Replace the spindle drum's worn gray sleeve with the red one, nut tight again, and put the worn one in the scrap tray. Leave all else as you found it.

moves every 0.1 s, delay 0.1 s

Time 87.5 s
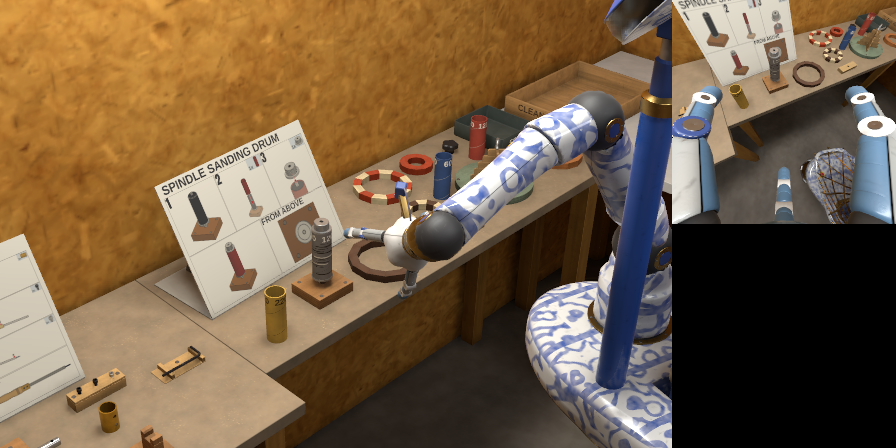C532 R522742613477559577593537499142t500418647i571541647m429541647e600678609

hold
B502499501
B508496505
B516491511
B524487516
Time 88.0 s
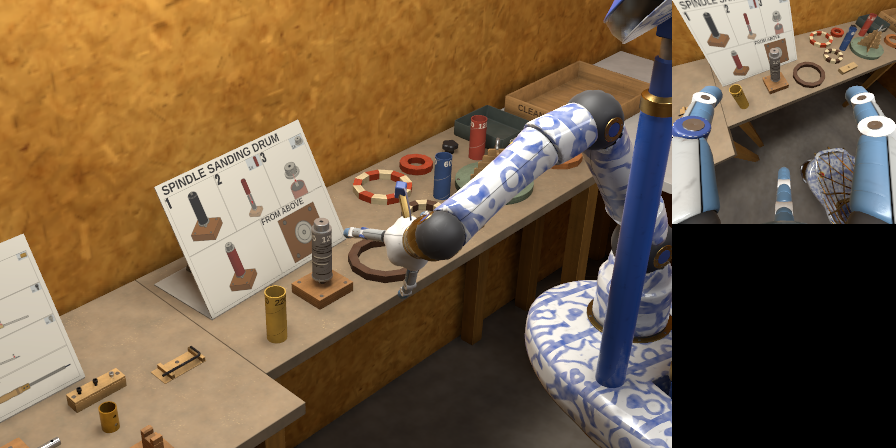C532 R522742614477559577593537500142t500418647i571541647m429541647e600678610

B531484521
B537481525
B542478529
B547476531
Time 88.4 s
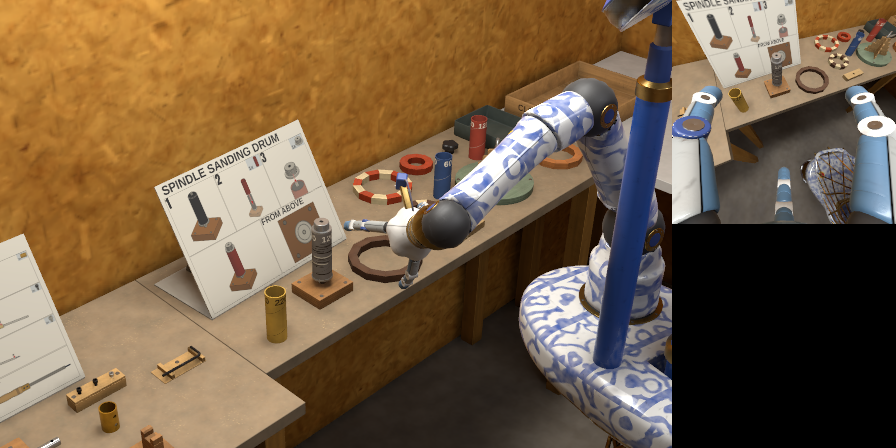C532 R523742622472559576593537506142t500418647i571541647m429541647e601678621

B550474533
B551474534
B550474534
B548475532
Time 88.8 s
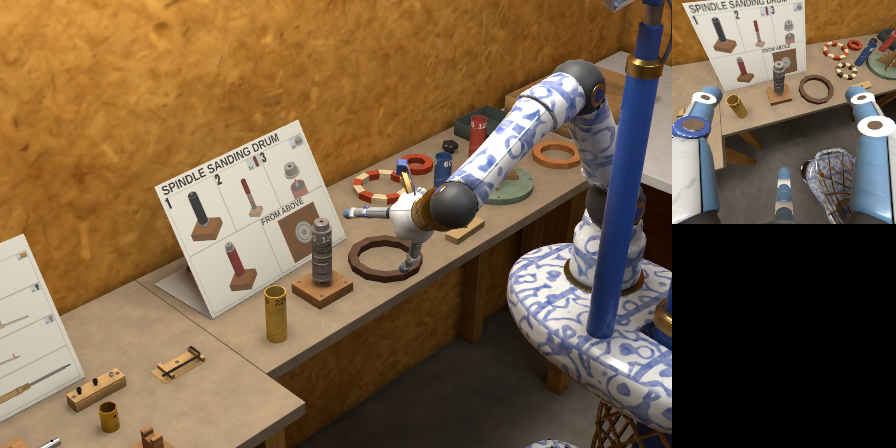C532 R522742634464559572592537515142t500418647i571541647m429541647e600678640

B546476530
B542478527
B537481524
B529485520
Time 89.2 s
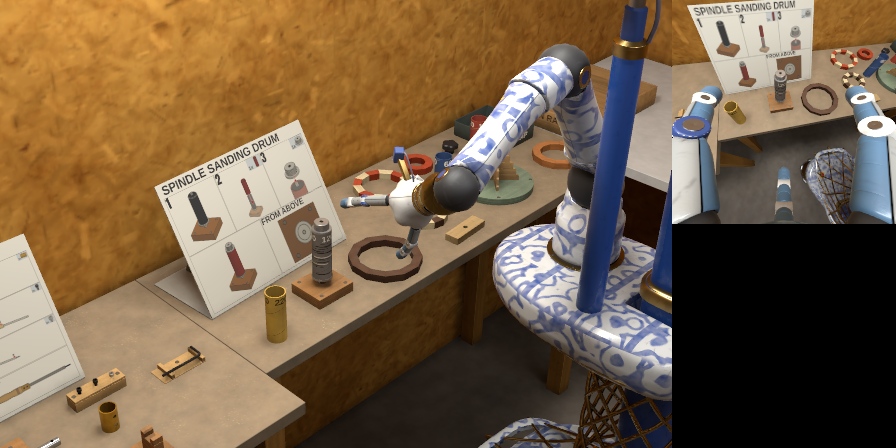C532 R521742645458559569590537523142t500418647i571541647m429541647e598678658

R500500499 B522488515
B514492509
hold
hold
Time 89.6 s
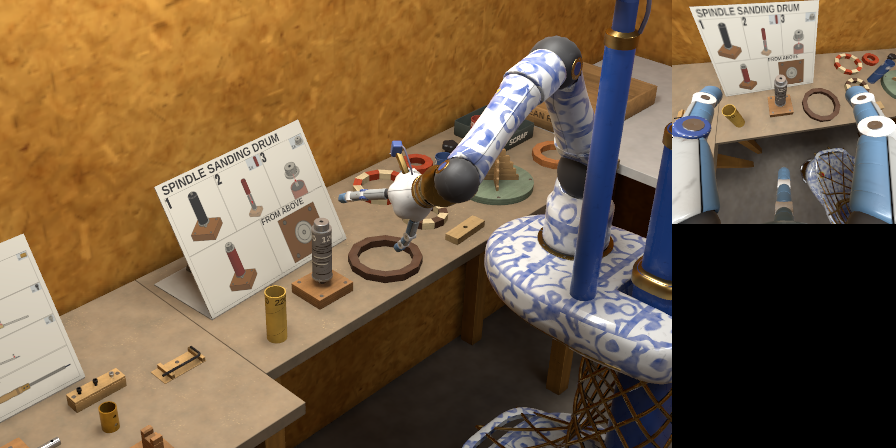C532 R520742649456559567589537526142t500418647i571541647m429541647e596678667

hold
hold
hold
hold
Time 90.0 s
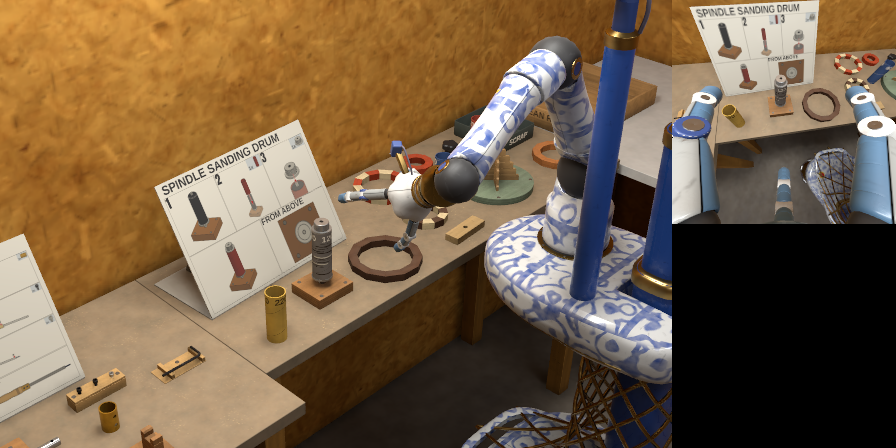C532 R520742649456559567589537526142t500418647i571541647m429541647e596678667

R498501503495504506500t500503500i498499500m502499500
R496502506490509513500t500508500i493496500m507496500
R495503509485513519500t500512500i490494500m510494500
R495504510481516524500t500510500i491495500m509495500
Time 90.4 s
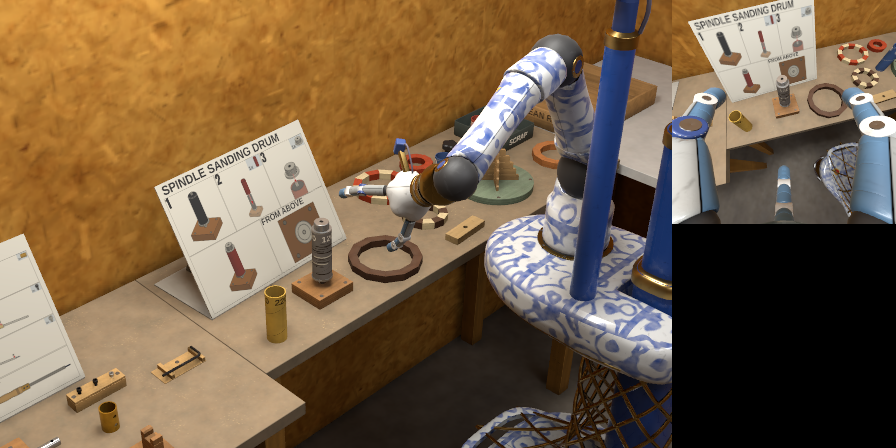C532 R519743650454560566586549515136t500424647i566538647m434538647e596677668

R494504511479518526500t500508500i491495500m509495500
R494504510477519525500t500506500i491495500m509495500
R494504509476519524500t500505500i491495500m509495500
R494503510476520524500t500506500i491495500m509495500
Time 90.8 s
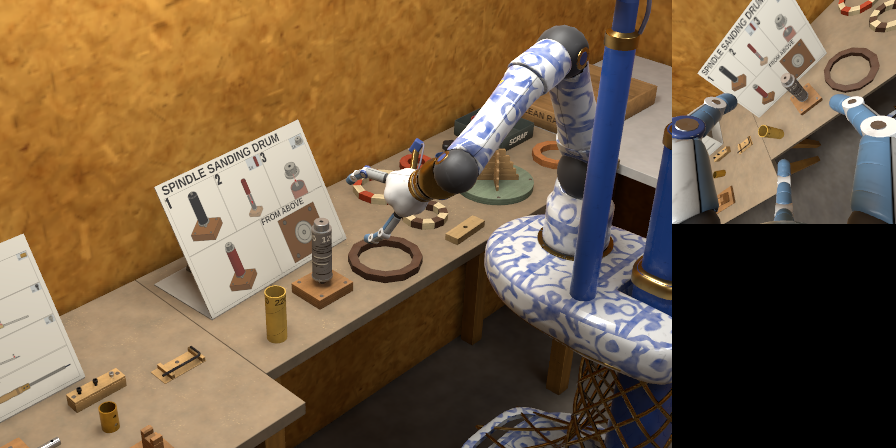C532 R516745654448562559561575474111t500435647i554531647m446531647e599675672

R494503510475520523500t500507500i491495500m509495500
R494503510475521522500t500507500i491494500m509494500
R495504510475521521500t500508500i491494500m509494500
R494504509474522521500t500508500i490494500m510494500
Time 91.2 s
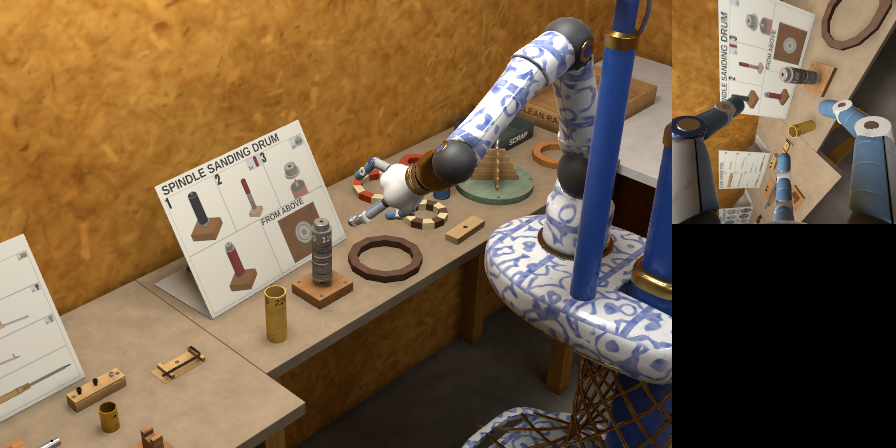C532 R513747658444565552521572434089t500443647i544525647m456525647e602672676

R494503509473522520500t500508500i490494500m510494500
R495503508474522519500t500508500i491495500m509495500
R495503508474523518500t500510500i495497500m505497500
R495503509473524517500t500512499i497498499m503498499
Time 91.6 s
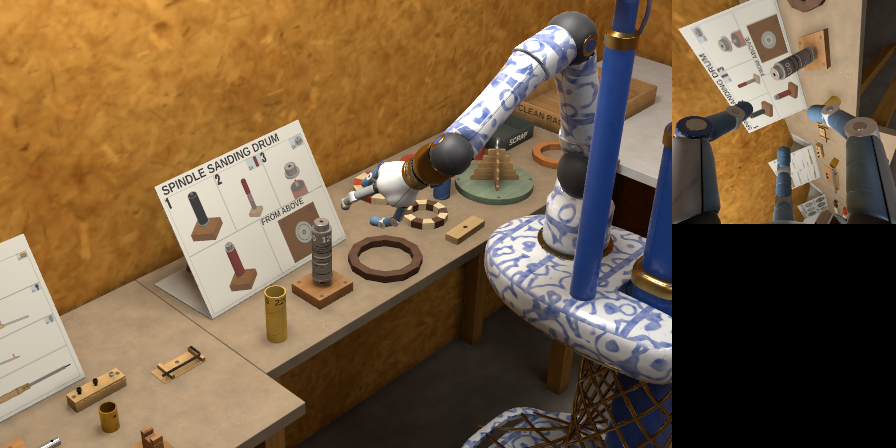C532 R511748662441567545478541411066t500453647i533519647m467519647e604671680

R495503509472524516500t500503499i494497498m506497498
R495503509473524515500t500511497i483491494m517491494
R494503508473524514500t500504500i500501500m500501500
R494503508473525513500t500509498i494496498m506496498
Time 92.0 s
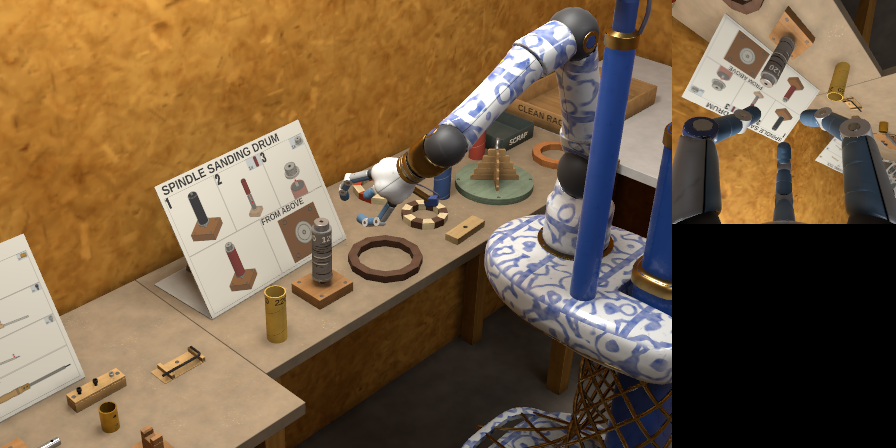C532 R508750665440570539442496418042t500465645i522513644m478513644e606670683

R495503509473526512500t500499502i509505503m491505503
R495503509473526512500t500498501i506503502m494503502
R495503508473527511500
R495503509473527510500
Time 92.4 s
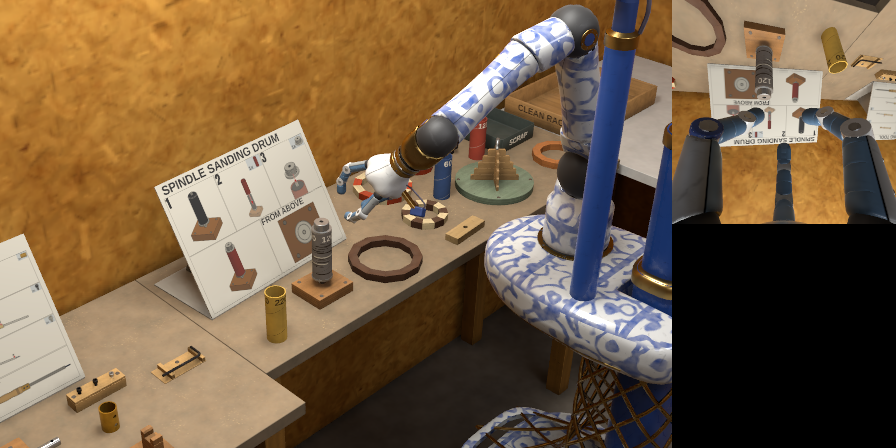C532 R506752668441574533421457455051t500466646i529516646m471517646e606669685

R494503508473528509500e501500500
R494503508474528508500
R494503508475529507500
R494503509475529506500
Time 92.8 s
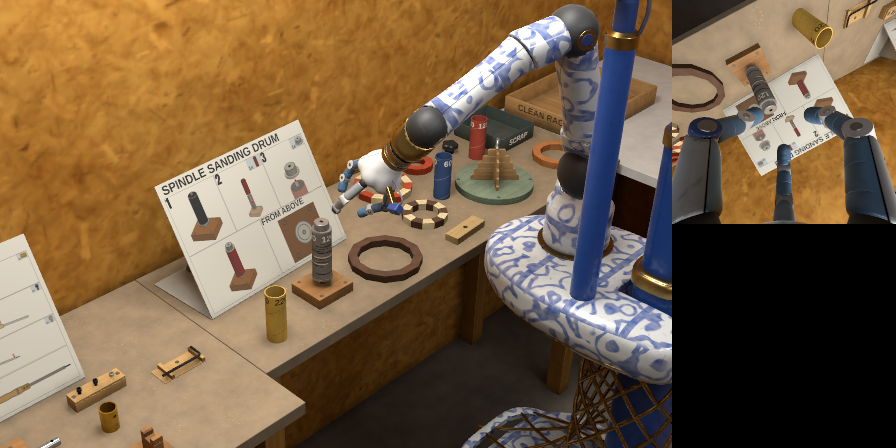C532 R503753671444579527420440510054t500465646i530517647m470517647e606670685

R494503509475530505500
R495502509475531504500
R494503509476531503500
R494503508477532502500
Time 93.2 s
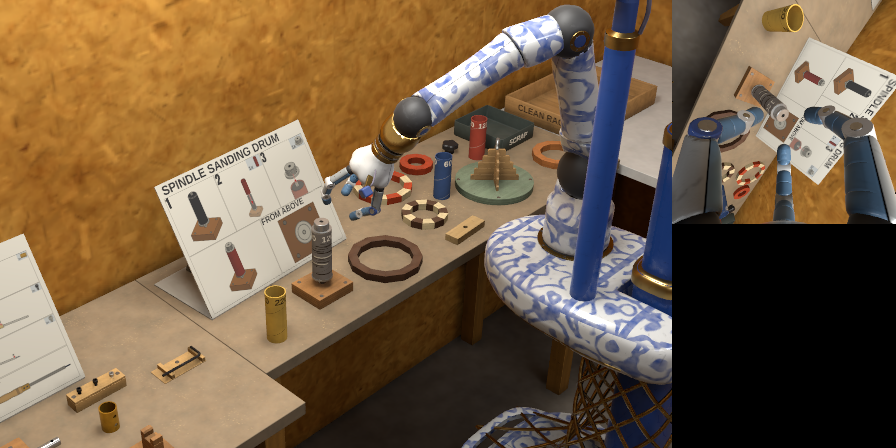C532 R501755675450584521441450563054t500465646i530517647m470517647e604670686

R494503509479532501500
R494503509479533501500
R493503509480533500500
R494504509481533499500
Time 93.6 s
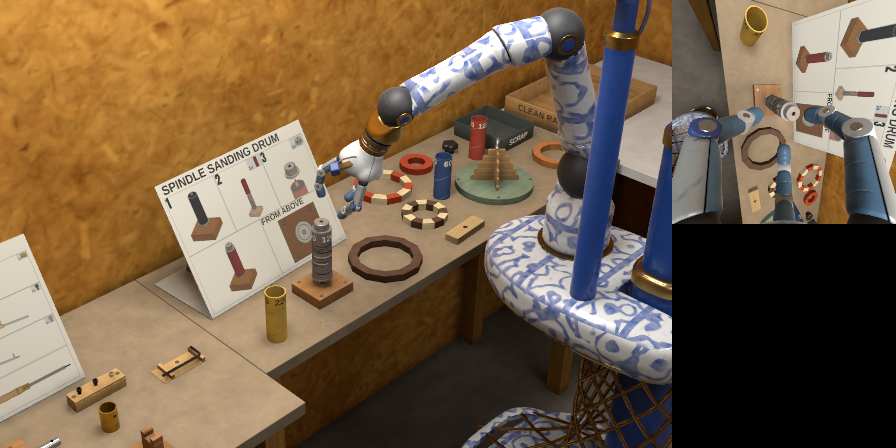C532 R498756678458589516482475595054t500465646i530517647m470517647e600671685

R493503509482534498500
R493503510482535497500
R493504509484536496500
R493504510485536495500
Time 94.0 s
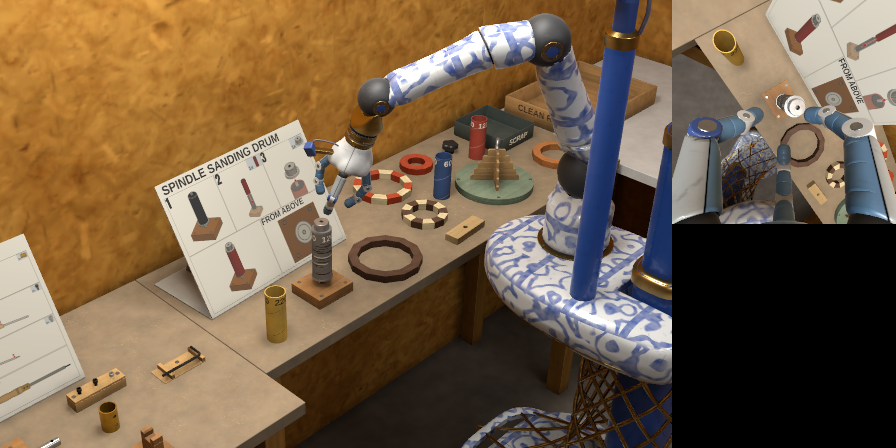C532 R496758682468594510532500595054t500465646i530517647m470517647e594674684

R492504510487536494500
R492504510488536493500
R492504510489537493500
R492504511490537492500e474517494
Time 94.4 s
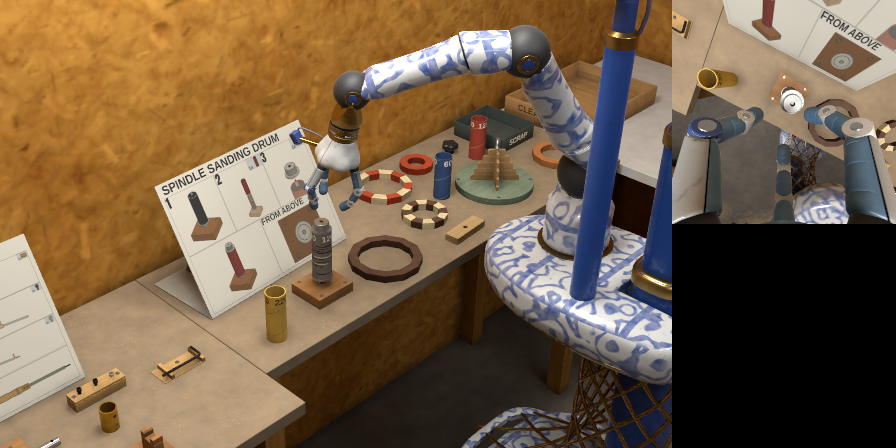C532 R493760686482598505576510564054t500465646i530517647m470517647e585678682

R492505511492536492500e473519495
R492505510495533492500
R494504508497525493500
R496502506498518495500
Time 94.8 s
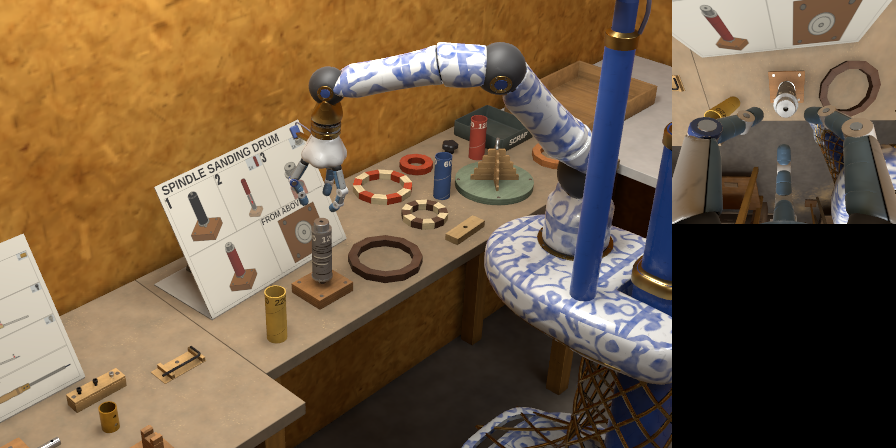C532 R490762690496600502598504518054t500465646i530517647m470517647e574686681

R498501503498510497500
R499500502499504498500
hold
R500500500500500500500
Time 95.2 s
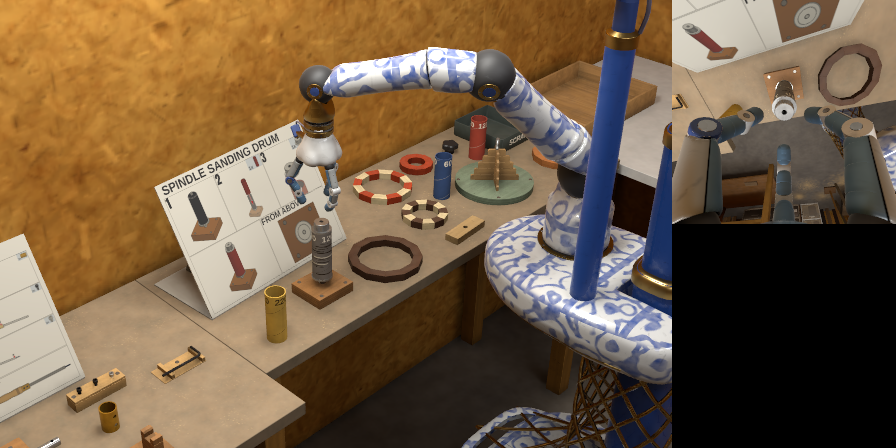C532 R489762691500600500600500505054t500465646i530517647m470517647e569690681

hold
R500500500
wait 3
R501510499t500505500i495498500m504498500
R502521497
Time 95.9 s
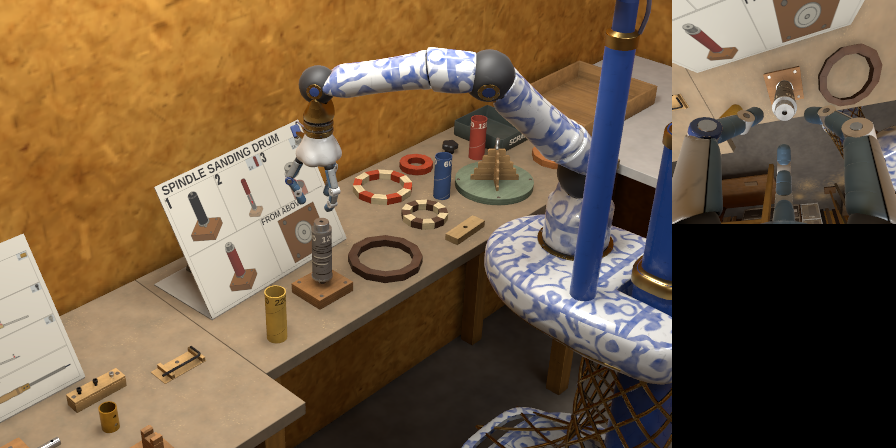C532 R489762691500600500600500505054t500465646i530517647m470517647e569690681

R502526497i495497500m505497500
R502525498t500502500i499499500m502499500
R501520499t500507498i491494497m509495497
R501515500t500502500i498499500m502499500
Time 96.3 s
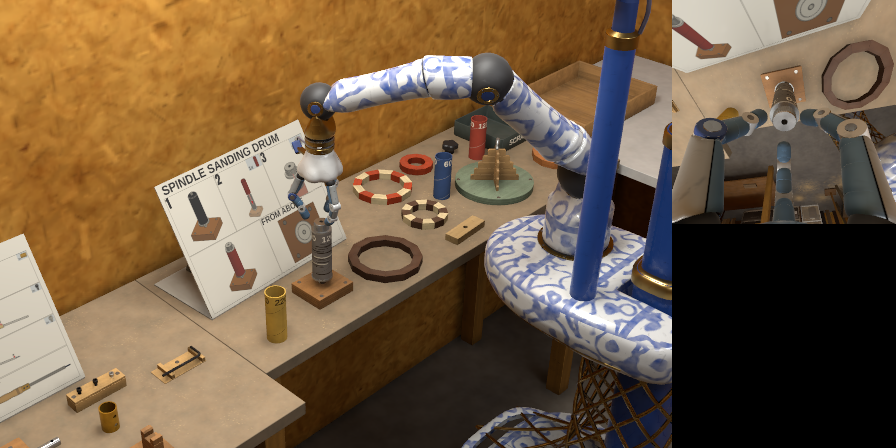C532 R490772690500600500600500505043t500470646i525515647m474515647e568691680

R500508500t500504499i494496498m506496498
Rt500511496i486492494m514492494
Rt500499501i502501501m498501501
Rt500496502i505503502
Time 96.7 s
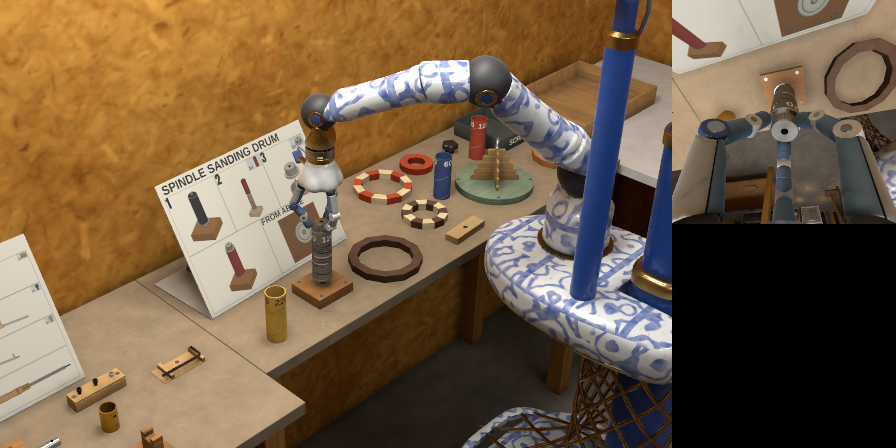C532 R490776690500600500600500505028t500477645i519511645m482510644e567692680

Rt500498501i500501501m499501501
Rt500508498i489494496m510494496
Rt500515494i481489491m519489491
R500500500500499500500t500502501i502501501m498501501
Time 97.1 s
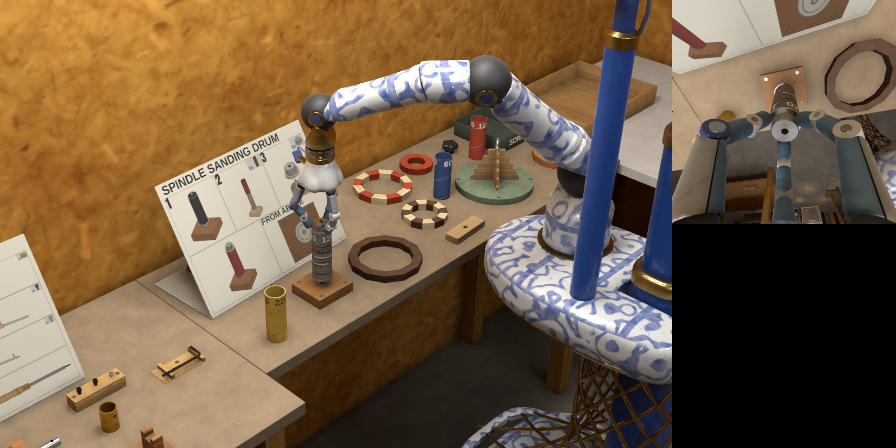C532 R490776690500600500600500505029t500477646i519511646m481511645e567692680

R500499500t500501500i496498498m504499499
R500499500500499500500t500507497i487493494m512494495
R500500500500498500500t500514493i479488488m520489489
R500500500500494500500
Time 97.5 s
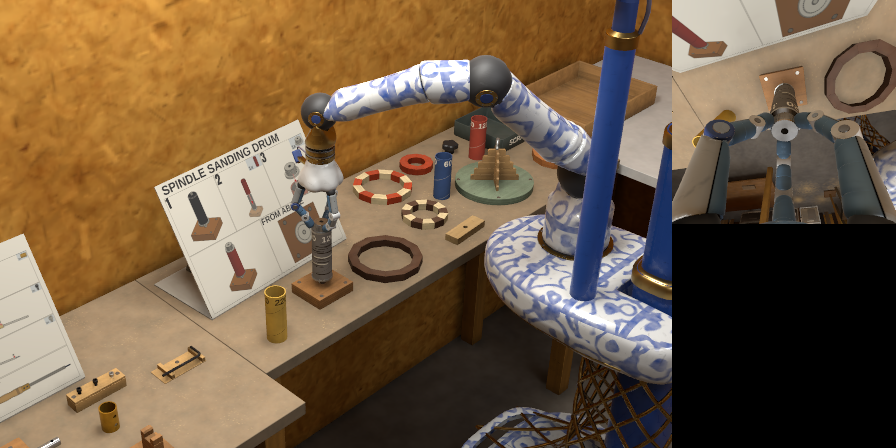C532 R490776690500600500600500506027t500479646i519511646m482510645e567692680

R500499501500488500500
R500499500500471500500m519492490
R500499500500455500500t500510496i485490492m517494492
R500499500500447500500t500508496i487490493m515496493
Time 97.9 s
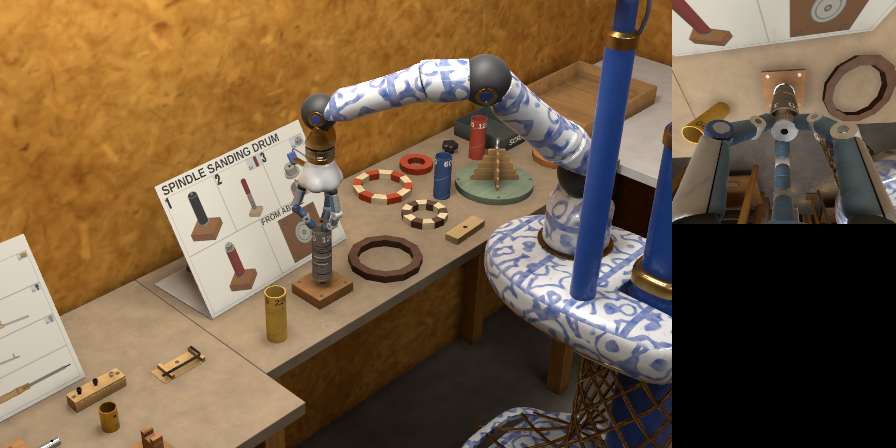C532 R490776690500600500596500528025t500480645i517511645m482508645e567692681

R500499500500446500500t500510496i485489492m517495492
R500499500500446501500t500512495i483488490m519494490
R500499500500446501500t500513494i481488489m520493489
R500499501500445500500
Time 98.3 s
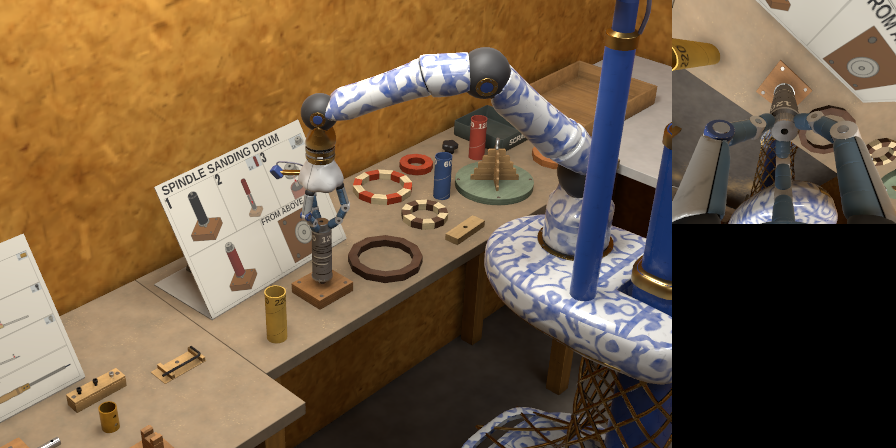C532 R490776690500600500548500588025t500480645i517511645m482509645e568690686

R499499501500445500500
R499499500500446500500
R499499500500446500500
R499499500500445500500i482487489m521494489
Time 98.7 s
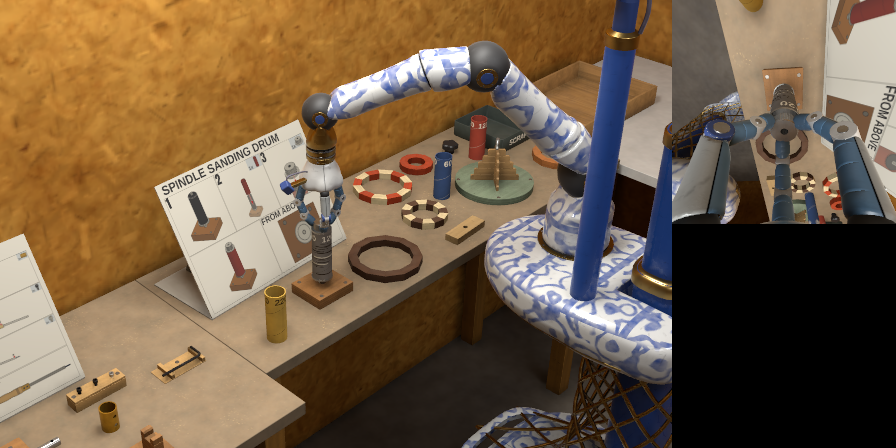C532 R490776690500600500471500596025t500480645i517511645m482509645e568689691

R499499500500445500500
R499499500500445500500
R499499500500446500500
R499499500500446500500
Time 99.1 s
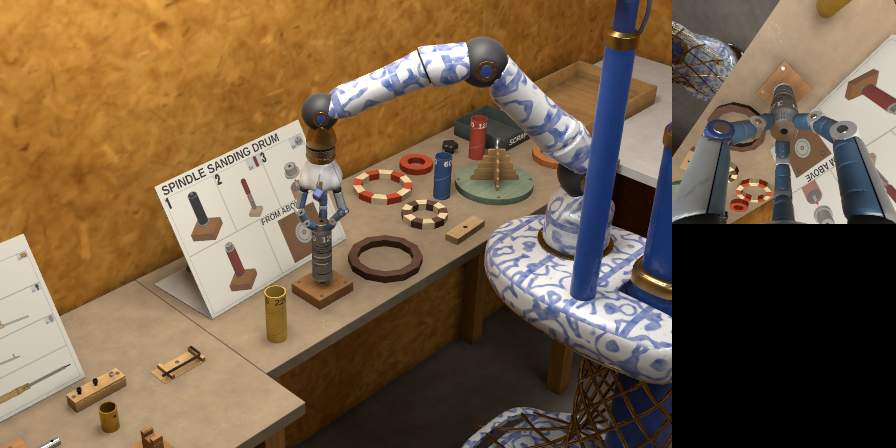C532 R490776690500600500411500545025t500479645i517510645m482508645e568689696

R499499500500445500500m521495490
R500499499500445500500
R500499499500446500500
R500499499500446500500
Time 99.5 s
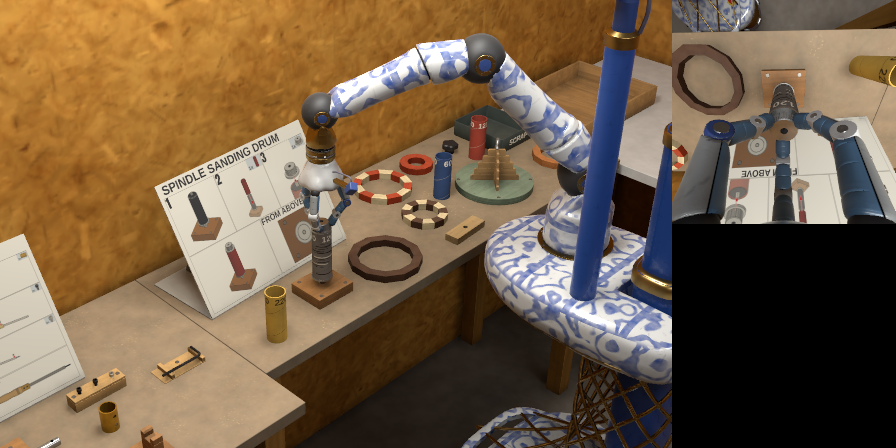C532 R490776690500600500406500467025t500479645i518510645m482509645e567689701

R500499499501446500500
R500499499501445500500
R500499499500445500500
R500499500500445500500
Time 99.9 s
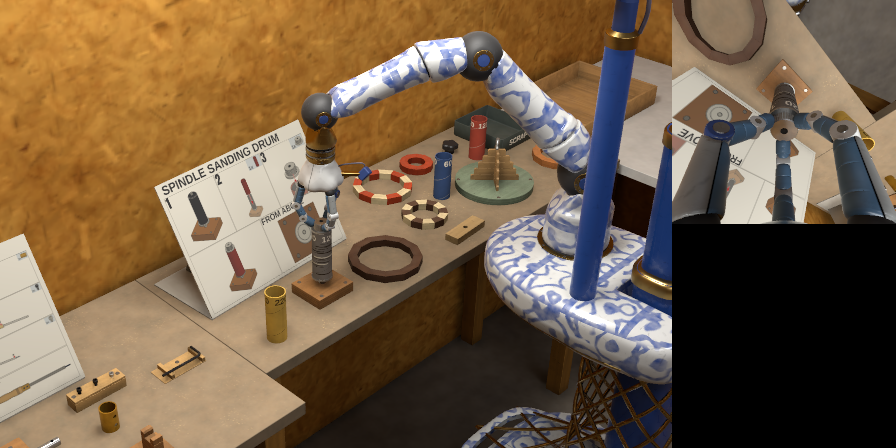C532 R490776690500600500457500410025t500479645i518510645m482509645e567690705

R500500500500446500500m521496490e499503508
R500500500500446500500
R500499499500445500500
R500499500501445500500
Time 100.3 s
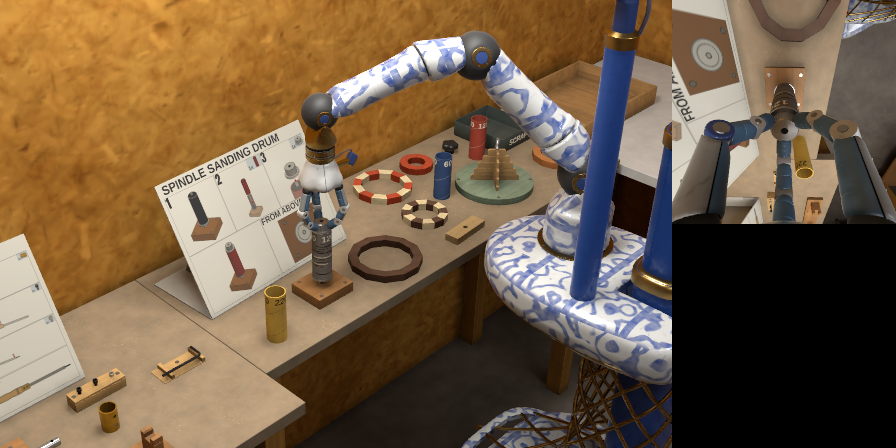C532 R490776690500600500535500406025t500479645i518510645m483510645e566691710

R501500500501445500500
R501500500500446500500
R500499500500446500500
R500499500500445500500i479489489m519494490
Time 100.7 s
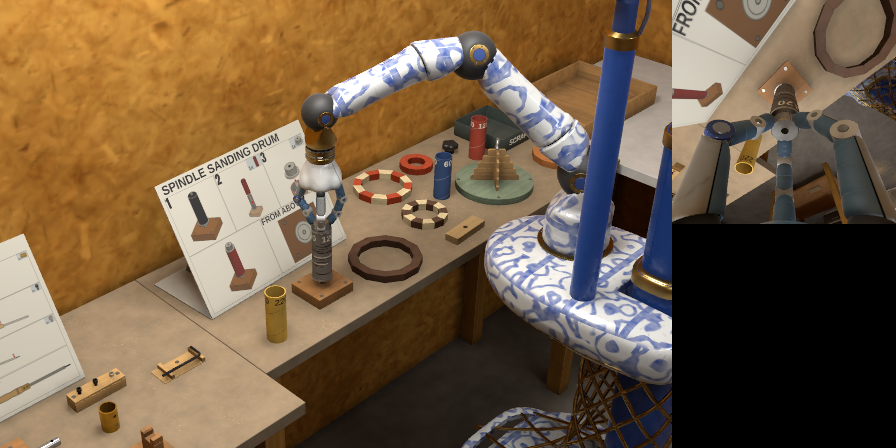C532 R490776690500600500592500460025t500480645i519510646m484510645e565693714

R500500501500449500500
R500500501500467500500
hold
hold
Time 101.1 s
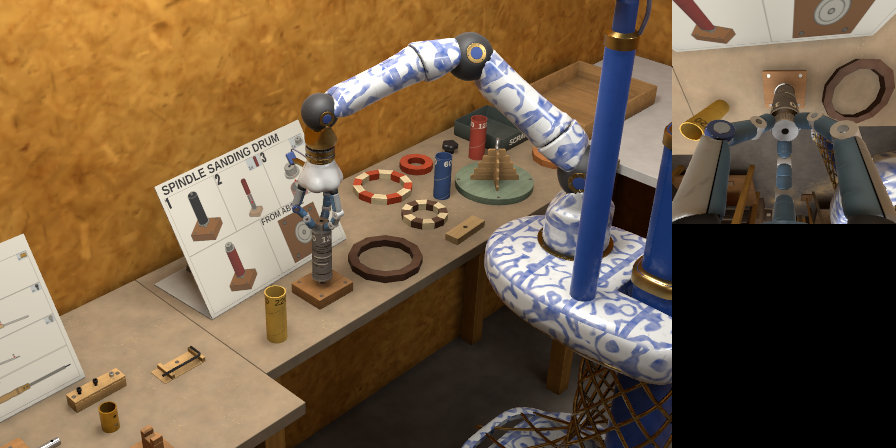C532 R490776690500600500596500527025t500480645i518511646m483510645e564696719

hold
Rt500506498i489494495m511497496
Rt500501500i499500500m501500500
R500500501500501500500t500499500i501500500m499500500
R500500501500502500500t500499500i501501500m499501500
R500500500500506500500t500498500i502501500m499501500
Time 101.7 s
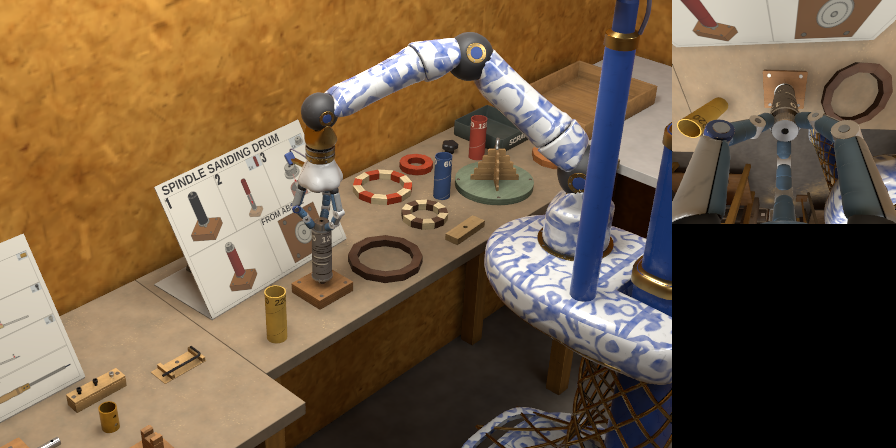C532 R490776690500600500596500527028t500478646i520511646m481511646e564696719

R500500500500513500500t500498500i502501500m499501500
R500500500500529500500t500494500i505503500m495503500
R501500500500546500500m495503500
R501500500500554500500t500495501m495503501
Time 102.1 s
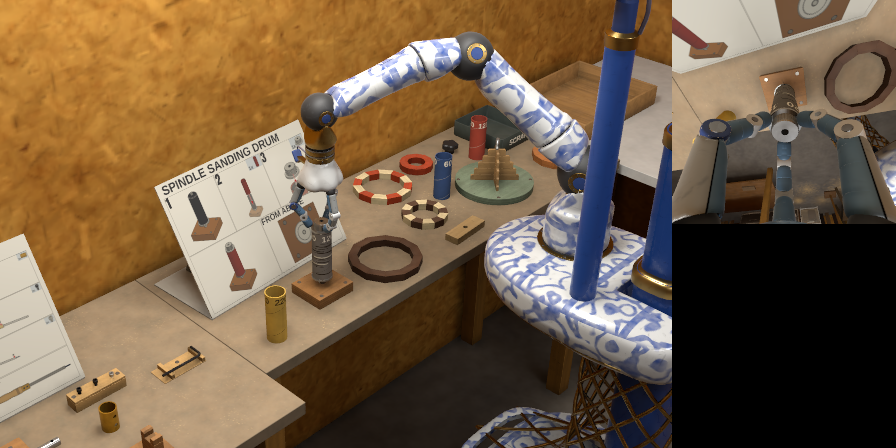C532 R489776690500600500600500496036t500474646i523513646m478513646e565695717

R500499500500555500500i502501501
R500499500500555501500
R500499500500556501500
R500499500499556500500
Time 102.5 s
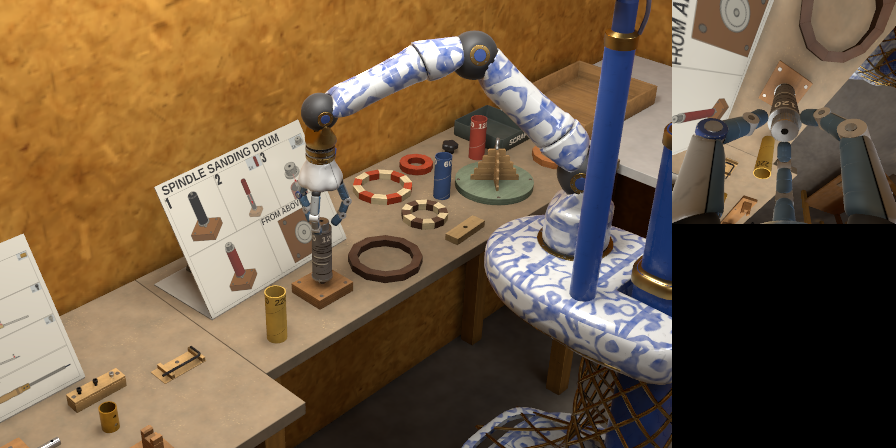C532 R490776690500600500566500425043t500471647i526515647m475515647e566692712

R500500500499555500500
R500500500500555500500
R500499500500555500500
R500499500500555500500
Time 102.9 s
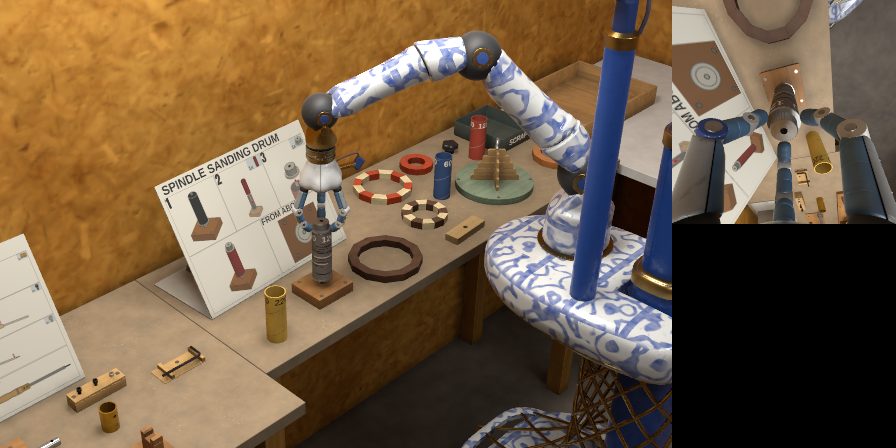C532 R490776690500600500490500400043t500471647i526515647m475515647e567691707

R500500501500556500500
R500500500500556500500
R500500500499555500500
R500500500499555500500
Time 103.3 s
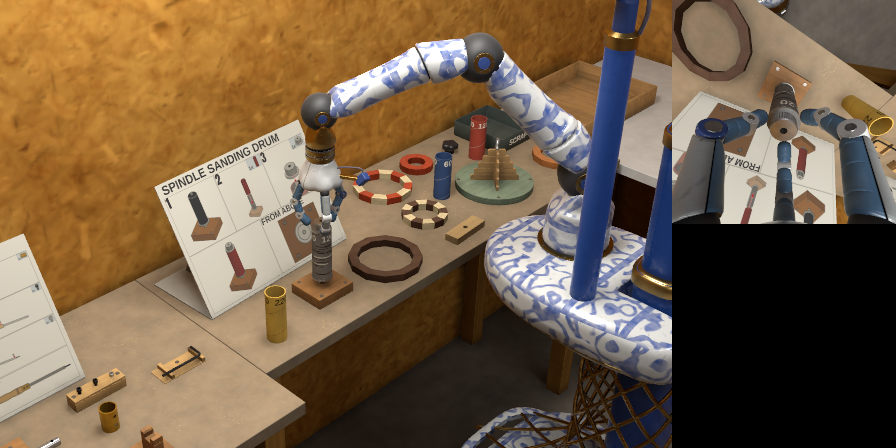C532 R489776690500600500421500439043t500471647i526515647m475515647e567690703

R501499500500555500500
R501499500500555500500
R500500500500555500500
R500500500500556500500
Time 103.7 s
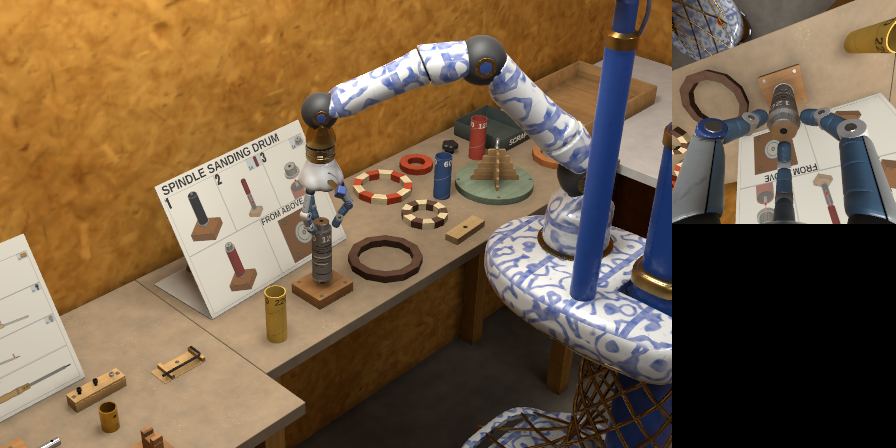C532 R490776690500600500401500516043t500471647i526515647m475515647e567689698

R500500500500555500500
R501500500500555500500
R500500500500555500500
R500500500500555500500
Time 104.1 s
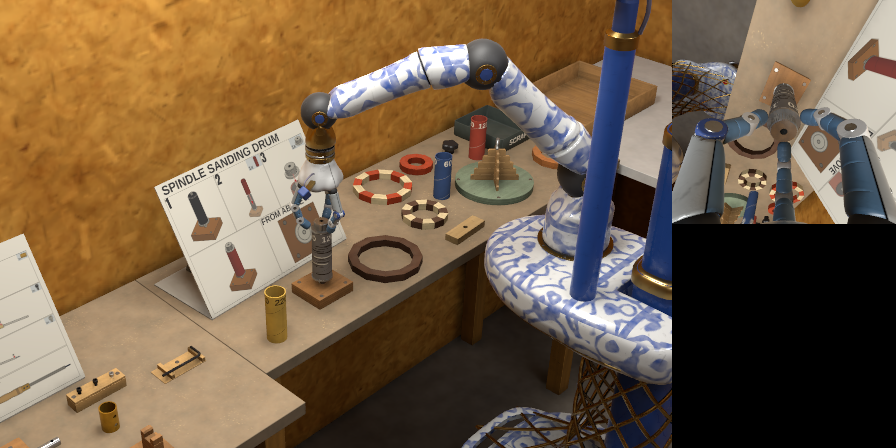C532 R490776690501600500444500583043t500471647i526515647m475515647e567689694

R500500500500555501500
R501500500500556501500
R500499500500555500500
R500499500500556500500e499503485
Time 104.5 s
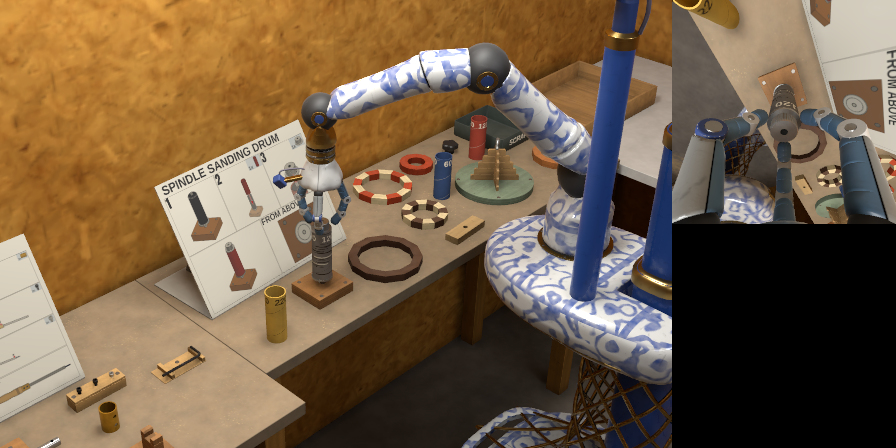C532 R490776690500600500522500598043t500471647i526515647m475515647e568690689

R500500500500555500500
R501500500500555500500
R500500501500555500500
R500500500500555500500
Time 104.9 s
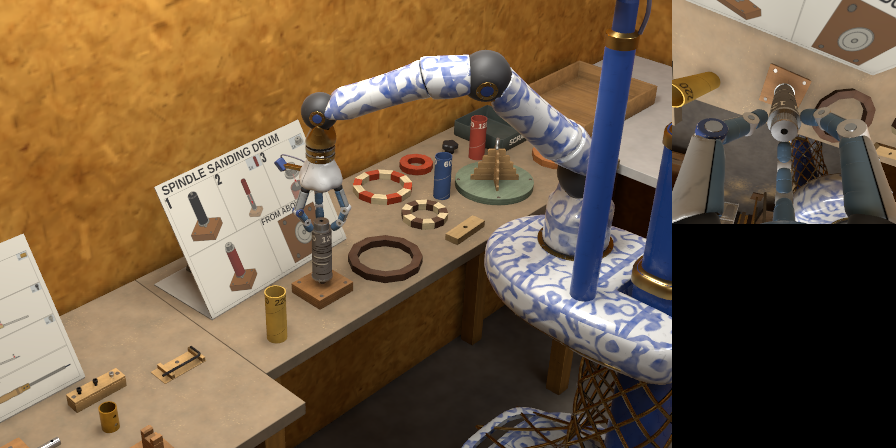C532 R490776690500600500586500551043t500471647i526515647m475515647e568691683

R500500500500552500500
R500500500500533500500
R500500500500512500500
hold
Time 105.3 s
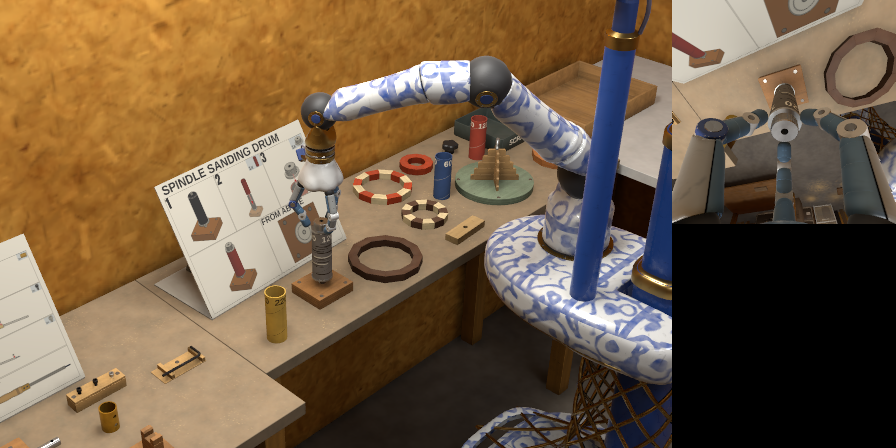C532 R490776690500600500600500494043t500471647i526515647m475515647e567692679

hold
Rt500503500i497498500m502498500
Rt500505500i495497500m504497500
R501499500500499500500t500505500i495497500m504497500
Rt500505500i495497500m504497500
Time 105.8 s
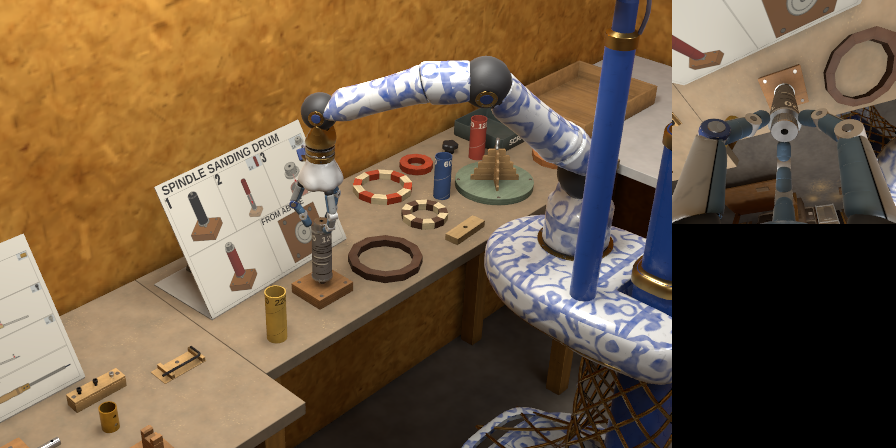C532 R490776690500600500600500494037t500474647i523513647m477513647e567692679

R500499500500499500500t500505500i495497500m505498500
R500500500500498500500t500505500i495497500m505498500
R500500500500494500500t500505500i499499499m505498500
R500500500500487500500t500502499i495497498m503498499
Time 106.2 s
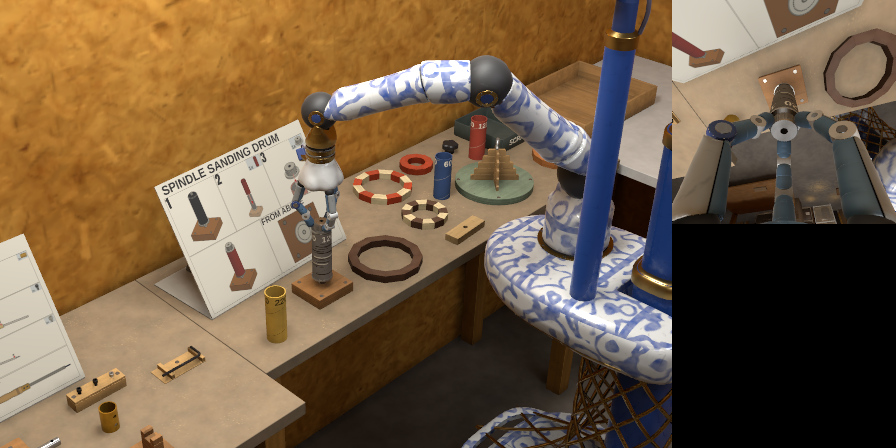C532 R490776690500600500600500497028t500479647i519511648m481511647e568692679

R500500500500471500500t500507497i489493495m508495496
R501500500500454500500t500509496i487492494m511494494
R501500500500446500500t500509496i487492494m512494494
R500499499500445500500t500511495i487492493m514494493
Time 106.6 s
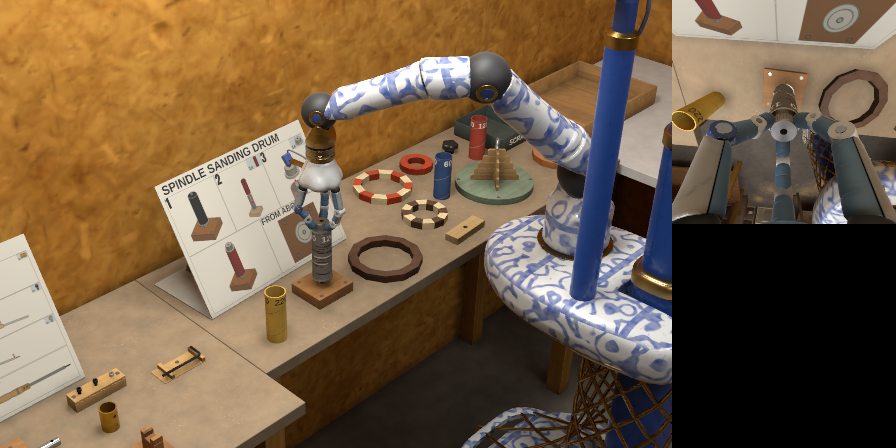C532 R490776690500600500589500545026t500479647i518510647m481509647e568691682

R500499499500445500500t500512495i485491493m515494493
R501499500500444500500t500512495i484491492m516493492
R501499500500444500500
R501499500500444500500
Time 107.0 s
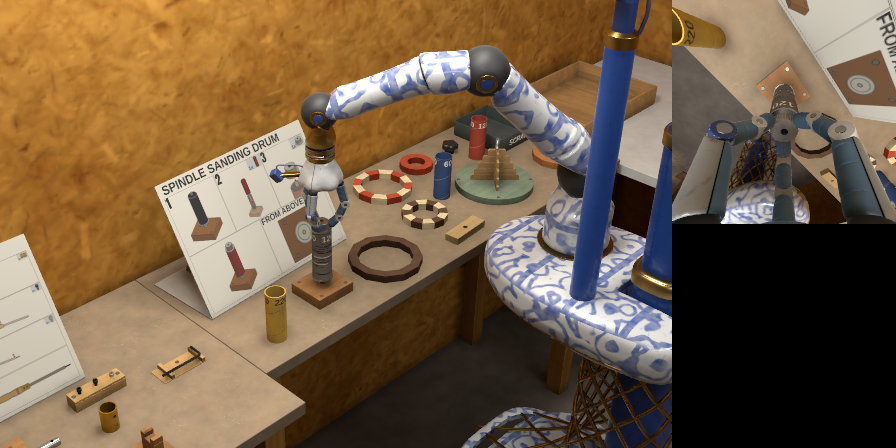C532 R490776690500600500528500596025t500480646i518510647m482510646e568690687

R501499500500445500500
R500499500500445500500
R500499501500444500500
R500499501500445500500
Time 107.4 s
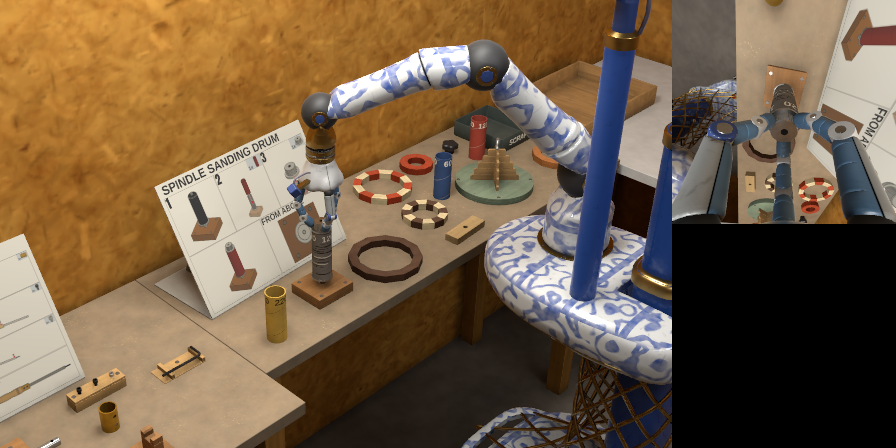C532 R490776690500600500450500586025t500480646i517511647m481510647e568689692

R500499501500445500500
R500499500500445500500
R500499500500444500500
R500499500500444500500
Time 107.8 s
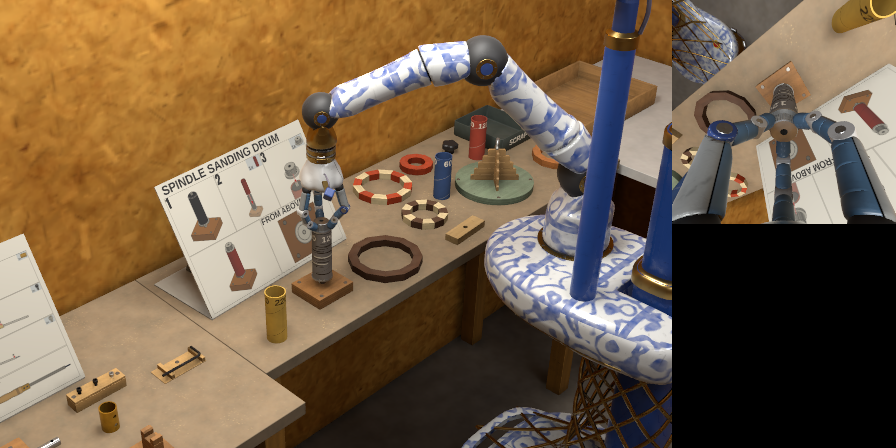C532 R490776690500600500403500523025t500480646i517510647m481510647e568689697

R500499501500445500500
R499499500501445500500
R499499500501444500500e498502507
R499499500500444500500
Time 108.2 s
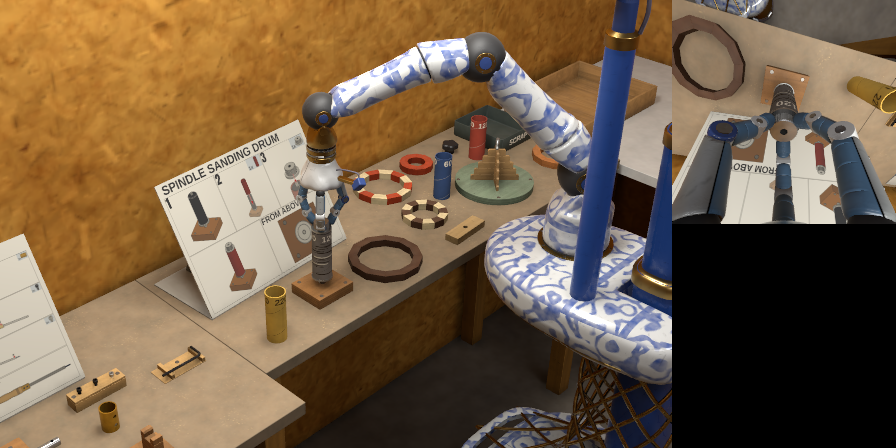C532 R490776690500600500417500445025t500480647i517510647m481510646e568689702

R499500500500444500500
R499499500500445500500
R499499499500445500500
R499500499500444500500
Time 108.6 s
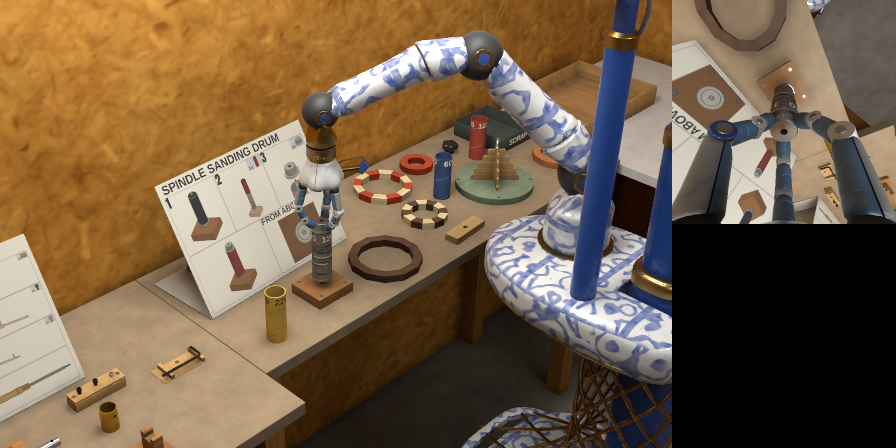C532 R490776690500600500483500401025t500480647i518510647m482510646e567690706

R499500499501445500500
R499499499501445500500
R499499499500445500500
R500500499500444500500
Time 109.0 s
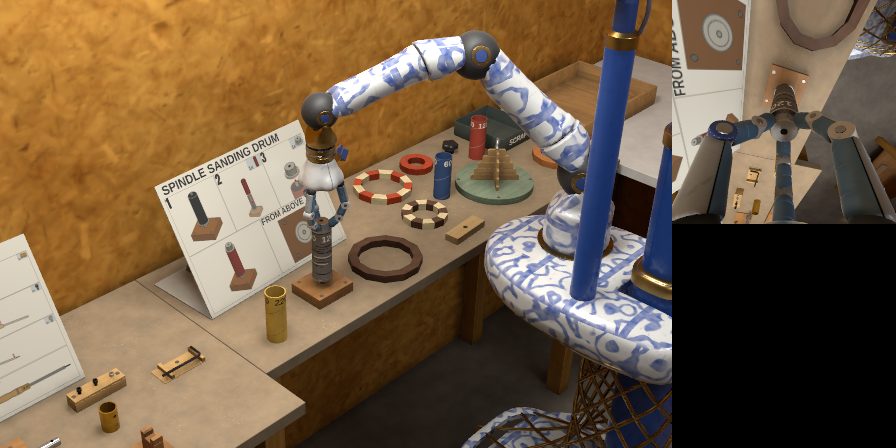C532 R490776691500600501560500420025t500480647i518510647m482510646e566692711

R500500499500444500500
R500500499500444500500
R500500499500445500500
R500500499500448500500
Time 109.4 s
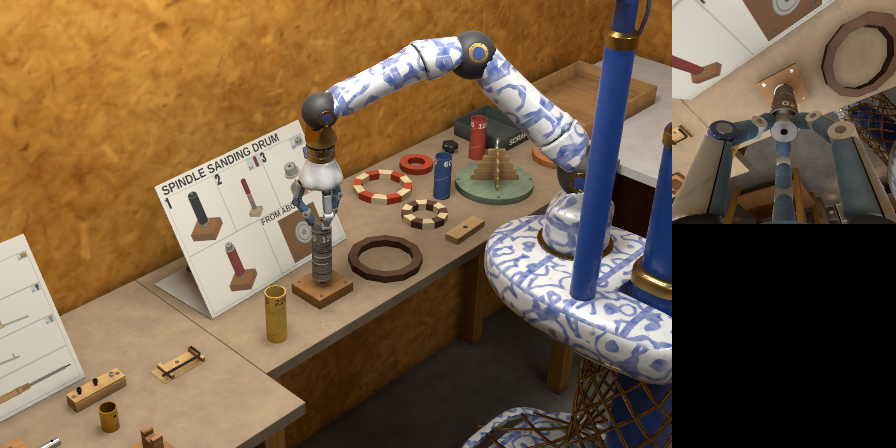C532 R490776691500600500599500489025t500480647i518510647m482510646e565694716

R500500499500467500500
R500500499500488500500
Rt500510495i488492494m514495493
Rt500509496i489493495m513496494
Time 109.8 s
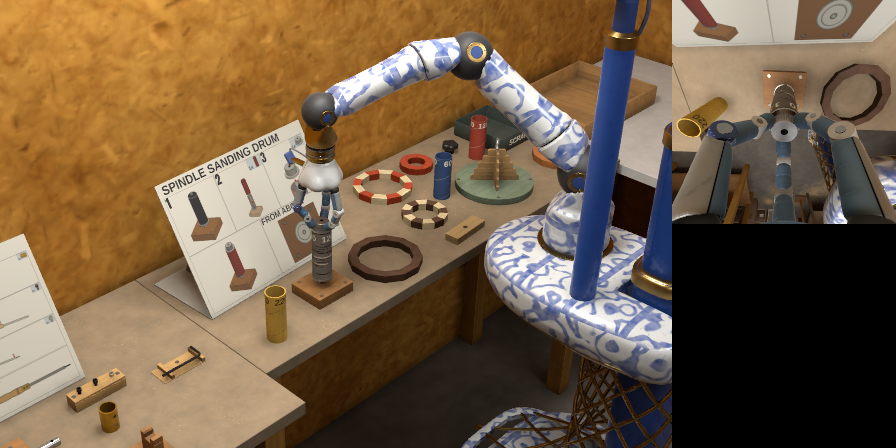C532 R490776690500600500596500529025t500480646i518510647m482510646e565695719

Rt500507497i491494496m510496496
Rt500502499i496498499m503498499
Rt500499500i499500500m499499500
R501500499500501500500t500499500i500501500m499500500
R500500499500502500500t500498500i501501500m498501500
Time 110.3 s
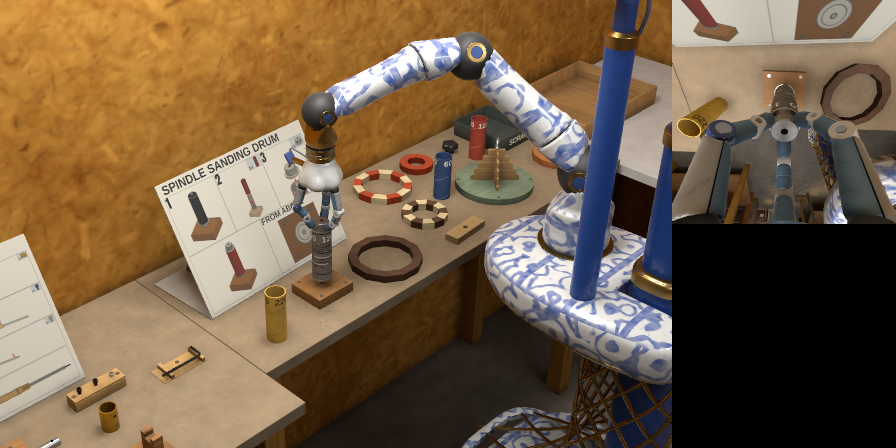C532 R490775690500600500596500528028t500479647i519511648m481511647e565695719

R500500499499506500500t500498500i501501499m498501500
R500500500499513500500t500495500i504503499m495503500
R501500501500529500500t500495500i504503499m496502500
R501499500500546500500i504503499
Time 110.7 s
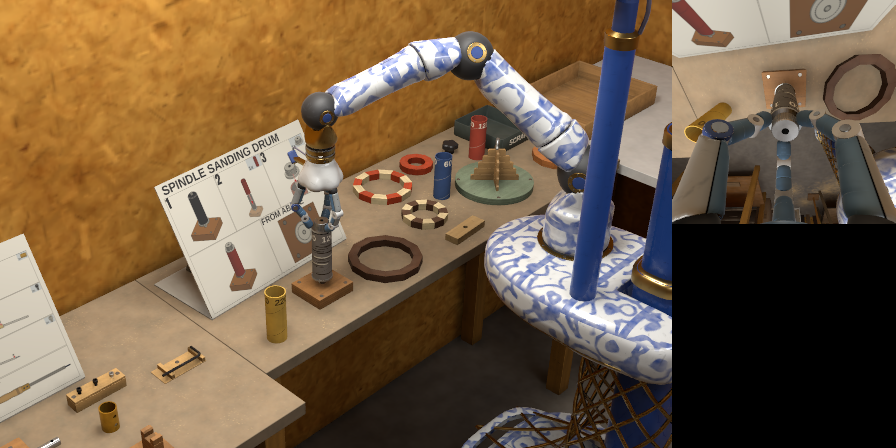C532 R490776690500600500599500514035t500475647i522513647m478513647e565695718

R500499500500554500500i501501500m499501500
R500499500500555500500
R500500500500555500500
R500500501500556500500
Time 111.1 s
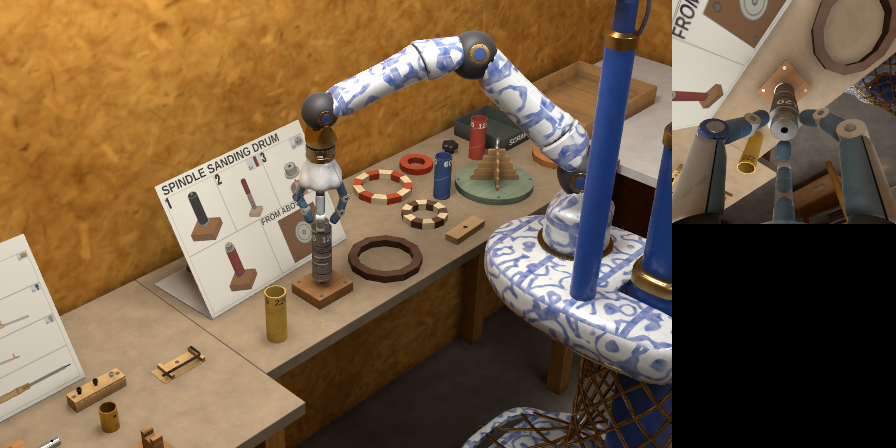C532 R490776690500600500580500440040t500472647i525515647m476514647e566693714

R500499501500556500500
R500499500500555500500
R500500500500555500500
R500500500500555500500
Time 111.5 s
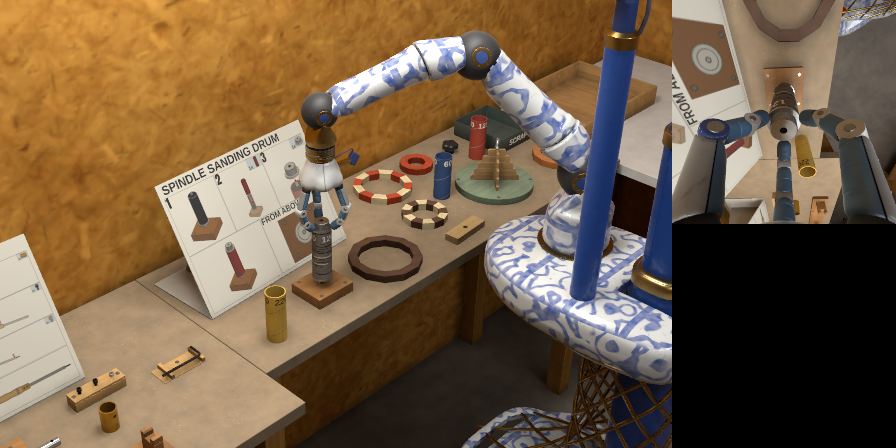C532 R490775690500600500511500401040t500472647i524514647m476514647e566691709

R500500500500555500500
R501499500500556500500
R501499500500556501500
R500500500500555501500
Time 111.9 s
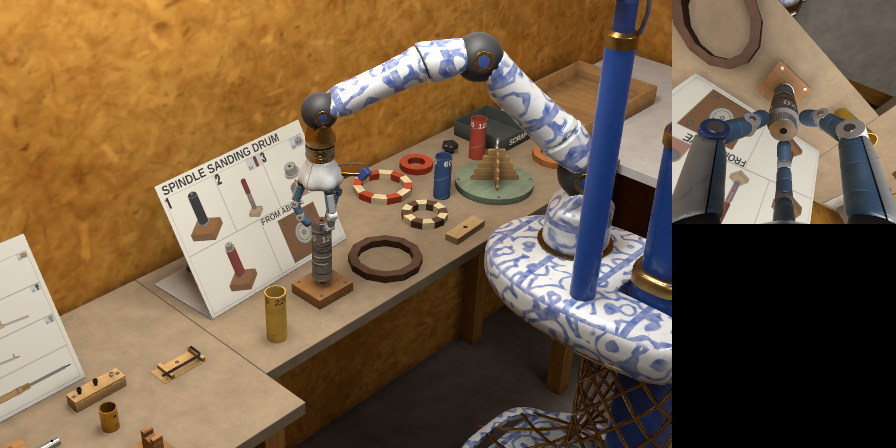C532 R490775690500600500435500424040t500472647i524514647m476514647e567690704

R500500501499555500500
R500500501499555500500
R500499500500555500500
R500500499500555500500
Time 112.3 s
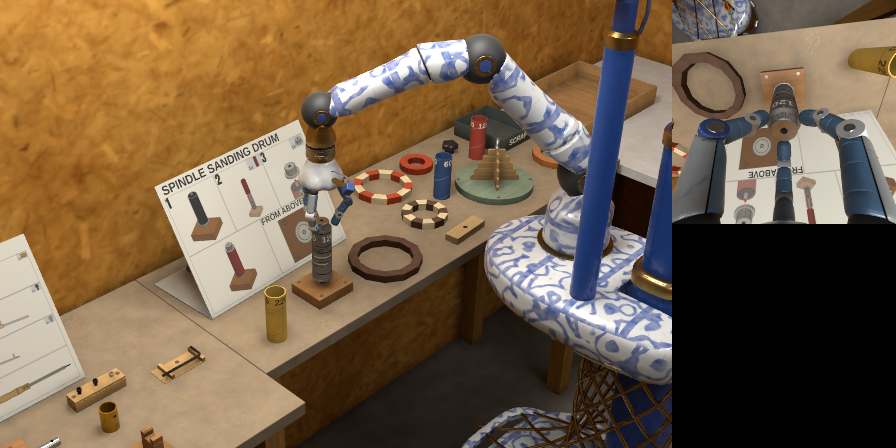C532 R490776690500600500400500495040t500472647i524514647m476514647e568689700

R500500500500555500500
R500500501500555500500
R500500500500556500500
R501500500500556501500
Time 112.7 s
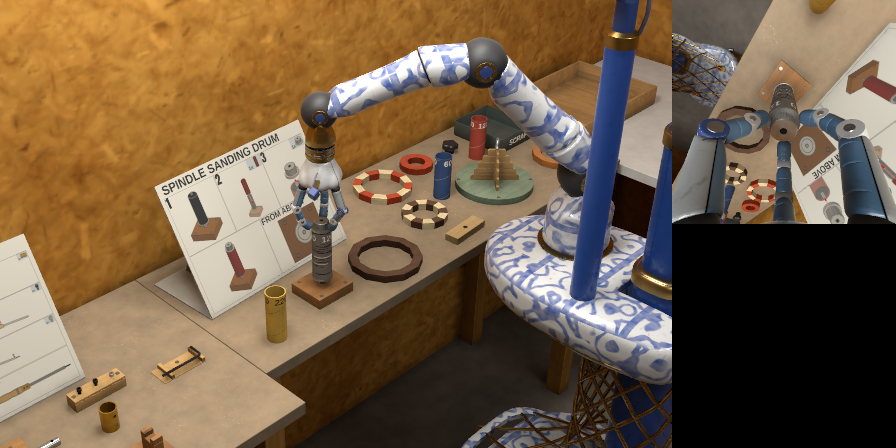C532 R490775690501600500428500569040t500472647i524514647m476514647e568689695

R501500500500555501500
R501499500500555500500
R500499500499555500500e499502485
R500500500500555500500
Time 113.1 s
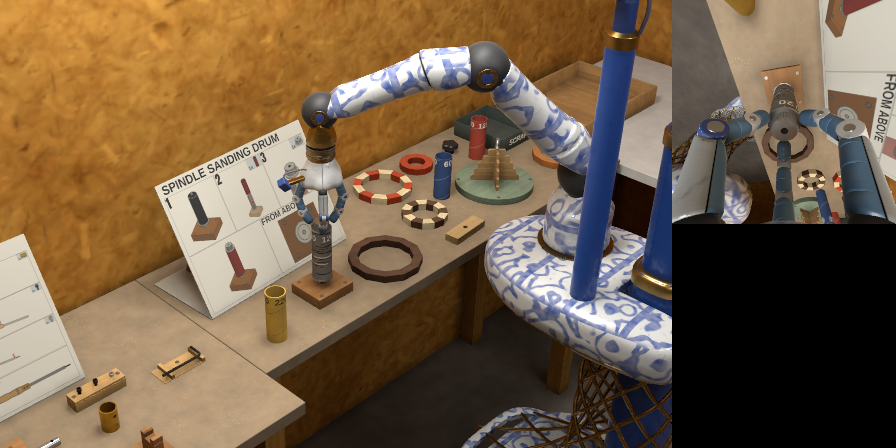C532 R490775690500600500501500600040t500472647i524514647m476514647e568689690

R500500500500555500500
R500500500500555500500
R500500500500555500500
R501500500500555500500
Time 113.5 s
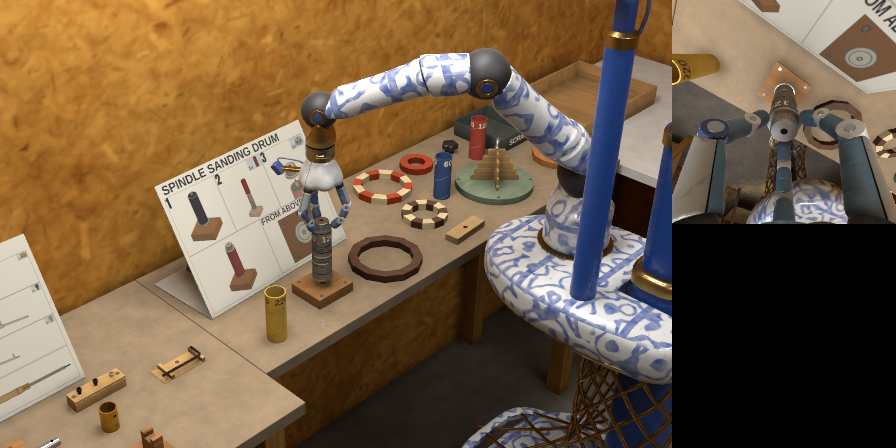C532 R490776690500600500573500568040t500472647i524514647m476514647e568690685

R500500500500555500500
R500499501500552500500
R500499500500533500500
R500500500500512500500
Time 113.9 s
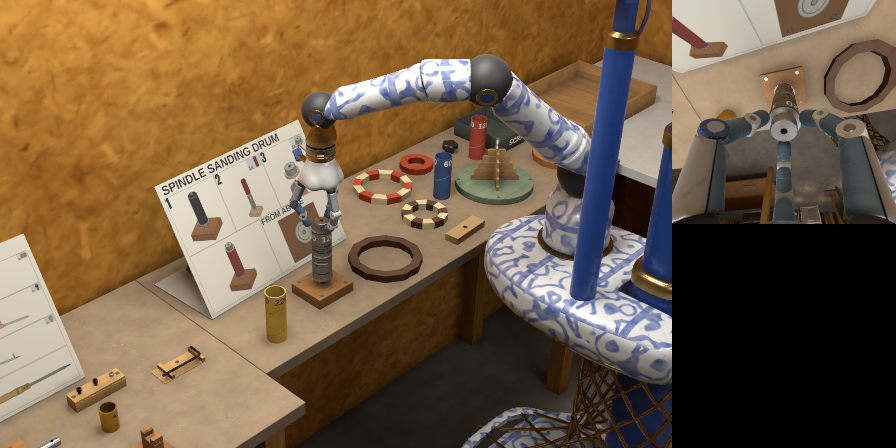C532 R490775690500600500600500499040t500472647i524514647m476514647e568692680

hold
R500500500
Rt500503500i497498500m503498500
Rt500505500i495497500m505497500
Rt500505500
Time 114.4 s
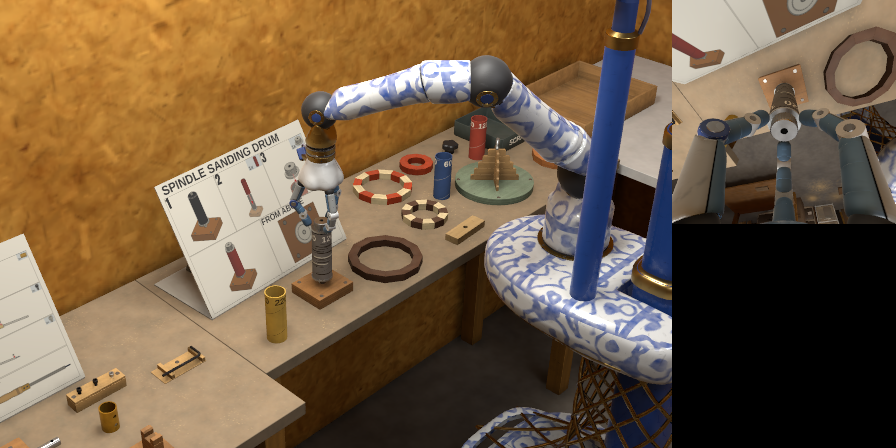C532 R490775690500600500600500495039t500473647i524514647m476514647e568692679

R500500500500499500500t500505500i495497500m505497500
Rt500505500i495497500m505497500
R500500501500499500500t500505500i498498500m501500500
R500500501500498500500t500504498i494496497m506497497
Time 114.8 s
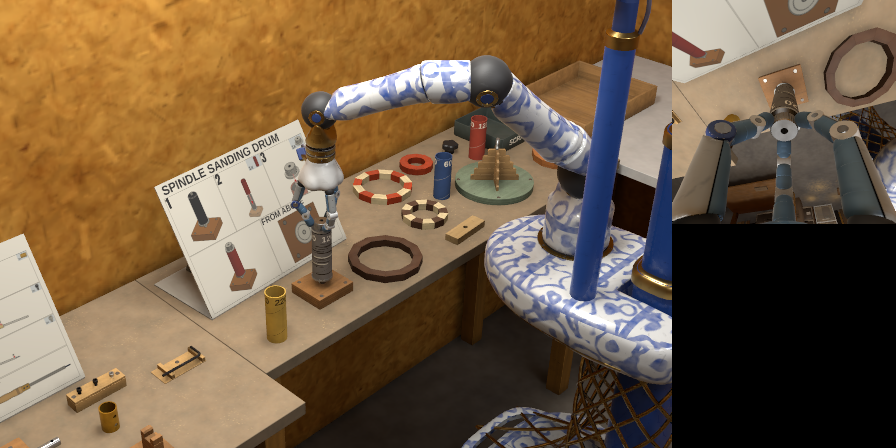C532 R490775690500600500600500496028t500479647i519511647m481511647e568692679

R500501500500494500500t500508496i489493494m512493494
R500501500500488500500t500511494i484490491m517490491
R500500500500471500500i485490492
R500500500501454500500m516492492
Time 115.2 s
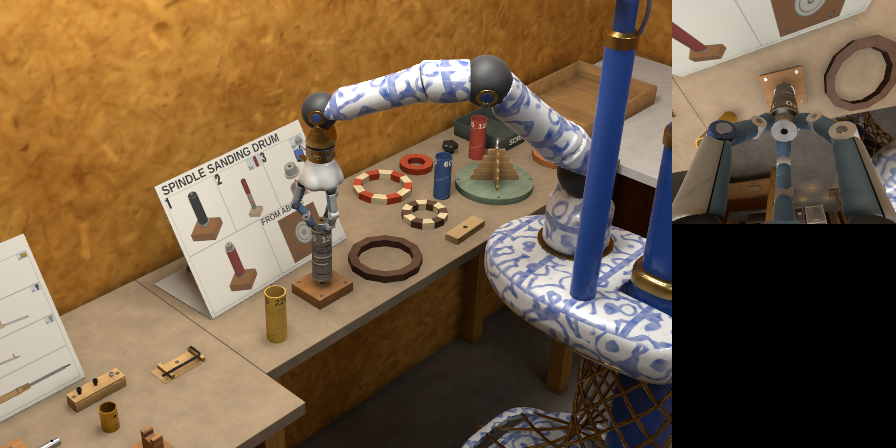C532 R490776690500600500600500505026t500480646i517511646m481510647e568692680

R500499500501446500500i487490492
R500499500500445500500
R500499500500444500500
R500499500500445500500
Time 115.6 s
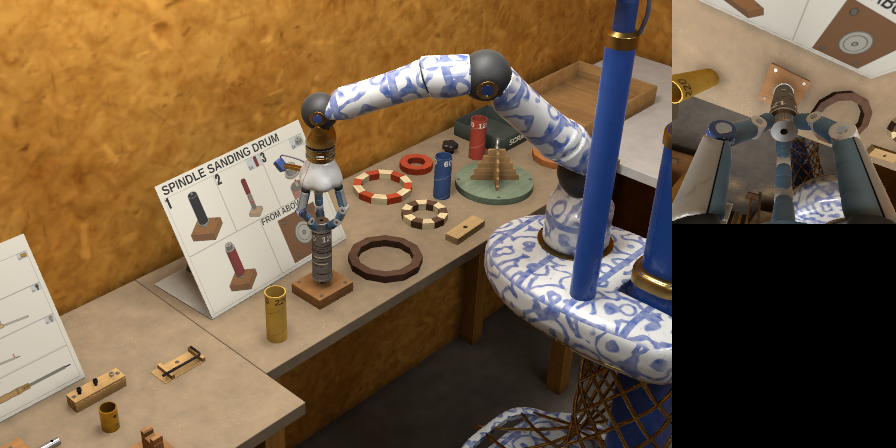C532 R490776690500600500571500570025t500480646i517511646m481510646e568690684

R500499500500444500500
R500499500500444500500
R500499500500445500500
R500499500500445500500
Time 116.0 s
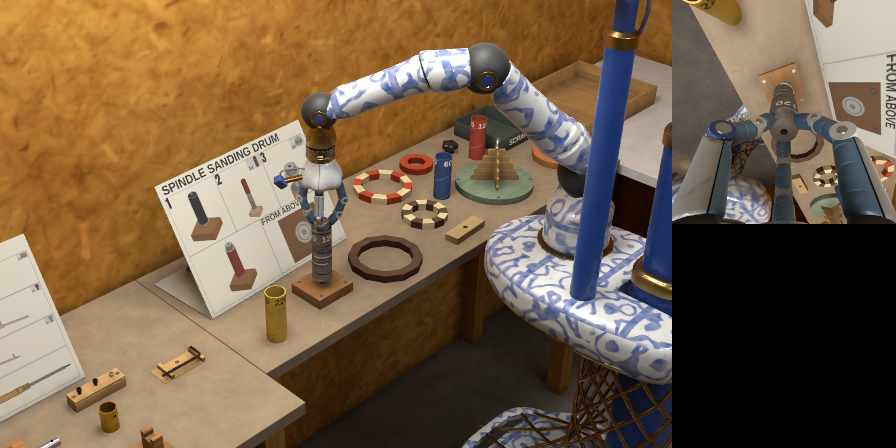C532 R490776690500600500497500600025t500480646i517511646m482510646e568689689

R500499500500445500500
R500499500500445500500
R500499500500445500500
R500499500500444500500
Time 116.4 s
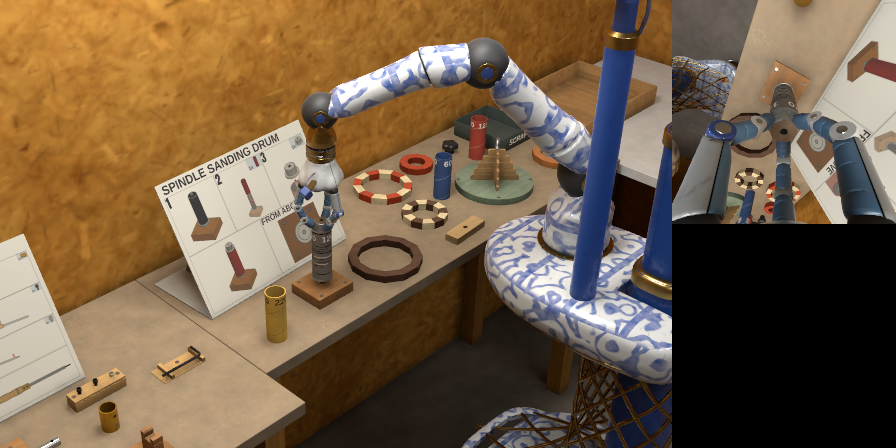C532 R490776690500600500426500567025t500480646i517511646m481510646e568689694

R500499500500444500500
R500499500500445499500
R500499500500445499500
R500499500500445500500i488489493m516493492
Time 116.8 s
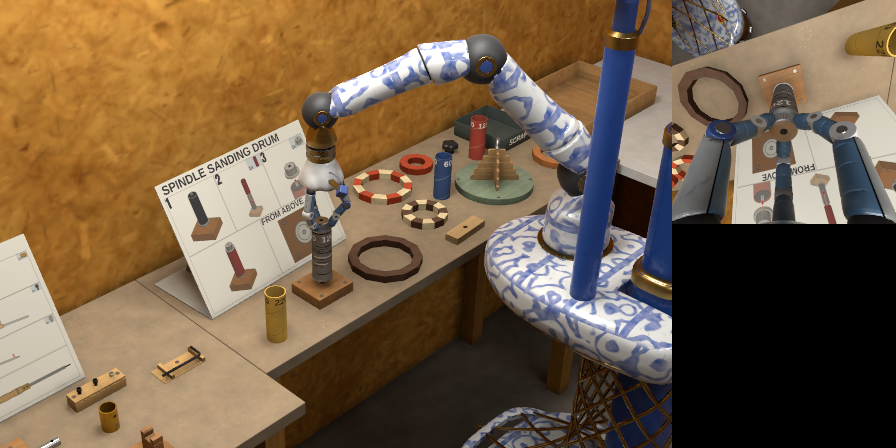C532 R490776690500600500400500492025t500480646i517511646m481510646e567689699

R500499500500444500500
R500499500500444500500
R500499500500445500500
R501499500500445500500
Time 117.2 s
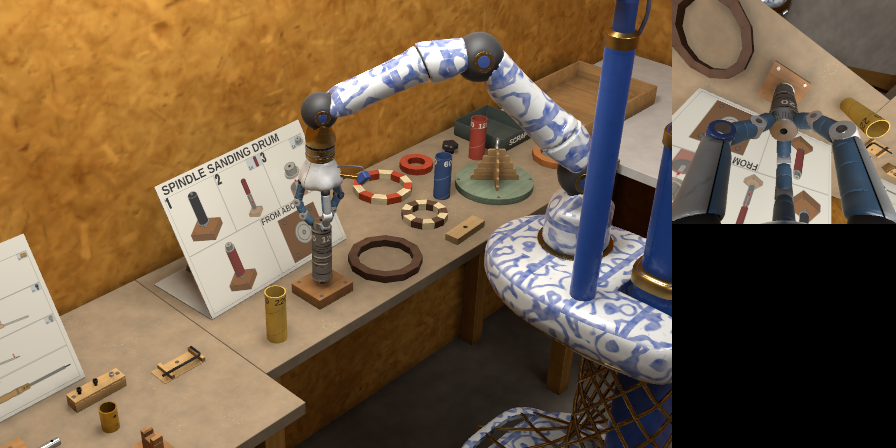C532 R490776690500600500438500422025t500479646i518510646m482510646e567690704

R500499500500445500500
R500499500500444500500
R500500500500445500500
R500500500500445500500e499502508
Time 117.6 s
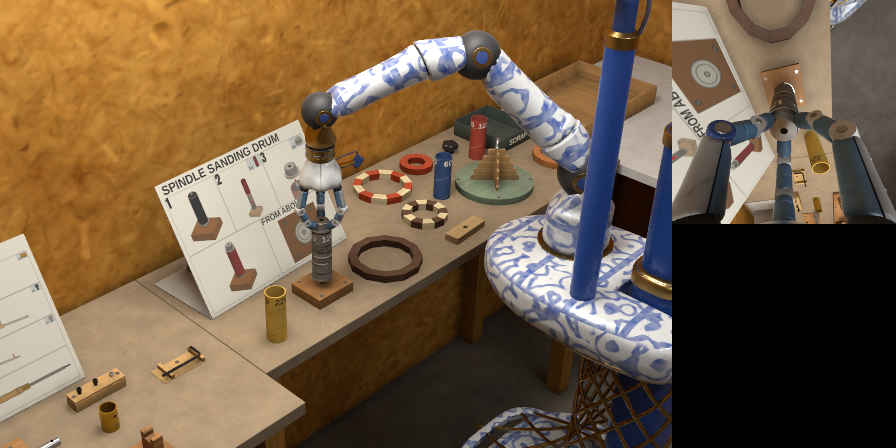C532 R490775690500600500514500401025t500479646i518510646m482510646e566691709

R500499500500445500500
R500499500501445500500
R500500501501444500500i486491493
R500500501500444500500
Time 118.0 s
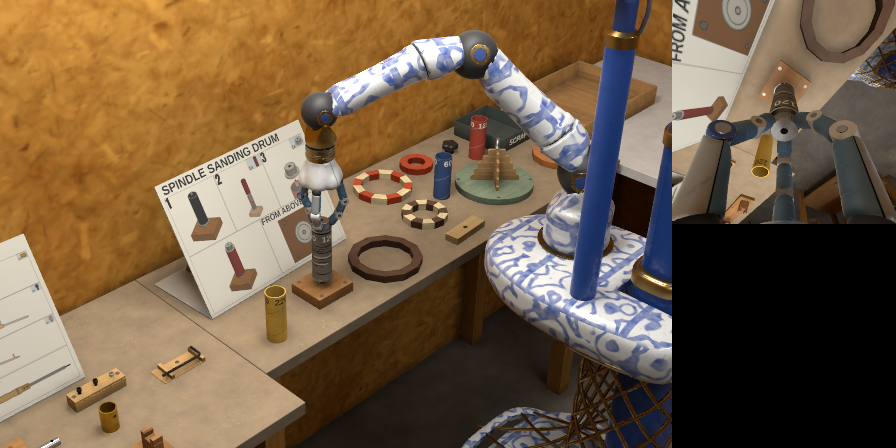C532 R490775690500600500581500442025t500480646i518510646m483511646e566692713

R500499501500445500500
R500499500500449500500
R500500500500467500500
hold
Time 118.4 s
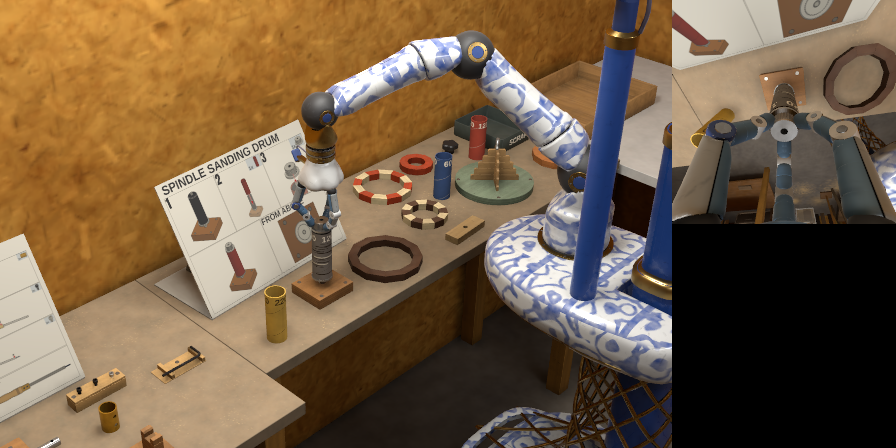C532 R490775690500600500599500517025t500480646i518511646m482511646e565695718

hold
R499499500500500500500
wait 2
Rt500508497i490492495m511493495
R500500500500501500500t500503499i496497499m504498499
Rt500499500i501500500m499500500
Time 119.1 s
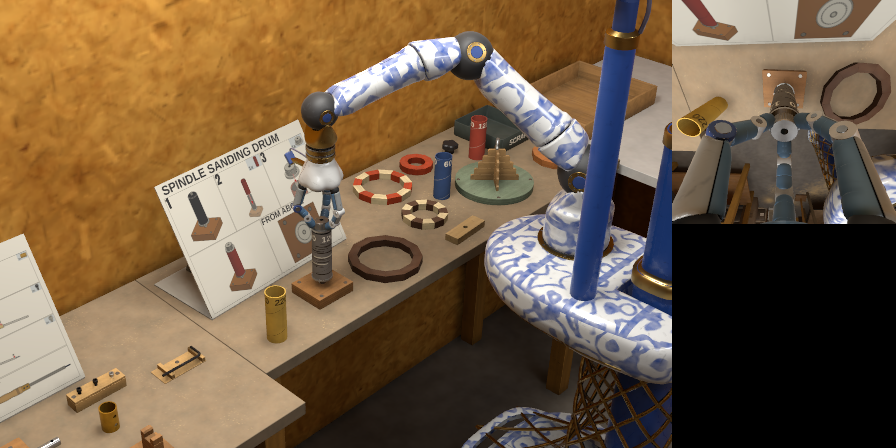C532 R490775690500600500596500528026t500480646i518511646m482511646e564695718

R500500500500502500500t500499500i501501500m499501500
R500500500500506500500t500498500i502501500m499501500
R500500500500513500500t500498500m499501500
R500500500500529500500t500495500i504502500m496502500
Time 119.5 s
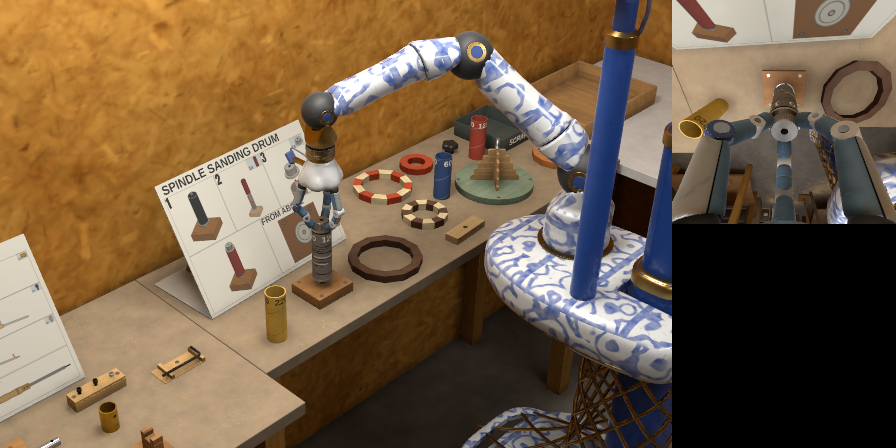C532 R490775690500600500597500524030t500478646i520512647m480512647e565695718

R500500501500546500500
R500499500500554501500
R500499500500555501500t500498500
R501500500499555500500i501500500m499500500
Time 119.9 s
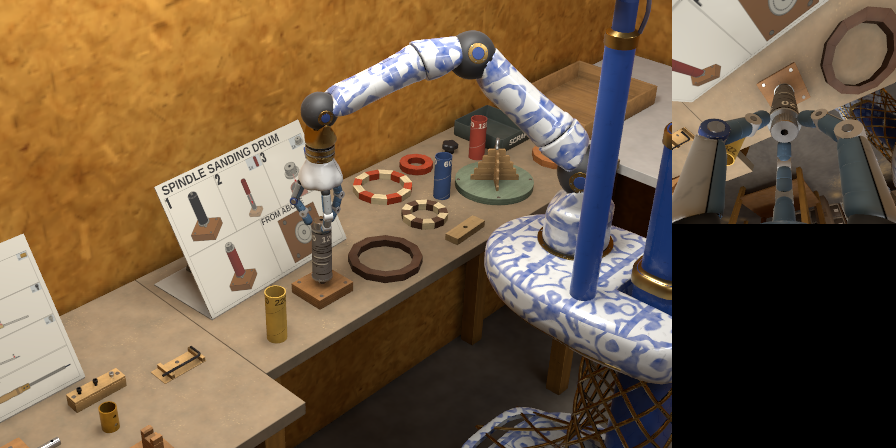C532 R490775690500600500594500466038t500473646i523514647m477514647e565693715

R500500500499556500500
R500499500500556500500
R500499500500555500500
R500499500500555500500
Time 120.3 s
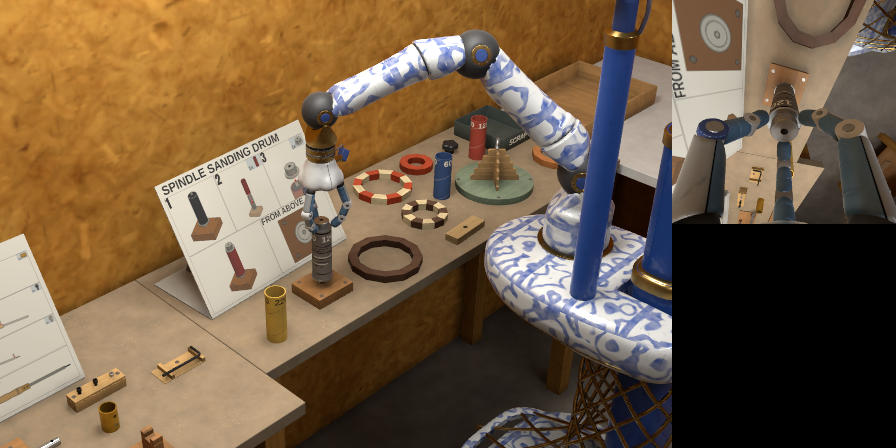C532 R490775690500600500540500408040t500472646i524514647m476514647e566691710

R500500500500556500500
R500500500500556500500
R500500500500555500500
R500499500499555500500
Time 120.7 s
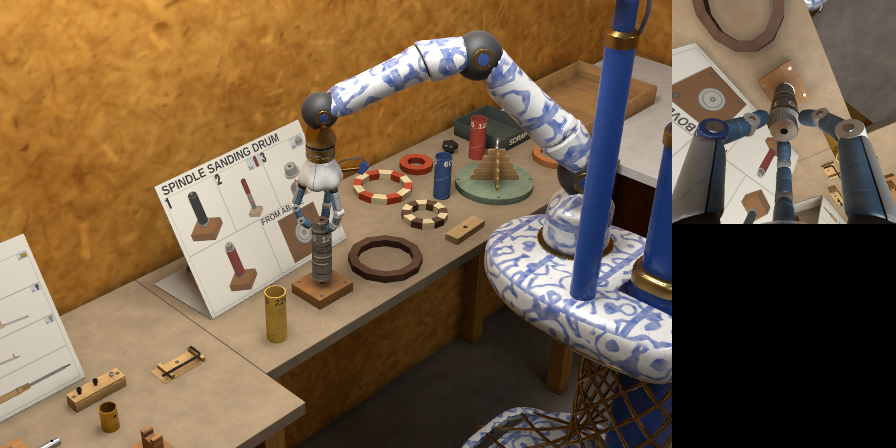C532 R490775690500600500460500408040t500472646i524514647m476514647e567690705

R500499500499555500500
R501500500500555500500
R501500500500555500500
R500500500500555500500
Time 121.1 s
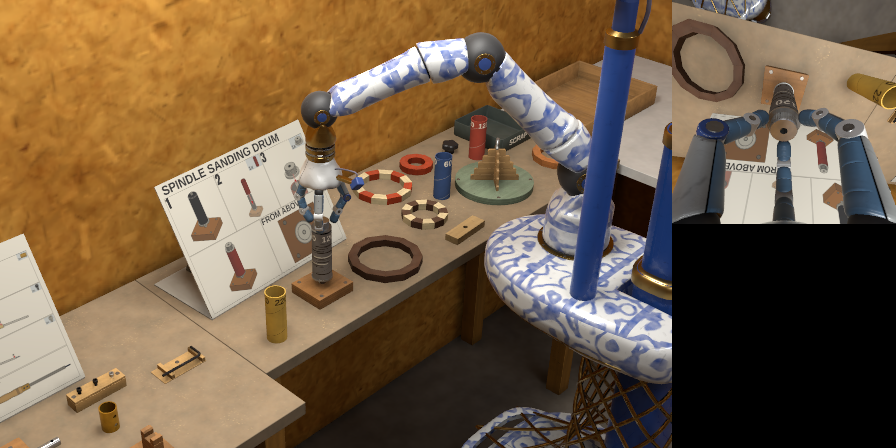C532 R490775690500600500406500466040t500472646i524514647m476514647e567689700

R500500501500556500500
R500500500500555500500
R500499500500555500500
R500499500500555500500
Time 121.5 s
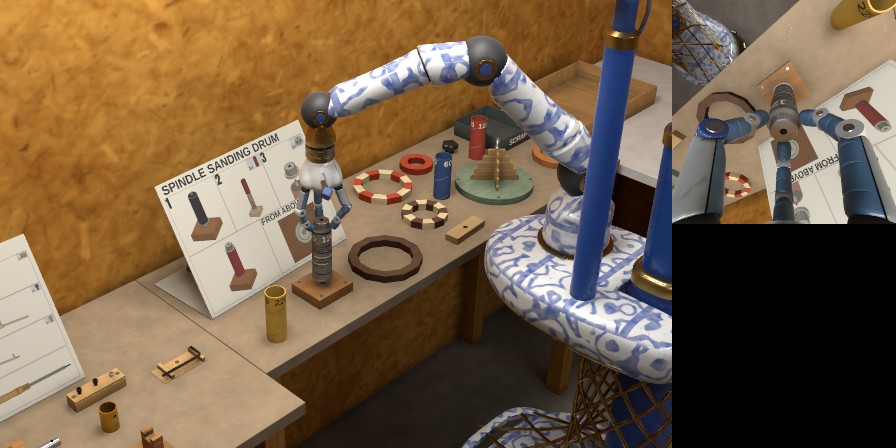C532 R490775690500600500411500545040t500472646i524514647m476514647e568689696

R501500500500555500500
R501500500500555501500
R500500500500555501500
R500500500500556500500
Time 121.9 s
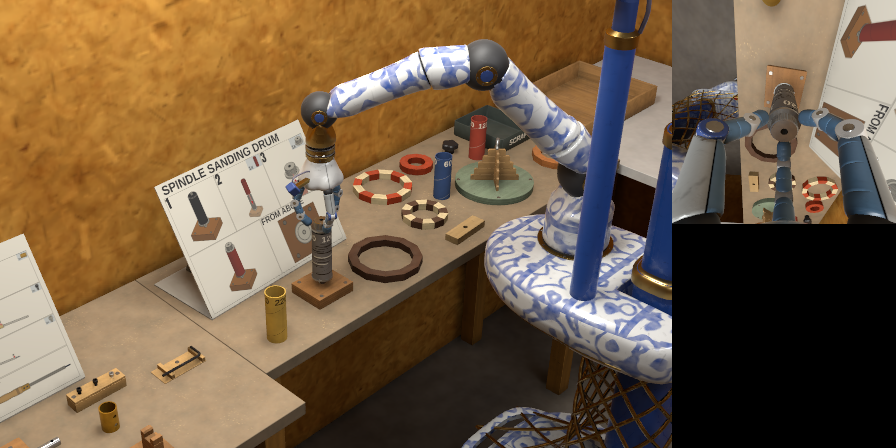C532 R490775690500600500471500596040t500472646i524514647m476514647e568689691

R500500500500556500500
R500499500500555500500
R500499500500555500500
R500500500500555500500e500504485
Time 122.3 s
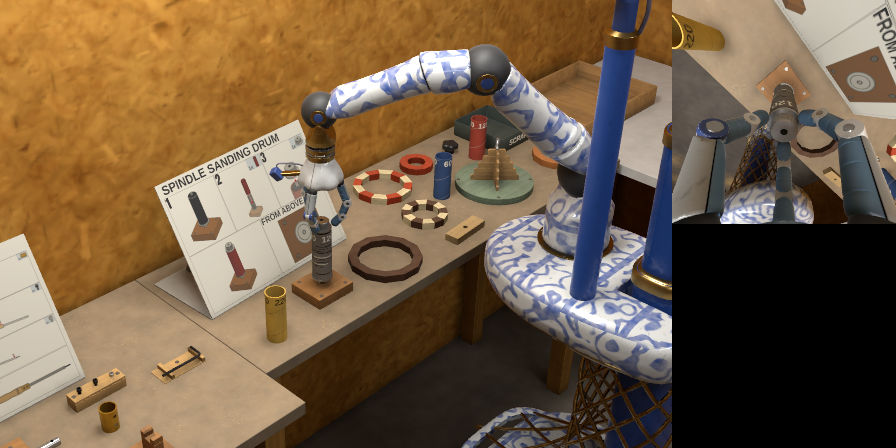C532 R490775690500600500550500587040t500472646i524514647m476514647e568690687

R501500500500555500500
R501500500500555500500
R500500501500552500500
R500500500500533500500
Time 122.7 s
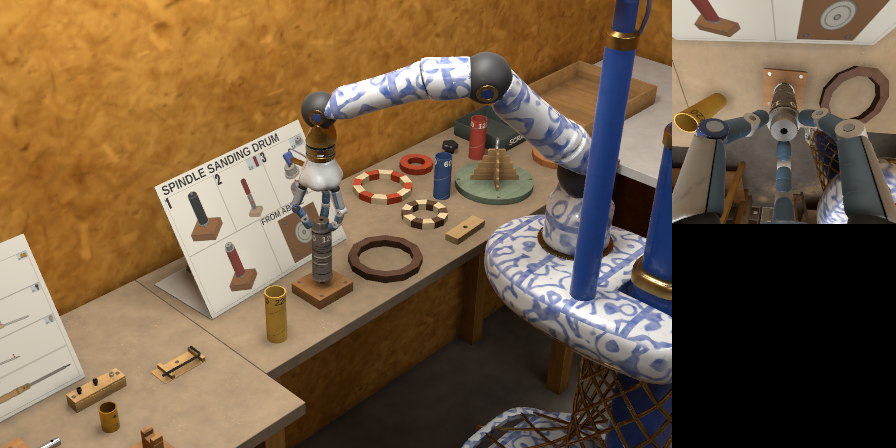C532 R490775690500600500597500523040t500472646i524514647m476514647e568691681

hold
R500500500500502500500
hold
hold
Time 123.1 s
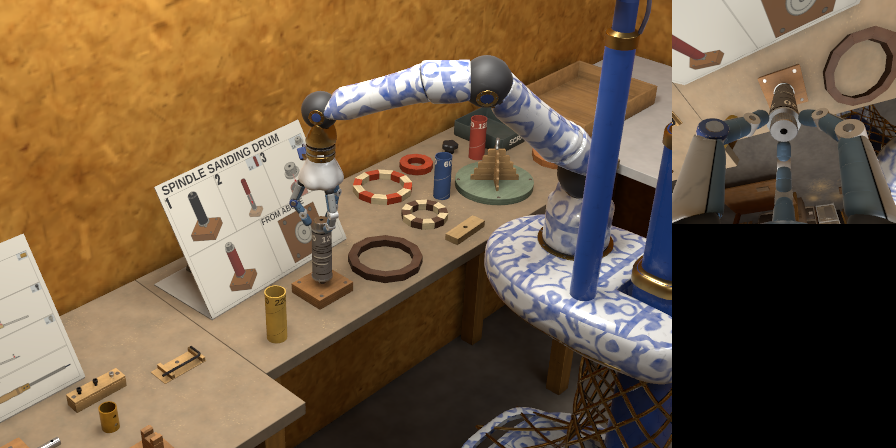C532 R490775690500600500600500494040t500472646i524514647m476514647e568692679

R500499500500499500500t500502500i497498500m503498500
Rt500504500i495497500m505497500
Rt500504500
R500500500500499500500t500504501i495497500m505497500
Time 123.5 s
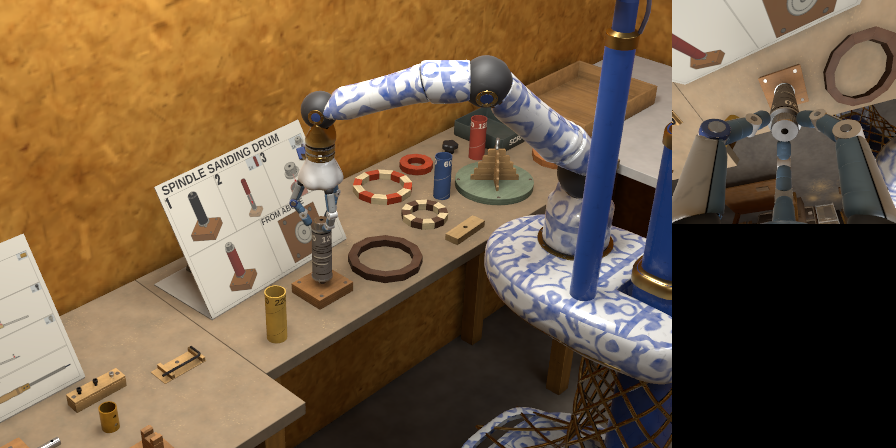C532 R490775690500600500600500494033t500475646i521512647m479512647e568692679

Rt500504501i495497500m505497500
R500500500500498500500t500505500i499500500m505497500
R500500500500494500500m501500499
R500500501500487500500t500505497i492495496m507496496
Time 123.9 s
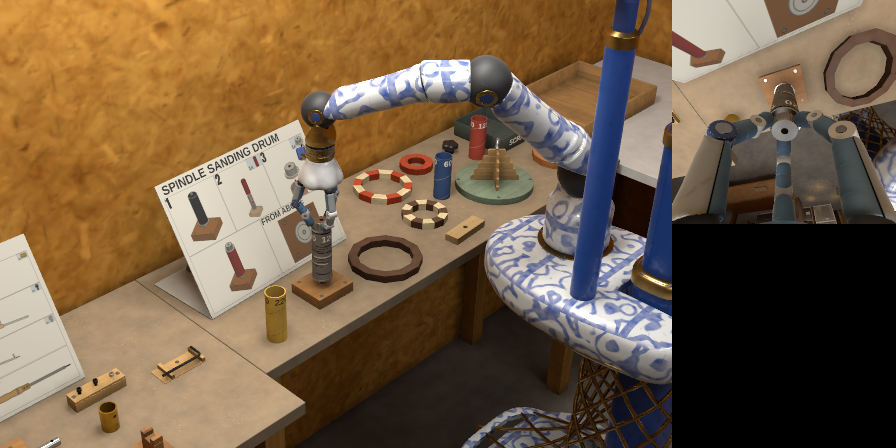C532 R490775690500600500600500497028t500478647i520511648m482510648e568692679

R501500501500471500500t500508496i486492493m512494494
R501500500500454500500t500509496i486491493m514494494
R500499500500446500500m515495494
R500499500500445501500t500510496i486490493m516496493
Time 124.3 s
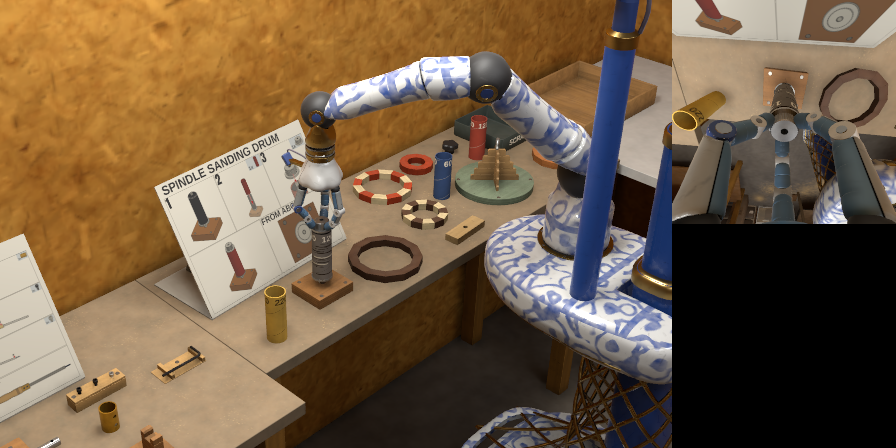C532 R490775690501600500589500545025t500479646i518511647m481508647e568691682

R500499501500445501500t500511495i485489492m518495492
R500499501500444500500t500511495i484488491m519494491
R500499501500444500500
R500499501500444500500m519495491
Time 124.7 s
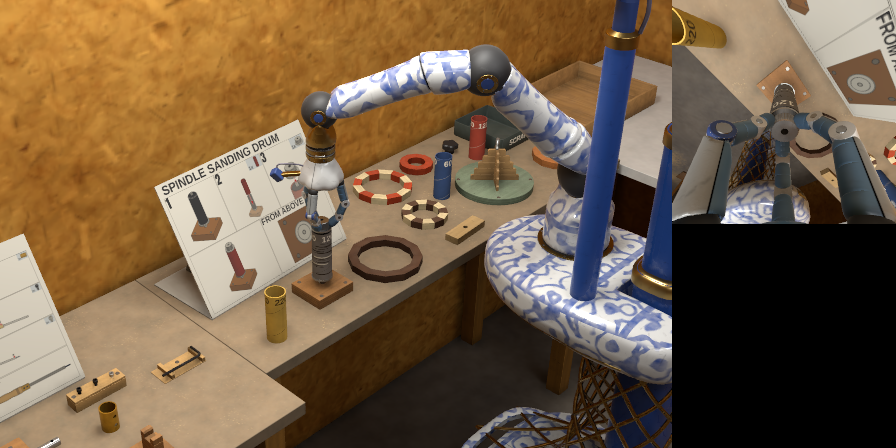C532 R490775690500600500529500596025t500480646i518511647m482508647e568690687

R500499501500445500500
R499499500500445500500
R499499500500444500500
R499499500500444500500
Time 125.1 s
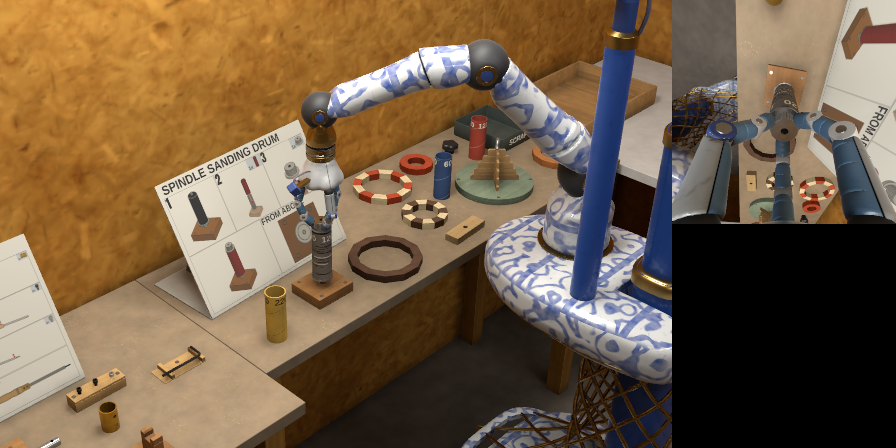C532 R490775690501600500450500587025t500480646i518510647m482508647e568689692

R499499500500444500500
R499499500500444500500
R500499500500445500500m519496492
R500499500500445500500
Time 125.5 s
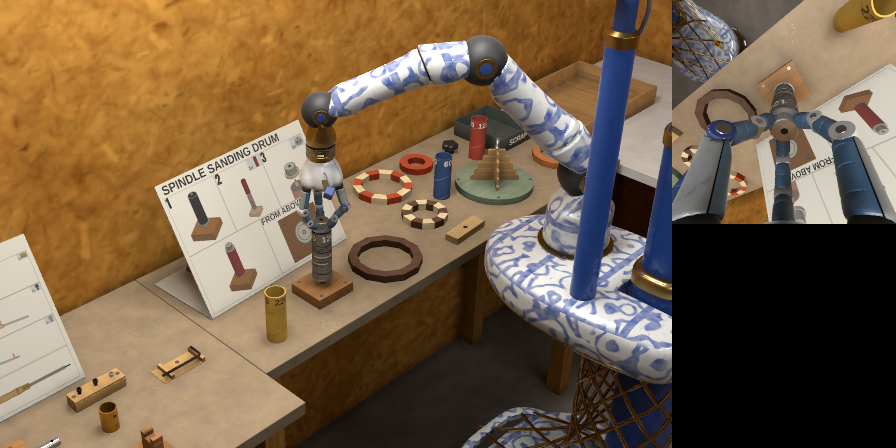C532 R490775691500600500403500522025t500479646i518510647m482508646e568689697

R500499499500445500500
R500499499500445500500
R500499499500445500500
R500499499500444500500
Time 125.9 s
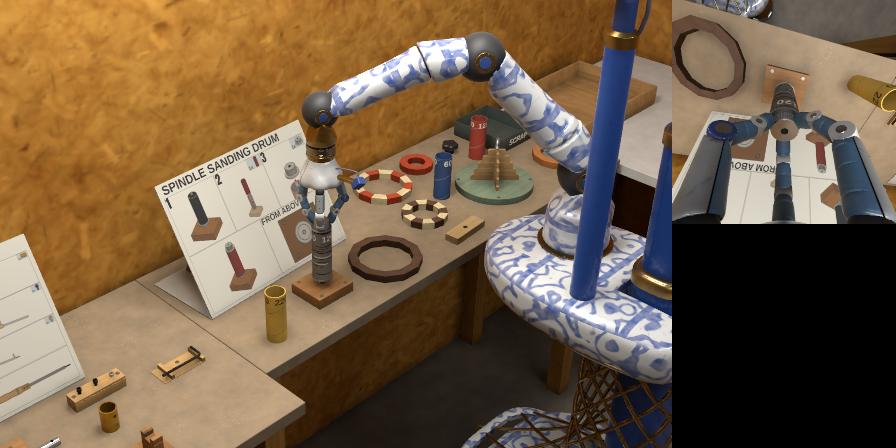C532 R490775691500600500417500445025t500480646i518510647m482509647e568689702

R500499499500444499500
R500499499500444499500i484490492m519497491
R501499499500445500500
R501499500500445500500e500501508
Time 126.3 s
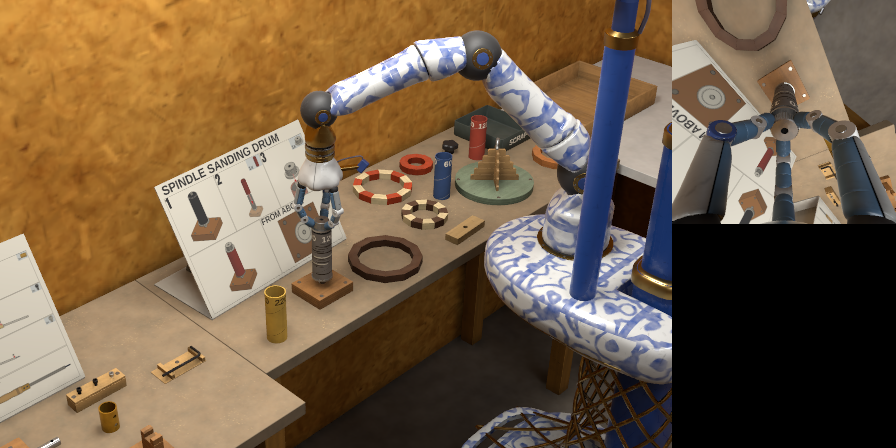C532 R489775690500600500483500401025t500480646i519510647m483509647e567690707

R501500500500445500500
R501500499500444500500
R501499500500444500500
R501499500501445500500
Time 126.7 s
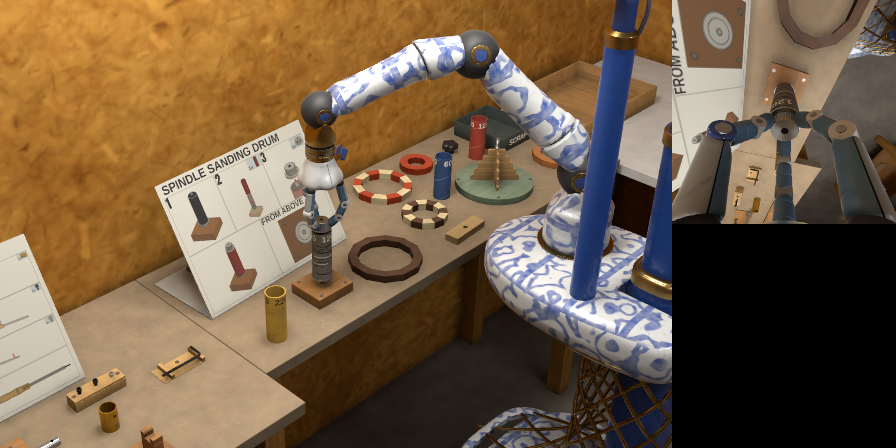C532 R489775690500600500560500420025t500480646i519510647m483509646e566691711

R501499500501445500500
R501499500500444500500
R501500501500444500500
R501500501500448500500
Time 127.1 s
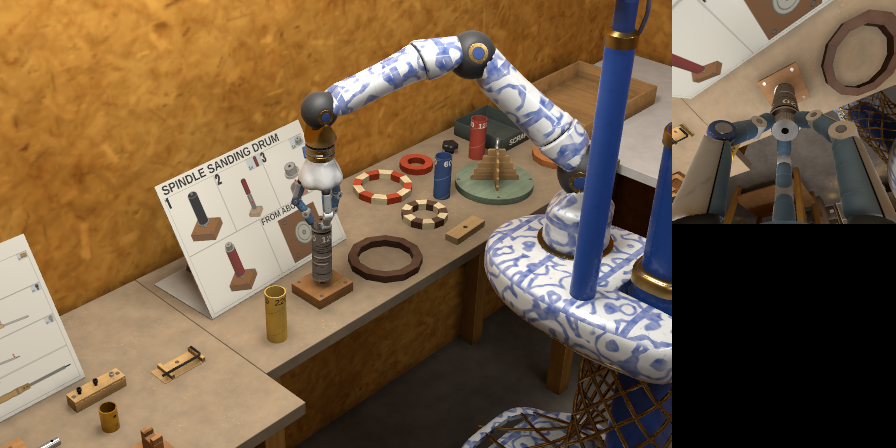C532 R490775690500600500599500489025t500480646i519510647m483510646e565693715

R501499501500468500500
R500500501500488500500i482491491m518496492
hold
hold
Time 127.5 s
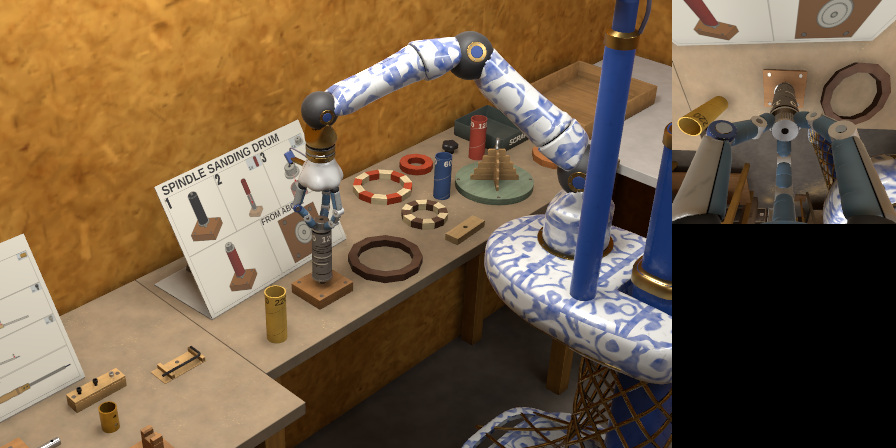C532 R490775690500600500596500529025t500480646i519510647m483510646e565695719

Rt500508497i486493494m513496494
R501499501500501500500t500503499i495497498m505499498
R501500501500502500500t500499500i501500500m500501500
R500500501500503500500t500499500i501501500m499501500
R500500501500506500500t500499500i501501500m499501500
R500500501500513500500t500498500i502501500m499501500
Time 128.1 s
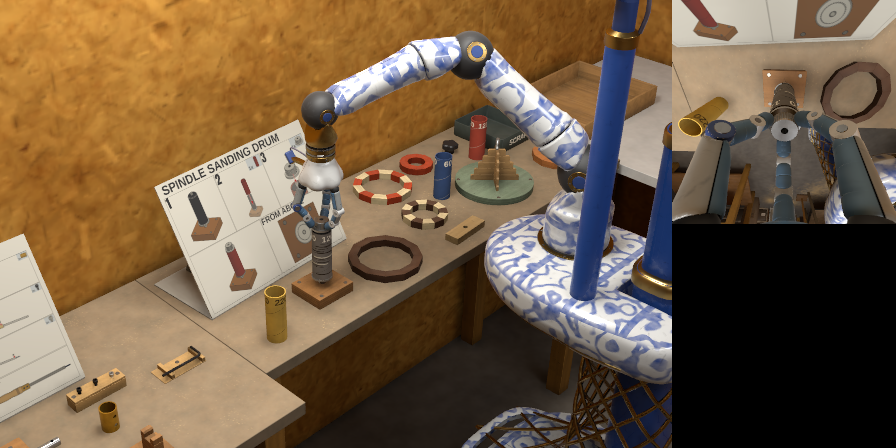C532 R490775690500600500596500527029t500478647i520511647m481510647e565695718

R501500500500530500500t500495500i505503500m495503500
R500500500500546500500t500494499m494504499
R500499500500553500500t500497499i503502499m496503499
R500499500500555501500t500499500i501501499m498501500
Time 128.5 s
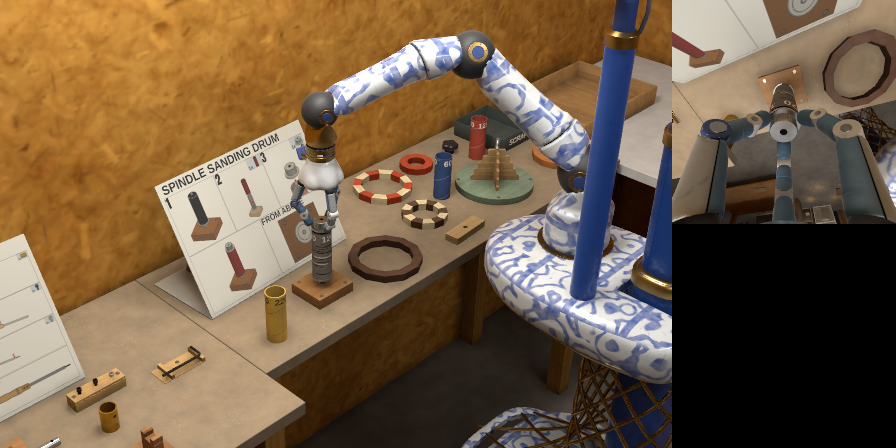C532 R490775690500600500599500486038t500473647i524513647m477513647e565694716

R501500499500556501500
R500499500499556500500
R500499500499555500500
R500500500500555500500
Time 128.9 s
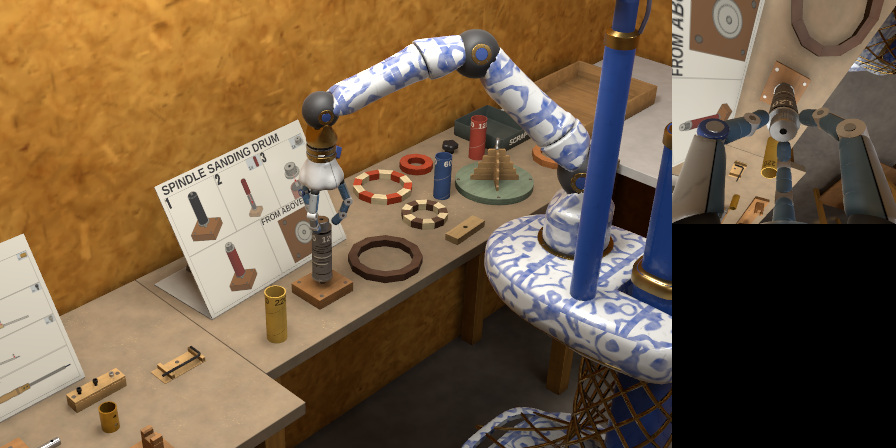C532 R490775690500600500558500418041t500472646i525514646m475514647e566691711

R500500500500555500500
R500499500500556500500
R500499501500555500500
R500500500500555500500
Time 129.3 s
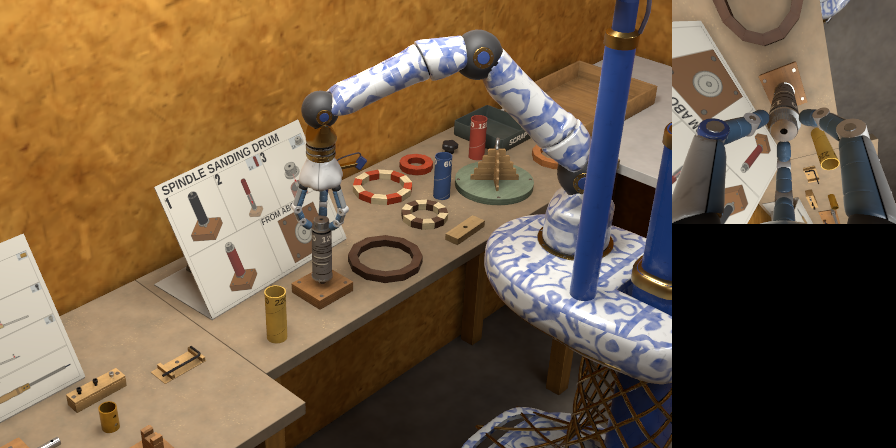C532 R490775690500600500480500402041t500472647i525514646m475514647e567690706

R500500500500556500500
R500499500500556500500
R500499500499556500500
R500500500499555500500
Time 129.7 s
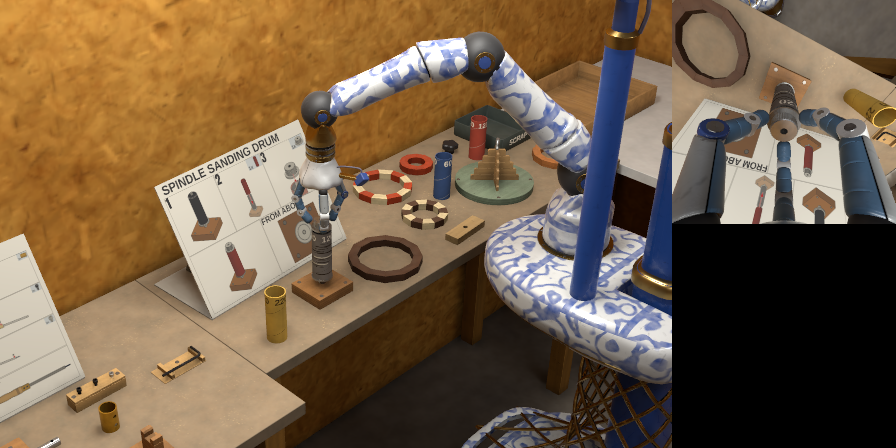C532 R490775690500600500415500447041t500472647i525514646m475514647e567689701

R500500500500555500500
R500500500500555500500
R501500500500555500500
R501500500500555500500
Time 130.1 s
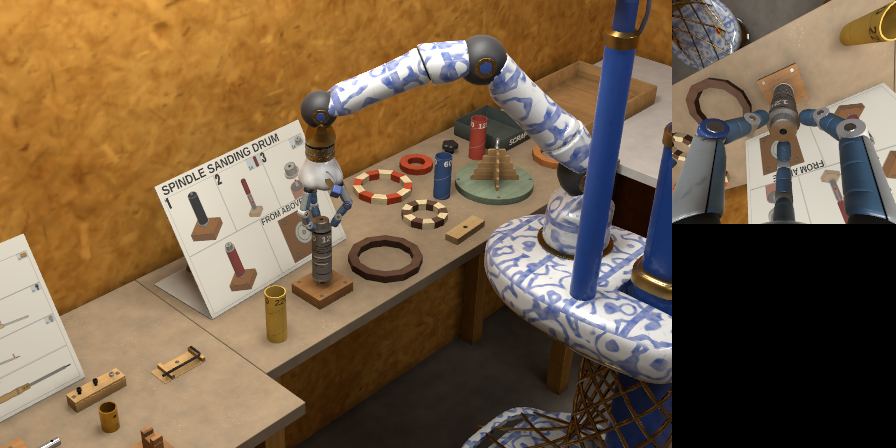C532 R490775690500600500403500525041t500472647i525514646m475514647e567689697

R500500500500556500500
R500500500500555500500
R500500501500555500500
R500500500500555501500
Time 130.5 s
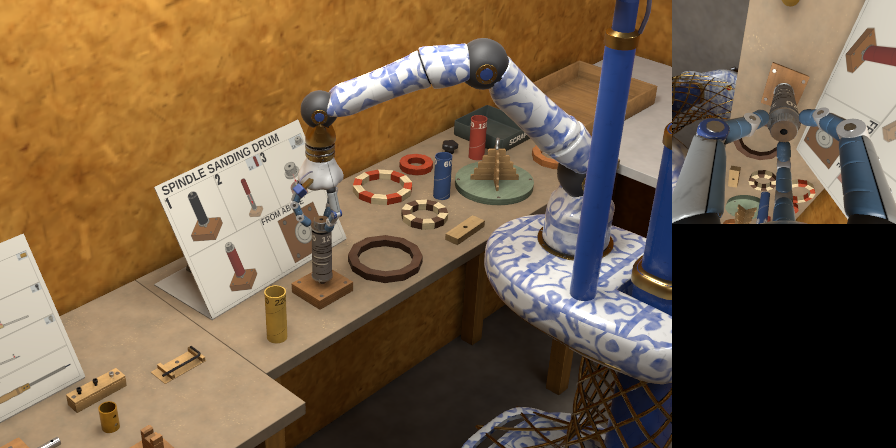C532 R490775690501600500452501588041t500472647i525514646m475514647e568689693

R500499500500555501500
R500499500500555500500
R500500500500556500500
R500500500500556500500e500504485
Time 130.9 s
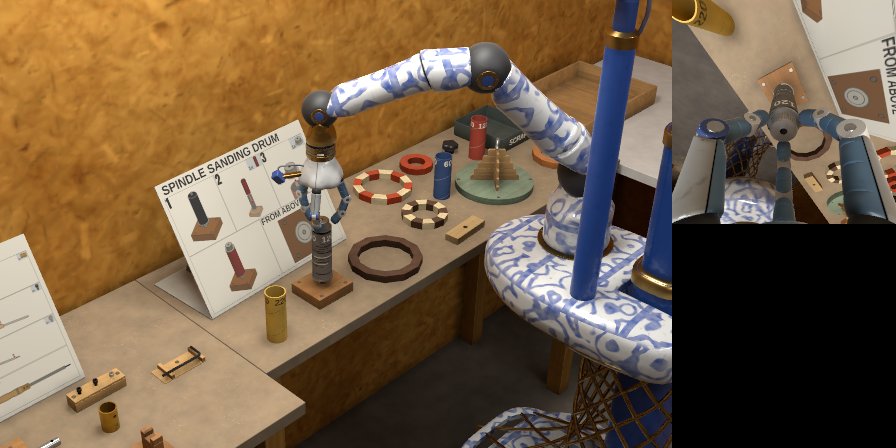C532 R490775690500600500531500595041t500472647i525514646m475514647e568689688

R501499500500555500500
R500500500500555500500
R500500500500555500500
R500500500500552500500
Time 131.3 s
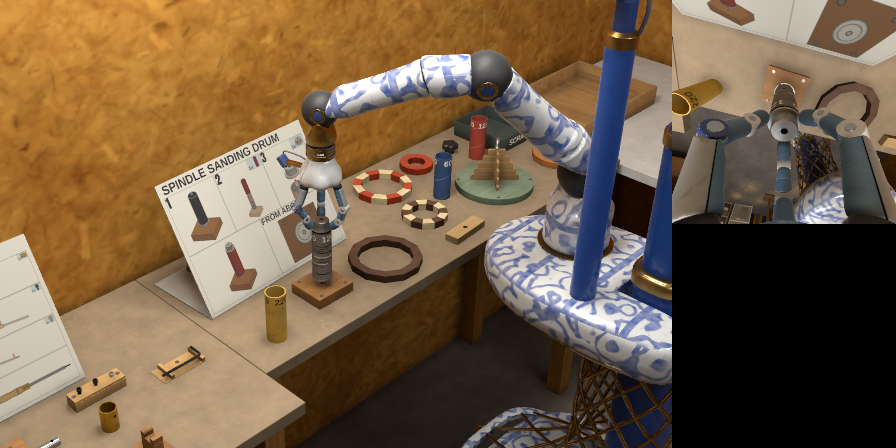C532 R490775690500600500591500542041t500472647i525514646m475514647e568691682

R500500500500533500500
R500500500
hold
hold
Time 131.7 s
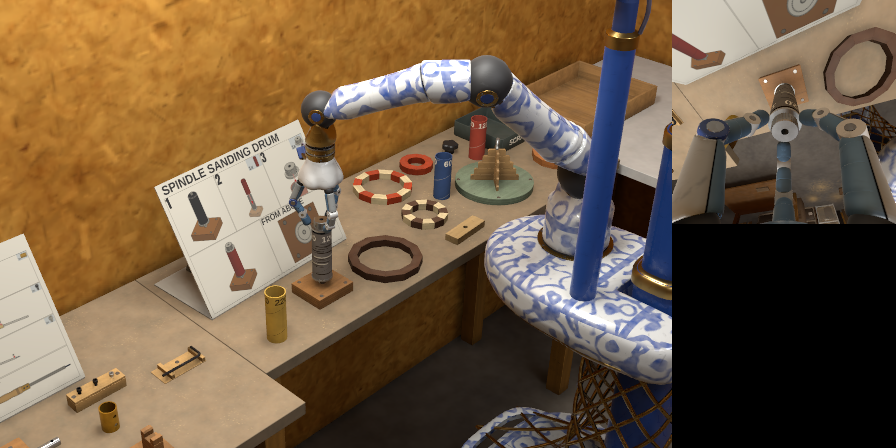C532 R489775690500600500600500494041t500472647i525514646m475514647e568692679

Rt500505500i496498500m505498500
hold
R501500500t500505500i496498500m505497500
R501500500500499500500t500505500i496498500m505497500
Rt500505500i496498500m505497500
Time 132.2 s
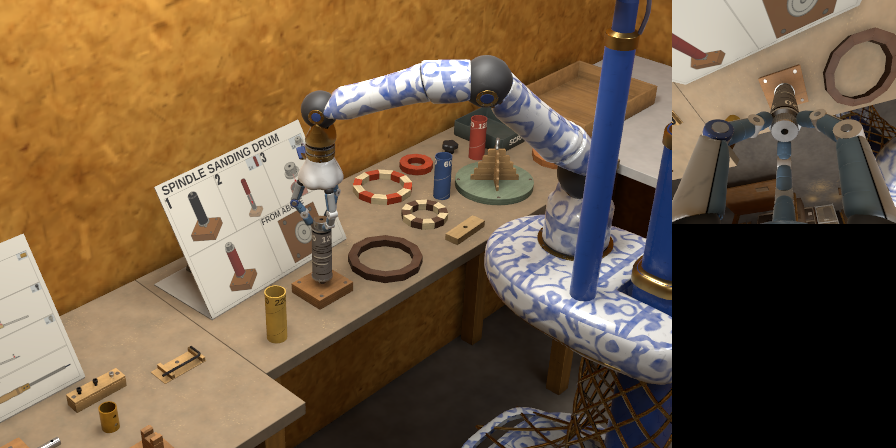C532 R490775690500600500600500494032t500477647i521512646m480512647e568692679

R500500500500498500500t500501500i496498500m505497500
R500500500500494500500t500503498i496498498m505497497
R500500500500487500500t500508496i491494495m510494494
R500500500500471500500t500513494i486491492m515492491
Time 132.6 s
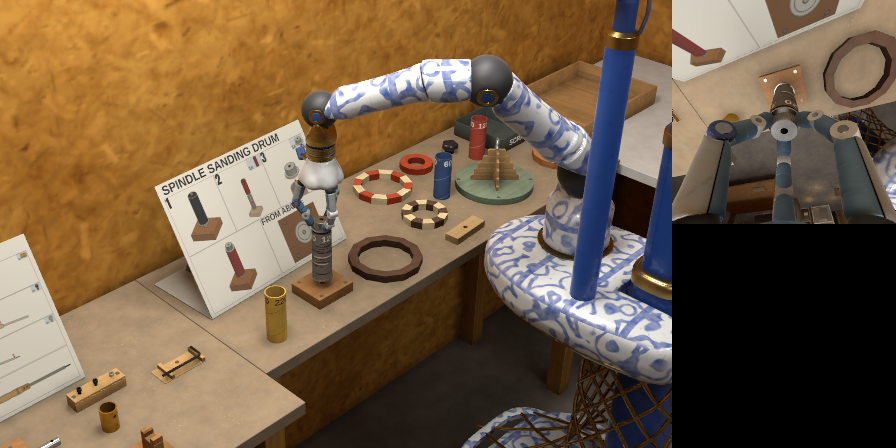C532 R490775690500600500600500499028t500478647i520512647m482510648e568692680

R500499500500455500500i486491493m516492492
R500499500500446500500
R500499500500444500500
R500499500500445500500i487491493
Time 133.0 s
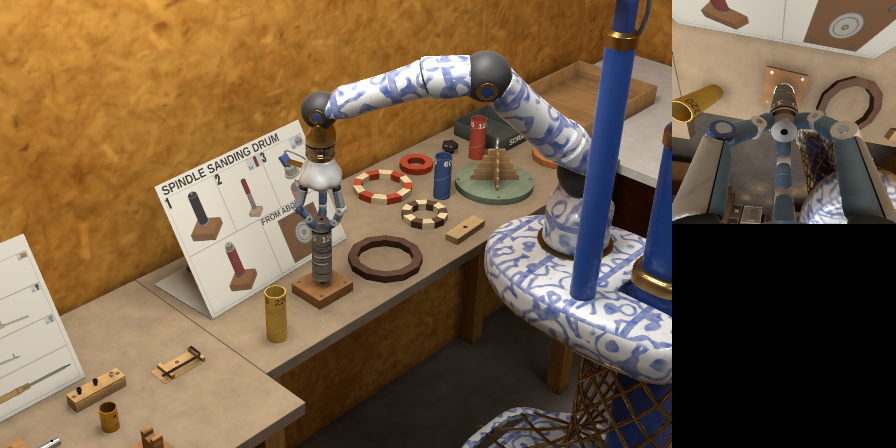C532 R490775690500600500584500554026t500480646i518511646m482510646e568691683

R500499500500445500500
R500499500500445500500
R500499500500445500500
R500499500500445500500
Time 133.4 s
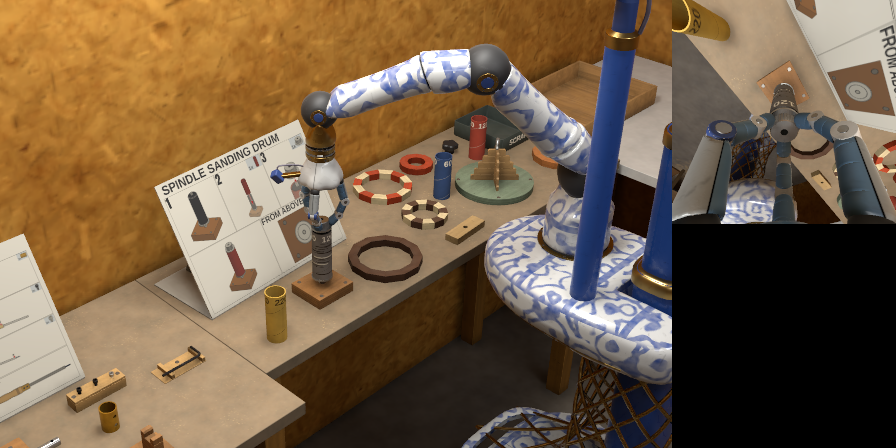C532 R490775690500600500519500598026t500480646i518511646m482510646e568689688

R500499500500444500500
R500499500500444500500
R500499500500445500500
R500499500500445500500
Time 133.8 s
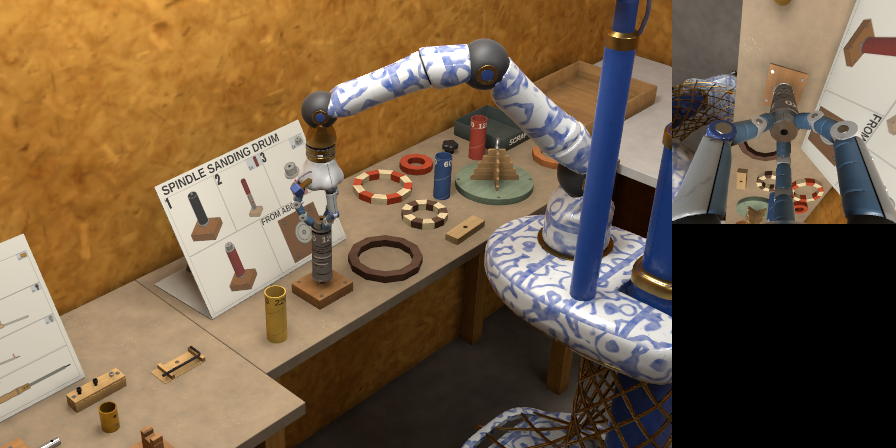C532 R490775690500600500442500581026t500480646i518511646m482510646e568689693

R500499500500445500500
R500499500500444500500
R500499500500444500500
R500499500500445500500
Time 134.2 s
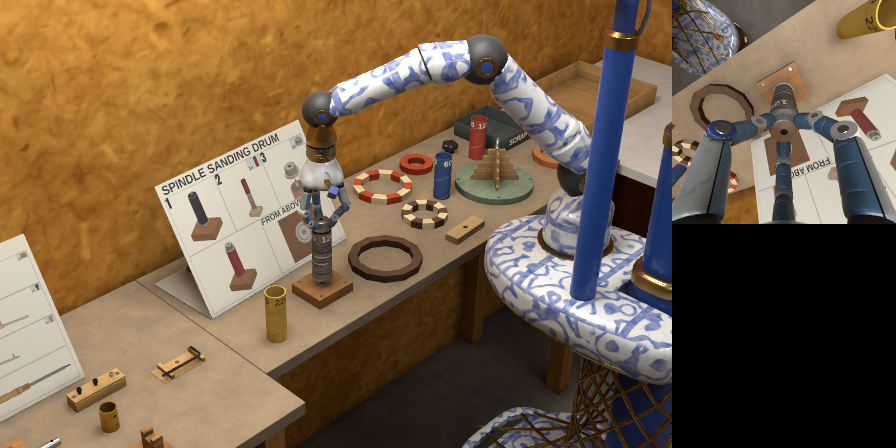C532 R490775690500600500401500514026t500480646i518511646m482510646e568689698

R500499500500445500500
R500499500500445500500
R500498500501445500500i488490493m516493492
R500498499501445500500e499502507
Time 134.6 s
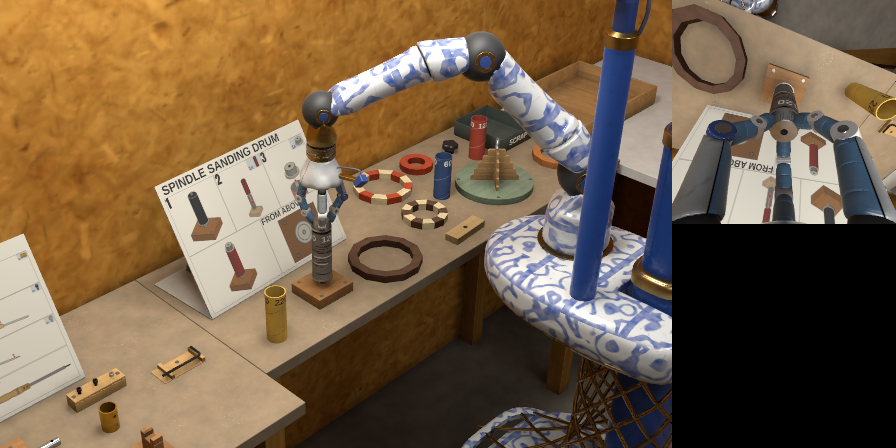C532 R490775690500600500422500438026t500480646i518511646m482510646e568689703

R500498499500445500500
R500497500500445499500
R500497500500445500500
R500497499500445500500
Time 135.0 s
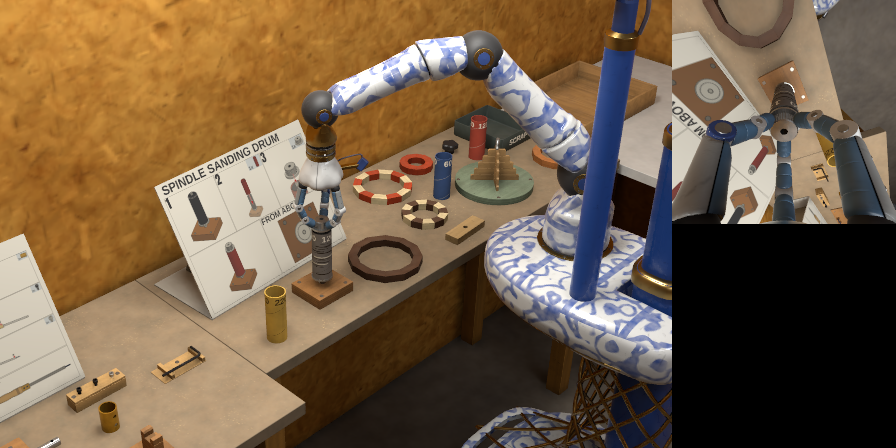C532 R490775690500600500491500400026t500480646i519510646m483510646e567690707

R501497499500444500500
R500497499500445500500i486493493
R501497500500445500500
R501497500501445500500
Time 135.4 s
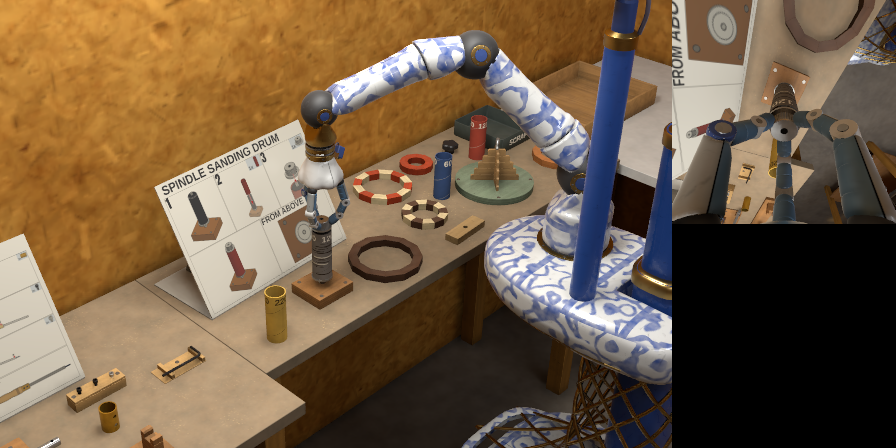C532 R490774690500600500566500425025t500480646i520509646m483510646e566692712

R500499500501448500500
R500500500500467500500
R501500500499488500500i485494493m514491492
hold
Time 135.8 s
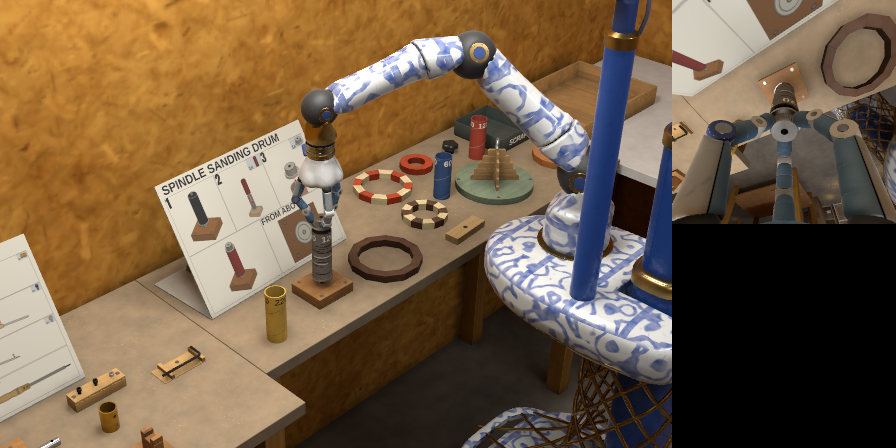C532 R490774690500600500599500484025t500480646i519509646m483511646e565694716

hold
R500493501
R502488502500503500500
R511488508500510500500
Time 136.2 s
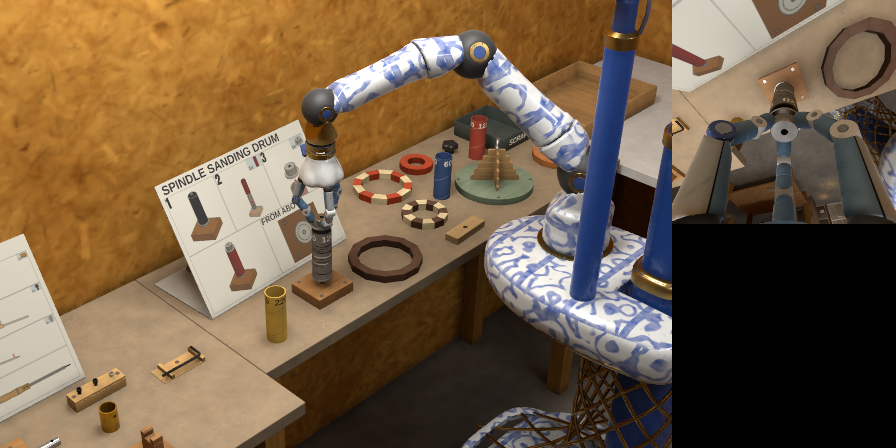C532 R490773690500600500599500485025t500480646i519510646m482510646e566693716

R520491516500518500500
R526494522500525500500
R529497525500529500500
R530499525500531499500
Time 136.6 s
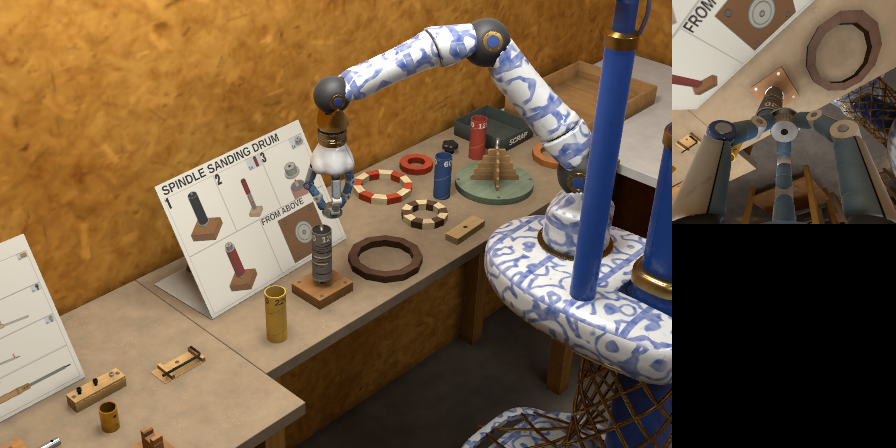C532 R497769696500600500593500463025t500480646i519510646m482510646e574687718

R529500523500532499500i486495494m515491492
R526503521500532499500
R525506521500532500500
R523511520500531500500
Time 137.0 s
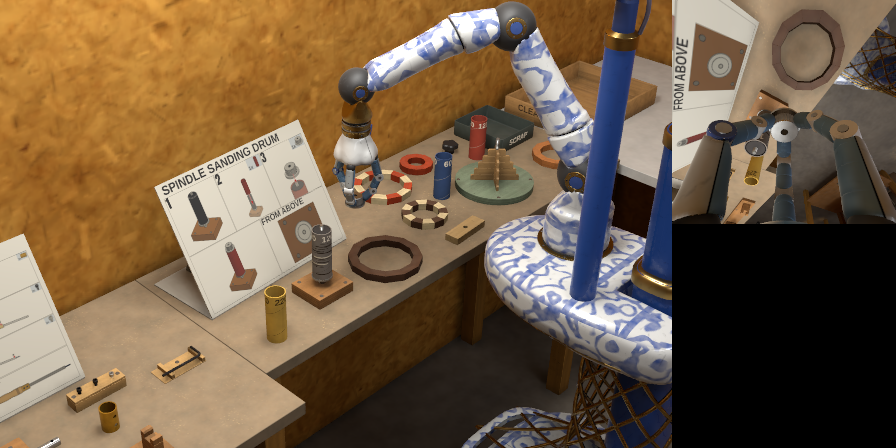C532 R509769706500600500566500425025t500480646i519510646m482510646e585679717

R521515517500531499500
R518520515500531499500
R516524513500531500500
R513526511500531500500
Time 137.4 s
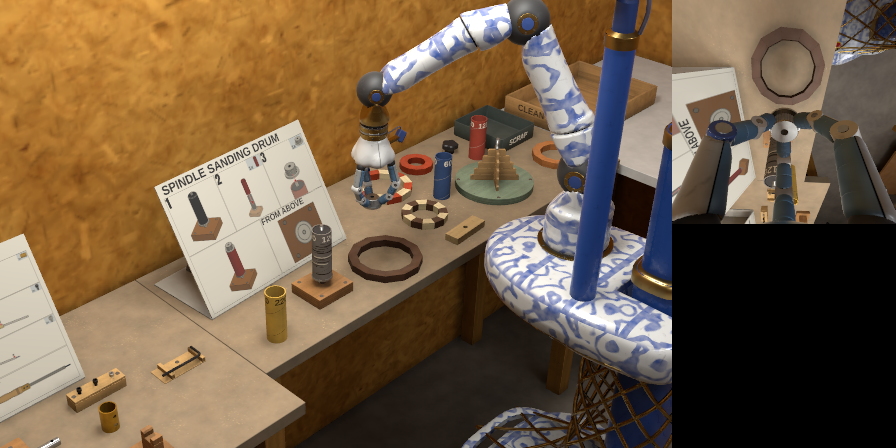C532 R517776714500600500525500403025t500480646i518510646m482510646e590676716

R511528509500532500500
R509531507500532500500
R507533506500531500500
R505534505500531500500
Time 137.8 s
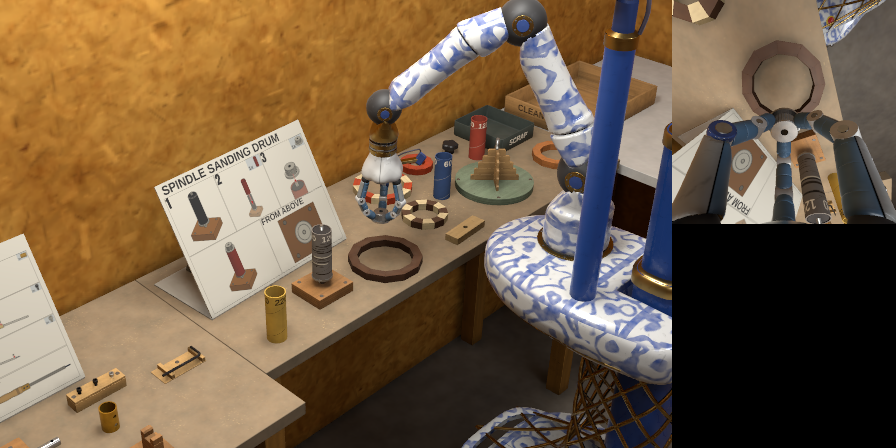C532 R522788718500600500478500402025t500480646i518510646m482510646e588677717

R504536504500531500500
R503537502500530500500
R502536501500527500500
R501531500500518500500
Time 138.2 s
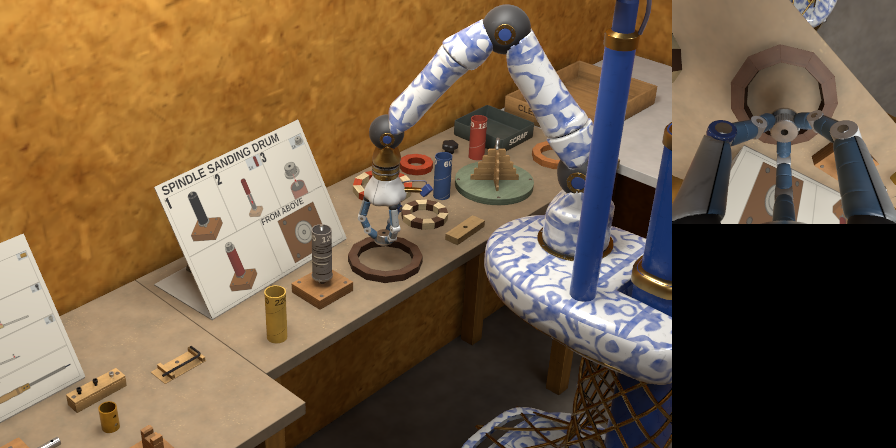C532 R524804720500600500438500422025t500480646i518510646m482510646e580682717

R501524500500508501500e484510497
R501518500e488508497
R500513500e491506499
R500507500500500500500e496504500
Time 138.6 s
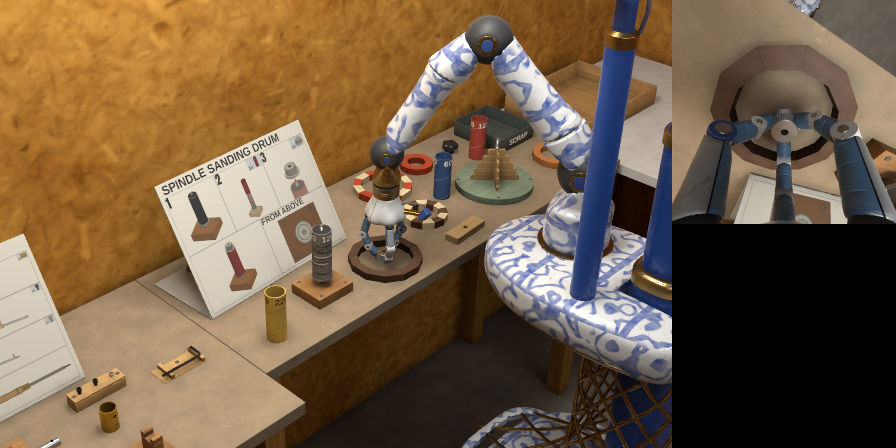C532 R524815720500600500425500434025t500480646i518510646m482510646e573687717

Re499501500
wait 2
Rt500505498i493497497m508495496
Rt500499500i499500500m501500500
Ri501500500m499500500
Rt500499500i501501500m499501500
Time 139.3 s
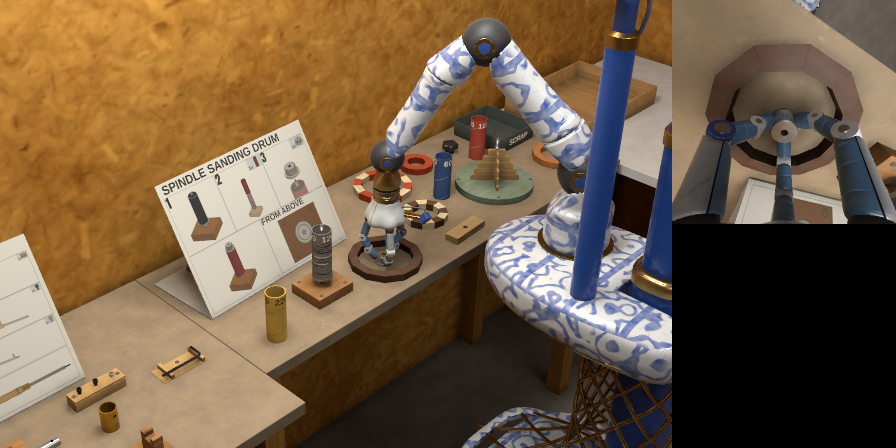C532 R524817720500600500425500434028t500479646i520511646m481510646e572687717

Rt500498500i502501500m498501500
Rt500497500i502502500m497502501
Rt500491500i509506501m490506501
Rt500486500i514509501m483510501
Rt500487501i511507501m480512501
Rt500492500m490506500
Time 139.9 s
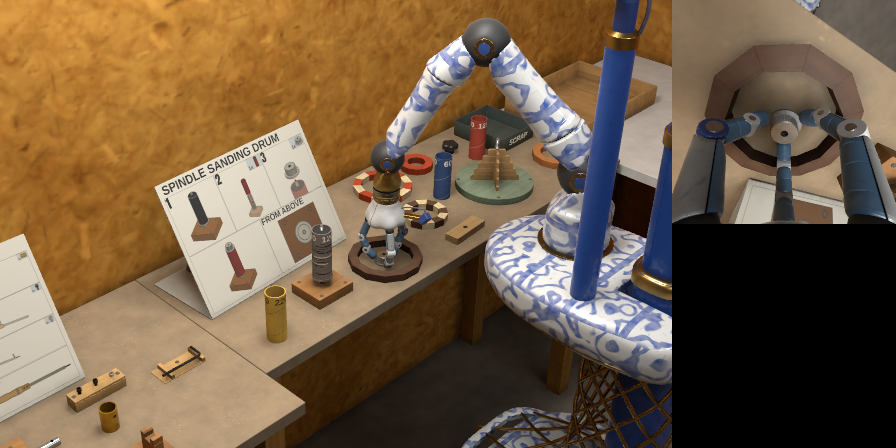C532 R524817720500600500425500434046t500469646i527516646m474515646e572688717

Rm498501500
Rm503499500
Rt500499500
R500499500
hold
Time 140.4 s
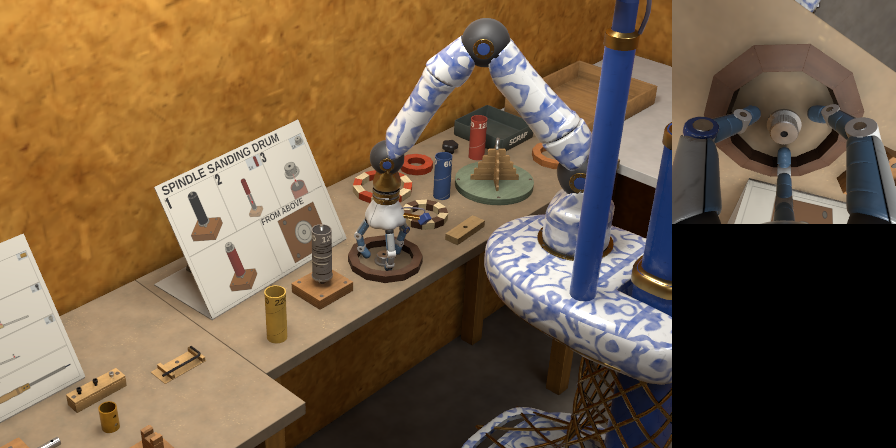C532 R524817720500600500425500434062t500461646i533519647m466520646e572688717

R500499500
R500493500
R500481500
R500472500500506501500
R500468500500518504500
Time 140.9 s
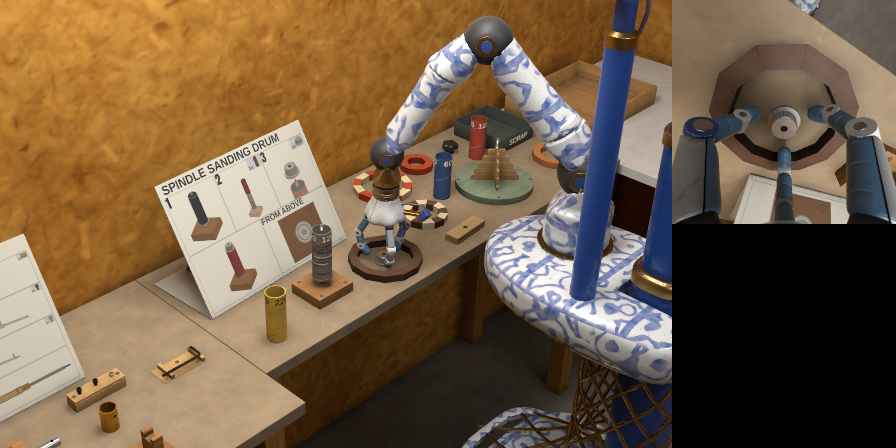C532 R524813720500600500425500434062t500461646i533520647m466520646e574686716

R500468499499526506500
R500468498498529507500
R499470499497530506500
R498472498496530506500
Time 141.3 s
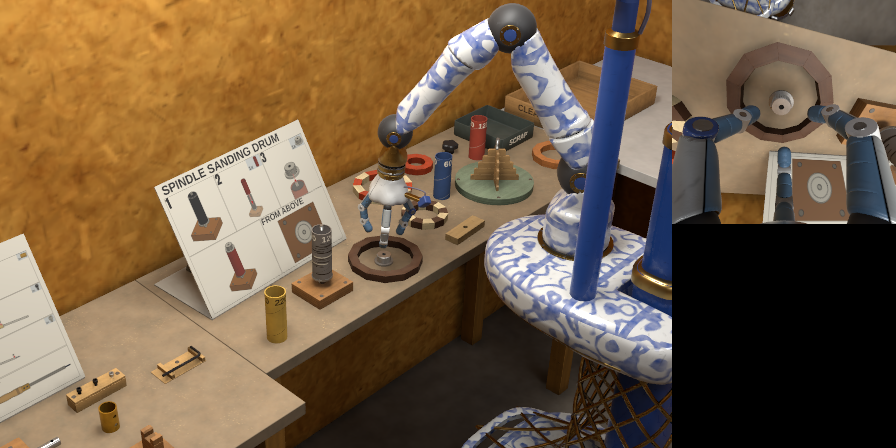C532 R524800719492600500408492462062t500461646i533520647m466520646e585678712

R497473497495530506500
R497474496495530507500
R496475496494530507500
R494476495493529507500
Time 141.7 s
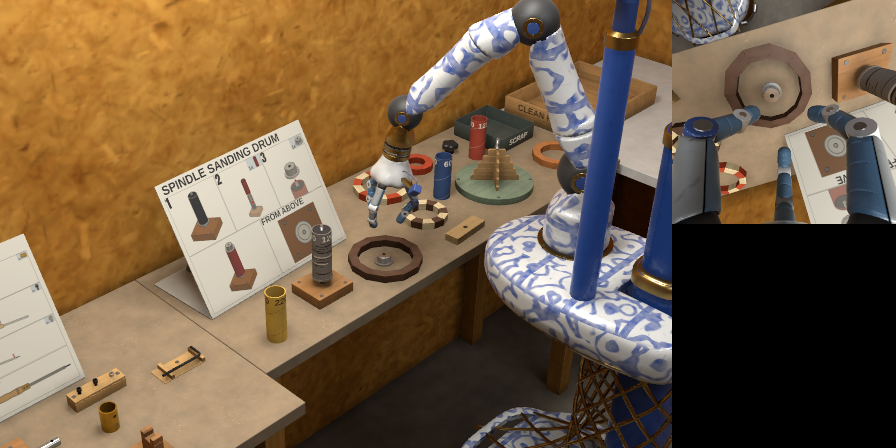C532 R523788718482598499402482506062t500461646i533520647m466520646e594672707

R493477494492529506500
R492479492492529506500
R490481491491529507500
R488483489490529507500
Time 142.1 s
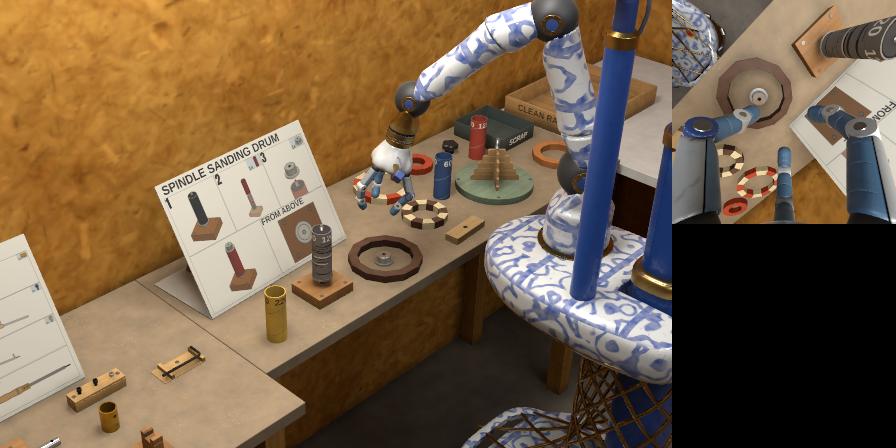C532 R519778715473596498416477549062t500461646i533520647m466520646e602670704

R486486487489528506500
R484489486489528507500
R483493485488528507500
R482496484487528507500
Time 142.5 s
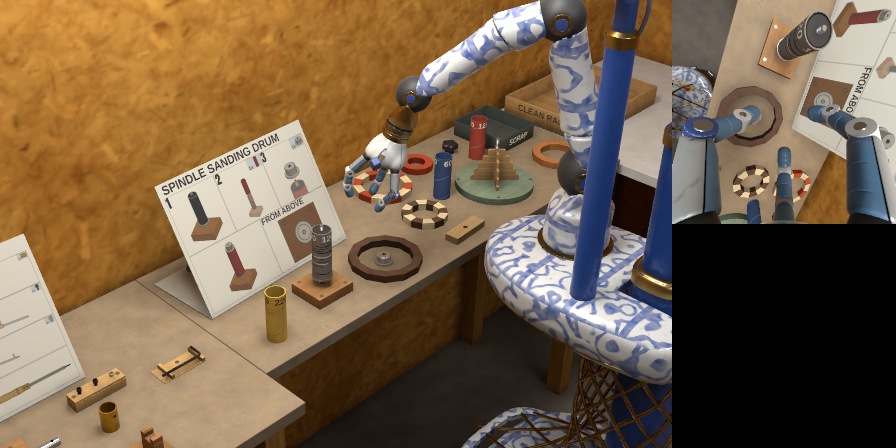C532 R513772710463593498446480582062t500461646i533520647m466520646e604669702

R481498483487527507500
R480499483486527507500
R480500482485527507500
R479501481484526506500
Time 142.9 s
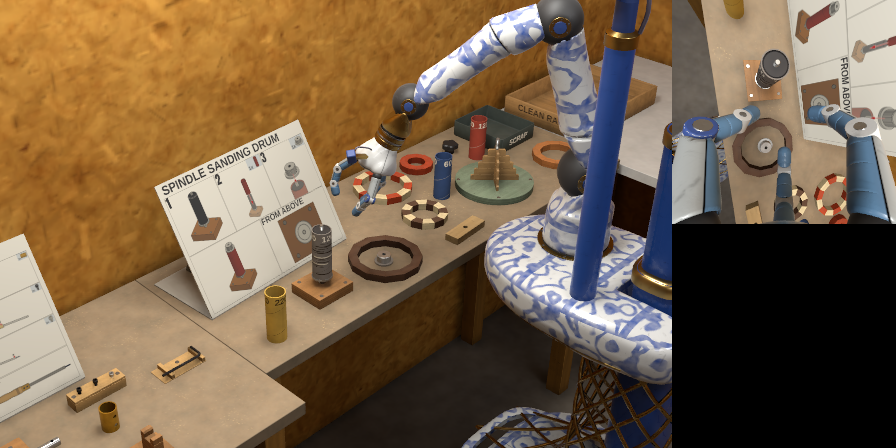C532 R505771703454589497485495599062t500461646i533520647m466520646e602669700

R479500481484525506500
R479500481485524506500
R481500483487520506500
R485500486490514505500
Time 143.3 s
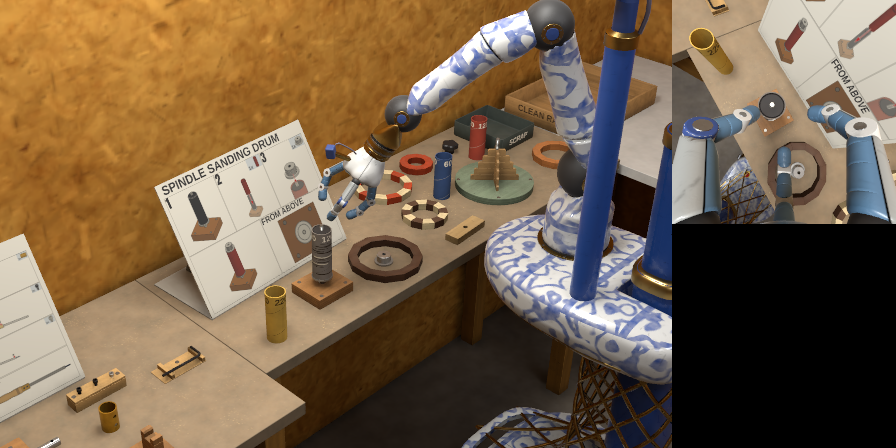C532 R496771695446584497522518596062t500461646i533520647m466520646e597671696

R491499491493509503500
R495499496
R498500499499501501500
hold
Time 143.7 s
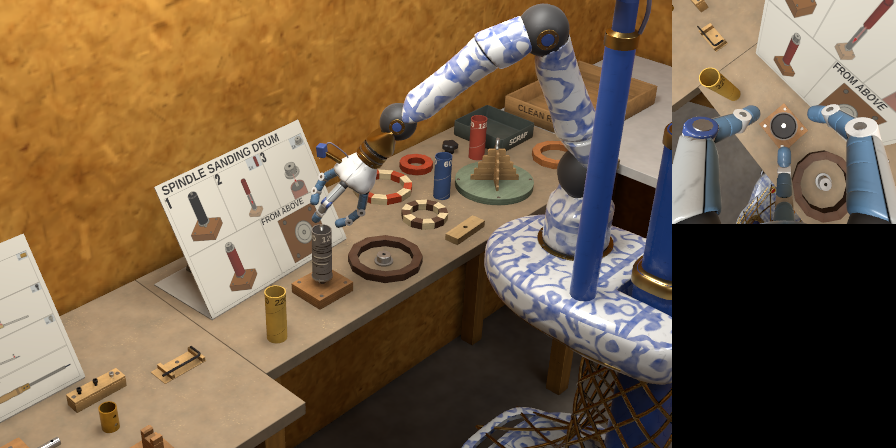C532 R491771691442581496535529589062t500461646i533520647m466520646e594672693

R501500500500500500500
hold
R500499500
hold
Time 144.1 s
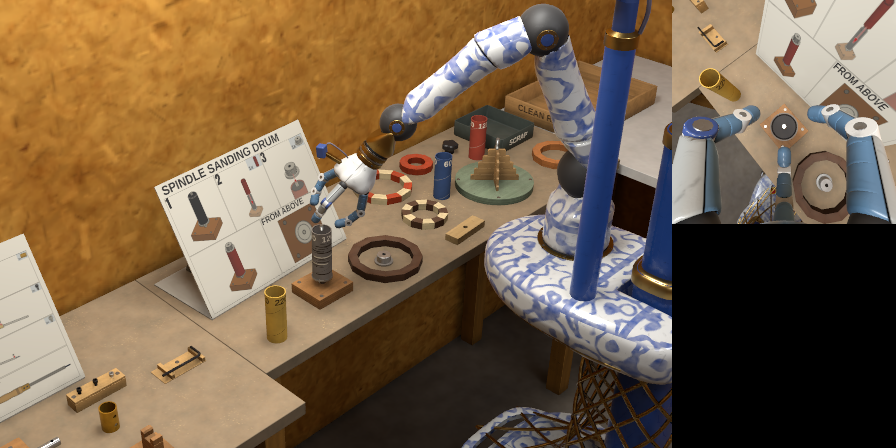C532 R491771690441581496535529589062t500461646i533520647m466520646e594672693

hold
hold
R501512500t500501500i498498499m501499500
R501523500t500505499i493495498m507496498
R500529500t500501500i498499500m501499500
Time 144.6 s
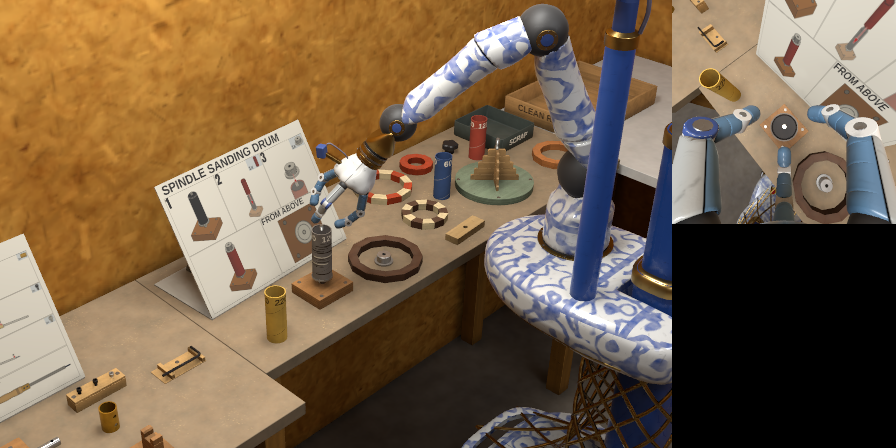C532 R491773690441581496535529589062t500461646i533519647m466520646e593673693

R500529500t500505499i493496499m507496499
R501524500t500499501i503502501m498501501
R501518500
R500510500
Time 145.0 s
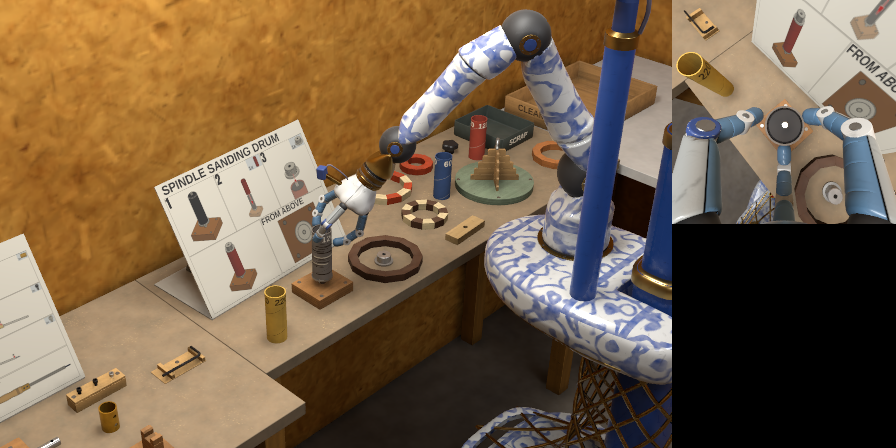C532 R491784690442581496535529589051t500465646i528516646m471517646e586676695

hold
hold
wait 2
Rt500503500i498499500m502498500
Rt500505500i496498500m504497500
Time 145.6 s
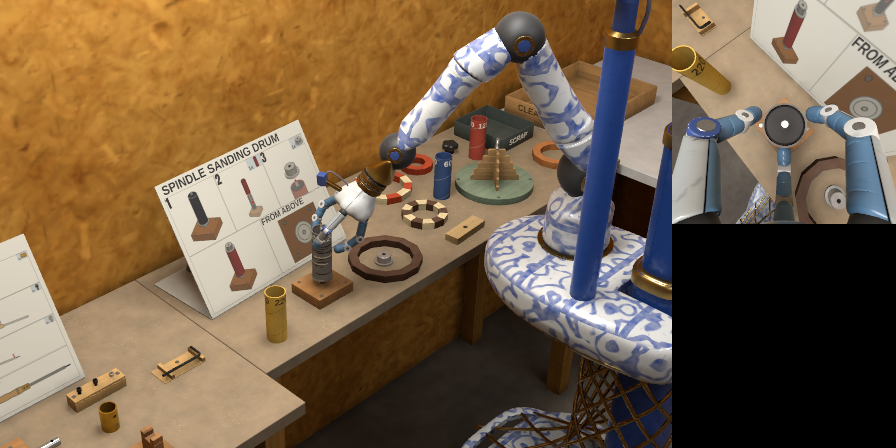C532 R491787690441581496535529589058t500463647i532518647m468519646e584677696

Rt500505500
Rt500505500i496498500m504498500
Rt500505500i496497500m504498500
Rt500505500i496497500m504498500
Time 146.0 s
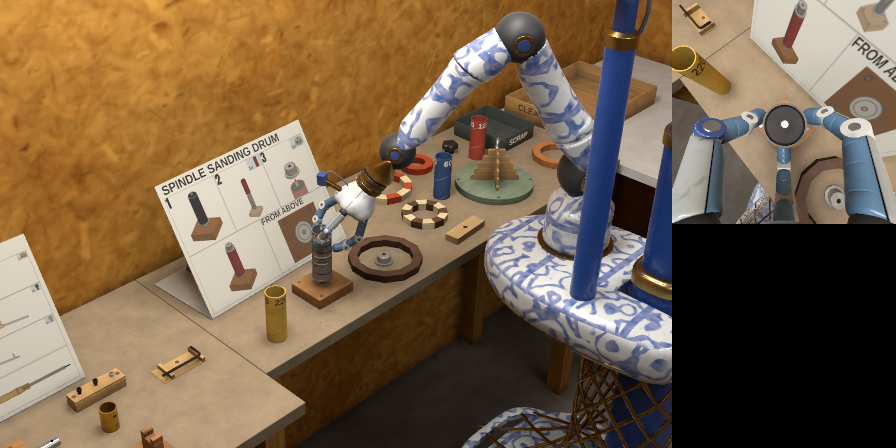C532 R491787690441581496535529589047t500470647i528516647m473516646e584677696

Rt500501500i500499500m504498500
Rt500505498i495497498m505497498
Rt500509497i488494496m510494496
Rt500513495i483491493m515491493
R500498500
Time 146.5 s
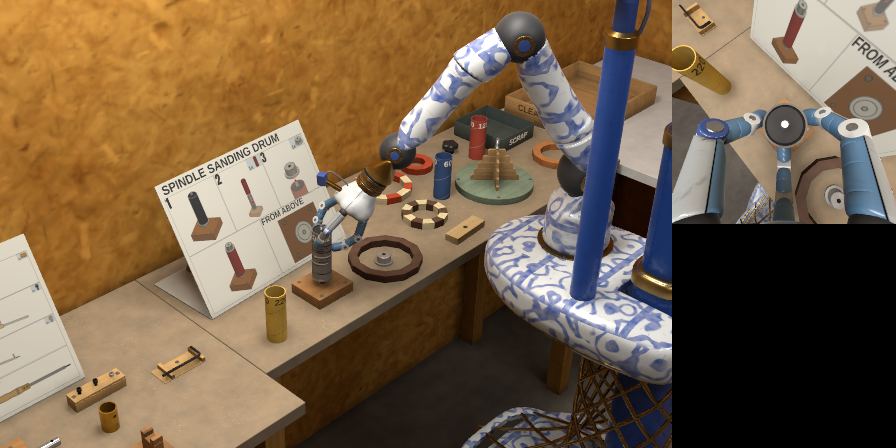C532 R491787690442581496535529589042t500472647i526515646m475515646e584677696

R500491500i485491494m514492494
R500482500
R500470500
R500460500
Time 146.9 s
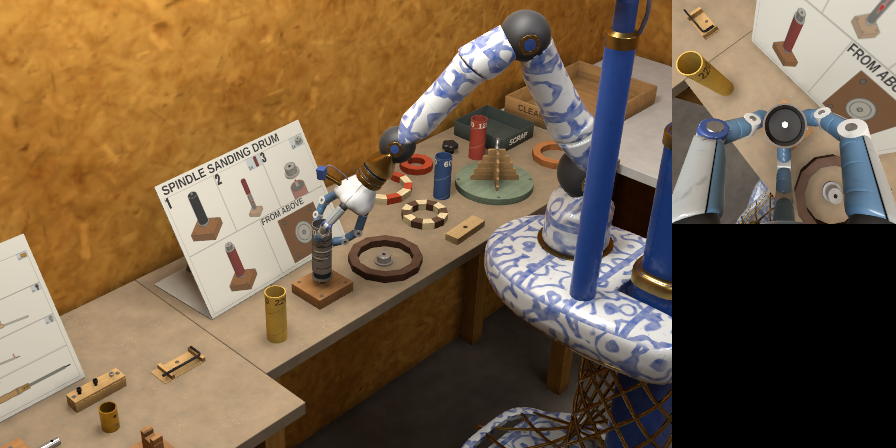C532 R491782690442581496535529589041t500472646i525515646m475514646e587676695

R500451500
R501447501
R505449507500502501500
R510458516501504501500
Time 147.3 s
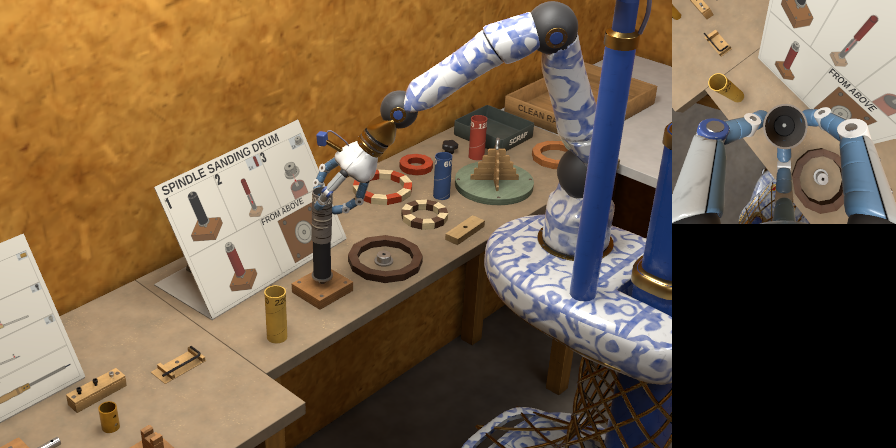C532 R492762691442581496535529589041t500473646i525515646m476514646e598671693

R518473529501506501500
R527487540501507501500i487489493m508496497
R531495545501509501500
R531498546502510500500
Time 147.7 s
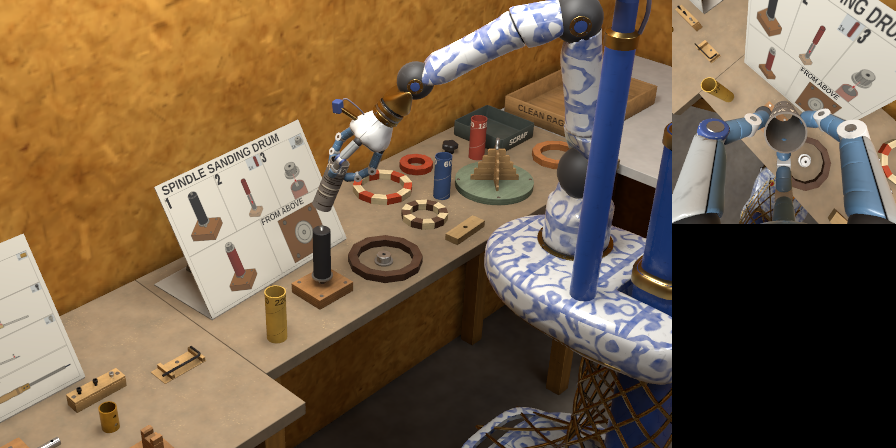C532 R501751704440580502543529586036t500473646i524515646m480511644e611667697

R531500545502510500500t500511496i488488494m507497498
R531501546502510500500
R532501546501510501500
R531500546501511501500i489488495
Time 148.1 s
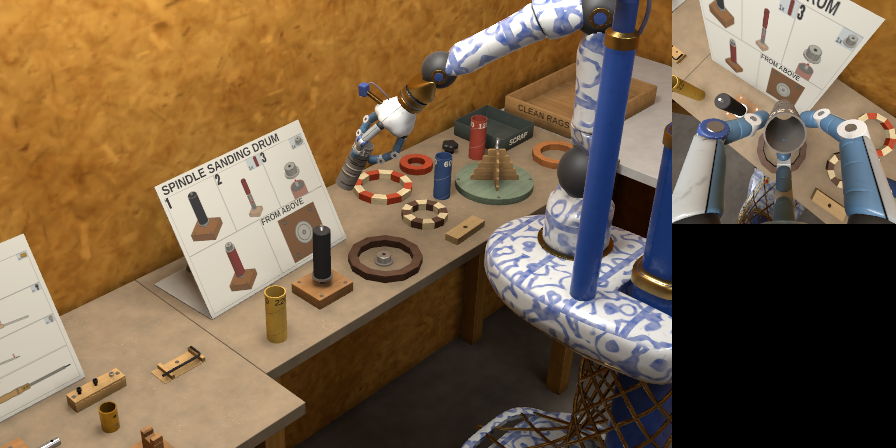C532 R513751724440579513554528579037t500473646i524515646m479512645e622666702

R531500546501511501500
R531501546501511500500i489487494
R531501546501511500500
R531500546501512501500e514501504
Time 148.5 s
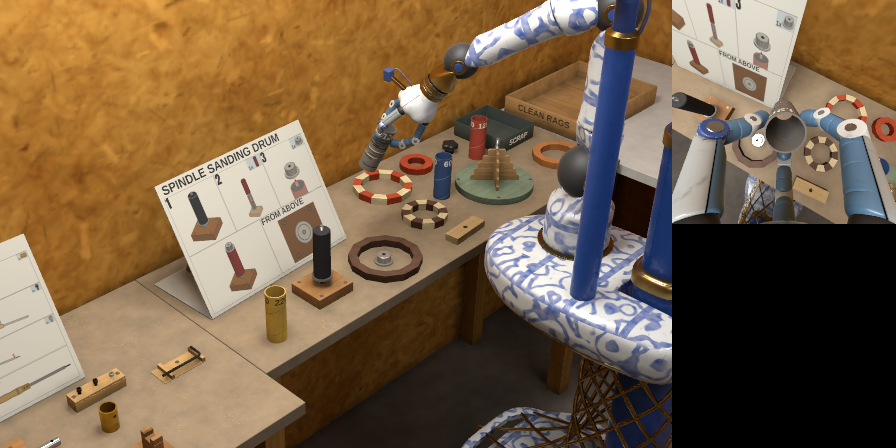C532 R526751744442578522565529570037t500473646i525514646m480512645e631667704

R531500546500512501500e512501504
R530500546500512501500e508502502
R530500546500512501500i488487493m505497498e505502502
R530500546500512501500e503501503
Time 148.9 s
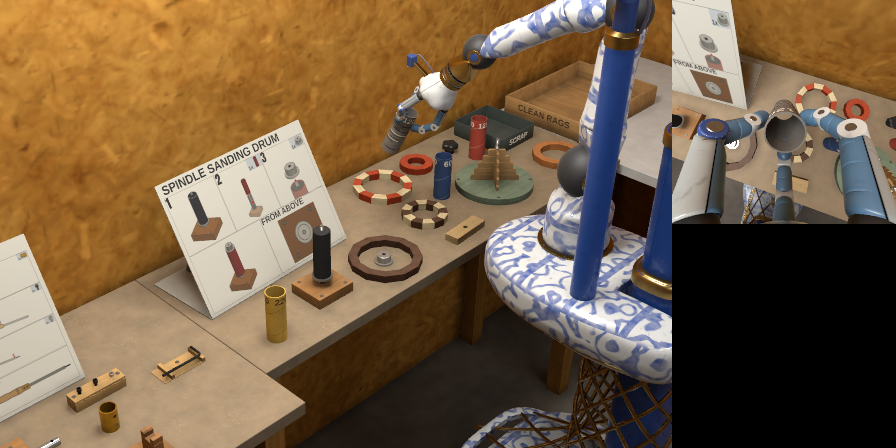C532 R539751764445577532575531558037t500473646i525514646m480512645e637667706

R531500546500512500500
R531500546500512500500
R530500546500512500500
R530500547500512501500m504497499
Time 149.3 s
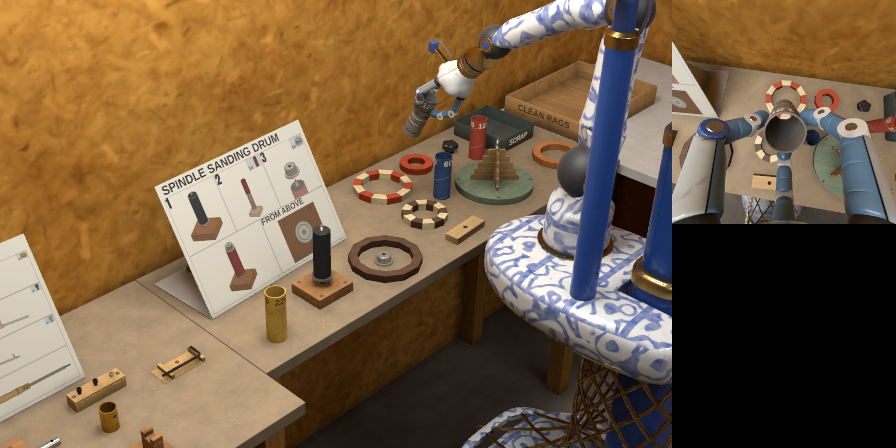C532 R552751783450577540584532544037t500473646i525514646m480512645e638668708

R530500547499512501500e491500511
R530500547499512500500e491501514
R530500546499512500500e492502517
R530500546499512500500e497504521
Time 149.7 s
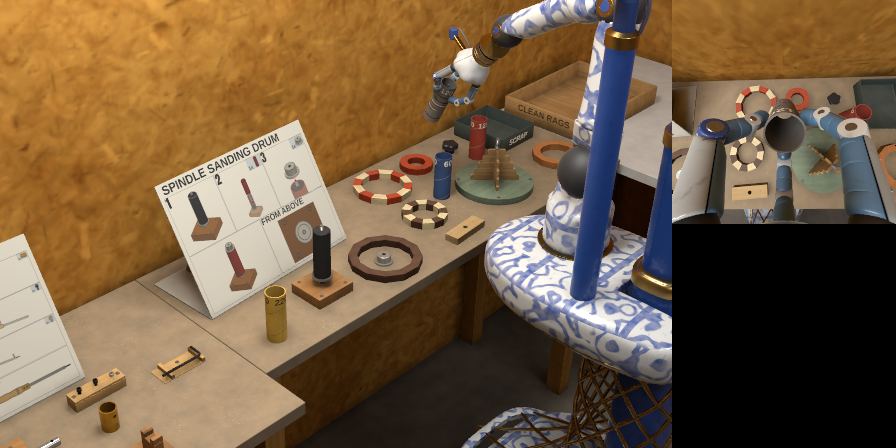C532 R565751803456577546590534529037t500473646i525514646m480512645e635668713

R530500546500512500500e501505524
R530500547500512499500m503497498e502507525
R530500546499512499500
R530499545499512499500
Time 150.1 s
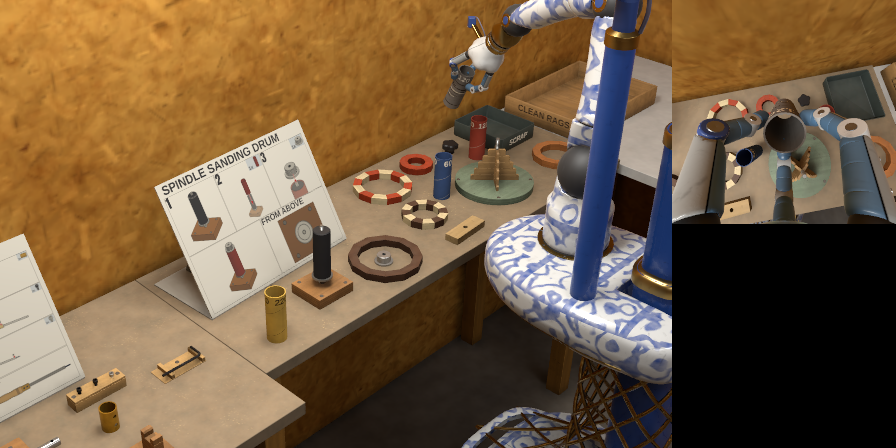C532 R578752823464578551593534513037t500473646i525514646m480512645e636671724

R530499546500512499500
R530500546500512499500i488487493m502498499e509515530
R530502546500511499500e515520534
R530505546500511499500e517524535
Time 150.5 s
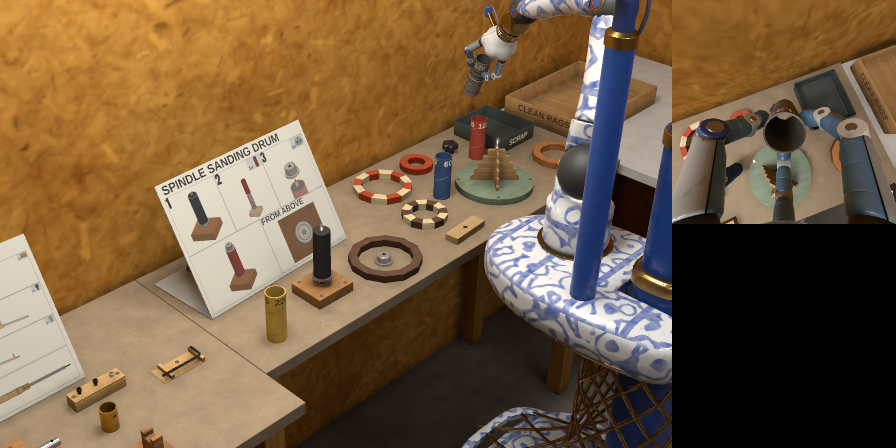C532 R591752843473580555594534497037t500473646i525514646m480512645e639676736

R528512545500511498500e512526535
R527519543500511498500e508528534
R524527538501510498500e506529532
R520535533501510499500e502529529
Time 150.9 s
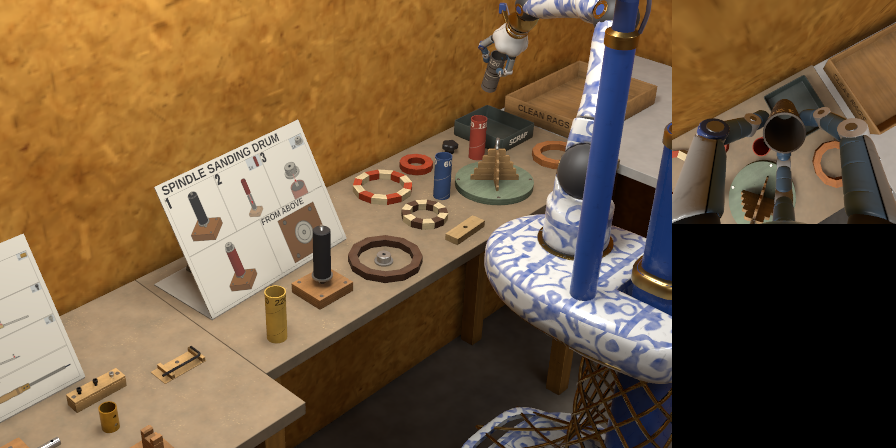C532 R603758862484581556593531482037t500473646i525514646m479512645e645688752

R514541524501509499500e499525524
R508543515501508498500e496521520
R503536507501506498500e494514514
R500527503501505499500e495510509
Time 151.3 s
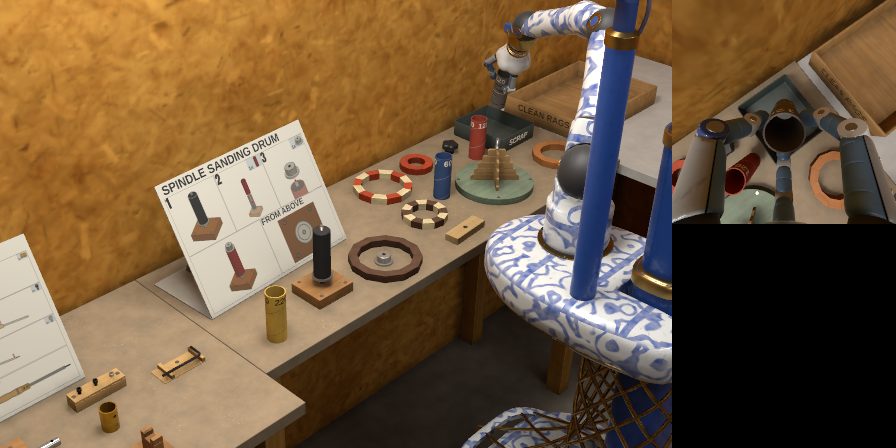C532 R609776871492581558591529471037t500473646i525514645m479512645e645699763

R499515501e497505505
hold
hold
hold
hold
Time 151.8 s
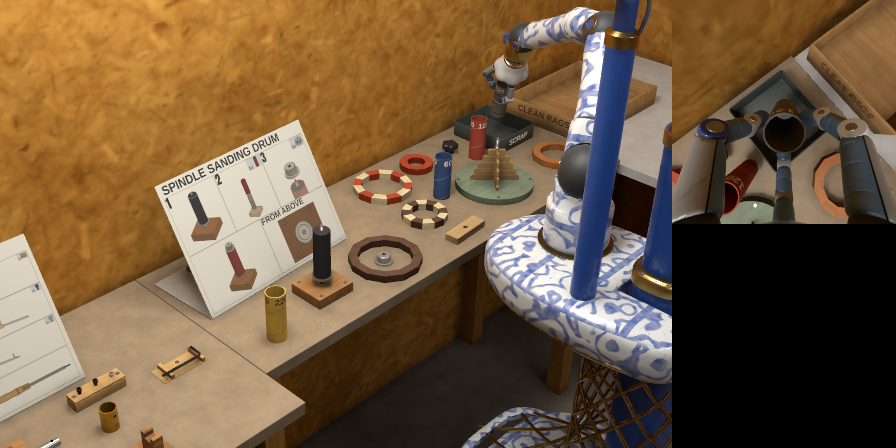C532 R609781871495581559590529468037t500473646i525514645m479512645e644702765

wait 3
R501504500496500500500
R502509499492500499500
R503514499488500499500
R502515499485500499500t501512496i488487494m501498500
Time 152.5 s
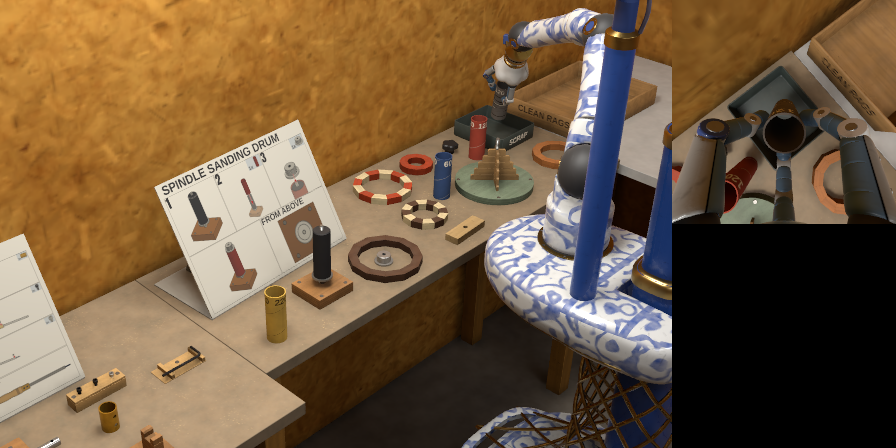C532 R610783871495584554590527466037t500473646i525514645m479512645e644704767

R502515500484500499500e496534520
R502516500484500499500e491536520
R502516499486500499500t501513495i487486493
R500515500490500499500
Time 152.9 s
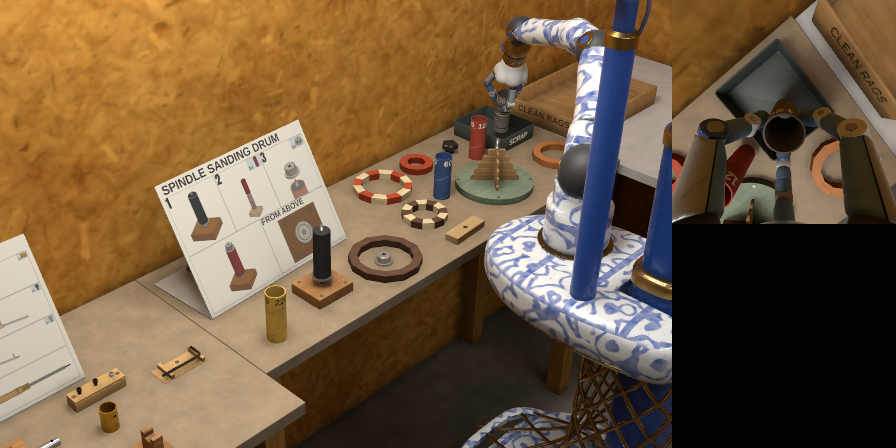C532 R611790870497594534591517461037t500473646i525514646m479512645e643717774

R500514500
R500512500t501512495i488487494m502498499
R500507499
hold
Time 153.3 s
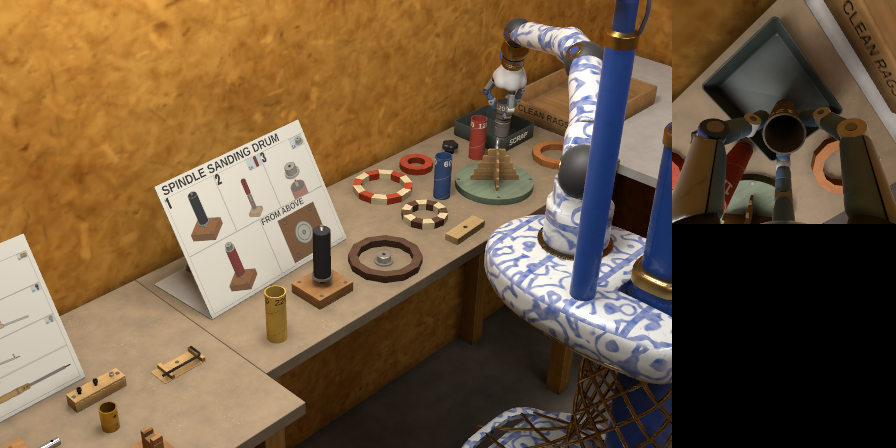C532 R611795870497597525591513460037t500473646i525513645m479511645e639724778

hold
hold
R500504500499500500500t501509497i491491496
Rt500503499i497497499m501500500
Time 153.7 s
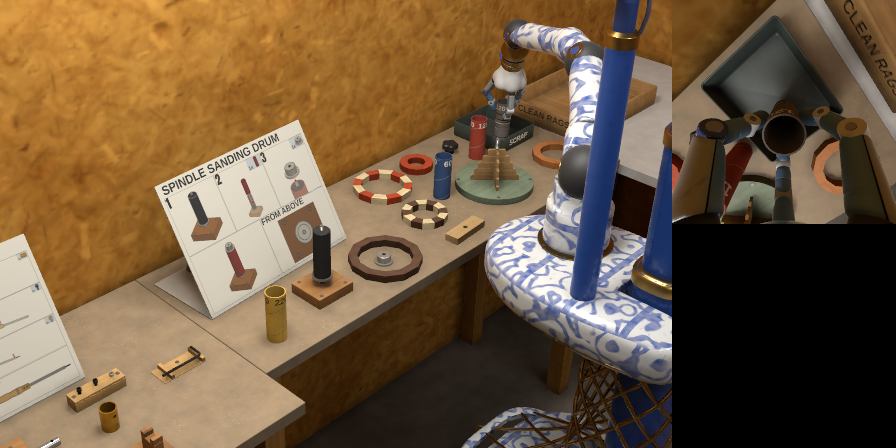C532 R611796870497597526591513460037t500473646i525512645m479511645e639724778

R500503500t500499500i500501500m499500500
Rt500499500i501501500m499501500
Rt500498500i501501500m498501500
Rt500498500i502501500m498501500
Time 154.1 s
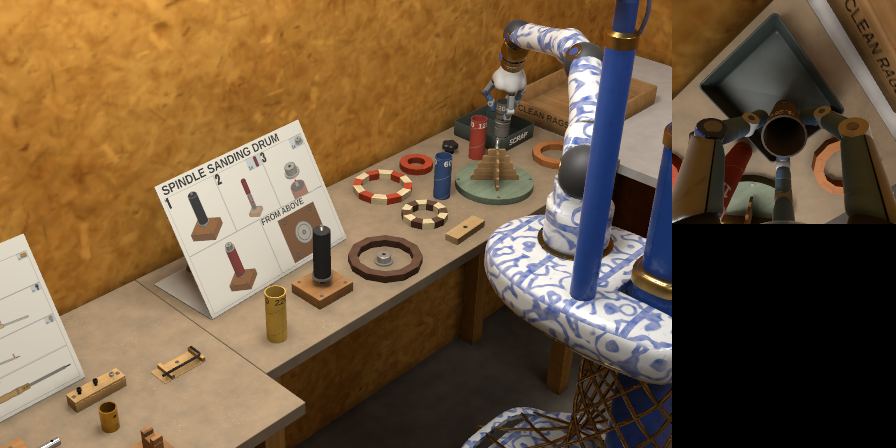C532 R611796870497597525591513460041t500471646i527514646m478512645e639725778

Rt500494500i505503500m493504500
Rt500491500i508505500m490506501
Ri505505500m491506501
Ri503503501
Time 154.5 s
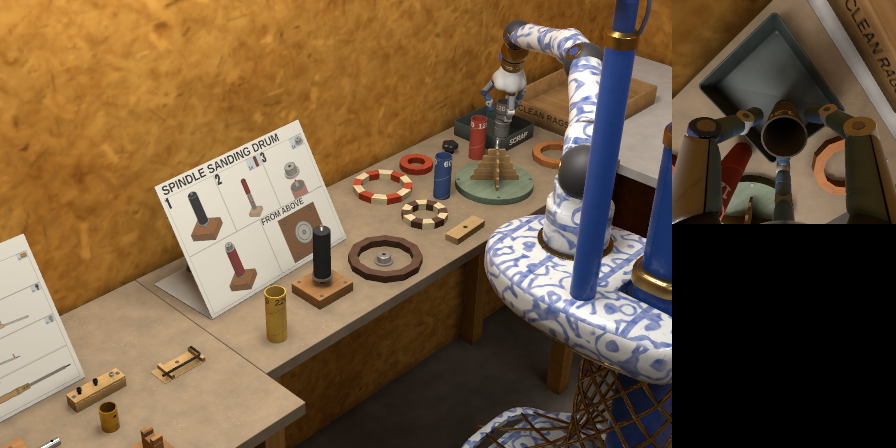C532 R611797870497597525591513460056t500463646i533517646m470516646e639725778

Ri501502501m497503501
Rt500499501
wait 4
R500499500
hold
R500498500
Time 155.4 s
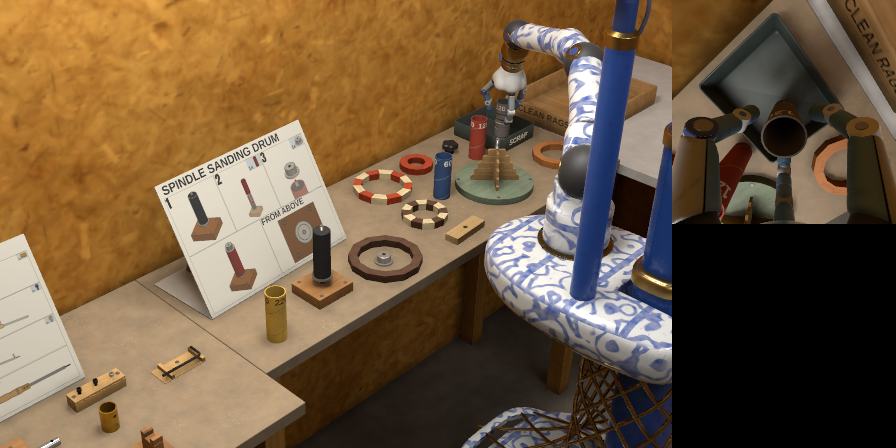C532 R611796870497597525591513460064t500460647i535520647m466520647e639725778

R500493500
R500486500
R500477500
R499471498501499500500
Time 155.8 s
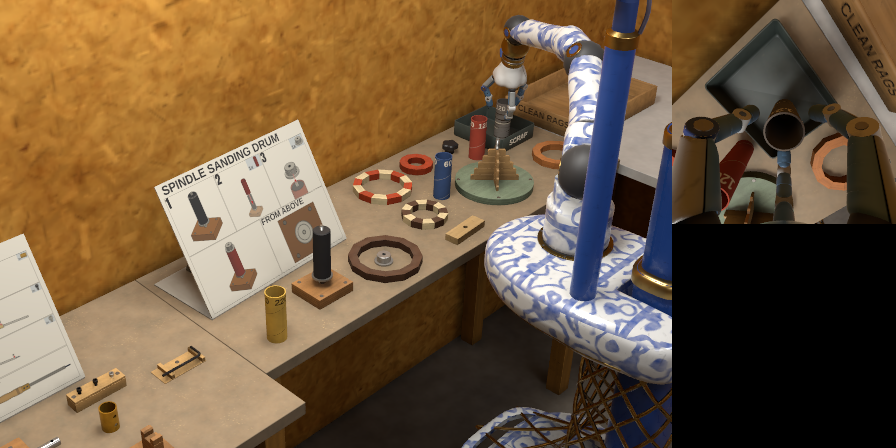C532 R611792870497597525591513460064t500460647i535520647m466520647e639724778

R493473490504494502500
R486478481507489504500
R481486475510486505500
R479494473511485505500
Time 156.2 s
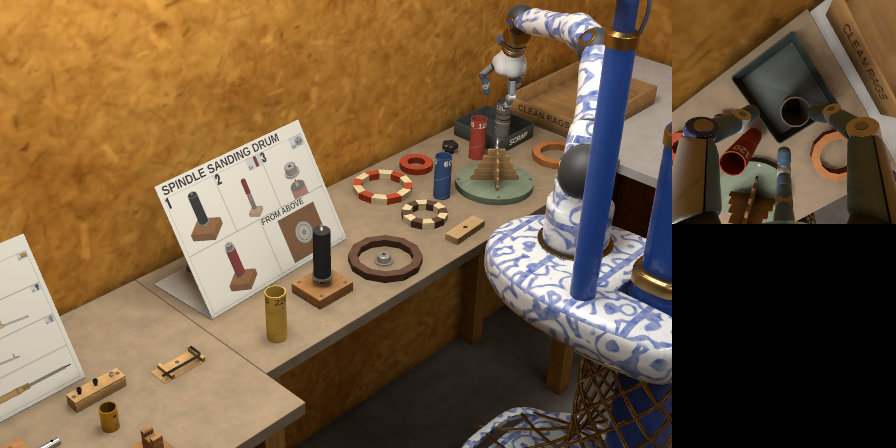C532 R607782865491594532594518471064t500460647i535520647m466520647e644714773

R480499473511486505500
R480500473511486504500
R480500473511486504500
R480501474510488503500
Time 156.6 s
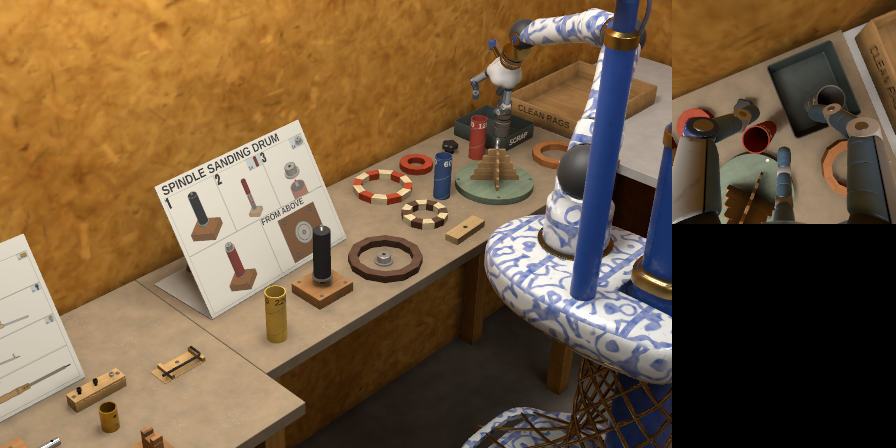C532 R598781854479587544596526495064t500460647i535520647m466520647e653703762

R483502478508491503500
R487502483505493502500
R493501490503496501500
R497500496
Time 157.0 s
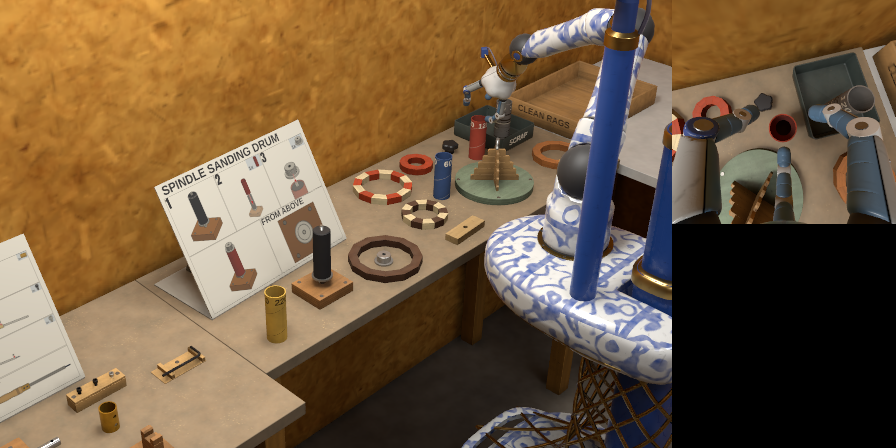C532 R591782845470581550595529509064t500460647i535520647m466520647e655696756

hold
hold
hold
hold
hold
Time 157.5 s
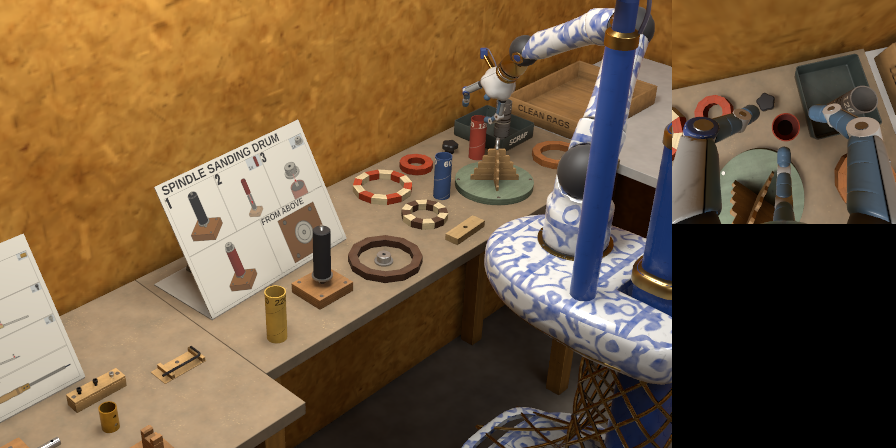C532 R591782845470581550595529510064t500460647i535520647m466520647e655695755

R501512499t500502499i498499499m502499499
R502523499t500506498i493496498m507495498
R501529500t500502500i498499500m502499500
R501528500t500505499i494496499m507496499
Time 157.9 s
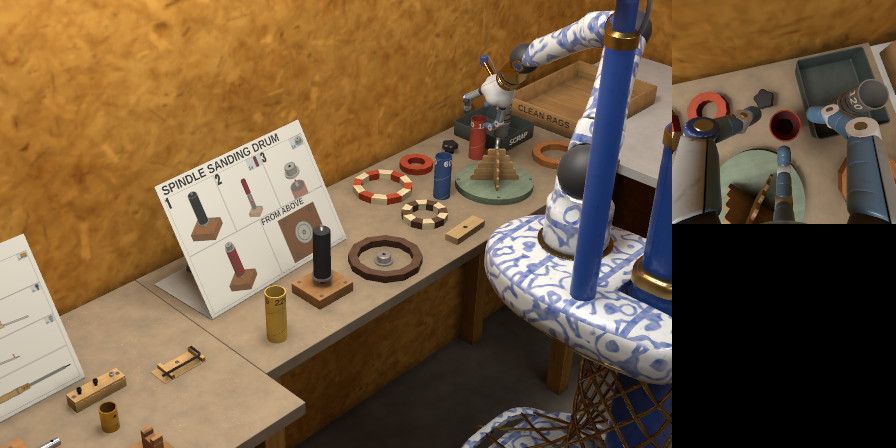C532 R591788845470581550595529510056t500464646i531518646m469518646e654696757

R500524500t500499501i501501501m498501501
R500518500
R500509499
R500503499
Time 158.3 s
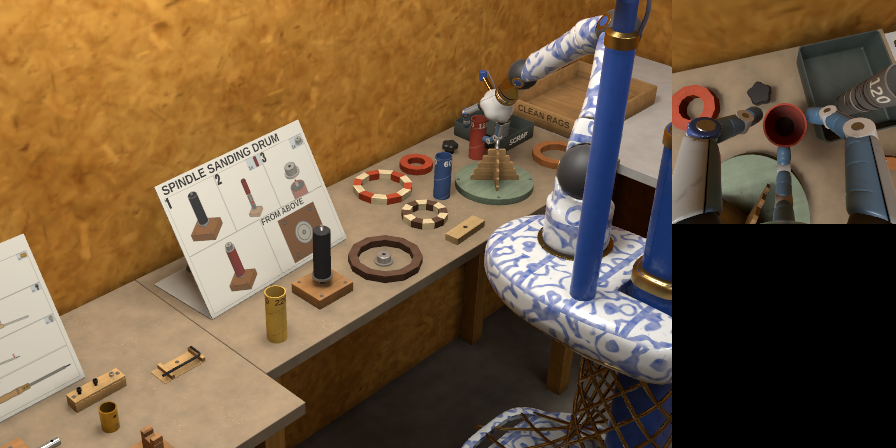C532 R592797845470581550595529510056t500464647i531518646m469518647e650699760

hold
hold
Rt500503500i498498500m503499500
Rt500505500i496497500m504498500
Rt500505500m504498500
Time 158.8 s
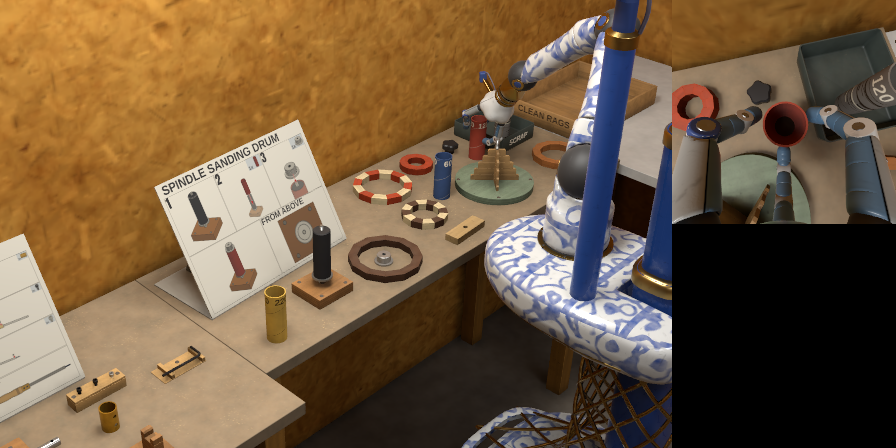C532 R592798845470581550595529510056t500464647i531518647m469518647e649698760

Rt500505500i496498500m504497500
Rt500505500i496498500m504497500
Rt500505500i496498500m504497500
Rt500500499i501500500m505498500
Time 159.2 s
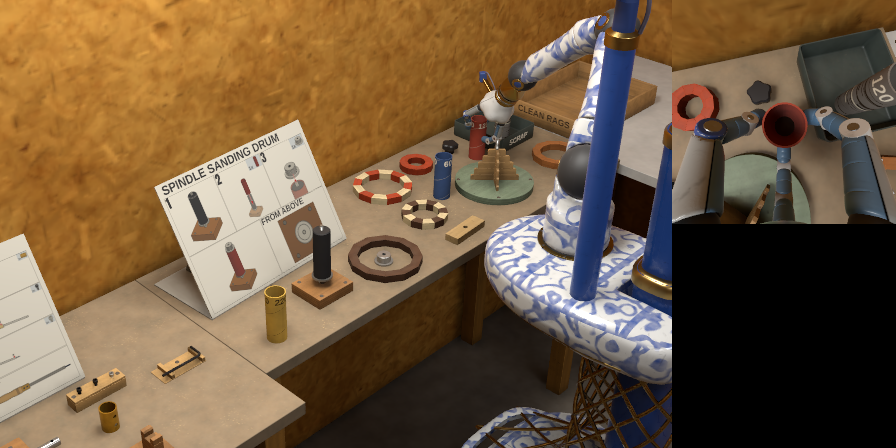C532 R592798845470581550595529510045t500470647i527516647m474515647e649698760

Rt500503499i496497499m504498499
Rt500508497i489494496m509495496
Rt500513496i483491493m513492494
R500499500t500513496i483490493m513492494
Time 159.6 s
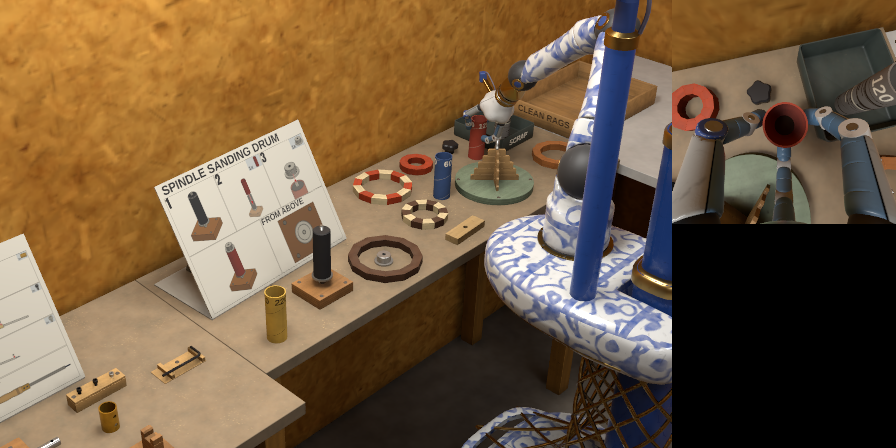C532 R592798845470581550595529510042t500471646i527515647m476514647e649698760

R500494500
R500488501i485490494
R500482501i486488494m509496497
R500479500
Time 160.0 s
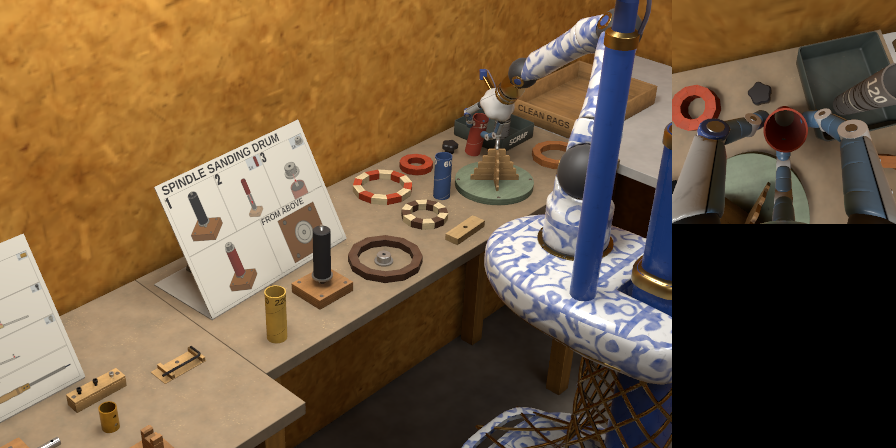C532 R592795845470581550595529510038t500473646i524516646m479511645e651698760

R500480500
R500483500
R500490500i487487493
hold
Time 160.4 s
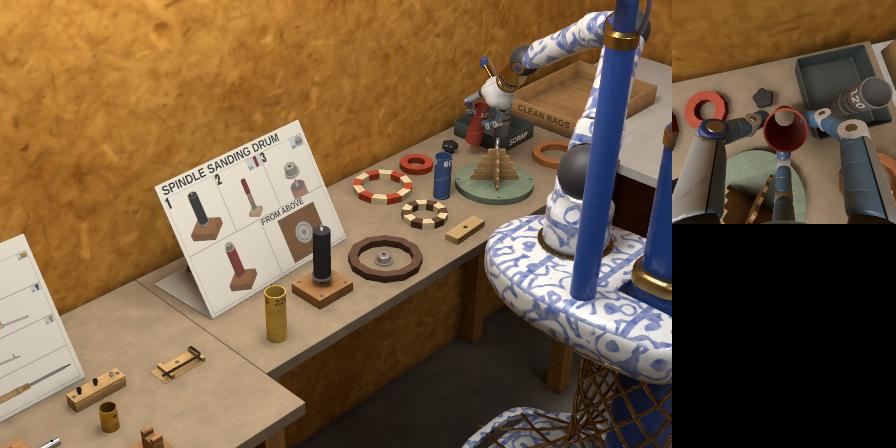C532 R592787845470581550595529510038t500473646i525516646m479511645e653696757

hold
hold
R500488500501498500500
R499474499502497500500
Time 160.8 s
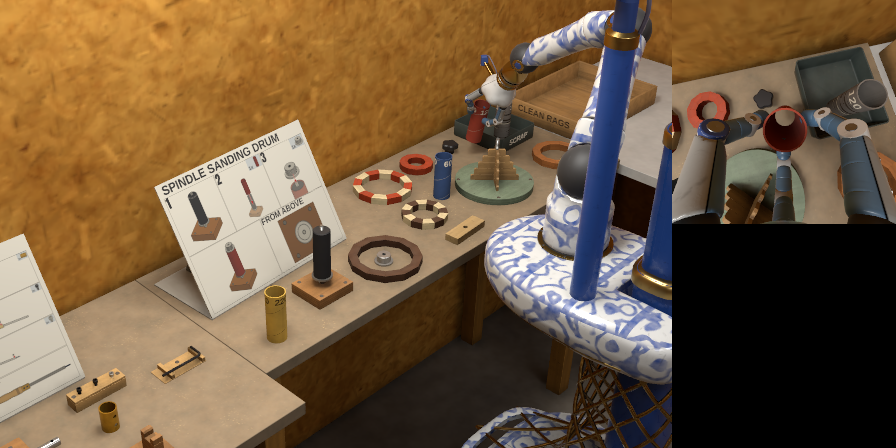C532 R592786845470581550595529510038t500473646i525515646m480512645e654696756

R498462496502496499500i487487494
R496455492503495498500e511490483
R494452485503494498500e510486478
R491453478503494499500
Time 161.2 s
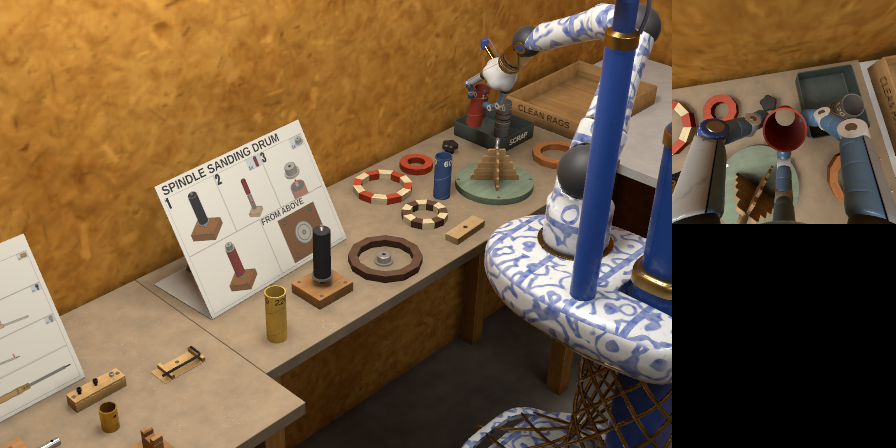C532 R591772843468580551595527516038t500473646i526514646m480512645e658692751

R487460470503493498500
R484467463503493498500
R481476457502493498500t501512495m507496497
R479484454502492497500e497483469
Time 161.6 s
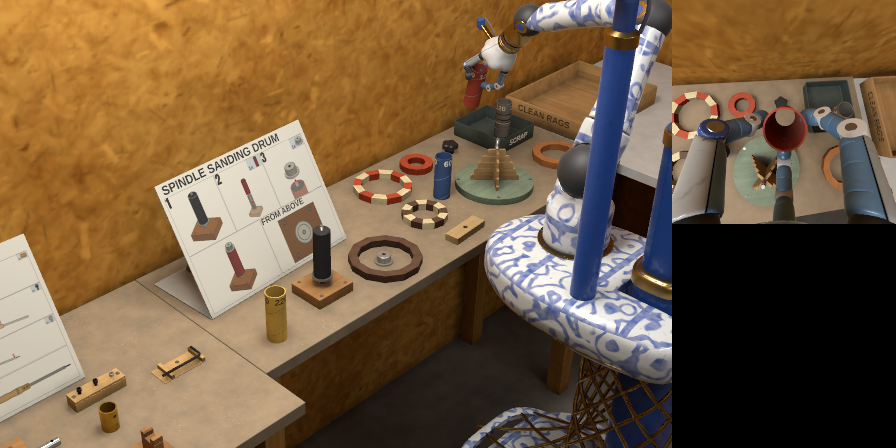C532 R586754831466578552594524526038t500473646i526514646m480512645e658684738

R478492452502492497500e497486470
R479497451501492497500e497488471
R478500450501492497500m506497498e497489474
R476500451501492497500e498492478
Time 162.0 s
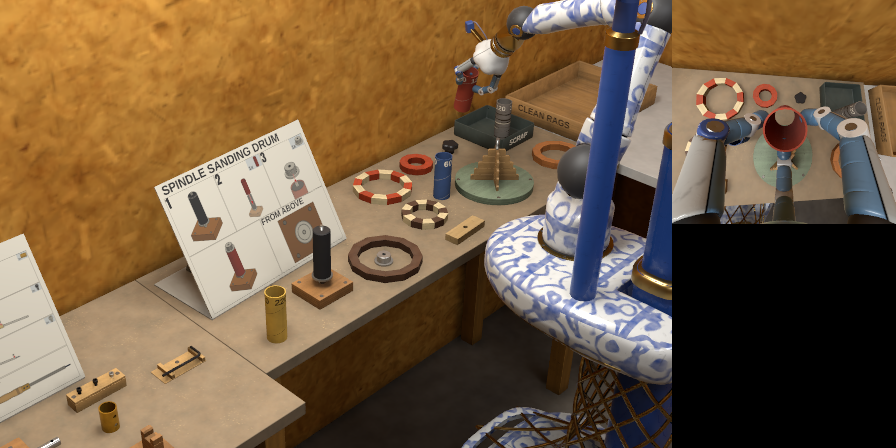C532 R578750811464578551591518537038t500473646i526514646m480512645e656676724

R475500451500491497500
R475500452500491497500
R475500452499491497500e500498491
R474500453499491497500t501512496i486487493m505496498e500499497
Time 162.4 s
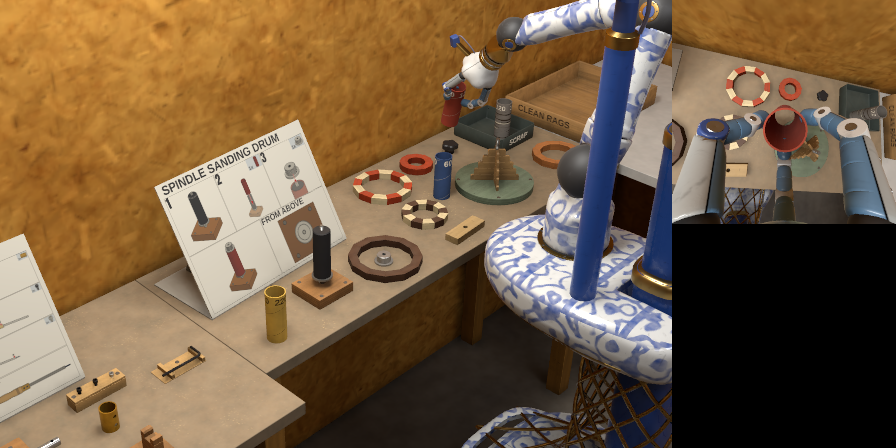C532 R568750790462579548587513548038t500473646i526514646m480512645e655673715

R473500453499490496500e498499500
R472500454498490496500e494498502
R470500454497490497500e490498503
R470500454497490497500e487497504
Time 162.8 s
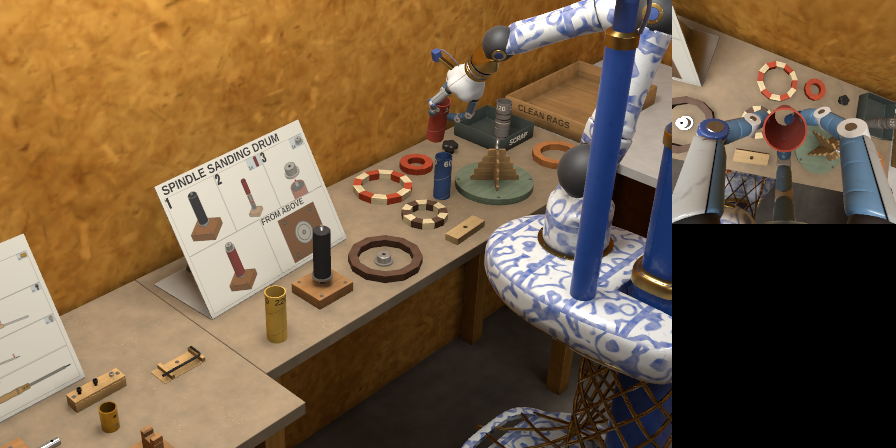C532 R557750770460581543580508559038t500473646i526514646m480512645e653672714

R470499454497490497500t501512495m504497498e484496504
R469499455497490497500e480495503
R468500456496490497500e476494502
R468500456496490497500e474494499
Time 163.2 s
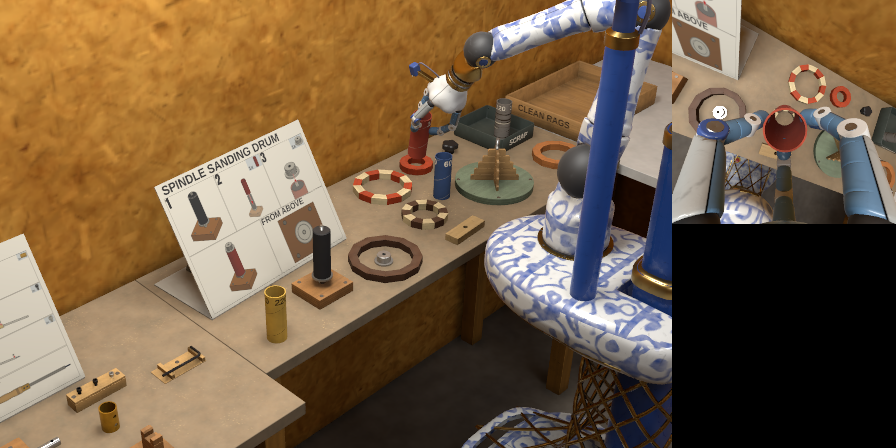C532 R545750751459585535572507569038t500473646i526514646m480512645e646670714

R468499457495490498500e472494496
R467499457495490498500e471495493
R466499457495490498500
R466499457495490498500
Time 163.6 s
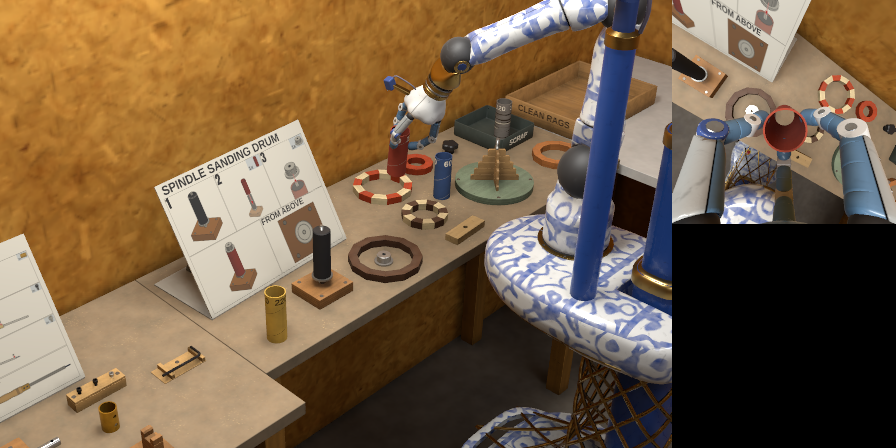C532 R531750732459588524562507578038t500473646i526514646m480512645e634668712

R466499458494491499500
R466499459494491499500
R465499459494491499500
R465499459494491499500
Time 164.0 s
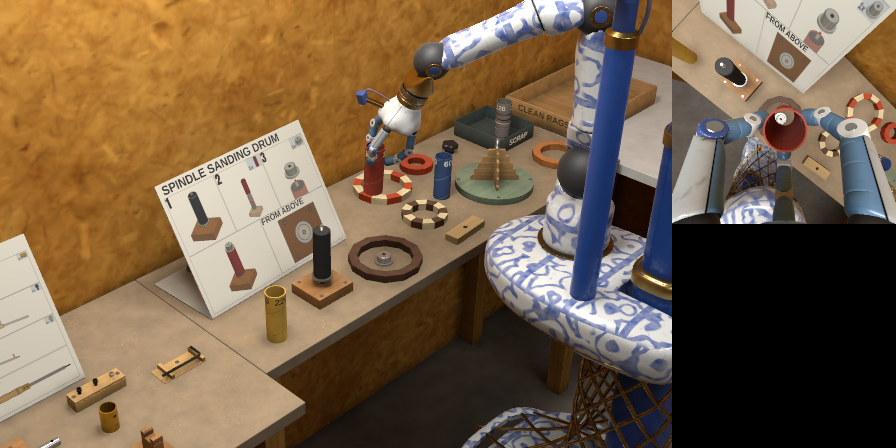C532 R518750713460591512552511585038t500473646i526514646m480512645e620666702

R466499461494492500500
R469499465495493501500
R476499474496494501500
R483499482497496500500
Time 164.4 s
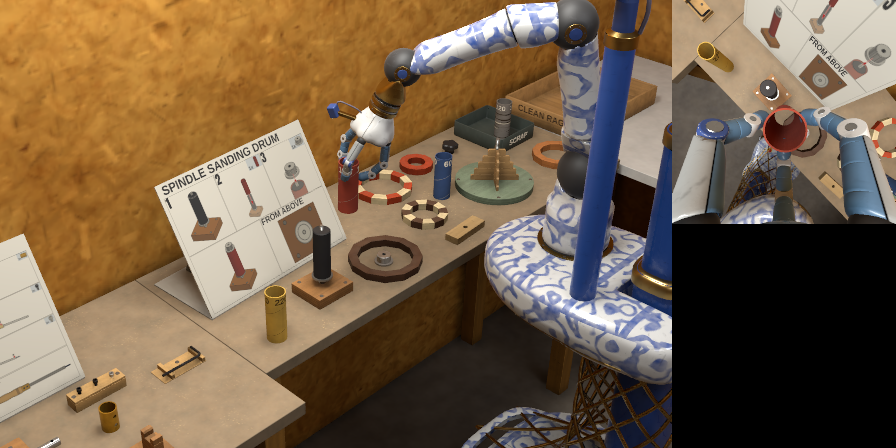C532 R504751697461592501542516589038t500473646i526514646m480512645e606669691

R490499490
R495499495499499501500
hold
Rt501512496i486486492m503497499
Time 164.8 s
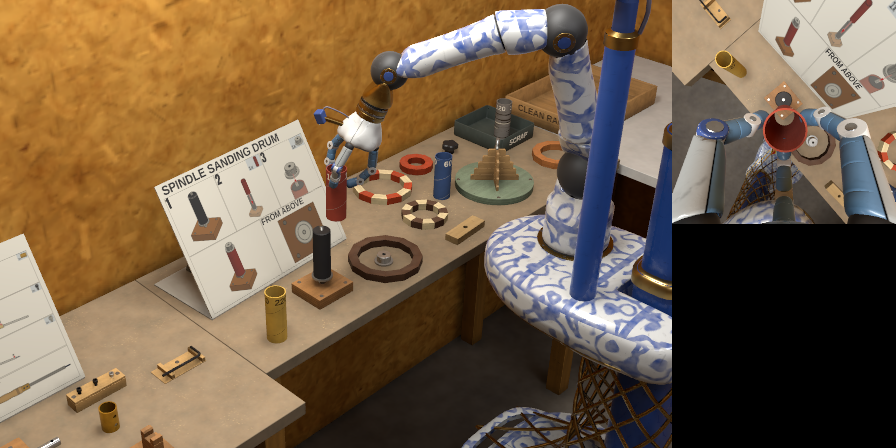C532 R499751691462592497539519590038t500473646i526514646m480512645e602670688

hold
hold
hold
hold
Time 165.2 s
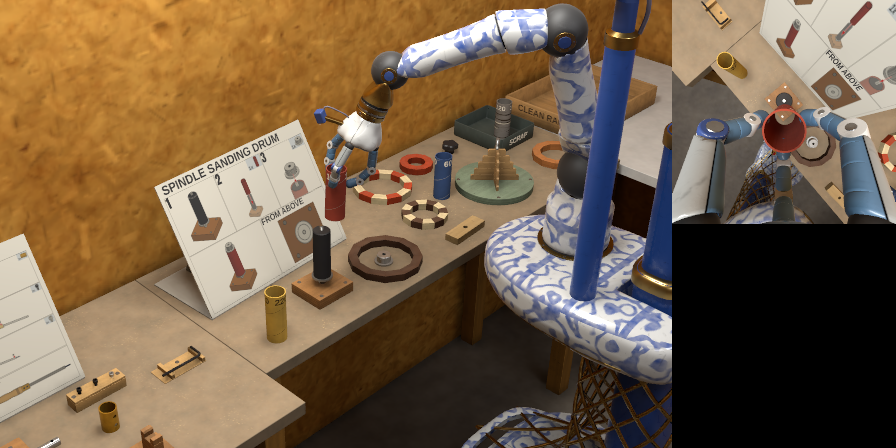C532 R499750691461592497538519590038t500472646i525514646m479511646e602670688

hold
R495501500
R489503499499500499500
R486504499e484507489
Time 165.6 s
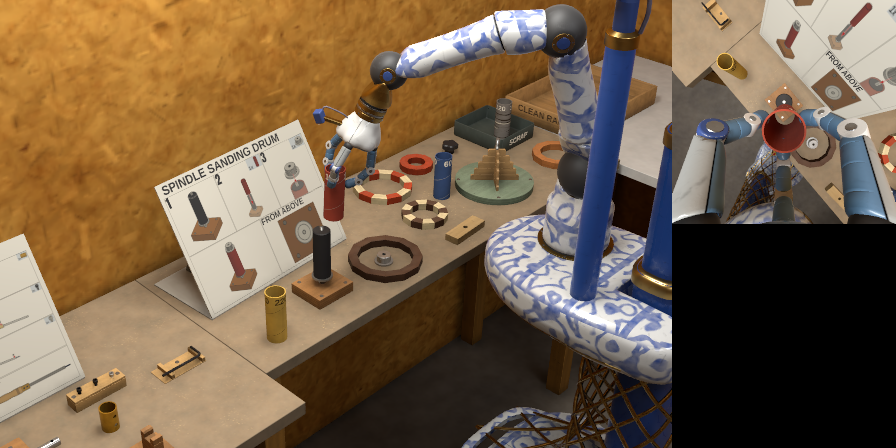C532 R498751691461592497538519590038t500472646i525514646m479511646e601670687

R487505499500500499500
R490507499500500499500
R491509500
R494511500499500500500
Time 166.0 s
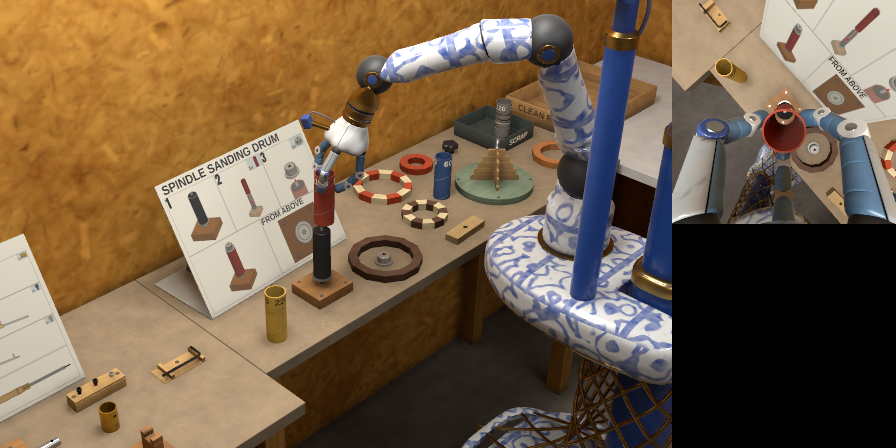C532 R493754690463593496539519590038t500472646i525514646m479511646e594673683

R497512500499500500500
R499514500
R500516500
R500523500
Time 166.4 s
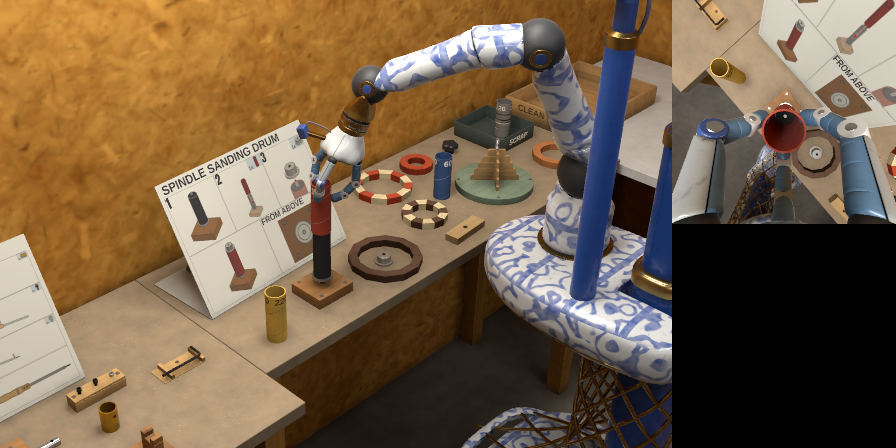C532 R491759690464593496539519590038t500472646i525514646m479511646e591675682

R500532500
R500540500
R501543500
R501539500
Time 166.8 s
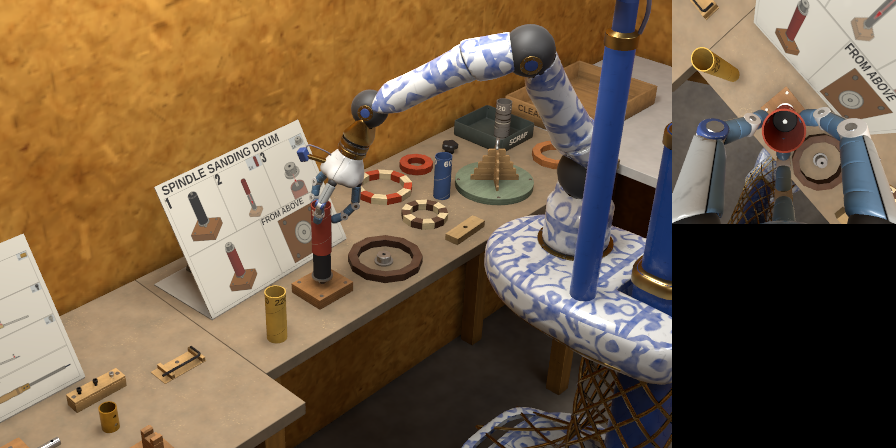C532 R491774690464593496539519590038t500472646i525514646m479511646e587678681

R501532500
R501523500
R500516499t501513495i487487493m504498499
R500508499
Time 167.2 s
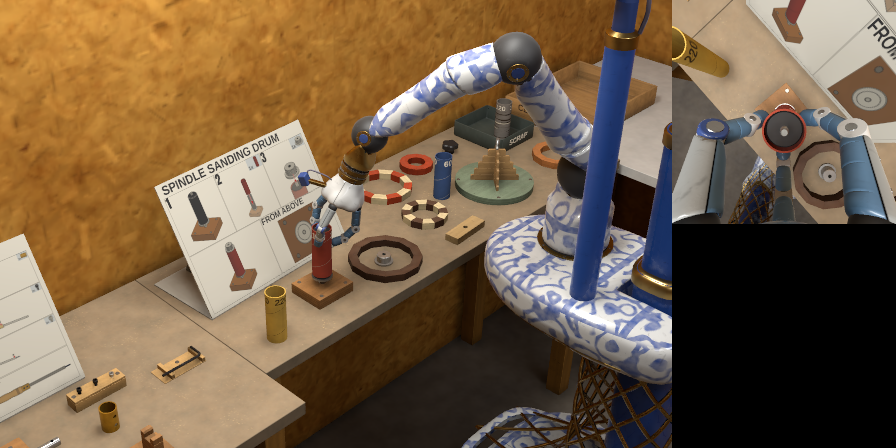C532 R491786690464593496539519590038t500472646i525514646m479511646e581681681

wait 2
Rt501509497i490491496m503498499
Rt500503499i497496499m501499500
Rt500499500i501500500m499500500
R500501500t500499500i501500500m499501500
Rt500498500i501501500m498501500
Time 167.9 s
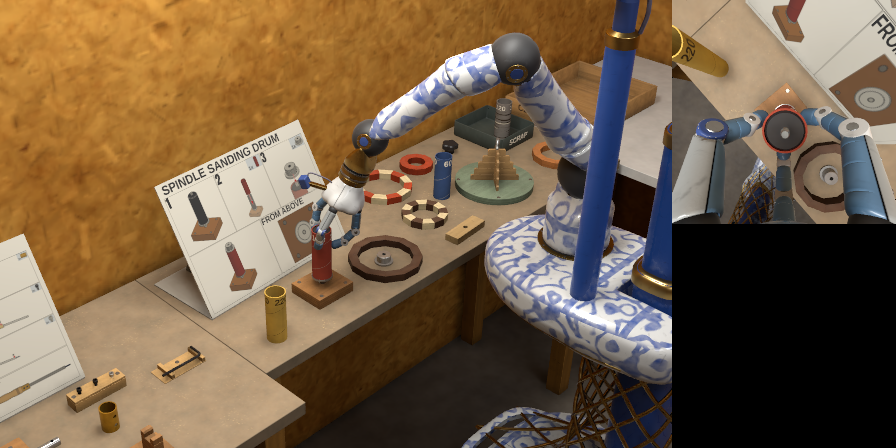C532 R491787690463593496539520590040t500472646i527514646m479512646e580682681

Rt500498500i501501500m498502500
Rt500494500i504503500m493504500
Rt500493500i506504500m491506501
Rt500494500i505503500m492505501
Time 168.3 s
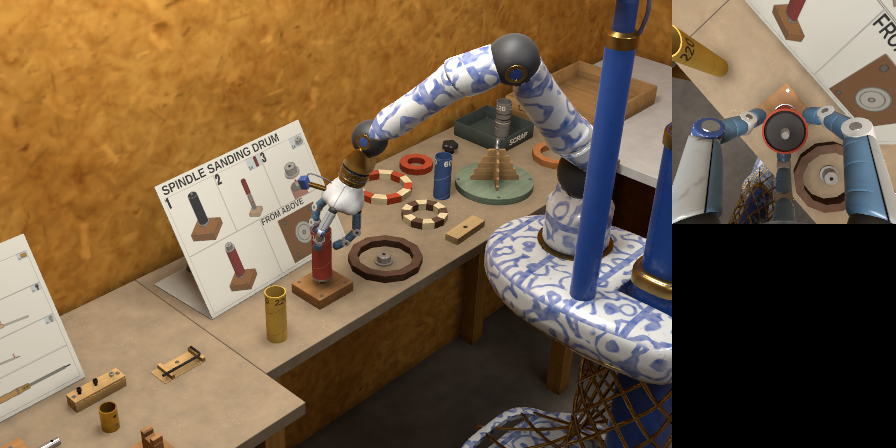C532 R491787690463593496539520590049t500467646i530517646m474515646e580682681

Ri502501500
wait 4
Rm499500500
R500499500
R500498500
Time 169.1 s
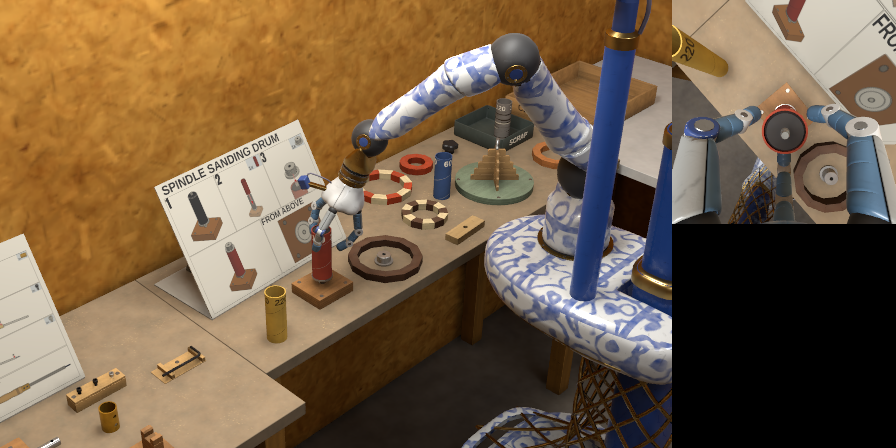C532 R491787690463593496539520590060t500462646i533519646m468519647e580682681

R500493500
R501487500
R501479500
R502473502500500499500
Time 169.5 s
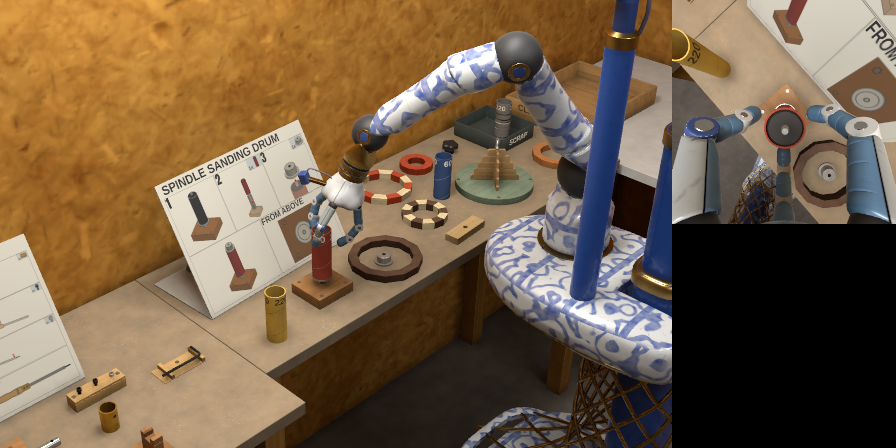C532 R491783690463593496539520590060t500462646i533519646m467519647e581681681

R511472510501498497500
R521475519502496495500
R531484528503495493500
R536493533503494492500
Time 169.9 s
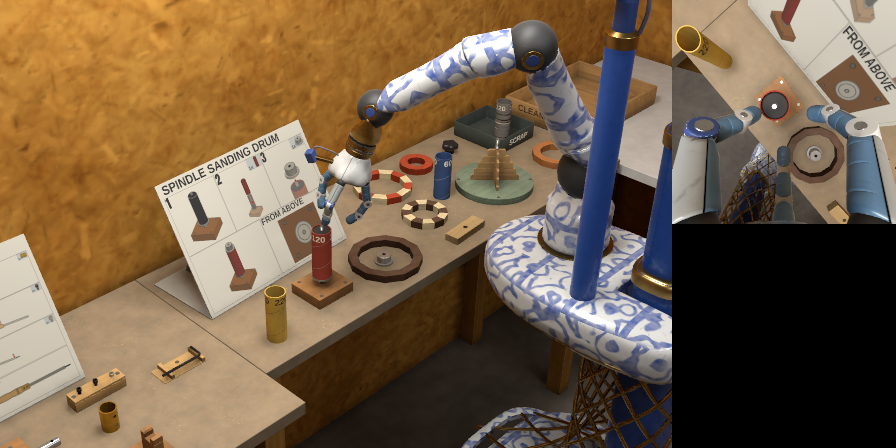C532 R498772696468595496536516592060t500462646i533519646m467519647e588676684

R539501534503493491500
R539508534503492490500
R535518531503492490500
R530528527502492490500
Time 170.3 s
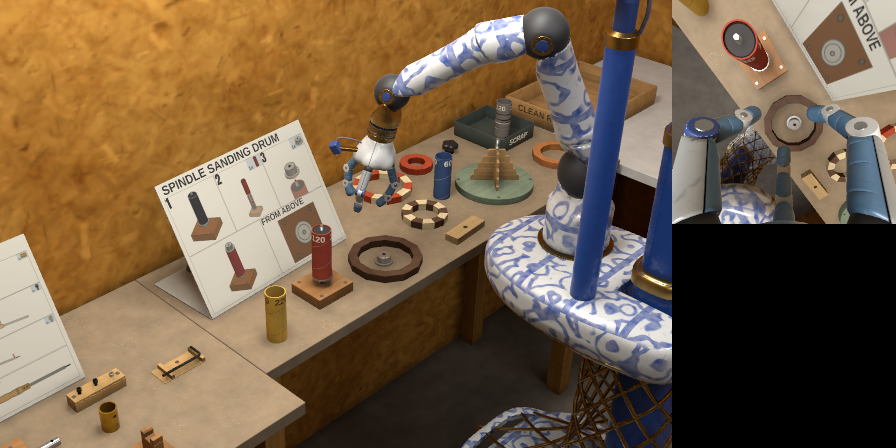C532 R513774710479598497528508596060t500462646i533519646m467519647e594673690

R524539522502492490500e477510499
R517545516502493491500
R511546510502494492500
R507543506502494493500
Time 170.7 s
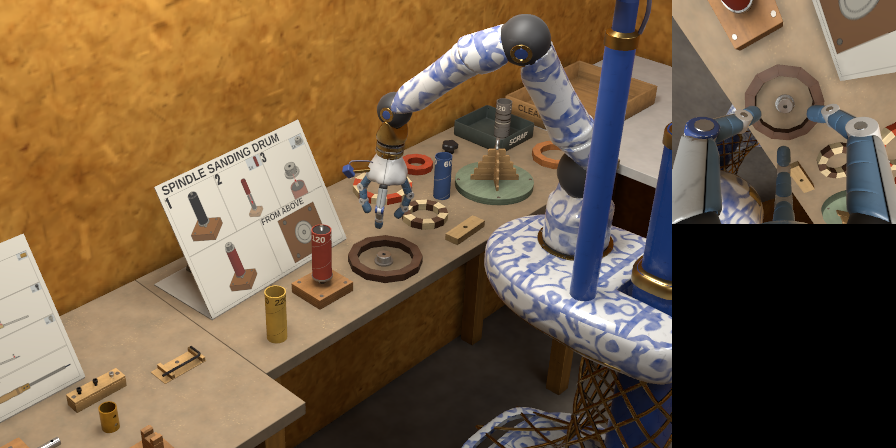C532 R523791719493600499518503598060t500462646i533519646m467519647e586676691

R503533503501496495500
R501524501500498497500
R500513500500498499500
R500506500
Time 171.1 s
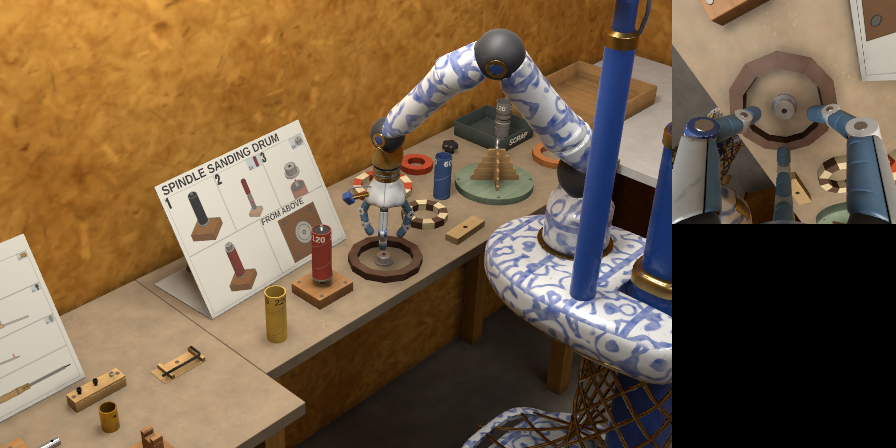C532 R524804720500600500512500599060t500462646i533519646m467519647e575683691

R500501500500500500500
hold
hold
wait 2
R500509499t500505500i496498500m504498500
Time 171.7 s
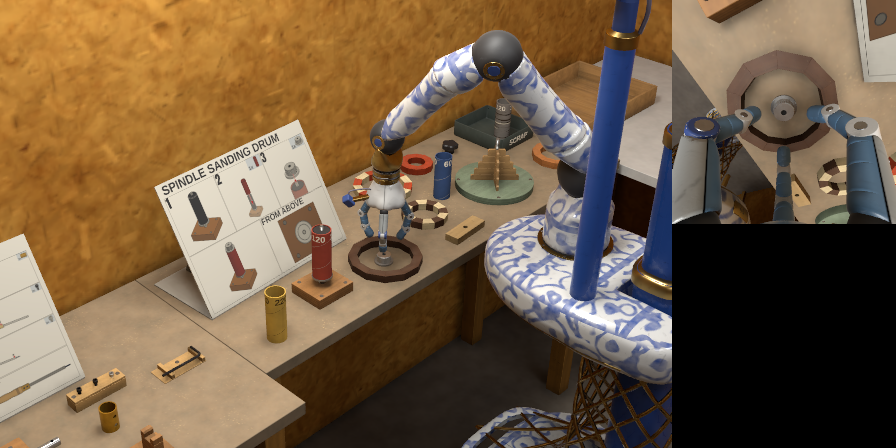C532 R524805720500600500512500599060t500462646i533519646m467519647e574684691

R500517499
R500521500i496498500m504498500
R501519500t500504500i496498500m504498500
R501516500t500504500i496498500m504498500
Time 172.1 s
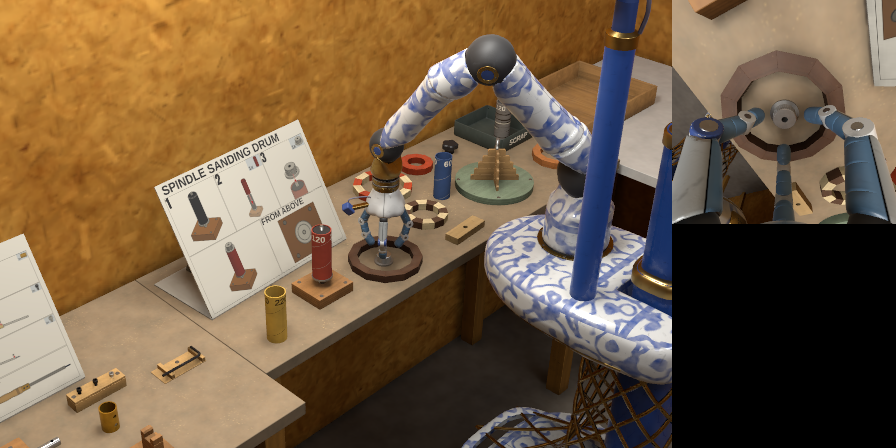C532 R524811720500600500512500599052t500467646i530517646m471517647e570687692

R500512500t500501500i499500500m501500500
R500507500t500503499i495498499m505497499
Rt500501500i499500500m501499500
Rt500503499i497498499m504498499
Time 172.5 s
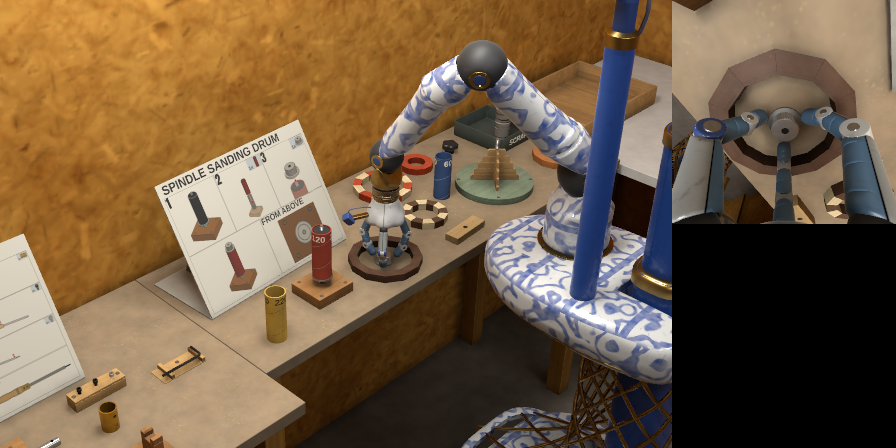C532 R524816720500600500512500599045t500470646i526515646m474515646e567689693

Rt500507498i492495497m509495497
Rt500500501i499499500m501499500
Rt500499501i501501501
Rt500501502i500500502m501500502
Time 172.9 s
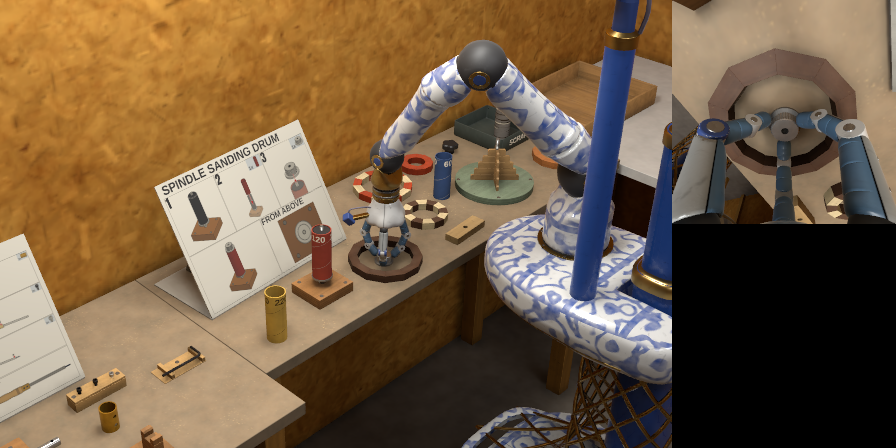C532 R524816720500600500512500599032t500475645i521512644m480511645e567689693

Rt500504500m502499501
Rt500504500i497498500m503498500
Rt500505500i496498500m504498500
Rt500504500m504498500
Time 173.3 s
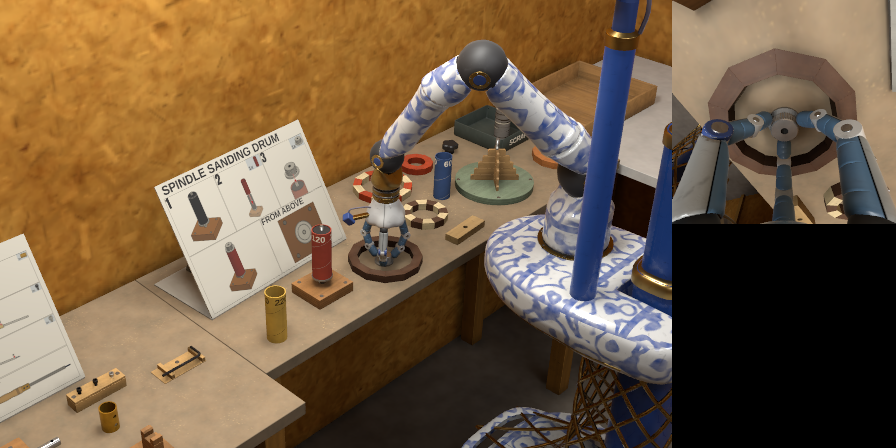C532 R524816720500600500512500599032t500477646i521512646m480511646e567689693

Rt500505500i499500500m501499500
Rt500503499i496498499m504497498
Rt500507497i490494496m510494495
Rt500511494i485491492m516491491
hold
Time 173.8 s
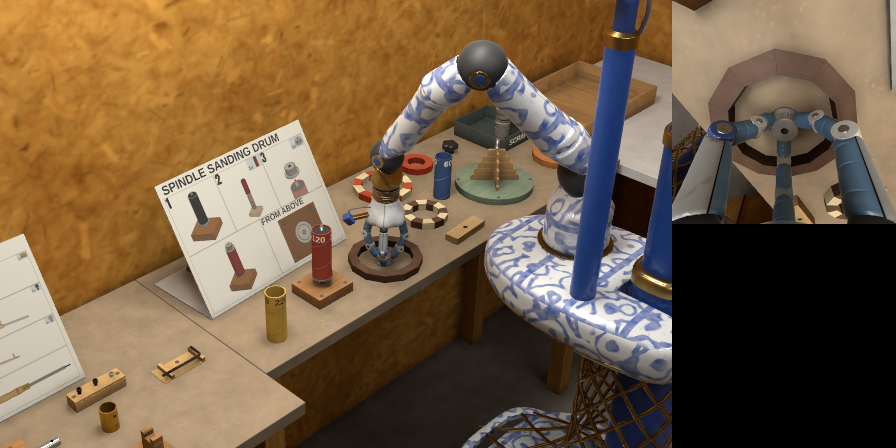C532 R524816720500600500512500599026t500480647i519511646m482510646e567689693

R500499500
R500491500m514492493
R500482500500499500500
R501470500500495500500
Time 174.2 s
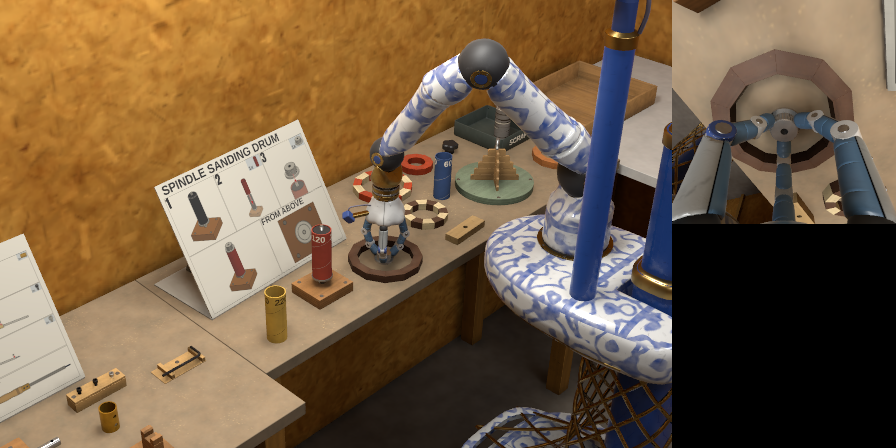C532 R524813720500600500512500599025t500480646i519511646m482510646e568689692

R500462500500490500500
R499454499500483500500
R497450498500478499500
R496450497501476499500
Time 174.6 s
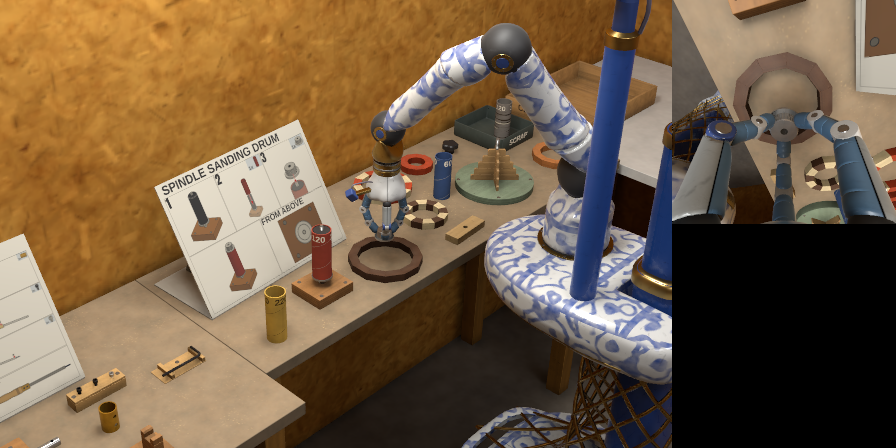C532 R524796719499600500493500600025t500480646i519511646m482510646e578681692

R494452496501475500500
R492454493500475500500
R489456492500475499500
R485459488500475499500
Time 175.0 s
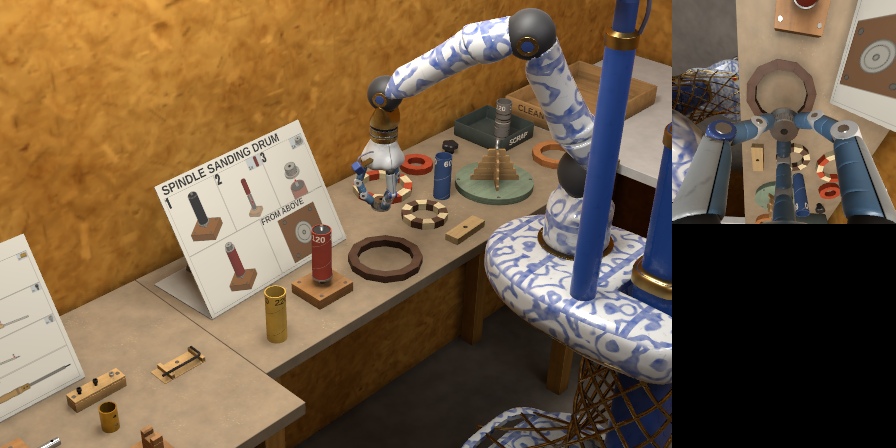C532 R521776717499600500458500591025t500480646i519510646m482510646e589675694

R480463485500475499500
R474472479500474499500
R469482475500474500500e481510491
R464491470500475500500
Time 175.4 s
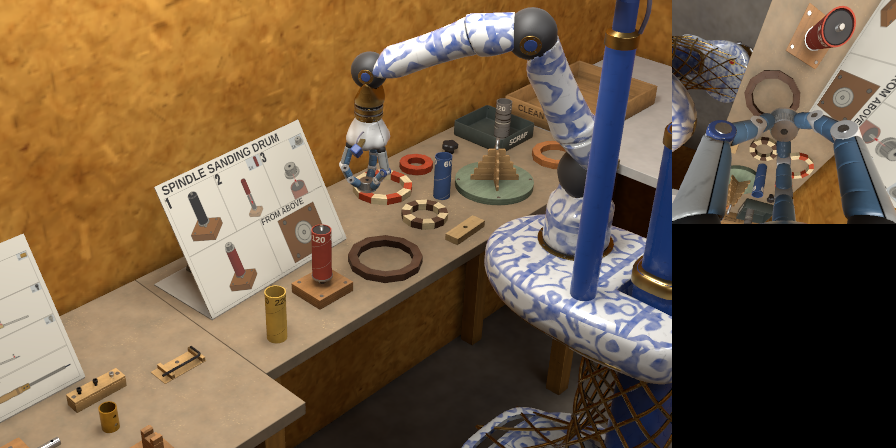C532 R512762710500600500428500569025t500480646i519510646m482510646e589674694

R462497469500476500500
R462500470500477500500
R465501472499480500500
R473500478499486501500
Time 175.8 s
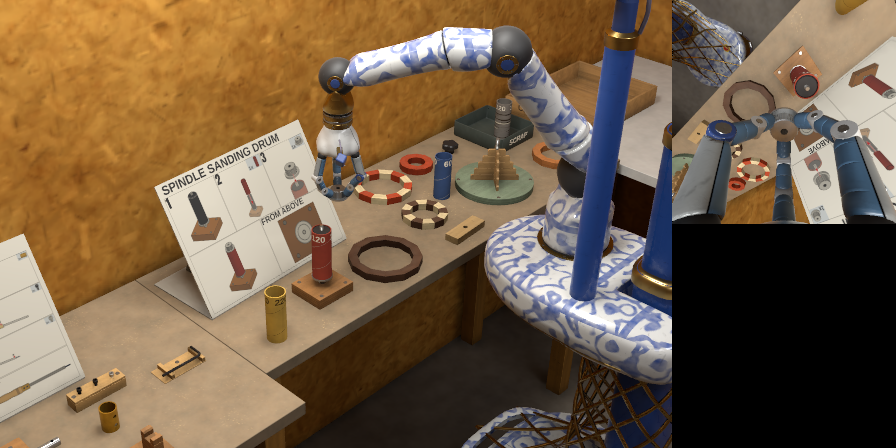C532 R497761697501600501408500540025t500480646i519510646m482510646e578681690

R481500485499491501500
R490500491500495501500
R495500496500498501500
hold
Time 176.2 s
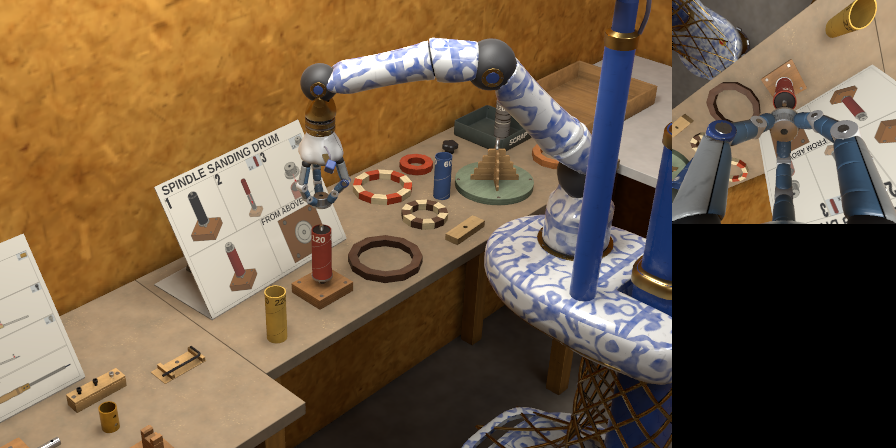C532 R490761690500600500404500529025t500480646i519510646m482510646e571687688

hold
hold
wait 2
Ri486494494
hold
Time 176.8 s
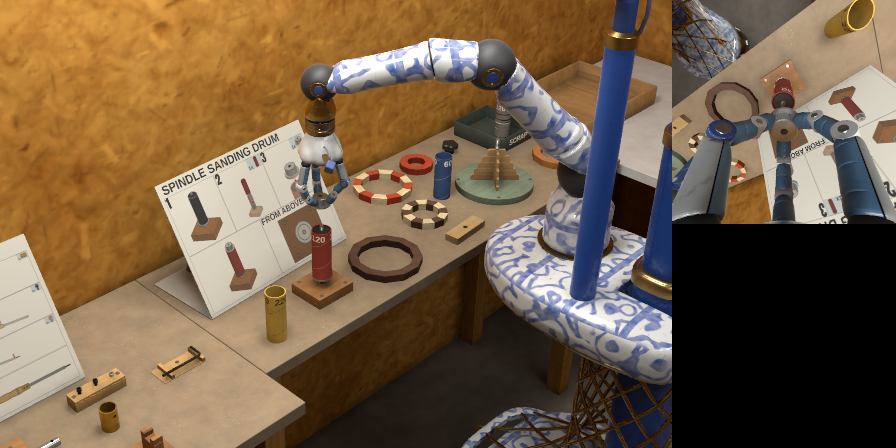C532 R489761690500600500404500529025t500480646i519511646m482510646e570687688

hold
R501509500
R501518499
R501523499
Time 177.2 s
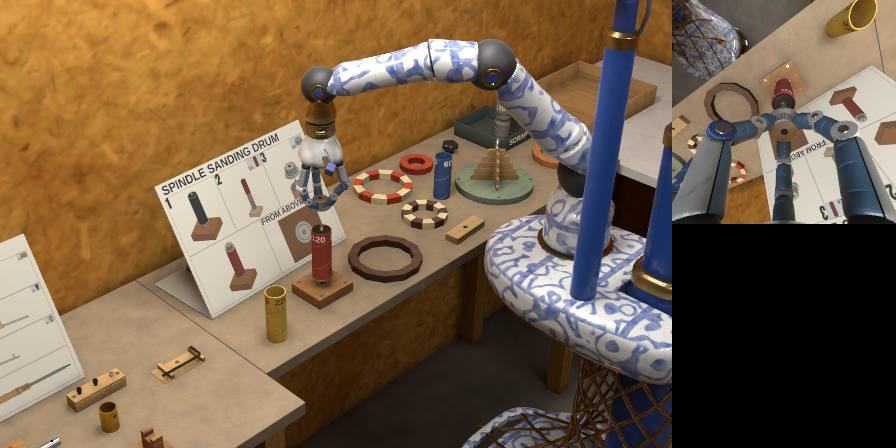C532 R490764690500600500404500529026t500480646i518511646m482510646e570687688

R501523499
R501518500500499500500
R501512500
R501509500
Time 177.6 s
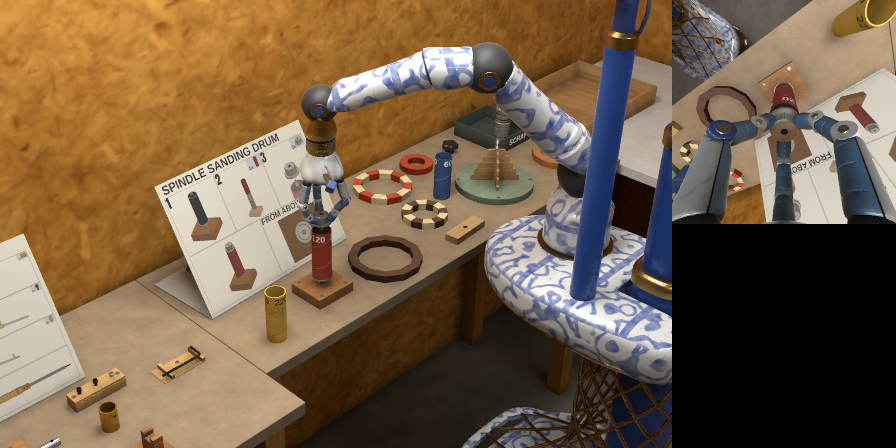C532 R490772690500600500404500528026t500480646i518511646m482510646e569689688

R500507500500502500500
R500504500500508500500
R500501500500517500500i487492494m515493493
R501500500500532500500
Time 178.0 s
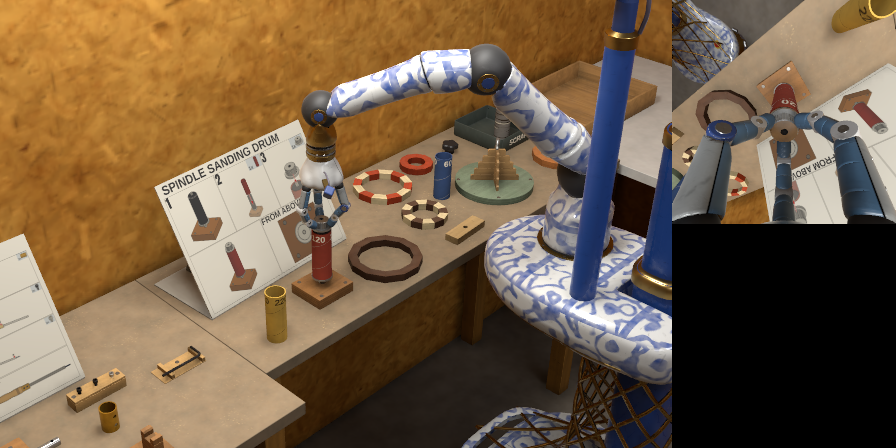C532 R490775690500600500407500536026t500480646i518511646m482510646e568689687

R500500500500546500500
R500500499500552500500e500503486
R500500500500554500500i485493493m514491493
R500500500500554500500
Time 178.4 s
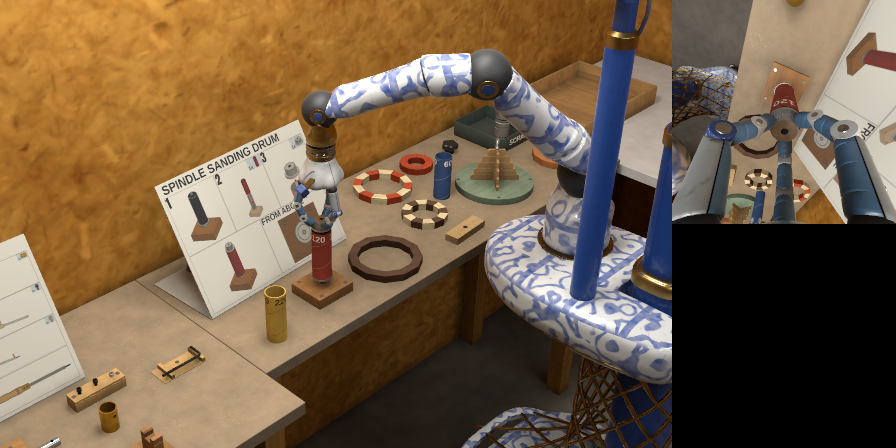C532 R490775690500600500448500586026t500480646i519510646m483511646e568690683

R500500500500554500500
R501500500500554501500
R501500500500554501500
R501500500499554500500e498507486
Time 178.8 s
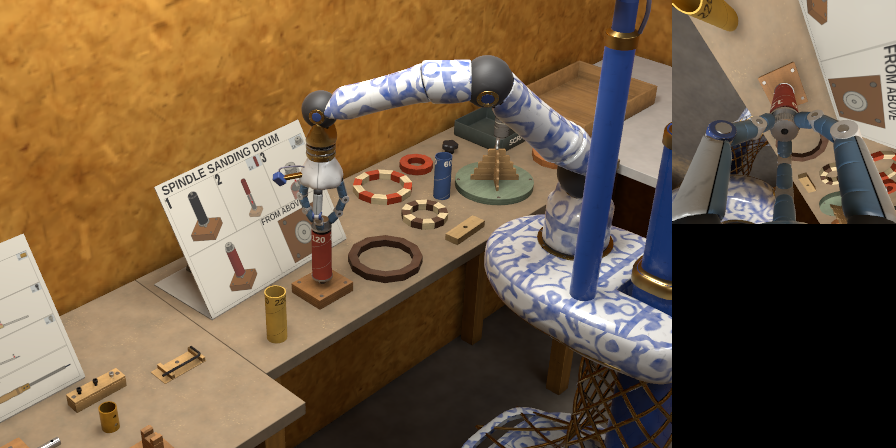C532 R490775690500600500525500597025t500480646i519510646m483511646e568692679

R500500500499553500500t500510496i484494493m513491493
R500500500500553500500
R501500500500554500500
R501500500500554499500
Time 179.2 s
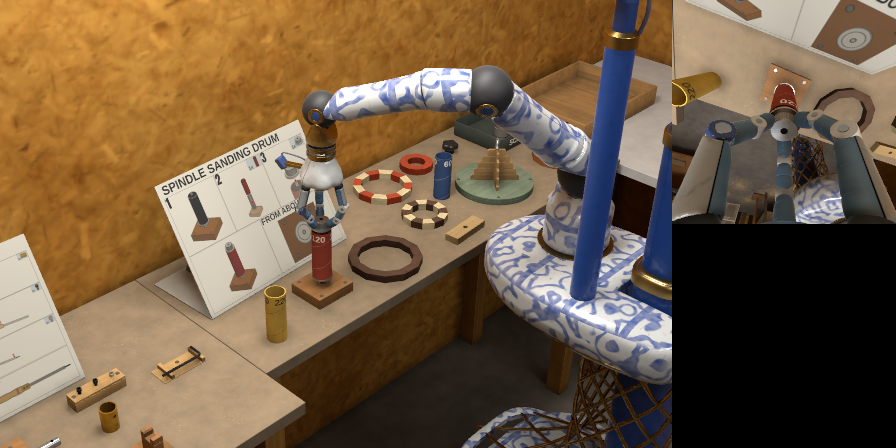C532 R490775690500600500586500551026t500480646i519510646m483510646e568694673

R501500500500550499500
R500500500500532500500
hold
R501500500500502500500
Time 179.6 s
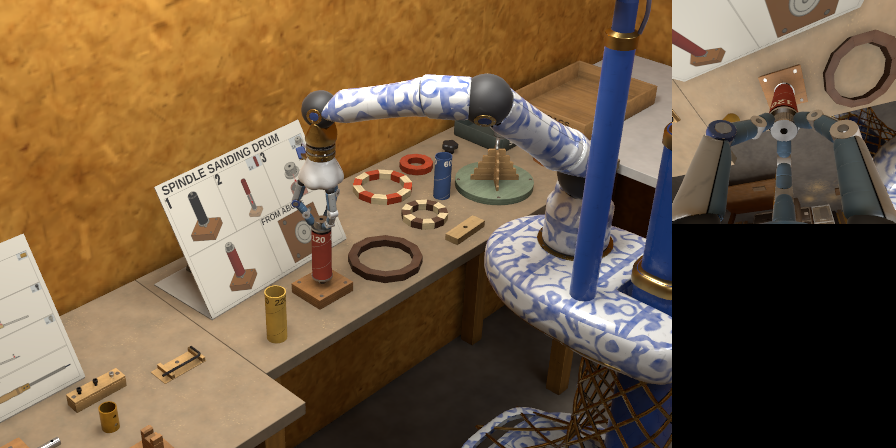C532 R490775690500600500600500496026t500479646i519510646m483510646e567697670

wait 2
Rt500508497i488497495m510493495
R501500500500499500500t500503499i496499499m503498499
Rt500499500i501500500m500501500
R500500500500498500500t500499500i501501500m499501500
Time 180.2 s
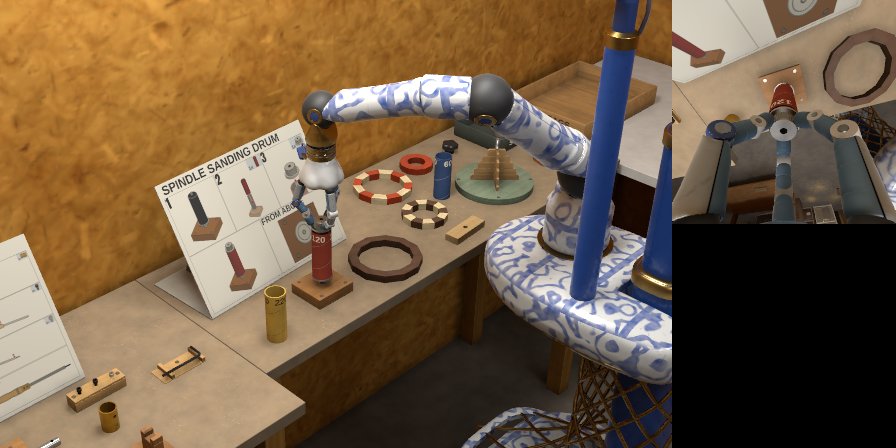C532 R490775690500600500600500496027t500478647i519510646m482510646e567697669

R500500500500494500500t500499500i501501500m499501500
R500500500500487500500t500498500i502501500m498501500
R500500500500472500500t500494500i505503500m495503500
R500500500500456500500t500493500i505504500m494504500
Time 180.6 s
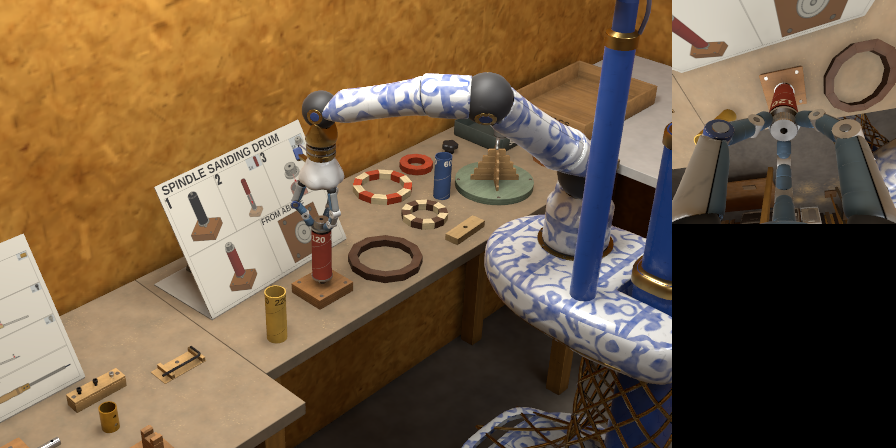C532 R490775690500600500599500510032t500476647i522511646m480511646e567696670

R500499500500448500500t500495500i503503500m495503500
R500499501500447500500e501495509
R500499500500446500500
R501500500500447500500i501500500
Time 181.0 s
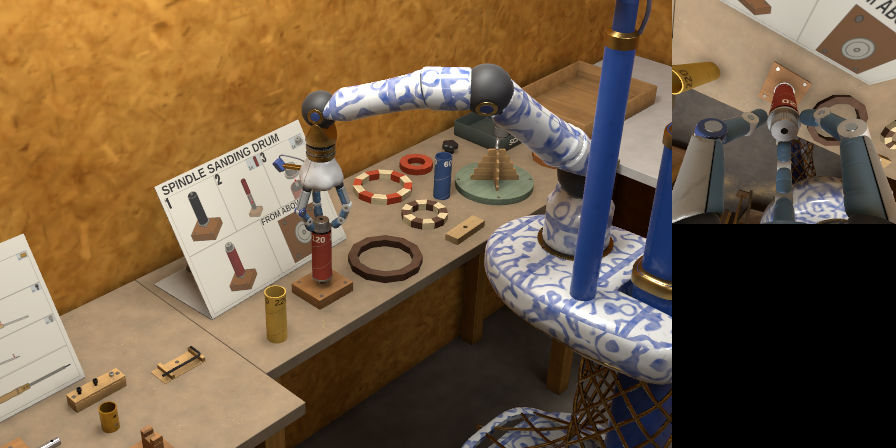C532 R490775690500600500566500575043t500470647i525515646m475515646e568694674

R501500500500447500500
R500499501500447500500
R500499500500447500500
R500500500500446500500
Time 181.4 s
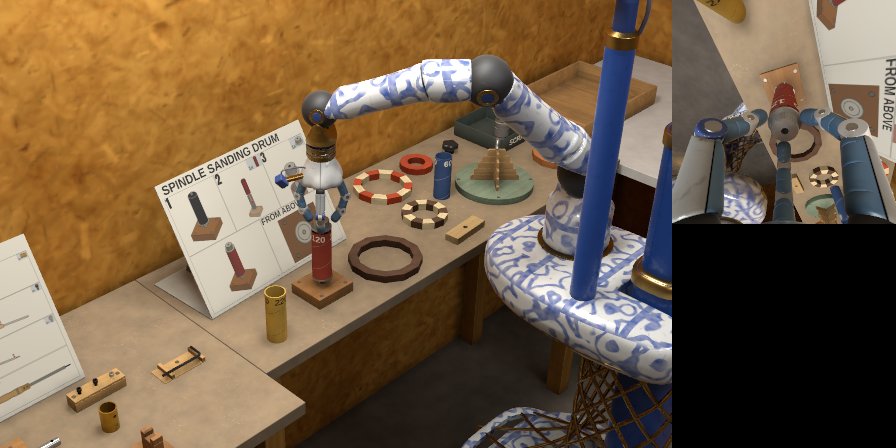C532 R490775690500600500494500600044t500470647i526515646m475515646e568692679

R500499500500446500500
R500499500500447500500
R500500500500447500500e500498508
R500500501500447500500
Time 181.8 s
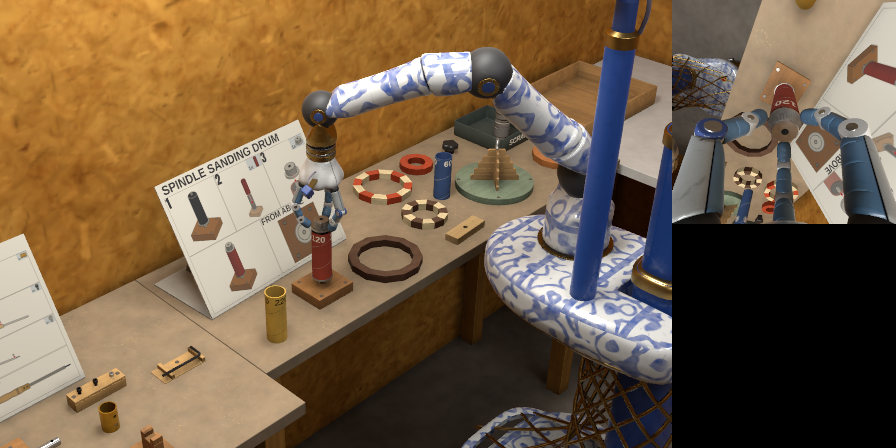C532 R490775690500600500424500566044t500470647i526515646m475515646e568690685

R500499500500447500500
R500499501500446500500
R500500500500447500500
R500500500500447500500
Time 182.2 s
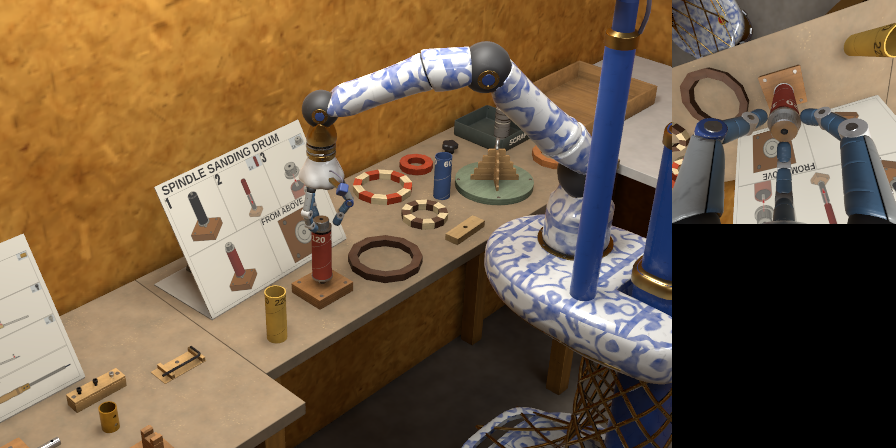C532 R490775690500600500400500493044t500470647i526515646m475515646e568689689

R500500500500447500500
R500499501501447500500
R500499500501447500500
R501500500500447500500e500500507
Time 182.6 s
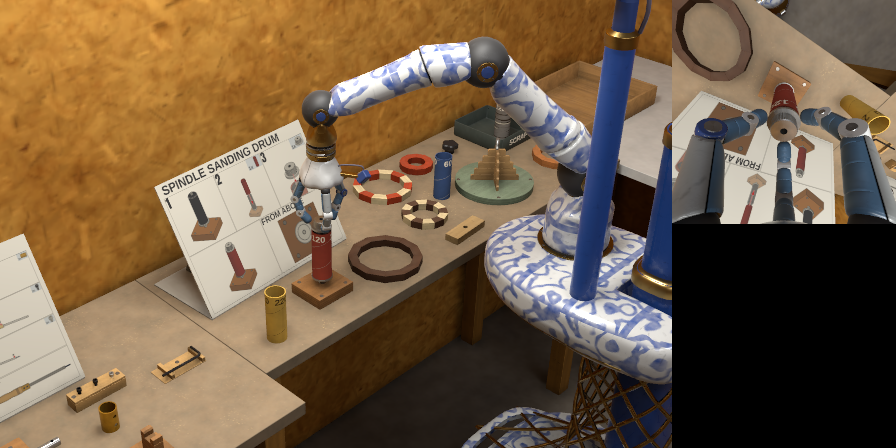C532 R490775690500600500434500425044t500470647i526515646m475515646e568688694

R501500500500447500500
R500500500500447500500
R500499500500446500500
R500499500501447500500
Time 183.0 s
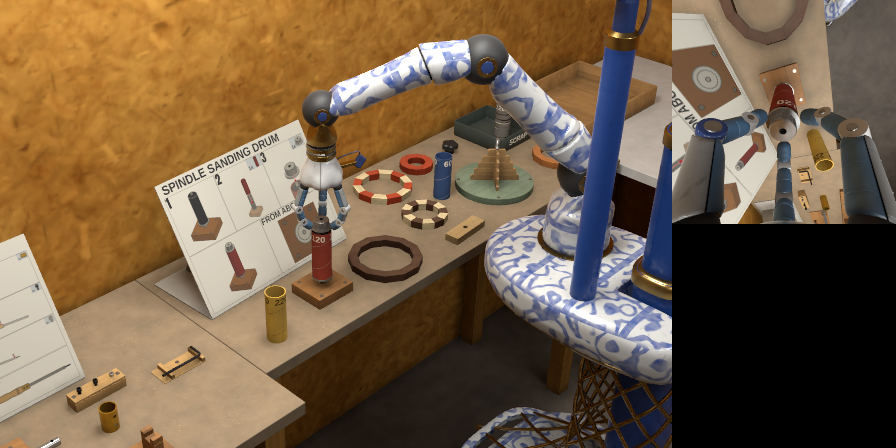C532 R490775690500600500507500400044t500470647i526515646m475515646e568688698

R500500500501447500500
R500500500500447500500
R500500500500447500500
R501500500500447500500
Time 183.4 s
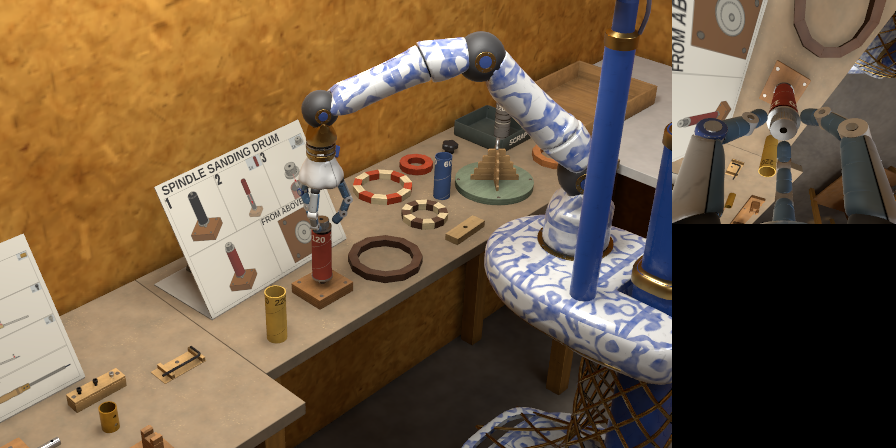C532 R490775690500600500575500434044t500470647i526515646m475515646e568689702

R501500500500446500500
R500499501500450500500
R500499500500469500500e499501503
R500500499500489500500
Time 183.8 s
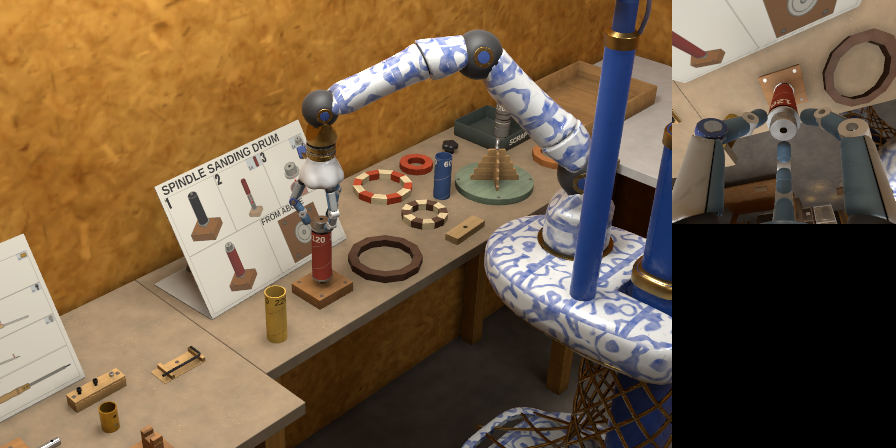C532 R490774690500600500600500501044t500470647i526515646m475515646e567690707

hold
R500500500500500500500
Rt500503500i498499500m502499500
R500500500t500505500i496498500m504498500
R500500500500501500500t500505500i496498500
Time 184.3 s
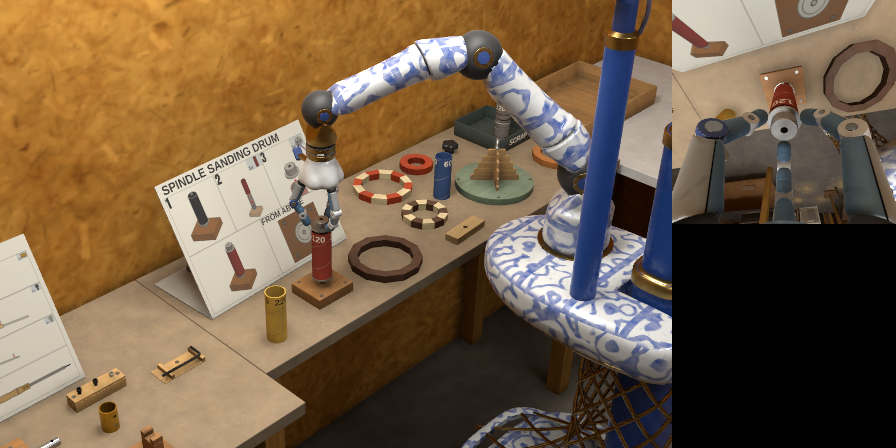C532 R490775690500600500600500506042t500471647i525514646m475514646e567690707

Rt500505500i496498500m504498500
R500501500500501500500t500505500i496498500m504498500
R500501500500501500500t500505500i496498500m504498500
R500500500500502500500t500505500i496498500m504497500
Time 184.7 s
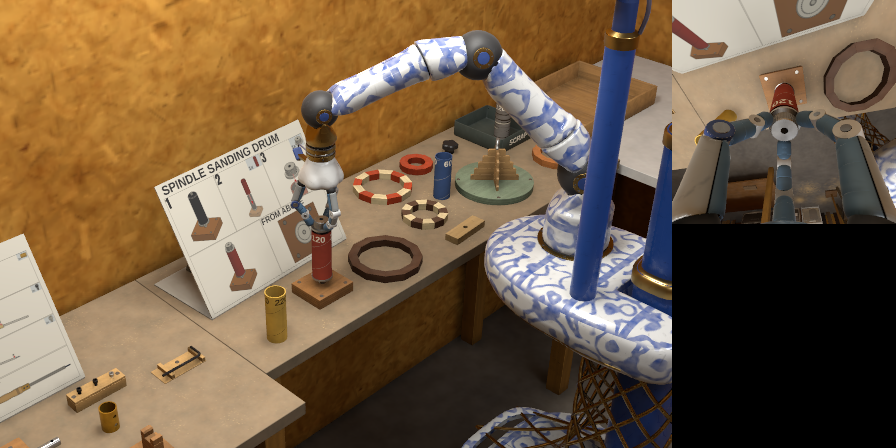C532 R490775690500600500600500504031t500478647i521512647m480512646e567690707

R500500500500506500500t500500499i500501500m504497500
R500500500500512500500t500503499i497498499m502499499
R501500500500528500500t500508497i491495496m507495496
R500500501500545500500t500510496i487493494m509494495
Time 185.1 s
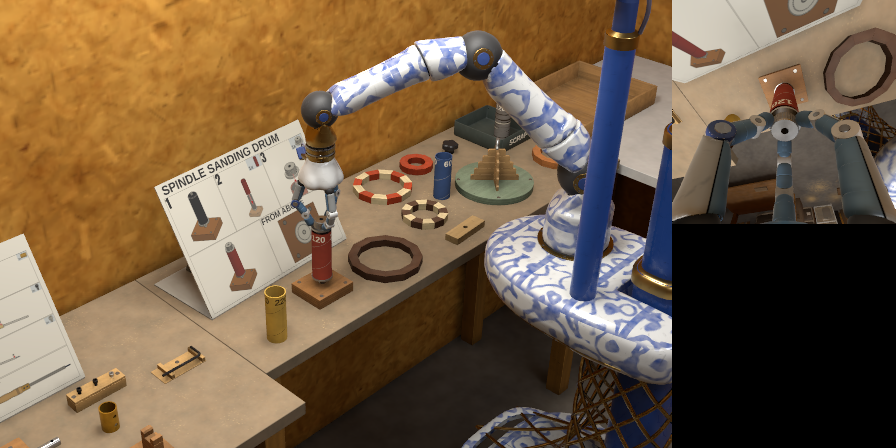C532 R490775690500600500600500490028t500479647i521511647m482511647e567690706

R500499500500553500500t500510496m510492495
R500499500500554500500t500511495i487493494m511491494
R501499500500555500500t500512495i486492493m512490493
R501499500500555500500i485492493
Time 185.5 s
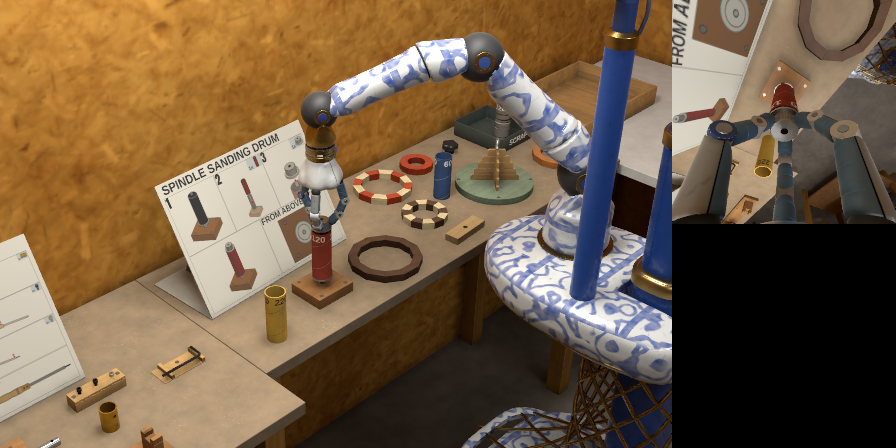C532 R490775690500600500565500424026t500480646i519511646m484511646e567689703

R501499500500554500500
R501499500500554500500e501498487
R501499500500554500500
R501499500500555500500
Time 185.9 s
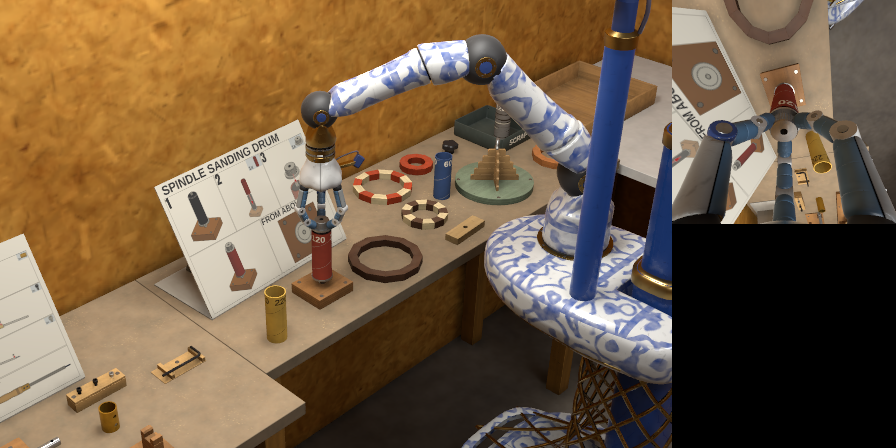C532 R490775690500600500491500400025t500480647i518511646m483511646e568689698

R501499500499555500500
R501499499499554500500
R501499499500554500500
R501499499500554500500
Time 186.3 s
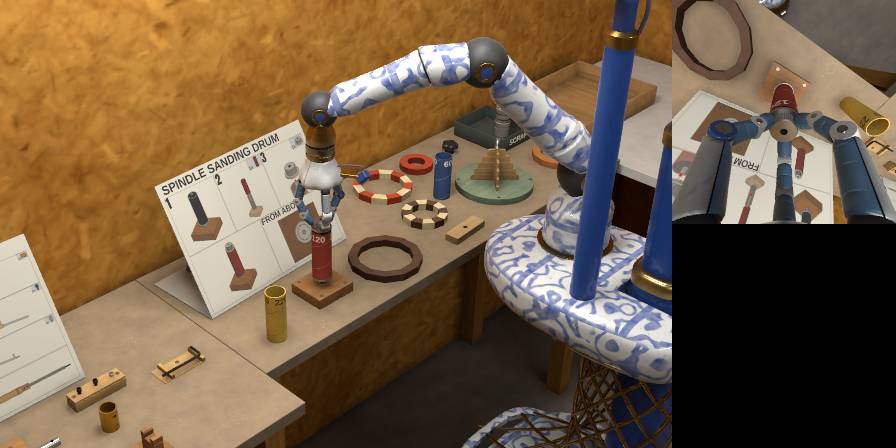C532 R490775690500600500422500437025t500480647i518511646m483511646e568689694

R501499499500554500500i487491493m513489492e501501486
R501499499500554500500
R500499499500554500500
R501499500500555501500
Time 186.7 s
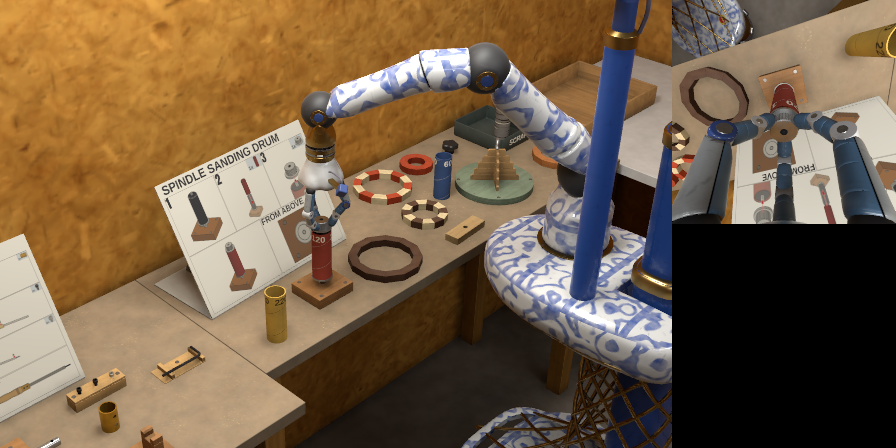C532 R490775690500600500401500512025t500480646i518511646m483511646e568689689

R501499499500554501500
R501499499500554500500
R500499499499554500500
R500499499500555500500e500504486
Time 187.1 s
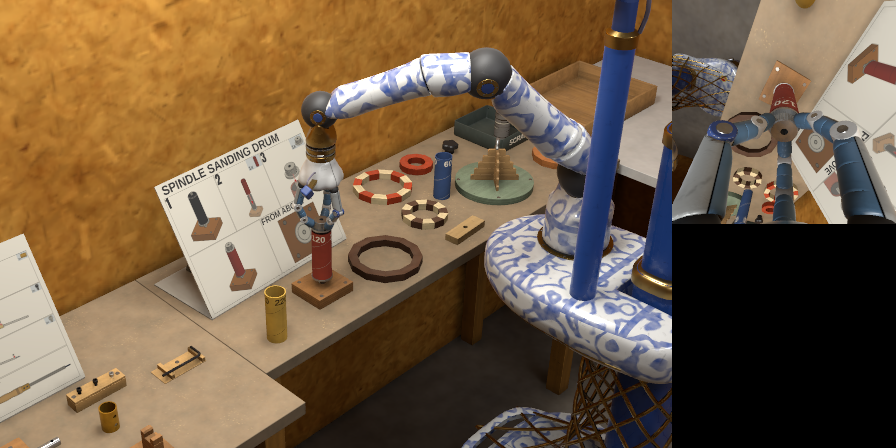C532 R490775690500600500439500579025t500480646i518511646m483511646e568690684

R501499499500554500500
R500499499500554500500
R501499499500554500500
R501499499500554500500
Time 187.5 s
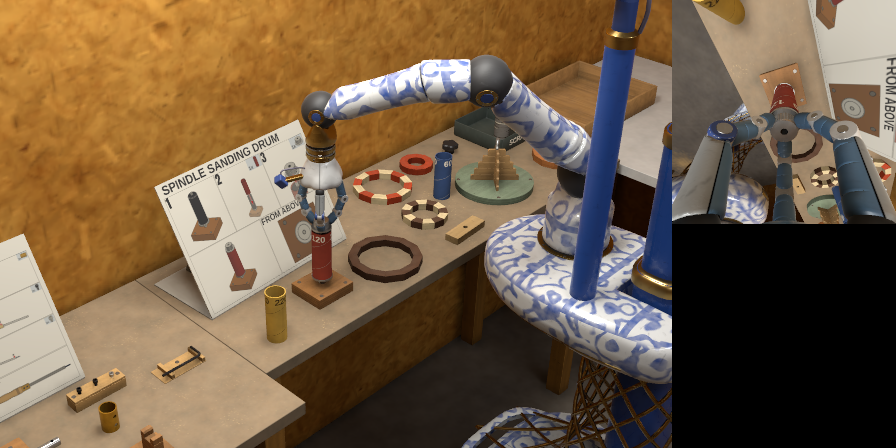C532 R490775690500600500515500599025t500480646i518511646m483511646e568692679

R500499499500554500500e500507486
R500499500500555500500m511488493
R500499500500554500500
R501499500500554500500
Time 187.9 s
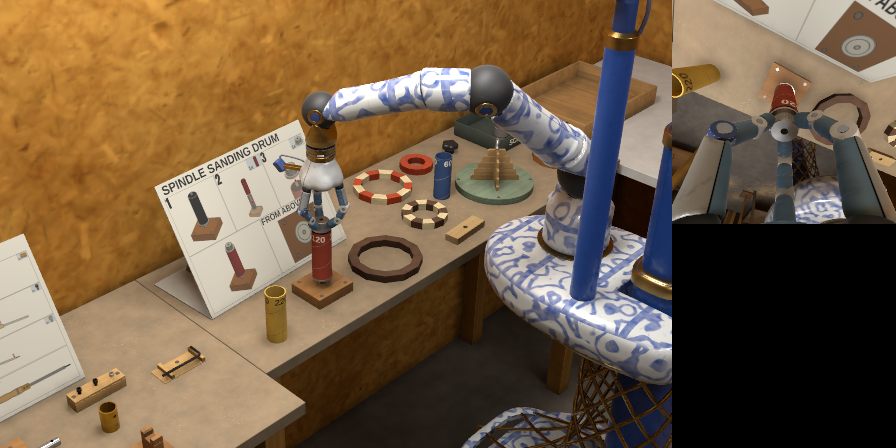C532 R490775690500600500581500558025t500480647i519511646m483511646e567694674

R501499500500554500500
R500499500500551500500
R500499500500532499500
R500499500500512499500
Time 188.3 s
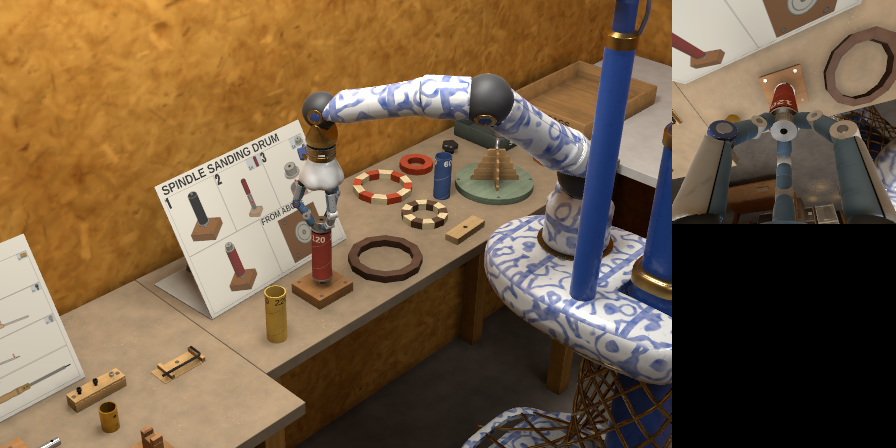C532 R490775690500600500599500488025t500480647i519510646m483510646e567697669

R500499500500502500500t500511495i489493494m509490494
Rt500509496i491494496m507491496
hold
Rt500507497i493495497m505493497
Rt500503499i498498499m502498499
Rt500499500i501500500m500500499
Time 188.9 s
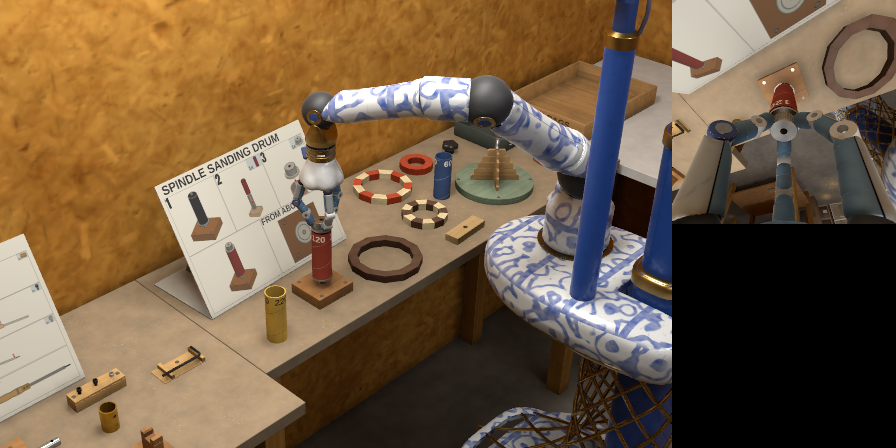C532 R490775690500600500599500484027t500479647i519511646m482510646e567697669

R501499500500499500500t500499500i501501500m499501500
R501500500500498500500t500498500i501501500m498501500
R500500500500494500500t500498500i502501500m498501500
R500500500500487500500t500495500i504502500m496502500
R500499500500471500500i504502500m496502500e500498503
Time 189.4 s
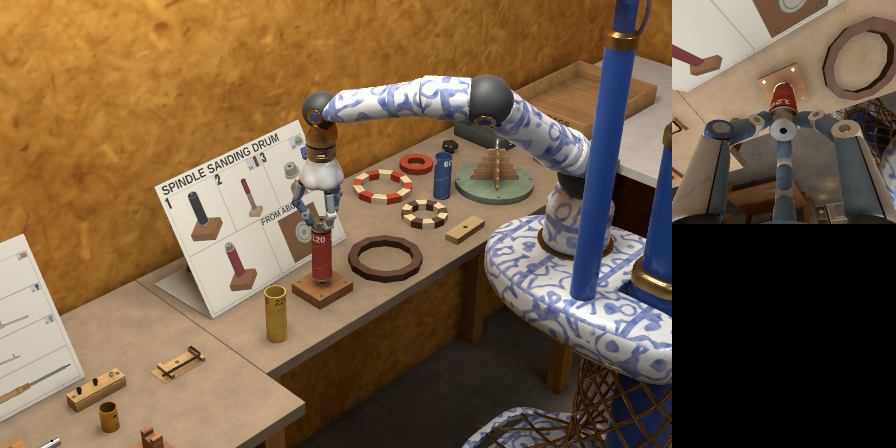C532 R490775690500600500599500488031t500476647i521512647m481512646e567697669

R500500500500456500500
R500500500500448500500i501501500m498501500
R501500501501446500500
R500499501500445500500m499500500
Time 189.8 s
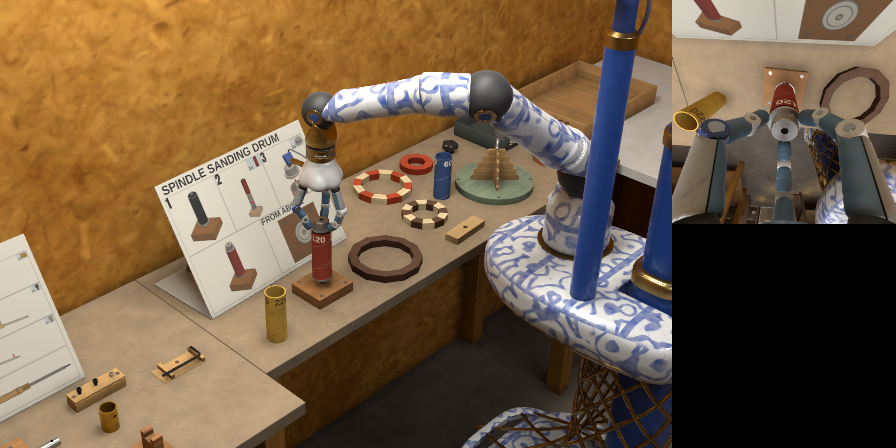C532 R490775690500600500590500543040t500472647i524514647m477514646e567695672

R500499500500446500500
R500499500500446500500
R501500500500445500500
R500500500500445500500
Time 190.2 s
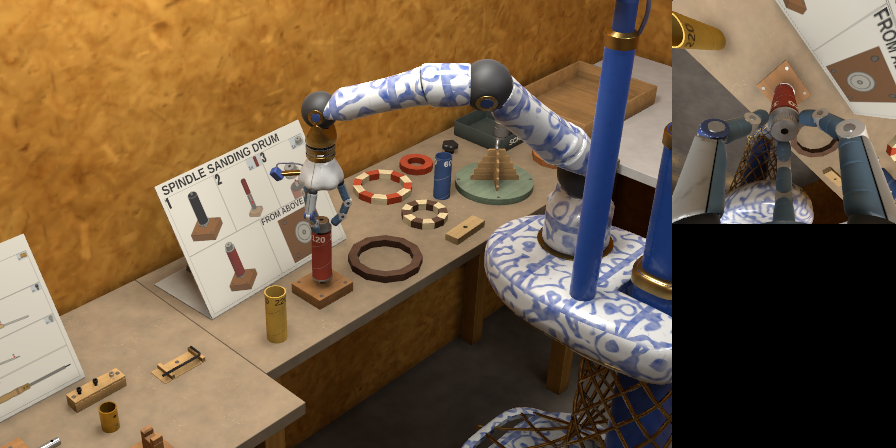C532 R490775690500600500531500595040t500472647i524514647m476514646e568692677

R500500500500446500500e501496509
R500499500500446500500
R500499500500446500500
R500500501500445500500
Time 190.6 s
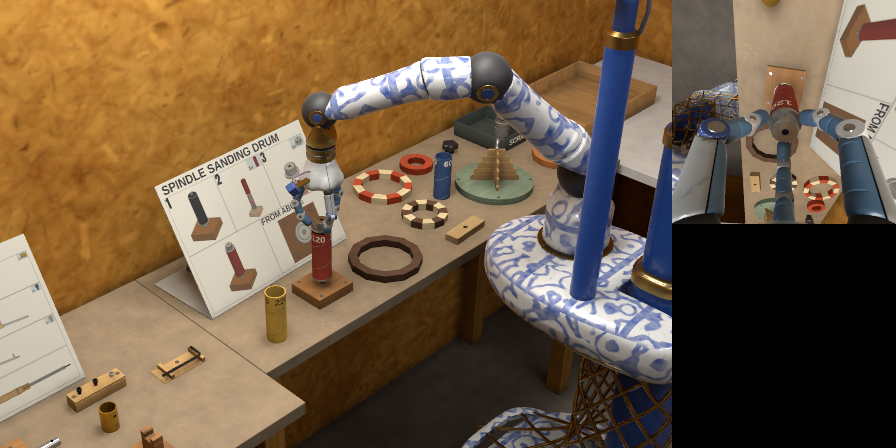C532 R490775690500600500454500589040t500472647i524514647m476514646e568691682

R500500500500445500500
R500499500500446500500
R500499500500446500500
R500500500500446500500e499500509
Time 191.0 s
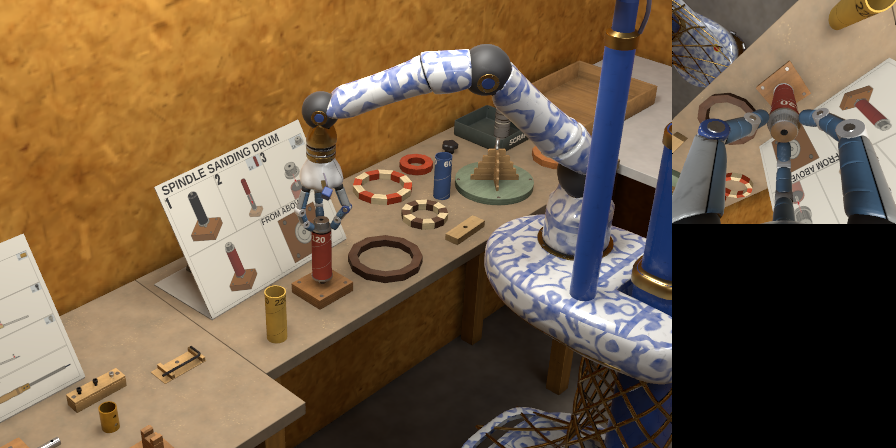C532 R490775690500600500404500528040t500472647i524514647m476514646e568689687

R500500500500446500500
R500500500500445500500
R500500501500445499500
R500500500501445500500
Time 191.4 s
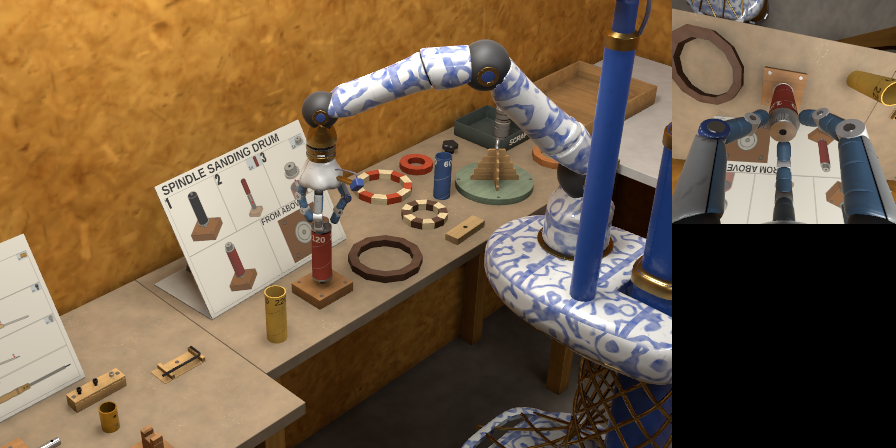C532 R490775690500600500413500451040t500472647i524514647m476514646e568689692

R500500500501446500500
R501499500500446500500
R500499500500446500500
R500500500500446500500e499500508
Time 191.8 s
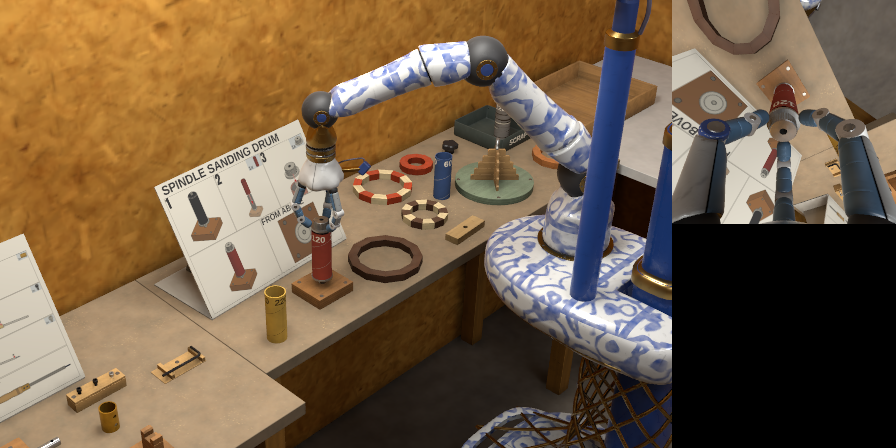C532 R490775690500600500475500403040t500472647i524514647m476514646e568689697

R500500500500446500500
R500500500500446500500
R500500501501445500500
R500500500501445500500
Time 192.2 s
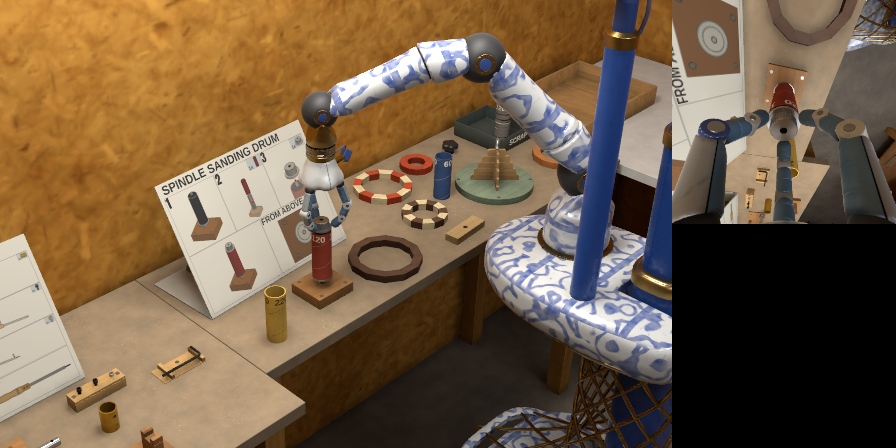C532 R490775690500600500552500415040t500472647i524514647m476514646e567689701

R500500500500446500500
R500499500500446500500
R501499500500450500500
R501500500500468500500
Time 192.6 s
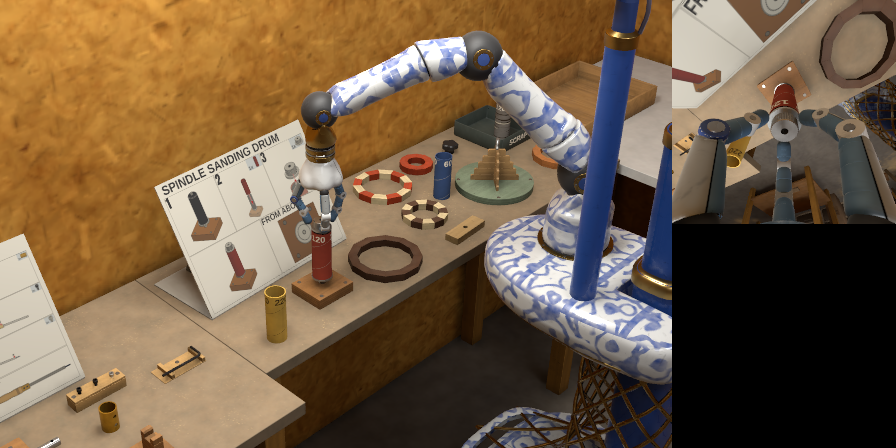C532 R490775690500600500598500478040t500472647i524514647m476514646e567690706

R500500500500488500500
hold
hold
Rt500504499i497498500m502499500
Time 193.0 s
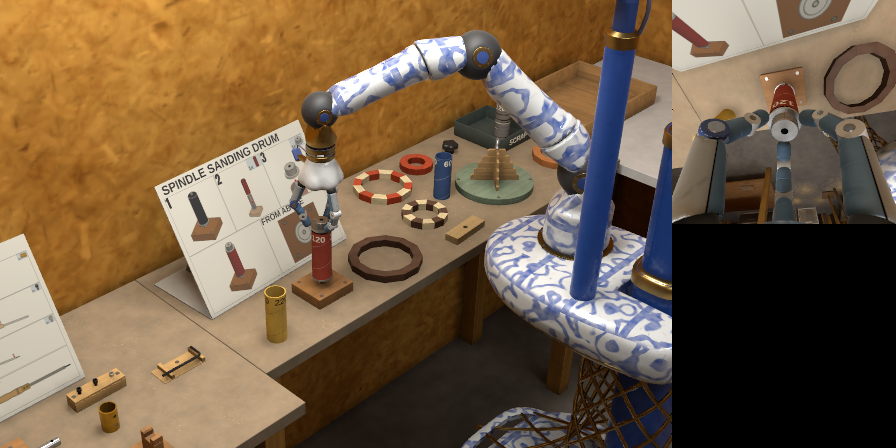C532 R490775690500600500600500507040t500472647i524514647m476514646e567690708

Rt500506499i495497500m504498500
R500500501500501500500t500506500
Rt500505500i495497500m504498500
R500500500500501500500t500504500i495497500m504498500
R500500500500502500500t500501500i498499500m504498500
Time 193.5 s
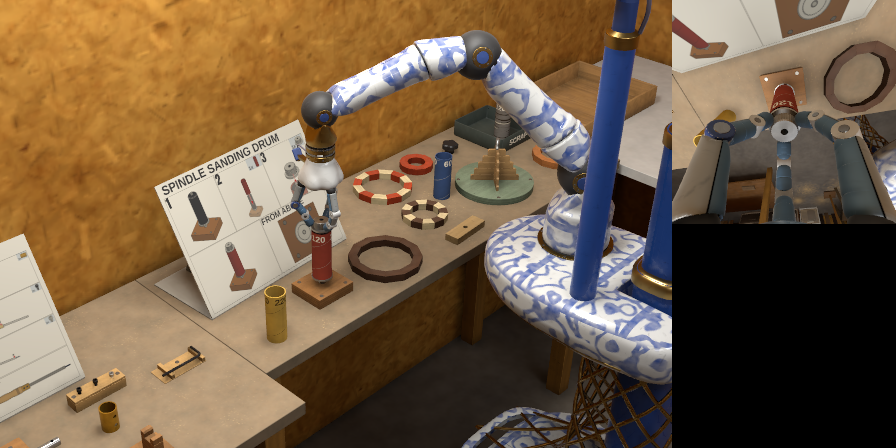C532 R490775690500600500600500506030t500478647i520511647m480512646e567690708

R500500500500506500500t500503499i496498498m502499499
R500500500500513500500t500507497i490495495m507495496
R500500500500529500500t500509496i488493494m510494495e501498491
R501500500499545500500i488494494m509493495
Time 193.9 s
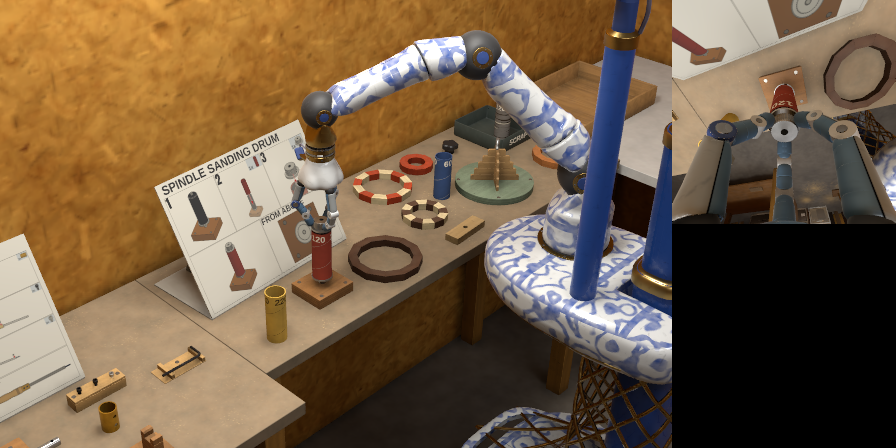C532 R490775690500600500600500496027t500480647i519510647m481512646e567690707

R500499499500552500500i487495494m510493495
R500499499500554500500t500510496i486495494m511492495
R500499499500554500500i484494493m512491494
R500499499500555500500t500511495i483494492m513490493
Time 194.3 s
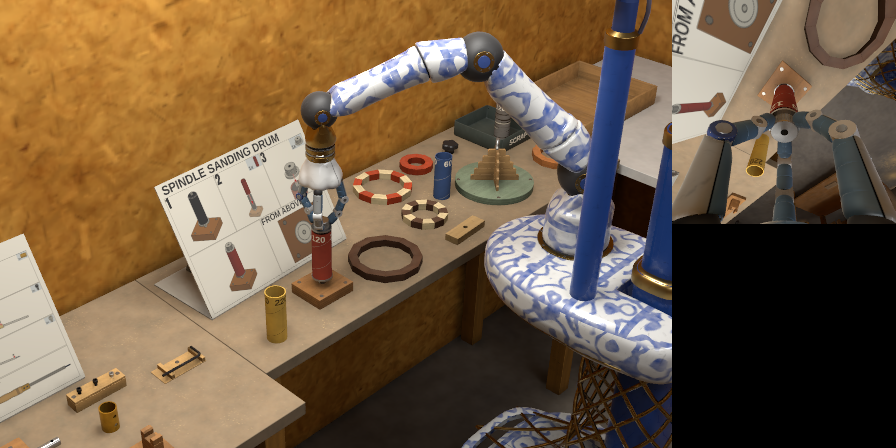C532 R490775691500600500573500432025t500480646i519509646m482511646e567689703

R500499499500554500500
R500499499500554501500
R499499499500555501500e501499486
R499499499499555500500
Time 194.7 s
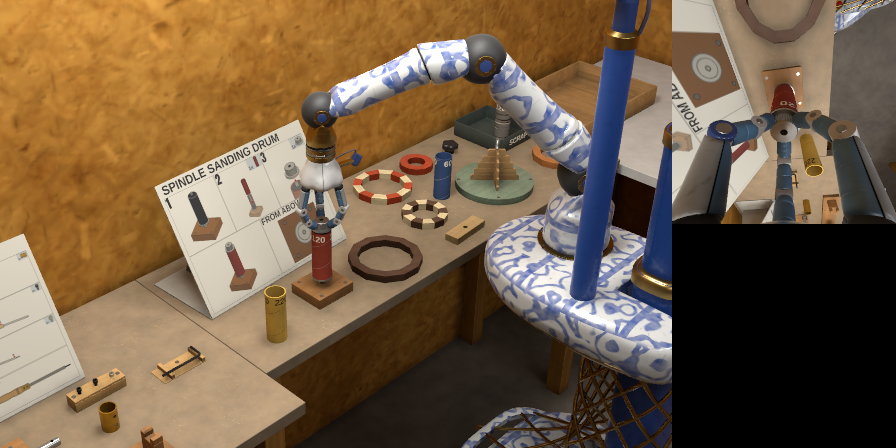C532 R490775690500600500502500400025t500480646i518509646m482511646e568689699

R499499500499554500500
R499499500500554500500
R499499500500554500500
R499499500500555500500
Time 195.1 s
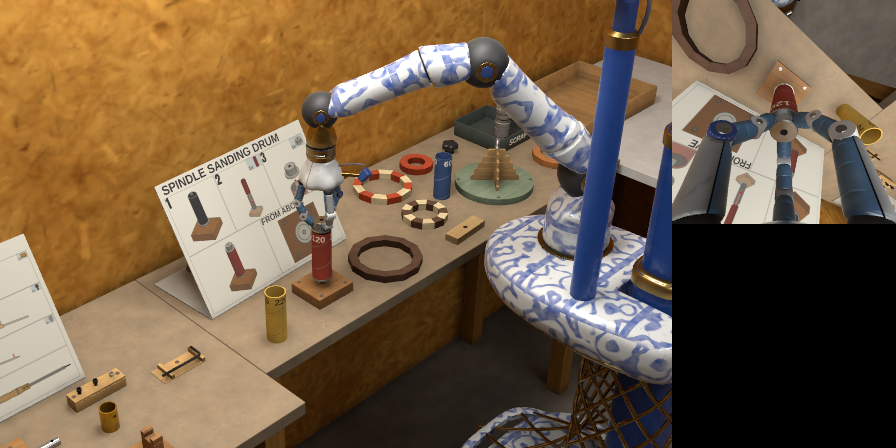C532 R490775690500600500430500429025t500480646i518509646m482510646e568689694

R500499500500555500500e501501486
R500499500500554501500
R500499500500554501500i484495493
R500499501500554500500
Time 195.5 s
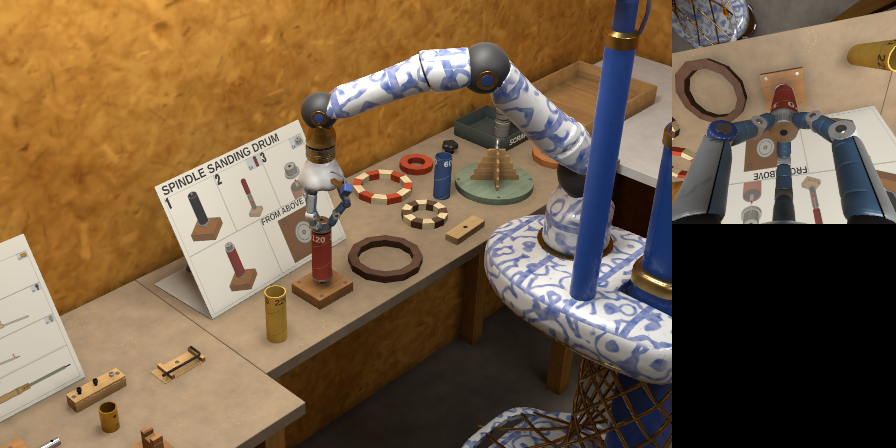C532 R490776690500600500400500501025t500480646i518509646m482510646e568689688

R500499501500555500500
R500499500500555500500
R501499500500554500500
R501499500500554500500e500503486
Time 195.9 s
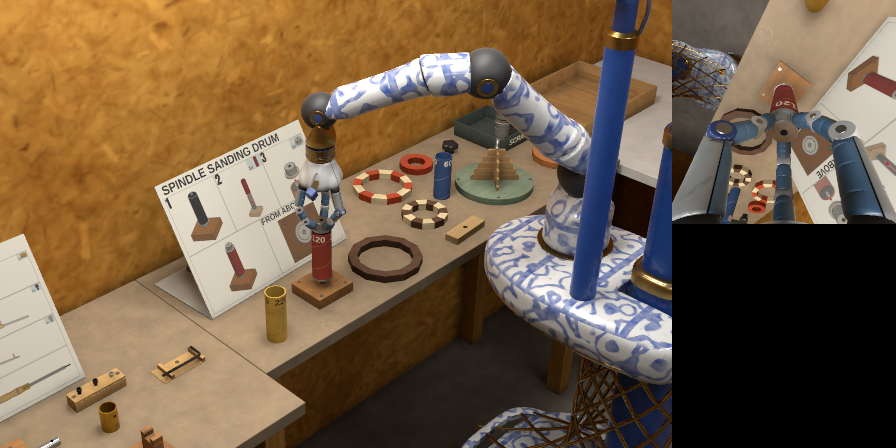C532 R490775690500600500431500572025t500480646i518510646m482510646e568690684

R501499500500555500500
R501499500500555500500
R501499500500554500500
R501499500500554500500
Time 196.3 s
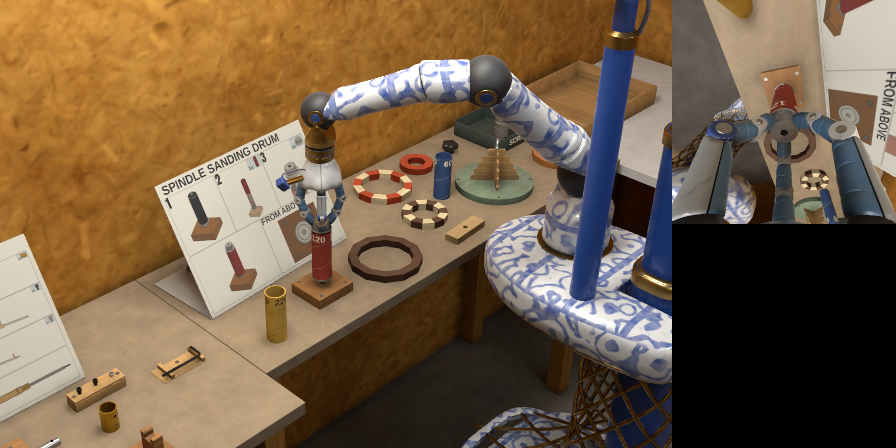C532 R490776690500600500504500600025t500480646i518510646m482511646e567692679

R502499500500554500500
R502499500500555500500e500506485
R502499499500554500500
R502499499500554500500
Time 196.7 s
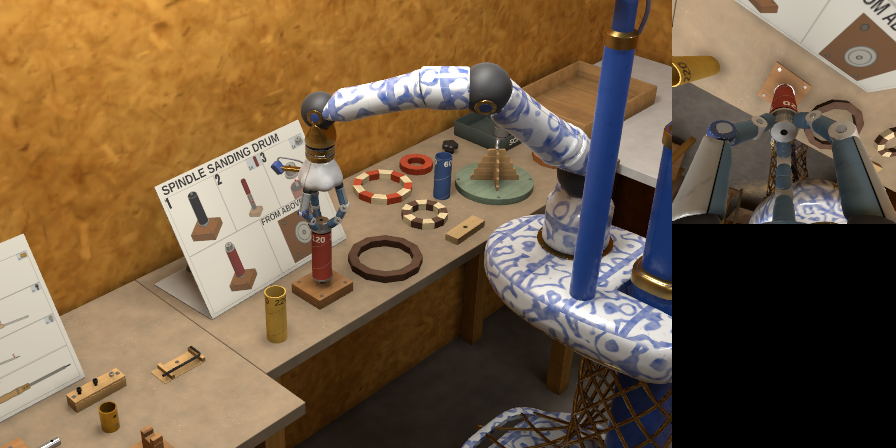C532 R489776690500600500574500567025t500480646i518510646m482511646e567694674

R502500499500555500500
R501499499500551500500i483496492
R501499499500532500500
hold
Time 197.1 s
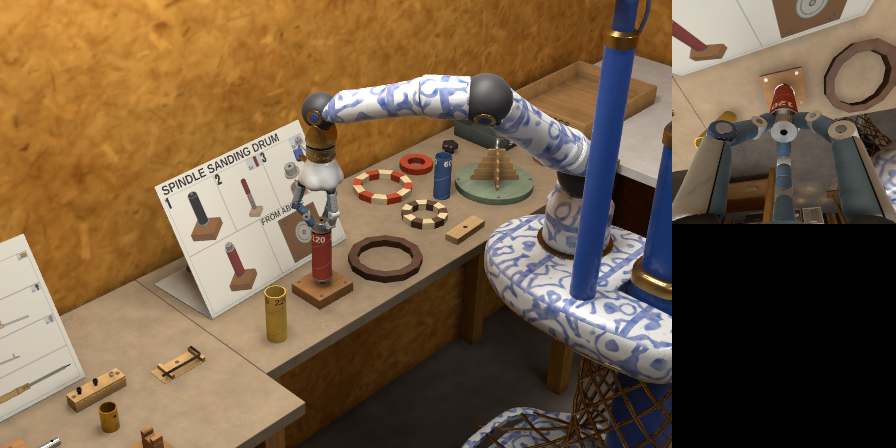C532 R490776691500600500600500495025t500480646i518510646m482510646e567697669

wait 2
R501499498t500506498i492498497m507495497
Rt500499500i499500500m501500500
Ri501500500m499500500
R501500498499497499500t500499500i501501500m499501500
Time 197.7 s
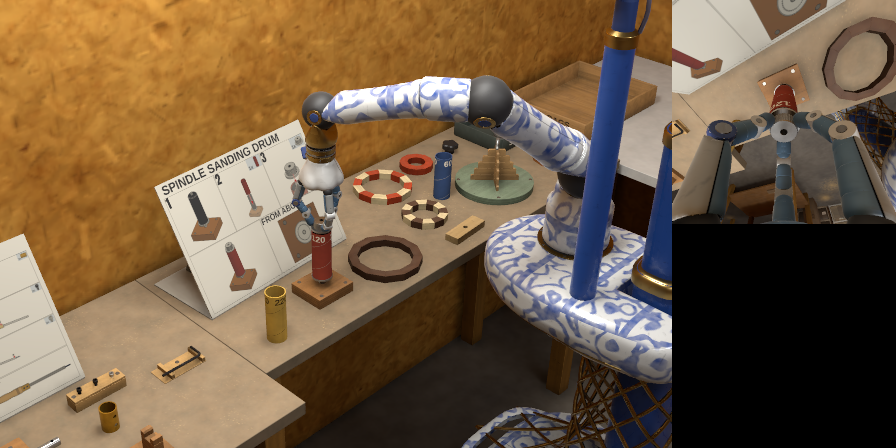C532 R490775690500600500599500485027t500479647i519510647m481511646e567697668

R501500499500493499500t500499499i501502499m498501499
R500500500500487500500t500498500i501502500m497502500
R500500499500471500500t500495499i504504499m496502500
R500500500500455500500t500495500i504503500m497502501
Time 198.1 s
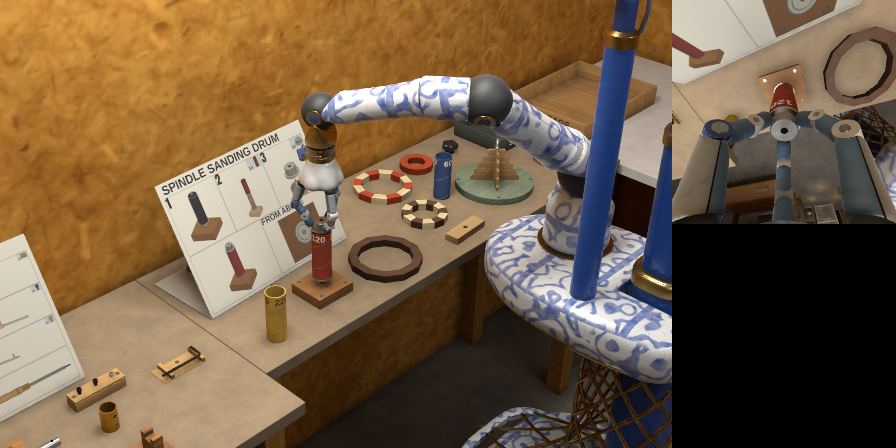C532 R490776690500600500600500500033t500476646i521512647m479512646e567697669

R500499501500448500500t500497500i503502500e502494509
R501499501500446500500
R500499500500445500500
R500500500500445500500
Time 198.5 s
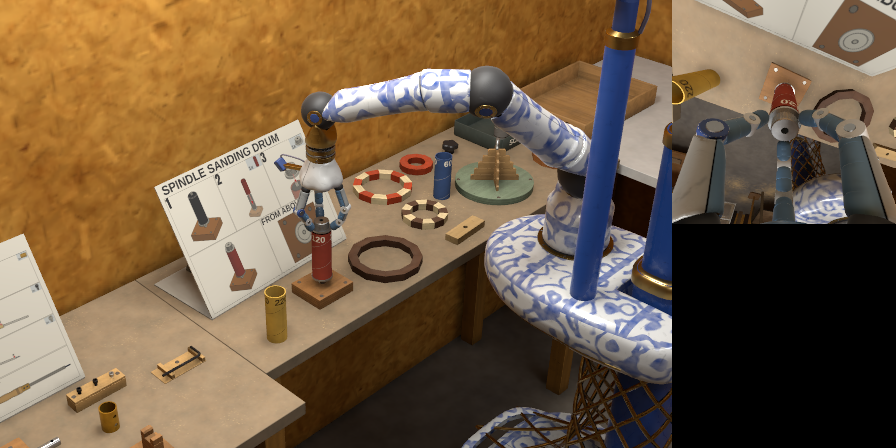C532 R490775690500600500572500569040t500472646i524514646m476513647e567694673

R500500501500446500500
R500500501500446500500
R500499500500446500500
R500499500500446500500
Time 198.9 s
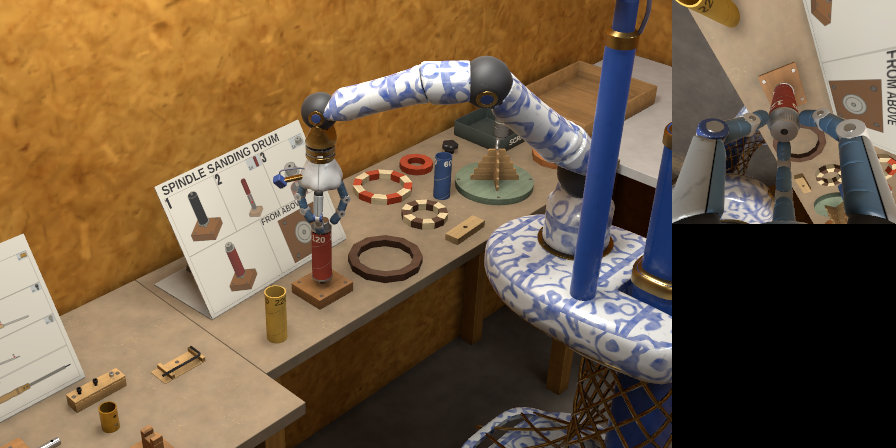C532 R490776690500600500500500600040t500472646i524514646m476513647e568692679

R500500500500446500500e501497509
R500500500500446500500
R500499500500445500500
R500499501500445500500
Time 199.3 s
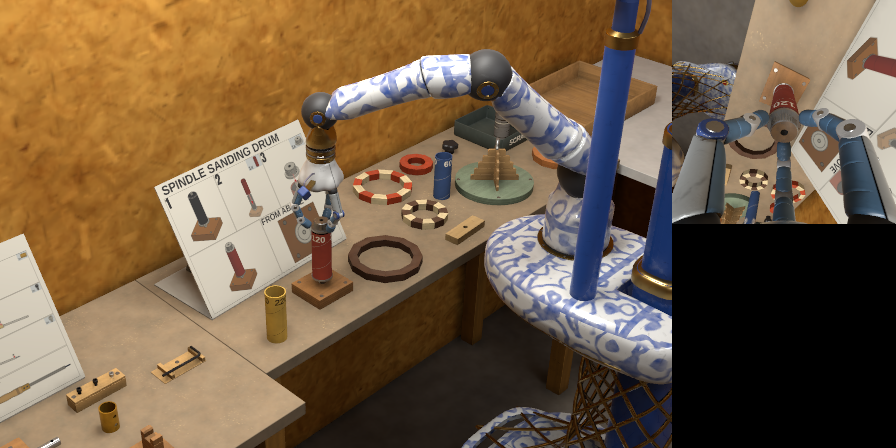C532 R490776690500600501429500570040t500472646i524514646m476513647e568690683

R500500501500446500500
R500500500500446500500
R500499500500446499500
R500499500500446499500
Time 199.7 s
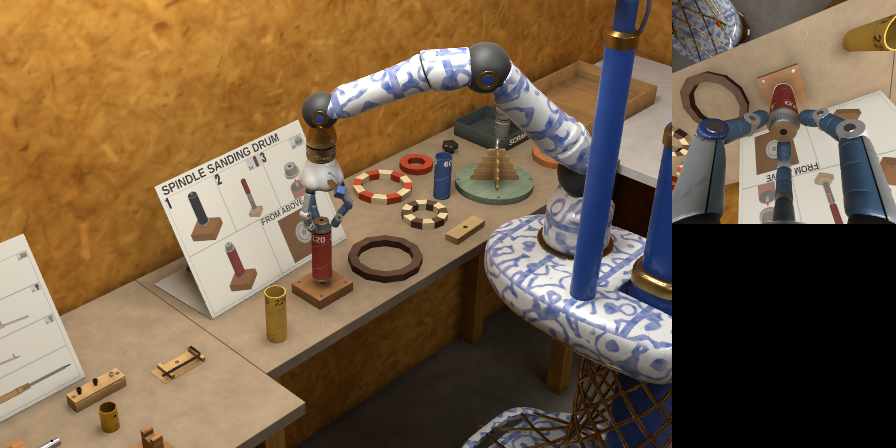C532 R490775690500600500400500498040t500472646i524514646m476513647e568689689

R500500500500446500500e500500508
R500500501500446500500
R501500500500446500500
R500500500500446500500
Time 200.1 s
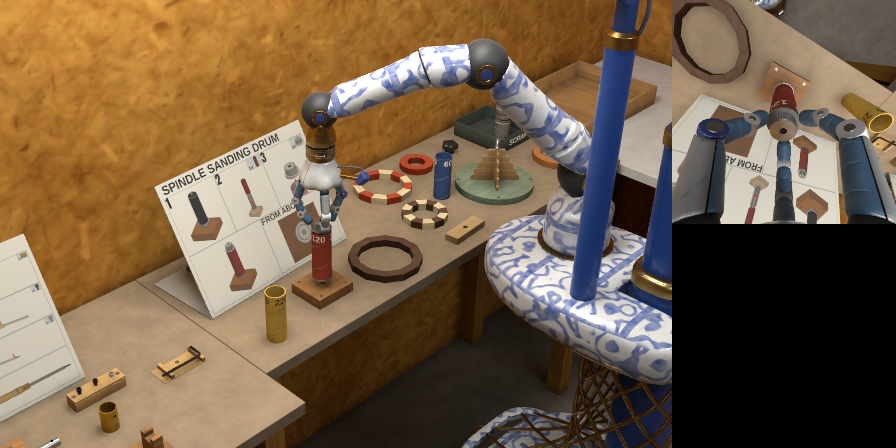C532 R490775690500600500432500427040t500472646i524514646m476513647e568689693

R500500500501446500500
R500500500501446500500
R500500501500445500500
R501500501500446500500
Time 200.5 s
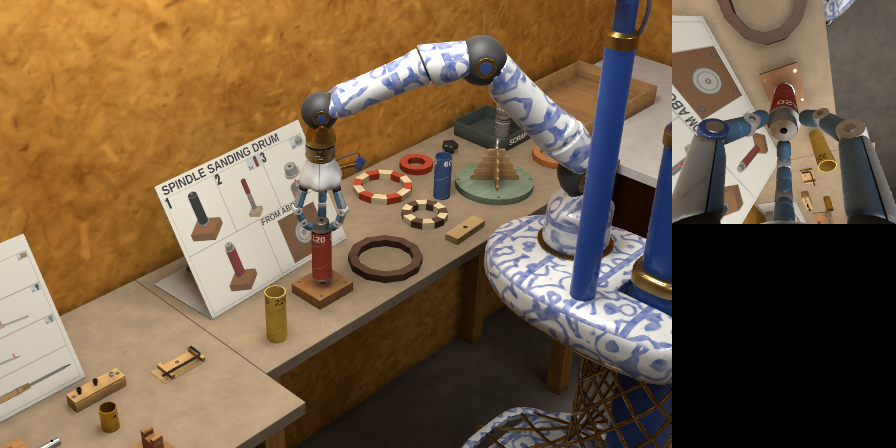C532 R490775690500600500505500400040t500472646i524514646m476513647e567689698

R500500500500446500500
R500499499500446500500e499501508
R500499500500446500500
R500500500500445500500
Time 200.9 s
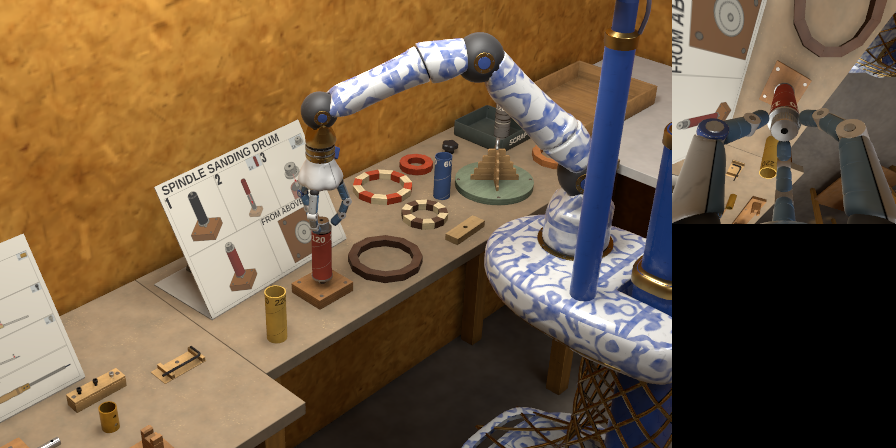C532 R490775690500600500575500434040t500472646i524514646m476513647e567689702

R500500501500446500500
R500500500500450500500
R501500500500468500500
R501500500500488500500
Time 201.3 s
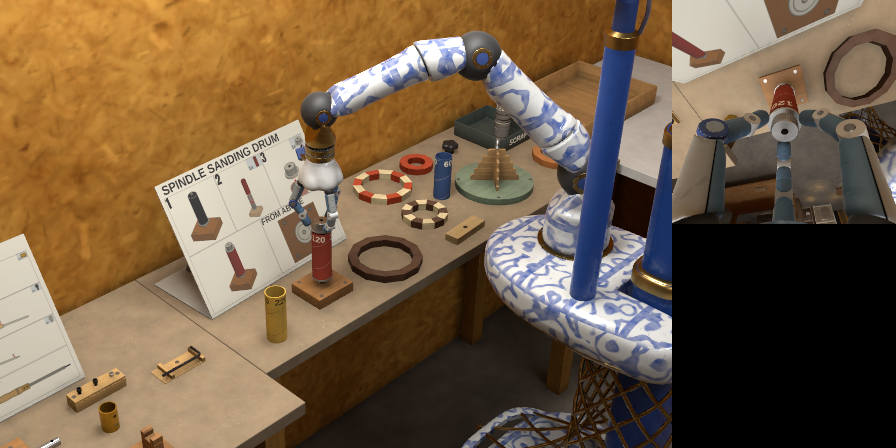C532 R490775690500600500600500502040t500472646i524514646m476513647e566691707

hold
hold
Rt500502500i498499500m503498500
Rt500504500i496497500m505497500
R500499500500501500500t500504500
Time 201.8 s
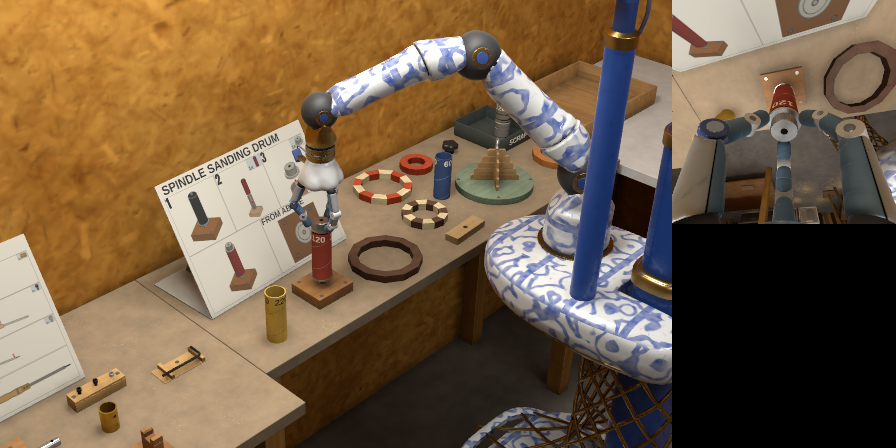C532 R490775690500600500600500506037t500473646i523514646m478513647e566691708

Rt500504500i496497500m505497500
R500500501500501500500t500504500i496498500m505497500
R500500501500502500500t500504500i496498500m501500499
R500500501500506500500t500501500i499499500m503498499
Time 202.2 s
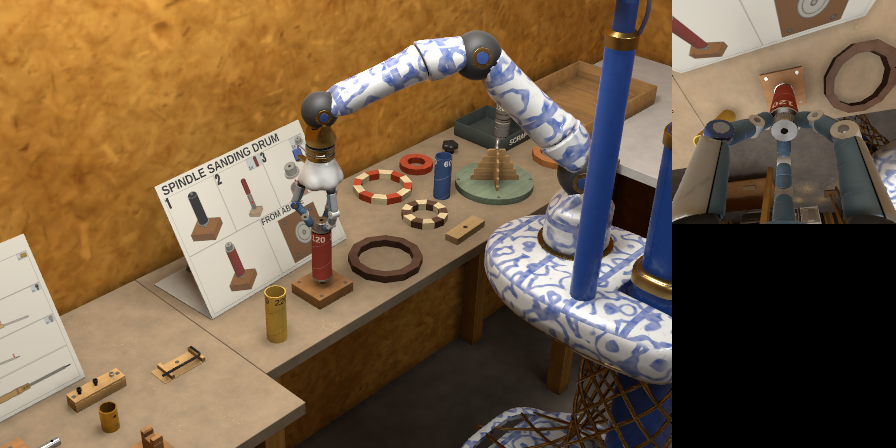C532 R490775690500600500600500505028t500478647i519511647m481511648e566691708

R500500500500513500500t500504498i494496497m509495496
R501500500500529500500t500508496i489494494m514492493
R501500500500545500500i489495495m513492494
R500500500500552500500i488497495m512491494
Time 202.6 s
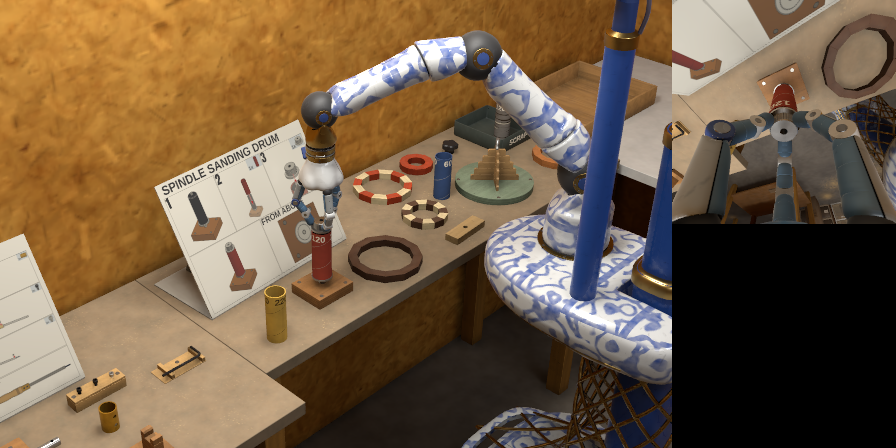C532 R490776690500600500597500474026t500479646i519508646m483511647e567690707

R500499500500554500500t500509497i487497495m513490493e502497486
R500499500500555500500t500510496i485497494m514489492
R500499500500555500500i485496493m515488491
R500499500500555500500
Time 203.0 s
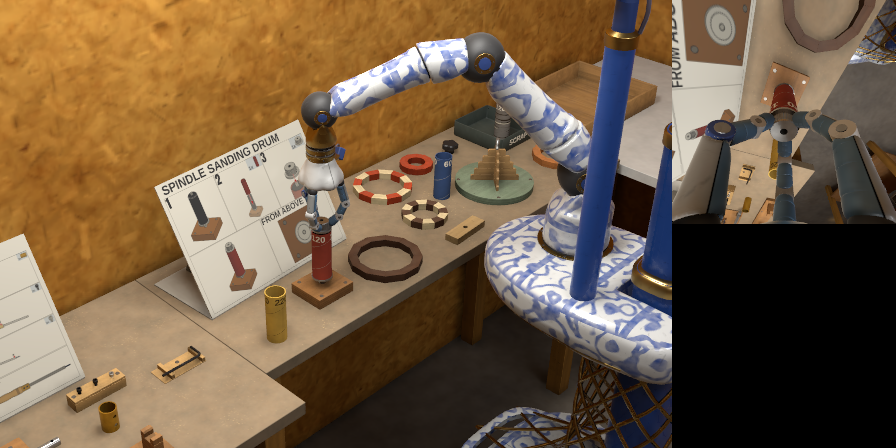C532 R490776690500600500549500413025t500479646i518509646m483511647e567689701

R500499500500555500500i485496493
R500499500500554500500
R500499500500554500500
R500499500500554500500
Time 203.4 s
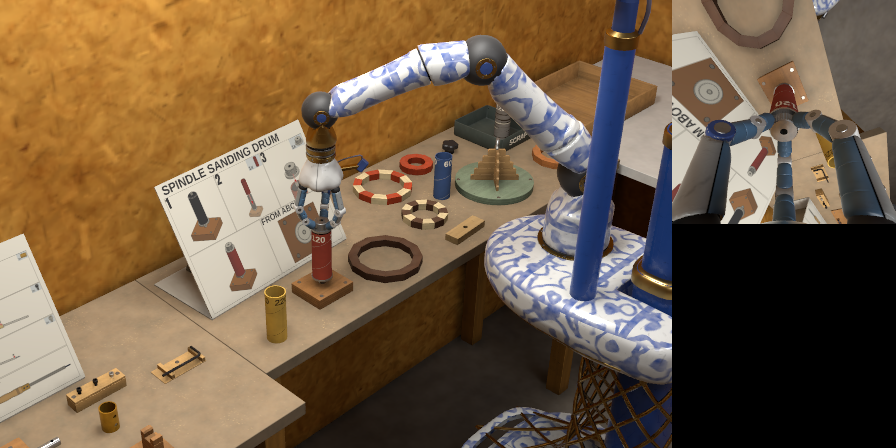C532 R490776690500600500472500404025t500479646i518509646m483511647e568689697

R500499501500555500500i484497493m515487491e500500486
R500499501500555500500
R500499500500554500500
R500499501500554500500
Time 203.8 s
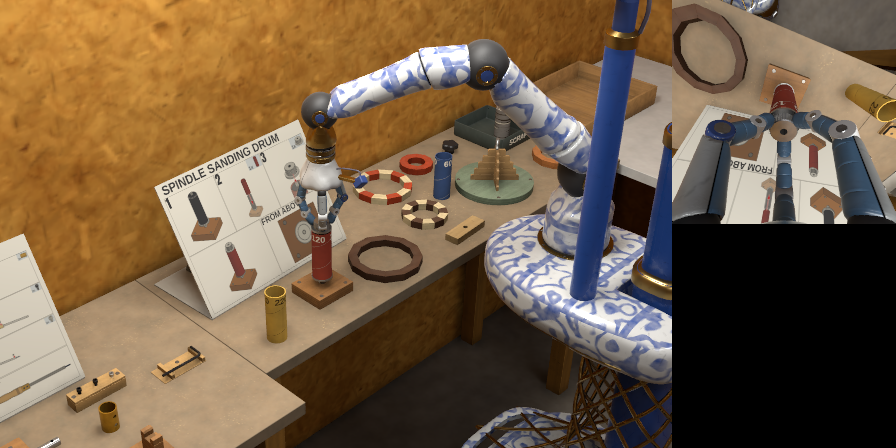C532 R490776690500600500412500453025t500479646i518509646m483510647e568689692

R500499501500555500500
R500499501500555500500
R500499501500554501500t500510495i484498493m514488491
R501499501500554501500
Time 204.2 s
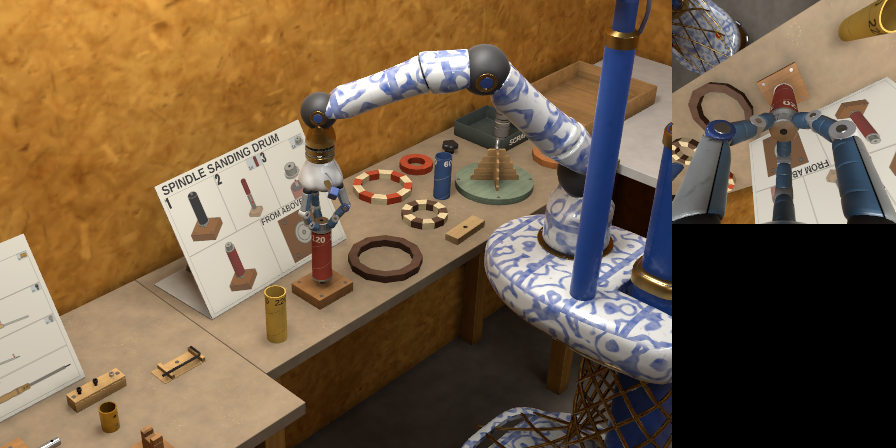C532 R490776690501600500405501531025t500479646i518509646m482510647e568690688

R501499501500555500500e500503486
R501499501500555500500
R501499500500555500500
R501499501500554500500
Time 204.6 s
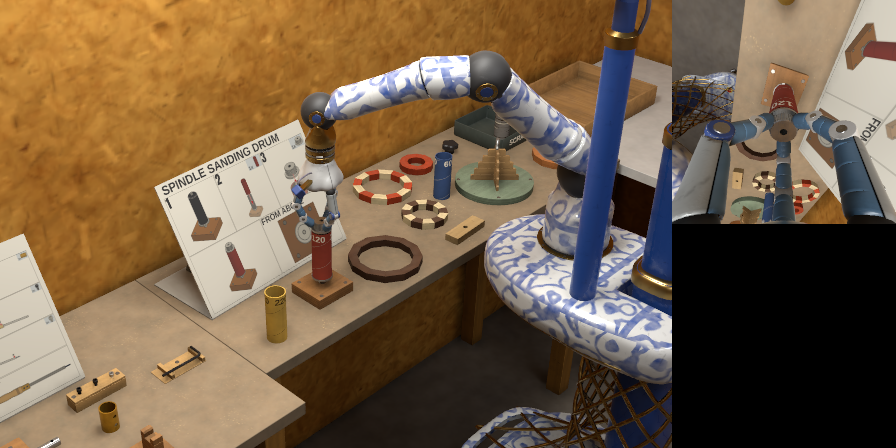C532 R490776690500600500456500590025t500479646i517510646m482510647e568691682

R501499501500554500500
R501499500500554500500
R501499500500554500500
R501499500500554500500e500506486
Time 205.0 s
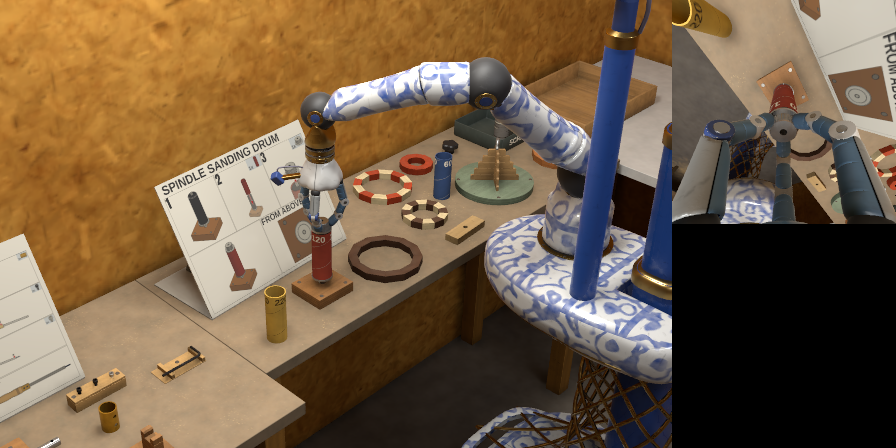C532 R490776690500600500533500594025t500479646i517510646m482510647e567692678

R501499500500555500500
R501499500500555500500
R501499500500555500500
R501499499500554500500
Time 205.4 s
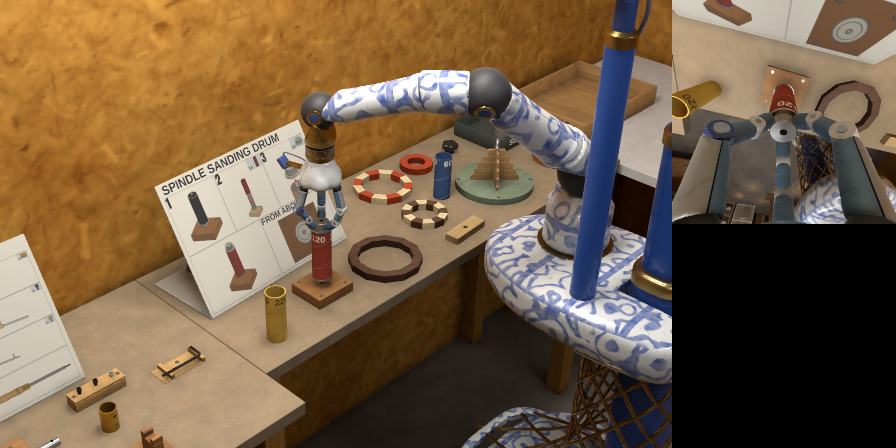C532 R490776691500600500591500541025t500479646i517510646m481510647e567695673

R501499499500550500500
R500499499500532500500e499507490
R500499499500512500500i486498494
Rt500508497i489499496m513490493
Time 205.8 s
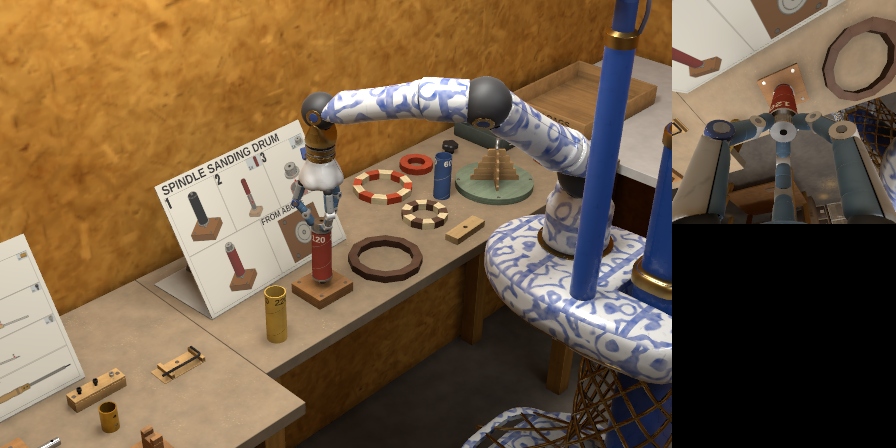C532 R490776691500600500599500484025t500479645i517510646m482510647e566698669

Rt500510496i487498495m515489492
Rt500508497i490498496m512491494
Rt500503499i496499499m504497499
Rt500499500i500500499m499500500
R500500499500498500500t500499500i501501500m499500500
R500500500500497500500t500498499i501501499m498501499
R500500500500494500500t500498500i501501500m498501500
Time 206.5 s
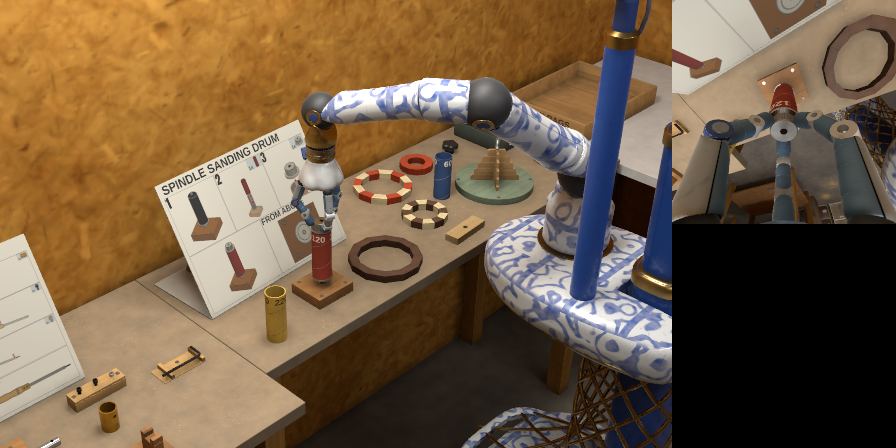C532 R490776690500600500599500485029t500477646i519510646m480510647e566698668

R500500500500488500500t500496500i502502500m497502500
R500500500500471500500t500498500i502502500
R501499500500455500500i502502500m497502500
R501499501500447500500t500499500i502501500
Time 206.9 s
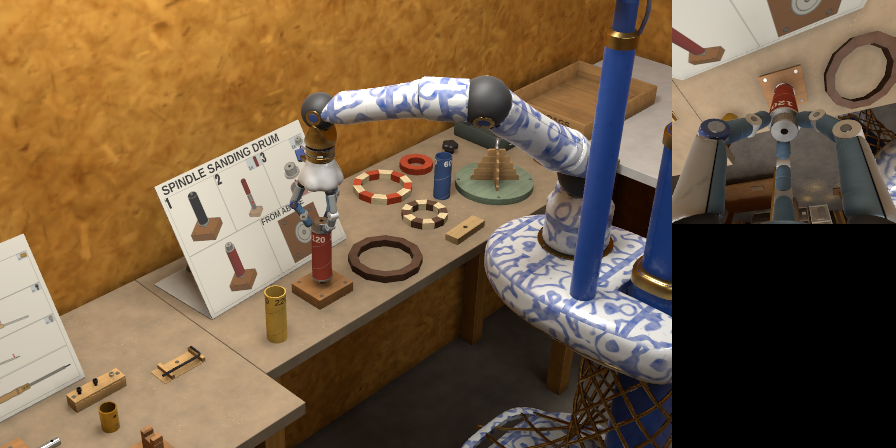C532 R490776690500600500600500507035t500474646i521512646m478512647e566697670

R500500500500446500500t500499501i502501501
R499499500500446501500m499501500
R500499500500446501500t500499501
R501499500500446500500t500499500i501500500
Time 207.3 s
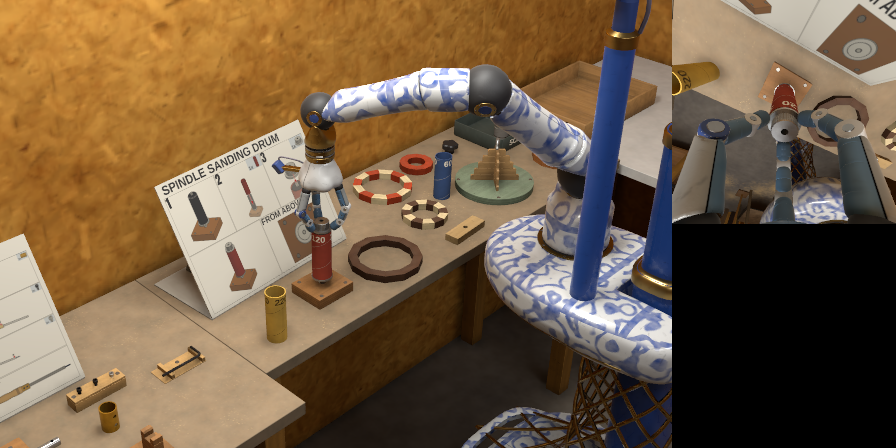C532 R490776690500600500566500576039t500473646i523514647m476513647e567694675

R501500501500446500500e501496509
R500500501500446500500
R500500500500445500500
R500499500500445500500
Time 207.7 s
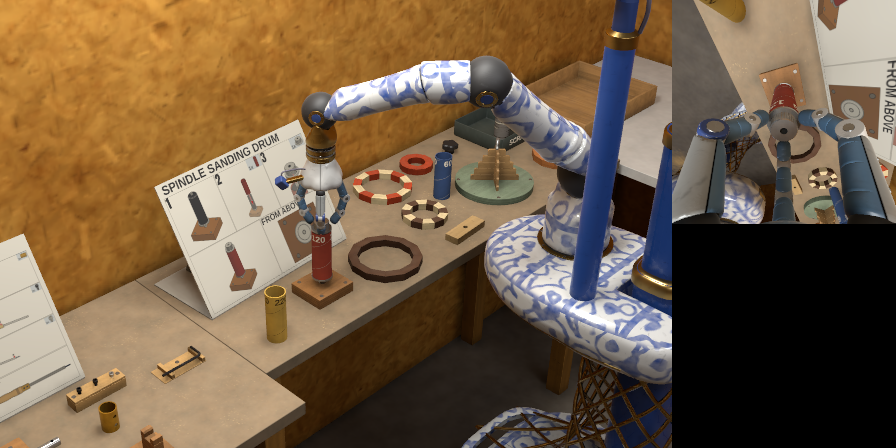C532 R490776690500600500492500600040t500472646i524513647m476514647e568692679

R500499500500446500500
R500499500500446500500
R500500500500446500500
R500500500500446500500
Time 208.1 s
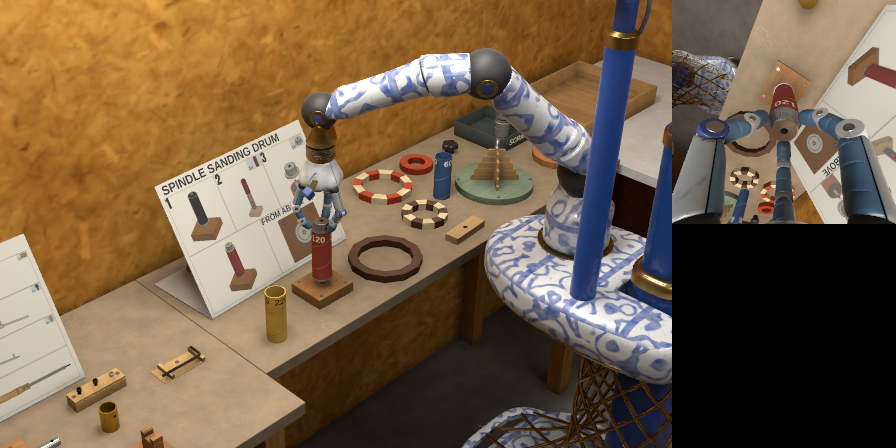C532 R490776690500600500423500563040t500472646i524513647m475514647e568690685

R500500500500446500500
R500499500500446500500
R500499501500446500500e500499508
R500500501500446500500
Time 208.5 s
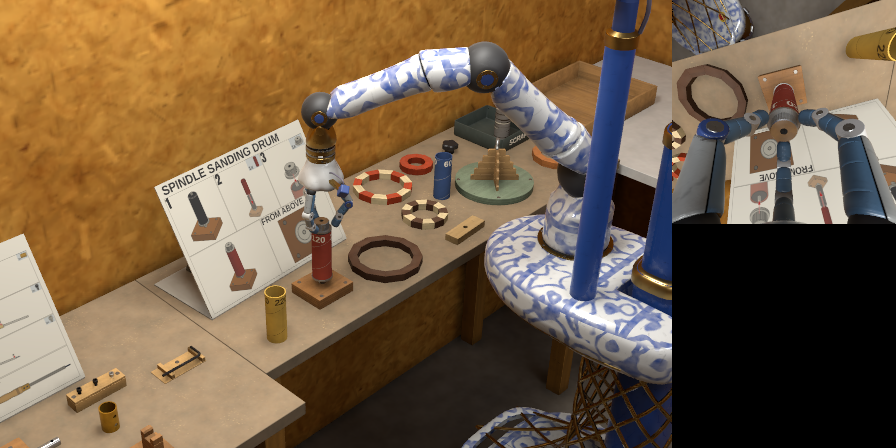C532 R490776690500600500401500489040t500472646i524514647m475514647e568689690

R500500500500446500500
R500500500501446500500
R501500500501446500500
R501500500500446500500
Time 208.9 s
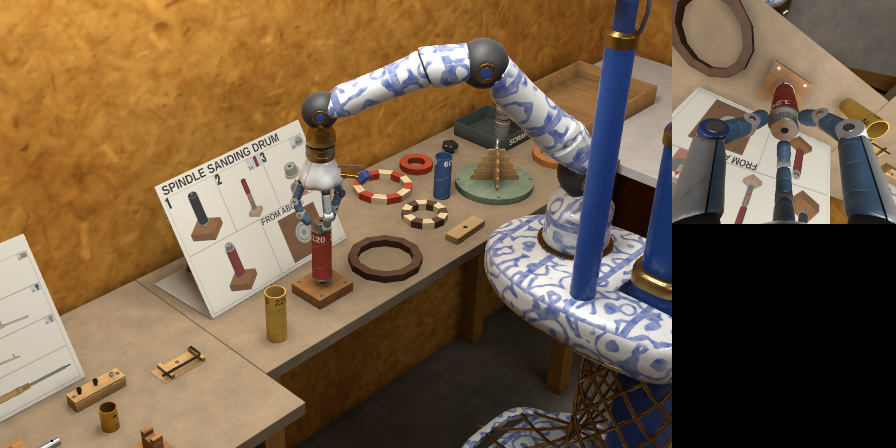C532 R490776690500600500439500421040t500472646i524514647m475514647e568689694

R500500500500446500500
R500500500500446500500
R500500500500446500500
R500499501501446500500e499501508
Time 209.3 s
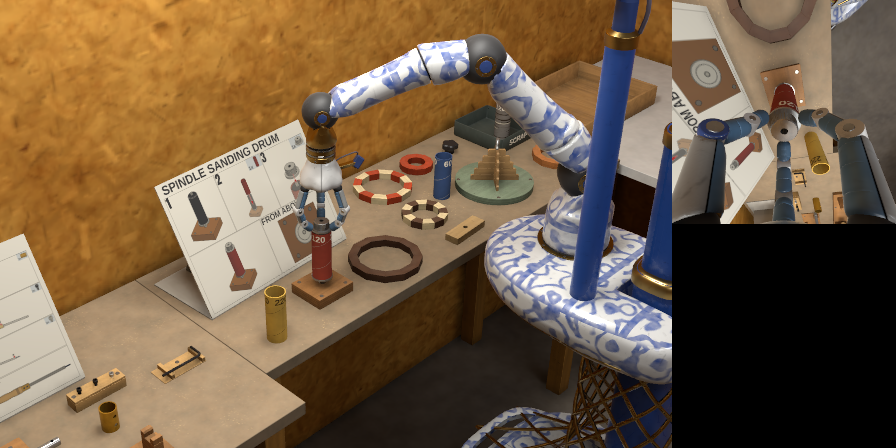C532 R490776690500600500514500401040t500472646i524514647m475514647e567689699

R500499500501446500500
R501500499500446500500
R500500500500445500500
R500500501500445500500
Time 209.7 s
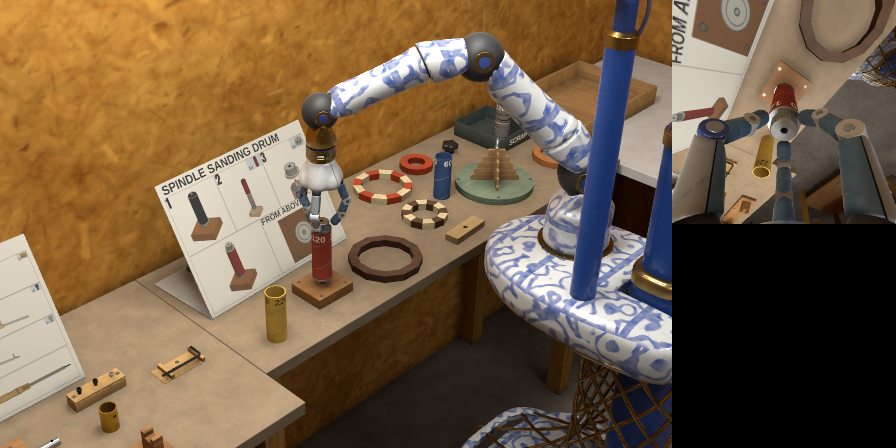C532 R490776690500600500580500440040t500472646i524514647m475514647e567689703

R500499500500449500500
R500500500500469500500
R500500500500488500500
hold
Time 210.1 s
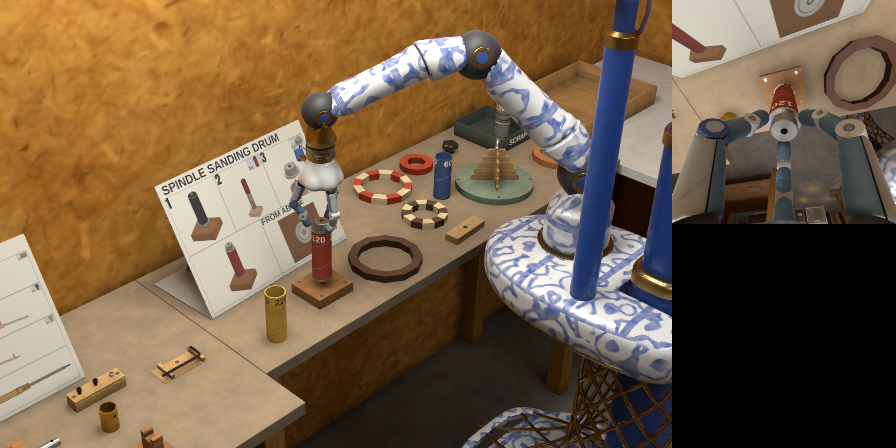C532 R490776690500600500600500504040t500472646i524514647m475514647e566691708

hold
R501500500500501500500t500503500i497499500m503499500
Rt500505500i495498500m505497500
R500500499500501500500
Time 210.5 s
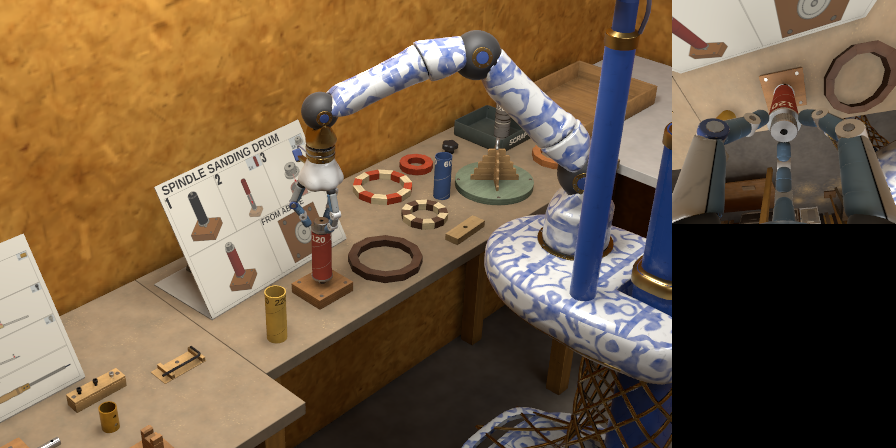C532 R490776691500600500600500505039t500473646i524513647m476514647e567691708

Rt500505500i495497500m505497500
R500500500500501500500t500505500i495497500m505497500
R501499500500502500500t500505500i499499500m505497500
R501499500500506500500t500502499i496497498m505498498
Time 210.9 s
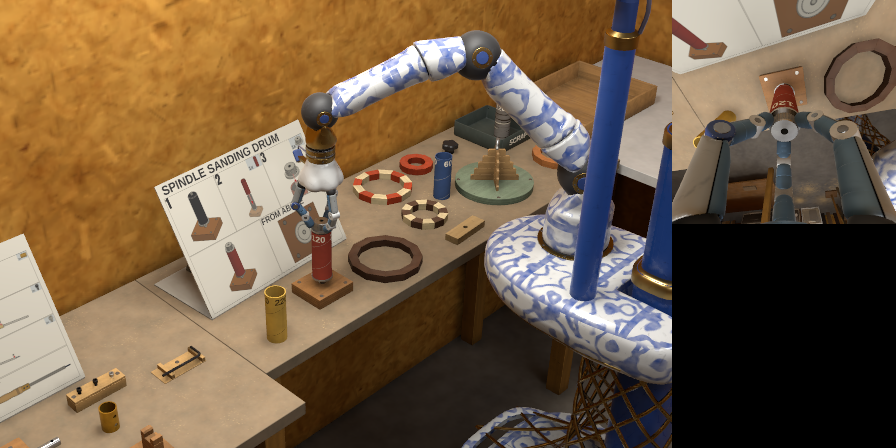C532 R490776690500600500600500504028t500478647i519511647m481511647e566691708

R500500501500513500500t500507497i490494495m510495495
R500500501500529500500t500512494i484492491m514492491
R500500501500545500500i483492491m514491491e501497488
R500499500500553500500i484492492m514491492
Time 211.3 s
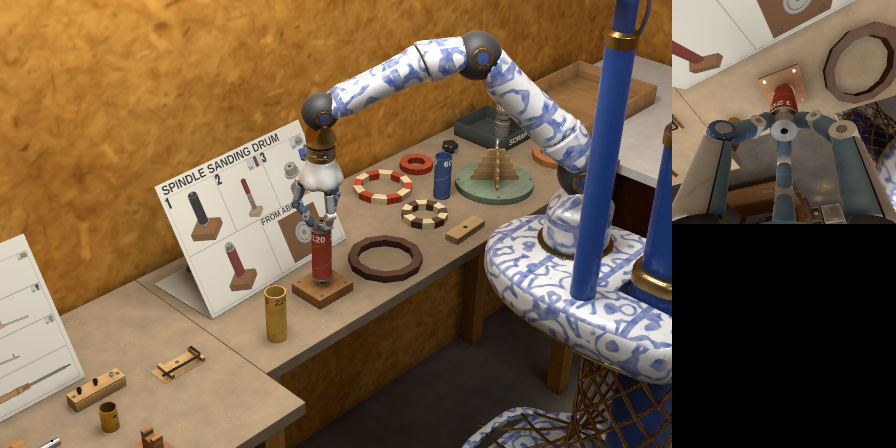C532 R490776690500600500598500482026t500479647i518510647m483510647e567690707

R501499500500555500500
R501499500500554500500
R501499500500554500500
R501499500500555500500
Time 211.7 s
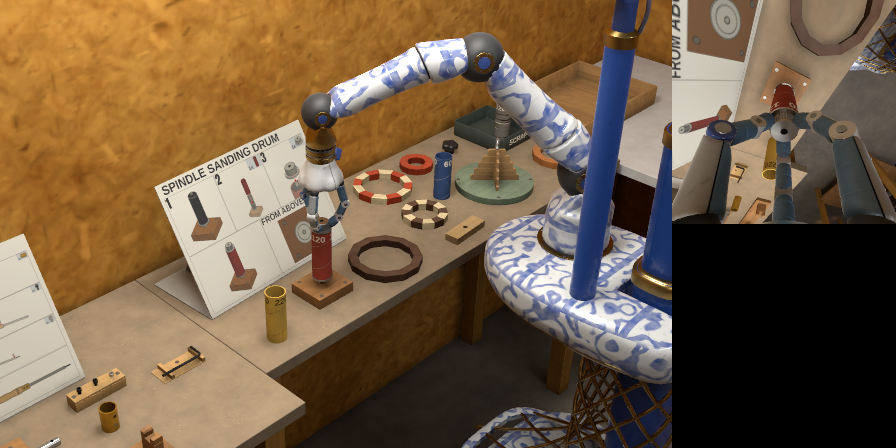C532 R490776690500600500557500418025t500479646i518510646m482509646e567689702

R501499500500554500500
R501499500499554500500
R501499500499554500500e502500487
R501499500500554500500
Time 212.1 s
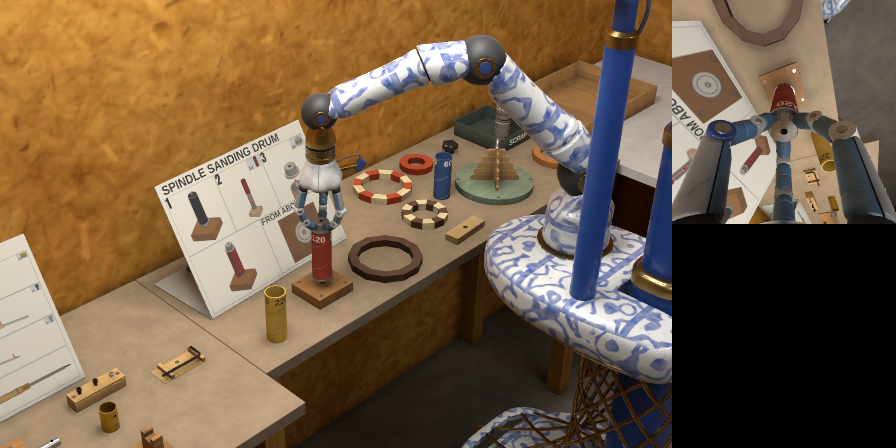C532 R490776690500600500481500402025t500479646i518510646m482509646e567689697

R500499500500555500500
R501499500500555500500
R501499500500554500500
R500499500500554500500
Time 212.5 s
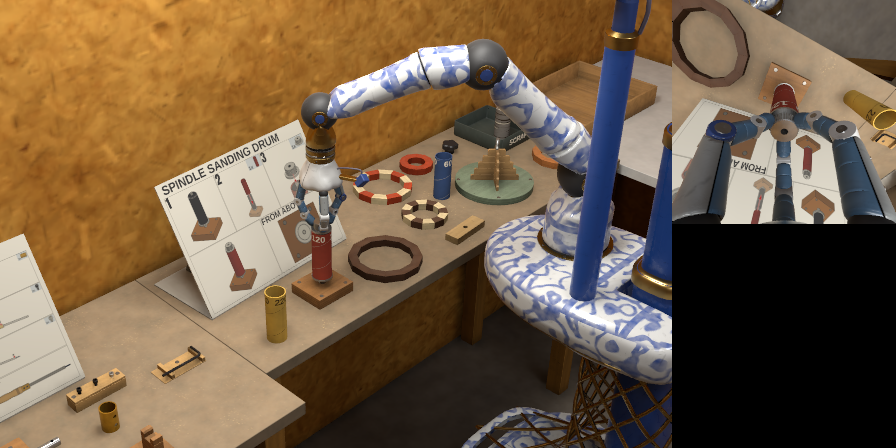C532 R490776690500600500416500446025t500479646i518510646m482510646e568689692

R500499500500554500500
R500499500500554500500
R500499500500554501500e501501486
R500499500500555501500
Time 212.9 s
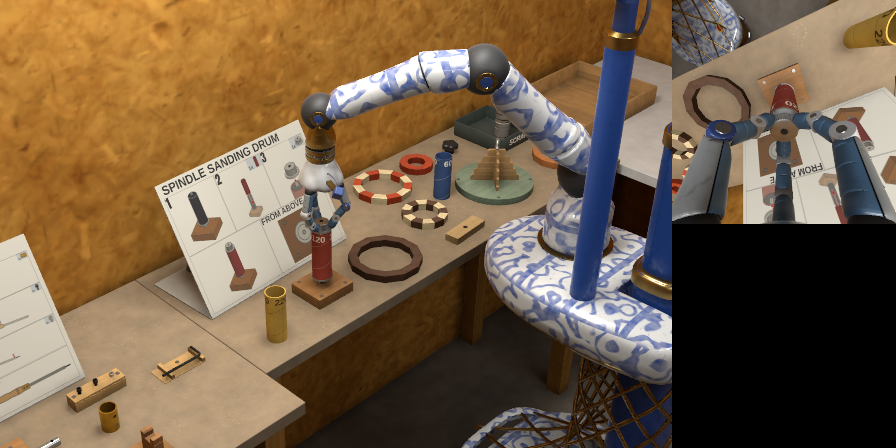C532 R490776690501600500402501521025t500479646i518510646m482510646e568690688

R500499500500555500500
R500499500500555500500
R500499500500554500500
R500499500500554500500
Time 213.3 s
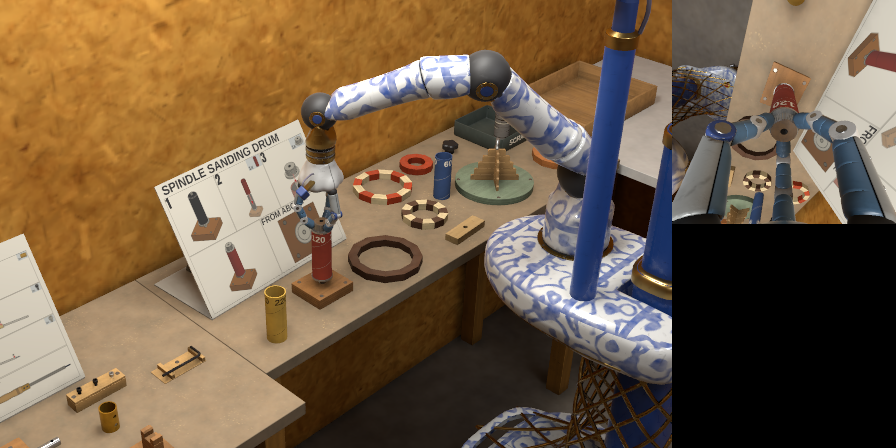C532 R490776690500600500448500585025t500479646i518510646m482509646e568691683

R500499500500554500500
R500499500500554500500e500505485
R500499500500555500500
R500499500500554500500
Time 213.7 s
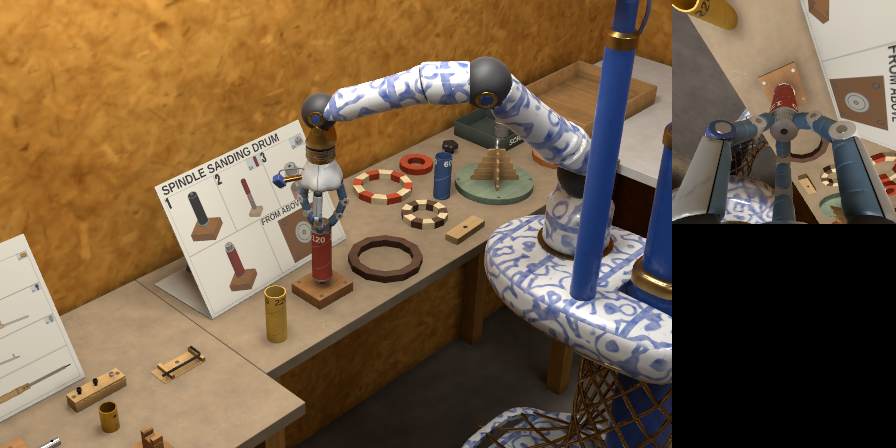C532 R490776690500600500524500597025t500479646i518510646m482509646e567693678

R500499501500554500500
R500499501500554500500t500512495i486492493m515493493
R500499501500554500500
R500499501500554500500
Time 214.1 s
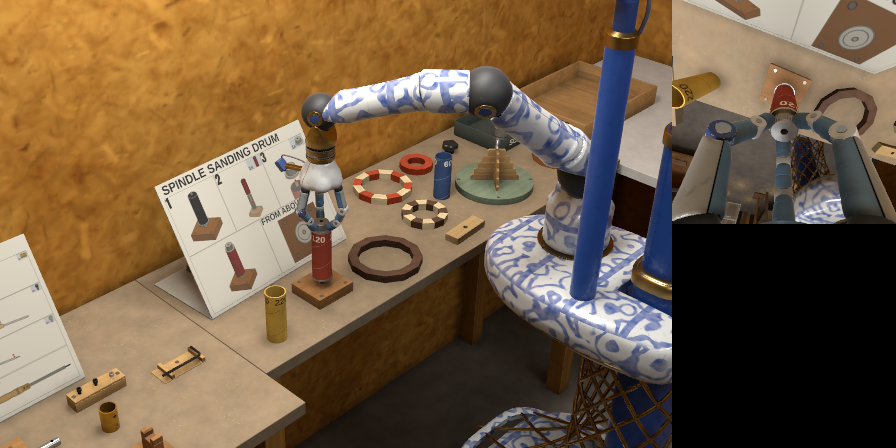C532 R490776690500600499586500550025t500479646i518510646m482510646e567695673

R500499501500551500500
R501499501500532500500e498507490
R501499501500512499500
hold
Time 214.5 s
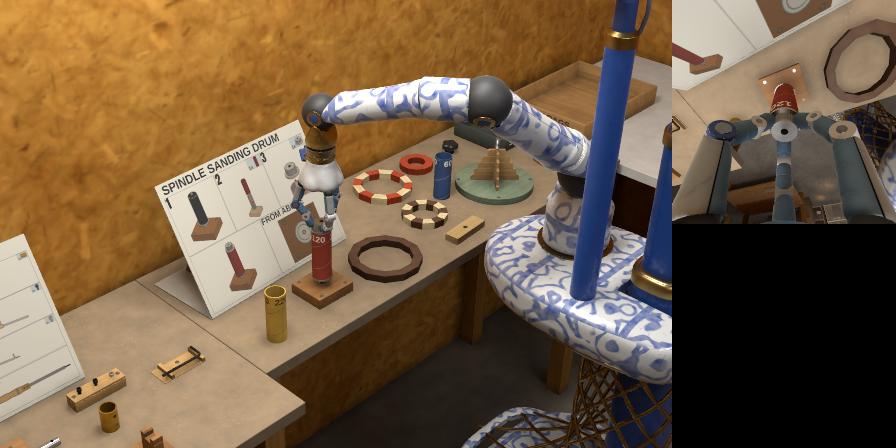C532 R490776690500600500599500486025t500480646i518510646m482510646e567698668

hold
Rt500509496i489494495m511494495
R501499501500499500500t500503499i496498499m504498499
R501499501500498500500t500499500i501500500m499500500
R501499501500497500500t500499500i501501500m499501500
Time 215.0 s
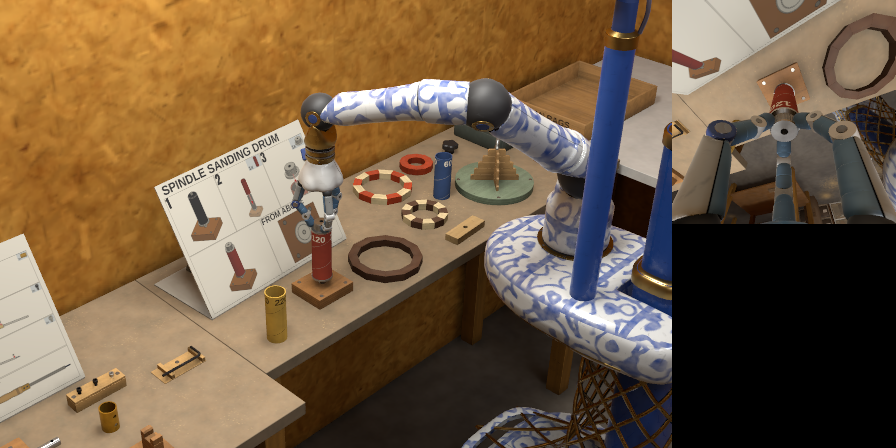C532 R490776690500600500599500484026t500479646i518511647m482510647e566698668

R500500500500494500500t500499499i502501499m499501499
R500500500500488500500t500498499m499502499
R500500500501471500500t500495500i504502500m496503500
R501500500500454500500m495504500
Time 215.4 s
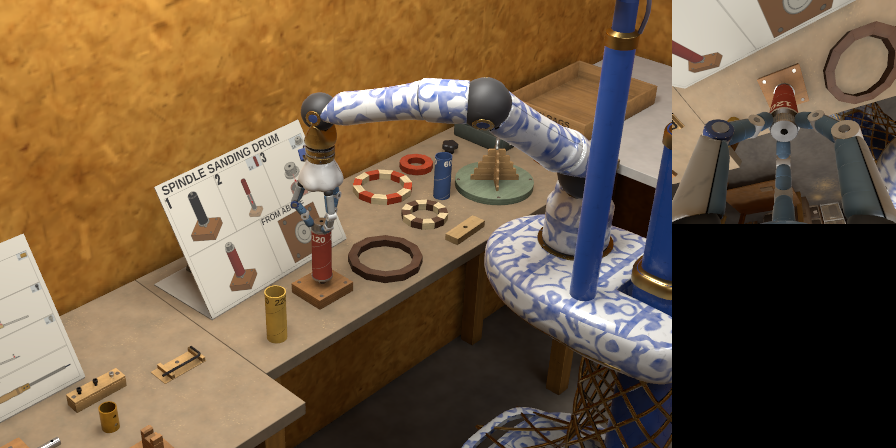C532 R490776690500600500600500494031t500477646i520512646m479511647e566698669

R501499500500446500500i503502501m497502500
R500499501500445501500i502501500
R500499500500444501500
R500500500500445500500
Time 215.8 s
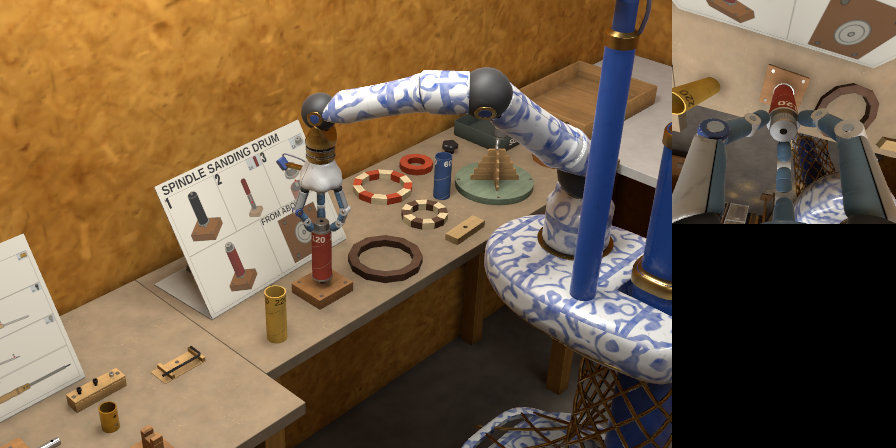C532 R490776690500600500579500562039t500473646i523513647m476514647e567695674

R500499500500445500500
R500500500500444500500
R500499500500444500500e501496509
R500499500500445500500
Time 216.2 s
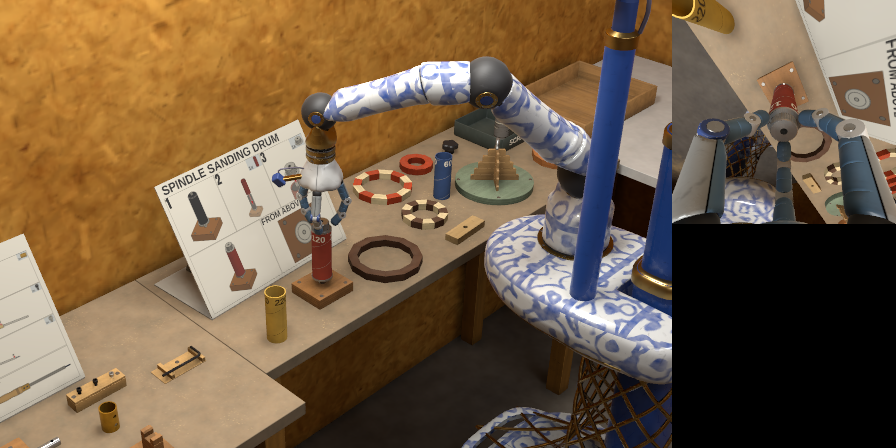C532 R490776690500600500509500600040t500472646i524514646m476514647e568692679

R500500499500445500500
R501500501500445500500
R501499501500445500500
R500500500500445500500
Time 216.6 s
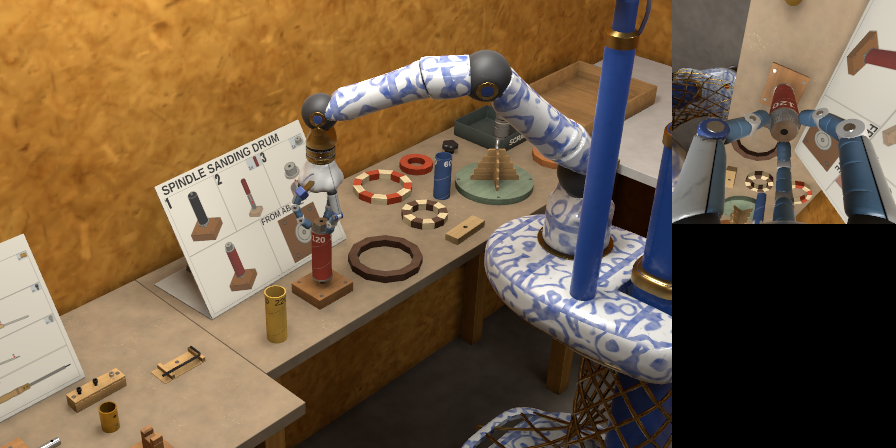C532 R490776690500600500433500575040t500472646i524514646m476514647e568690684

R500500499500444500500
R500499500500445500500
R500499500500445500500
R500500500500445500500e500500508
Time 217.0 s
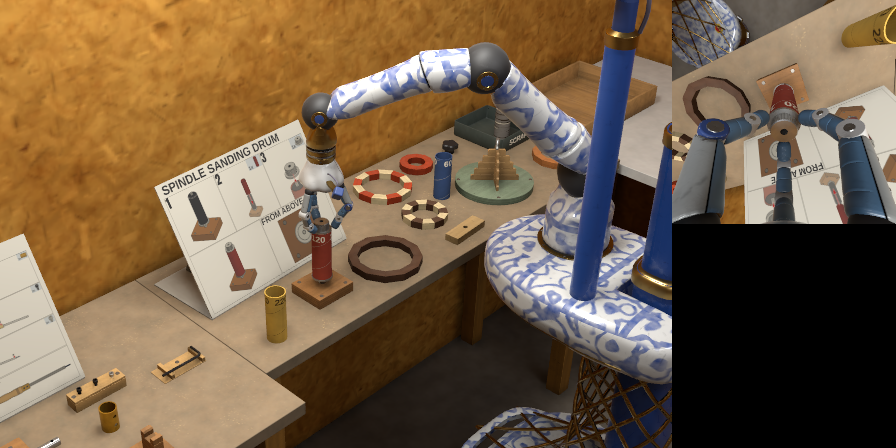C532 R490776690500600500400500503040t500472646i524514646m476514647e568689689

R500500500501444500500
R500500500501444500500
R500500500500445500500
R500500500500445500500
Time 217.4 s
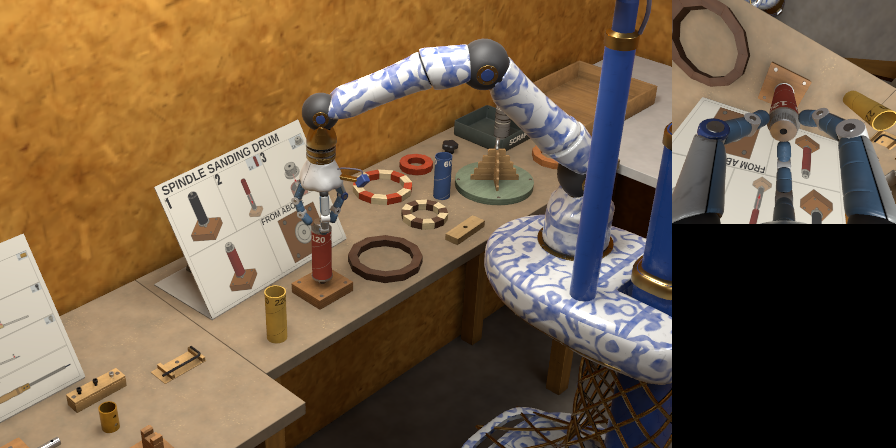C532 R490776690500600500429500429040t500472646i524514646m476514647e568689693

R501499500500445500500
R501499500500449500500
R500500500500467500500
hold
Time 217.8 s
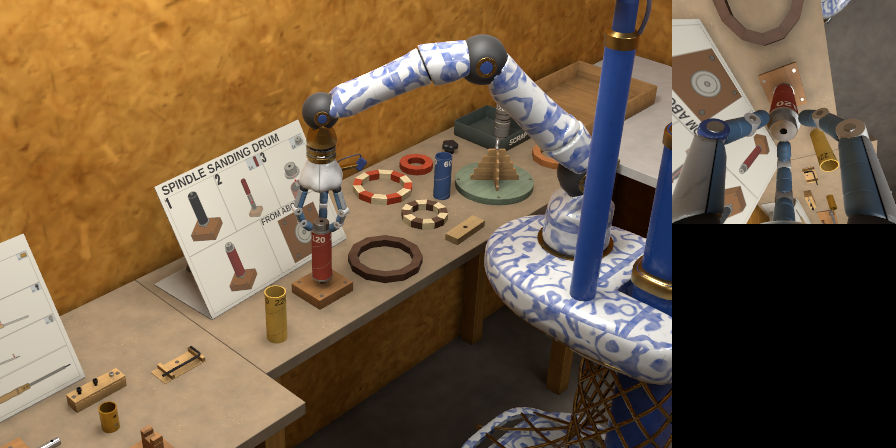C532 R490776690500600500501500400040t500472646i524514646m476514647e568689698

hold
R500500501500500500500
hold
hold
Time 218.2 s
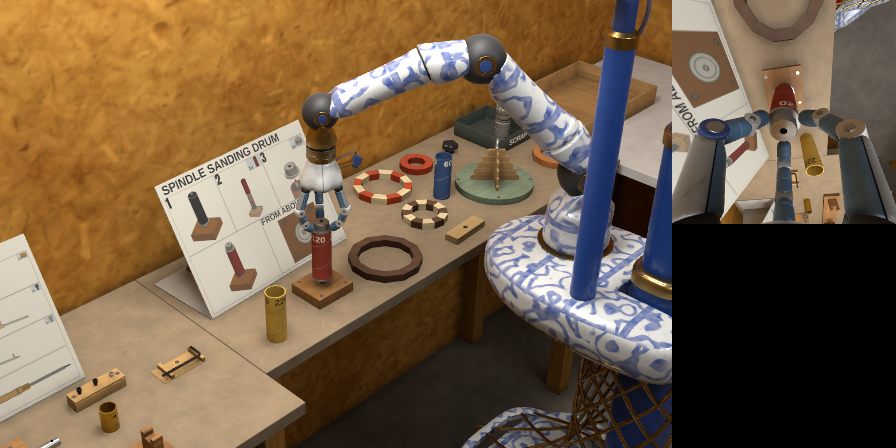C532 R490776690500600500512500401040t500472646i524514646m476514647e567689699

Rt500502500i498499500m502499500
R501499500500501500500t500505500i496498500m504498500
hold
R500500500500501500500t500505500i496498500m504497500
Rt500505500i496498500m504497500
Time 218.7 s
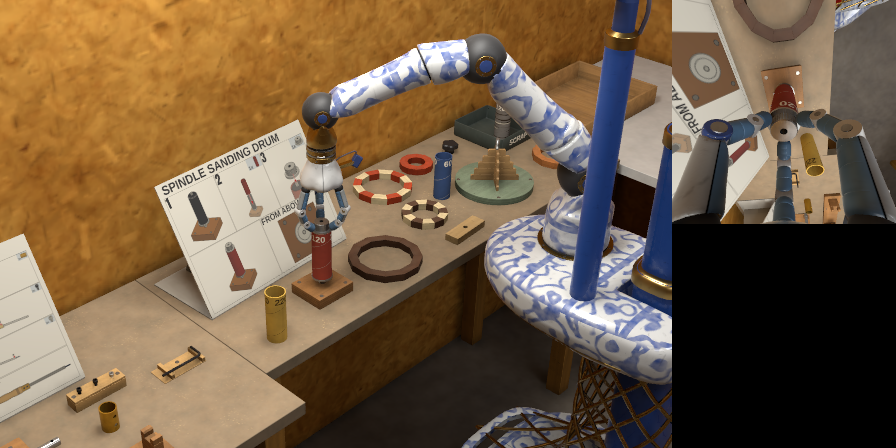C532 R490776690500600500511500401033t500476646i521512646m478513647e568689699

R500500501500502500500t500505500i496498500m504497500
R500499501500506500500t500501500i499499500m501499500
R500500500500512500500t500510495i486492493m514492493
R500500500500527500500t500521488i474485482m527484482
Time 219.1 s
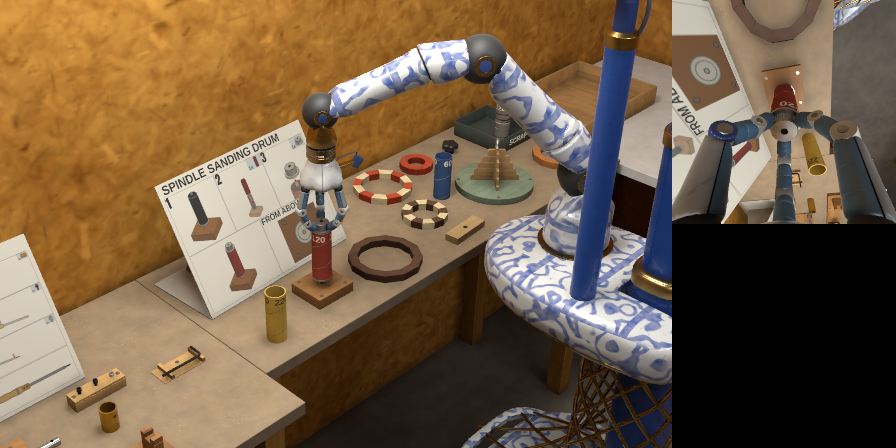C532 R490776691500600500507500400028t500479647i519511647m480512647e568689699

R501500500500542500500t500527484i466481475m533479474
R501499500500550500500e500500486
R500499500500552500500i468482476m531479476
R500499500500551500500t500525485
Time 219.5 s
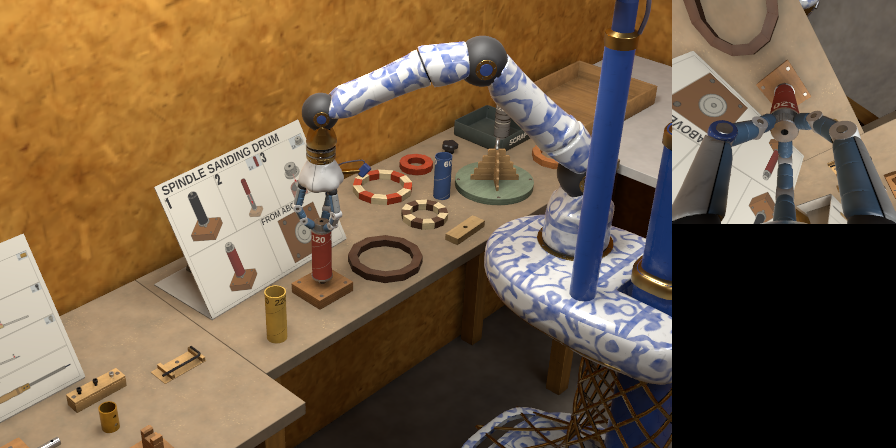C532 R490776691500600500454500411024t500481646i517511646m483512646e568689695

R500499500500551500500
R500499500500551500500
R500499500500551500500
R500499500499551501500
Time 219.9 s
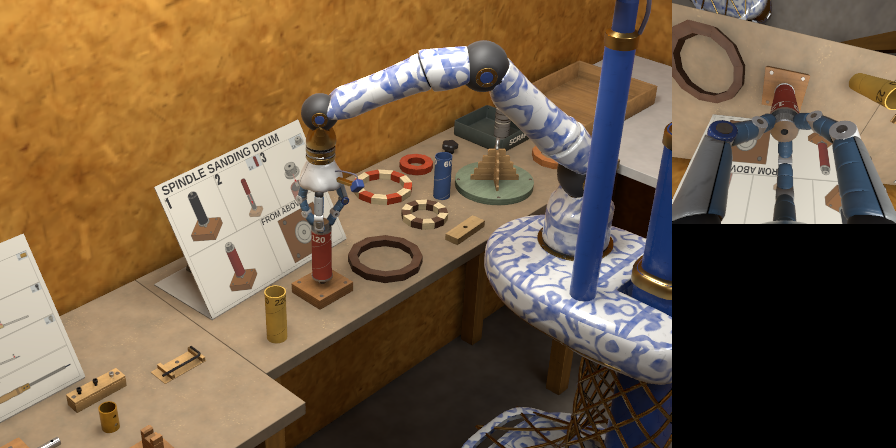C532 R490776690500600500406501466024t500481646i517510646m483512646e568689691

R500499500500551501500
R500499500500551500500
R500499500500551500500m530478476e499503487
R500499500500551500500
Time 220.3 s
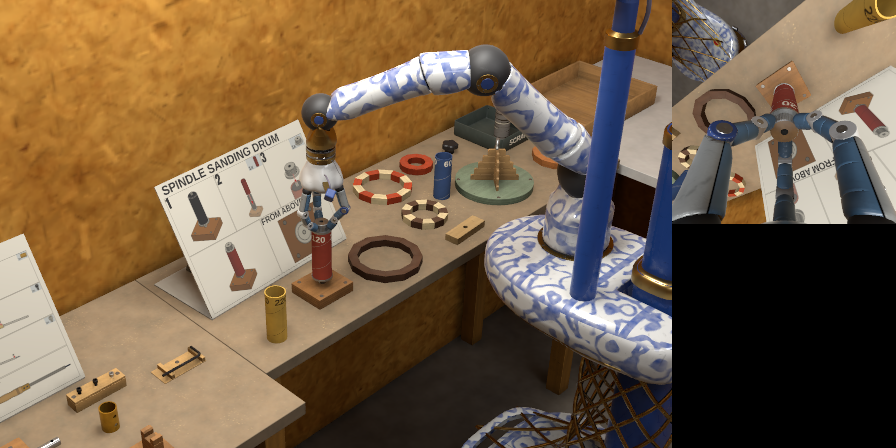C532 R490776690500600500408500540024t500481646i517510646m483512646e568690687

R500499500500552500500
R500499500500551501500
R500499500500550501500
R500499500500551500500
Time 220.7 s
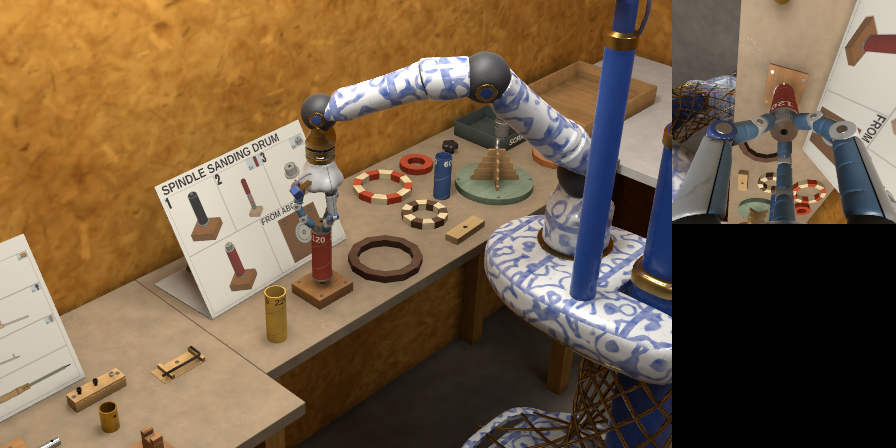C532 R490776690500600500460500592024t500481646i517510645m483511646e568691682

R500499500500552500500e499505486
R500499500500551500500
R500499500500548500500
R500499500500530500500
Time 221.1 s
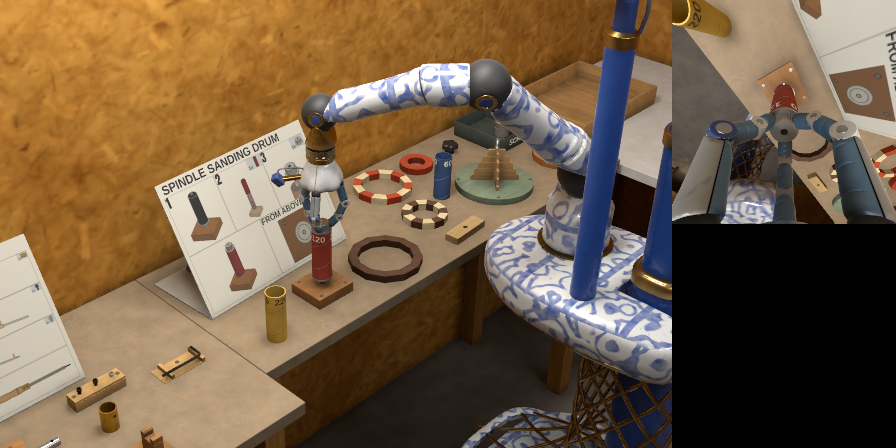C532 R490776690500600500533500594024t500481646i518510646m483512646e567693677

Ri467484476m528476476
hold
Ri465486477
R499499501500503500500
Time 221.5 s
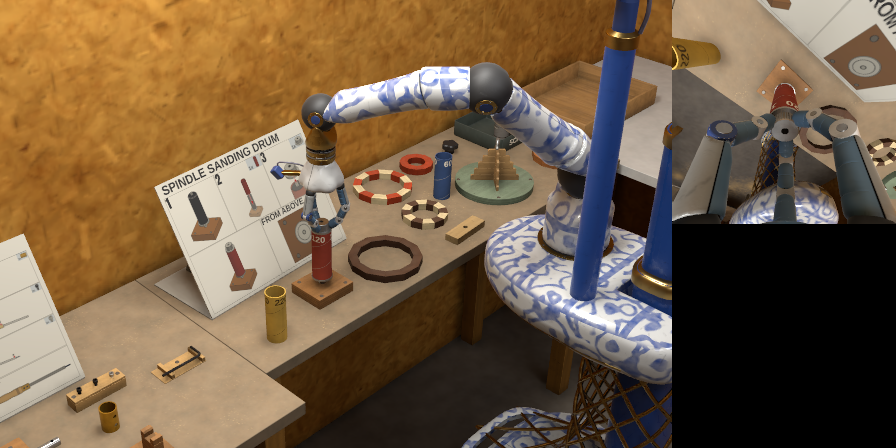C532 R490777690500600500557500582024t500481646i520508646m485512646e567694675

R499499501500512500500
R499499501500520500500i464487476m526475477
R499499501500516500500
R499499502501507500500
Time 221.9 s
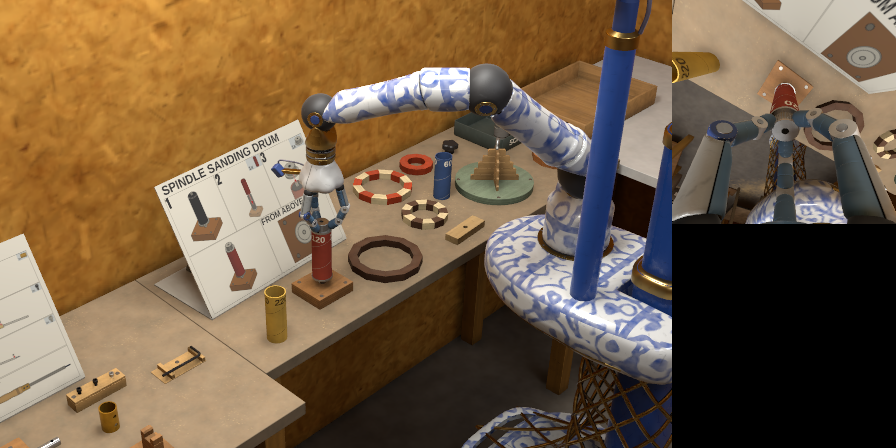C532 R490776690500600499569500573023t500481645i520508646m484509645e567694675

Ri463488476m527481479
hold
R500499502500503501500
R500499502500512501500
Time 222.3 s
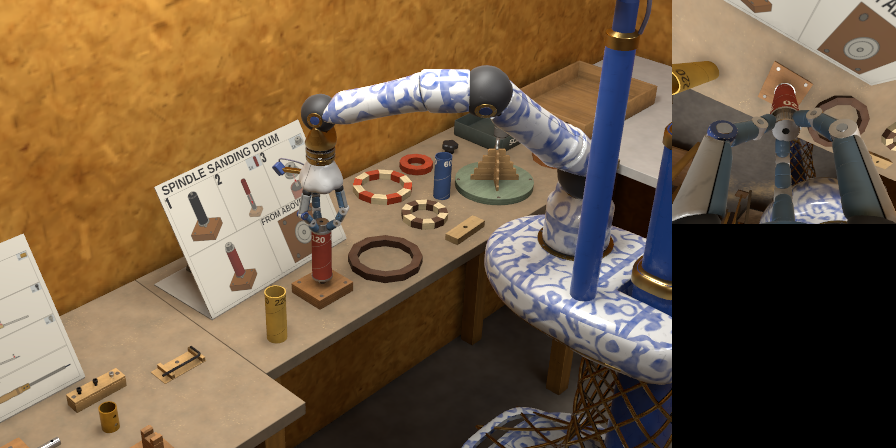C532 R490776690501600500572499569023t500482645i520508646m483508645e567695674

R499499502500523500500
R499499502500529500500t501525485i462489475m527481479
R500499502500528500500
R500499503500518500500i460491474m525478479
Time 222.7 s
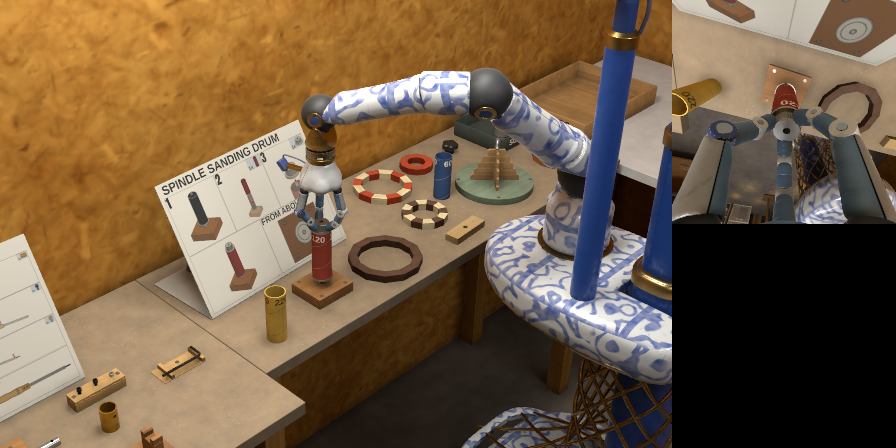C532 R490776689500600500588500547023t500482645i522506646m485510645e567695672

hold
Rt501524486i460495475m526474478
R502499501500501500500
R502499501500503500500t501524486i460496475m526473477
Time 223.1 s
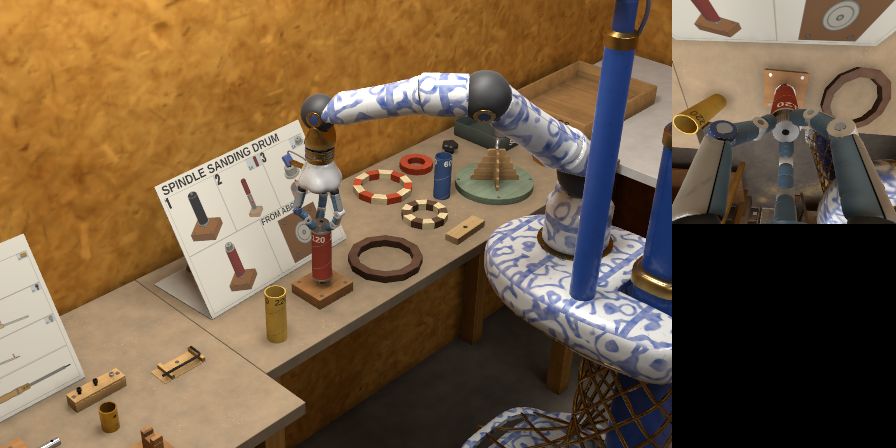C532 R489776690500600500594500533023t500482645i520504645m484513645e567696672

R502499501500512500500
R502499501500520500500t501524486i460498475m525472477e499504493
R502499500500516500500
Rt501524486i460501475m524469476
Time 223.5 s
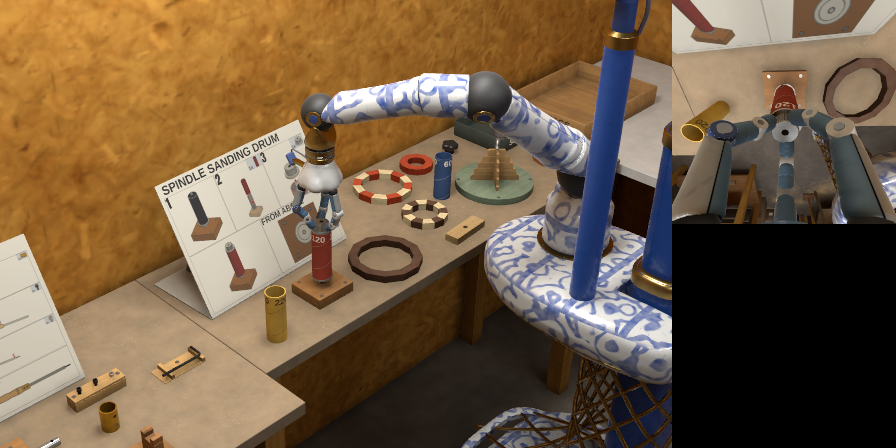C532 R489776690500600499598500519023t500482645i519503645m485514645e567697671

R502499500t501524486i459502475m523468476
Rt502524486i459503475m523467476
Rt501518491i466502482m521474482
Rt500506497i488499495m508492496
Rt500499500i501500500m500500501
Rt500499500i501501500m499500500
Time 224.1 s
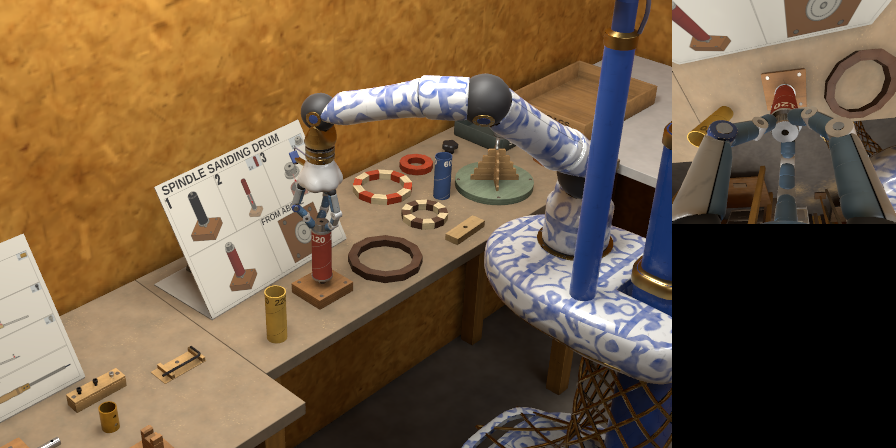C532 R489776690500600500599500514023t500482645i520502645m485515645e566697670

Rt500499500i500502500m498500500
Rt500499500i500503500m497500500
Rt500495500i504506500m494502500
Rt500487500i511511500m488503500
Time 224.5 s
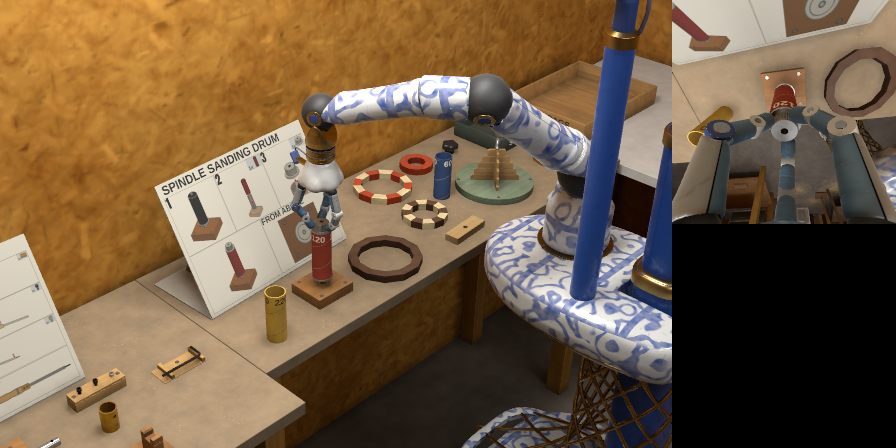C532 R490776690500600500599500513029t500478646i522502645m483516646e567697670

Rt500481500i514516500m484505500
Rt500481501i514515501m482506501
Rt500486501i511511501m485506501
hold
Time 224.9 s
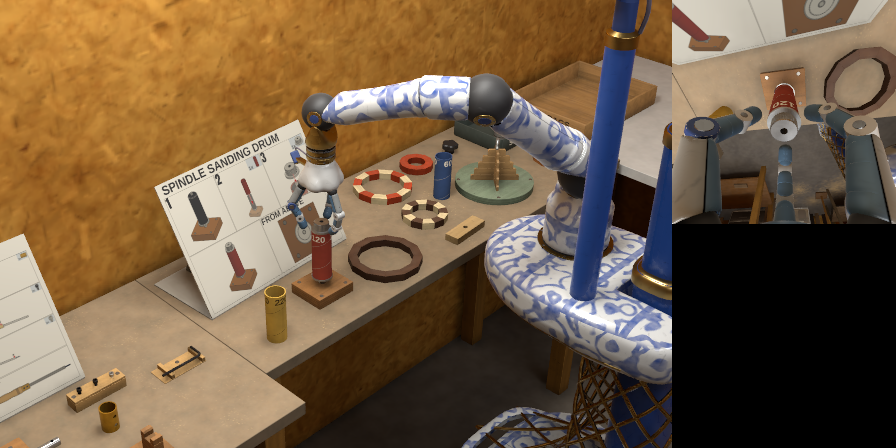C532 R490776690500600500599500513062t500460646i535518646m468520646e567697670

Ri504503500
hold
Rt500499500
Ri500501500
R500499500
hold
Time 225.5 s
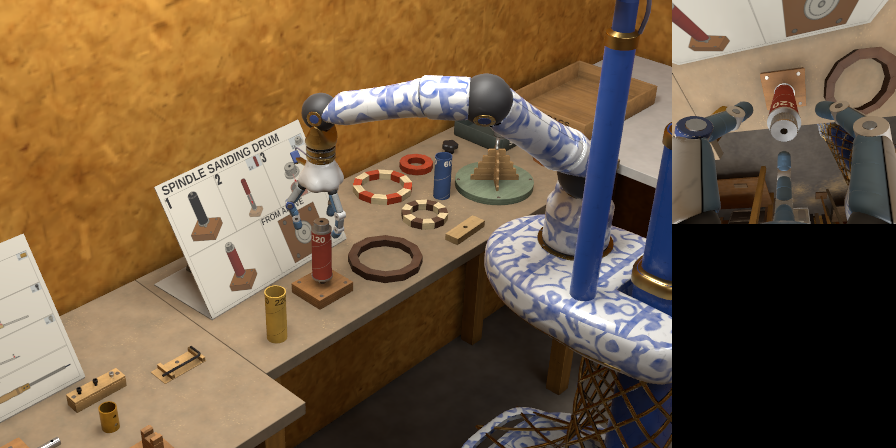C532 R490776690500600500599500513080t500452647i542524646m459524647e567697670

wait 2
R500498500
R500492500
R500485500
R502479500500498503500
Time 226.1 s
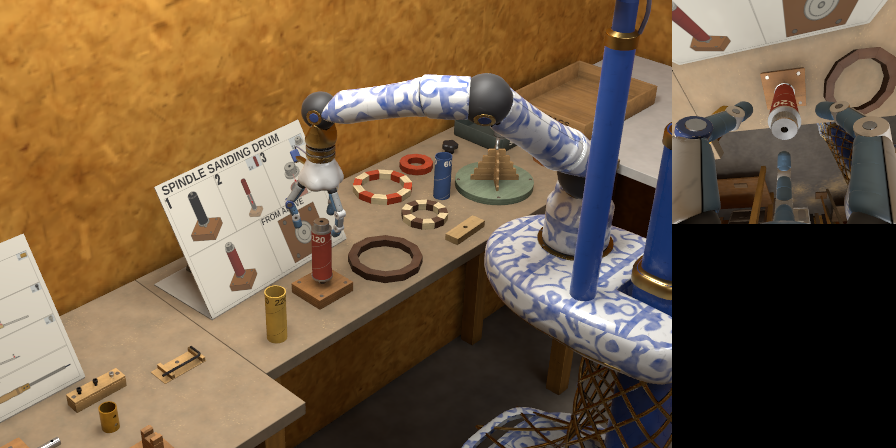C532 R490775690500600500599500513080t500452647i542524646m459524647e567696670

R503475501500494506500
R507473501500491510500
R511475501501489512500
R517478500502488513500
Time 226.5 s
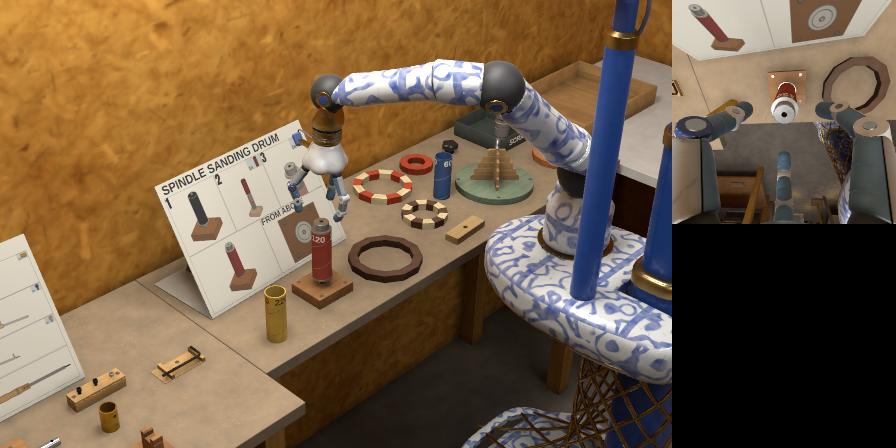C532 R491765690491600499598509520080t500452647i542524646m459524647e574689671

R520481500502488513500
R521484501502489512500
R520486501502490511500
R518488501502492509500
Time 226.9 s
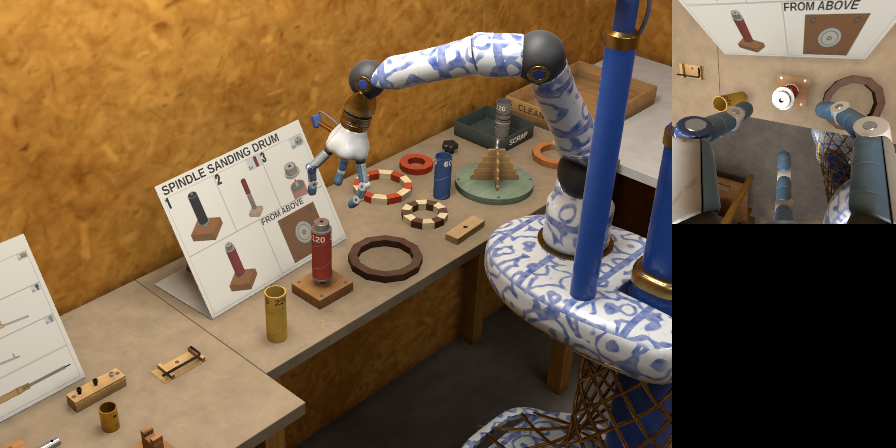C532 R498757691472596498589526537080t500452647i542524646m459524647e592676675

R515491501502494507500
R508495501
hold
hold
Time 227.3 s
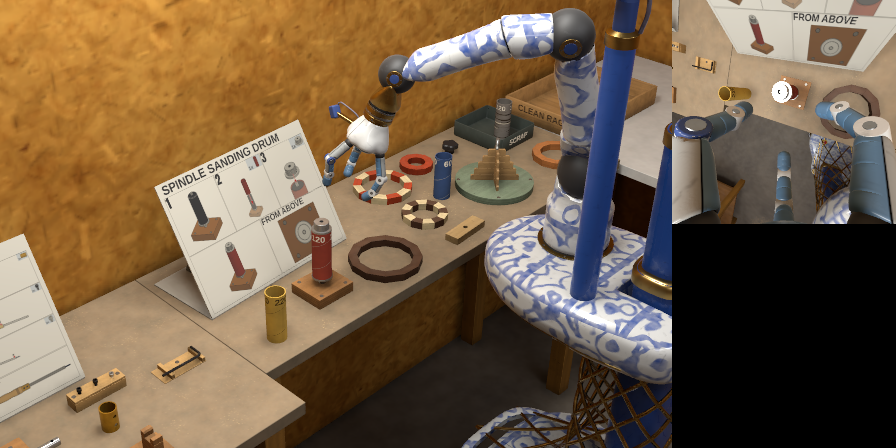C532 R504752691462593497582535545080t500452647i542524646m459524647e604670683

hold
hold
hold
hold
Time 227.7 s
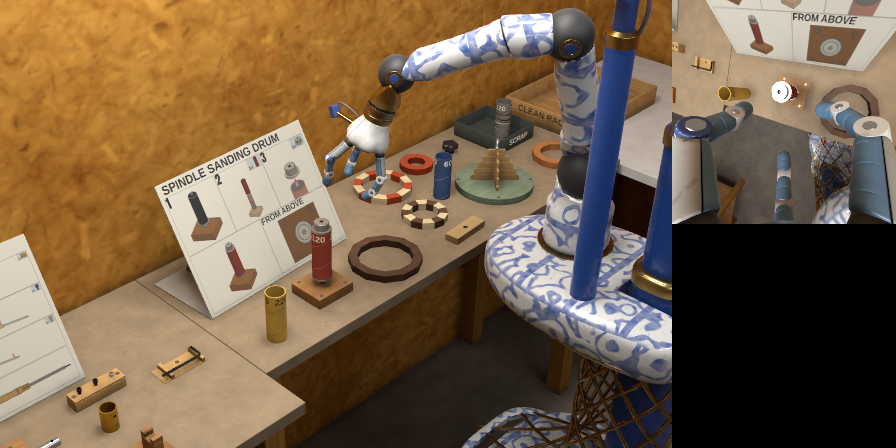C532 R503752691463593497582534545080t500452647i542524646m459524647e604670682

hold
hold
hold
hold
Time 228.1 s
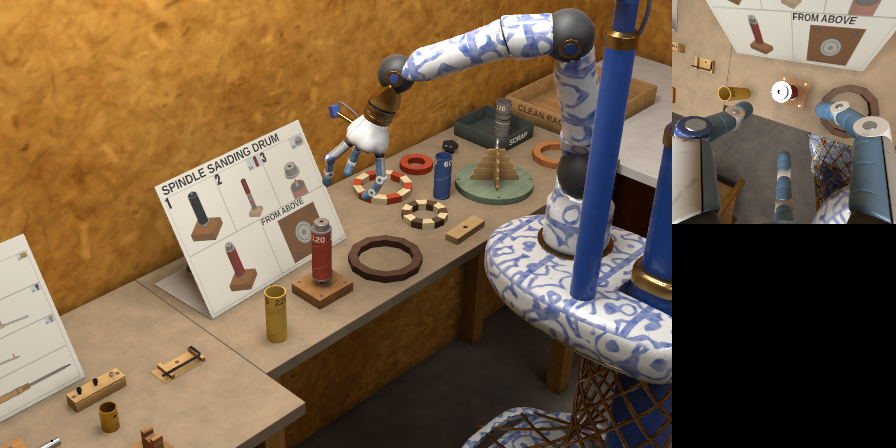C532 R503752691463593498582534545080t500452647i542524646m459524647e604670682

hold
hold
hold
hold
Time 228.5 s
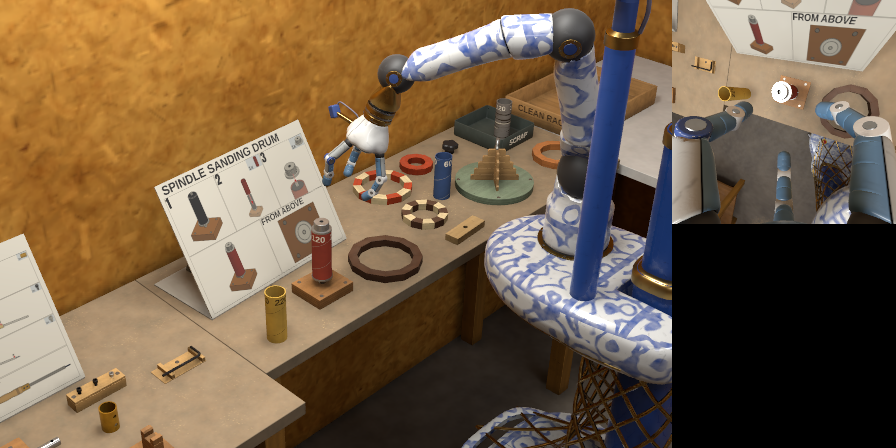C532 R503752691463593498582534545080t500452647i542524646m459524647e604670682

done
